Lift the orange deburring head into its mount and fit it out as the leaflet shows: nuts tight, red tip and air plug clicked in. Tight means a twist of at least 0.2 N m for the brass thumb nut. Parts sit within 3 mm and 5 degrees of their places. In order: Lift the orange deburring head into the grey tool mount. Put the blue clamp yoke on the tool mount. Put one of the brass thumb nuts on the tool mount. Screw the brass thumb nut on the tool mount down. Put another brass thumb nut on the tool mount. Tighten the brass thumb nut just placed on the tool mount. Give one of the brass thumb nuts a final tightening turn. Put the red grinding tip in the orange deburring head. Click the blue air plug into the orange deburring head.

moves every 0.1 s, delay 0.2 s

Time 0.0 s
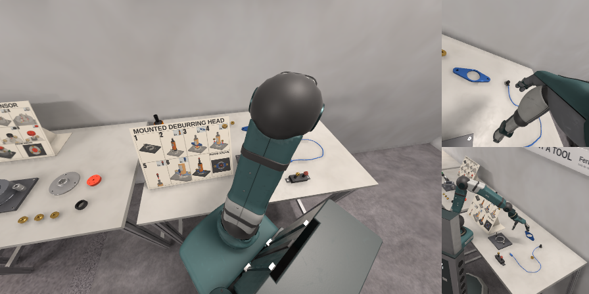C548 R574622397499600501550500587096t515488623i521606624m504606625e525530301 E461550

hold
R500499500
R500495500e500495500
R500489500e500489500
R500484500e500483500
R500481500e500480500
R500477500e500478499
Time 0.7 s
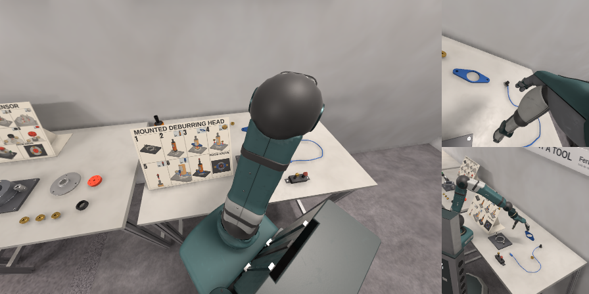C548 R574622397499600501550500587096t515488623i521606624m504606625e525530301 E461550

R500474500e499478498
R500475500e499479498
R500479500e500480500
R500480500e500480500
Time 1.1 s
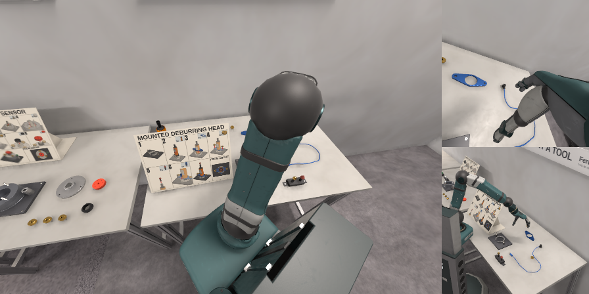C548 R574621397499600500550500587096t515488623i521606624m504606625e525529300 E461550

R500479500e500480500
R500480500e500480500
R500480500e500480500
R500480500e500480500
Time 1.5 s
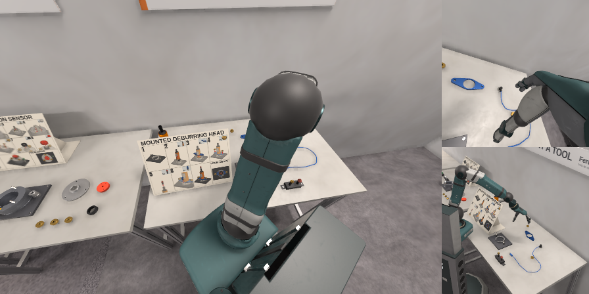C548 R574620397499600500550500587096t515488623i521606624m504606625e525529300 E461550

R500481500e500480500
R500480500e500480500
R500481500e500480500
R500480500e500480500
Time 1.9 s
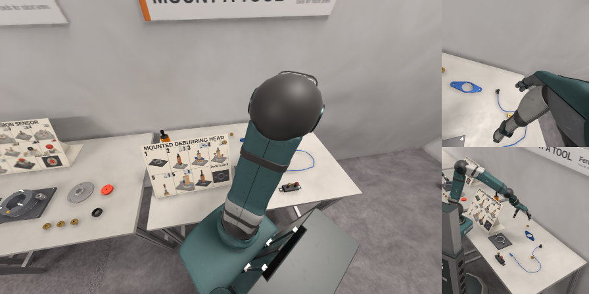C548 R574621397499600501550500587096t515488623i521606624m504606625e525529300 E461550

R500480500e500480500
R500480500e500480500
R500481500e500480501
R500479500e500479500
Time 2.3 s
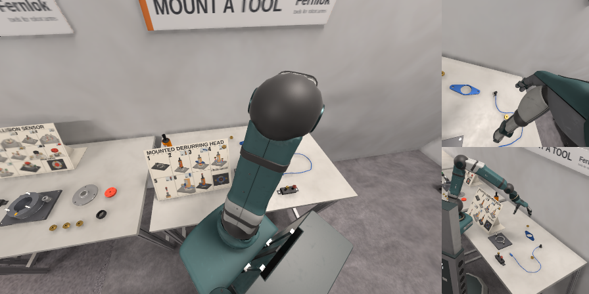C548 R574620397499600500550500587096t515488623i521606624m504606625e525529300 E461550

R500479500e500479500
R500479500e500479500
R500481500e501480501
R500484500e501480502
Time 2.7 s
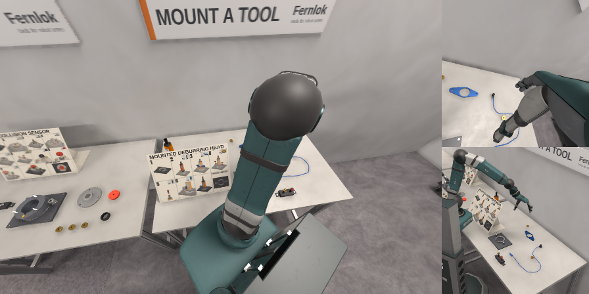C548 R574621397499600500550500587096t515488623i521606624m504606625e525529300 E461550

R500489500e501484502
R500495500e501492502
hold
hold
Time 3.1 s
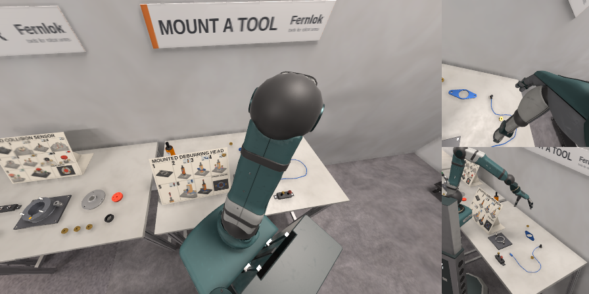C548 R574622397499600501550500587096t515488623i521606624m504606625e525530301 E461550

hold
hold
B499500502
B497500508
B493500516
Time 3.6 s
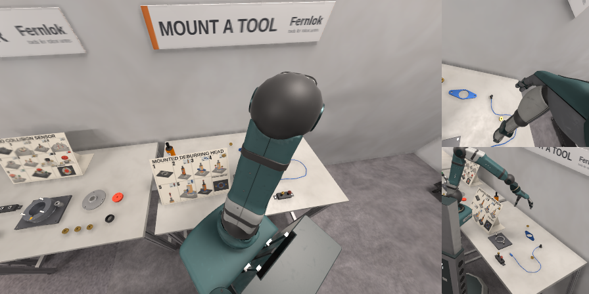C548 R574622397499600500550500587096t515488623i521606624m504606625e525530301 E461550

B489500525
R500499499 B486500532
B484499540
B481499547
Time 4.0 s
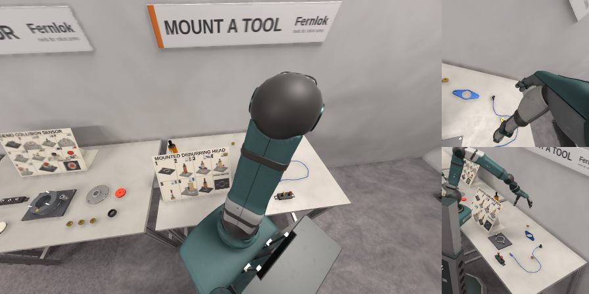C548 R574622397499600500550500587096t515488623i521606624m504606625e525530301 E461550

R499500500 B477499553
B474499558
B472498565
B471498570
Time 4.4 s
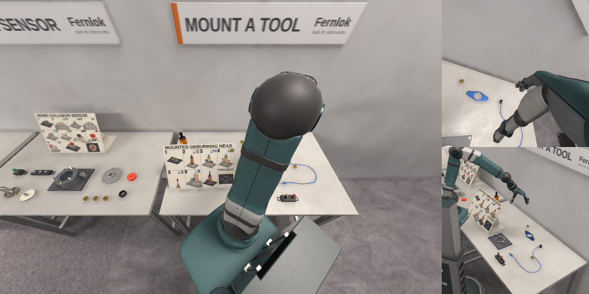C548 R574622397499600500550500587096t515488623i521606624m504606625e525530300 E461550

R499500501 B469498573
B467498575
B466497579
B465497582
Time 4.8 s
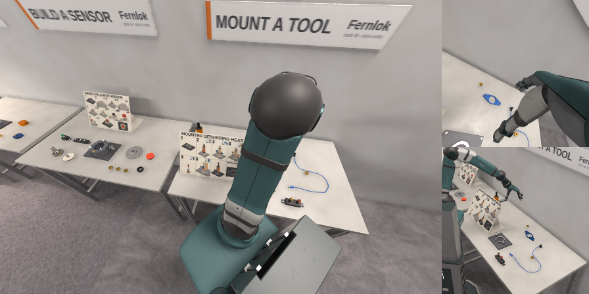C548 R574622397499600500550500587096t515488623i521606624m504606625e525530301 E461550

B465497582
B464497582
B464497582
B465497581
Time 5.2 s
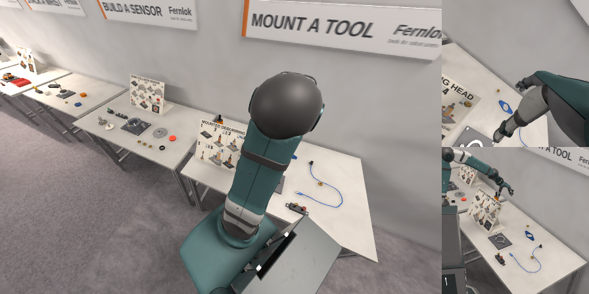C548 R574622397499600501550500587096t515488623i521606624m504606625e525530301 E461550

B466497579
B467497576
B469497572
B471498568
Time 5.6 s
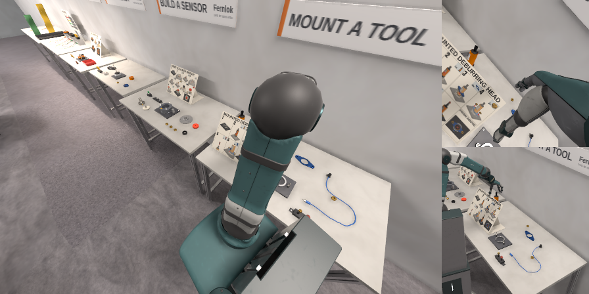C548 R574622397499600501550500587096t515488623i521606624m504606625e525530301 E461550

R500500501 B473498562
B475498558
B477498553
R500500500 B480498546
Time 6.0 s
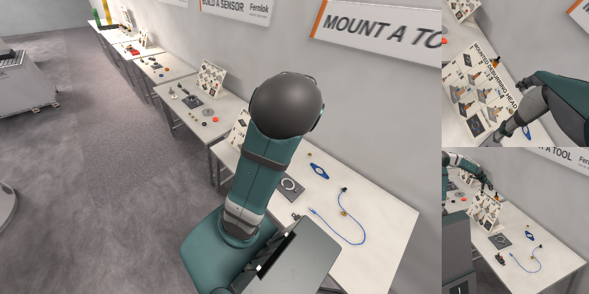C548 R574622397499600501550500587096t515488623i521606624m504606625e525530301 E461550

B483499538
B487499531
B490499525
B493499518
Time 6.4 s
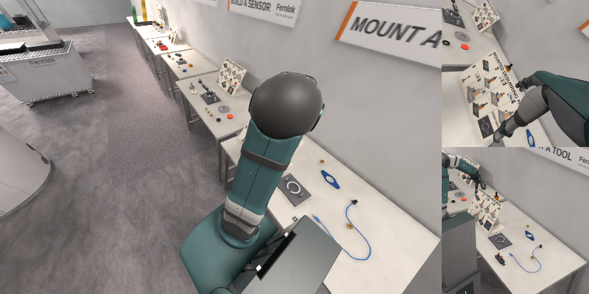C548 R574622397499600501550500587096t515488623i521606624m504606625e525530301 E461550

R501500500 B496499510
R501500500 B502499503
B509499499
B518499497
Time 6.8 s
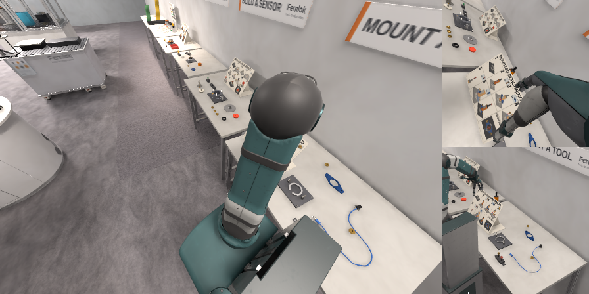C548 R574622397499600501550500587096t515488623i521606624m504606625e525530301 E461550

B526499497
B534499497
B542499495
B549500492
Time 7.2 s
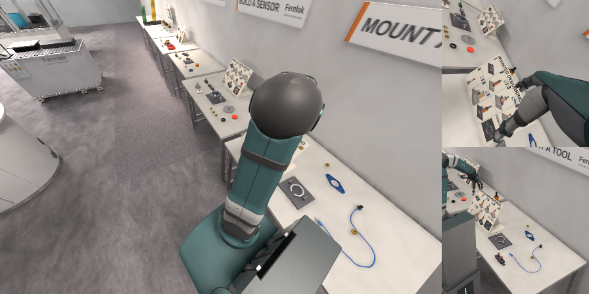C548 R574622397499600501550500587096t515488623i521606624m504606625e525530301 E461550

B555500490
B560500486
B564499484
B567499483
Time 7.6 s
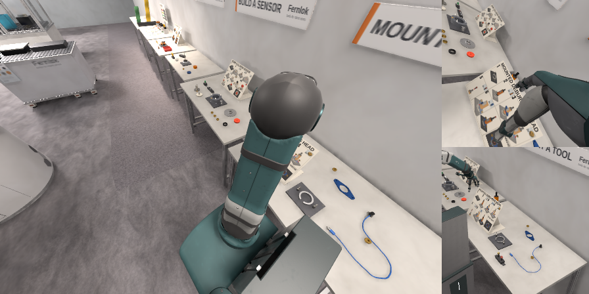C548 R574622397499600501550500587096t515488623i521606624m504606625e525530301 E461550

B569500483
B571500482
B570499480
R501500500 B569499480
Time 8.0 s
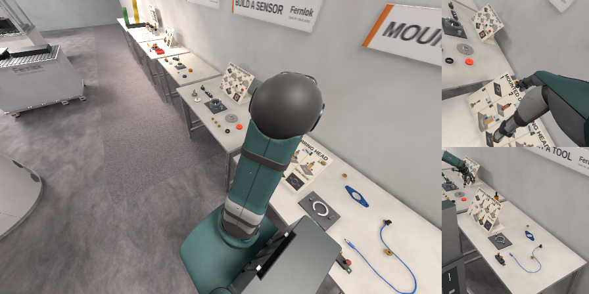C548 R574622397499600501550500587096t515488623i521606624m504606625e525530301 E461550

B567500481
R500500500 B563500482
B559500481
B554500482
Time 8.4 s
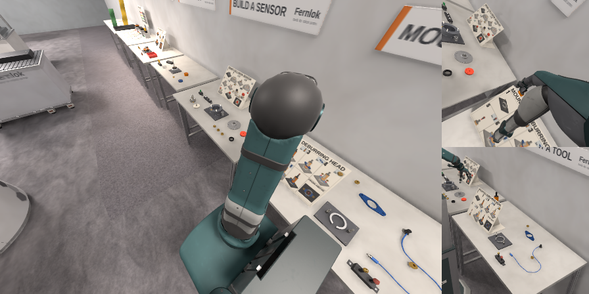C548 R575622397499600500550500587096t515488623i521606624m504606625e525530301 E461550

B547500484
B540500487
B533500489
B525500492
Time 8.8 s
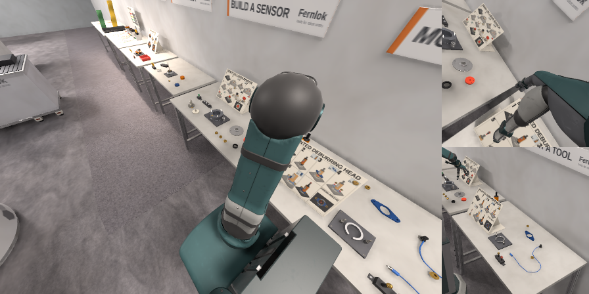C548 R575622397499600500550500587096t515488623i521606624m504606625e526530300 E461550

B516500494
B507500497
hold
hold
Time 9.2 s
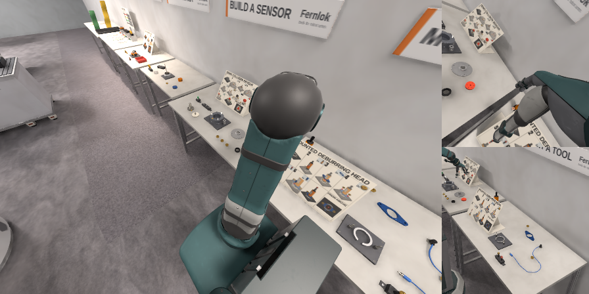C548 R575622396499600500550500587096t515488623i521606624m504606625e526530300 E461550

hold
hold
E495500
E477498
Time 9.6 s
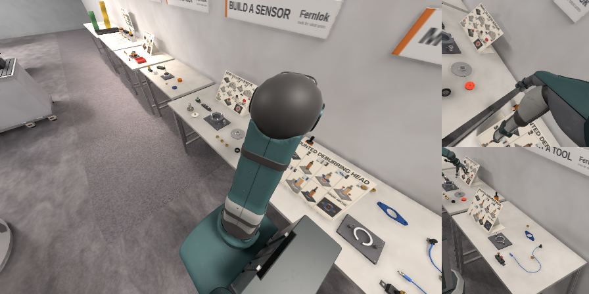C548 R574622397499600500550500587096t515488623i521606624m504606625e525530301 E461550

E447496
E413493
E384491
E365489
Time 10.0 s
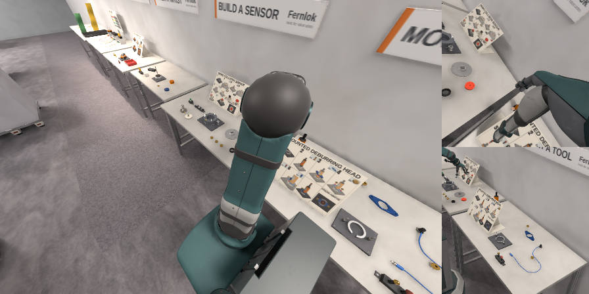C548 R561622402499600500542500591096t515488623i521606624m504606625e519530303 E456549

E360489
E368489
E388491
E420494
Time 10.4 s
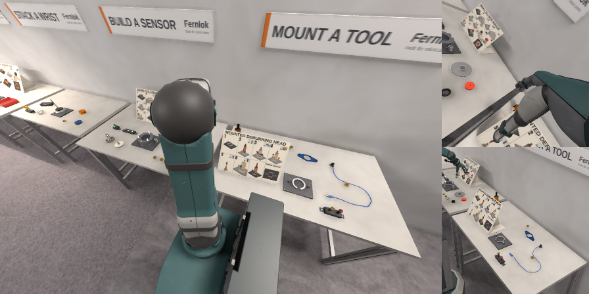C545 R454623405499600500483500599096t515488623i521606624m504606625e477531300 E421547

hold
hold
hold
hold
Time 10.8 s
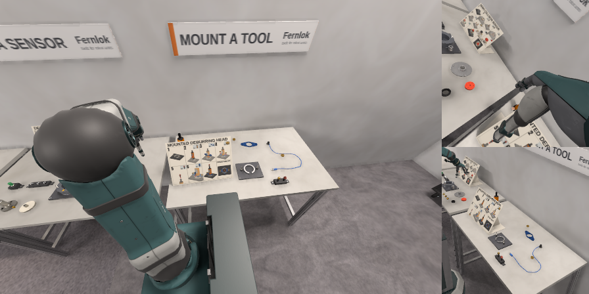C544 R401624380499600500452500588096t515488623i521606624m504606625e457531288 E403545

hold
hold
hold
hold
Ri501500500
Rm501500500
Ri502500500m502500500
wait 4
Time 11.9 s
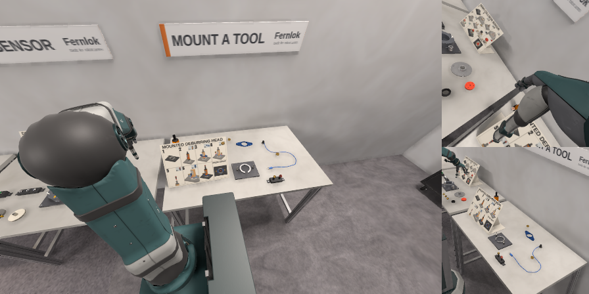C544 R398624378499600500450500587096t515488623i523606624m506606625e456531287 E401545

hold
R500501511500502500500t500509501i501488501m500491500
R501504523500504501500t500511501i501486501m500488500
R501510535499507502500t500508501i500494500m500488500
R502515543499508502500t500505500i500497500m500495500
R504518547500508502500m500499500
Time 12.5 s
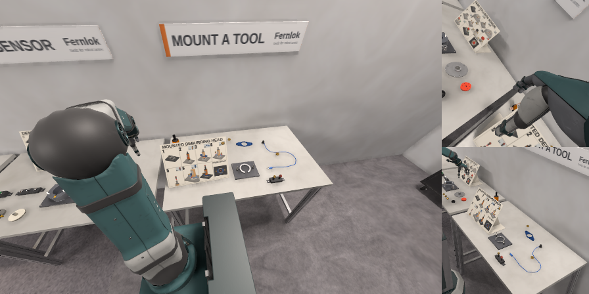C544 R398625385498600499454500589083t515497624i524593626m506597625e454532291 E401545

R506520547500508502500t500510501i500493501m500497500
R507521547500508502500t500504500i500498500m500498500
R508521547500508502500t500511501i500495500m500494500
R509522546500508502500t500497499i500502499m501500500
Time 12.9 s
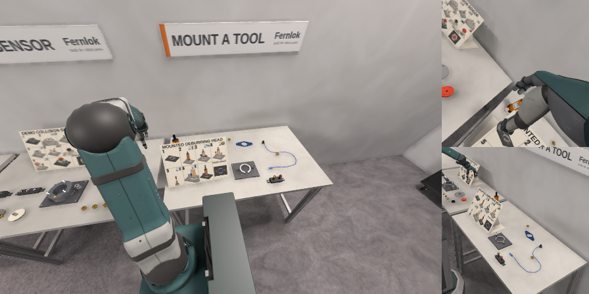C544 R400634407495600497466501594071t515504625i524590626m506592625e448541311 E401545

R511522546501508502500
R511522545501507502500i500503500
R512523545501507502500m500501500
R512523544501507502500
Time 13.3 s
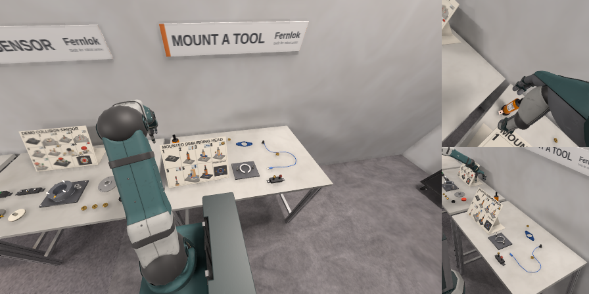C544 R403642424492600497476501597073t515503624i524591625m507591625e446549322 E401545

R513524544501507502500
R514525543501507502500
R514526543501506502500
R513527541501505502500
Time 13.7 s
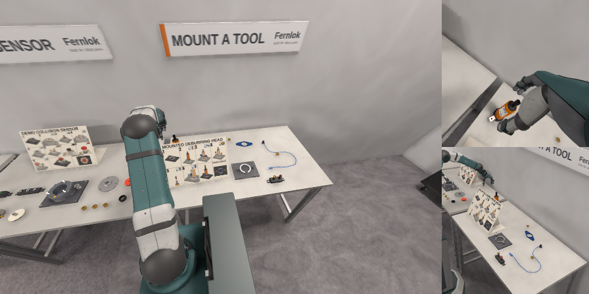C544 R408653443489599498486501599075t515502624i524592626m507592625e445563337 E401545

R512528536501505502500
R509525526501504501500
R506519515
R503510506501501500500
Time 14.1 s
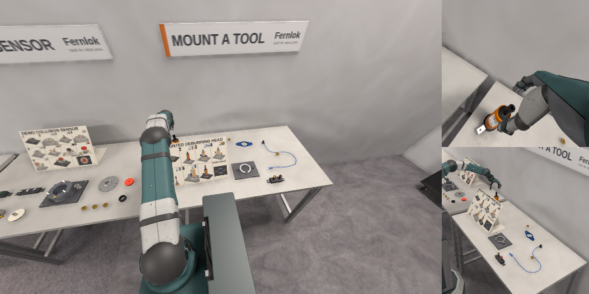C544 R413666460486599498494501600075t515502624i524592626m507592625e446587350 E401545

hold
hold
hold
R504509500
R507519500500501500500
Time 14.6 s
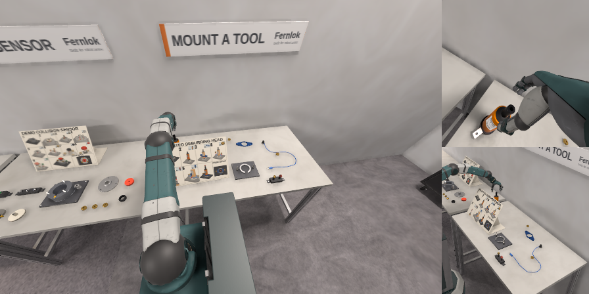C544 R414668461486599499495500600075t515502624i524592626m507592625e446590351 E401545

R506527500
R503530500
R501528500
R500522500
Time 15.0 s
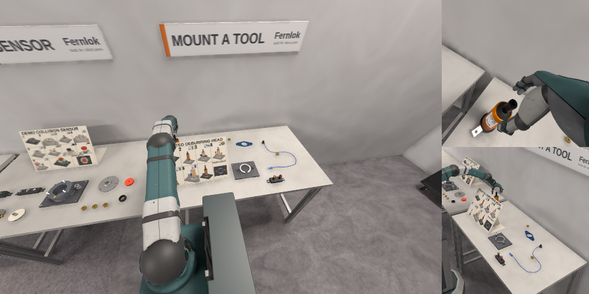C544 R416675461486599499496500600075t515502624i524592626m507592625e446593352 E401545

R500516500
R500513499
R500506500
hold
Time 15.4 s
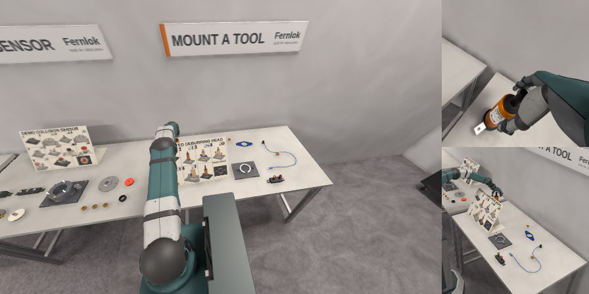C544 R416685461486599499496500600075t515502624i524592626m507592625e446600353 E401545

R501500500
Rt500507501i500496500m500495500
hold
Rt500506500i500496500m500495500
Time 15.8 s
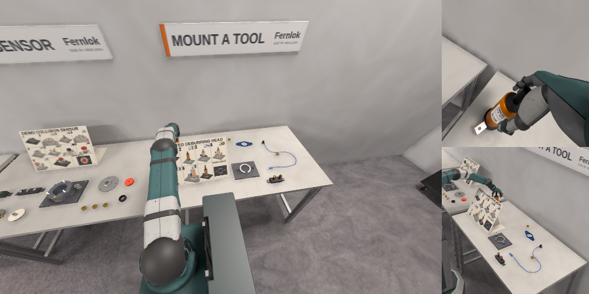C544 R416687461486599499496500600075t515502624i524592626m507592625e446601354 E401545

Rt500503500i500496500m500495500
Rt500503500i500496500m500495500
Rt500504500i500496500m500495500
Ri500495500m500495500
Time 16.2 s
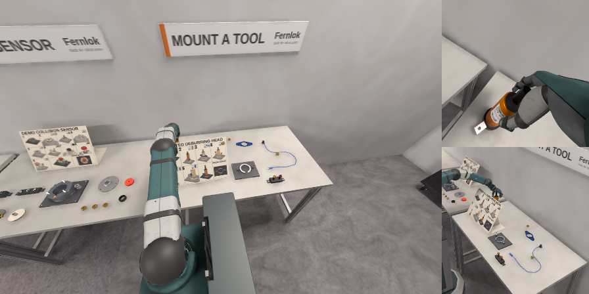C544 R416687461486599499496500600063t515508625i524587626m507586625e446601354 E401545

Rt500503500i500495500m500495500
Rt500504500i500495500m500495500
Rt500504500i500495500m500495500
Rt500504500i500495500m500495500
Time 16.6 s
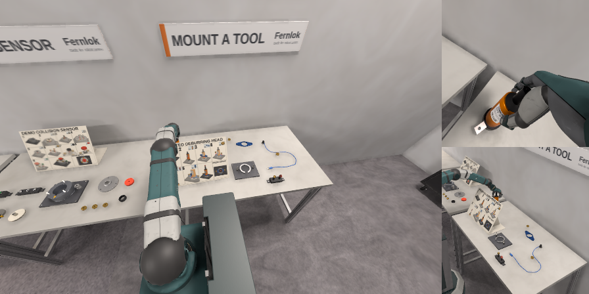C544 R416687461486599499496500600053t515512625i524581626m507580625e446601354 E401545

Rt500499500i500495500m500495500
Ri500494500m500495500
Rt500501500i500499500m500499500
Rt501514498i499495499m500495498
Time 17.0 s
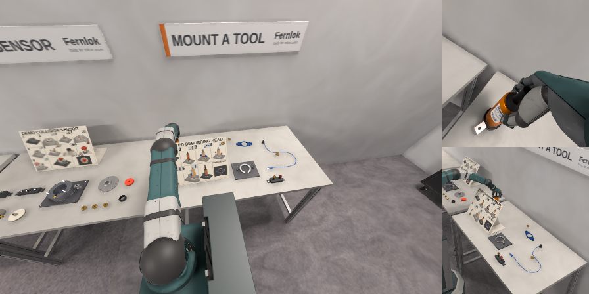C544 R416687461486599499496500600046t515514625i524576626m506575626e446601354 E401545

Rt502527495i499491498m500490497
Rt502533491i498485496m499485494
Rt502532492m499485495
Rt502533491i498483496m499483494
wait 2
R500493500
R500486500
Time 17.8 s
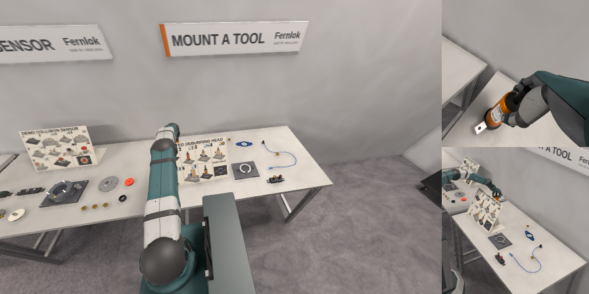C544 R416687461486599499496500600042t515516624i524574625m506573625e446601354 E401545

R500479500
R500475499
R500467500
R500463500
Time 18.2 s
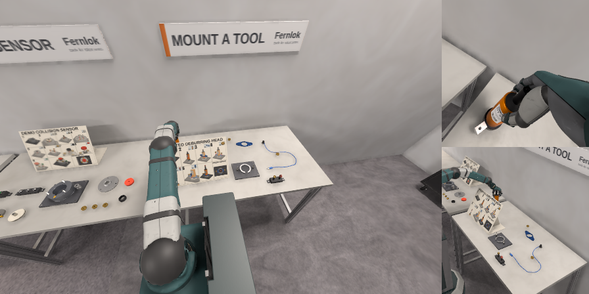C544 R416682461486599499496500600042t515516624i524573625m506573625e447598353 E401545

R501467499
R500476499
R500486500
hold
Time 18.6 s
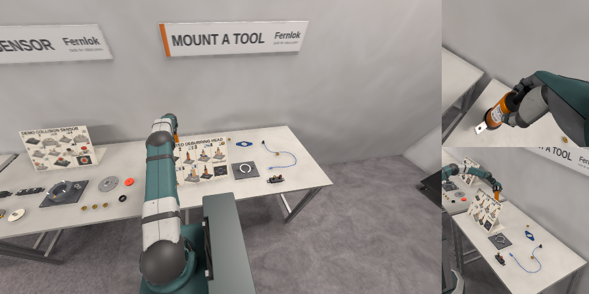C544 R416669461486599500496500600042t515516624i524573625m506573625e447590351 E401545

hold
hold
R500497499
hold
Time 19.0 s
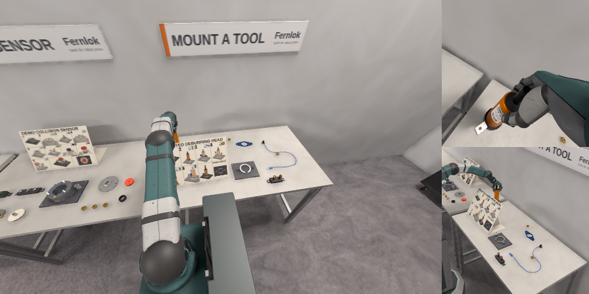C544 R416667461486599499496500600042t515516624i524573625m506573625e447589351 E401545

R500497499
R500497498
hold
R500497499
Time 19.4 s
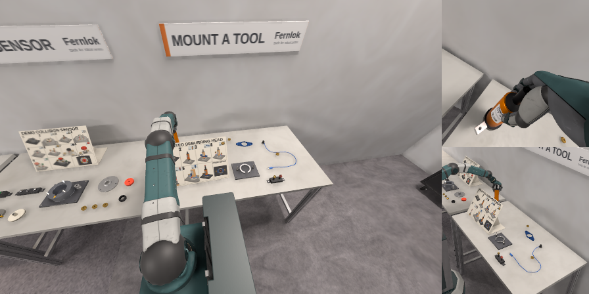C544 R416667461486599499496500600042t515516624i524573625m506573625e447589351 E401545

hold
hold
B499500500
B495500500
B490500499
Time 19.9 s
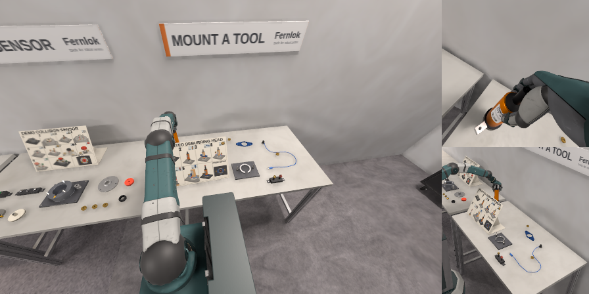C544 R416667461486599499496500600042t515516624i524573625m506573625e447588350 E401545

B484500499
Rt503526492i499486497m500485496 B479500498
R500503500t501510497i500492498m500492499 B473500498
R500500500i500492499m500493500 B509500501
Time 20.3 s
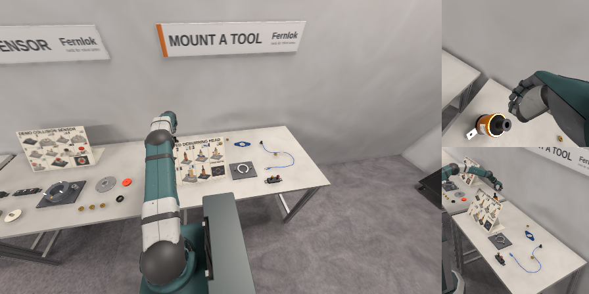C544 R416666461486599500496500600000t517546617i522558622m506558620e446588351 E401545

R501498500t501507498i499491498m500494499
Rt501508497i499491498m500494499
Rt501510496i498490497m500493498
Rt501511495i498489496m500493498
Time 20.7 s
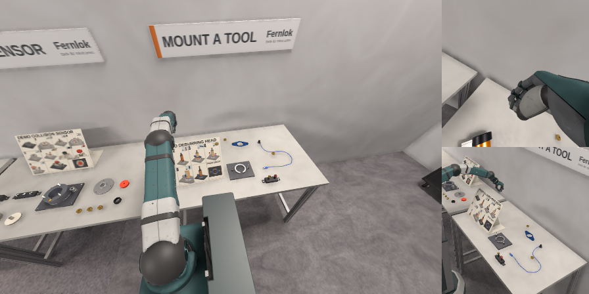C544 R416667461487599499495500600000t517548618i523555623m506551621e449589351 E401545

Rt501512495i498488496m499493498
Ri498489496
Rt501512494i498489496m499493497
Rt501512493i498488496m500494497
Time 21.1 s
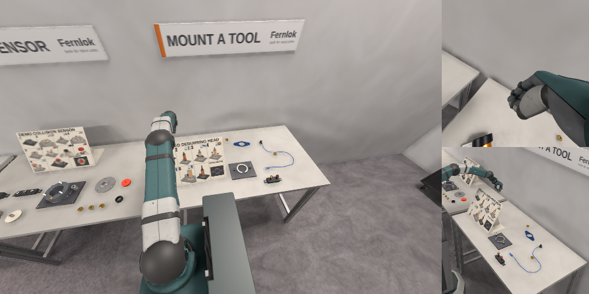C544 R415666461485599499496500600000t517548618i523554624m506548621e444588350 E401545

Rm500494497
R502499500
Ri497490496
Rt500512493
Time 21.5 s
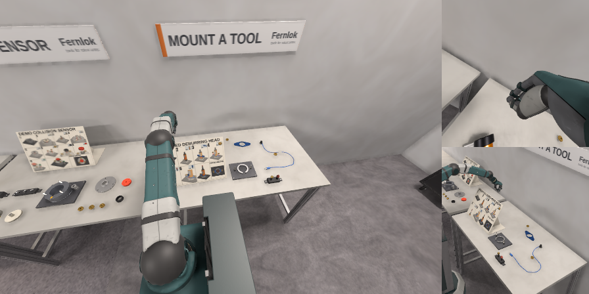C544 R416666461486599499496500600000t517548618i525552624m505546621e446588351 E401545

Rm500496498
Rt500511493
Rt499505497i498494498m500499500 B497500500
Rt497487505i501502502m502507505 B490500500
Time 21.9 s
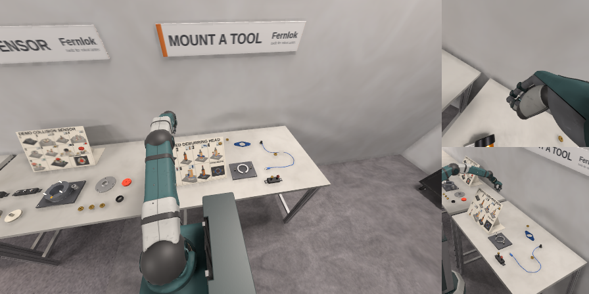C544 R415666461486599499496500600000t516549618i525552624m505544620e447588351 E401545

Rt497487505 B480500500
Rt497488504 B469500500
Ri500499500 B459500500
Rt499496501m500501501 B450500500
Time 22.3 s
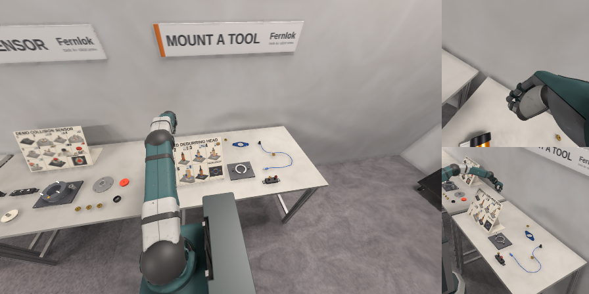C544 R416666461486599499496500600000t516541621i525554626m506549624e446588350 E401545

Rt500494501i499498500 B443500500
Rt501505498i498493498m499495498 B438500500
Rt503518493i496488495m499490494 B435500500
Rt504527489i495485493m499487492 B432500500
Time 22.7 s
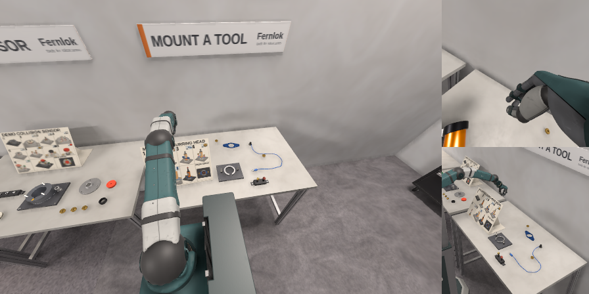C544 R416666461486599499496500600003t514534623i525553626m506551625e444588350 E401545

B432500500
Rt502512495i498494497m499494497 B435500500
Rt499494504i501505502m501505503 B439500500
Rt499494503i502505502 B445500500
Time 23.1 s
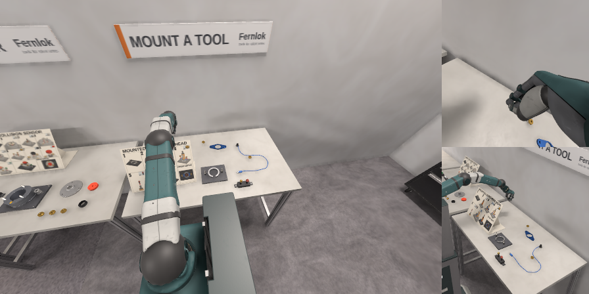C544 R415666461486599499496500600000t515543620i523547624m505546623e443588350 E401545

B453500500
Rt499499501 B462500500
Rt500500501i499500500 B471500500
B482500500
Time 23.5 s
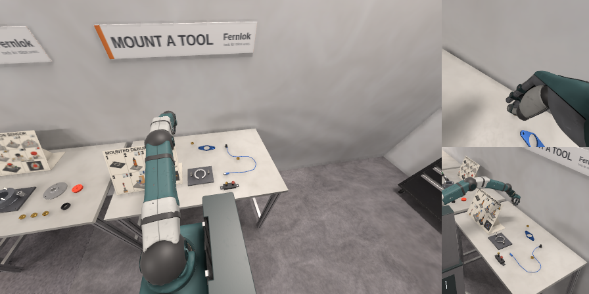C544 R415666461486599499496500600000t514538623i525552626m506551626e444588350 E401545

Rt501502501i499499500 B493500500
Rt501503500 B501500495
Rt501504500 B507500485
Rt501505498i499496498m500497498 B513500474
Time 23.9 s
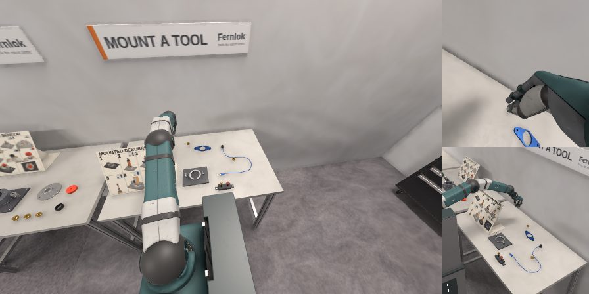C544 R415666461486599499496500600000t514539624i524552626m506551626e446588351 E401545

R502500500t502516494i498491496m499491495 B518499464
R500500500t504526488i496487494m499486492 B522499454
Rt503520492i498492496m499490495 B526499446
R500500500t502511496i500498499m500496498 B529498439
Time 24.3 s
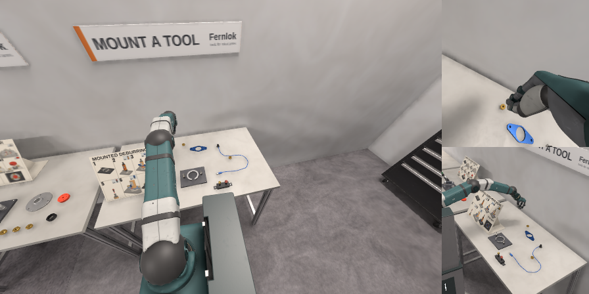C544 R416666461486599499496500600000t514542624i523547624m506549624e447588350 E401545

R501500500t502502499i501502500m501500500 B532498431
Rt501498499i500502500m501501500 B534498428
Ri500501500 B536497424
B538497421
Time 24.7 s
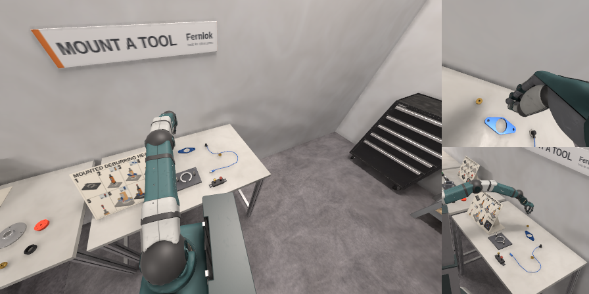C544 R416666461486599499496500600000t514543623i524549625m505550625e447588350 E401545

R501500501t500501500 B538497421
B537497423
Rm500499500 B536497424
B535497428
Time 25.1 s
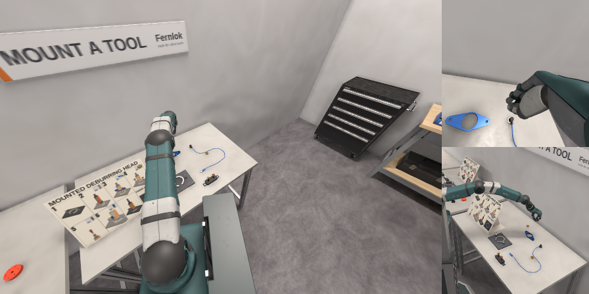C544 R416666462486599499496500600000t515541623i524550625m506550625e447588350 E401545

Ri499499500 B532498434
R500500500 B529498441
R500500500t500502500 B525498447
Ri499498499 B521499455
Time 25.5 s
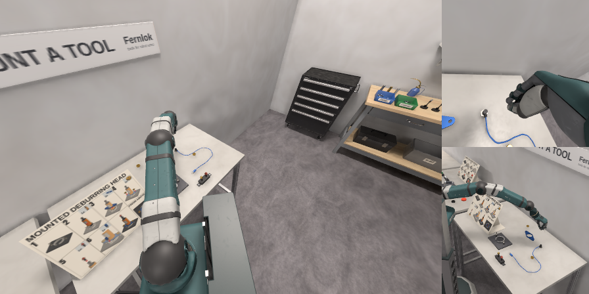C544 R416666462486599499496500600000t515541623i524550625m506550625e447588350 E401545

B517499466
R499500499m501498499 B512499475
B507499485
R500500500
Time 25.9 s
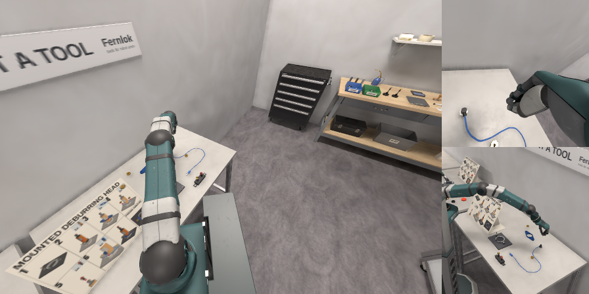C544 R416666461486599499496500600000t514541624i523549625m506550625e447588351 E401545

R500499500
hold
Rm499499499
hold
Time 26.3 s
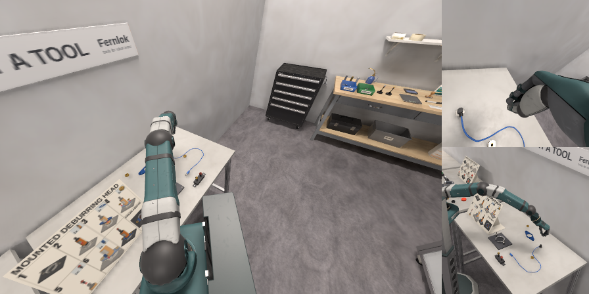C544 R416666461486599499496500600000t515541624i523550625m507550625e447588351 E401545

hold
R490501493499499501500t500500499i500501500m500501500 B500500500
R478503485497499501500t500489501i502511502m501512502
R467505478496498501500t500474502i502528502m501529502
R460506474495498502500t500468501i502534501m500531501
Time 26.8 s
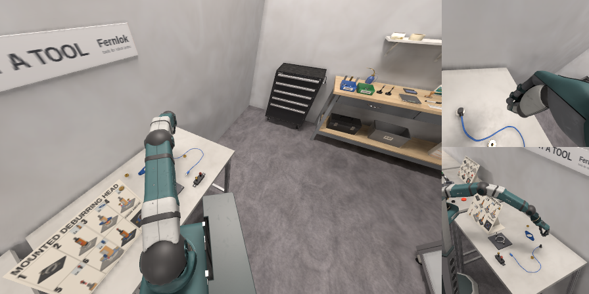C544 R414666460486599499495501600000t515541624i524550625m506550625e446587350 E401545

R457507471494498502500i500524499m500521499
R457507470494498502500t500487499i498513498m500512498
R458507469494498501500m500506499
R458507467493498501500t501498500
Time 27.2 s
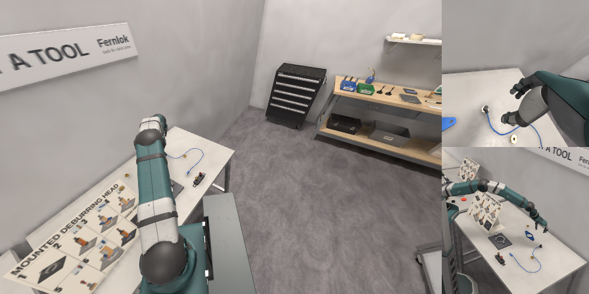C544 R398669449483598491492508599054t515512625i526582627m506581626e439584347 E401545

R459507466493498501500
R460507465494498501500
R462507464494499501500
R463507462493499500500
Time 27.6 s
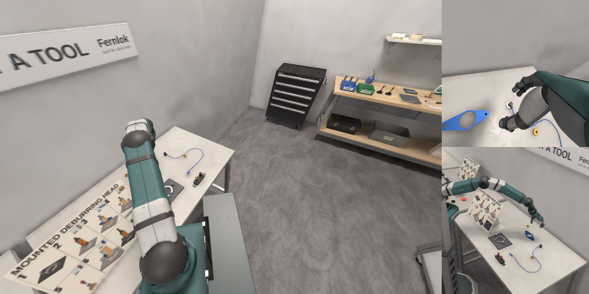C544 R380672435482597481489517598064t515507624i524586625m507586625e431583343 E401545

R463507461493498500500
R464508461494498499500
R466507460494498499500
R468507458494499499500
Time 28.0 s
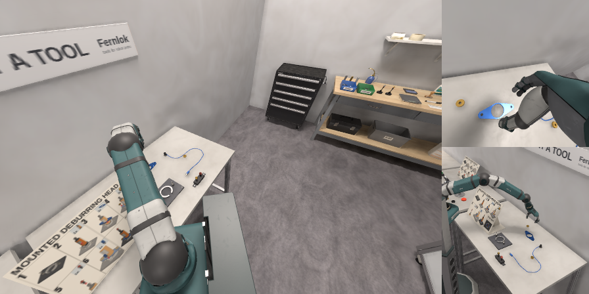C544 R364675419482594472487526596064t515507625i524586625m507586625e423581338 E401545

R469508457494499499500
R470509456494499498500
R472509455494499498500
R473508455494499497500
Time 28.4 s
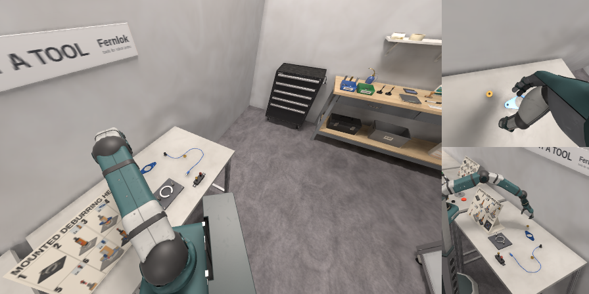C544 R350678401484592464485534593064t515507625i524586625m507586625e416580333 E401545

R475508454494499497500
R477509453495499497500
R479509452495499497500
R480508452495499496500
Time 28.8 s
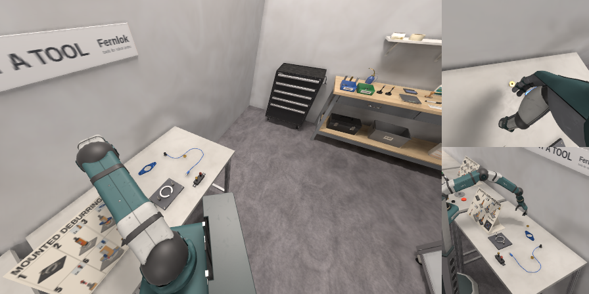C544 R339682382488589455485543589064t515507625i524586625m507586625e409580326 E401545

R482509451495499496500
R483510450495499496500
R485510450496499495500
R487510450496499495500
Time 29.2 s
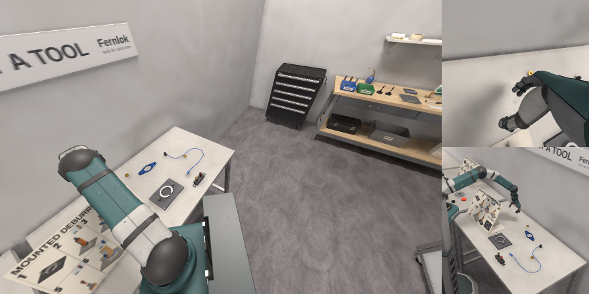C544 R331686361493585448486550585064t515507625i524586625m507586625e402580318 E401545

R489510449496499495500
R491510449496499495500
R493511449497499494500
R495512450497499494500
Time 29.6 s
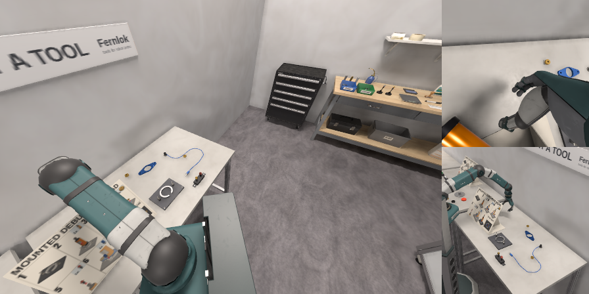C544 R325690339500582443489557582064t515507625i524586625m507586625e396581310 E401545

R497513451498499494500
R499514454498499494500
R500513464499499496500
R500511478499499497500
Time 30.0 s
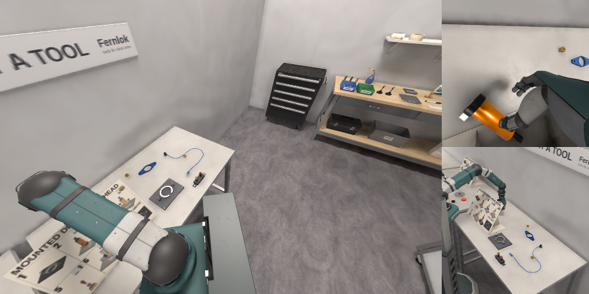C544 R323695317508579440493561579064t515507625i524586625m507586625e391583300 E401545

R501507490
hold
hold
hold
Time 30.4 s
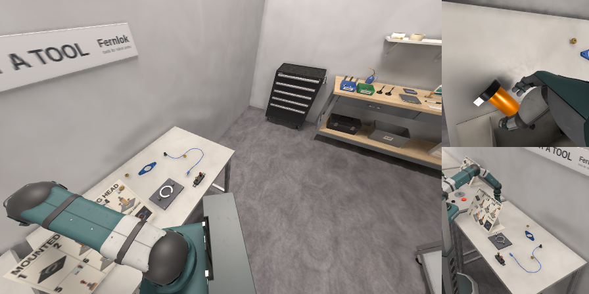C544 R323700305513578439495562578064t515507625i524586625m507586625e388586295 E401545

hold
hold
R500500501
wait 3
R501507499
R501514499
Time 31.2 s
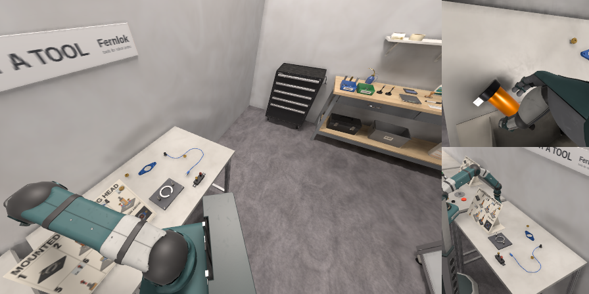C544 R323700306512578439495562578064t515507625i524586625m507586625e388586295 E401545

R501517499
R501516498
R501514497500499500500
R501513497
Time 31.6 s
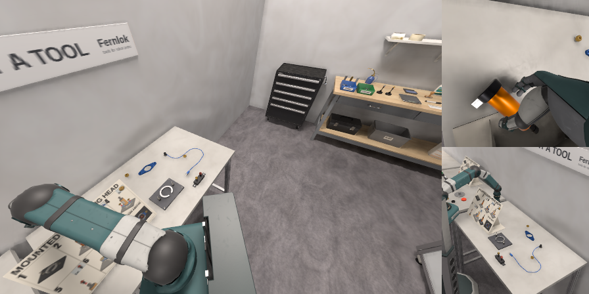C544 R324706305513578439495562578064t515507625i524586625m507586625e387589295 E401545

R501511496
R501508495500499501500
R501507495
R501506495500499500500
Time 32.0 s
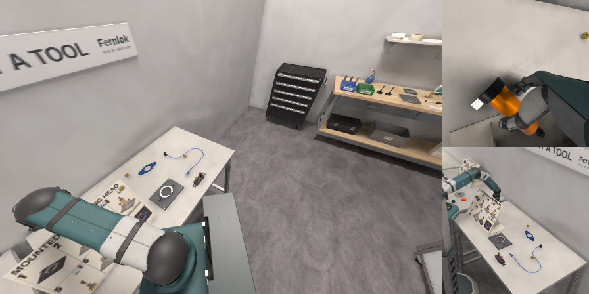C544 R324711304513578439494562578064t515507625i524586625m507586625e386593295 E401545

hold
R501502499
Rt500505500i500495500m500495500
hold
Rt500505500i500495500m500495500
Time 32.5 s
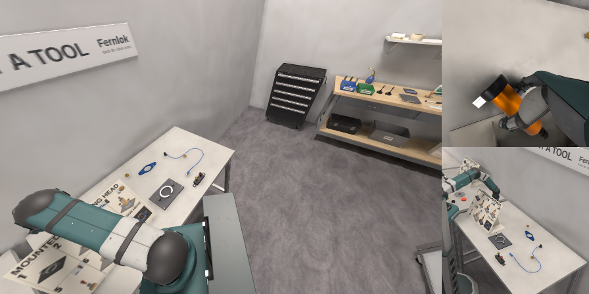C544 R324713302514578439493562578063t515507625i524584625m507586625e385594294 E401545

Rt500504500i500495500m500495500
Rt500504500i500499500m500495500
Rt500504500i500501500m500495500
Rt500504500i500501500m500500499
Rt500504500m500501500
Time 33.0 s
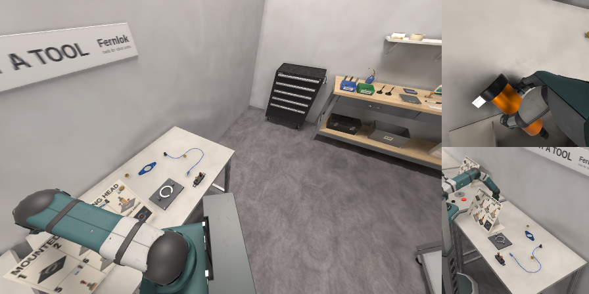C544 R325713302514578439493562578050t515514625i524579625m506579626e386594294 E401545

Rt500504500
Rt500504500
Rt500505499i500497500m500496499
Rt501516497i499491499m500490498
Rt502527493i499485498m499485496
Rt502530491i499484497m499484495
R500500500t502531490i499483497m499483495
Rt502531491
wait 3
R499496500
R498492500
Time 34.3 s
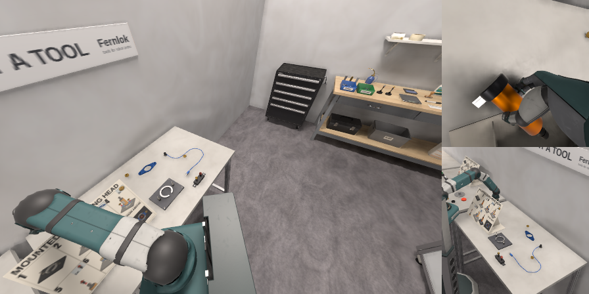C544 R324713302514578439493562578043t515520624i524578625m506578625e385594294 E401545

R492490499
R487492499500499500500
R483493499
R481494499500499500500
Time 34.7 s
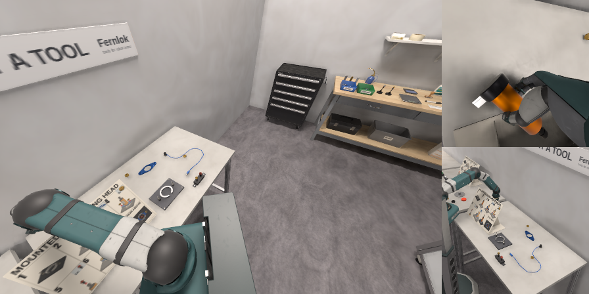C544 R321711302514578439493562578043t515520624i524578625m506579625e385594294 E401545

R482495499500499500500
R485497499500499500500
R492498499
R498498500
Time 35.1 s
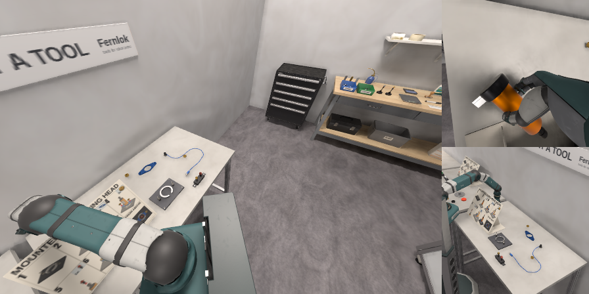C544 R315709301515578439492562578043t515520624i524578625m506579625e384599293 E401545

hold
Rt504531491
R500498502500499500500
R501498507500495501500
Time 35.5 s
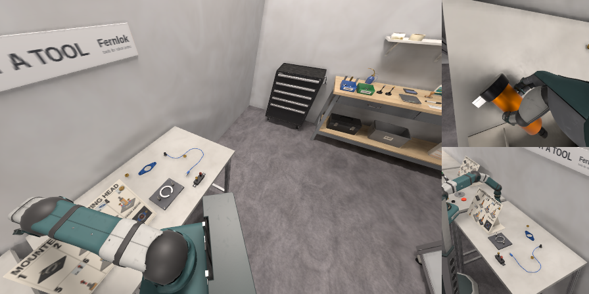C544 R313709301515578439491562578043t515520624i524578625m506579625e383602292 E401545

R503497513499490501500
R505497516499488500500
R505497517499487500500
R504497517499487501500
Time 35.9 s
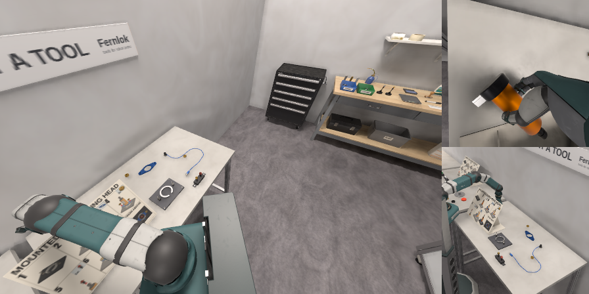C544 R314709305521578440483563576043t516520624i524578625m506579625e384602294 E401545

R504497516499487501500
R504497516499487501500
R505497517499487501500
R506497518499488501500
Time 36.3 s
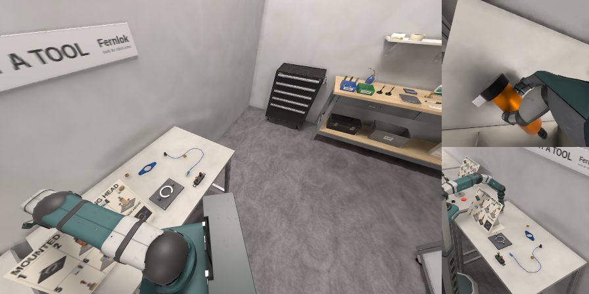C544 R317708312531577445468564570043t516520624i524578625m506579625e385603298 E401545

R507497520499488501500
R511497526499488501500
R515498530500489501500
R519498533500492501500
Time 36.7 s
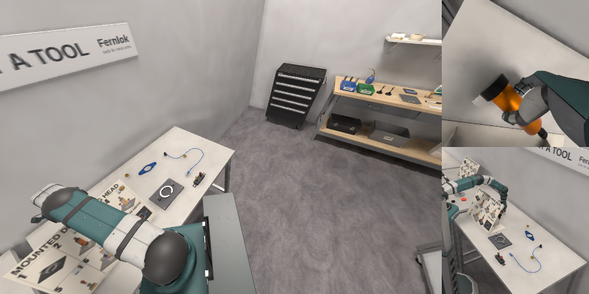C544 R320708321540577451455564562043t516520624i524578625m506579625e386605302 E401545

R521497534500494501500
R521498534500495500500
R521498534500496500500
R521498533500496501500
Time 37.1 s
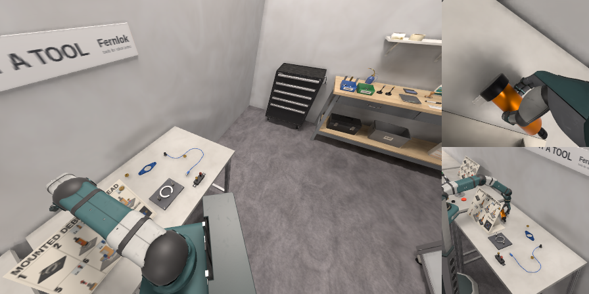C544 R328708335545578455447563556043t516520624i524578625m506579625e390602309 E401545

R521497534500496501500
R521498534500496501500
R522499533500496501500
R522498533500496501500
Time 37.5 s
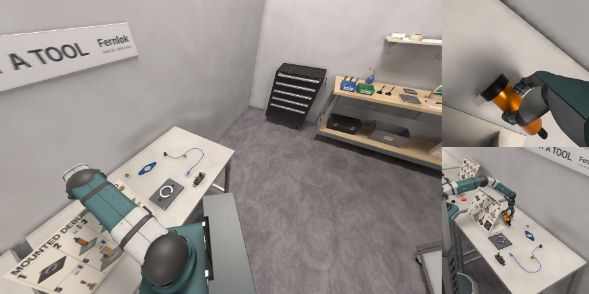C544 R338708350546578458443563553043t516520624i524578625m506579625e394601317 E401545

R523498532500496501500
R525498531
R526498531500498500500
R526497530
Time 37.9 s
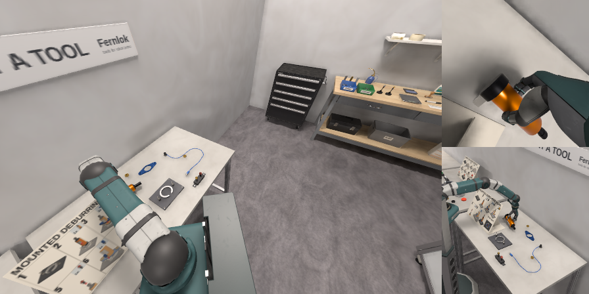C544 R348708364548579461439562550043t516520624i524578625m506579625e400601324 E401545

R527498529501499501500
R528498529
R528498528
R528498528
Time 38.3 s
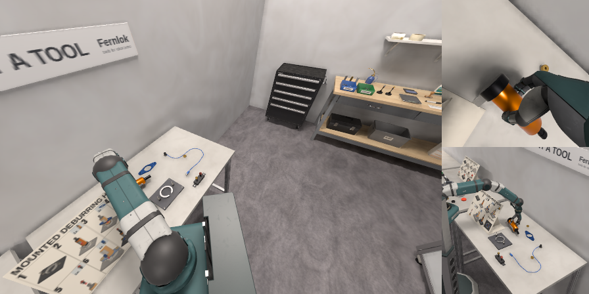C544 R359708377548579462438561549043t516520624i524578625m506579625e406601331 E401545

R528498528
R528497529
R528497529
R527498527501500500500
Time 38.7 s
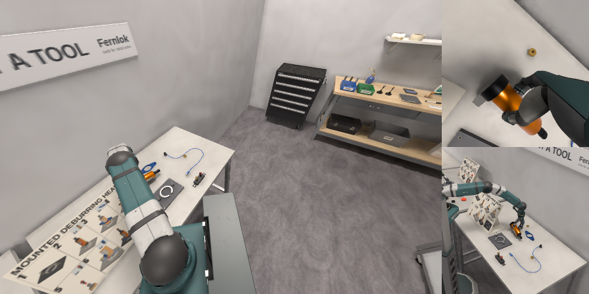C544 R372708390548579462438561549043t516520624i524578625m506579625e413602337 E401545

R525500524
R517502517
R509505509
R504507503
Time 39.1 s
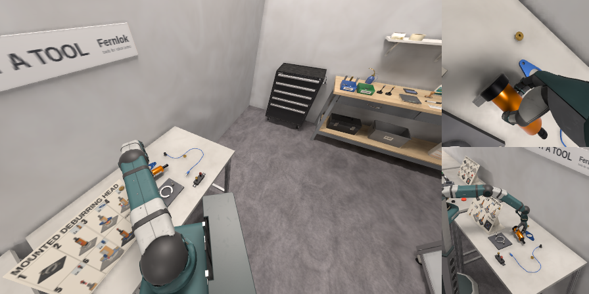C544 R383708401547580462438561549043t516520624i524578625m506579625e419605343 E401545

R501507501
R500508500
R500507500
R499503500501500500500
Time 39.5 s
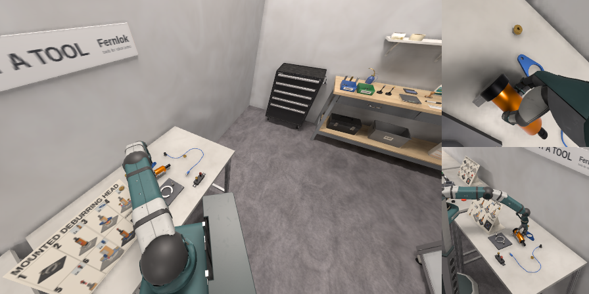C544 R385712402547580462437561549043t516520624i524578625m506579625e421609344 E401545

hold
hold
R500502500500500500500t501523494i498487498m500488497
Rt500508499i499496500m500496500
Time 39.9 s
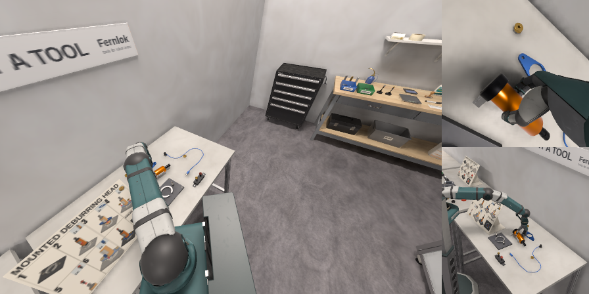C544 R384713403547580463437560549043t516520624i524578625m506578625e421611344 E401545

Rt500499500i500501500m500501500
Rt500497500i501503500m500503500
Rt500495500i501505500m500505500
R501500499t499488500i500510500m500510500
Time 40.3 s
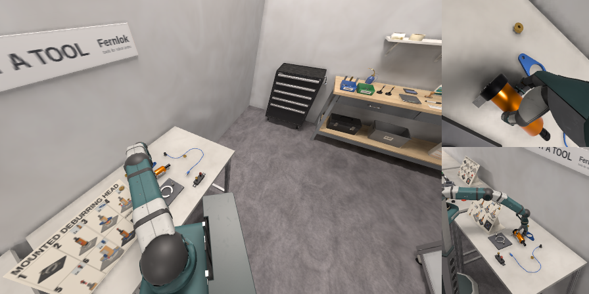C544 R384714403547580463437560549046t516518625i523580626m506580625e421612344 E401545

Rt499490500i500512500m500511500
Rt499494500i500512500m500510500
Ri500511499m500509500
Ri501511499m500508500
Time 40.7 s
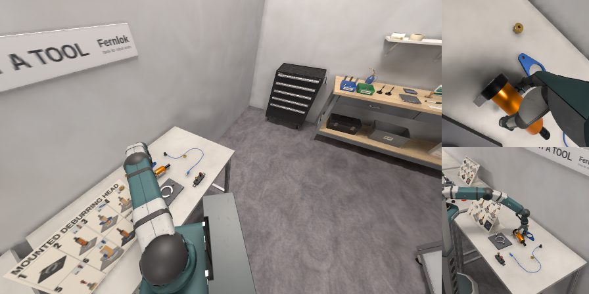C544 R384713403547580463437560550062t516508625i523584626m506586625e421611345 E401545

R499502501t500501500i501512499
R496497503i501512499m500508500
R494490506501499500500t500497500i501515498m500511500
R497481507504499503500i501512498m500505500
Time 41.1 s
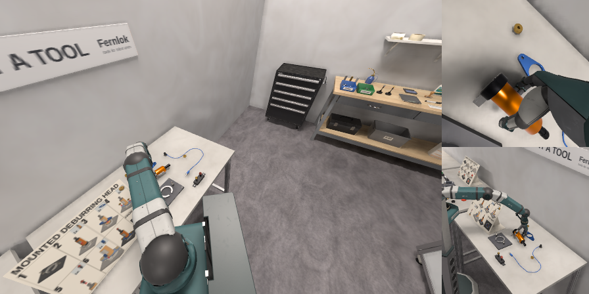C544 R384712403547580463437560550066t515508625i523588626m506590625e421611345 E401545

R503473506508499505500i500501500m500495500
R509472506512499507500i500491501m500492500
R511476507514499508500t500499500i499489502
R512486507515499508500m500497500
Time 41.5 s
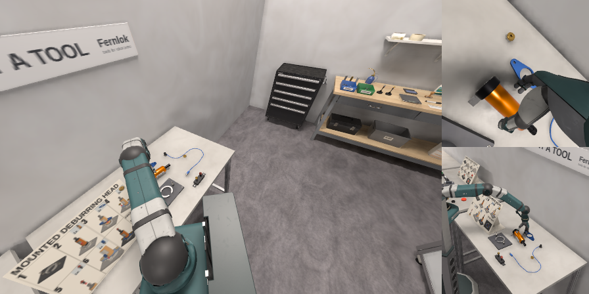C544 R384704406543585471433552554076t515505625i524599624m506594625e421602344 E401545

R512495507516499508500
R512502506516499507500
R512506506516499507500
R512508507516499507500
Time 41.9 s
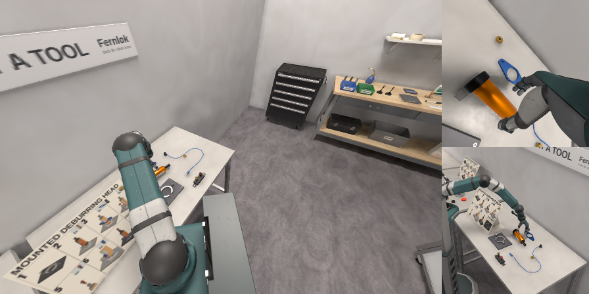C544 R389699410533594493428530562070t515504625i524590626m506590625e426583341 E401545

R512508507516499506500
R510507506514499505500
R508506504512499504500
R505504502507500502500
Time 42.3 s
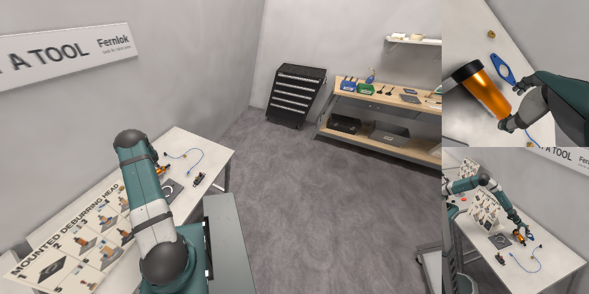C544 R393703413524596515425508566070t515504625i523590626m506589625e429580341 E401545

R503501501
hold
R500500500500500500500
R500502500t500502500i500498500m500498501
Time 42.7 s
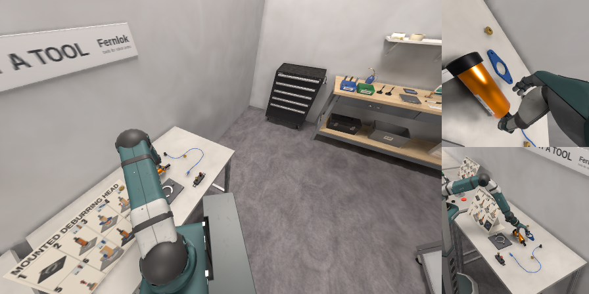C544 R395704415521595523425500566070t515504625i523590626m506589625e430580341 E401545

R499509500t500503500i500499500m500498500
R499517499t500502500i500498500
R500520499t500504500i500499500m500498500
R500518499t500499500m501500500
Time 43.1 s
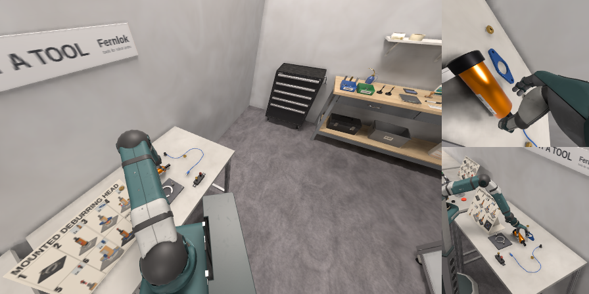C544 R395707415521595523425500566067t515506625i523589626m506588625e430581342 E401545

R500514500t500504500m500498500
R500511500t500498500m500501500
R500506500t500499500
Rm500501500
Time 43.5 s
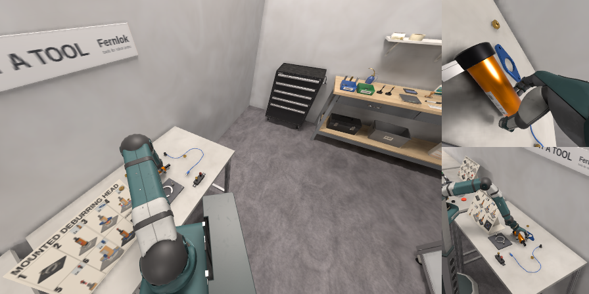C544 R395714415521595523425500566064t515508625i523588626m507586625e429587344 E401545

hold
Rt500504500i500497500m500495500
hold
Ri500497500m500495500
Rt500504500i500497500m500495500
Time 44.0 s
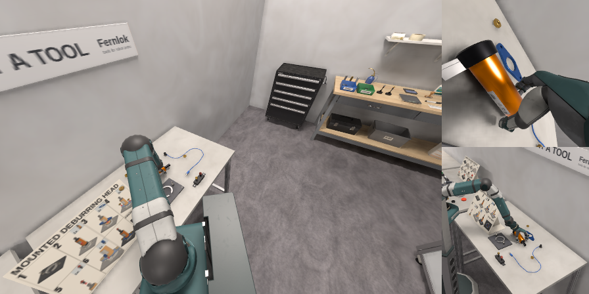C544 R395715414521595523425500566062t515508625i523586626m506585625e429589344 E401545

Ri500497500m500495500
Rt500504500i500496500m500495500
Rt500504500i500496500m500495500
Rt500504500i500496500m500495500
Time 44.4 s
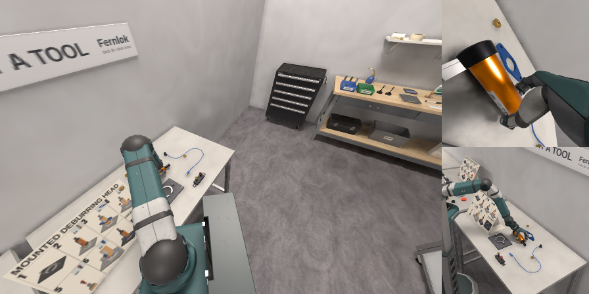C544 R395715414521595523425500566053t515513625i523583626m506579625e429589344 E401545

Rt500504500i500495500m500500499
Rt500499500i500495500
Ri500494500
Rt500501499i500499499m500499500
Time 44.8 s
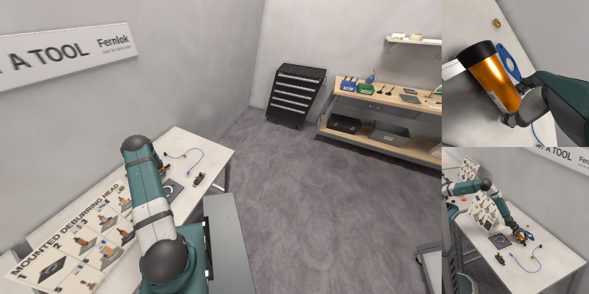C544 R395715414521595523425500566047t515515625i523577626m506577625e429589344 E401545

Rt500508499i500497499m500497500
Rt501513498i500494498m500494499
Rt501515498i500492499m500493499
hold
Rt500514498i499492499m500493499
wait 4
R500499499
hold
hold
R499492498
R498486497
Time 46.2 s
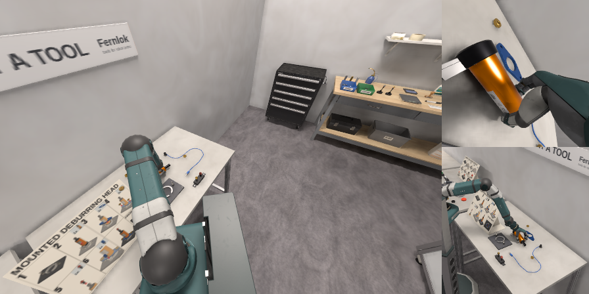C544 R395715414521595523425500566044t515516624i524575625m507576625e429589344 E401545

R497482496499500501500
R496482496
R495483495
R495482495499500501500
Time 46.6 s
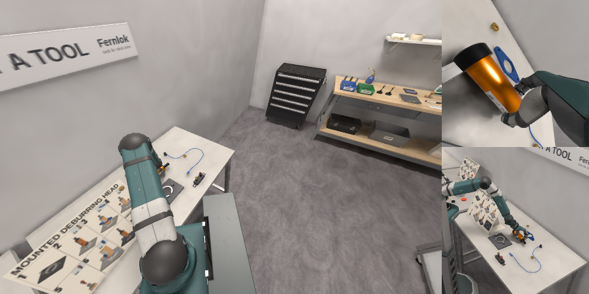C544 R394710413520595523425500566044t515516624i524576625m507576625e429585343 E401545

R495483494
R494484493499500501500
R493485492498500501500
R493486492
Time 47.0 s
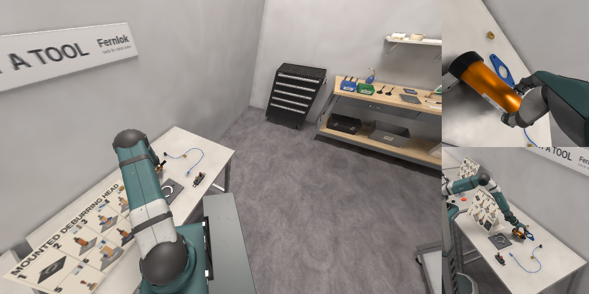C544 R392704411519596522425500566044t515516624i524576625m507576625e429579340 E401545

R492486492499500501500
R492486491498500501500
R492487490498500501500
R491488490
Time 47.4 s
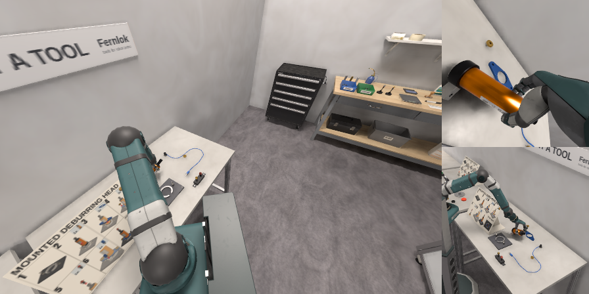C544 R390698408518596521425500566044t515516624i524576625m507576625e429574337 E401545

R490489489498500502500
R491490489
R491491489498500501500t502515498
R491492490498500501500
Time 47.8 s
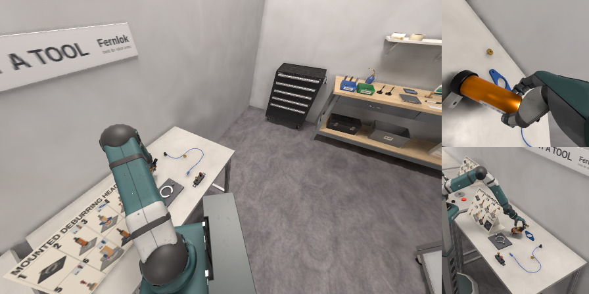C544 R386693404516597518425500566044t515516624i524576625m507576625e428569334 E401545

R494495493
hold
hold
hold
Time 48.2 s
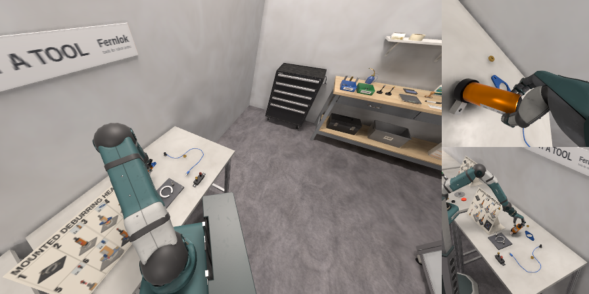C544 R383690400515598516425500566044t515516624i524576625m507575625e427567331 E401545

R505499505500502501500
R511499511500504501500
R514498514500504501500
R515498514499504500500
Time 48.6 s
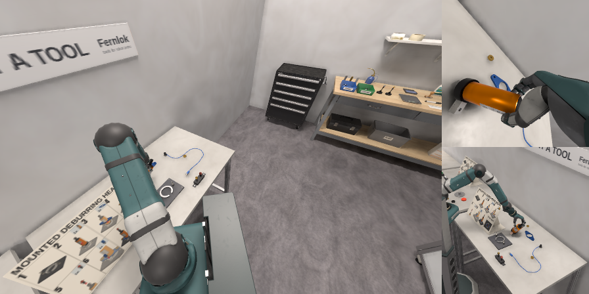C544 R384690402515598516426500567044t515516624i524576625m507575625e428567332 E401545

R515498514499505500500
R514498513500505501500
R510497510500504501500
R504496504
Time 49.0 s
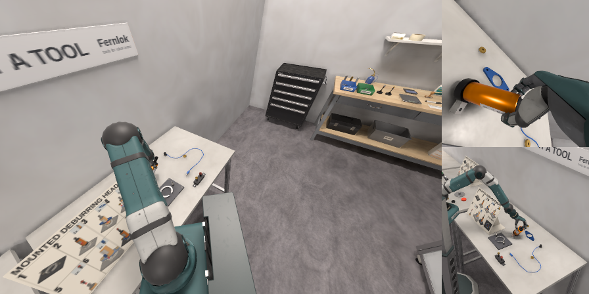C544 R390690408515598514431500572044t516516624i524576625m507575625e431568334 E401545

R497494497499501501500
R492493491
R489494489499500502500
R488495488498500502500
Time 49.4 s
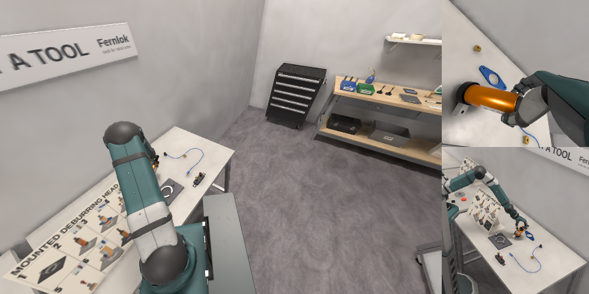C544 R391688408514598512433500574044t516516624i524576625m507575625e432567334 E401545

R488496488
R487498488498500502500
R487500488498500502500
R488501488498500501500
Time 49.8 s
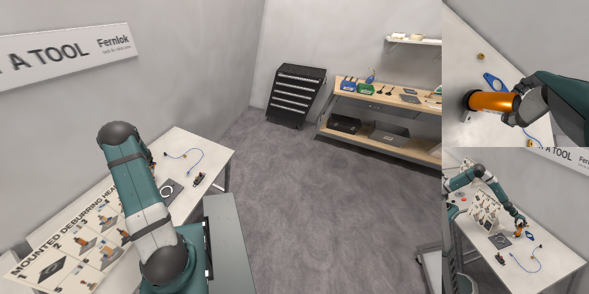C544 R386687404512599511433500574044t516517624i524576625m507575625e430565332 E401545

R489501490498500501500
R491502492
R493503493499500501500
R493503493499500501500
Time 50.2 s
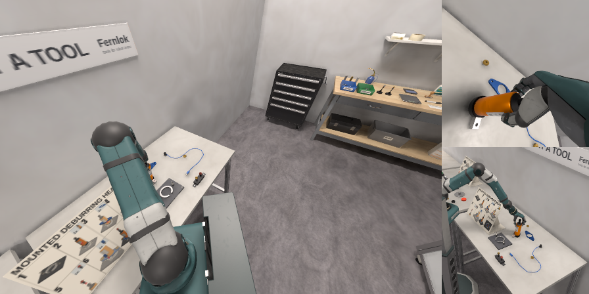C544 R381687400510599508433500574043t515517624i524576625m507575625e428565330 E401545

R493503493499500501500
R494503494499500501500
R496503497
hold
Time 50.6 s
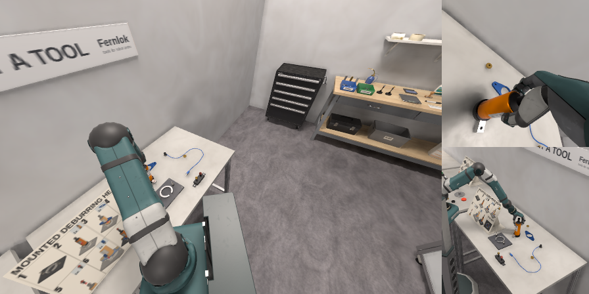C544 R379687397508599507433500574043t516517624i524576625m507575625e427565330 E401545

hold
Rm499494498
Rt502518497i499490499m499493498
Rt502528493i498485497m499488496
Rt503531492i498483497m500487496
Rt503532491i498482496m500485495
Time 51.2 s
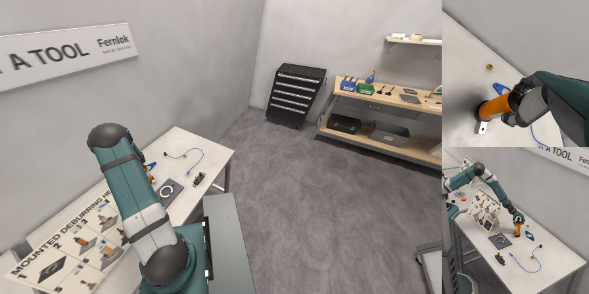C544 R378687396508599507433500574043t516517624i524576625m506574624e426565329 E401545

R500501500i498481496
R501495500
R501489500
R500482501
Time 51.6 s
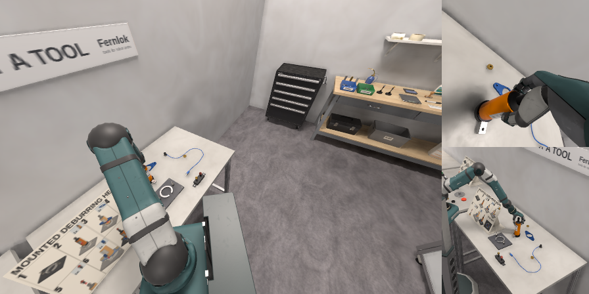C544 R378687396508599507433500574042t516518624i524575626m506574624e426565329 E401545

R500479500
R500477500
R500479499
R500486500
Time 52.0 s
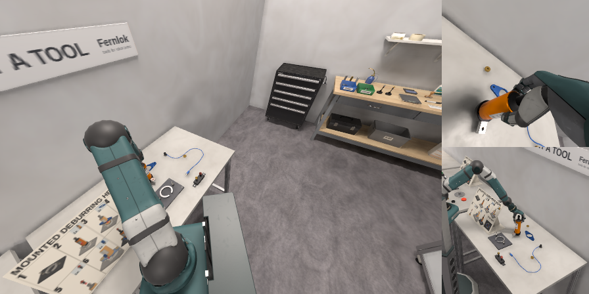C544 R378681396508599507433500574042t516517624i524575626m506574624e428561327 E401545

hold
hold
Rt501532491i498482496
R501498498
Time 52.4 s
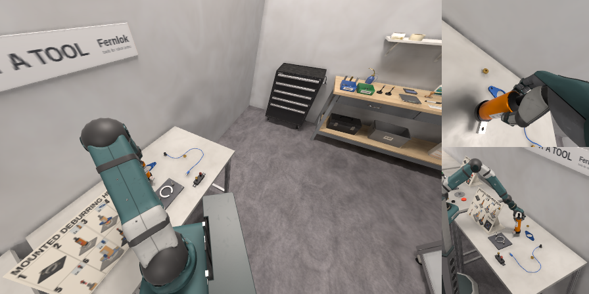C544 R378677396508599507433500574042t516517624i524575626m506573624e429558325 E401545

R510497493500501500500
R520497487500502500500
R529497481500502500500
R533496478500503500500
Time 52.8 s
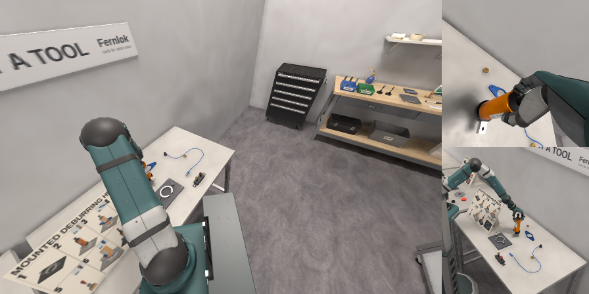C544 R381677394508599507434500575042t515517624i524575626m506574624e430557324 E401545

R535496477499503499500
R536497477499503499500
R536497477499504499500
R537497477499504499500
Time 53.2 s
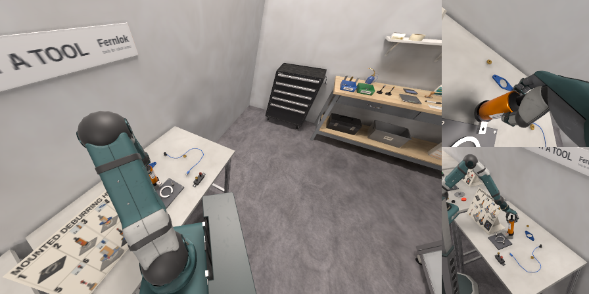C544 R395676385509599506437500578042t515517624i524575626m506574624e436551320 E401545

R535498478500504499500
R532499481500504499500
R523503487499503499500
R513505493499502500500
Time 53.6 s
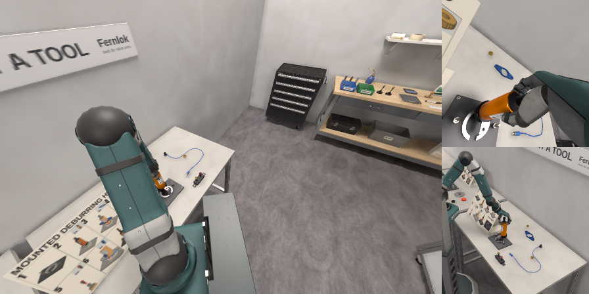C544 R410676375509599506442501581042t515517624i524575626m506574624e442545315 E401545

R506504497
hold
R501498499500500500500
hold
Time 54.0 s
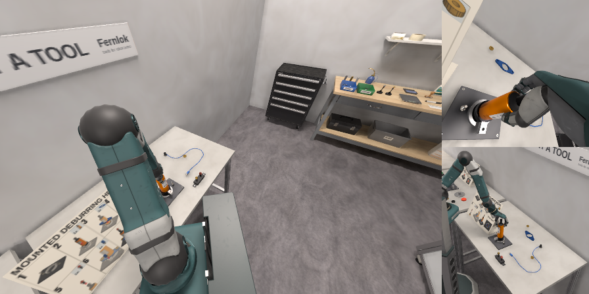C544 R415678372510599505444501583042t515517624i524575626m506574624e444544315 E401545

R500499500
R499502501
R499505500499501500500
R500507500
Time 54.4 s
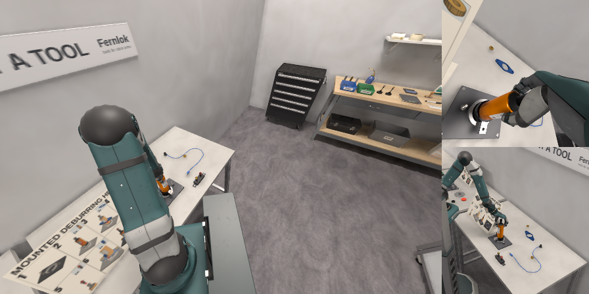C544 R415678372510599505444501583042t515517624i524575626m506574624e444544315 E401545

R500507500
R500506500
R500506499
R500508498
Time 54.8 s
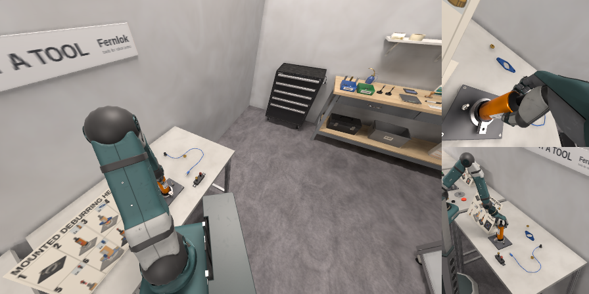C544 R414682372510599504445502583042t515517624i524575626m506574624e443546318 E401545

R500510498
hold
Rt503532491i498483496m500486496
R502508497
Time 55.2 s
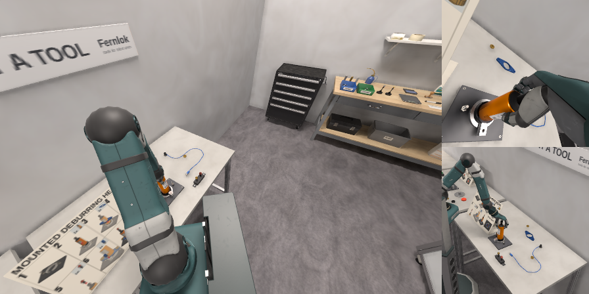C544 R414682373509599505445501583041t515518624i524575626m506574624e442547320 E401545

hold
R502507497
R502501497
R502494497
R501488498
R500484499
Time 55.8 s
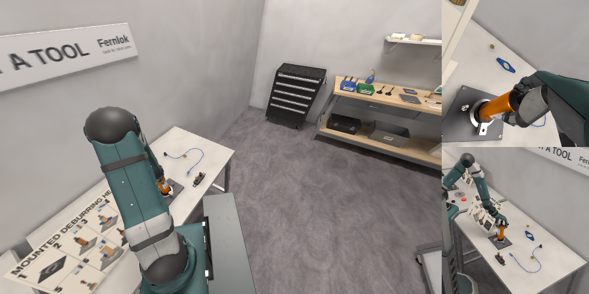C544 R414682372510599504445502583042t515518624i524576626m506575624e443546318 E401545

R500488500
R500495500
hold
hold
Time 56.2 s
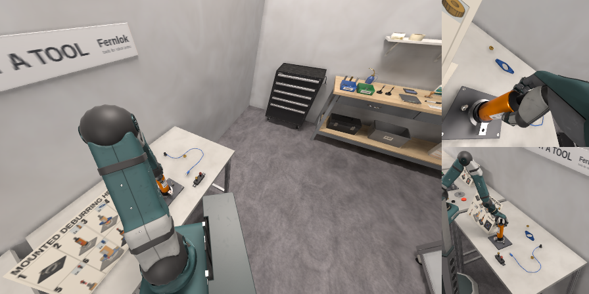C544 R415678372510599504445502583042t515518624i524576626m506575624e444544316 E401545

R500501499501500501500
R500504498502501502500
R500505498
R500505499
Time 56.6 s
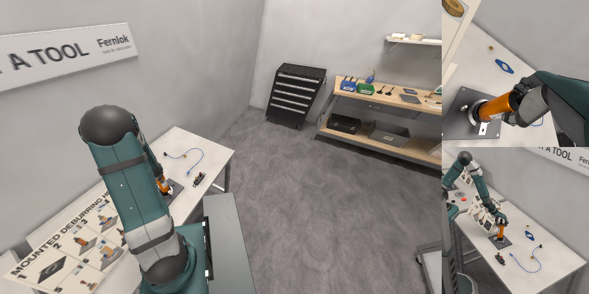C544 R414678372509599505445501583042t515518624i524576626m506575624e444544316 E401545

R500506500
R500506500
R500505500
R500504499
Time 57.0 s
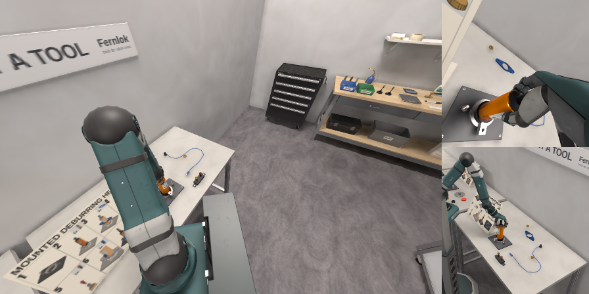C544 R414681372508600506445500584042t515518624i524576626m506575624e443546318 E401545

R500504499
R500503499
R500501500
hold
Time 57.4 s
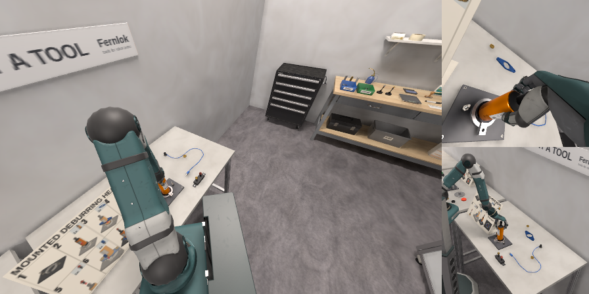C544 R414684372508600506445500584042t515518624i524576626m506575624e442548320 E401545

hold
R500502500t501517497i499491499m500493499
Rt500499500i500499500m500499500
Rt500498500i500502500m500502500
R500501500t500496500i500504500m500504500
Rt500490500i500511500m500511500
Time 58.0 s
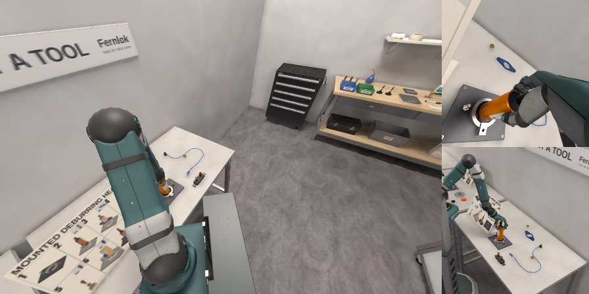C544 R414685372508600506445500584044t515516624i524576626m506575625e441549321 E401545

Rt500484499i500515499m500514500
Rt500488500i499510500
Rt500495500
Rt500501500
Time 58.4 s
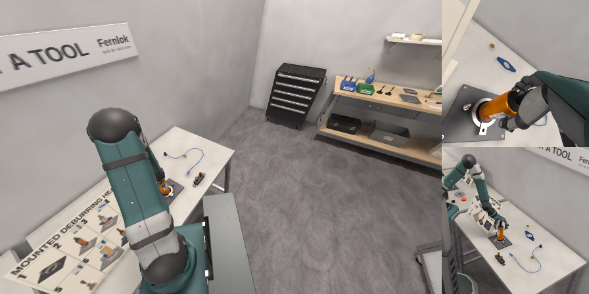C544 R414685372508600506445500584072t515502624i524590625m506588625e441549321 E401545

Ri500499500m500501501
R500494499
R499483499501499500500
R498473498
R497467497500499500500
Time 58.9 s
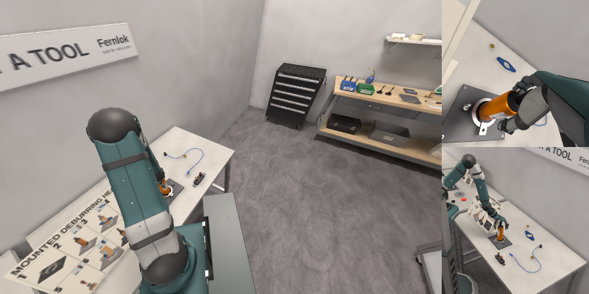C544 R414683372508600506445500584072t515503624i524590626m506591625e443547318 E401545

R497465497
R497464498
R499466495500499500500
R503468490
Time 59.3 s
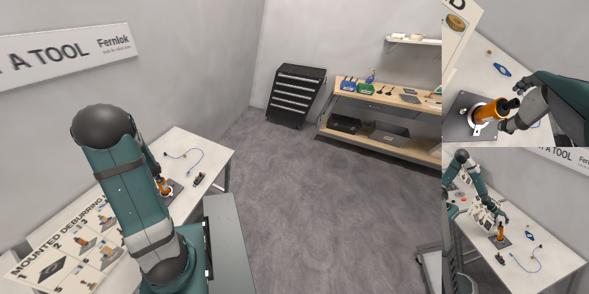C544 R413671371508599507444499583072t515503624i524590626m506591626e446540309 E401545

R506472487
R508477486
R506485489
R503494495
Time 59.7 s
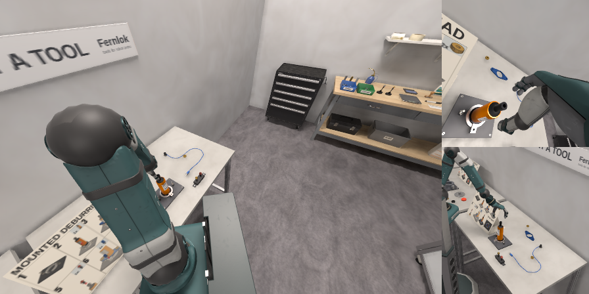C544 R414657367508599507443499582072t515503624i524590626m506591626e453533296 E401545

hold
hold
hold
hold
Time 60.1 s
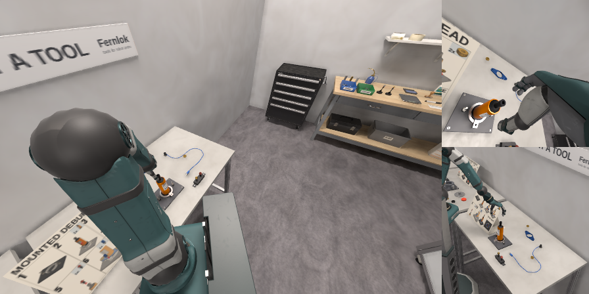C544 R416653364508599507444499583072t515503624i524590626m506591626e456532290 E401545

B500500501
B500500506
B500500516
B500500529
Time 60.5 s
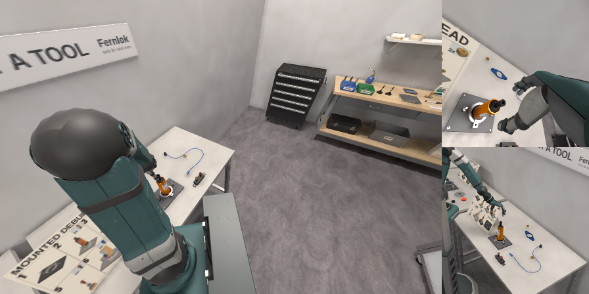C544 R416653364508599507444499583072t515503624i524590626m506591626e456532290 E401545

B500500541
R499500499 B500500551
B500500559
B500500566
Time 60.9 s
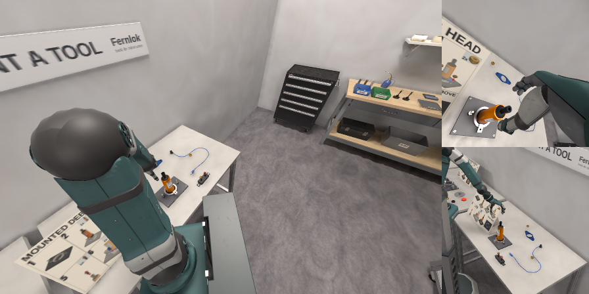C544 R416653364508599507444499583072t515503624i524590626m506591626e455532290 E401545

B500500572
B500500576
B500500578
B500500578
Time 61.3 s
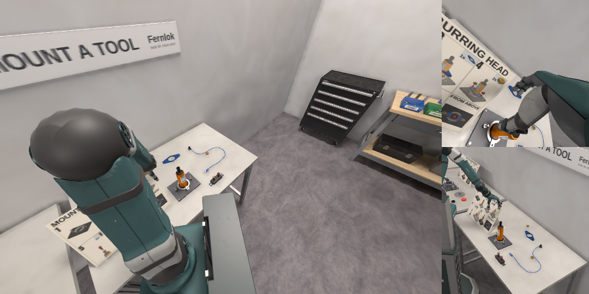C544 R416653364508599507443499582072t515503624i524590626m506591626e456532290 E401545

B500500576
B500500572
B500500566
B500500559
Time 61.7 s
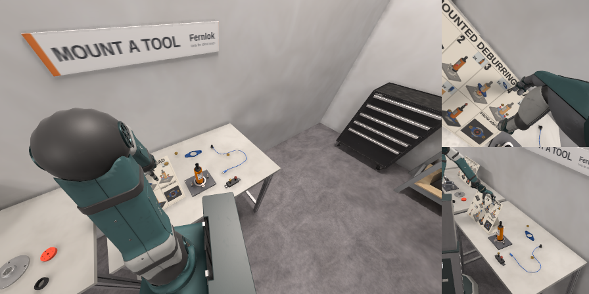C544 R416653364508599507443499582072t515503624i524590626m506591626e455532290 E401545

B500500550
B500500540
B500500529
R500500500 B500500518
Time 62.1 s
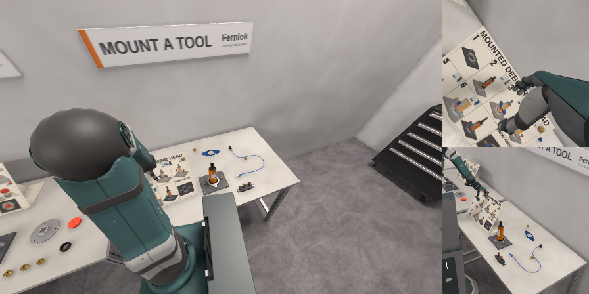C544 R416653364508599507443499582072t515503624i524590626m506591626e456532290 E401545

R501500501 B499500507
B495500500
B487500498
B479500499
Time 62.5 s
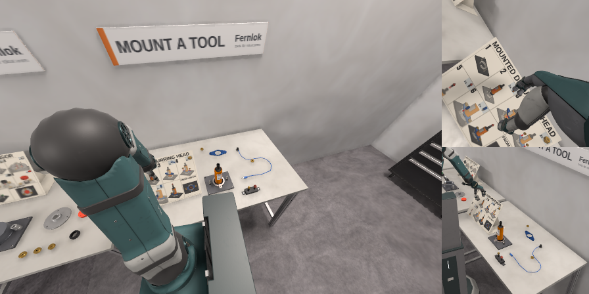C544 R416653364508599507444499583072t515503624i524590626m506591626e456532290 E401545

B471500499
B463500499
B456500500
B450500500
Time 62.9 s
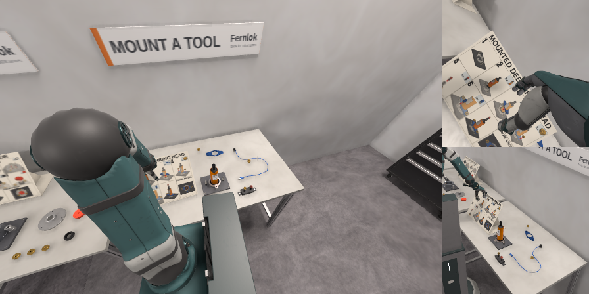C544 R416653365508599507444499583072t515503624i524590626m506591626e456532290 E401545

B445500499
B439500499
B435500499
B432500499
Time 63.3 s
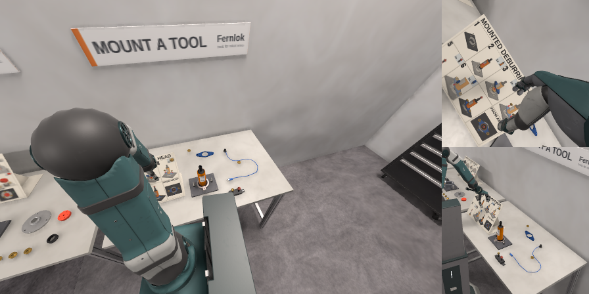C544 R416653365508599507444499583072t515503624i524590626m506591626e456532290 E401545

B431500499
B429500500
B429500500
B429500499
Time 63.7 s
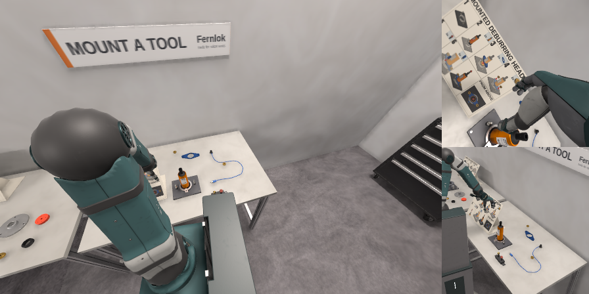C544 R416653364508599507444499583072t515503624i524590626m506591626e456532290 E401545

B430500499
B433500499
B437500499
B442500499
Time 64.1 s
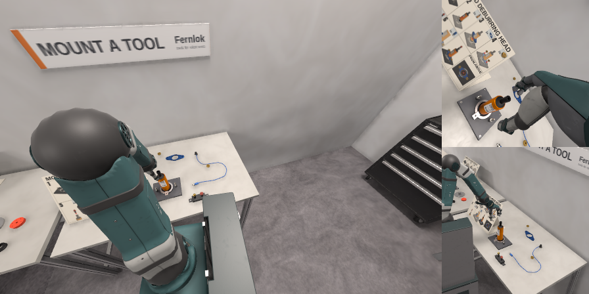C544 R416653364508599507444499583072t515503624i524590626m506591626e456532290 E401545

B447500500
B453500500
B458500500
B466500500
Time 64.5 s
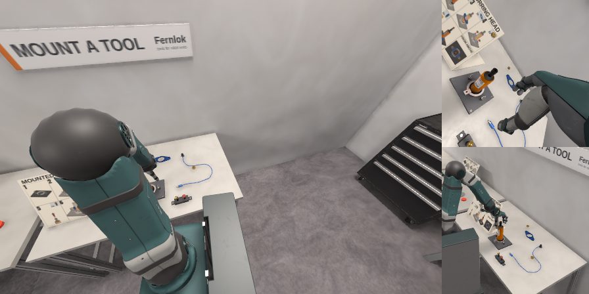C544 R416653364508599507444499583072t515503624i524590626m506591626e455532290 E401545

B474500500
B482500499
B490500500
B497500498
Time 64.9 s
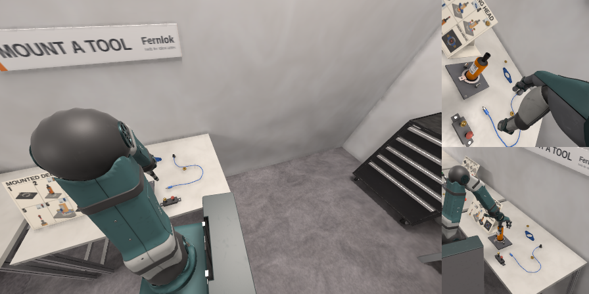C544 R416653364508599507444499583072t515503624i524590626m506591626e455532290 E401545

B500500492
B500500482
B500500472
B500500463
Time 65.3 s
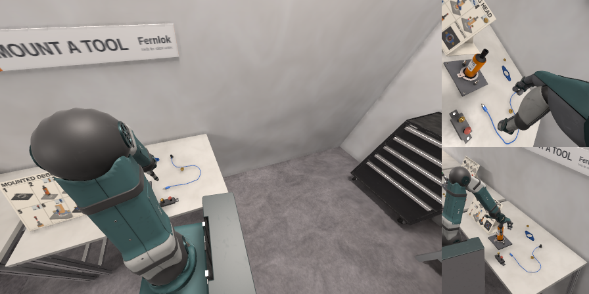C544 R416653364508599507444499583072t515503624i524590626m506591626e456532290 E401545

B500500454
R500500500 B500500446
B500500438
B500500432
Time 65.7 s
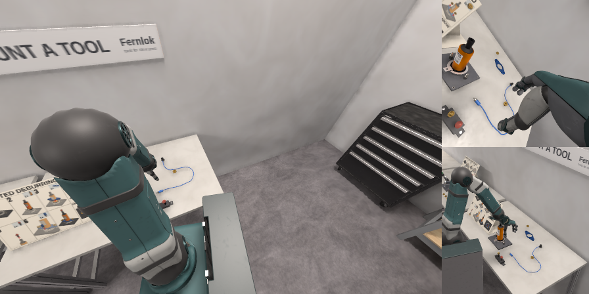C544 R416653364508599507444499583072t515503624i524590626m506591626e456532291 E401545

B500500428
B500500423
B500500420
R501500501 B500500419
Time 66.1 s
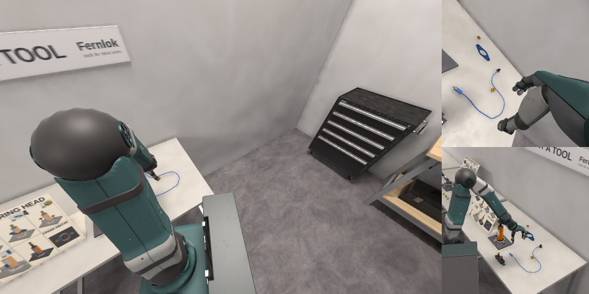C544 R416653364508599507444499583072t515503624i524590626m506591626e456532290 E401545

B500500419
B500500421
B500500423
B500500426
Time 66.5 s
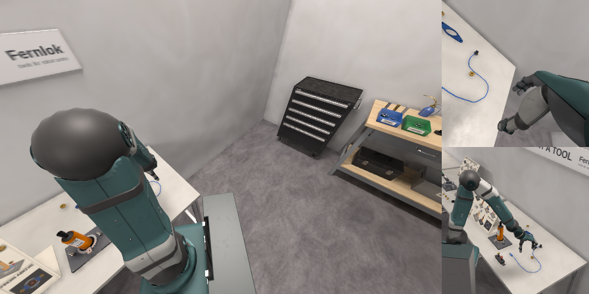C544 R416653365508599507444499583072t515503624i524590626m506591626e456532290 E401545

B500500431
R500500500 B500500437
B500500444
B500500452
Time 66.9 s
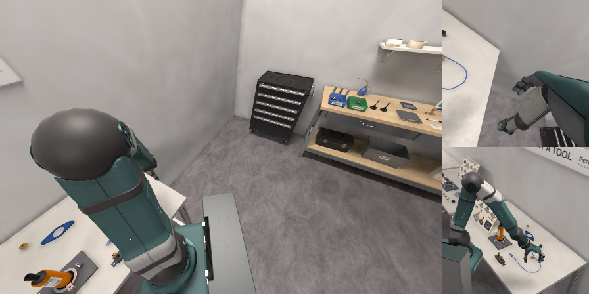C544 R416653365508599507444499583072t515503624i524590626m506591626e456532290 E401545

R500500500 B500500461
B500500470
B500500480
R500500499 B500500490
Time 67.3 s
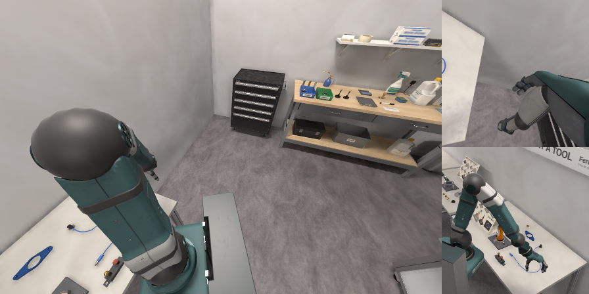C544 R416653365508599507444499583072t515503624i524590626m506591626e456532290 E401545

hold
hold
R500500500 B500500500
E507500
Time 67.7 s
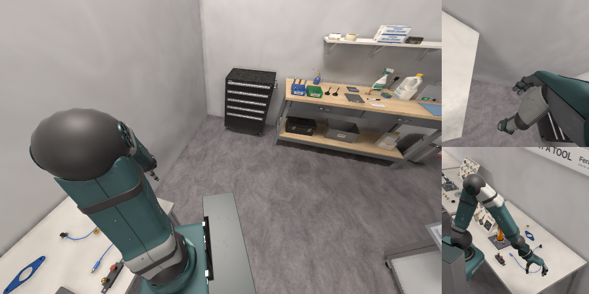C544 R416653364508599507444499583072t515503624i524590626m506591626e456532290 E401545

E526500
E554501
E585502
E614502
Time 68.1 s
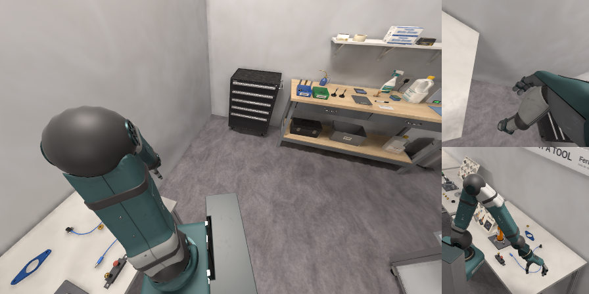C544 R424653369508599506448499586072t515503624i524590626m506591626e459532293 E405545

E638503
E654503
E662504
E661504
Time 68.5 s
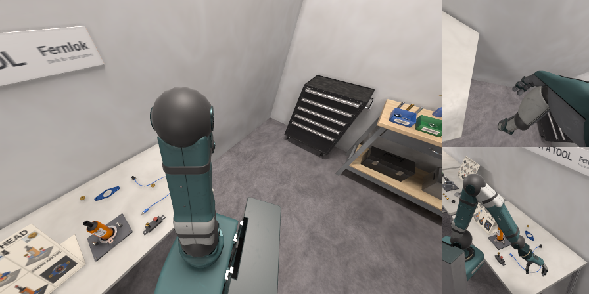C544 R497653390510599502495499600072t515503624i524590626m506591626e492531306 E433546

E652503
E635503
E610502
E580502
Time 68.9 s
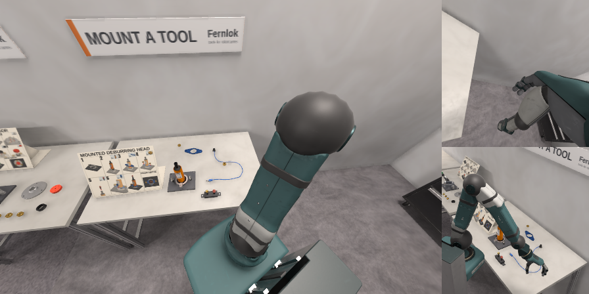C545 R597653357509599495560499580072t515503624i524590626m506591626e540531295 E472546

E547501
hold
hold
hold
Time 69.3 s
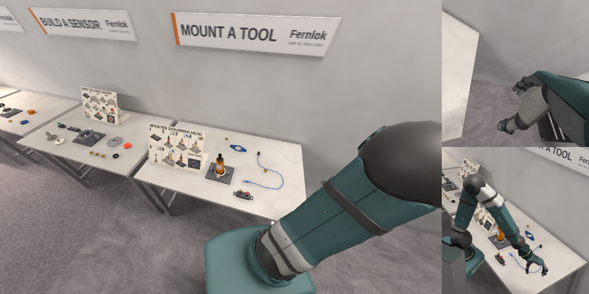C545 R633653318507599492583499556072t515503624i524590626m506591626e559531279 E492547

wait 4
Rt500499500i499503500m500494499
Rt500494500i497508500m499477491
Rt500488500i494511500m499458469
Rt500487499i494512498m500461455
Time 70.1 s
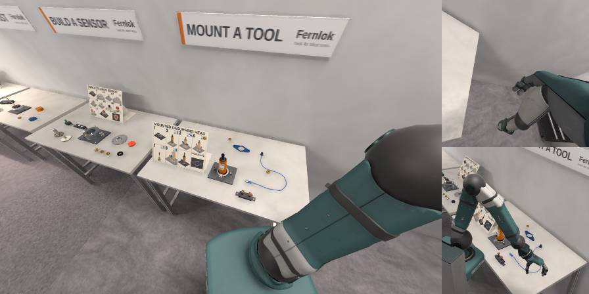C545 R634653316507599492584499555072t515503624i524591626m506590625e559531278 E493547

Rt500491499i494507498
hold
Rm500498493
Rt500499500i500502499m500500495
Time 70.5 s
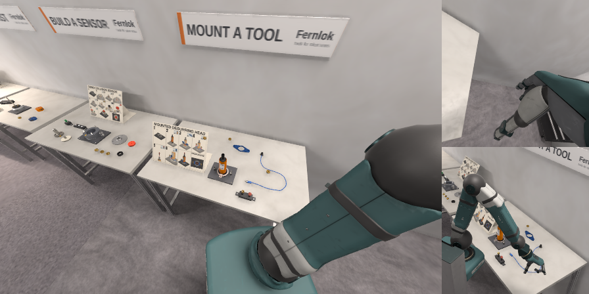C545 R634653316507599492584499555069t515490624i517603625m506545583e559531278 E493547

R500500502t500504501i500493501
R502501512501499500500t500511501i500487501
R503503525502497501500t500513501
R504508538503496501500t500512501i500494499
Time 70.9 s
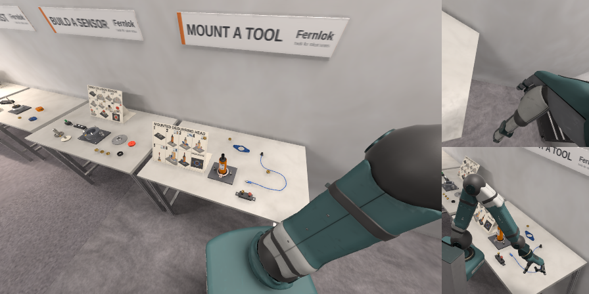C545 R634653316506599492584499555069t515488623i515601625m506544575e559531278 E493547

R503513547504495502500i500500499
R500515551504495502500t500503499i500498500
R497516553504495502500t500501498
R494516552504495502500t500497500i500494500m500500499
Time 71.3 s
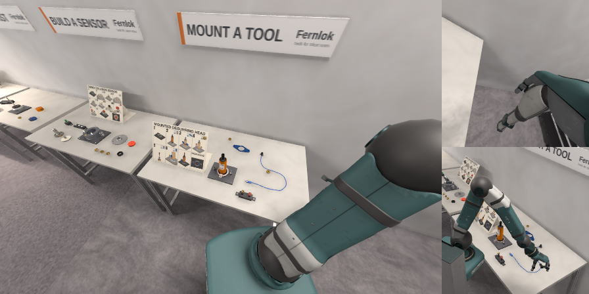C545 R636656330505600496581498559048t515504627i515590626m506544575e566534284 E493547

R491516552504495502500t500509500i501484499m500500497
R488516552504495502500t500503500i500498500m500500499
R486516552504495502500t501514499i501491500m500500498
R484516551504495502500t500497499i500509500m500500502
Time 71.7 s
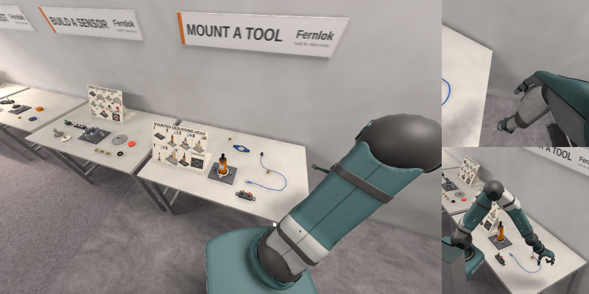C545 R634663352502600501576498565044t515504625i515583626m506544574e573540296 E493547

R482516550504495502500
R479515549504496502500
R477515548504496502500
R476515547503495502500t500499500
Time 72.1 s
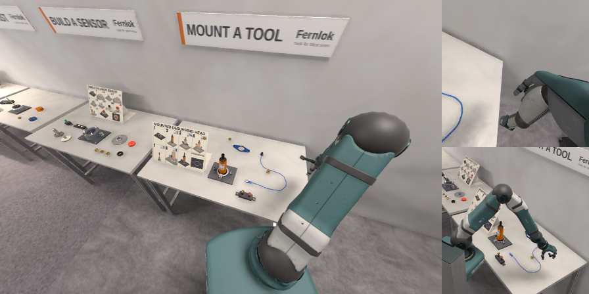C545 R628670374498600505571497570040t515509624i516584626m506544574e576548309 E493547

R474516547503495503500
R472516545503496503500
R470516544503496503500
R469515542503496503500
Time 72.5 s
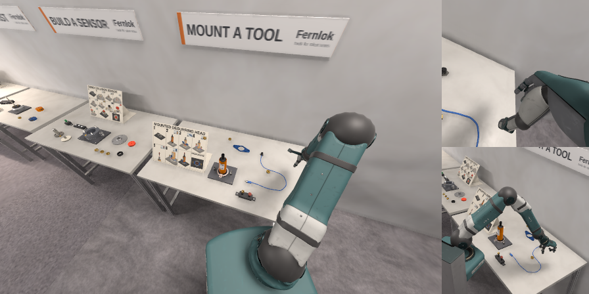C545 R619677394494599509567497574045t515506624i516587625m506544575e575556320 E493547

R468515541502496503500
R466515540502495503500
R464515539502495502500
R463515537503496503500
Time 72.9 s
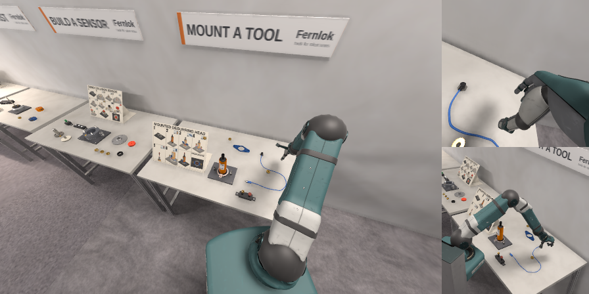C545 R606683412489599512562498578045t515506624i516587625m506544575e572565331 E493547

R462515535503496503500
R461516534502496503500
R460516533502496503500
R459515532502496503500
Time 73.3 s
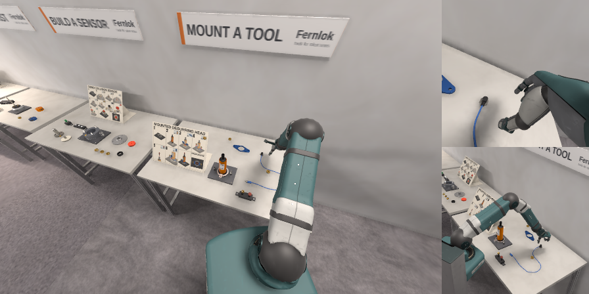C545 R591690428484598513557498582045t515506624i516587625m506544575e566574340 E493547

R458515530502496503500
R457516528502496503500
R457517527501496503500
R457517525501496503500
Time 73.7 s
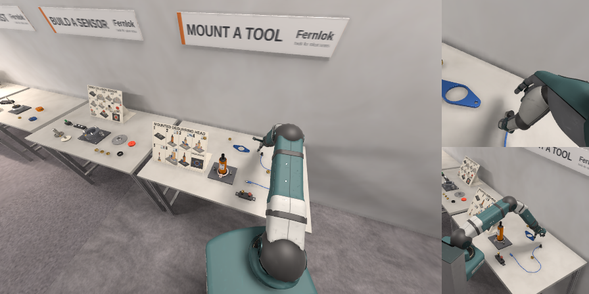C545 R574697442479597514552499585045t515506624i516587625m506544575e558585347 E493547

R459517522501497503500
R467516516501498502500
R477513511501498501500
R489507505
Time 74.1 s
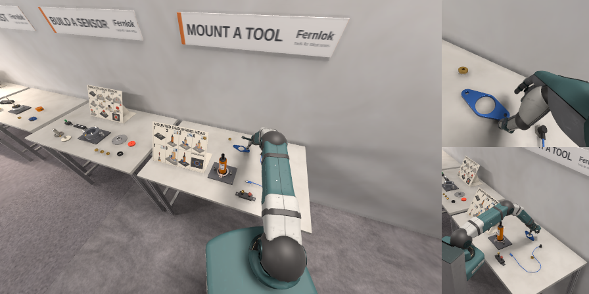C546 R555704453474596513547500588045t515506624i516587625m506544575e550598352 E493547

hold
R500500500
hold
hold
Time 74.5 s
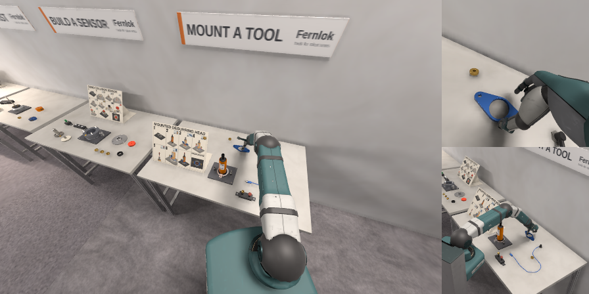C545 R549708456473595513545500589045t515506624i516587625m506544575e548604353 E493547

R499509499
R499517499
R499519500
R500516500
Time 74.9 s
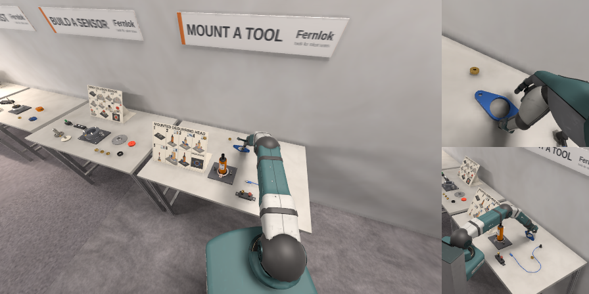C545 R549711456473595513545500589045t515506624i516587625m506544575e548605353 E493547

R500513500
R501509500
R500506500
hold
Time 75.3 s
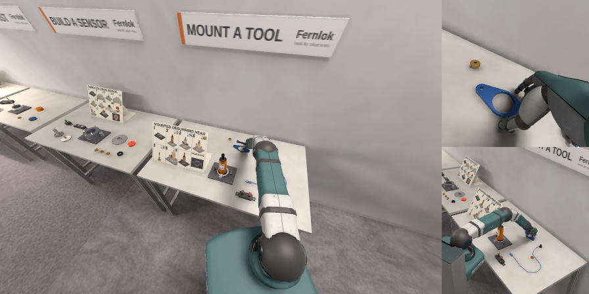C545 R549717456473595513545500589045t515506624i516587625m506544575e548611354 E493547

hold
Rt500506500i499493500
Rt500512500i499487500
Rt500512500
Rt500501500i500499500
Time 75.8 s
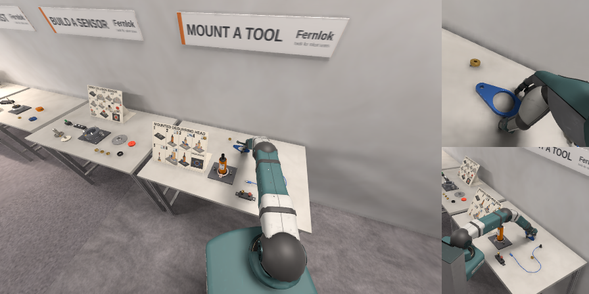C545 R549718456473595513545500589045t515505624i515587625m506544575e547613354 E493547

R501502499500500500500t500508499i501492499m500500498
Rt501516498i502484497m500500497
Rt500522497i502478496
Rm500500497
Rt500524496i502478496m500500497
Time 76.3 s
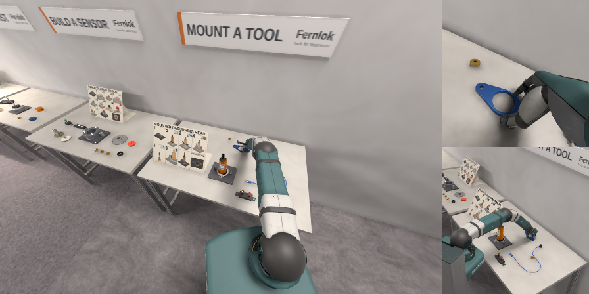C545 R549718456473595514545500589031t516514624i515577625m506544573e548613354 E493547

Ri503478495m500500497
Rt501525495m500500497
R500501500t501523495i503479495m500500497
R500496500
R500490500t500522496m500500497
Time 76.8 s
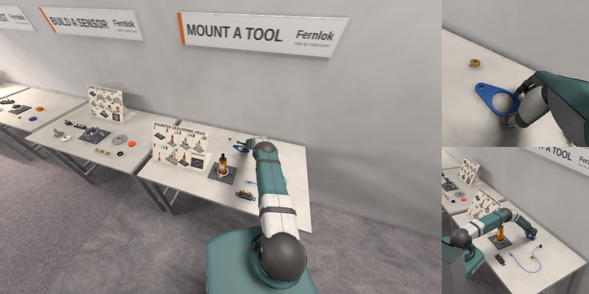C545 R549718456473595514545500589030t516515624i515576625m506544569e548613354 E493547

R500484500
R500483499i502480496m501500497
R500482500t502521497i502481496m501501498
R500485500t502520497
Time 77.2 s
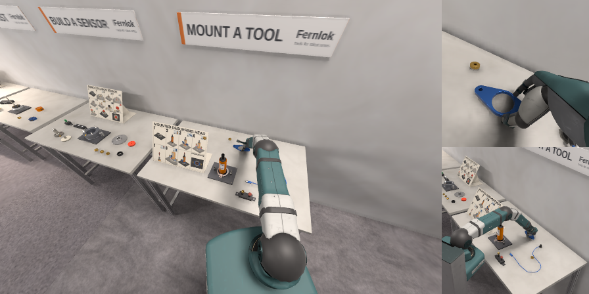C546 R549714456473595514545500589030t515515624i516576625m506544565e548609353 E493547

R500490500i501482496m500501499
Rt502519497
hold
hold
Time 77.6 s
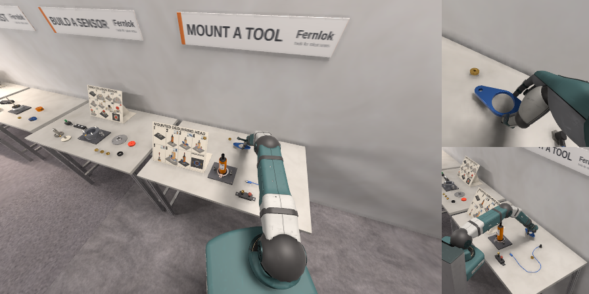C545 R549708456473595514545500589031t515515624i515576625m507545563e548603353 E493547

Ri503483497
R499498499
R495490493
R491481484501500501500
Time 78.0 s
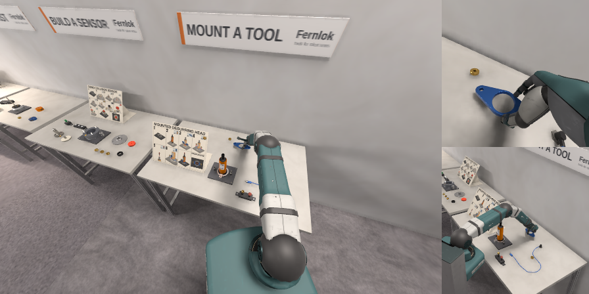C545 R549708456473595514545500589031t515515624i514576625m507545563e548603353 E493547

R485472474501499501500
R481467467500499501500
R479465464500499502500
R479465464500499502500
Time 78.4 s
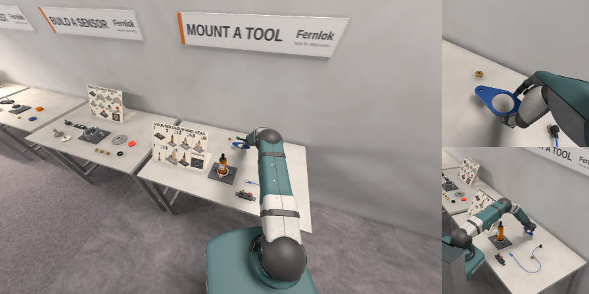C546 R545701449472595515545499589031t515515624i515576625m507545563e546591351 E493547

R479465464500498502500
R478465464
R477464464500498502500
R476465465500498502500
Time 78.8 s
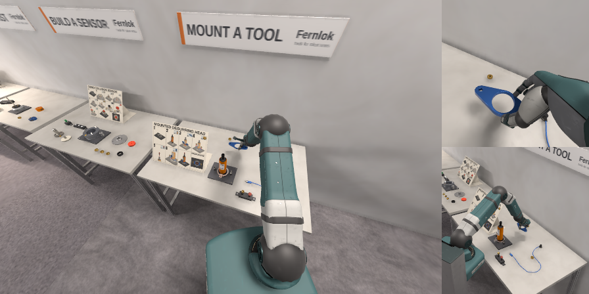C545 R537686434469594516544499590031t515515624i515576625m507545563e542570342 E493547

R475466465500498502500
R474467465500497502500
R472469464500497502500
R470472464500496503500
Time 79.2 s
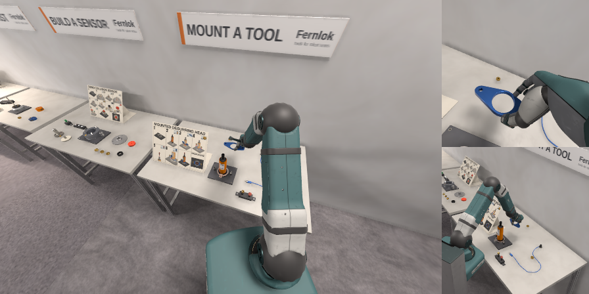C545 R528671419466593516541499591031t515515624i515576625m507545563e538553329 E493547

R471481467499496502500t503520497i502482497
R474490471499496502500
R480502480500497501500
R487510489500498501500
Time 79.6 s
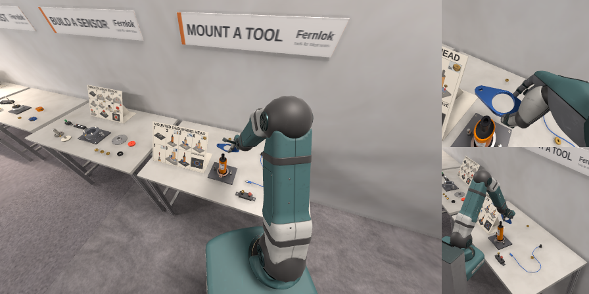C545 R516659404463592515536500593031t515515624i515576625m507545563e535542315 E493547

R493508495t501518497i501482496
R497503498
hold
hold
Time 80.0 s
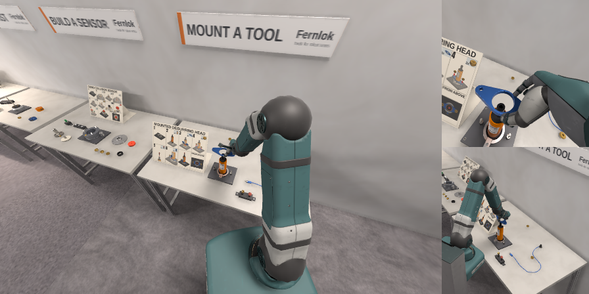C546 R511661398461591514533500594030t516515624i515577626m507545563e533542314 E493547

R499508501500499499500
R499516501500498499500
R499522500
R500524500
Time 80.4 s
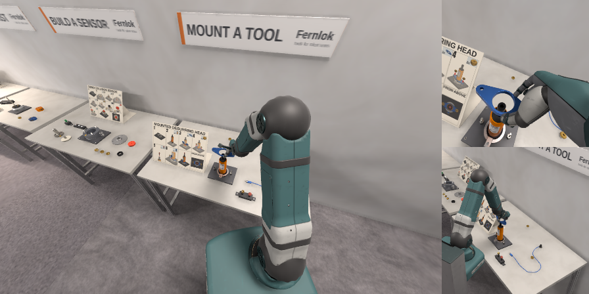C545 R511663398461591513533500594030t516515624i514577625m507545563e533542315 E493547

R500523500
R500521500500500500500
R500517499
R501513499
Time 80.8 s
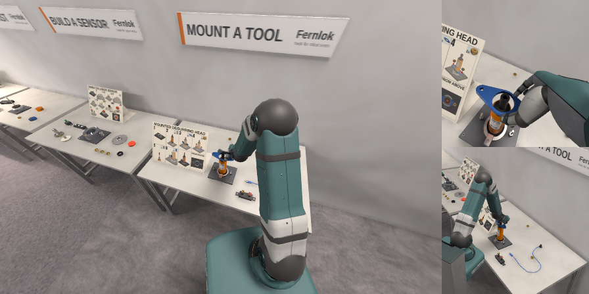C545 R510673398462592513532500595030t516515624i514577625m507545563e531548322 E493547

R501511500t500517497
R500511500
R500514500
R500519500
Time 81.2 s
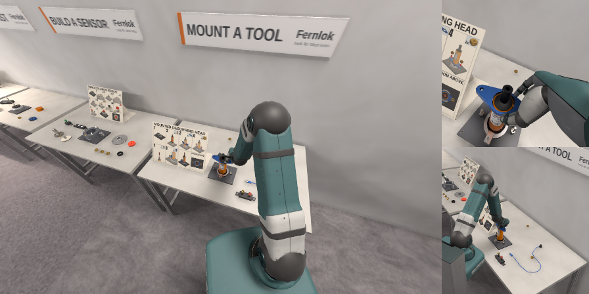C545 R510679398462592513532500595031t516515624i514576625m507545563e531552327 E493547

R500523500
R500525500
R500526500t501519497
R500526500
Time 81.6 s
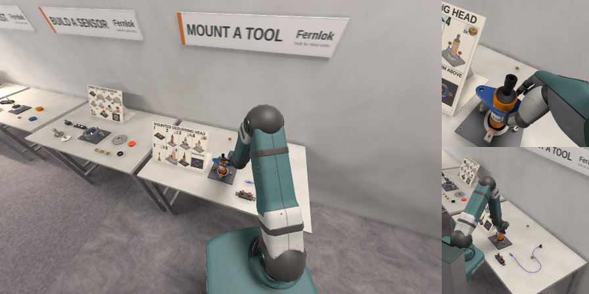C545 R510687398462592513532500595031t516515624i514576625m507545563e530558332 E493547

R501524499
R501520499
R500511500
R500504500
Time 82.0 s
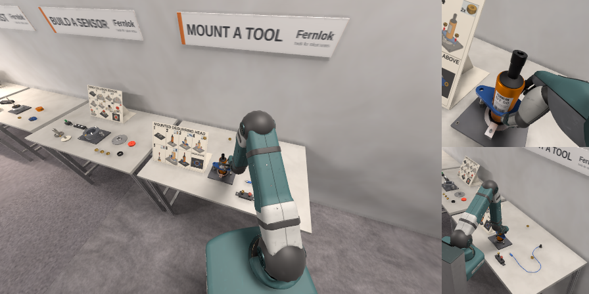C546 R510698398462592513532500595031t516515624i514576625m507545563e528567339 E493547

hold
hold
R501501500
R501502500501499499500
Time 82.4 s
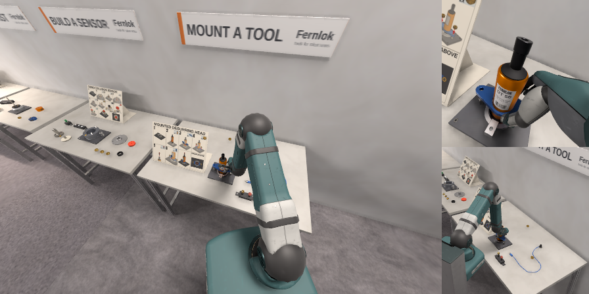C545 R510702398462592513532500595031t516515624i514576625m507545563e528570341 E493547

R501504500
R500506500500500500500
R500506500
R500506500
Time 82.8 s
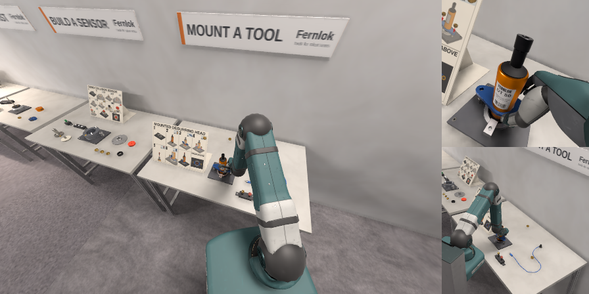C545 R511703398463592513531499595031t516515624i514576625m507545563e528571341 E493547

R500507500
R500508499t500519497i503482497
R500509499
R500508500
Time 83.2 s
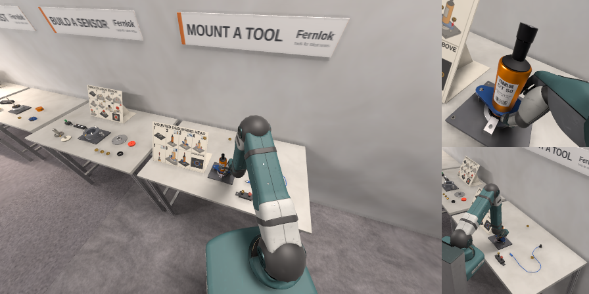C545 R511706398462592513531499595031t516515624i514576625m507545563e528573343 E493547

R500505500
hold
hold
R500500500t500514498i501486498
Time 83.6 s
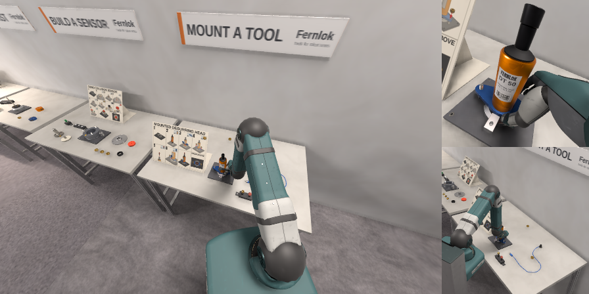C546 R511709398462592513531499595031t516515624i515577625m507545563e528576344 E493547

Rt500505500i500495500
Rt500499500i500501500
Rt500497500i500503500
Rt500495500i500505500
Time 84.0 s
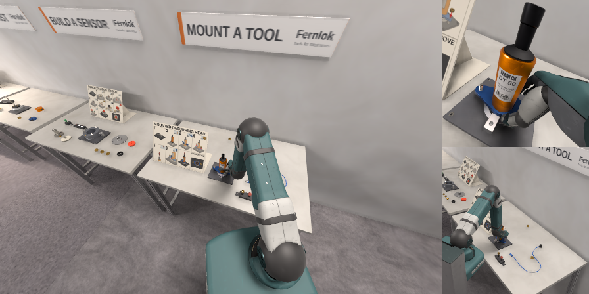C545 R511709398462592513531499595031t516515624i515577626m507545563e528576344 E493547

Rt500489500i500511500m500499505
Rt500492500i500509500m500498507
Ri500505500m500499508
R500499499t500500499m500500506
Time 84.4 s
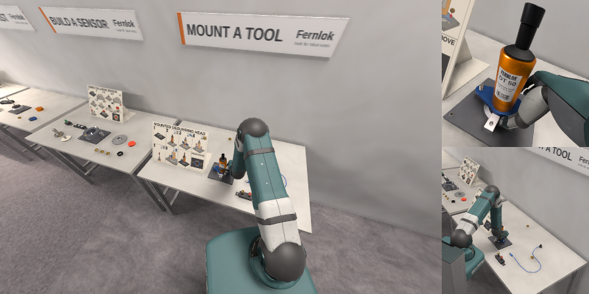C545 R511709398462592513531499595043t515507625i515586626m507544565e528576344 E493547

R503493499t500501500m499500505
R506486498500501500500
R508480497500502500500
R509478496500502500500
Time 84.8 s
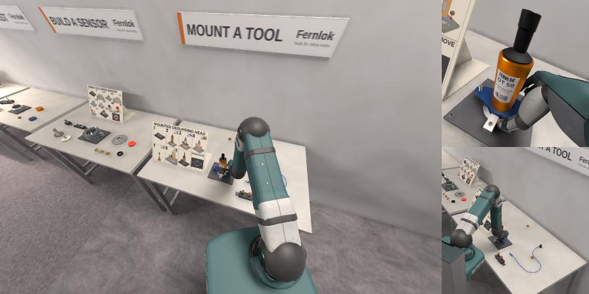C546 R512706397463592513532499595045t515505624i515588626m506543574e529573343 E493547

R508482497
R506487498500501500500
R503493499
hold
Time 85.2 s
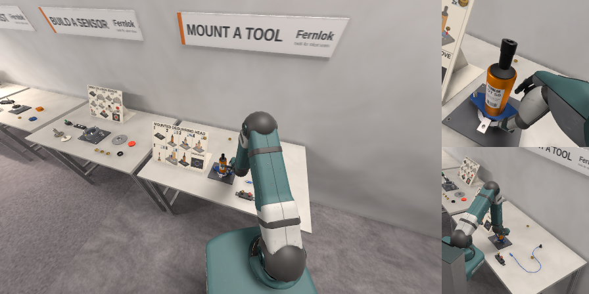C545 R515699396463592514534499594045t515506625i515588626m506543574e530567340 E493547

hold
hold
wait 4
R510497503500502499500t499511500i500490500
R522495507499504499500
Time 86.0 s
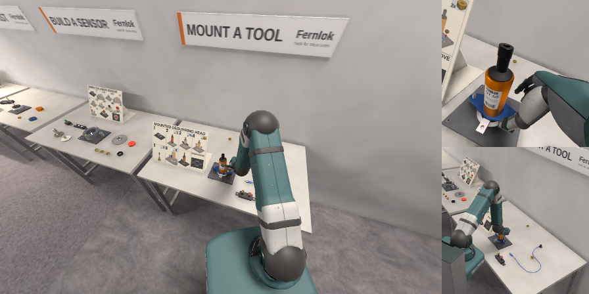C545 R515698396463592514534499594045t515506625i515588626m506543574e531566339 E493547

R534497510499505498500t500510500i500491500
R544499512499507497500t500499500i500500499
R549502511499507497500t501505499i501493499m500500499
R551503509499508497500t500502500i500495500m501500500
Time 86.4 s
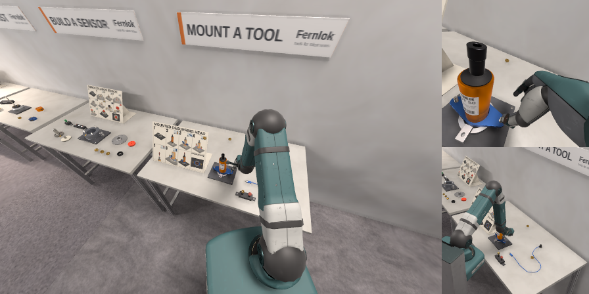C545 R529697400466593516541499591030t515516625i515579626m506543574e538565339 E493547

R552505506498508497500t500504500
R552506505498508497500t500502500i500498500
R552507503499507497500t501512498i501489498m500500498
R552507501499507497500t500503499i500496499m499500500
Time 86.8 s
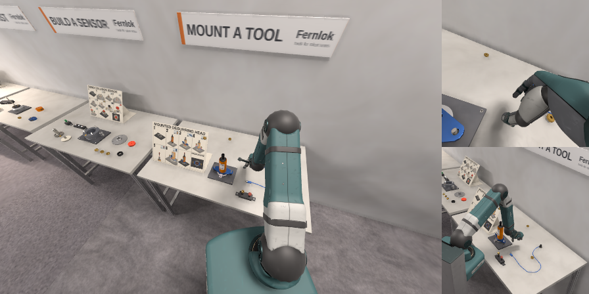C545 R547698403471594517550500586025t515518625i515574626m507543574e547566339 E493547

R552508498498507497500t500499500i500502500
R552510496498507498500i499506501
R550511495498507498500m500500501
R546513493498507498500
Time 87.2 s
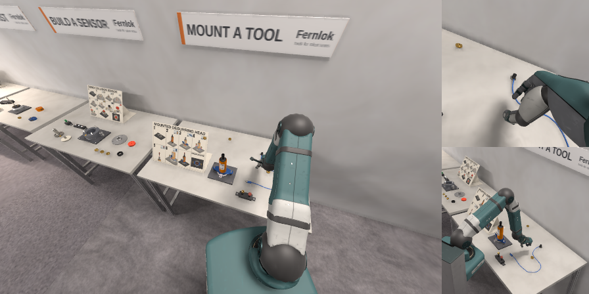C545 R569702403477596517559500581020t515522624i516571625m506543574e558569339 E493547

R535513494499505498500
R523512495500503499500
R512507498
R504503499
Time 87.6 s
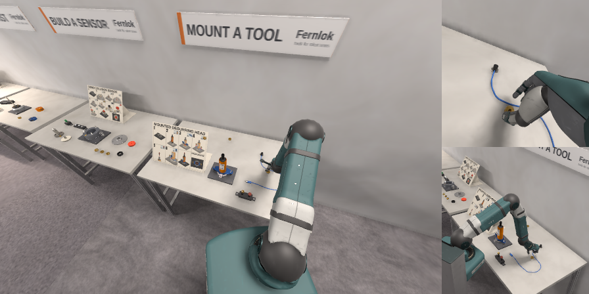C545 R586707401480596517566500575023t515520624i515573625m506543574e568574339 E493547

hold
R501500499500500500500
hold
hold
R499507500
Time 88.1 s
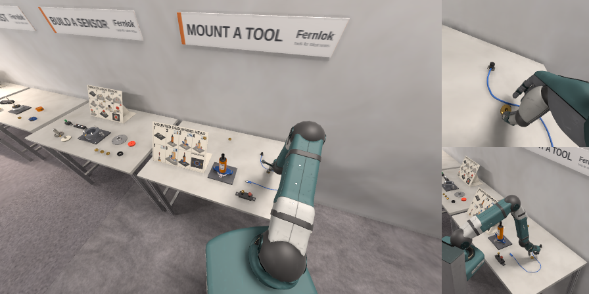C545 R588709401481597517566500575023t515520624i515573625m506543574e570576339 E493547

R499514500
R499516500
R500513500
R500511500
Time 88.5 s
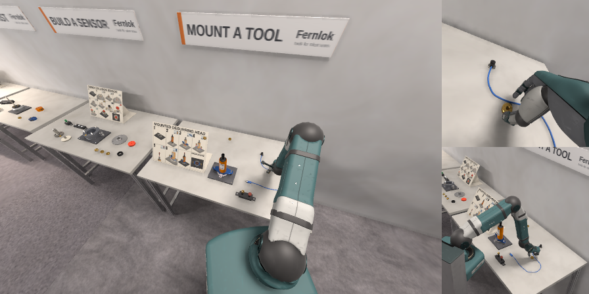C545 R587712400480597517566500575023t515520624i515573625m506543574e570579341 E493547

R500509500
hold
hold
Rt500506500i500494500
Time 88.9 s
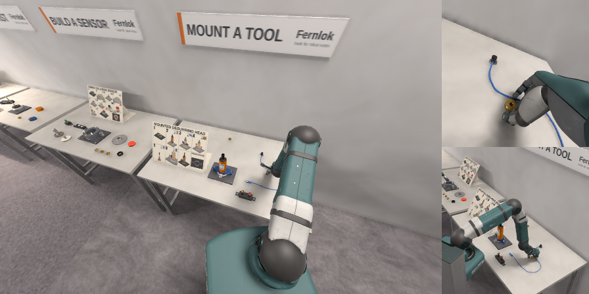C545 R587717400480597517566500575023t515520624i515573625m506543574e571583342 E493547

Rt500512500i500488500
hold
Rt500503499i500496499
Rt500508498i501490497m500500498
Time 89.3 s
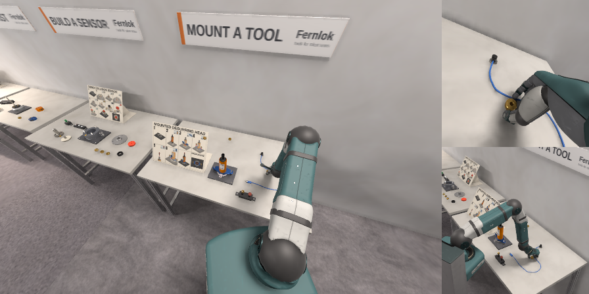C545 R587717401481597517566500575016t515525624i515569626m506543574e571583342 E493547

Rt501515496i502484495m500500497
Rt501517496i502483495
Ri503484495m500500497
Rt501514496i502487496m500500497
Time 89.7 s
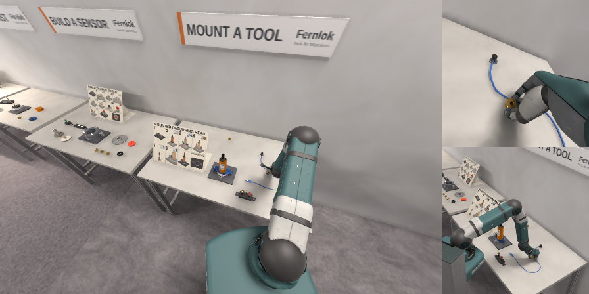C545 R587717400481597517566500575010t515529624i515564625m506543573e571583342 E493547

Rt501509498i502491498m500500497
Rt501507498i501493498m500500497
R500499500m500500497
R500494500m500500497
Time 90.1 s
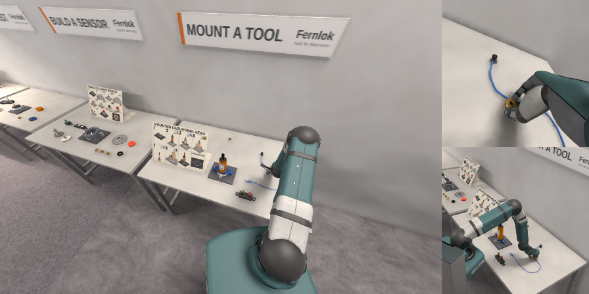C545 R587717400480597517566500575010t515529624i515564625m506544569e571583342 E493547

R500487500m500500497
R498480500500499500500
R493478501500498500500
R480481503500496500500m500501499
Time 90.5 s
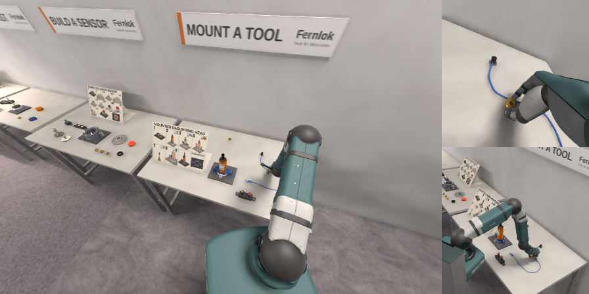C546 R587714400481597517566500575010t515529624i515565625m506544566e570581341 E493547

R466484504500493500500
R457487504500491500500
R451488503499490500500
R449490501499490500500
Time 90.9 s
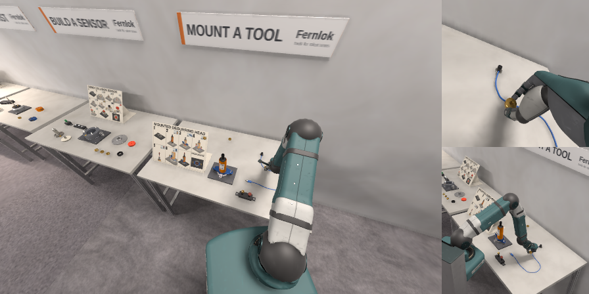C545 R579706401480597516562500579011t515529624i515565625m506544564e565573340 E493547

R448490500500490501500t501509498i501491498
R447492497500490501500t501511497i502489497m500500499
R447493495500489500500t501509498i501491498
R447494493500489500500t501511497i502489497
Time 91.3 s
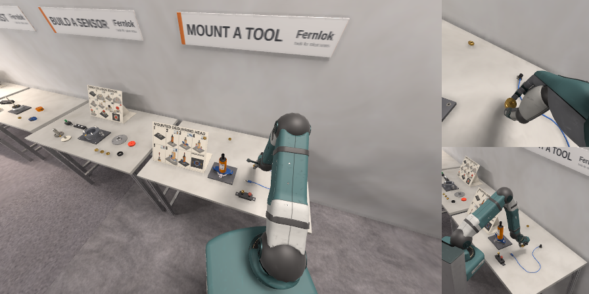C545 R559701402478597513549500587011t515529624i515565625m506545564e554568340 E493547

R448495491500489500500t501512497i501488497
R449498489500489500500t501514496i502486496
R453500488500490501500t501515496i502485495
R464504490500493501500t501516496i502484495m500501500
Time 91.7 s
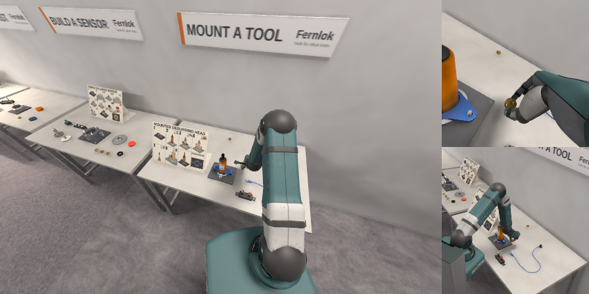C545 R537699399476597509534500594010t515529624i516564625m506545563e542565339 E493547

R476507493500495501500
R488506496t501514496i502487496
R495502499t501509498i502491498
Rt500507498i501493498
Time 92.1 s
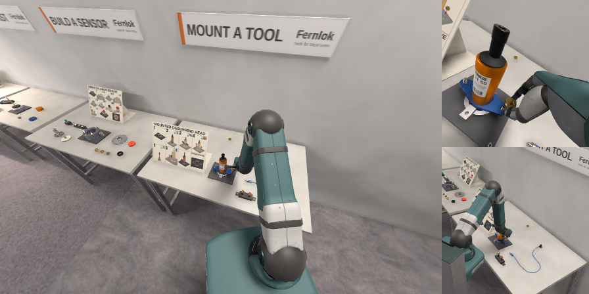C545 R522700395475597506523500597010t515529624i515564625m506545563e534566339 E493547

hold
R500500500
R500501500500502502500
R501502500501503503500
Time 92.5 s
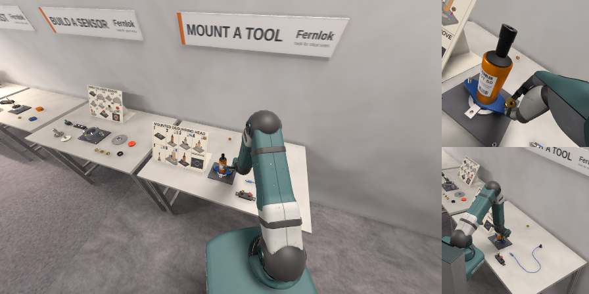C545 R520701394475597506523500597011t515529624i515565625m506545563e533566339 E493547

R501504500501502502500
R501505500500501501500
R500505501
R500505500
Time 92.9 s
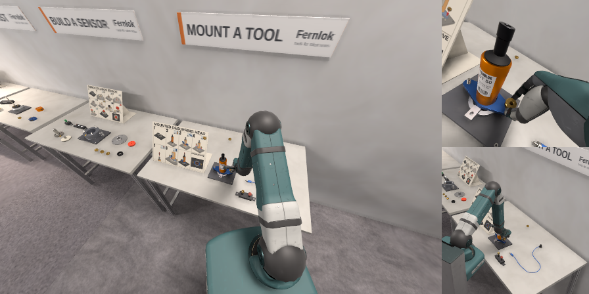C545 R521702394473596508526500597011t515529624i515565625m506545563e533567340 E493547

R500505500
R500504500
R500503500
hold
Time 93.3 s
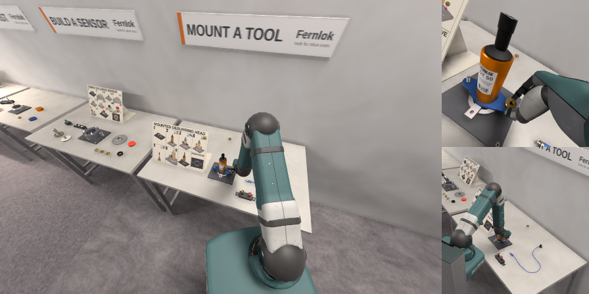C545 R521704394472596507526500596011t515529624i515565625m506545563e533570341 E493547

hold
Rt501506499i501494499m500500501
Rt500502500i500498500m500500501
Rt500499500i500501500m500500499
Rt500497500i500503500m500500499
Rt500496500i500504500
hold
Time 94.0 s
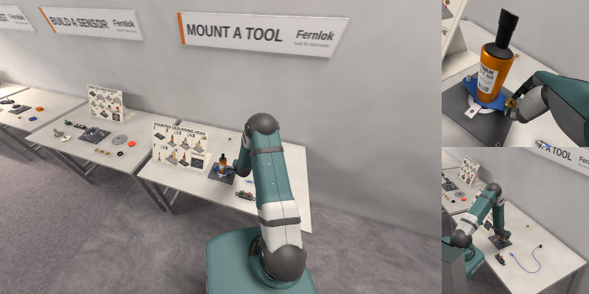C545 R520705394472596508526500596014t515527624i515566625m506545562e533570341 E493547

Rm500499504
Ri500501500m500499506
hold
Rm500501505
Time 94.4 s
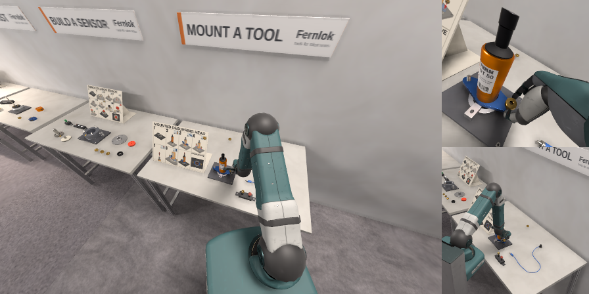C545 R520705394472596508526500596018t515524624i515569626m506545564e533570341 E493547

R500500499m500501504
R496500494500497498500m500500502
R494500488499495497500m500500502
R505500486499498498500m500500502
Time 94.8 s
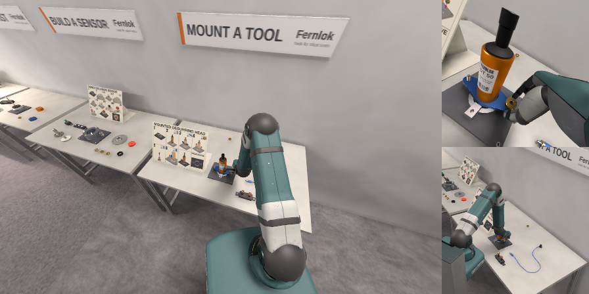C545 R520705394472596507526500597018t515524624i515570626m506545570e533570341 E493547

R518501488500503499500t501499500
R518501502500504500500i501491499
R511500518m500499501
R498500523i500499500
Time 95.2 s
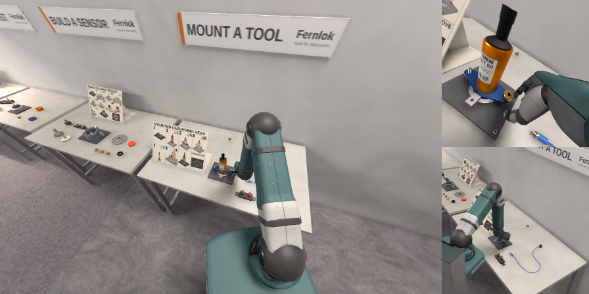C545 R524705390475597507525500597019t515524624i515572626m507545572e534569341 E493547

R487500520500497500500m500499501
R479500515500495500500i500501500m500500501
R475499512500495500500
R479500499501496500500t507509500
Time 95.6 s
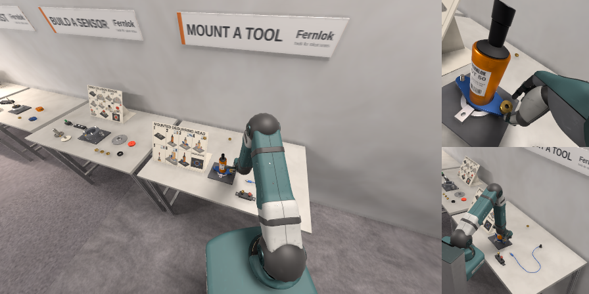C545 R522705398475597506524500597024t510517625i515570626m507544573e534570342 E493547

R489500483501497500500t505511499
R503499477500500500500t501504500
R514499479500503500500t499500500
R521501484500505500500
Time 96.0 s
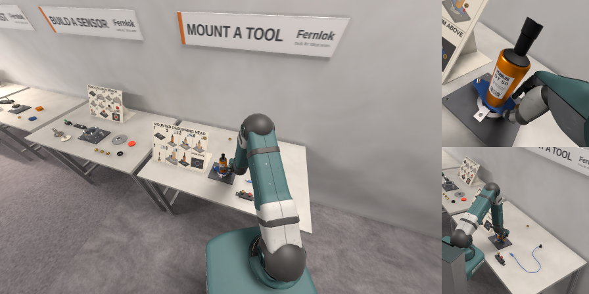C546 R515705395475597505518500598018t516524624i515570625m507544574e530570341 E493547

R525502488499506500500
R521501501499505500500i500491499
R512499518i500491499
R498500524500500500500i500498500
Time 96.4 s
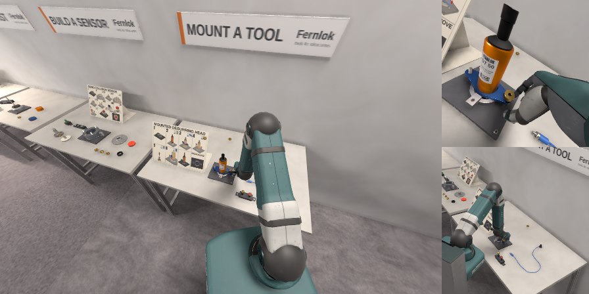C546 R524705389475597506525500597020t515524625i515573626m507544574e534569341 E493547

R487501520500497500500
R479500515500495500500i500502500
R475499512501495500500t504503500
R480500499501496500500t508509500
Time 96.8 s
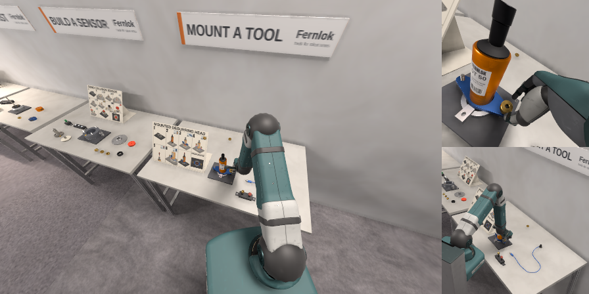C545 R521705398475597505523501597023t509518625i515569625m507544574e534570342 E493547

R489500484t506511499
R503499477t502503499
R514500479500502500500t499500500
R521501484500505500500
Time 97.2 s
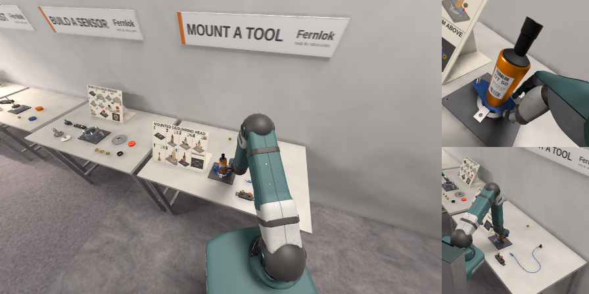C546 R515705395475597505519500598017t517525624i515570625m507544574e530570341 E493547

R525501488499506500500
R521500501499505500500i499491499
R512500518i500492499
R498501524500500500500i500498500
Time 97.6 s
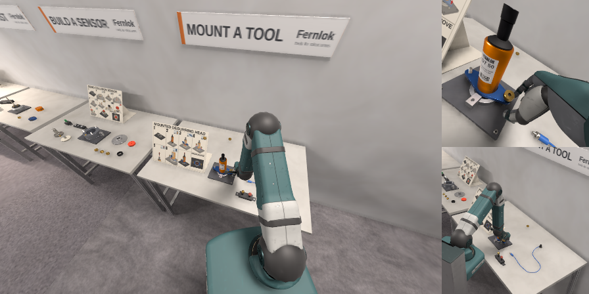C546 R524705389475597506525500597020t515524625i515573626m507544574e534569341 E493547

R487501520500497500500
R479500515500496500500
R475499512501495500500i500501500
R480500499501496500500t508509499
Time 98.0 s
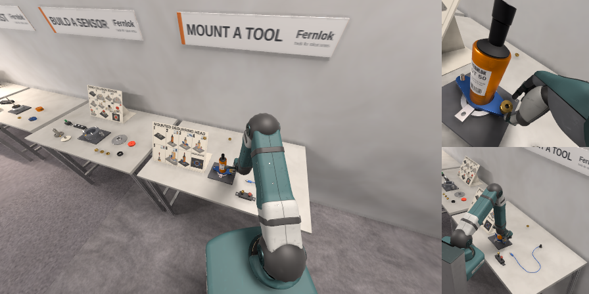C545 R521706398475597506524501597024t509518625i515570625m507544574e534571342 E493547

R489500484500497500500t505511499
R503499477500500500500t501503499
R514499479500503500500t499500500
R521501484500505500500t499498500
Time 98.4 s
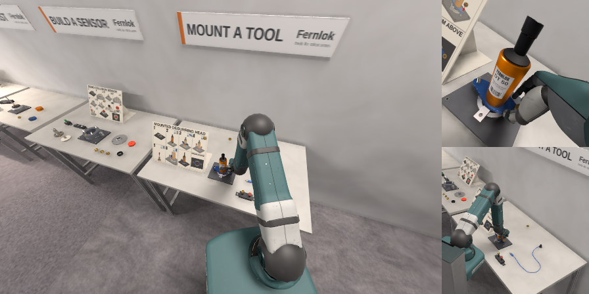C546 R515705395475597505518500598017t516525624i515571625m507544574e530570341 E493547

R525502488500505500500
R521500501500505500500i500491499
R512499518i500492499
R498501524499500500500i500498500
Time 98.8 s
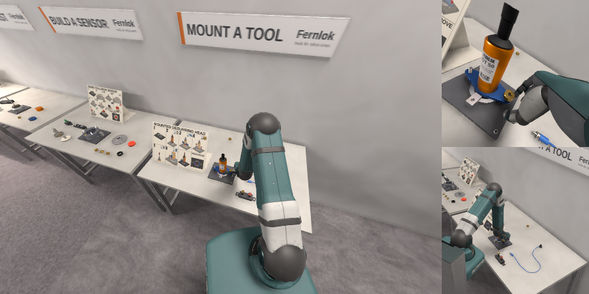C546 R524706389475597507525500597020t515523624i515573626m507544574e534569341 E493547

R487501521499497500500
R479500515500495500500i500501500
R475499512501495500500
R480500499501496500500t507509500
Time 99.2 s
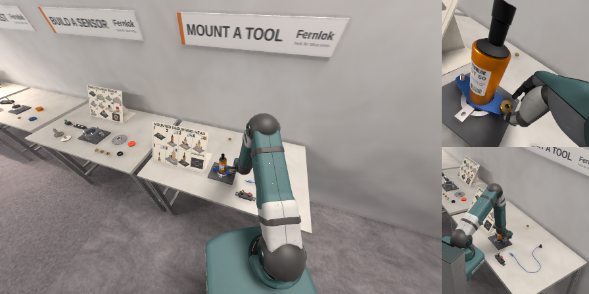C545 R521706398475597505524501597024t510518624i515570625m507544574e534571342 E493547

R489500483500497500500t505511499
R503499477500500500500t501504500
R513499480501503500500t499500500
R521501484500505500500
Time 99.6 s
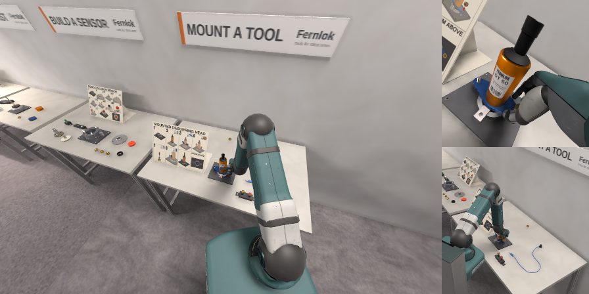C545 R516705394475597505519500598017t516525624i515570625m507544574e530570341 E493547

R526502488499506500500
R522501501499505500500i500491499
R511499517i500492499
R497500524500500500500i500498500
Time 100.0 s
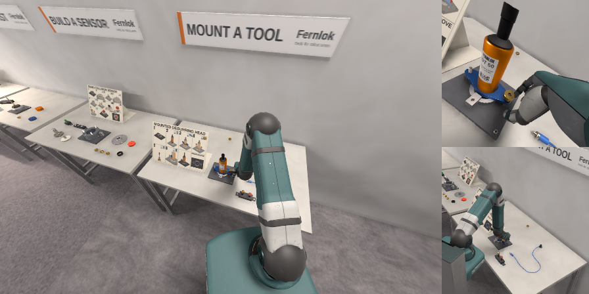C546 R524706389475597506525500597019t515524624i515573625m507544574e534569341 E493547

R487501521500497500500i500501500
R480500515500496500500
R475499512501495500500
R479500499501496500500t508509500
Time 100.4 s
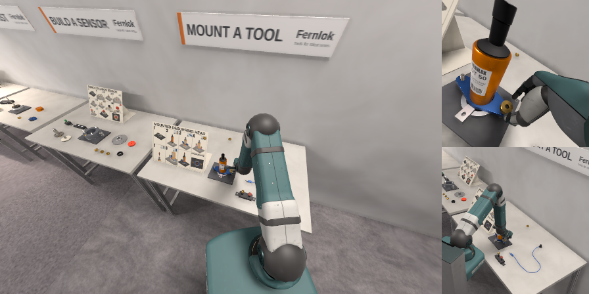C545 R521706398475597505524501597024t509518624i515570625m507544574e534571342 E493547

R489500484500497500500t506511499
R503499477500500500500t502504500
R514499479500502500500t499500500
R521501484500505500500
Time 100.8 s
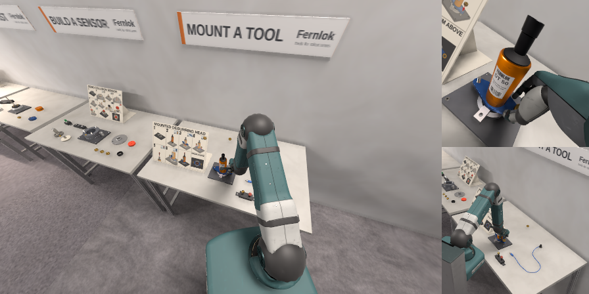C546 R515706395475597504518500598018t516524624i515571625m507544574e530571341 E493547

R525502488500506500500i499496500
R521501501500505500500i499491499
R512500518i500491499
R498500524499500500500i500498500
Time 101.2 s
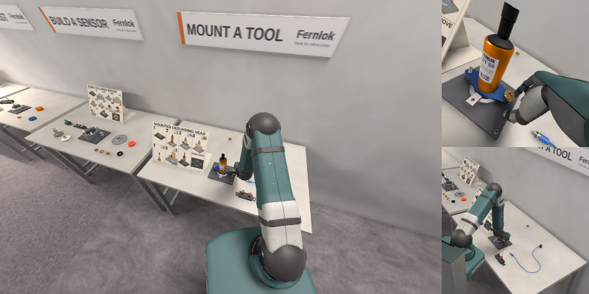C545 R524706391475596507526500597019t515524624i515571625m507544574e535569342 E493547

R487500520499497500500
R479500515500495500500i500502500
R475499512501495500500t504503500i500501500
R480500500501496500500t508508500
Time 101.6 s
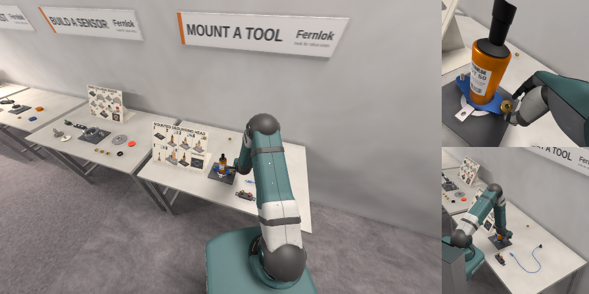C545 R521706398475597505524501597023t509518624i515570625m507544574e534571342 E493547

R490500485t506511499
R507499483501501500500t502503500
R518499492500504500500t499500500
R514501499
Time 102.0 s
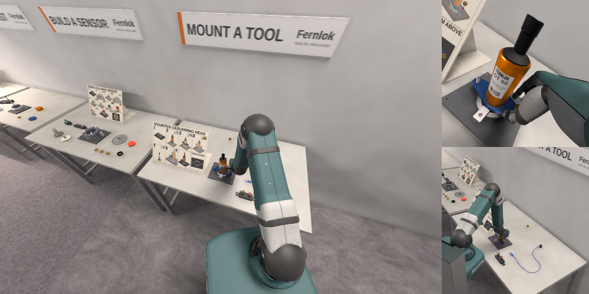C546 R516706395475597505519500598018t516524624i515570625m507544574e530571341 E493547

hold
hold
hold
R498500493500499500500
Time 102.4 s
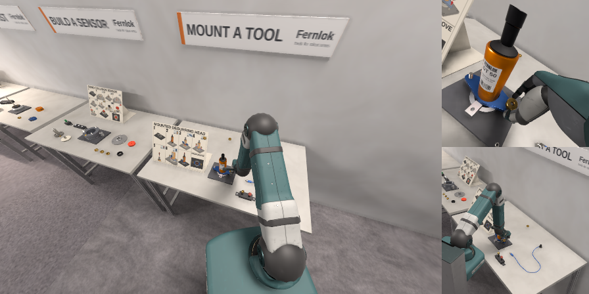C545 R520706395475597505522500598018t515524624i515570625m507544574e533570342 E493547

R496500486
R507500485500501500500
R518500488500504500500
R519500502500505500500i501491499
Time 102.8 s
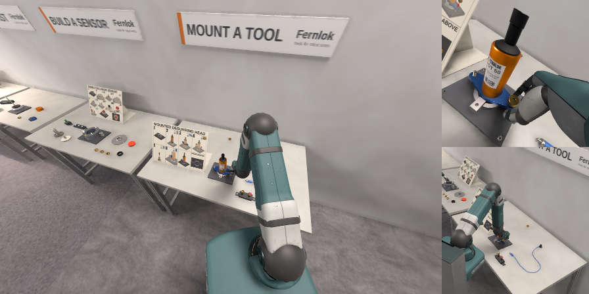C546 R519706391475597506521500598022t515524624i515577626m507544574e532570341 E493547

R511500518i501493499
R497501524500500500500i500498500
R487500520500497500500
R479499515500496500500i500501500
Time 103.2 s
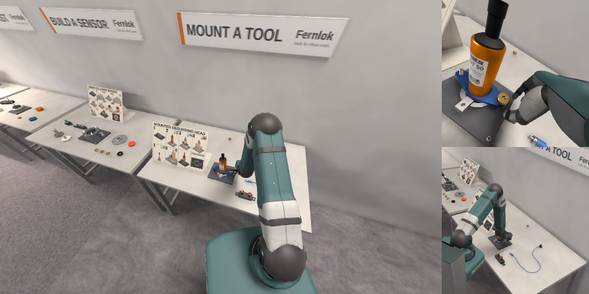C545 R525706395475597507526500597018t515523624i516569625m507544574e535570342 E493547

R475499512500495500500t504503500
R479500499501496500500t508509500
R489500484501497500500t506511499
R503499477500500500500t502504499
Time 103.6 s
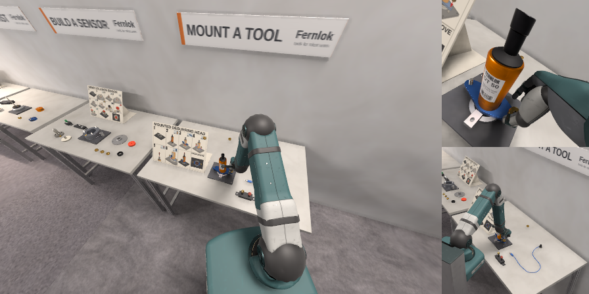C545 R516706400475597505520500598023t513518625i516570625m507544574e531572343 E493547

R514499479500503500500t499500500
R521501484500505500500
R525502488499506500500
R522501501499505500500i499491499
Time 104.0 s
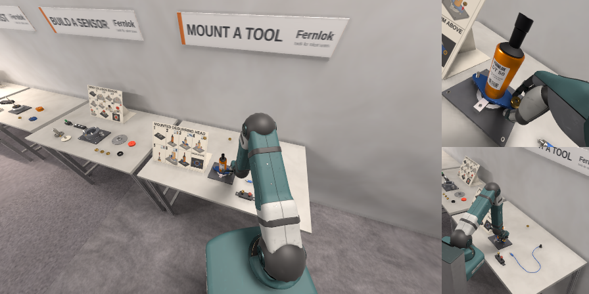C546 R519705392475597506521499598020t516524624i516576626m507544574e531570341 E493547

R512500517i500492499
R498500524500500500500i500498500
R487500521500497500500
R479500515500495500500i500501501
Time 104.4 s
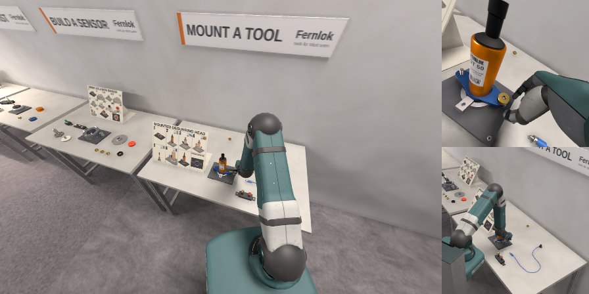C545 R525706395475597507526500596018t515524625i515569625m507544574e535570342 E493547

R475499512501495500500i500501500
R479500499501496500500t508508500
R489500484t506511499
R504499477t502504499
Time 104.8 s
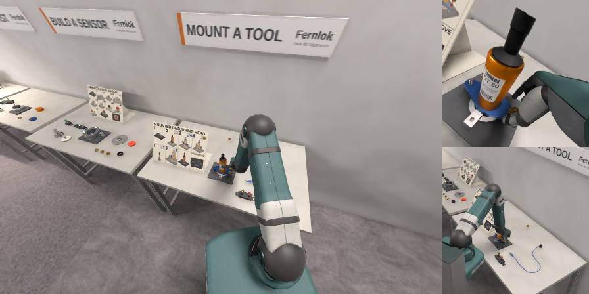C545 R516706400475597505520500598024t513518625i515570626m507544574e531572343 E493547

R514499479500502500500t499500500
R521501484500504500500
R525502488499506500500
R521501501499505500500i499491499
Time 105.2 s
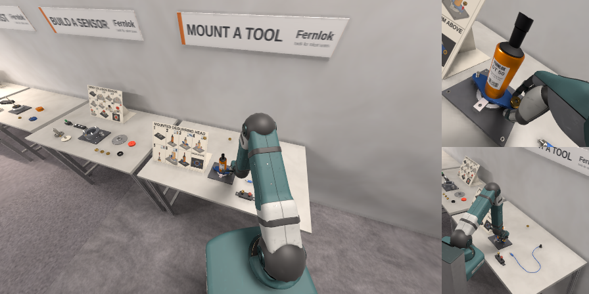C545 R519705392475597506521499598021t516524624i516577626m507544574e531570341 E493547

R512500518500503500500i500492499
R498500524500500500500i500498500
R487500520500497500500
R479500515500495500500
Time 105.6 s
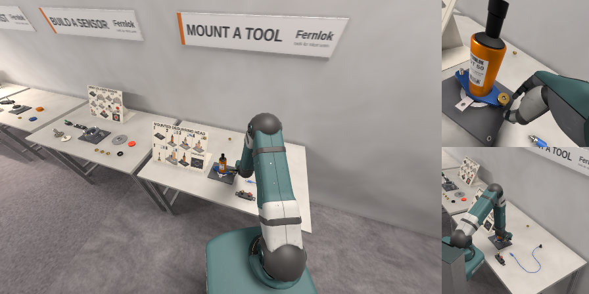C545 R525706395475597507526500596018t515523625i515569625m507544574e535570342 E493547

R475499512500495500500i500501500
R479500500501496500500t508508499
R489500484501497500500t506511499
R503499476500500500500t502504499
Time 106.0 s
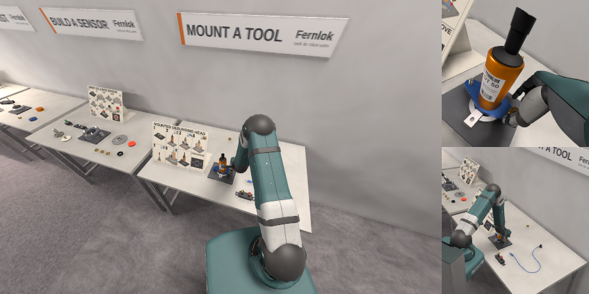C545 R516706400475597505520500598024t513518625i515570625m507544574e531572343 E493547

R514499479500503501500t499500500
R521501484500505500500
R525502488499505500500
R522501501499505500500i500490499
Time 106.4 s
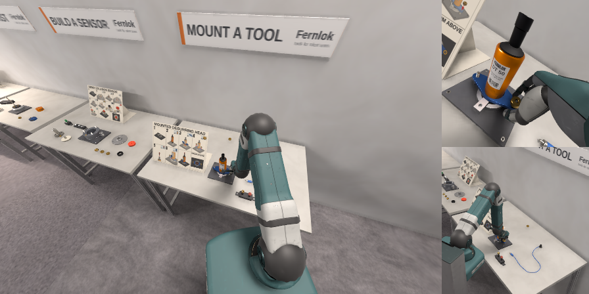C545 R519706392475597506521499598021t516524624i516577626m507544574e531570341 E493547

R512500518500503500500i500492499
R498500524500500500500i500498500
R487500520500497500500i500501500
R479500515500495500500
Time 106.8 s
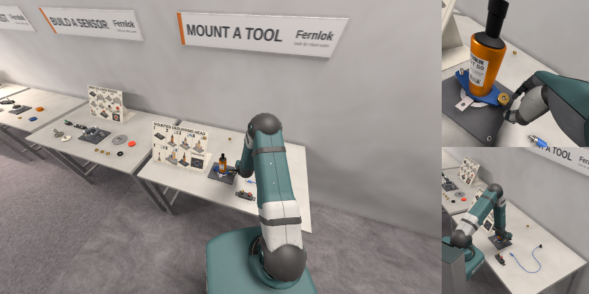C545 R525706395475597507526500596018t515523624i515569625m507544574e535570342 E493547

R475499512501495500500t504503500
R479500500501496500500t508508500
R489500484500497500500t506511499
R503499476500500500500t502504500
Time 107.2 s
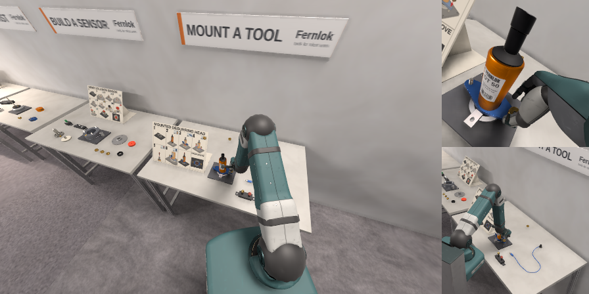C545 R516706400475597505520500598024t513518625i515570625m507544574e531572343 E493547

R514499479500503500500t499500500
R521501484500505500500
R525502489500506500500
R521501502499505500500i499490499
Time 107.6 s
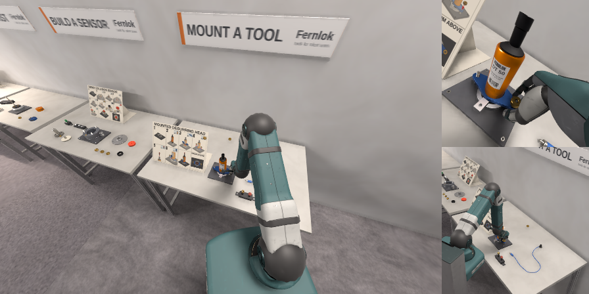C545 R519706392475597506521500598021t516524624i516577626m507544574e531570341 E493547

R512500517i500492499
R498500523500500500500i500498500
R487501520500497500500i500501500
R480500515500495500500
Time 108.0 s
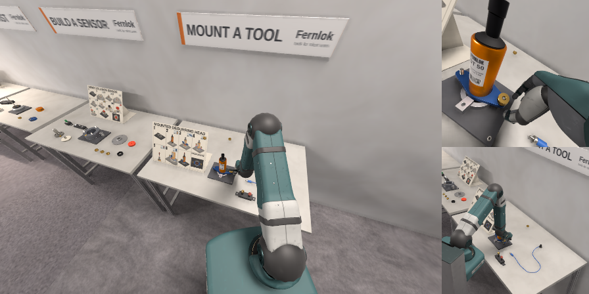C545 R525706395475597507526500596018t515523624i515569625m507544574e535570342 E493547

R475499512501495500500
R479500500501496500500t507509500
R489500484500497500500t506511499
R503499476500500500500t502504499
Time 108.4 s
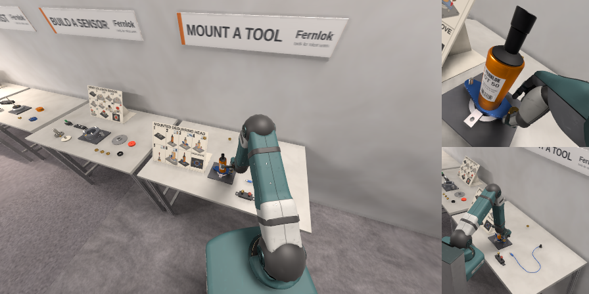C545 R516706400475597505520500598024t513518625i515570625m507544574e531572343 E493547

R514499479501503500500t499500500
R521501484500505500500
R525502488499506500500
R521501501499505500500i500491499
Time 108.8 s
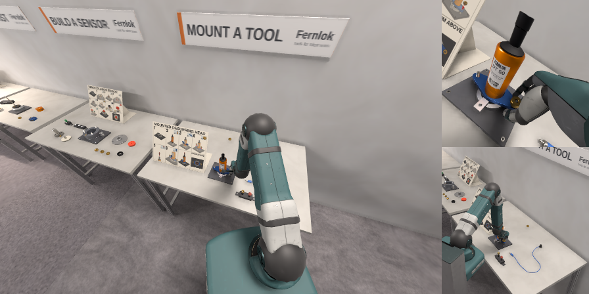C545 R519706392475597506521499598021t516525624i515577626m507544574e531570341 E493547

R512500518i500492499
R498500524500500500500i500498500
R487500521500497500500
R479500515500495500500
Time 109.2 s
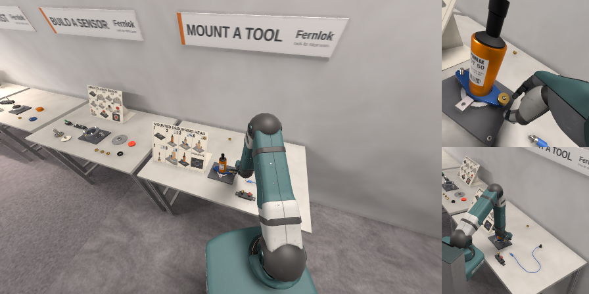C546 R524706396475597507526500597018t515524624i515569625m507544574e535571342 E493547

R475499512501495500500t504503500i500501500
R480500499501496500500t508508500
R490500485t506511499
R507499484500501500500t502504499
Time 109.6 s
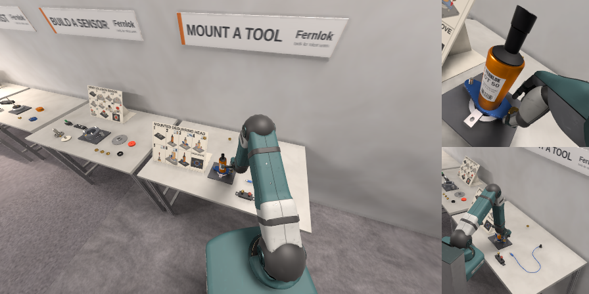C546 R516706399475597505519500598021t514521625i515570625m507544574e531572342 E493547

R518499493500504500500t500501500
R514501499t499499500
hold
Rt499499500
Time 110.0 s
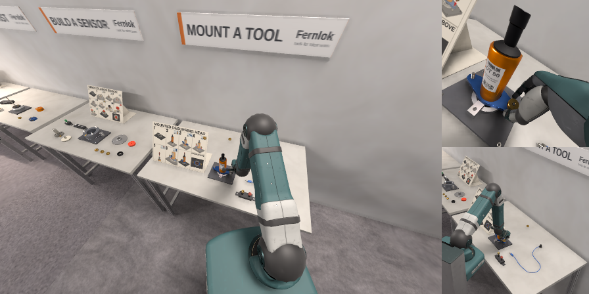C545 R520706395475597506522500598018t516524624i515570625m507544574e532571342 E493547

hold
R501498500
R503490500500501500500
R505481498
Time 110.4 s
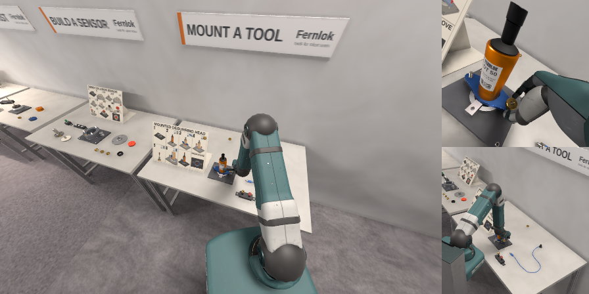C545 R520706395475597506522500598018t515524624i515570625m507544574e533571342 E493547

R506475497500501500500
R506472495500501500500
R505467490500501500500
R504462485
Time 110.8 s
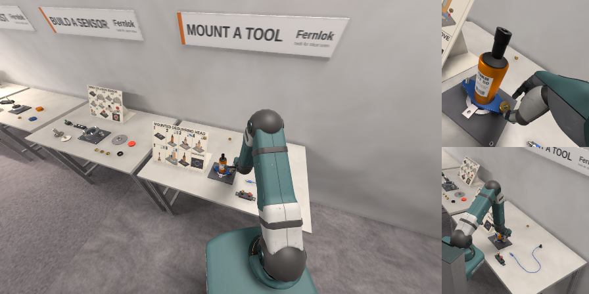C545 R522698394475597506524500597019t515524624i515571625m507544574e534565338 E493547

R503458481
R503458480
R502458480
R502458479
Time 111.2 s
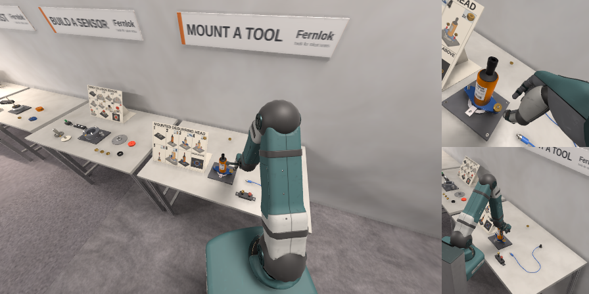C545 R524681387475597507525499597019t515523624i515571625m507544574e536551326 E493547

R502459479
R501461480
R501470485
R501480491499501500500
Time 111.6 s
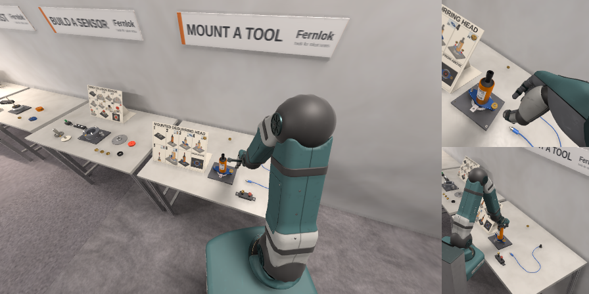C545 R525663378475597507525499597019t515523624i515571625m507544574e537537306 E493547

R500490496
hold
R499499500500500500500
hold
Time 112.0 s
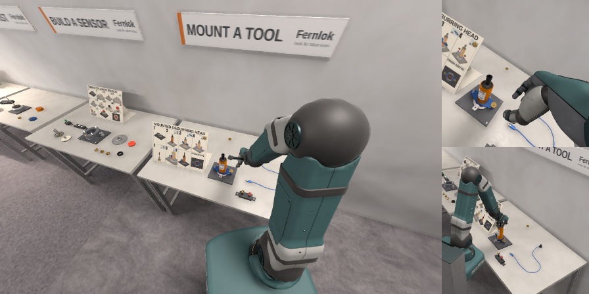C545 R525655374475597506525500597019t515523624i515571625m507544574e538532294 E493547

R500500500
B500500506
B500500516
B500500528
R499500500 B500500539
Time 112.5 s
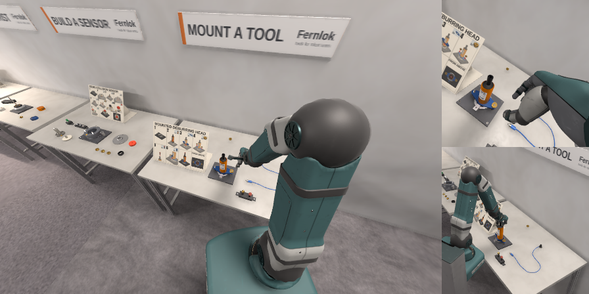C546 R525655374475597506525500597019t515523624i515571625m507544574e539532293 E493547

B500500549
B500500558
B500500565
B500500570
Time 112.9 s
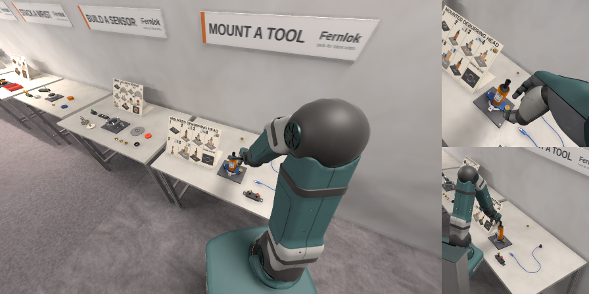C545 R525655374475597506525500597019t515523624i515571625m507544574e539532294 E493547

R499500500 B500500575
B500500578
B500500579
B500500578
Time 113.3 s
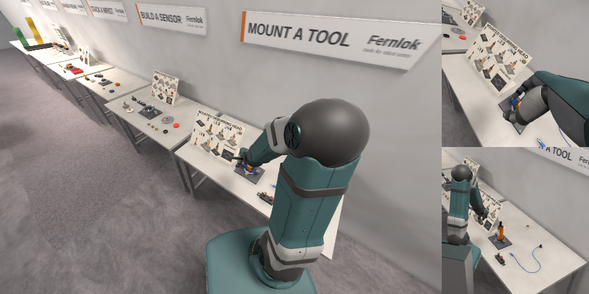C545 R525655374475597506525500597019t515523624i515571625m507544574e539532294 E493547

B500500575
B500500570
B500500565
B500500557
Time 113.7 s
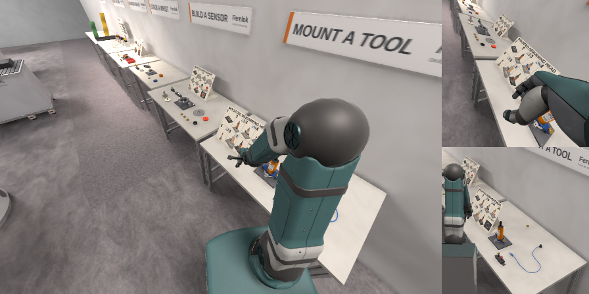C545 R525655374475597506525500597019t515523624i515571625m507544574e539532294 E493547

B500500548
R501500500 B500500539
B500500528
B500500517
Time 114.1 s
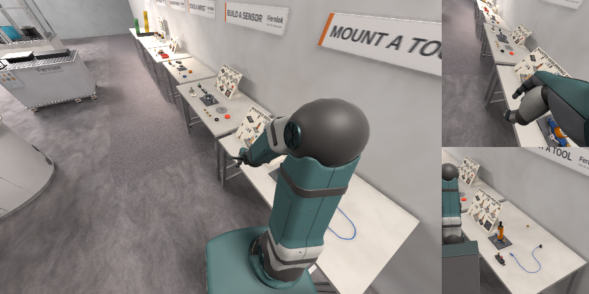C545 R525655374475597506525500597019t515523624i515571625m507544574e539532294 E493547

R501499500 B500500505
B502500494
R500500500 B506500484
B510500475
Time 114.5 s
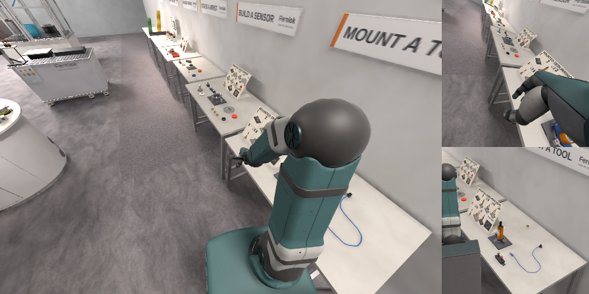C545 R525655374475597507525500597019t515523624i515571625m507544574e538532293 E493547

R500501502 B513500466
B517499457
R501500500 B520499449
B522499444
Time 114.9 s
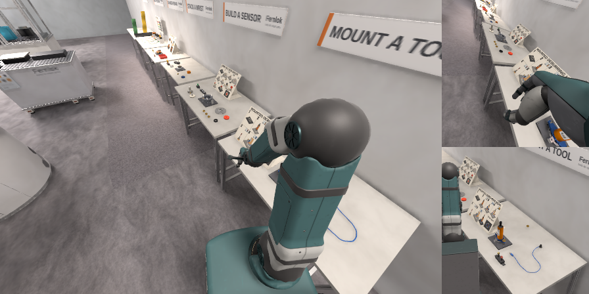C545 R525655374475597507525500597019t515523624i515571625m507544574e538532293 E493547

B525499437
R501500500 B527498431
B529498426
B531498424
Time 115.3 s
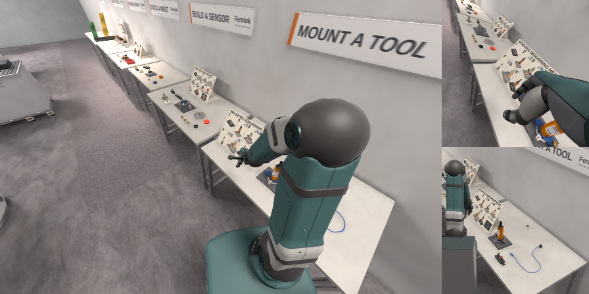C545 R526655375475597507525500597019t515523624i515571625m507544574e538532292 E493547

B532498421
B532497419
B532497418
B532497420
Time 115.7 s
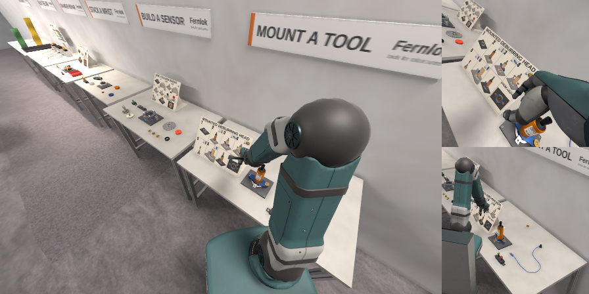C546 R526655374475597506525500597019t515523624i515571625m507544574e538532292 E493547

B531497423
B530498425
B529498429
B527498432
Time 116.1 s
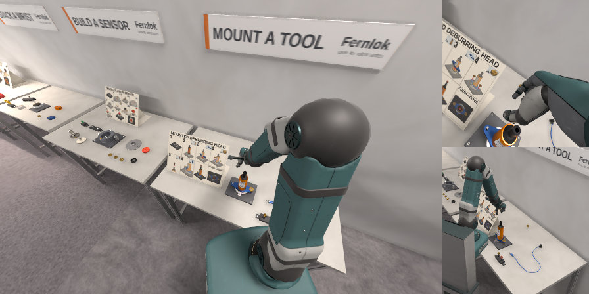C545 R526655374475597506525500597019t515523624i515571625m507544574e538532292 E493547

B525498438
B522498445
B519499453
B516499461
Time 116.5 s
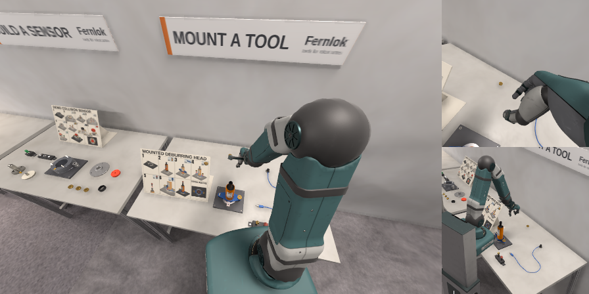C546 R526655374475597506525500597019t515523624i515571625m507544574e538532292 E493547

R500499499 B512499468
B509499477
B505499486
R499500499
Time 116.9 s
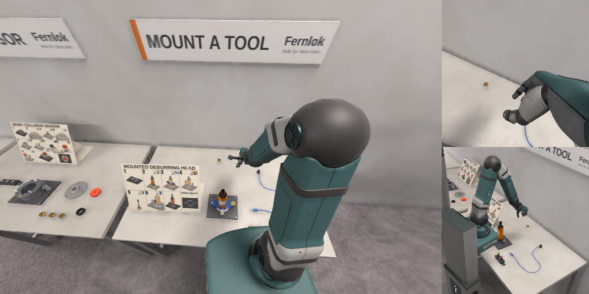C546 R526655374475597506525500597019t515523624i515571625m507544574e538532293 E493547

hold
hold
hold
R496504509500496498500t500497500i500503500 B500500500
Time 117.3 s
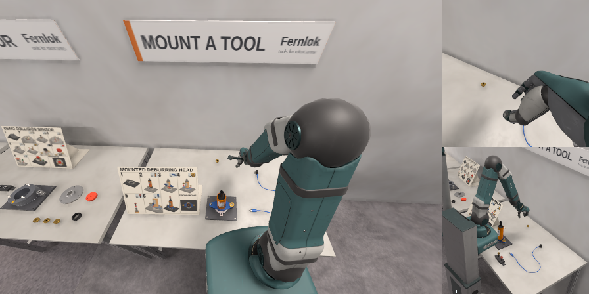C545 R525655374475597507525500597019t515523624i515571625m507544574e538532294 E493547

R491509519500491495500t500496500i500504500
R487517526501488493500
R485523530501486492500
R484526531501486491500
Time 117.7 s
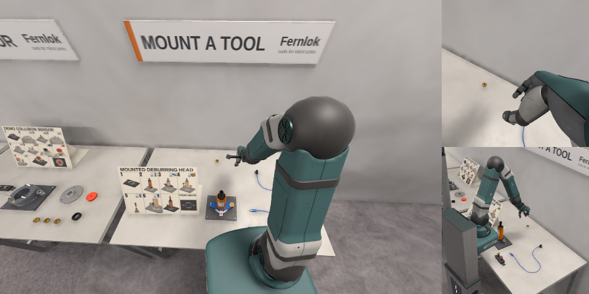C545 R523658380480598505517499599023t515521624i515573625m507544574e538534298 E493547

R482527531502486491500
R481529530502485491500
R481530530502485491500
R481530530502486492500
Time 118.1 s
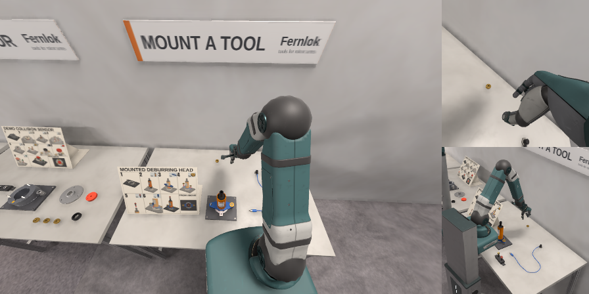C545 R516670393492600503495497600024t515520624i515574625m507544574e534542315 E493547

R480530530503486492500
R479532530503485491500
R479533529503485491500
R478534529503486492500
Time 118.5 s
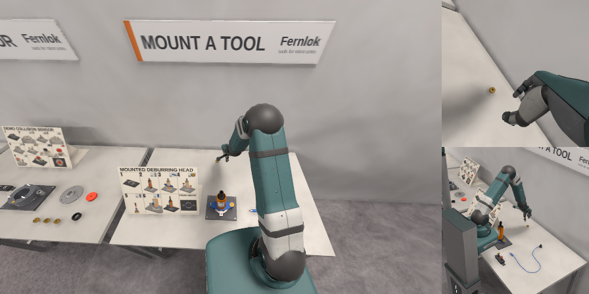C545 R509683406504600505473496596024t515520624i515574625m507544574e528555329 E493547

R478534528503486492500
R479534526503486492500
R480534524503488493500
R485528517502491495500
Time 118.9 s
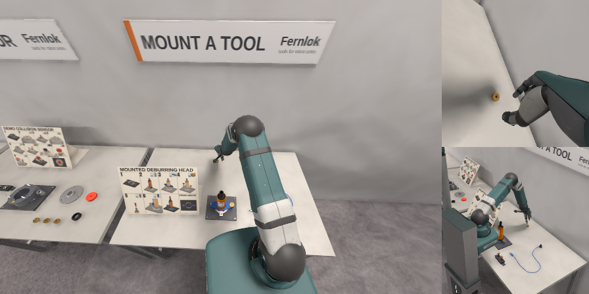C545 R500698419516598510453498588024t515520624i515574625m507544574e522571340 E493547

R491520510501495497500
R495510504501498499500
R498503501501499500500
hold
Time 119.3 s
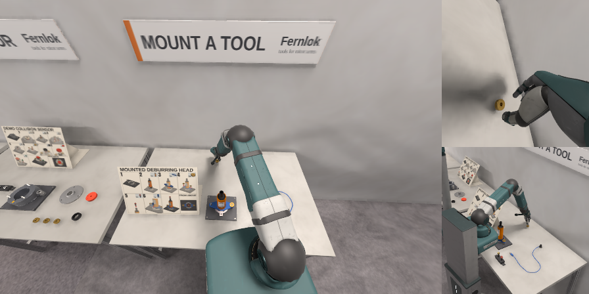C546 R495708425521597514443501582024t515520624i515574625m507544574e518585346 E493547

hold
R500507499
R499515499
R499516499
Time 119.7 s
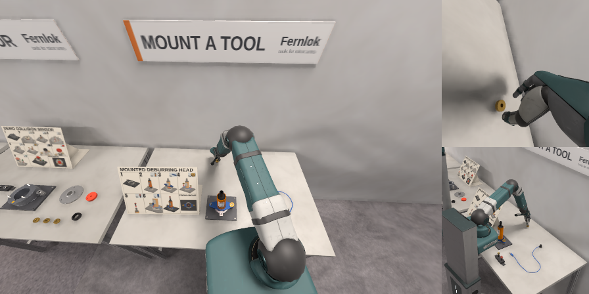C545 R495710426521597515443500582024t515520624i515574625m507544574e518587347 E493547

R500514500
R501511500
R501509500
hold
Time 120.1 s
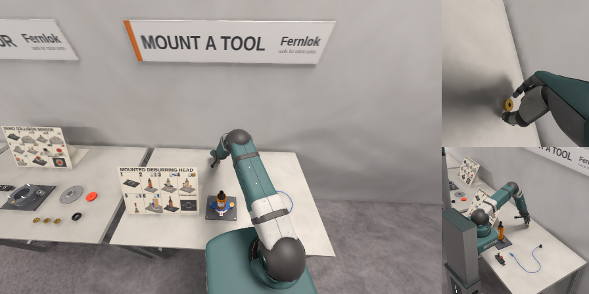C545 R495716425521597514443500582024t515520624i515574625m507544574e517591348 E493547

hold
Rt500507500i500495500
Rt500513500i500489500
Ri500489500
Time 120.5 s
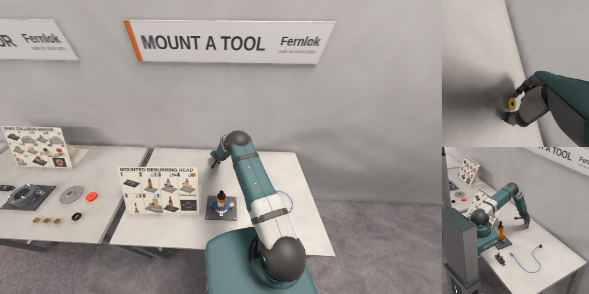C545 R495717425521597515443500582024t515520624i515574625m507544574e517593348 E493547

Rt500501500i500499500
Rt501505498i501495498m500500499
Rt501511497i502489497m500500497
Rt501515496i502485496
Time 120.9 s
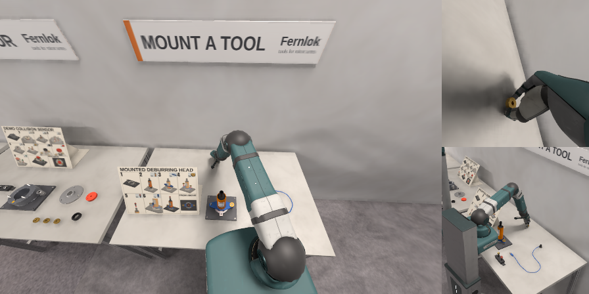C545 R495717425521597515443500582012t515528624i515567625m507544574e517593348 E493547

R500500500i502487496m500500497
Rt501514496i502486496m500500497
Rm500500497
Rm500500497
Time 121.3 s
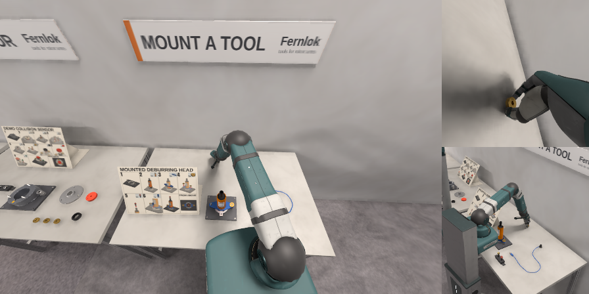C545 R495717425521597515443500582009t515530624i516565625m507544571e517593348 E493547

R500499500m500500497
R500493500
R500485500m500500497
R500475500
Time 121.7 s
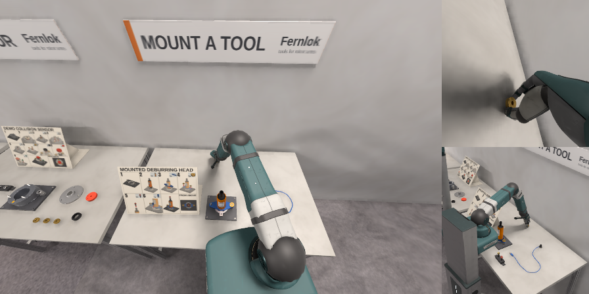C545 R495717425521597515443500582009t515530624i516565625m507544567e517593348 E493547

R500467500t502515496m500500497
R500458500
R500454499
R500460500
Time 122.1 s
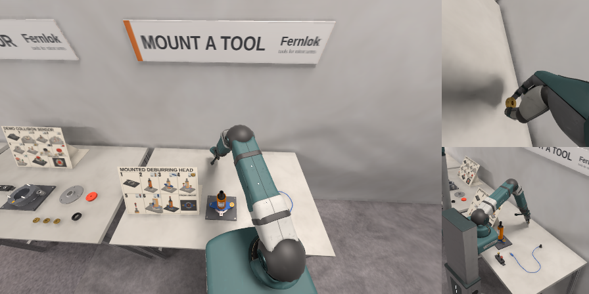C545 R495705425521597515443500582009t515530624i516565625m507544564e518585346 E493547

R500472500
R501486500
hold
hold
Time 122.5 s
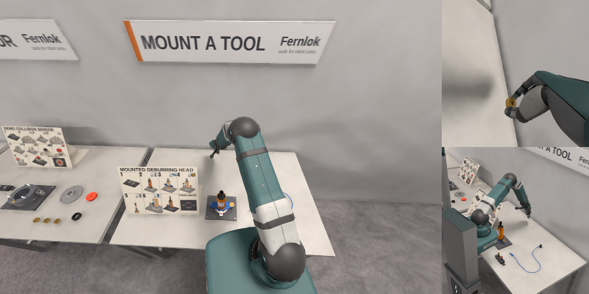C545 R495690425521597515443500582009t515530624i516565625m507544563e519573340 E493547

hold
B498500499
B491500495
B481500490
B470500484
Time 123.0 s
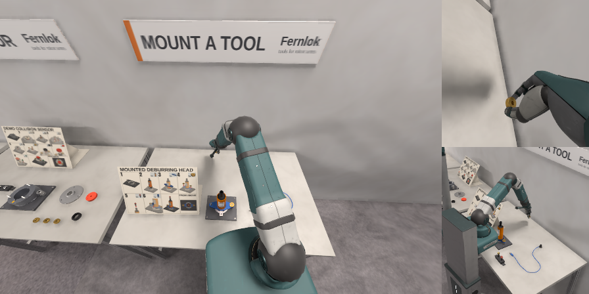C546 R495690425521597515443500582009t515530624i516565625m507544563e520572340 E493547

R500498498 B461501478
R501499499 B453501473
B446502471
B440502469
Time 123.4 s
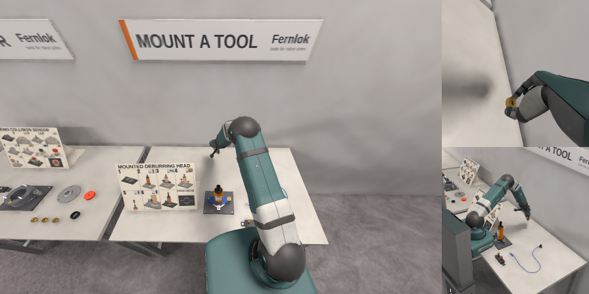C546 R495690425521597515443500582009t515530624i516565625m507544563e520572340 E493547

B436502467
B433502466
B431503464
B432503465
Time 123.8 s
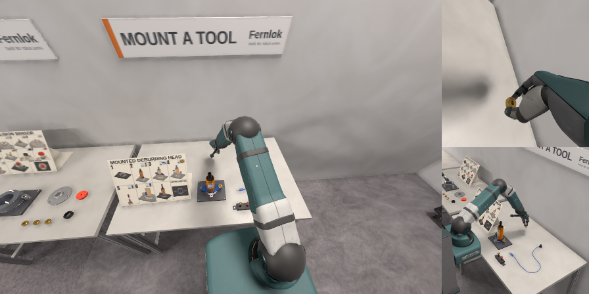C545 R495690425521597515443500582009t515530624i516565625m507544563e521572337 E493547

B434502467
B437502470
B442502470
B448502474
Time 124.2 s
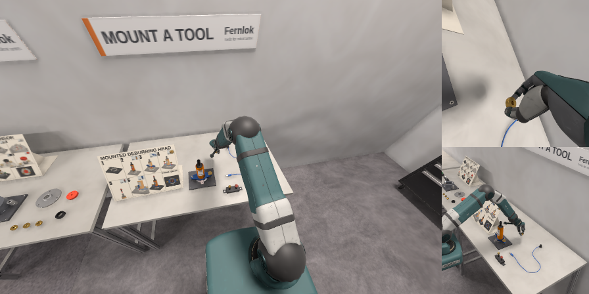C545 R495690425521597515443500582009t515530624i516565625m507544563e519572340 E493547

Rt503514496i501486496m500501500 B456501479
B465501483
R498501501 B474501487
B484500492
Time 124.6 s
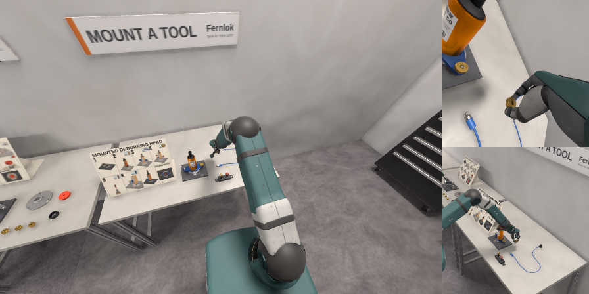C545 R495690426521597515443500582009t515530624i516565625m507544563e519572341 E493547

R500500501
hold
hold
hold
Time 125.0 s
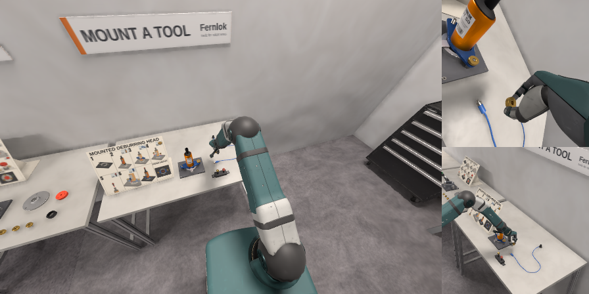C545 R495690426521597515443500582010t517530624i515565625m507545563e519572341 E493547

hold
R500500500t500514496
hold
hold
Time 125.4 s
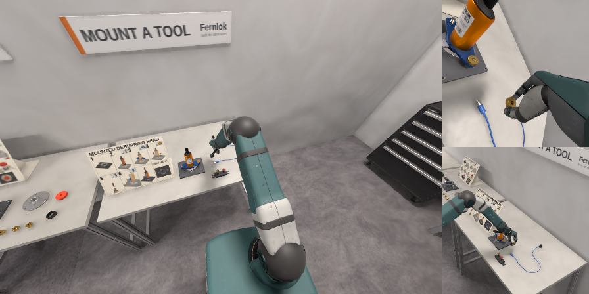C545 R495690425521597515443500582010t517530624i515565625m507545563e520572340 E493547

hold
hold
R494489498500499500500
R487477495500497500500
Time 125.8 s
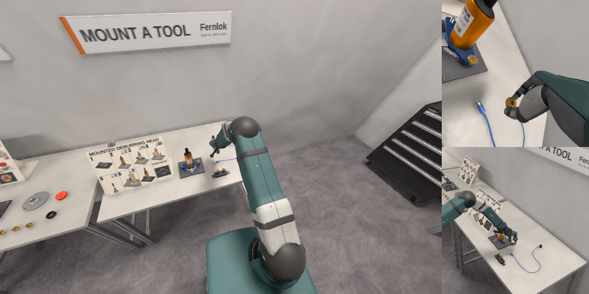C545 R495690425521597515443500582010t516530624i515565625m507545563e520572340 E493547

R477469489501495499500
R468466484501493499500
R463468479500492499500
R460472477500491499500
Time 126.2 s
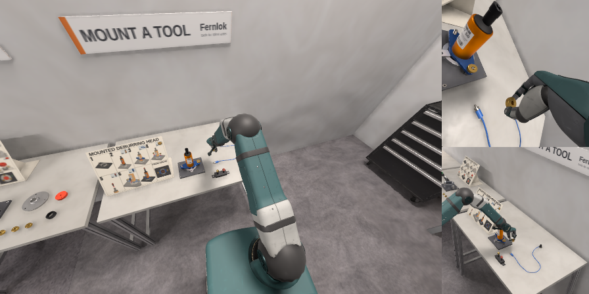C545 R489682423521596516439500579010t516530624i515565625m507545563e518566336 E493547

R459475475500491499500
R458478474500491500500
R457482472500490500500
R456485471501490500500
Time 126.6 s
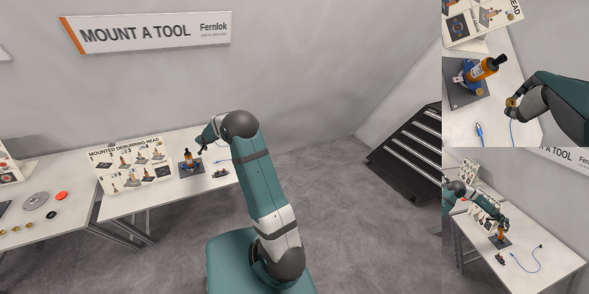C545 R473669414520596520429500571010t516530624i515565625m507545563e513558327 E493547

R454490471501490500500
R454496474500490500500t500514496
R458505482500491499500
R464515490500493499500
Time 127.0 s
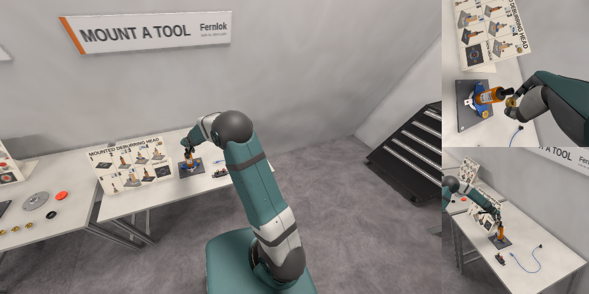C545 R454663402517596524419499559010t516530624i515565625m507545563e507554320 E493547

R470525500500495500500
R476534509
R483542515
R490548517501500501500
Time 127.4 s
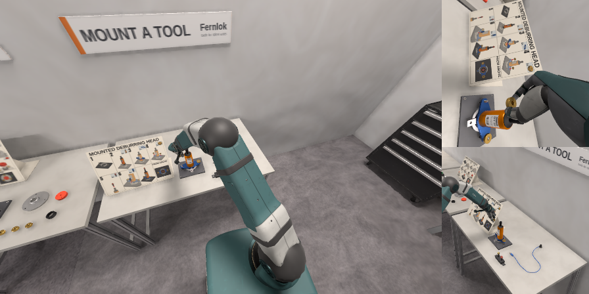C545 R438670399515595525413501550009t515530624i515565625m507545563e497564323 E493547

R495550516
R498549512501501501500
R500539507
R501528504
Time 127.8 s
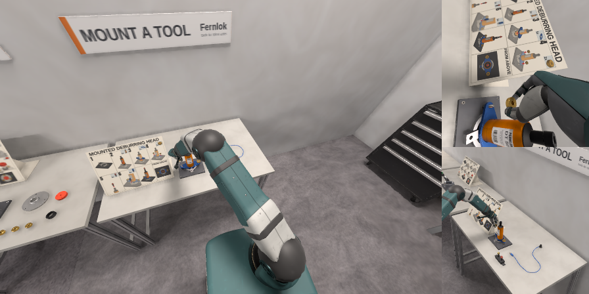C545 R433688405515595526413501550009t515530624i515565625m507545563e493577329 E493547

R501514502
R501504500
hold
hold
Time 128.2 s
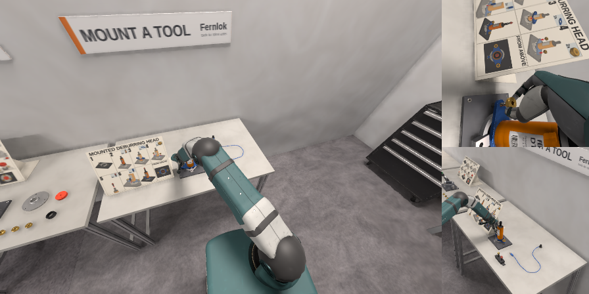C546 R433701407515595526414500551009t515530624i515565625m507545563e491587333 E493547

R501502500498502501500
R501503501497503501500
R501504501498502501500
R500504500
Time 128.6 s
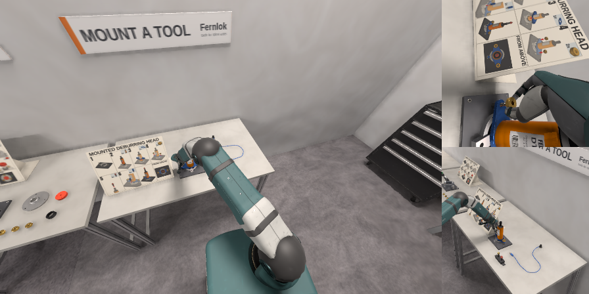C545 R433701407515596525414500552009t515530624i515565625m507545563e491587333 E493547

R500505500
R500505500500500500500
R501505500
R501504500
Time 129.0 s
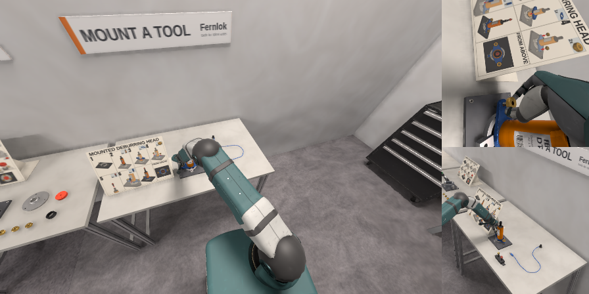C545 R434703407515596523415500553009t515530624i515565625m507545563e490589333 E493547

R500503500
hold
hold
Rt500507498i501492498
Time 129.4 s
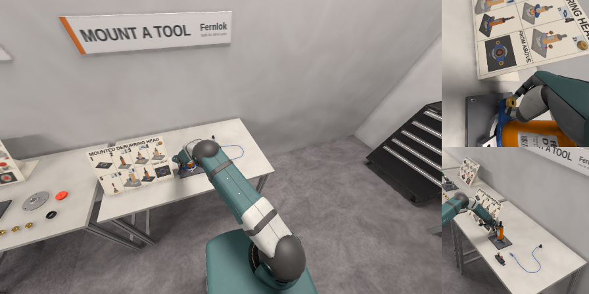C545 R434705407515596523415500553009t515531624i515565625m507545563e490591334 E493547

Rt500499500i500499500
Rt500498500i500502500
Rt500496500i500504500
Ri500504500
hold
Rt500497500i500501500m500499504
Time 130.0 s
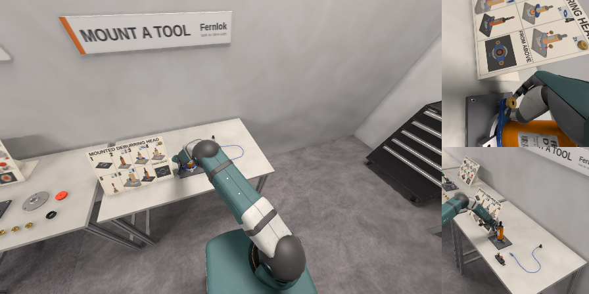C545 R434705407515596523415500553014t515527624i515568625m507545563e490591334 E493547

Rm500499506
R503499497m500500506
R507499491499502501500m499500506
R512499495499503501500m500500502
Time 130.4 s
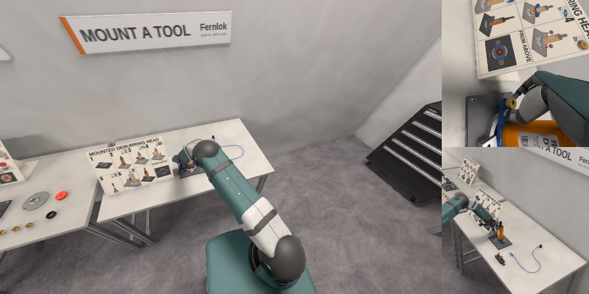C545 R434705407515596523415500553017t515524624i515570625m507544567e490591334 E493547

R518500508499504500500m500500502
R512501517499504500500i501492499m500500502
R495501518500501500500i501491499m500499503
R481499512500498500500t498500500i500497500m500500502
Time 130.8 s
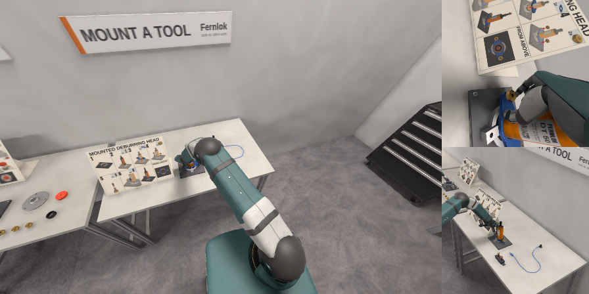C545 R439705408515597521418500557020t515524624i514574626m507544571e492588334 E493547

R477500501500497500500t495502500i500500501m500500501
R478501489500496500500i500501500
R478499481501495500500
R486499479t505505500
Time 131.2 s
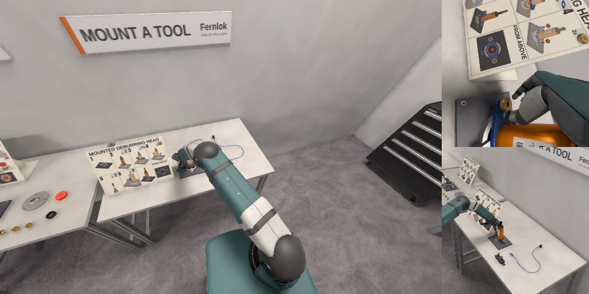C546 R432705410515597521417501555021t512521625i515570626m507544573e490594334 E493547

R503499481t508511499
R518500488500501500500t505509499
R525499500500503500500t501502499m500500501
R523500511500504500500t499499500
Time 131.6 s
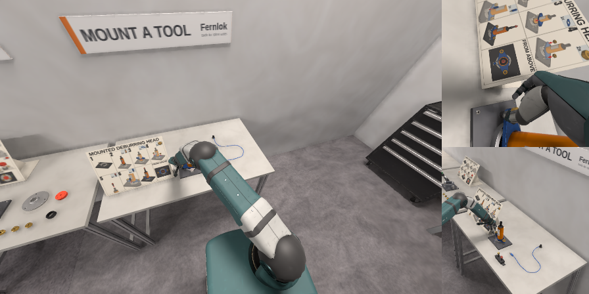C545 R430705403514597522415500552018t515523624i515570625m507544573e489591332 E493547

R521501519500505500500
R515501522499504500500
R499501521i500491499
R483499513500499500500i500496500
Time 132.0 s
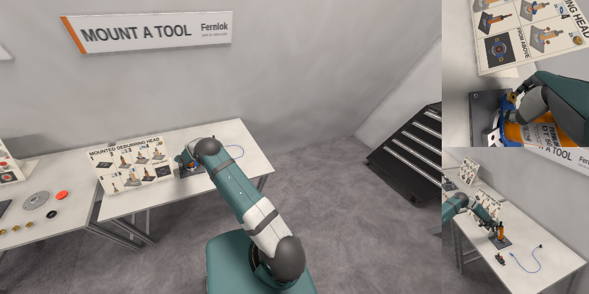C545 R439705408515597522418500557020t515524624i515575626m507544574e492588334 E493547

R476500501501497500500t494502500i500499500
R477501489500496500500i500501500
R479499481500495500500t500501500
R487499478
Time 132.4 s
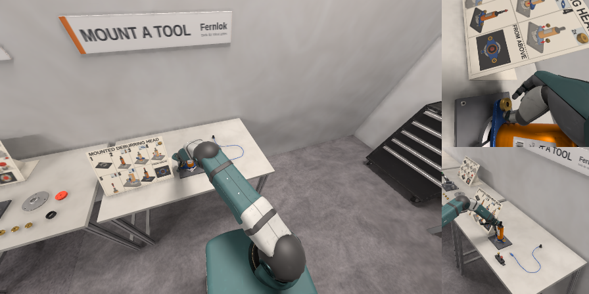C546 R432705410514597521417500555021t512520625i515569625m507544574e491594334 E493547

R502499480t508511499
R517500488500501500500
R524500501500503500500t501502500
R524500511500504500500
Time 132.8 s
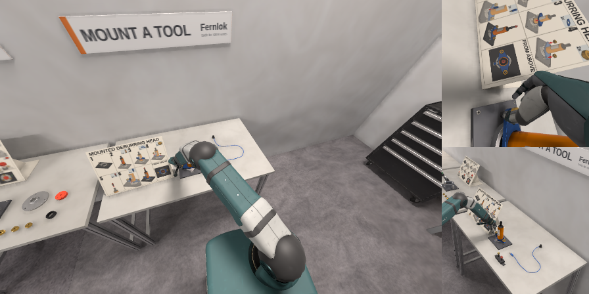C545 R430705402514597522415500552018t515523624i515570625m507544574e489591332 E493547

R522500518500505500500t499499500
R515501522t499499500i499494500
R498501521i500490499
R482499513500499500500i500496500
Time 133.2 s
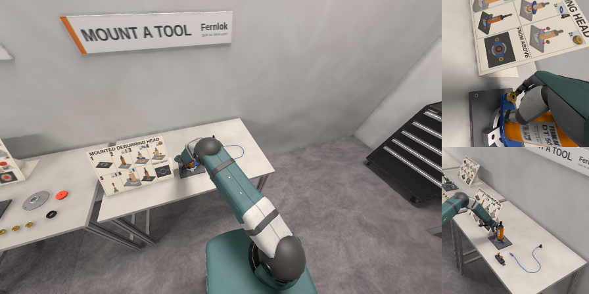C545 R439705407515597522418500557021t516524624i515576626m507544574e492588334 E493547

R476501501500497500500t494502500i500499500
R477501489500496500500i500501500
R479499481501495500500t500501500
R487499478501496500500t505505500
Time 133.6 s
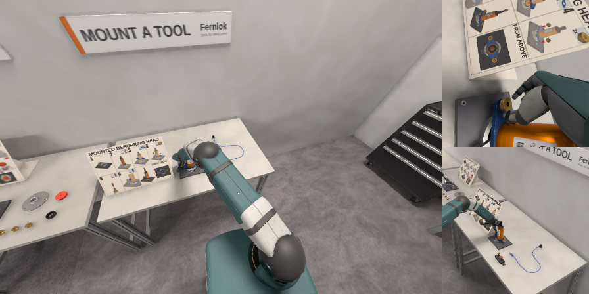C546 R432706410515597521417501555021t512521625i515570625m507544574e491594335 E493547

R502499479t508511499
R517499488500501500500t505509499
R524499501500504500500t501502499
R524500512499505500500
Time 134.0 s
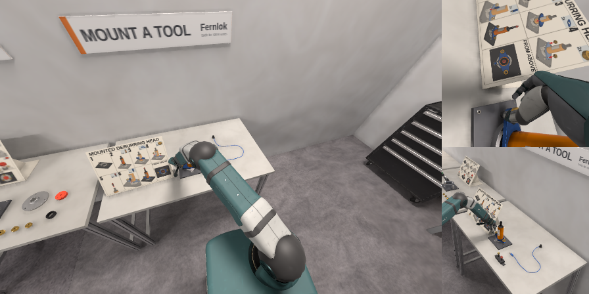C545 R431705402514596523415500552017t516524624i515570625m507544574e489589332 E493547

R522501519500505500500t499498500
R515501522500504500500i499493499
R498501520i500491499
R482499513500499500500
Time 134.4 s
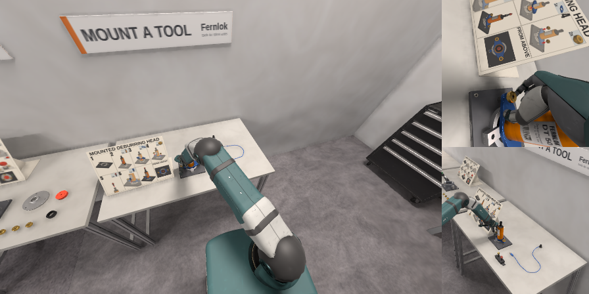C545 R439705408515597522418500557020t516524624i515575626m507544574e492588334 E493547

R476501501500497499500t494502500i500499500
R477501489500495500500i500501500
R478499481501495500500t499501500
R486499478t505505500
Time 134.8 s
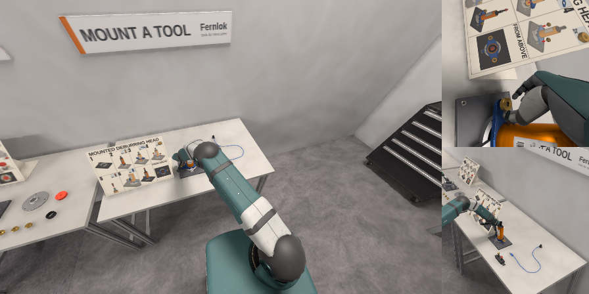C546 R432706410515597521417501555021t513521624i515569625m507544574e491594335 E493547

R502499479t508511499
R517499488500501500500t505509499
R525499501500503500500t501502500
R524500512500504500500
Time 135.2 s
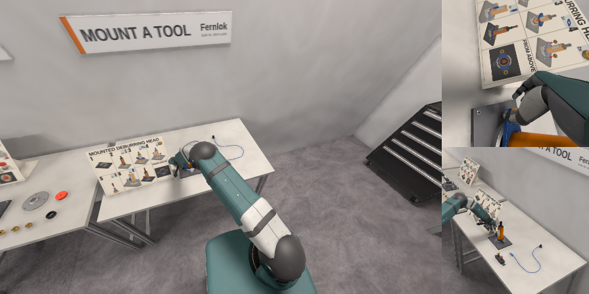C545 R430706402514597522415500552019t515523624i515570625m507544574e489591332 E493547

R522501519500505500500t499498500
R515501521499504500500i499493500
R498500520i500491499
R482499513500499500500i500497500
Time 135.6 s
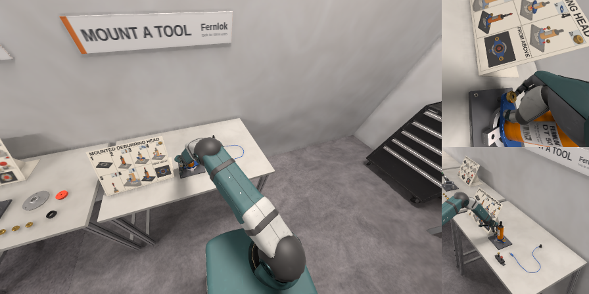C545 R439705408515597522418500557021t516524624i515575626m507544574e492588334 E493547

R475501501501497500500t494503500
R477501489500495500500i500501500
R479499481500495500500
R487499478t505505500
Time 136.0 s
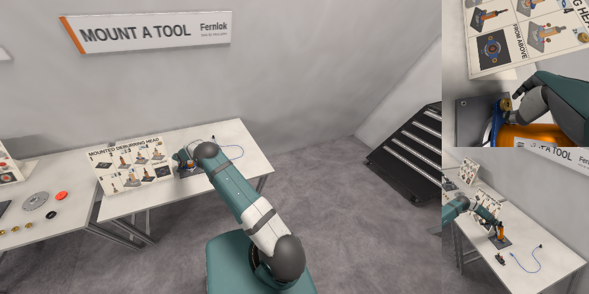C546 R432706410514597521417500555021t512520624i515570625m507544574e491594335 E493547

R502499480t508511499
R517500488500501500500t505509499
R524500500500503500500t501502500
R524500512500504500500t500499500
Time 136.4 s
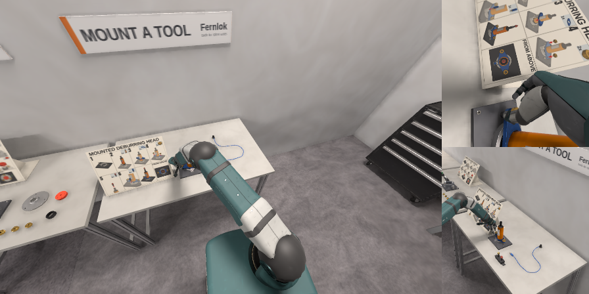C545 R430706402514597522415500552018t515523624i515570625m507544574e489591332 E493547

R522500519500505500500t499498500
R515501522i499493499
R498500520i500491499
R482499513500499500500
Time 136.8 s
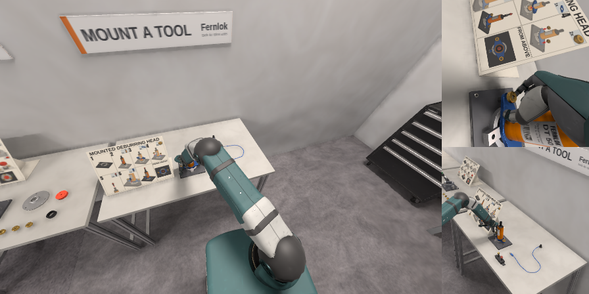C545 R439706407515597521418500557021t516524624i515575626m507544574e492588334 E493547

R476501501500497500500t494502500i500499500
R477501489500496500500t497501500i500501500
R479499481501495500500t500501500
R487499478501496500500
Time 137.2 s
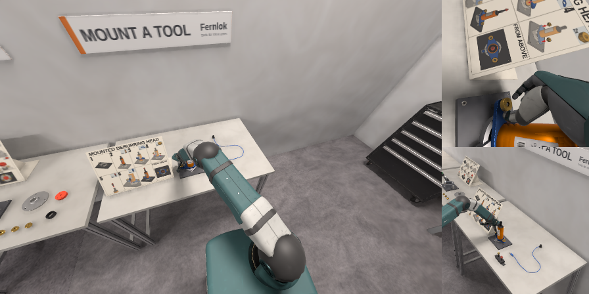C546 R432706410515597521417500556021t512521625i515569625m507544574e491594335 E493547

R502499480t508511499
R514500491500501500500t504508499
R516499509500503500500t501502500
R510500516500503500500t499499500
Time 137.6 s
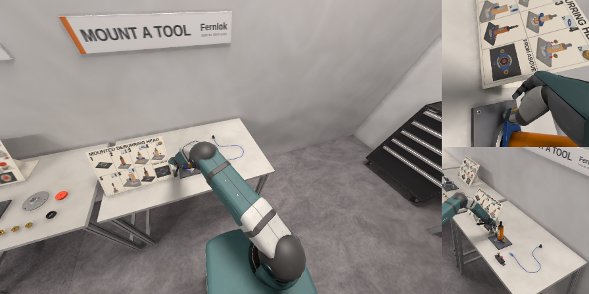C545 R430706403514596523415500552019t515523624i515570625m507544574e488591332 E493547

R504501510
R501500503500501500500
hold
hold
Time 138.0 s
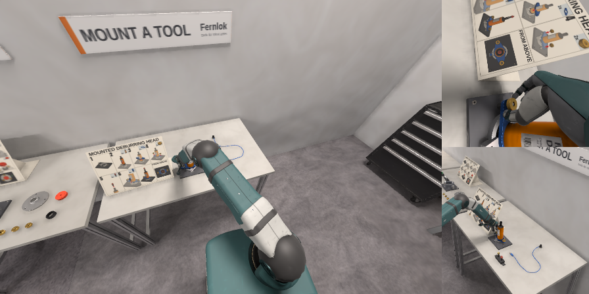C546 R433706407514597522416500555018t515523624i515570625m507544574e490591333 E493547

R506499495
R512499491
R517499501500502500500
R518500513499504500500i500494500
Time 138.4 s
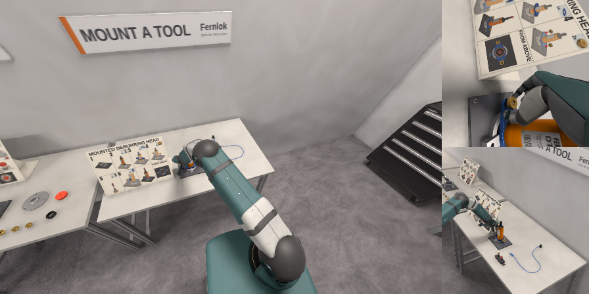C546 R435705405514597522416500555020t515523624i515573625m507544574e490590333 E493547

R504501518i501490499
R487500517500500500500
R478500507500497500500i500499500
R476501495500496500500t496502500
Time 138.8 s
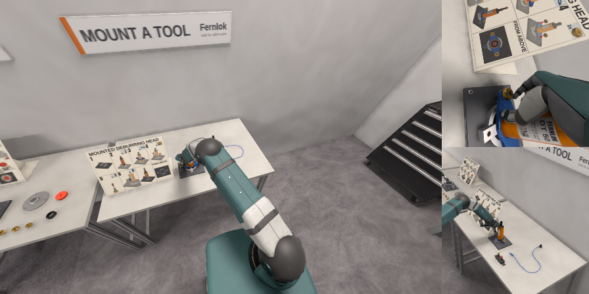C545 R437705410515597521418500558020t519521624i515570625m507544574e492590335 E493547

R478500485500495500500
R480499479501495500500t502503500
R494499479t507508500
R511499483500500501500t507512499
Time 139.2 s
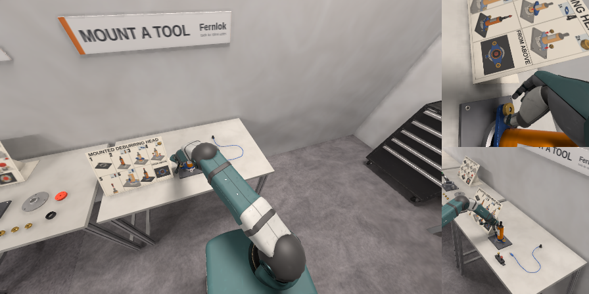C546 R428706407514597522415501553027t509515625i515570625m507544574e488594334 E493547

R522500494500503500500t502505500
R524500506500504500500t500501500
R522500516500505500500t499498500
R520501521499505499500
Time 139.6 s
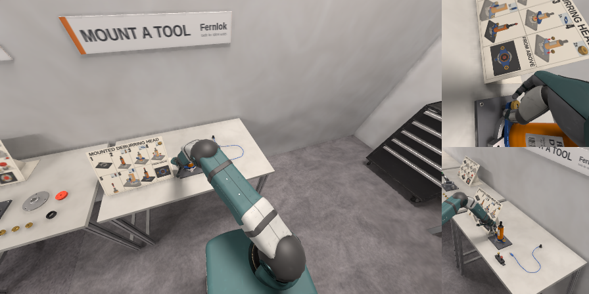C545 R433705403514597522416499554017t516525624i515571626m507544574e489589332 E493547

R507501521i500492499
R490500518500500500500i501493499
R478500507501498500500i500499500
R476501495501496500500t495502500
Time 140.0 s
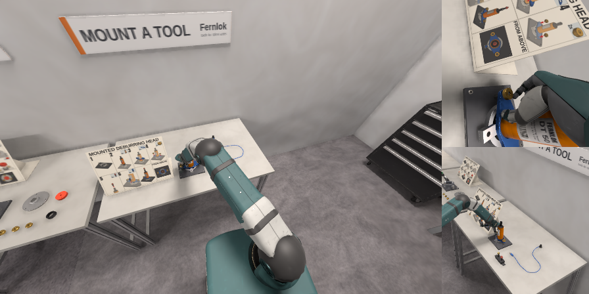C545 R437705410515597521418500558021t520521625i515570625m507544574e491590335 E493547

R478500485500495500500t498501500
R481499479500496500500
R494499478t507508500
R510499482t506512499
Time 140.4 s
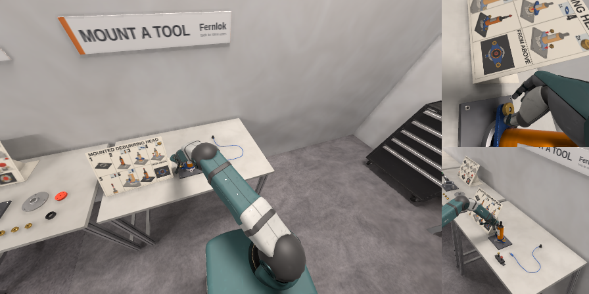C546 R428706407514597522415501553027t509515625i515570626m507544574e488594334 E493547

R522500494500502500500t502505500
R525499507500504500500t500501500
R522500516500505500500t500498500
R520501521500505500500
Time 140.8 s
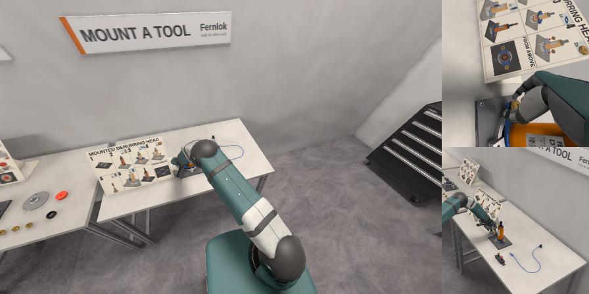C545 R434705403514597522416500554017t516525624i515571626m507544574e489589332 E493547

R507501521t500499500i500491499
R490500518500500500500i500492499
R478500507500497500500t496501500i500498500
R476501495500496500500t494502500i500501500
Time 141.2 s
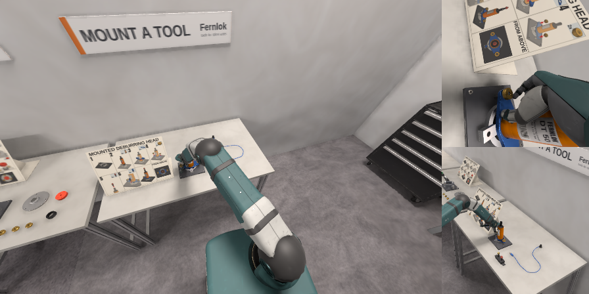C545 R437706410515597521418500558021t520521625i515570626m507544574e491590335 E493547

R478500485500495500500t498501500
R481499479500495500500
R494499478t507508499
R510499482500500501500t507512499
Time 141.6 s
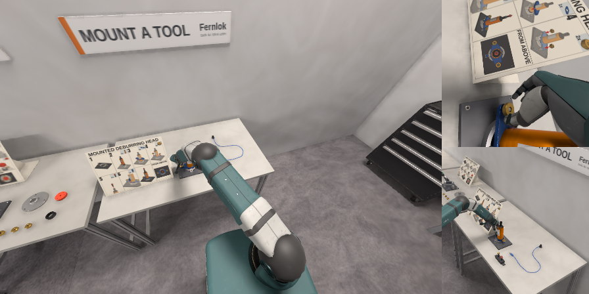C546 R428706407514597522415501553027t509515625i515570625m507544574e488594334 E493547

R522500494500503501500t503505499
R525499507500504500500t501500500
R522500516500504500500t499498500
R520501521500505499500
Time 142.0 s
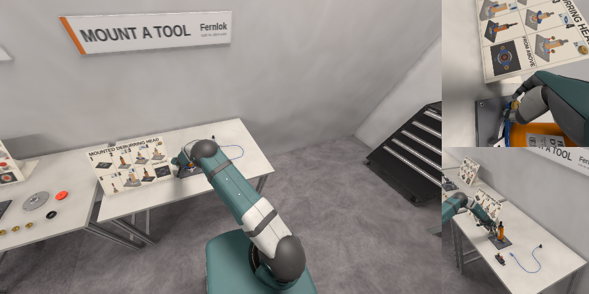C545 R434706403513597522416499554017t516525624i515571626m507544574e489589332 E493547

R507501521499503500500i499491499
R489500518500500500500i500493499
R477500507500497500500i500498500
R476501495500496500500t494502500
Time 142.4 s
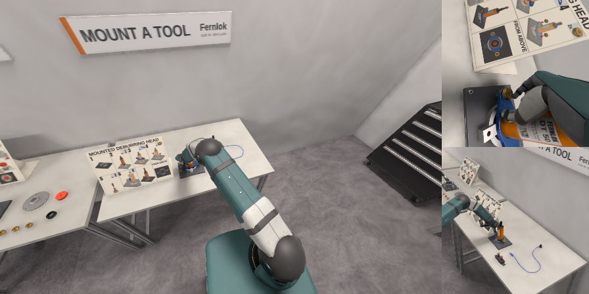C545 R437706410515597521418500558021t520521625i515570625m507544574e492590335 E493547

R478500485500495500500t498501500i500501500
R481499479500495500500
R494499479t507508500
R510499482500500501500t507512499
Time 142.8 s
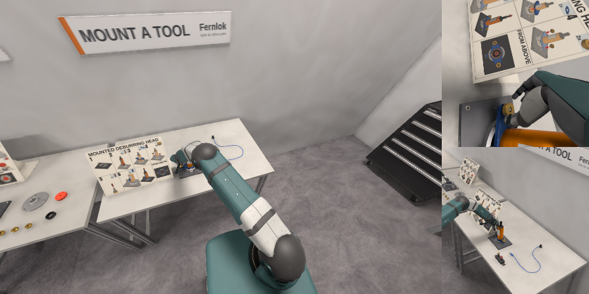C546 R428706407514597522415501553027t508514625i515570625m507544574e488595334 E493547

R522500494500502501500t503505499
R525499507500504500500t500501500
R522500516500505500500t499498500
R520501521500505500500
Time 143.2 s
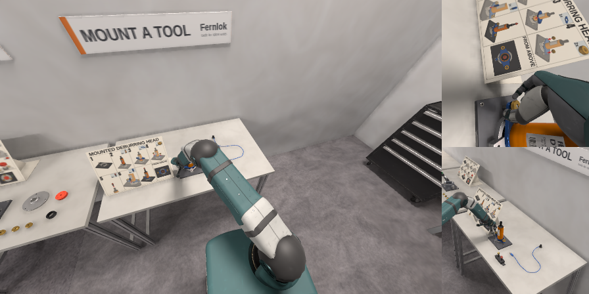C545 R433706403514597522416499554017t516525624i515571625m507544574e489589332 E493547

R507501521i500491499
R489500518500500500500i500493499
R478500507500497499500i500498500
R476501495500496499500t494502500i500501500
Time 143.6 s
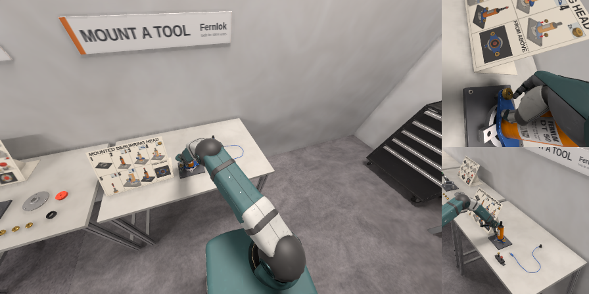C545 R437706410514597521418500558021t520521625i515570625m507544574e491591335 E493547

R478499485500496500500t498501500
R481499479500496501500t502503500
R494499478t507508499
R510499482t507512499
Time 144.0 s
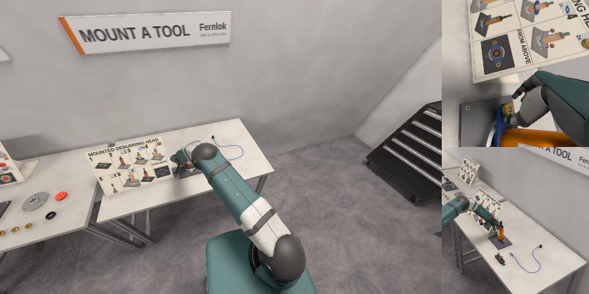C546 R428706407514597521415501553027t509515625i515570625m507544574e488595334 E493547

R521500494500502500500t503505499
R525500507500504500500t500500501
R523500516500504500500
R520501521500505499500
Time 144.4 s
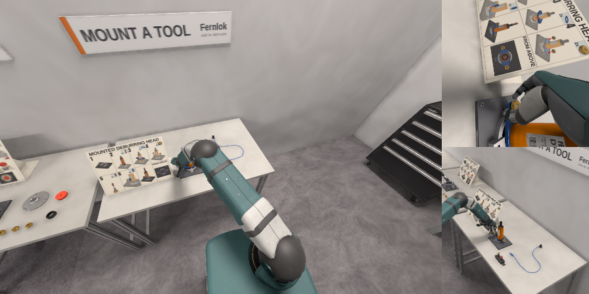C545 R433706403514597522416500554017t516525624i515571625m507544574e489589332 E493547

R506501521499503500500t499499500i499491500
R489500518500500500500i500492500
R478500507501497500500i500498500
R476501495500496500500t494503499
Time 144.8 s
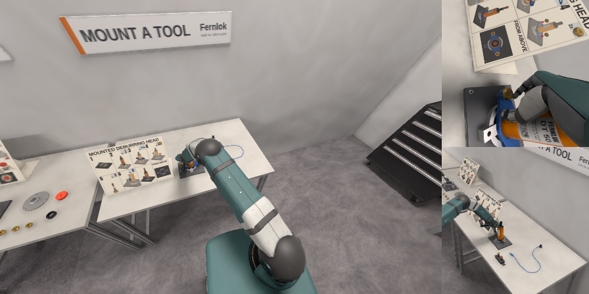C545 R437706410515597521418500558021t520521625i515571626m507544574e491591335 E493547

R478499485500496500500t498501500i500501500
R481499479500496500500i500501500
R494499479t507508499
R509499483t507512499
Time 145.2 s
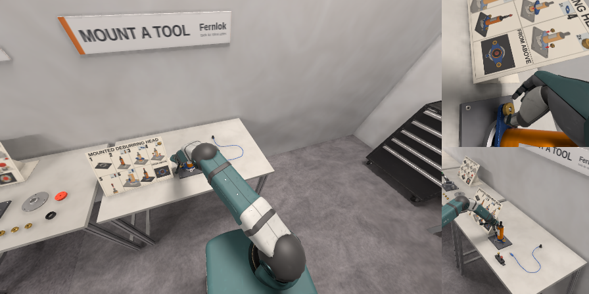C546 R428706407514597522415500553027t508515625i515570626m507544574e488595334 E493547

R516500500500502500500t503505499
R514499515500503500500t501500500
R507501514500502500500t499498500
R502500506500501500500
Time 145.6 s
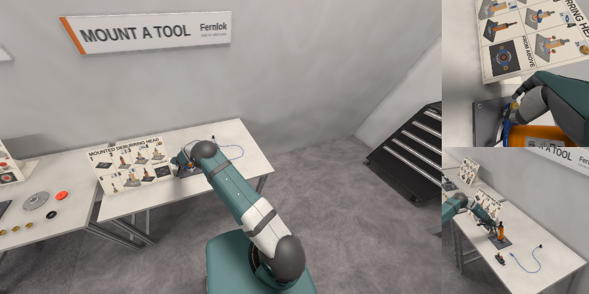C545 R432706405514597522416500554017t516525624i515570625m507544574e488590333 E493547

R500499501
hold
R501500499
R505500494
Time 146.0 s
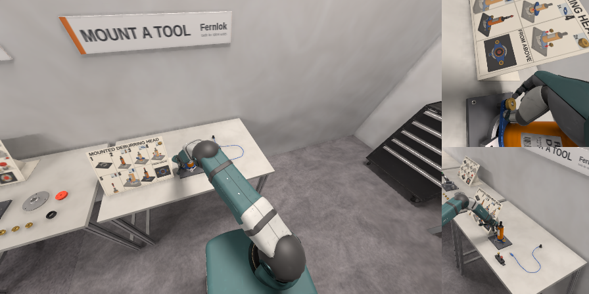C545 R433706407514597522416500555019t515523624i515570625m507544574e490591334 E493547

R511500491
R517500501500502500500
R518501514500504500500
R505501519i500490499
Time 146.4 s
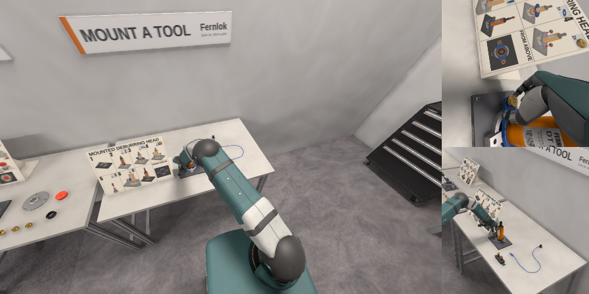C545 R436706405514596522417500555022t515523624i515577626m507544574e491589333 E493547

R487500517500500500500i500493499
R478500507500498500500t495502500i500498500
R477501495500496500500t495503500i500501500
R478499485500495500500t499501500
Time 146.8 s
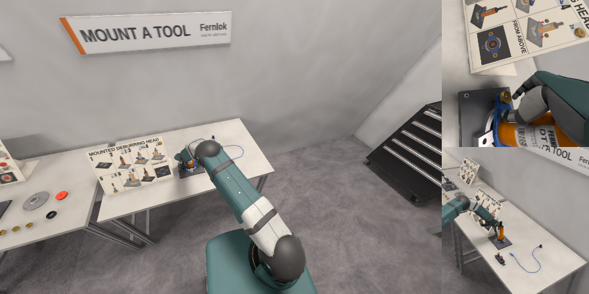C545 R435706412515597521418500557019t517522624i515569625m507544574e492593336 E493547

R480499479500495500500
R494499479t508508500
R511500482500500500500t507512499
R522500494500502501500t502505499
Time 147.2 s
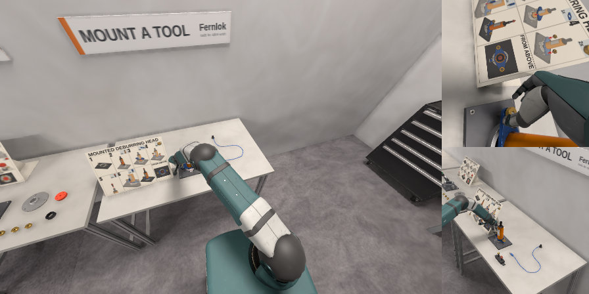C545 R427706405514597522414500552025t512517625i515570625m507544574e487594333 E493547

R525499507500504501500t500501500
R522500516500505500500t499499500
R520501521499505499500t499498500
R507501521i500491499
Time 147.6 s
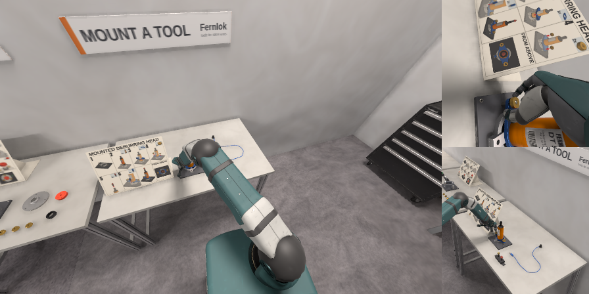C545 R435706404514597522417499555020t516525624i515576626m507544574e490589333 E493547

R490500518500500500500i500493499
R478500507501497500500i500498500
R476501495501496500500t494502500i500501500
R478499485500496500500t498501500
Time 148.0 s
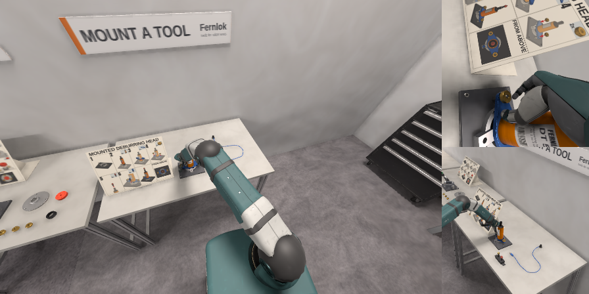C545 R435706412515597521418500557019t518522624i515569625m507544574e492593336 E493547

R480499479500496500500
R494499478t507508500
R509499483t508512499
R516499500500502500500t503505499
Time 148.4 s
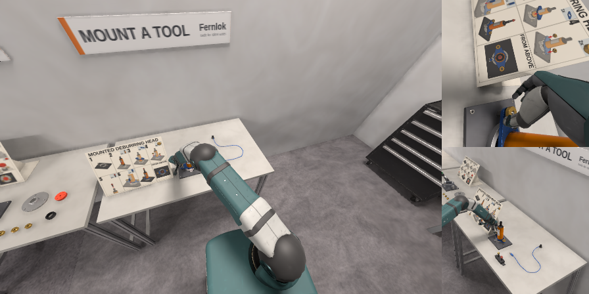C545 R427706405514597522415500552026t511516625i515570625m507544574e487594333 E493547

R514499516500503500500t501501500
R507501514t499499500
R502501505500501500500
Rt499499500
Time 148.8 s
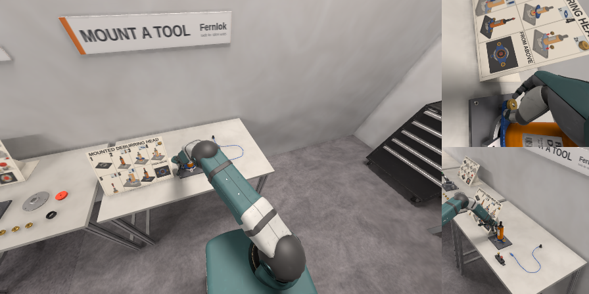C546 R433706406514597522416500554017t516525624i515570625m507544574e489591333 E493547

hold
hold
hold
R498500495500499500500
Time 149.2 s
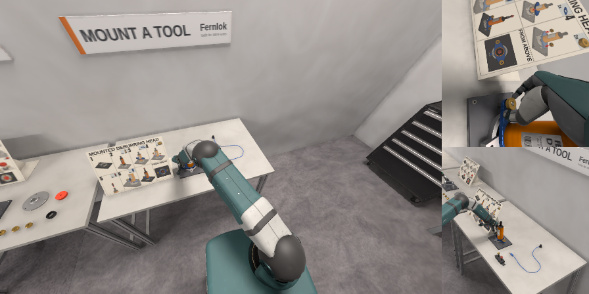C545 R433706407514597522416500555018t515524624i515570625m507544574e490592334 E493547

R497500490
R502500491
R508500495
R509500498500501500500
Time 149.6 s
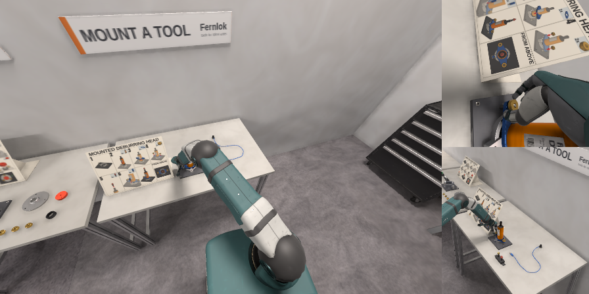C545 R433706404514597522416500554018t515524624i515570625m507544574e489591333 E493547

R508500499i500498500
R508500500i500495500
R507501501i500493499
R506501502499501500500i500490499
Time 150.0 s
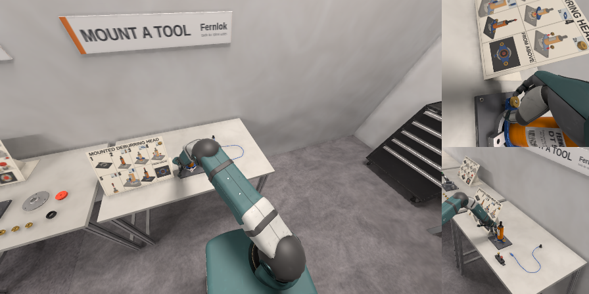C545 R435706403514597522416500554021t515524624i515577626m507544574e490588333 E493547

R506501503i499488498
R507501503500501500500i499487498
R507501504i499485498
R508501504i500484498
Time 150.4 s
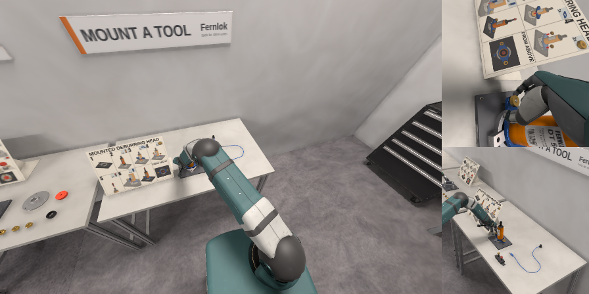C545 R436706403514597522416500555022t515523624i515578626m507544574e491588333 E493547

R509501504i500483497
R509501504499502500500i500481497
Ri501480496
R508501502i501478496
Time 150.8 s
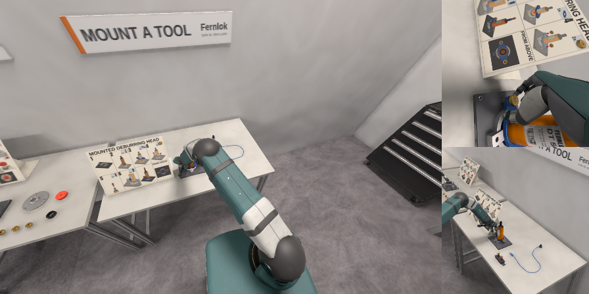C545 R436706404514596522416499555022t515523624i515578626m507544574e491588333 E493547

Ri502477495
Ri502476495
Ri502475495
R507501501i503474494
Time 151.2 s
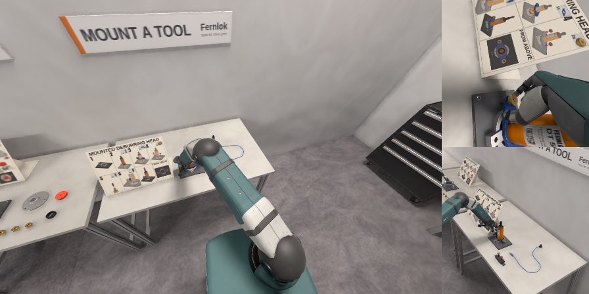C546 R436706405514597522417499556022t515523624i514577626m507544574e492588333 E493547

R504501503i503474494
R501501504499500499500t500496500i503478494
R498501505
R496499505500500500500
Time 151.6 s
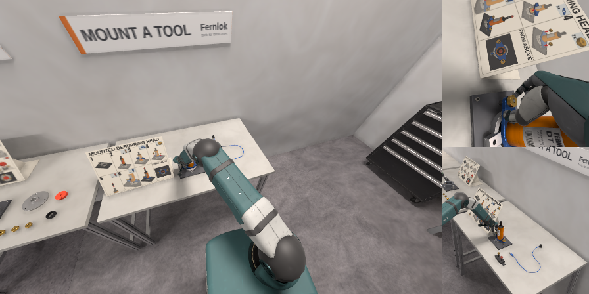C546 R435706406514597522417500555019t515523624i515572625m507544574e491589333 E493547

R497491502i501488496
R498482498500499500500i500492498
R499479495i500496499
R497482495i499511503
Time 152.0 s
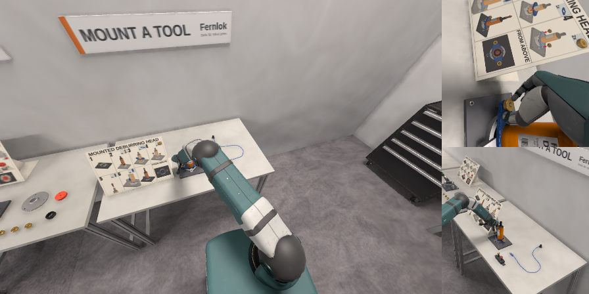C546 R433704407514597522416500555017t515519624i516559622m507544574e490591333 E493547

R497490498i498516504
Ri499514503
Ri499508501
R501500500i500503500
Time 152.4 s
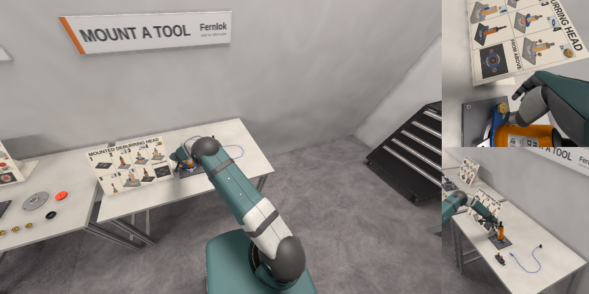C545 R432698406514597522416500554022t515519624i515569625m507544574e490585332 E493547

R501498500t500502500i500501500
R502488499t501508499i501494499m500500499
R505476497500501501500t500504500i500497500m499500500
R512464493499503502500t501508499i501492499m500500499
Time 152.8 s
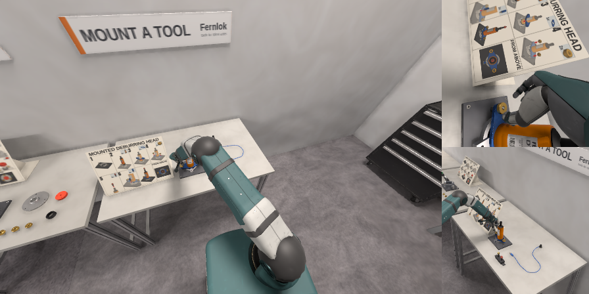C545 R432697405514597521416500554023t515520624i515574625m507544574e491585332 E493547

R520458489498505502500t500499501i500500501m500500501
R527459486497508503500t500506499i500494499m500500499
R533466483496511505500t499497501i499503501m500500501
R535474484495513506500
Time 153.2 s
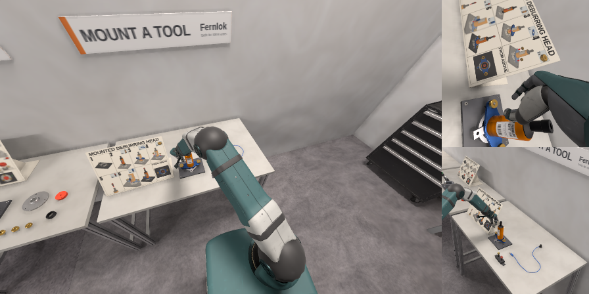C545 R438682402512597520419498559015t516526624i516568625m506544574e495572328 E493547

R534482487494515507500
R530490492494516507500t500498500i500501500
R527497496494515507500
R522503501494515507500
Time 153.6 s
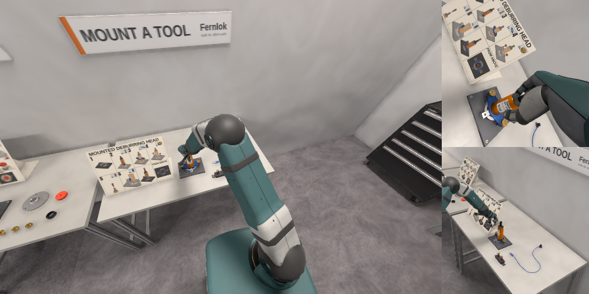C545 R452671395505599511433495574018t515524625i515570626m506544575e504557321 E493547

R519507506494515508500
R515511511495515508500
R513515516495515508500
R509519521495515508500
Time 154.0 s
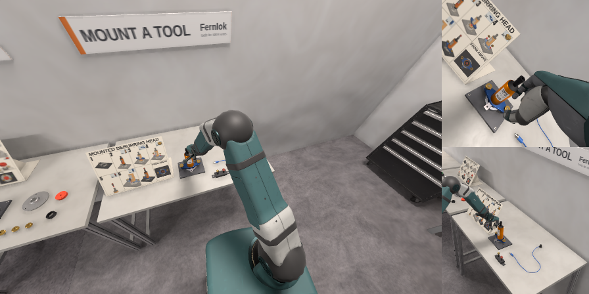C545 R460673395495600503452495588018t515523624i515570625m506544575e509554321 E493547

R506524525496515508500
R504530529496514508500
R502535532496513508500
R500538529498511506500
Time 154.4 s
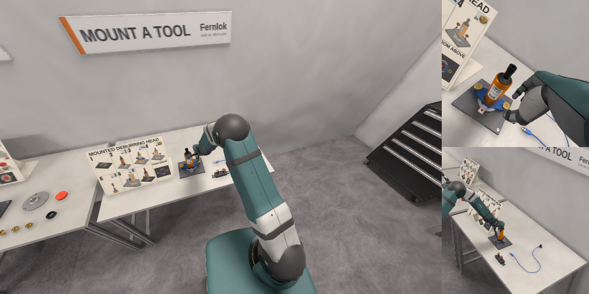C545 R463682405483599498474498596018t515523624i515570625m506544575e509562328 E493547

R500539523499508505500
R500533513
R501524505500501501500
R501518501
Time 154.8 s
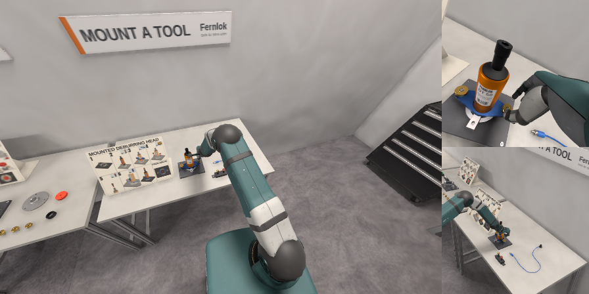C546 R462699415474597497488500599018t515523624i515570625m506544575e507578338 E493547

R501515500
R501509500
hold
hold
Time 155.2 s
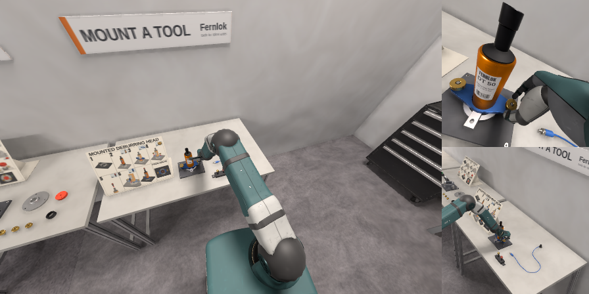C545 R462706416474597497489500599018t515523624i515570625m506544575e506585341 E493547

hold
R495499498500499500500
R490499495500498500500
R494500493
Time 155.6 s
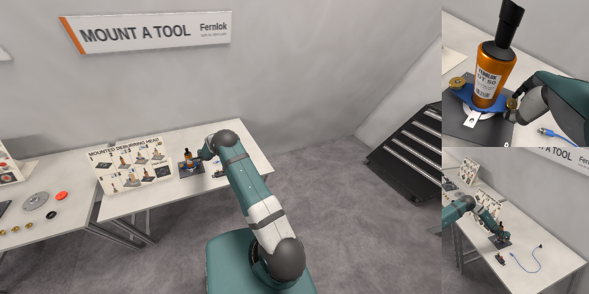C545 R462706416474597497489500599018t515523624i515570625m506544575e506586341 E493547

R502500491
R505500491
R504500492
R504501494i500495499
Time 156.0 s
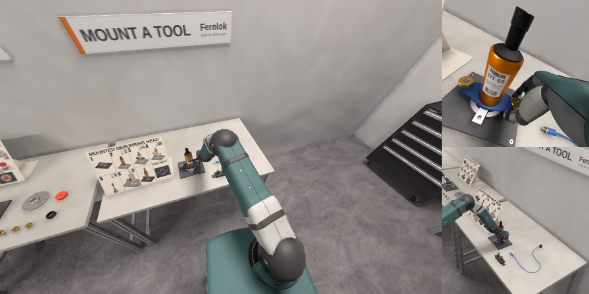C546 R461706413474597497487500599020t515523624i515573626m506544575e505585340 E493547

R504501495i500492499
R505501497i500490499
R505501497i500487498
R506501497i500486498
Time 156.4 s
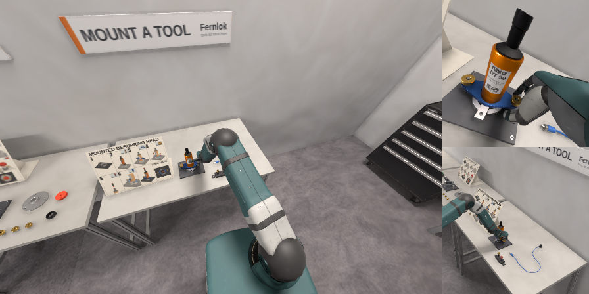C546 R461706411474597497487499599023t515523624i515578626m506544575e505584340 E493547

R507501498499501500500i500484498
Ri500483497
R507501497i500481497
R508501497i500480496
Ri500479496
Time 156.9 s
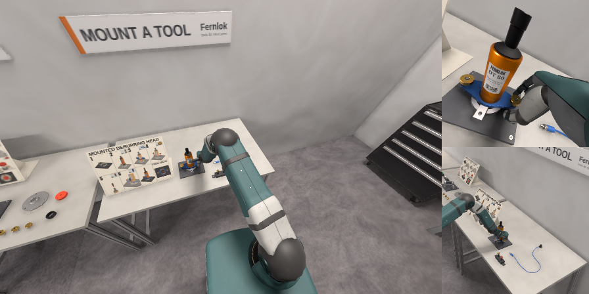C546 R462706412474597497487499599022t515523624i516578626m506544575e505583340 E493547

R508501496499501500500i500478495
Ri501476495
Ri502475495
Ri503474494
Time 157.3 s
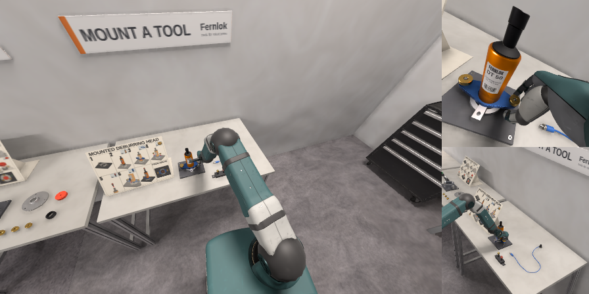C546 R463706412474597498487499599022t515523624i514578626m506544575e506583340 E493547

Ri504473494
Ri504472493
Ri504471493
R503501495i504471492
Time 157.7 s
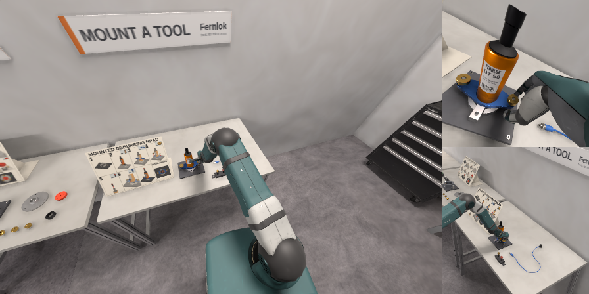C546 R463706412474597498488499599022t515523624i513577626m506544575e506583340 E493547

R503501498i505470492
R502501502t500496500i504474492
R501501505
R501499507499501500500i503480493
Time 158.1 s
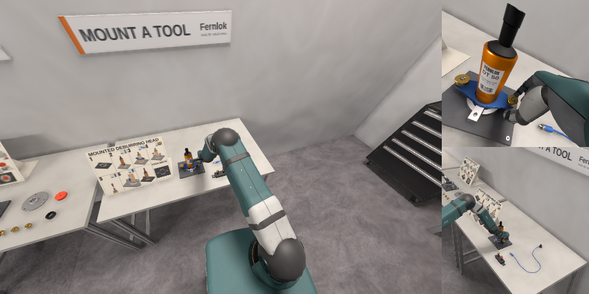C546 R463706413474597498488499599020t515523624i514573626m506543575e506584340 E493547

R503491504i503484495
R505482501500501500500i502489496
R506479499i501494498
R505482500i499512504
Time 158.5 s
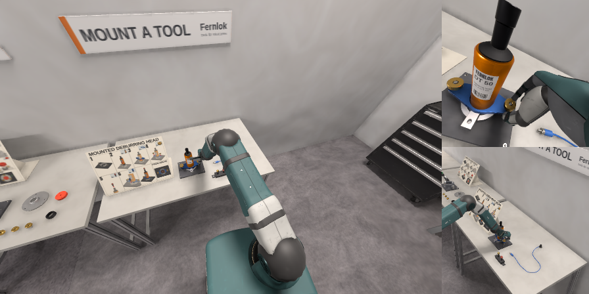C546 R463705416474597497489500599017t515520624i516561622m506544575e506585341 E493547

R503490500i498519505
Ri498518504
hold
hold
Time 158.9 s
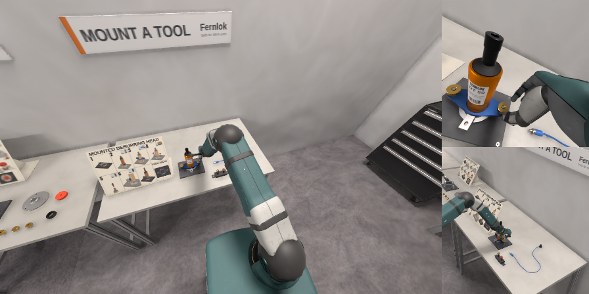C545 R465698416474597497490500599019t515519624i516564623m506544575e508579339 E493547

B500500499
B500500490
B500500475
R501500501 B500500466
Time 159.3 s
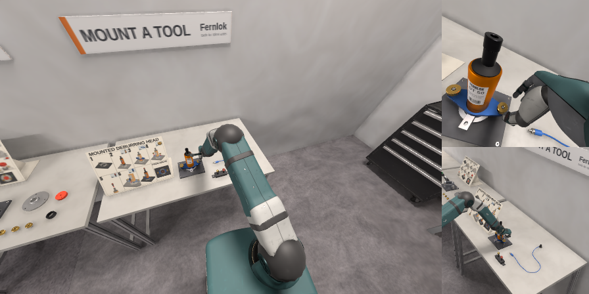C545 R465698416474597497490500599024t515519624i515574625m506544575e508579339 E493547

B500500470
B500500485
hold
hold
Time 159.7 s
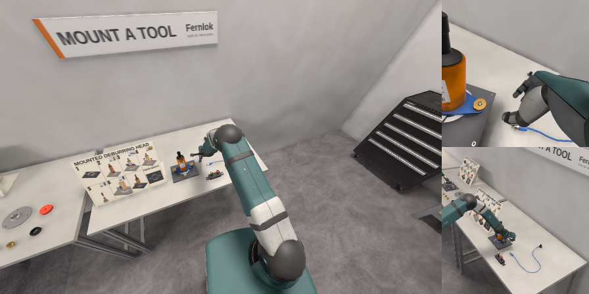C546 R465698416474597497490500599024t515519624i515574625m506544575e508579339 E493547

hold
hold
R500500500
hold
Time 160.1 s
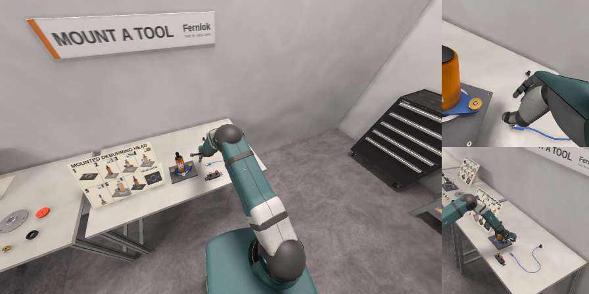C545 R465698417475597497490500599024t515519624i515574625m506544575e508579339 E493547

hold
hold
R507495496500499498500t500504500i500496500
R516490490501497496500t501508499i501494499m500500499
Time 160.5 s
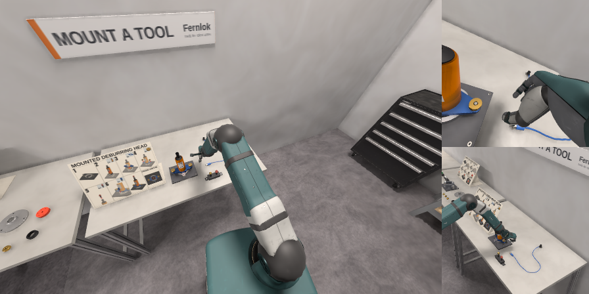C545 R465698417474597497490500599024t515519624i515574625m506544575e508579339 E493547

R527489483502495494500t500503500i500497500
R535492477502493492500t501509499i501493499m500500499
R538496473502492491500t500498501i500502501m500500501
R538500472502492490500t500507499i500494499m500500499
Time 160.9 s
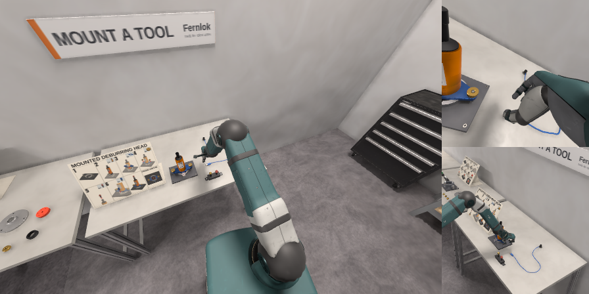C545 R474694411481598498484499599017t515524624i516570625m506544574e511573338 E493547

R536505472501492490500t499496501i499503501m500500501
R531508474501493491500
R522511481500495494500
R513512489500497496500t500498500
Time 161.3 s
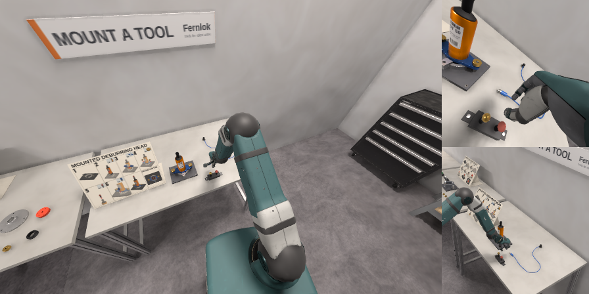C545 R490695399495600500473499596014t515527624i515568625m507543574e517565335 E493547

R506508496
hold
hold
hold
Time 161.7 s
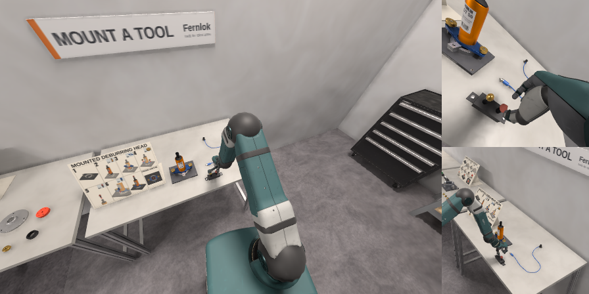C546 R495699395500600500469500595018t515524624i515570626m507543575e518565335 E493547

R500511500
R500521500
R500524500
R500521500
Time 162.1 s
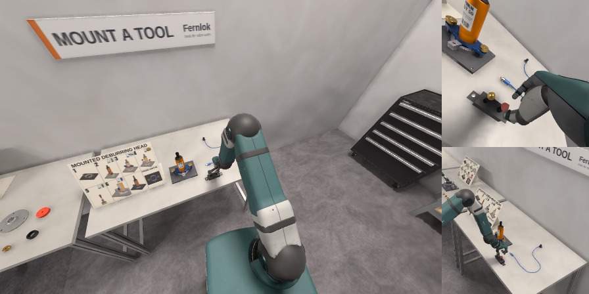C545 R495702395500600500469500595018t515523624i515570626m507543575e518567336 E493547

R500517499
R500512500
R500506500
hold
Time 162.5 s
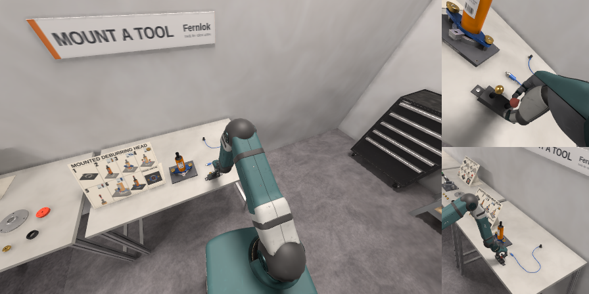C545 R495710395500600500469500595018t515523624i515570626m507543575e517574340 E493547

hold
Rt500506500i500494500
hold
Ri500494500
Rt500505500i500494500
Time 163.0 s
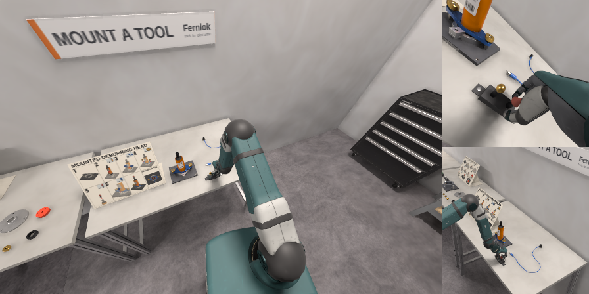C545 R495711395500600500469500595017t515524624i515569626m507543575e516575341 E493547

Rt500504500i500494500
Rt500504500i501494500
Rt500505500i501494500
Rt500505500i500497500
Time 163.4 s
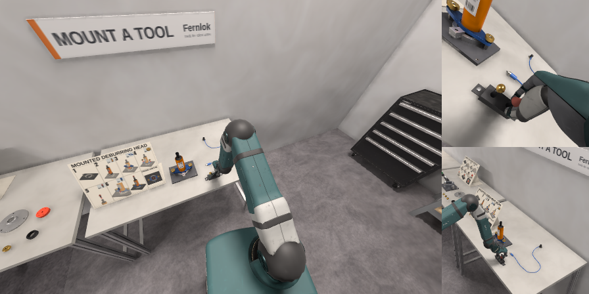C545 R495711395500600500469500595005t515532624i515561626m507543575e516575341 E493547

Rt501503499i501495498m500500499
Rt501508497i502490496m500500497
Rt501512495i502486494
Rt501513495i502487495m500500497
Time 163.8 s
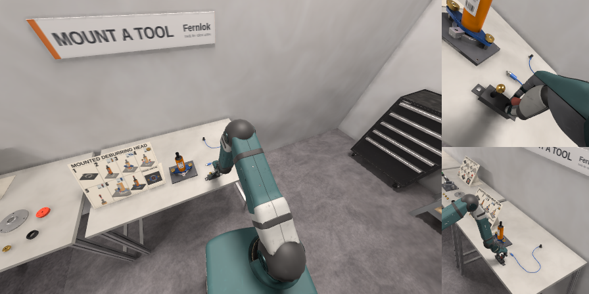C545 R495711395500600500469500595003t515533625i516559626m507544575e516575341 E493547

Rt501513496m500500497
Ri502487496m500500497
Rm500500497
hold
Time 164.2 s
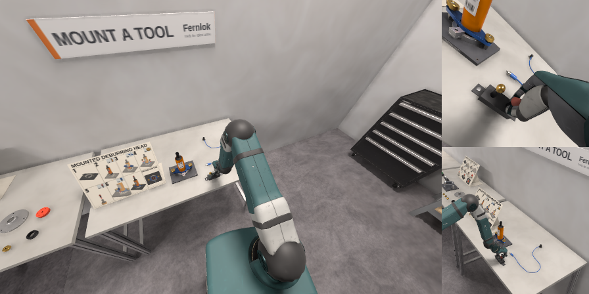C545 R495711395500600500469500595002t515534624i516557625m507544571e517575341 E493547

Rm500500497
R500499500
R500493500
R500486500t502513496m500500497
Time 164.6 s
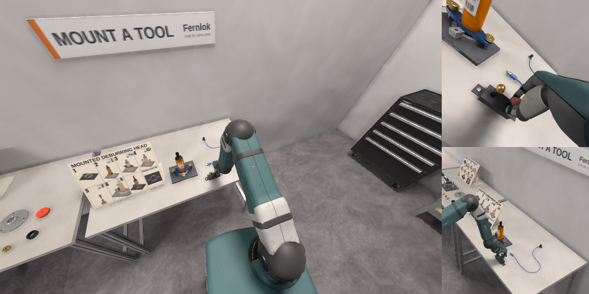C545 R495711395500600500469500595002t515534624i516557626m507544567e516575341 E493547

R500481499
R499477500
R492474503500498500500m500501498
R483473506500497500500
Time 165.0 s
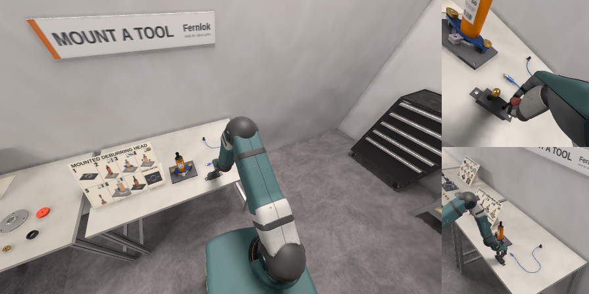C545 R495705395500600500469500595002t515534624i516557626m507544564e517571339 E493547

R473470509500496500500
R467468510499495500500
R463467510499494500500
R461468508500494500500
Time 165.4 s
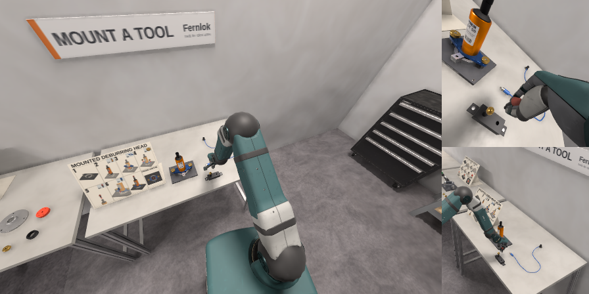C545 R486692398500600500464500593002t515534624i516557626m507545563e516564333 E493547

R460469507500494500500
R460469506500494500500
R459470505500494500500
R457471503500494500500
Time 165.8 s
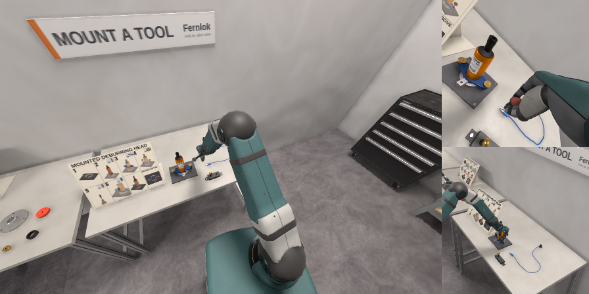C545 R470679402500600499456501590002t515534624i516557626m507545563e512559327 E493547

R457472502500494500500
R457473501500494500500
R457476500500494501500
R458479498500494501500
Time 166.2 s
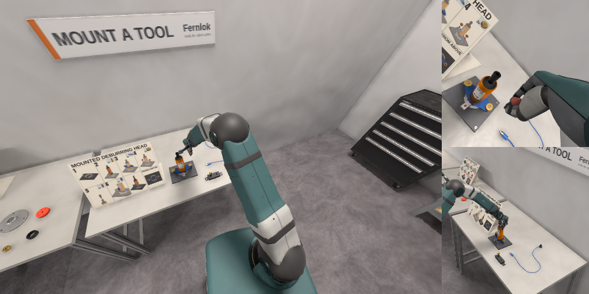C545 R452666403500600499447501585002t515534624i516557626m507545563e507557324 E493547

R466487498500496500500
R477496498500497500500
R488501498
hold
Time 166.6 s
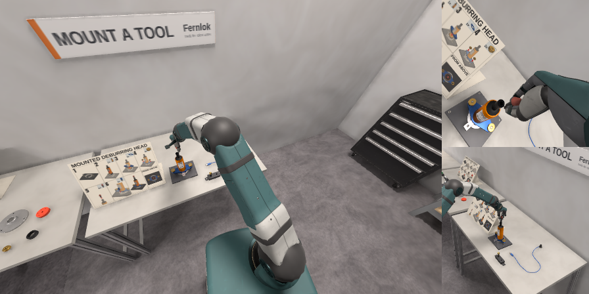C545 R436659403500600499441501581002t515534624i516557626m507545563e502559322 E493547

hold
hold
R500502500501501502500
R500504501503502504500
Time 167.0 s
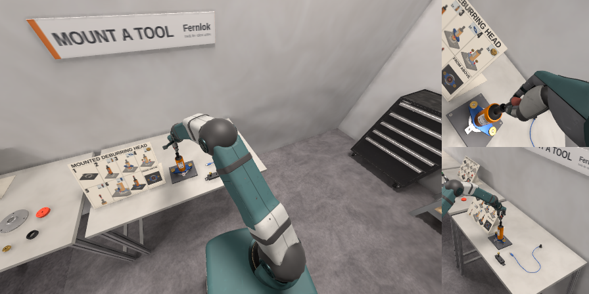C545 R434659403500600499441501580002t515534624i516557626m507545563e500561322 E493547

R501504501
R501504500
R500505500
R500504500
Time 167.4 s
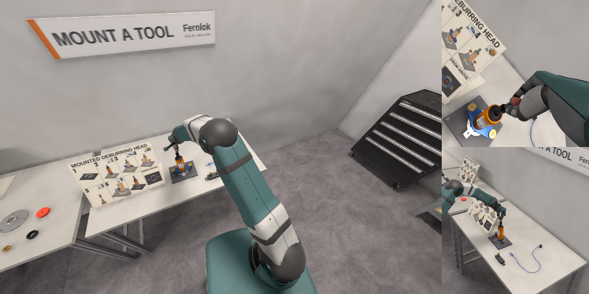C545 R434661403496600502442497581002t515534624i516557626m507545563e500561322 E493547

R500503500
hold
hold
hold
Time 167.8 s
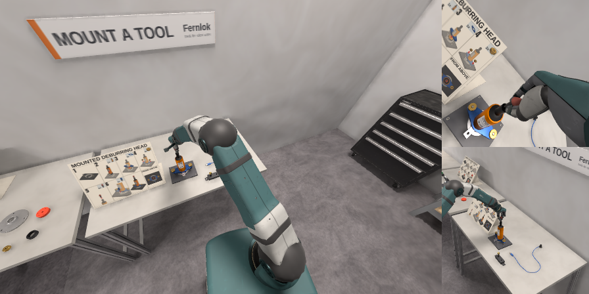C545 R434662403496600502442496581002t515534624i516557626m507545563e500561323 E493547

Rt504521492i504480491m500500501
Rt505529487i506472485
R500504500t505530487i505471485
R500506500i504471485
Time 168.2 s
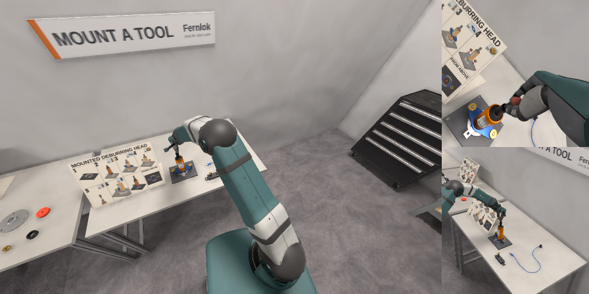C545 R434662403496600502442497581001t515534624i518557625m507545563e500561323 E493547

R500508500m500500499
R500509500
R500510500
R500511500
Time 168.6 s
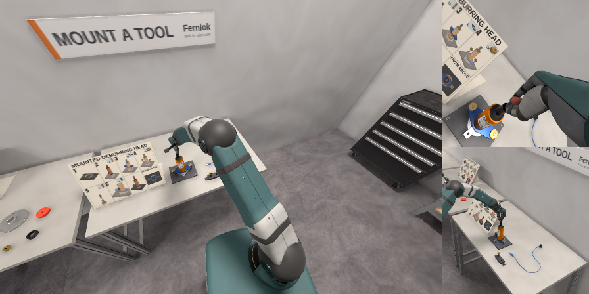C545 R434663403496600502442496581001t515534624i516556625m507545563e499562323 E493547

hold
hold
hold
R500504500
R500502500
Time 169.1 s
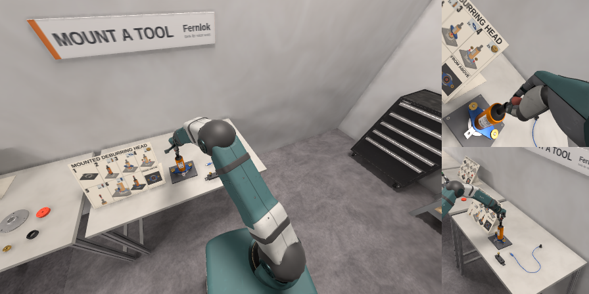C545 R434665403496600502442496581001t515534624i516556625m507545563e499563324 E493547

R500499500
R500498500
R500498500
hold
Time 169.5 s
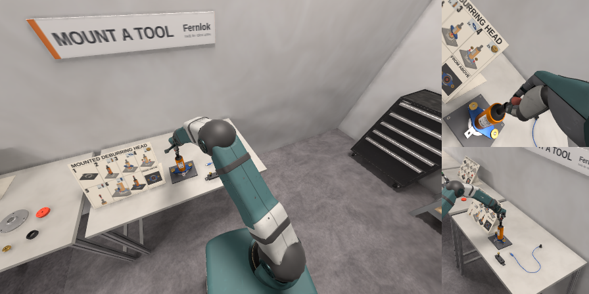C545 R434664403497600502442497581001t515534624i516556625m507545563e499562323 E493547

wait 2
R500499500
R500500500
Rt504523491i504478490
Rt501508498i501492498
Rt500499500i500501500
Rt500497500i499503500
Rt500495499i499505499
Rt500490500i499512499m500499505
Ri499510500m500499504
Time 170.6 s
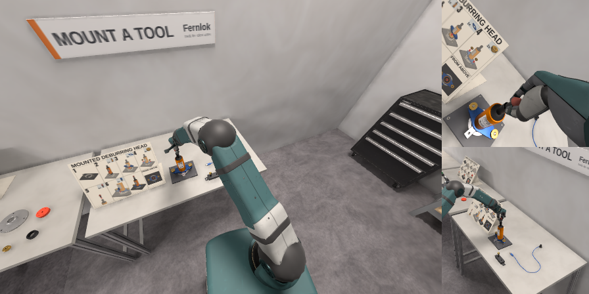C545 R434664403496600502442497581005t515531624i516559626m507545563e499562323 E493547

Rt501495500m500499508
Rt500499500m499500505
Rt500501500
R501498500m500500502
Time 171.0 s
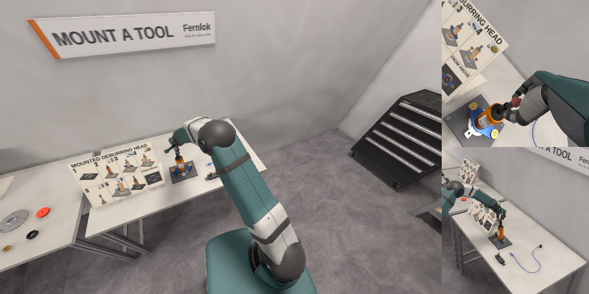C545 R434664403496600502442497581018t515523624i515569625m507544567e499562323 E493547

R500491500m500500502
R500483500m500500502
R500477499m500500502
R501474500m500500502
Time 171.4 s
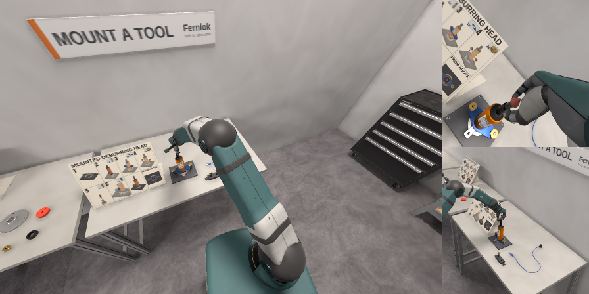C546 R434663403496600502442497581018t515524624i515570625m506543572e500561323 E493547

R501478500
R500483500
R500491500
hold
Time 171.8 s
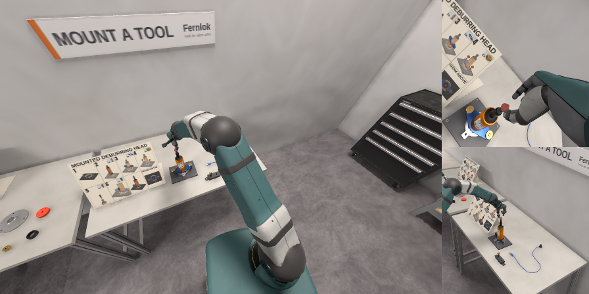C545 R434653403496600502442496581017t515524624i515570625m506543574e502557320 E493547

hold
hold
R507501504500501499500
R515504508500502499500
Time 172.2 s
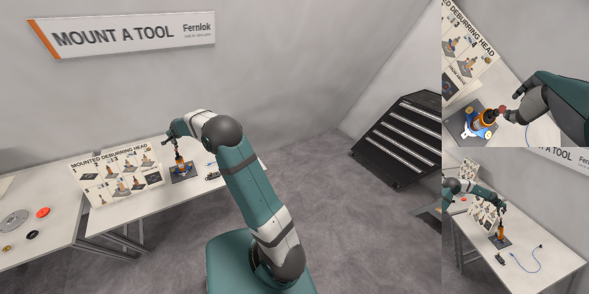C545 R434650403496600502442497581017t515524624i515570625m506543574e502556319 E493547

R524514511500503499500
R530524513501503498500
R533531514501503498500
R533533514500504498500
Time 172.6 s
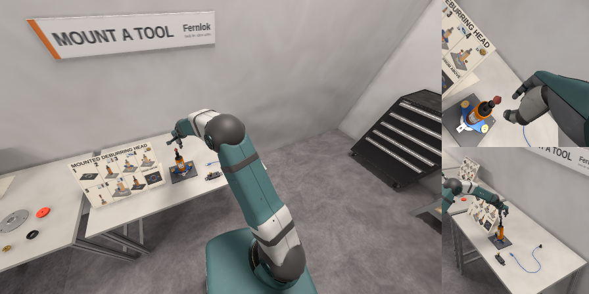C545 R442655407498600502444497583017t515524624i515570625m506543574e504557321 E493547

R533534513500504498500
R533534512501504498500
R533534511501503498500
R533536510500503498500
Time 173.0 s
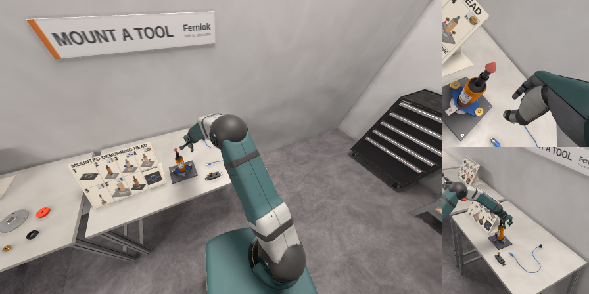C545 R456669412501600502449499586017t515524624i515570625m506543574e507561327 E493547

R532536509500504498500
R531537509501504499500
R529537508501503499500
R526536506500502498500
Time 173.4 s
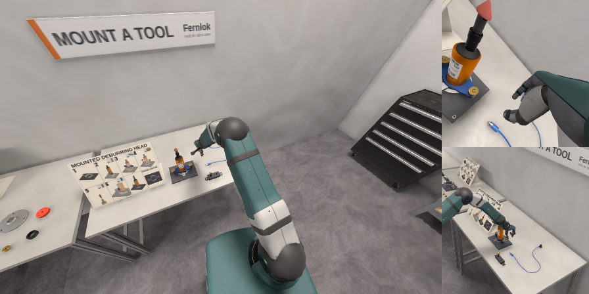C545 R469684416504600502453500589017t515524624i515570625m506543574e510568334 E493547

R518529504500502499500
R511521502
R505511501
hold
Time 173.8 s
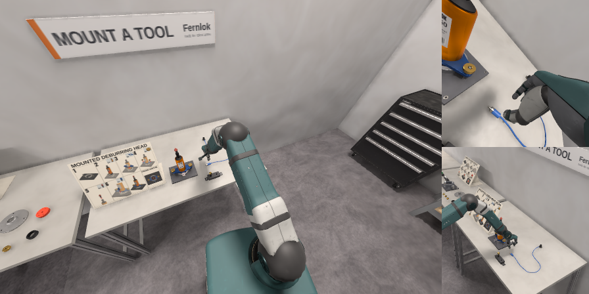C546 R479699418505600502457500590017t515524624i515570625m506543574e512577340 E493547

hold
hold
R500509500
R500519500
R500526500
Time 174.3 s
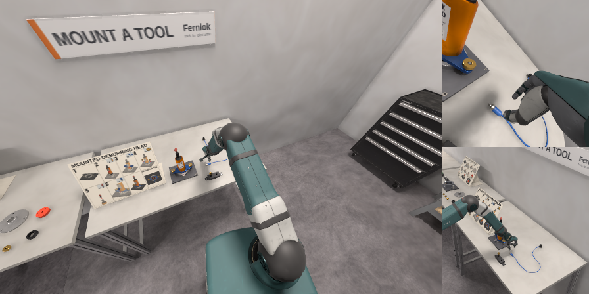C545 R479700418505600503457500590017t515524624i515570625m506543574e512579341 E493547

R500527500
R500524500
R500520500
R500515500
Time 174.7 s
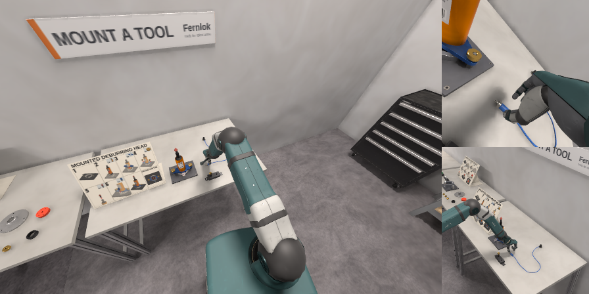C545 R479710418505600502457500590017t515524624i515570625m506543574e511586344 E493547

R500511499
R500505500
R500502500
Rt500504500i500495500
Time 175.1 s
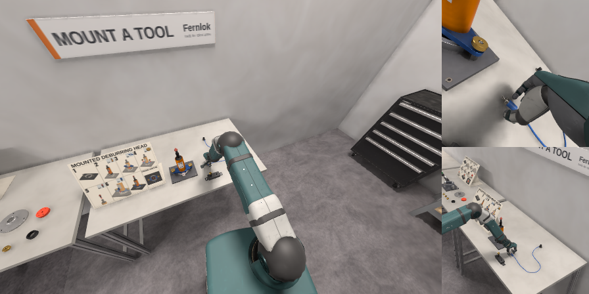C545 R479717418505600502457500590017t515524624i515570625m506543574e511592346 E493547

hold
Rt500504500i500495500
Rt500504500i501494500
Ri501494500
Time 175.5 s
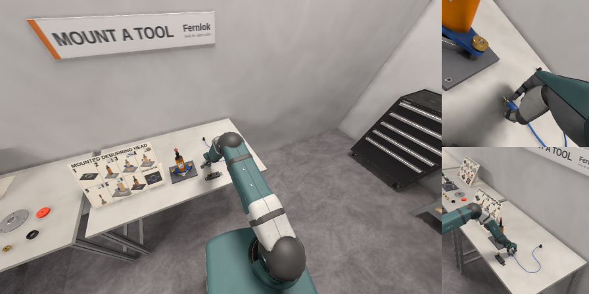C545 R479717419505600503457500590014t515527624i515568626m506543574e510592346 E493547

Rt500503500i501493499
Rt500503500i501493499
Rt500503500i501494499
Rt500504500i500496500
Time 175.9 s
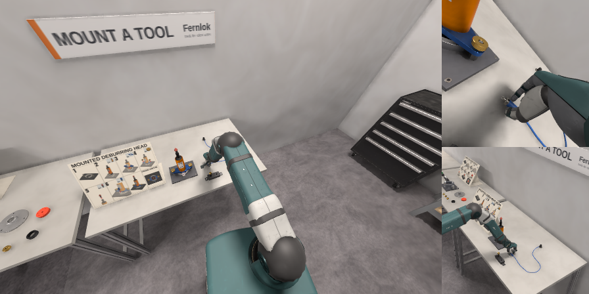C545 R479717419505600503457499590008t515530624i515563626m506543574e510592346 E493547

Rt500501500i500499500
Rt500504499i500496499m500500499
Rt501508497i501492497m500500497
hold
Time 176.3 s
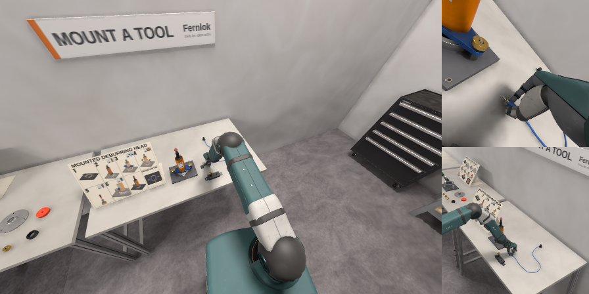C545 R479717419505600503457500590004t515532625i516559626m506543574e510592346 E493547

Rt501509498i502490497m500500497
Rm500500497
Rm500500497
Ri501491497m500500497
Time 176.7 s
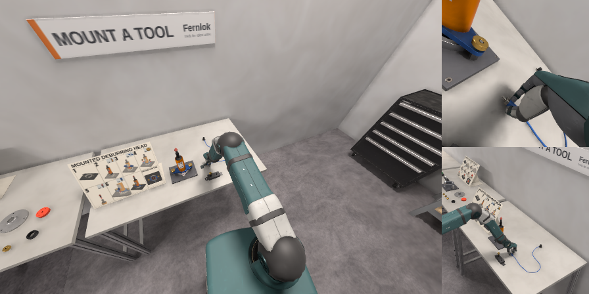C545 R479717419505600503457500590003t515533624i516558625m506544571e510592346 E493547

hold
R501501500498505503500m500500497
R502501500497510506500
R502501500497513509500
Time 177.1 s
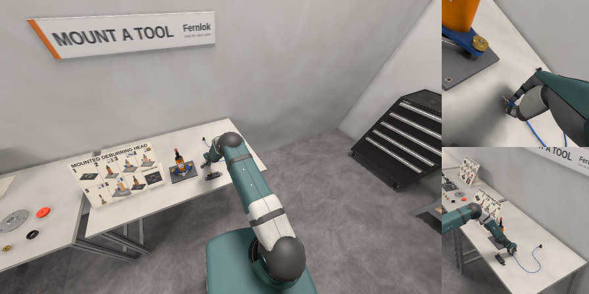C545 R479717419505600503457500590003t515533624i516558625m507544568e510592346 E493547

R502501500497514510500m500500497
R503501500497514510500
R503501500497514510500
R503501500498514511500
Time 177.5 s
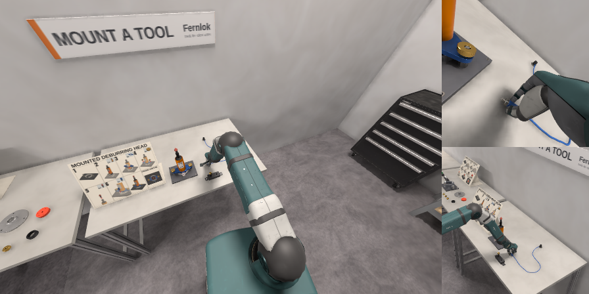C545 R479717419493600499473499596003t514533624i516558625m507544565e511592346 E493547

R503501499499514511500
R503501499499514511500
R503502499500514512500
R502502499501513512500
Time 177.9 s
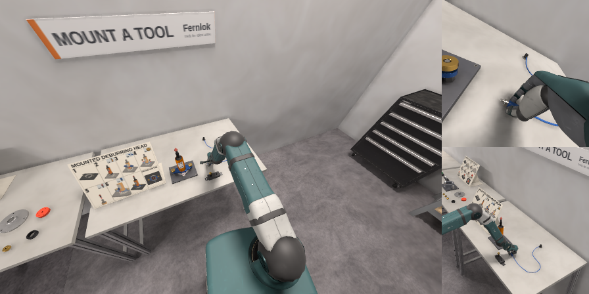C545 R480717418478597499494500600003t514533624i516558625m507544563e512592346 E493547

R502502498501513512500t503509497i501492497m500501499
R502503498501513513500
R502503498502512513500
R502502498504511513500
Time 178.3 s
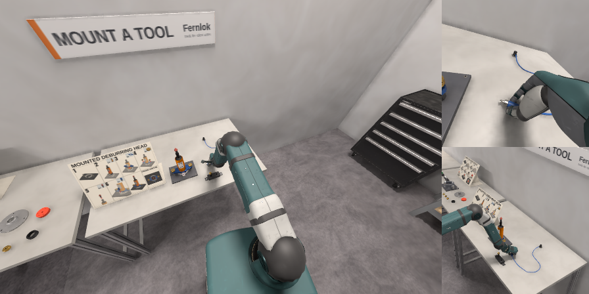C545 R480717418461592506514500599003t513533624i516558625m507544563e513593347 E493547

R502503498504511514500
R502503498505510514500
R502502498506509514500
R502502498506509515500
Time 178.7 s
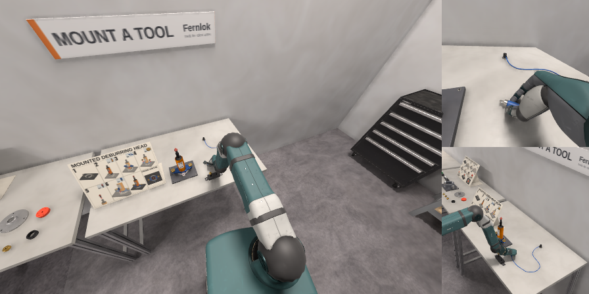C545 R480718418446582518532500595002t515534624i516558625m507545562e513595348 E493547

R501503499506508515500
R501503499507507515500
R501504499508506515500
R502503499508505513500
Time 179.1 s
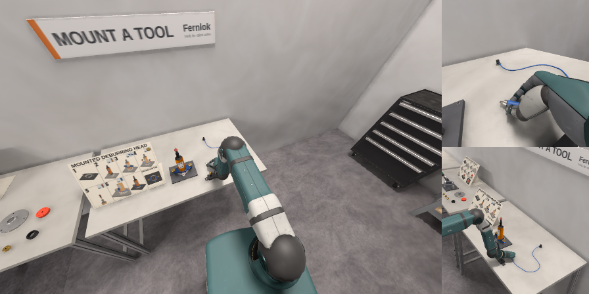C545 R480718418433567533544500590000t516535623i516556624m507545562e513601349 E493547

R502503499506504511500t501505499i501495499
R501502499504502507500t500502500i500498500
Rt500499500i500501500
R500500500500500500500t499497500i499503500
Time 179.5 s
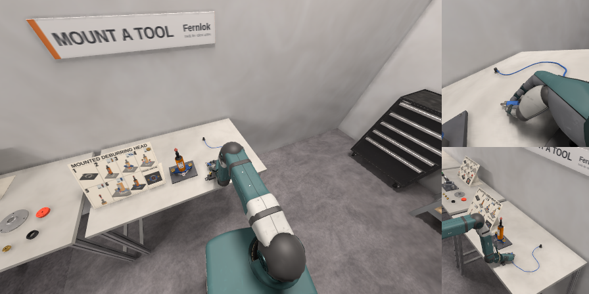C545 R480718418425549544551500586001t516535624i516557625m507545562e513610349 E493547

Rt500496499i500503499
hold
Rt500498500
Ri500501500
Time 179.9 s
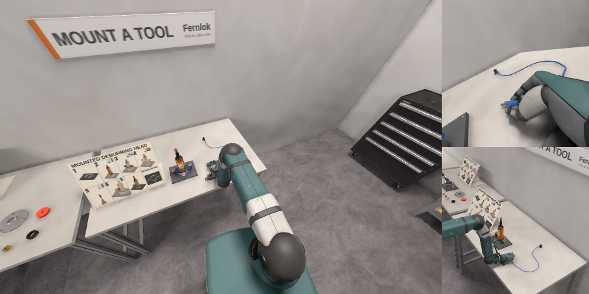C545 R480718418424547545551500586005t516532624i516560625m507545562e513611349 E493547

hold
Rt499499501i499503501m500499505
Ri499503501m500499504
Rt499498501i499503501m500499508
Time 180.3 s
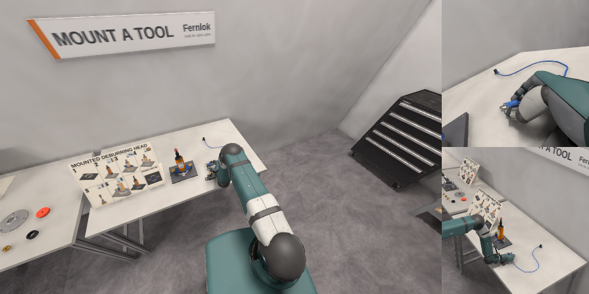C545 R480718418424547545551500586008t516530624i516561624m507545562e513611349 E493547

Ri500502500
hold
R500501500m500500502
Rt499499500m500500502
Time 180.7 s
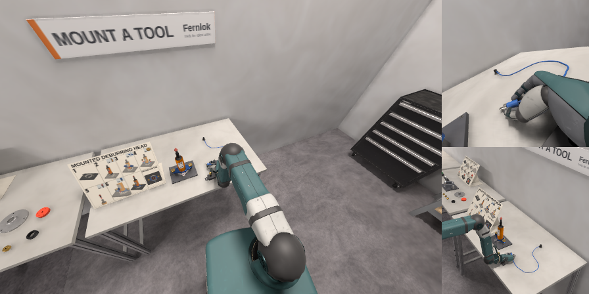C545 R480718418424547545551500586010t516529625i515565625m507543570e513611350 E493547

hold
Rt499499499m499500501
hold
Ri500499500
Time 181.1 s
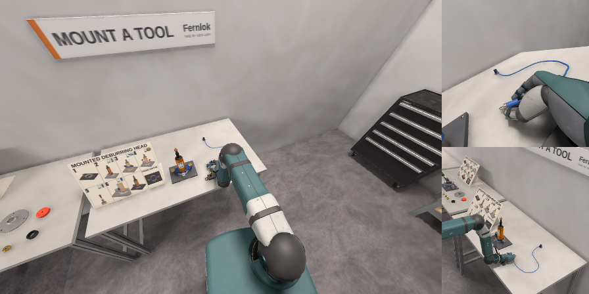C545 R480718418424547545551500586011t516529625i515566625m507543572e513611350 E493547

hold
Rt499502500i500497500m500500502
Rt500506499i501493498m500500499
Rt500510498i501490497m500500497
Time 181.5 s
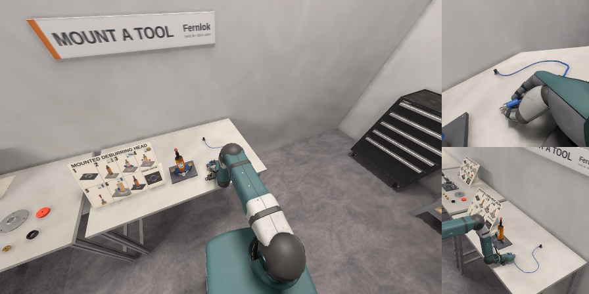C545 R480718418424547545551500586011t516528624i516565625m506543572e513611350 E493547

Ri501493498
Rm500500497
Rm500500497
Ri500495499m500500497
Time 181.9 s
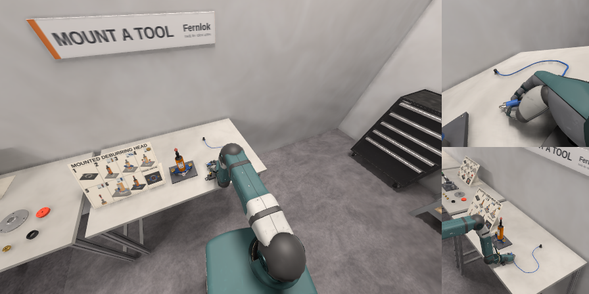C545 R480719418424547545551500586004t516532623i516560624m506543570e513611349 E493547

Rm500500497
Rt500506499m500500497
Ri501494499m500500497
Rm500501498
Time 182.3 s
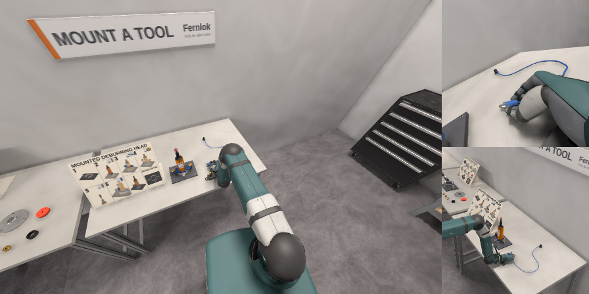C545 R480719418424547545551500586003t516533623i516560624m506543567e513611349 E493547

Rt500507498i501493498m500501498
hold
hold
hold
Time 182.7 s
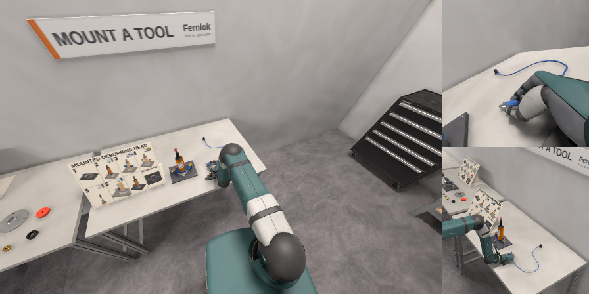C545 R480719418424547545551500586003t516533623i516560625m506544564e513611349 E493547

hold
hold
hold
hold
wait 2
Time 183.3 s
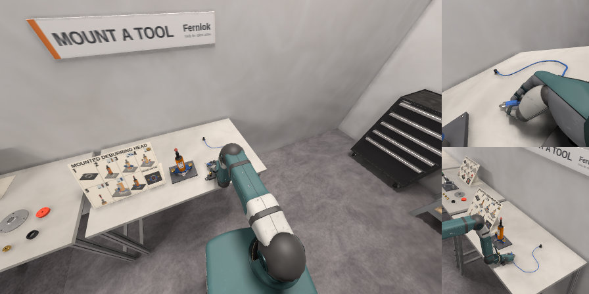C545 R480719418424547545551500586003t516533623i516559625m506544563e513611349 E493547

hold
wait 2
R500494500
R500488500
R500484501
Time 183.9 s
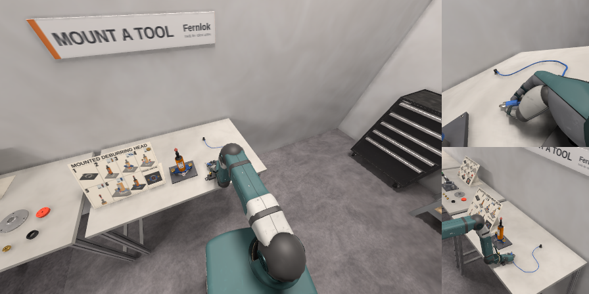C545 R480718418424547545551500586003t516533623i516559625m506544563e513611349 E493547

R500484500
R500484500
R500485500
R500490500
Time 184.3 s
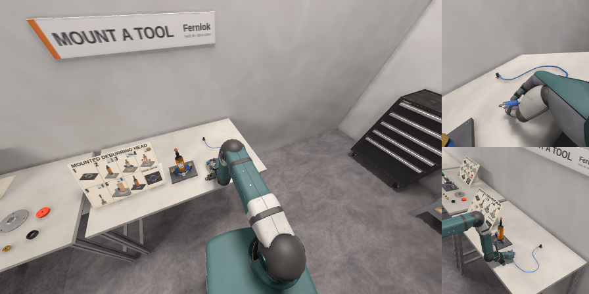C545 R480712418424547545551500586003t516533623i516559625m506544563e513605349 E493547

hold
hold
hold
R497494495502497495500
R494489490503494490500
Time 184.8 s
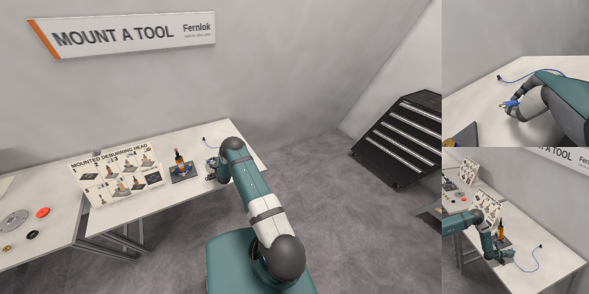C545 R480709418424547545551500586003t516533623i516559625m506544563e513601349 E493547

R492488488503492487500
R490490487504491486500
R489491487504491485500
R489492487504491485500
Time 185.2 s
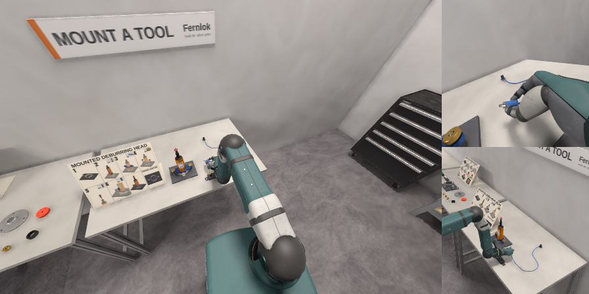C545 R479705414428555542545491589003t516533623i516559625m506544563e512596347 E493547

R488492487504490486500
R487493488505490486500
R488493488505490486500
R488493488505490486500
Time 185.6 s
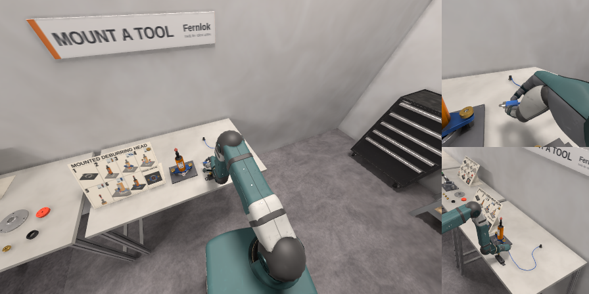C545 R474702408436568536528477593003t516533623i516559625m506544563e510589345 E493547

R487494489505490486500
R487495490505490486500
R487496489505490486500
R486495490505489487500
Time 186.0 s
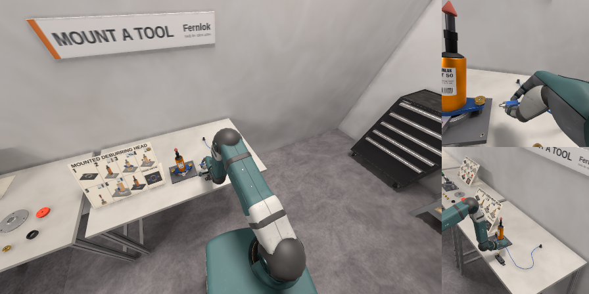C545 R470700404446578533508466594003t516533623i516559625m506544563e507585342 E493547

R486495490505489487500
R487496490505489487500
R487497491506489487500
R486497491506489487500
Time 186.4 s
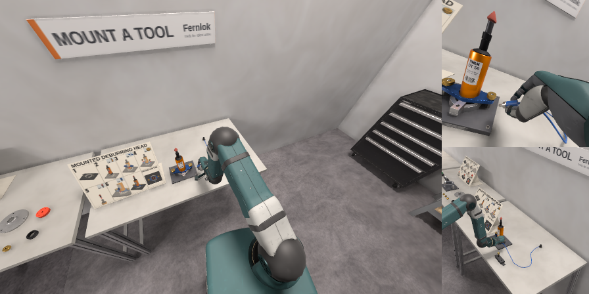C545 R464698399460586532483459590003t516533623i516559625m506544563e503580338 E493547

R486497492506489487500
R486497493506489488500
R485498493506489488500
R485499493506489488500
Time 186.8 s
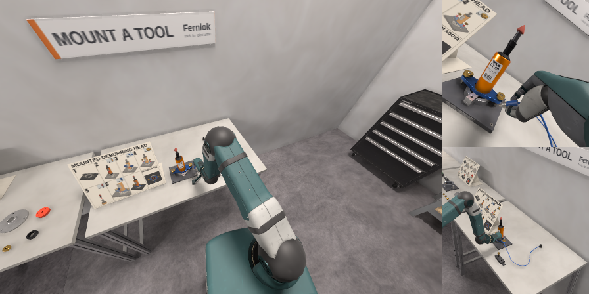C545 R460697396471589534463457582003t516533623i516559625m506544563e501578335 E493547

R484499493506489488500
R485500493506489488500
R484501494507488488500
R484501495507488488500
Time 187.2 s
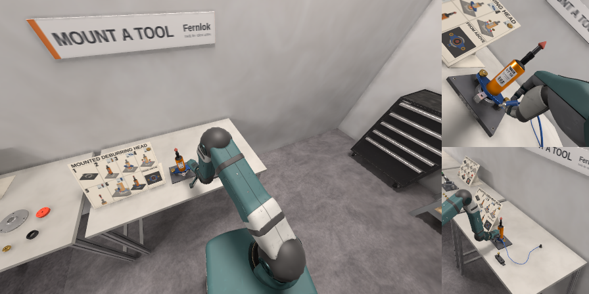C545 R454697393482590539443458571003t516533623i516559625m506544563e498577333 E493547

R483502496507489488500
R483503496507489489500
R482505497508488489500
R482507498508489489500
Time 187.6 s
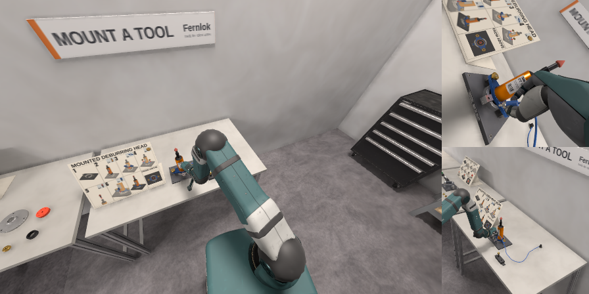C545 R447697392491588546425464555003t516533623i516559625m506544563e494577330 E493547

R485511500506491491500
R488512500504493493500
R493508500
hold
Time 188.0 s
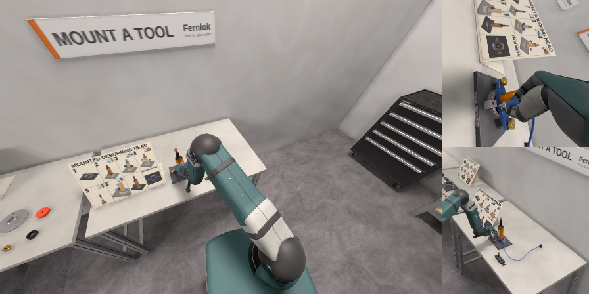C545 R440700391497584554412472539003t516533623i516559625m506544563e490581329 E493547

R500500499
hold
hold
R499502500500499499500
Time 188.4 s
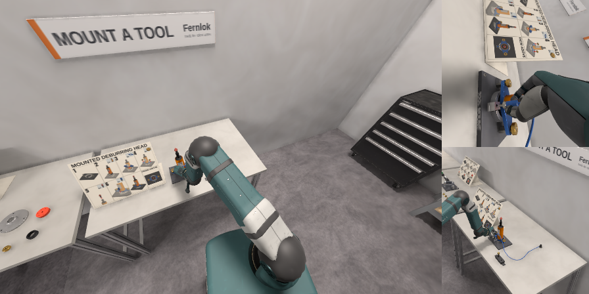C545 R439702391498583556410474536003t516533623i516559625m506544563e489583329 E493547

R499504500500499498500
R500504500500499498500
R500504500
R500504500
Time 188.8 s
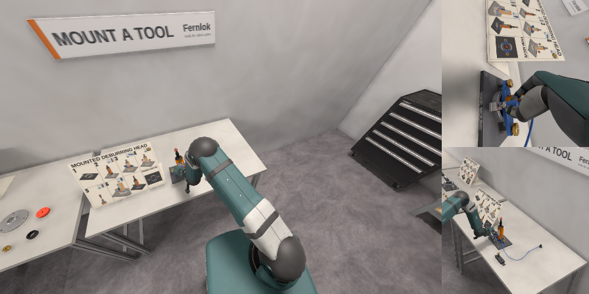C545 R438704391499583555409476535003t516533623i516559625m506544563e489583329 E493547

R500504500
Rt500509498i501492498m500501500
R501502500500500500500t501511497i502490497
Rt502513497i502488496
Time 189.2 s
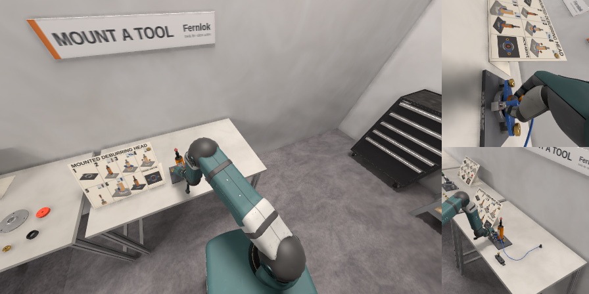C545 R438705392499583556409476534003t515534623i516560625m506544563e488585330 E493547

Rt502514496i502485495
Rt502515495i502483494
R499501500497500498500t502513495i502485494
R499501501494500496500t502512496i502487495
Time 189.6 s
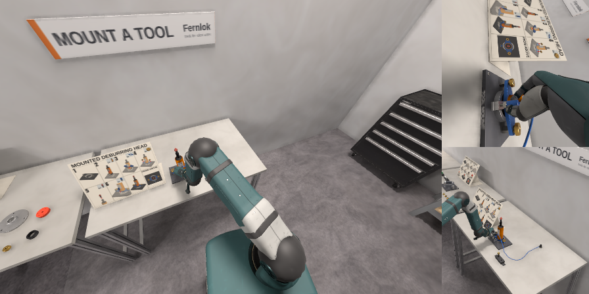C545 R438705392499583556409476534002t515535624i516560625m506545563e488585330 E493547

R499501501493501495500t502508498i502490497
R500500501492501494500t501507498i501493498
R500500501492501494500i501492498
R500501501492501494500t501506498i501493498
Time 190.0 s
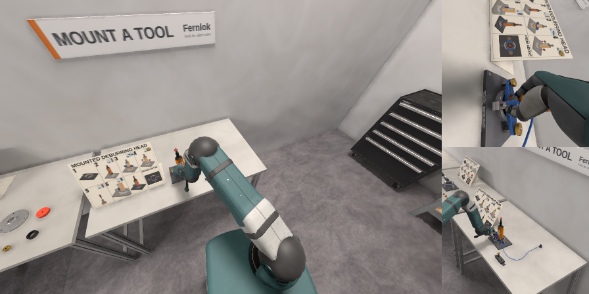C545 R438705392505588547408486537003t516534624i516560625m506545563e489582329 E493547

R499500501492501495500t501505499i501495499
R500500501492501495500t501502499i501497499m500500501
R500500501493501495500m500499502
R500500501494501495500i500497499m500499503
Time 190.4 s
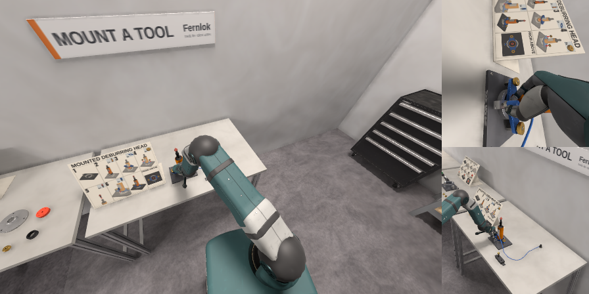C545 R438705392512592538408496539003t516534624i516560625m506545563e489581329 E493547

R500500501498500498500
R500499500502500502500
hold
R500500500501500501500
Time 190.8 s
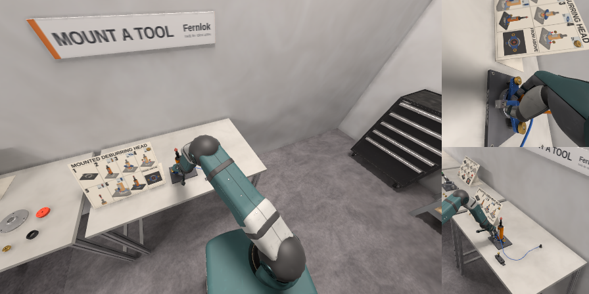C545 R438705392516593533408502539004t516533624i516560625m506544566e490581329 E493547

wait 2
Rt500504499i501496499m500500501
Rt500509498i501491498
Rt501512497i502488496m500500499
R500503500m500501498
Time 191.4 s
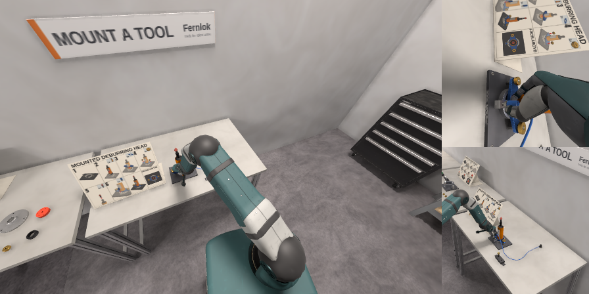C545 R438705392515593534408500540003t516533624i516560625m506544566e489581329 E493547

R501506499t501512496i502487495
R501508498t501514495i502486495m500501498
R501510499t502517494i503484494
R501511499t503520493i504481493
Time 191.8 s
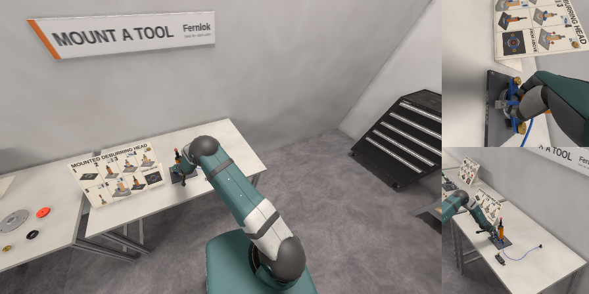C545 R438706392515593534408500540002t516534624i516559625m506545565e489582329 E493547

R502512498t504522491i504478490m500500499
Rt505525490i504475489
Rt504527488i502472486
hold
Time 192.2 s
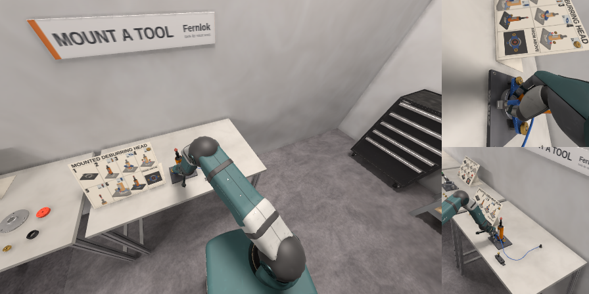C545 R438708392514593535408499540001t514536623i519559625m506545563e489583330 E493547

R502507500
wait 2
R502504500
R502501500
R501499501
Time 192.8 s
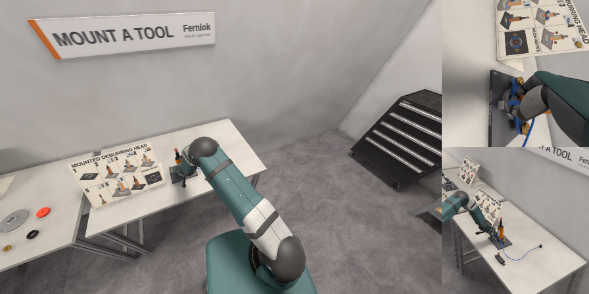C545 R438708392514593535408499540001t512536623i517558625m506545563e489583330 E493547

R501497501
hold
hold
R501498501
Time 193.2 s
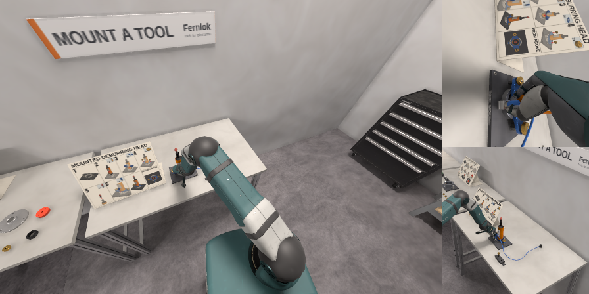C545 R438707391515593534408500540001t514535623i517558625m506545563e489582329 E493547

R501499502
hold
R501499502
hold
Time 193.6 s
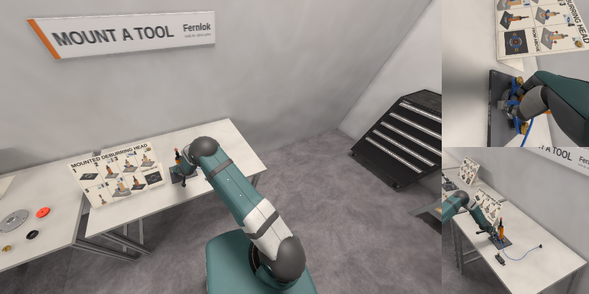C545 R438707392515593534408500540001t514535624i517558625m506545563e489583329 E493547

hold
R501499501
R500500500
hold
Rt503522491i503479491
Rt501508498i501493498
Rt500499500i500501500
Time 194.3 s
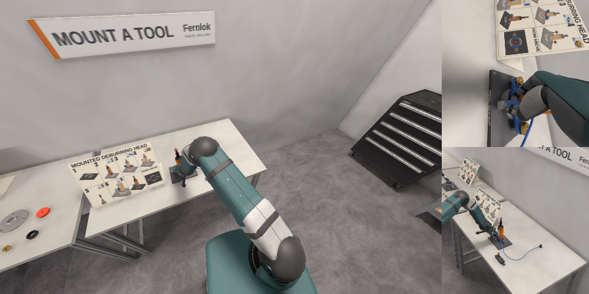C545 R438707392515593534408500540002t513535624i516558625m506545563e489583329 E493547

Rt501497500i501503500
Rt500495500i500505500
Rt501490500i499510500m500499505
Rm500499506
Rt501495501i498508501m500500506
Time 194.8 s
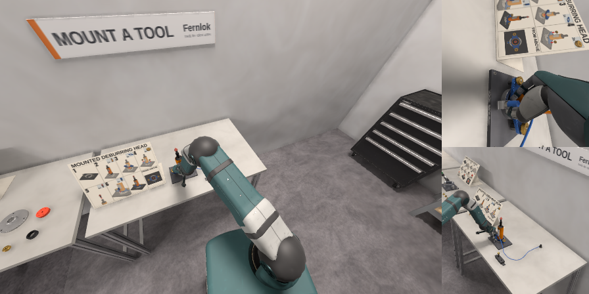C545 R438707392515593534408500540008t514531624i517562625m506545563e489583329 E493547

R500499499t501499500i498506501m500500506
R497495493500499500500m500499505
R494490487500498500500i499504501
R493486481500497500500i500499500m500500502
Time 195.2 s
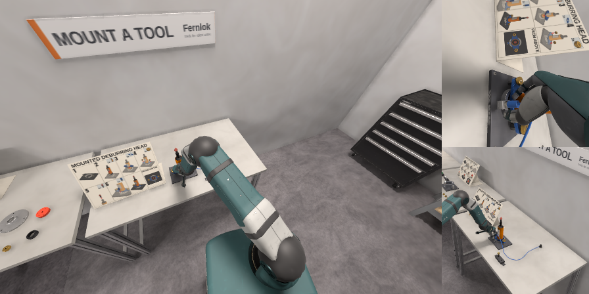C545 R438707391515593534408500539018t515524624i515570625m506544571e489582329 E493547

R491483478500496500500i500497500m500500502
R491483478500496500500
R491484478500496500500
R493486481500496500500i500499500
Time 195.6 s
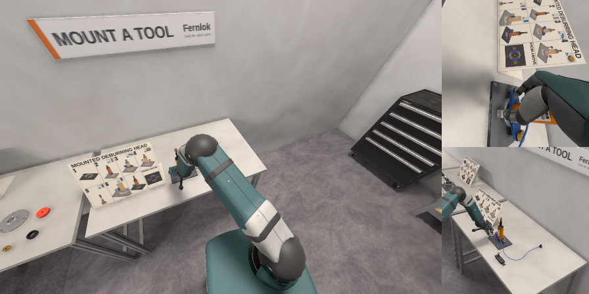C545 R434700383513593535406500535017t515525624i515571626m507543574e488576325 E493547

R494489485
R496494492
hold
R499500500500499499500
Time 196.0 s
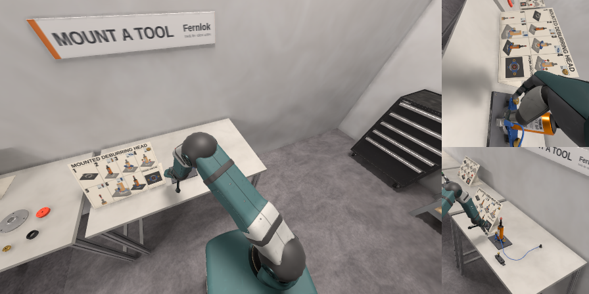C545 R431695376511593536405499530017t515524624i515570626m507543574e488570320 E493547

R500500500
R500500500500500500500
hold
hold
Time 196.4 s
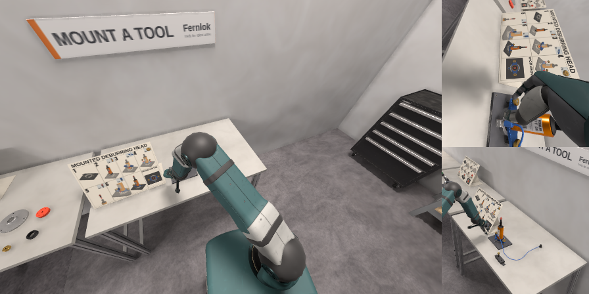C545 R431695376511593536404500530017t515524624i515569626m507543574e488570319 E493547

hold
hold
hold
hold
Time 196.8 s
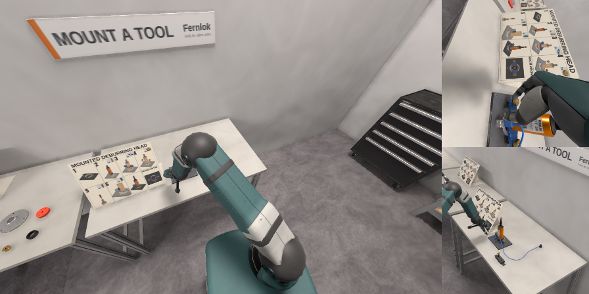C545 R431695376511593536405500530017t515524624i515569626m507543574e488570319 E493547

hold
hold
hold
hold
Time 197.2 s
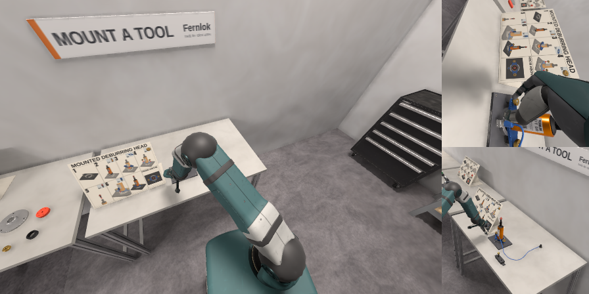C545 R431695376511593536405500530017t515524624i515569626m507543574e488570319 E493547

done
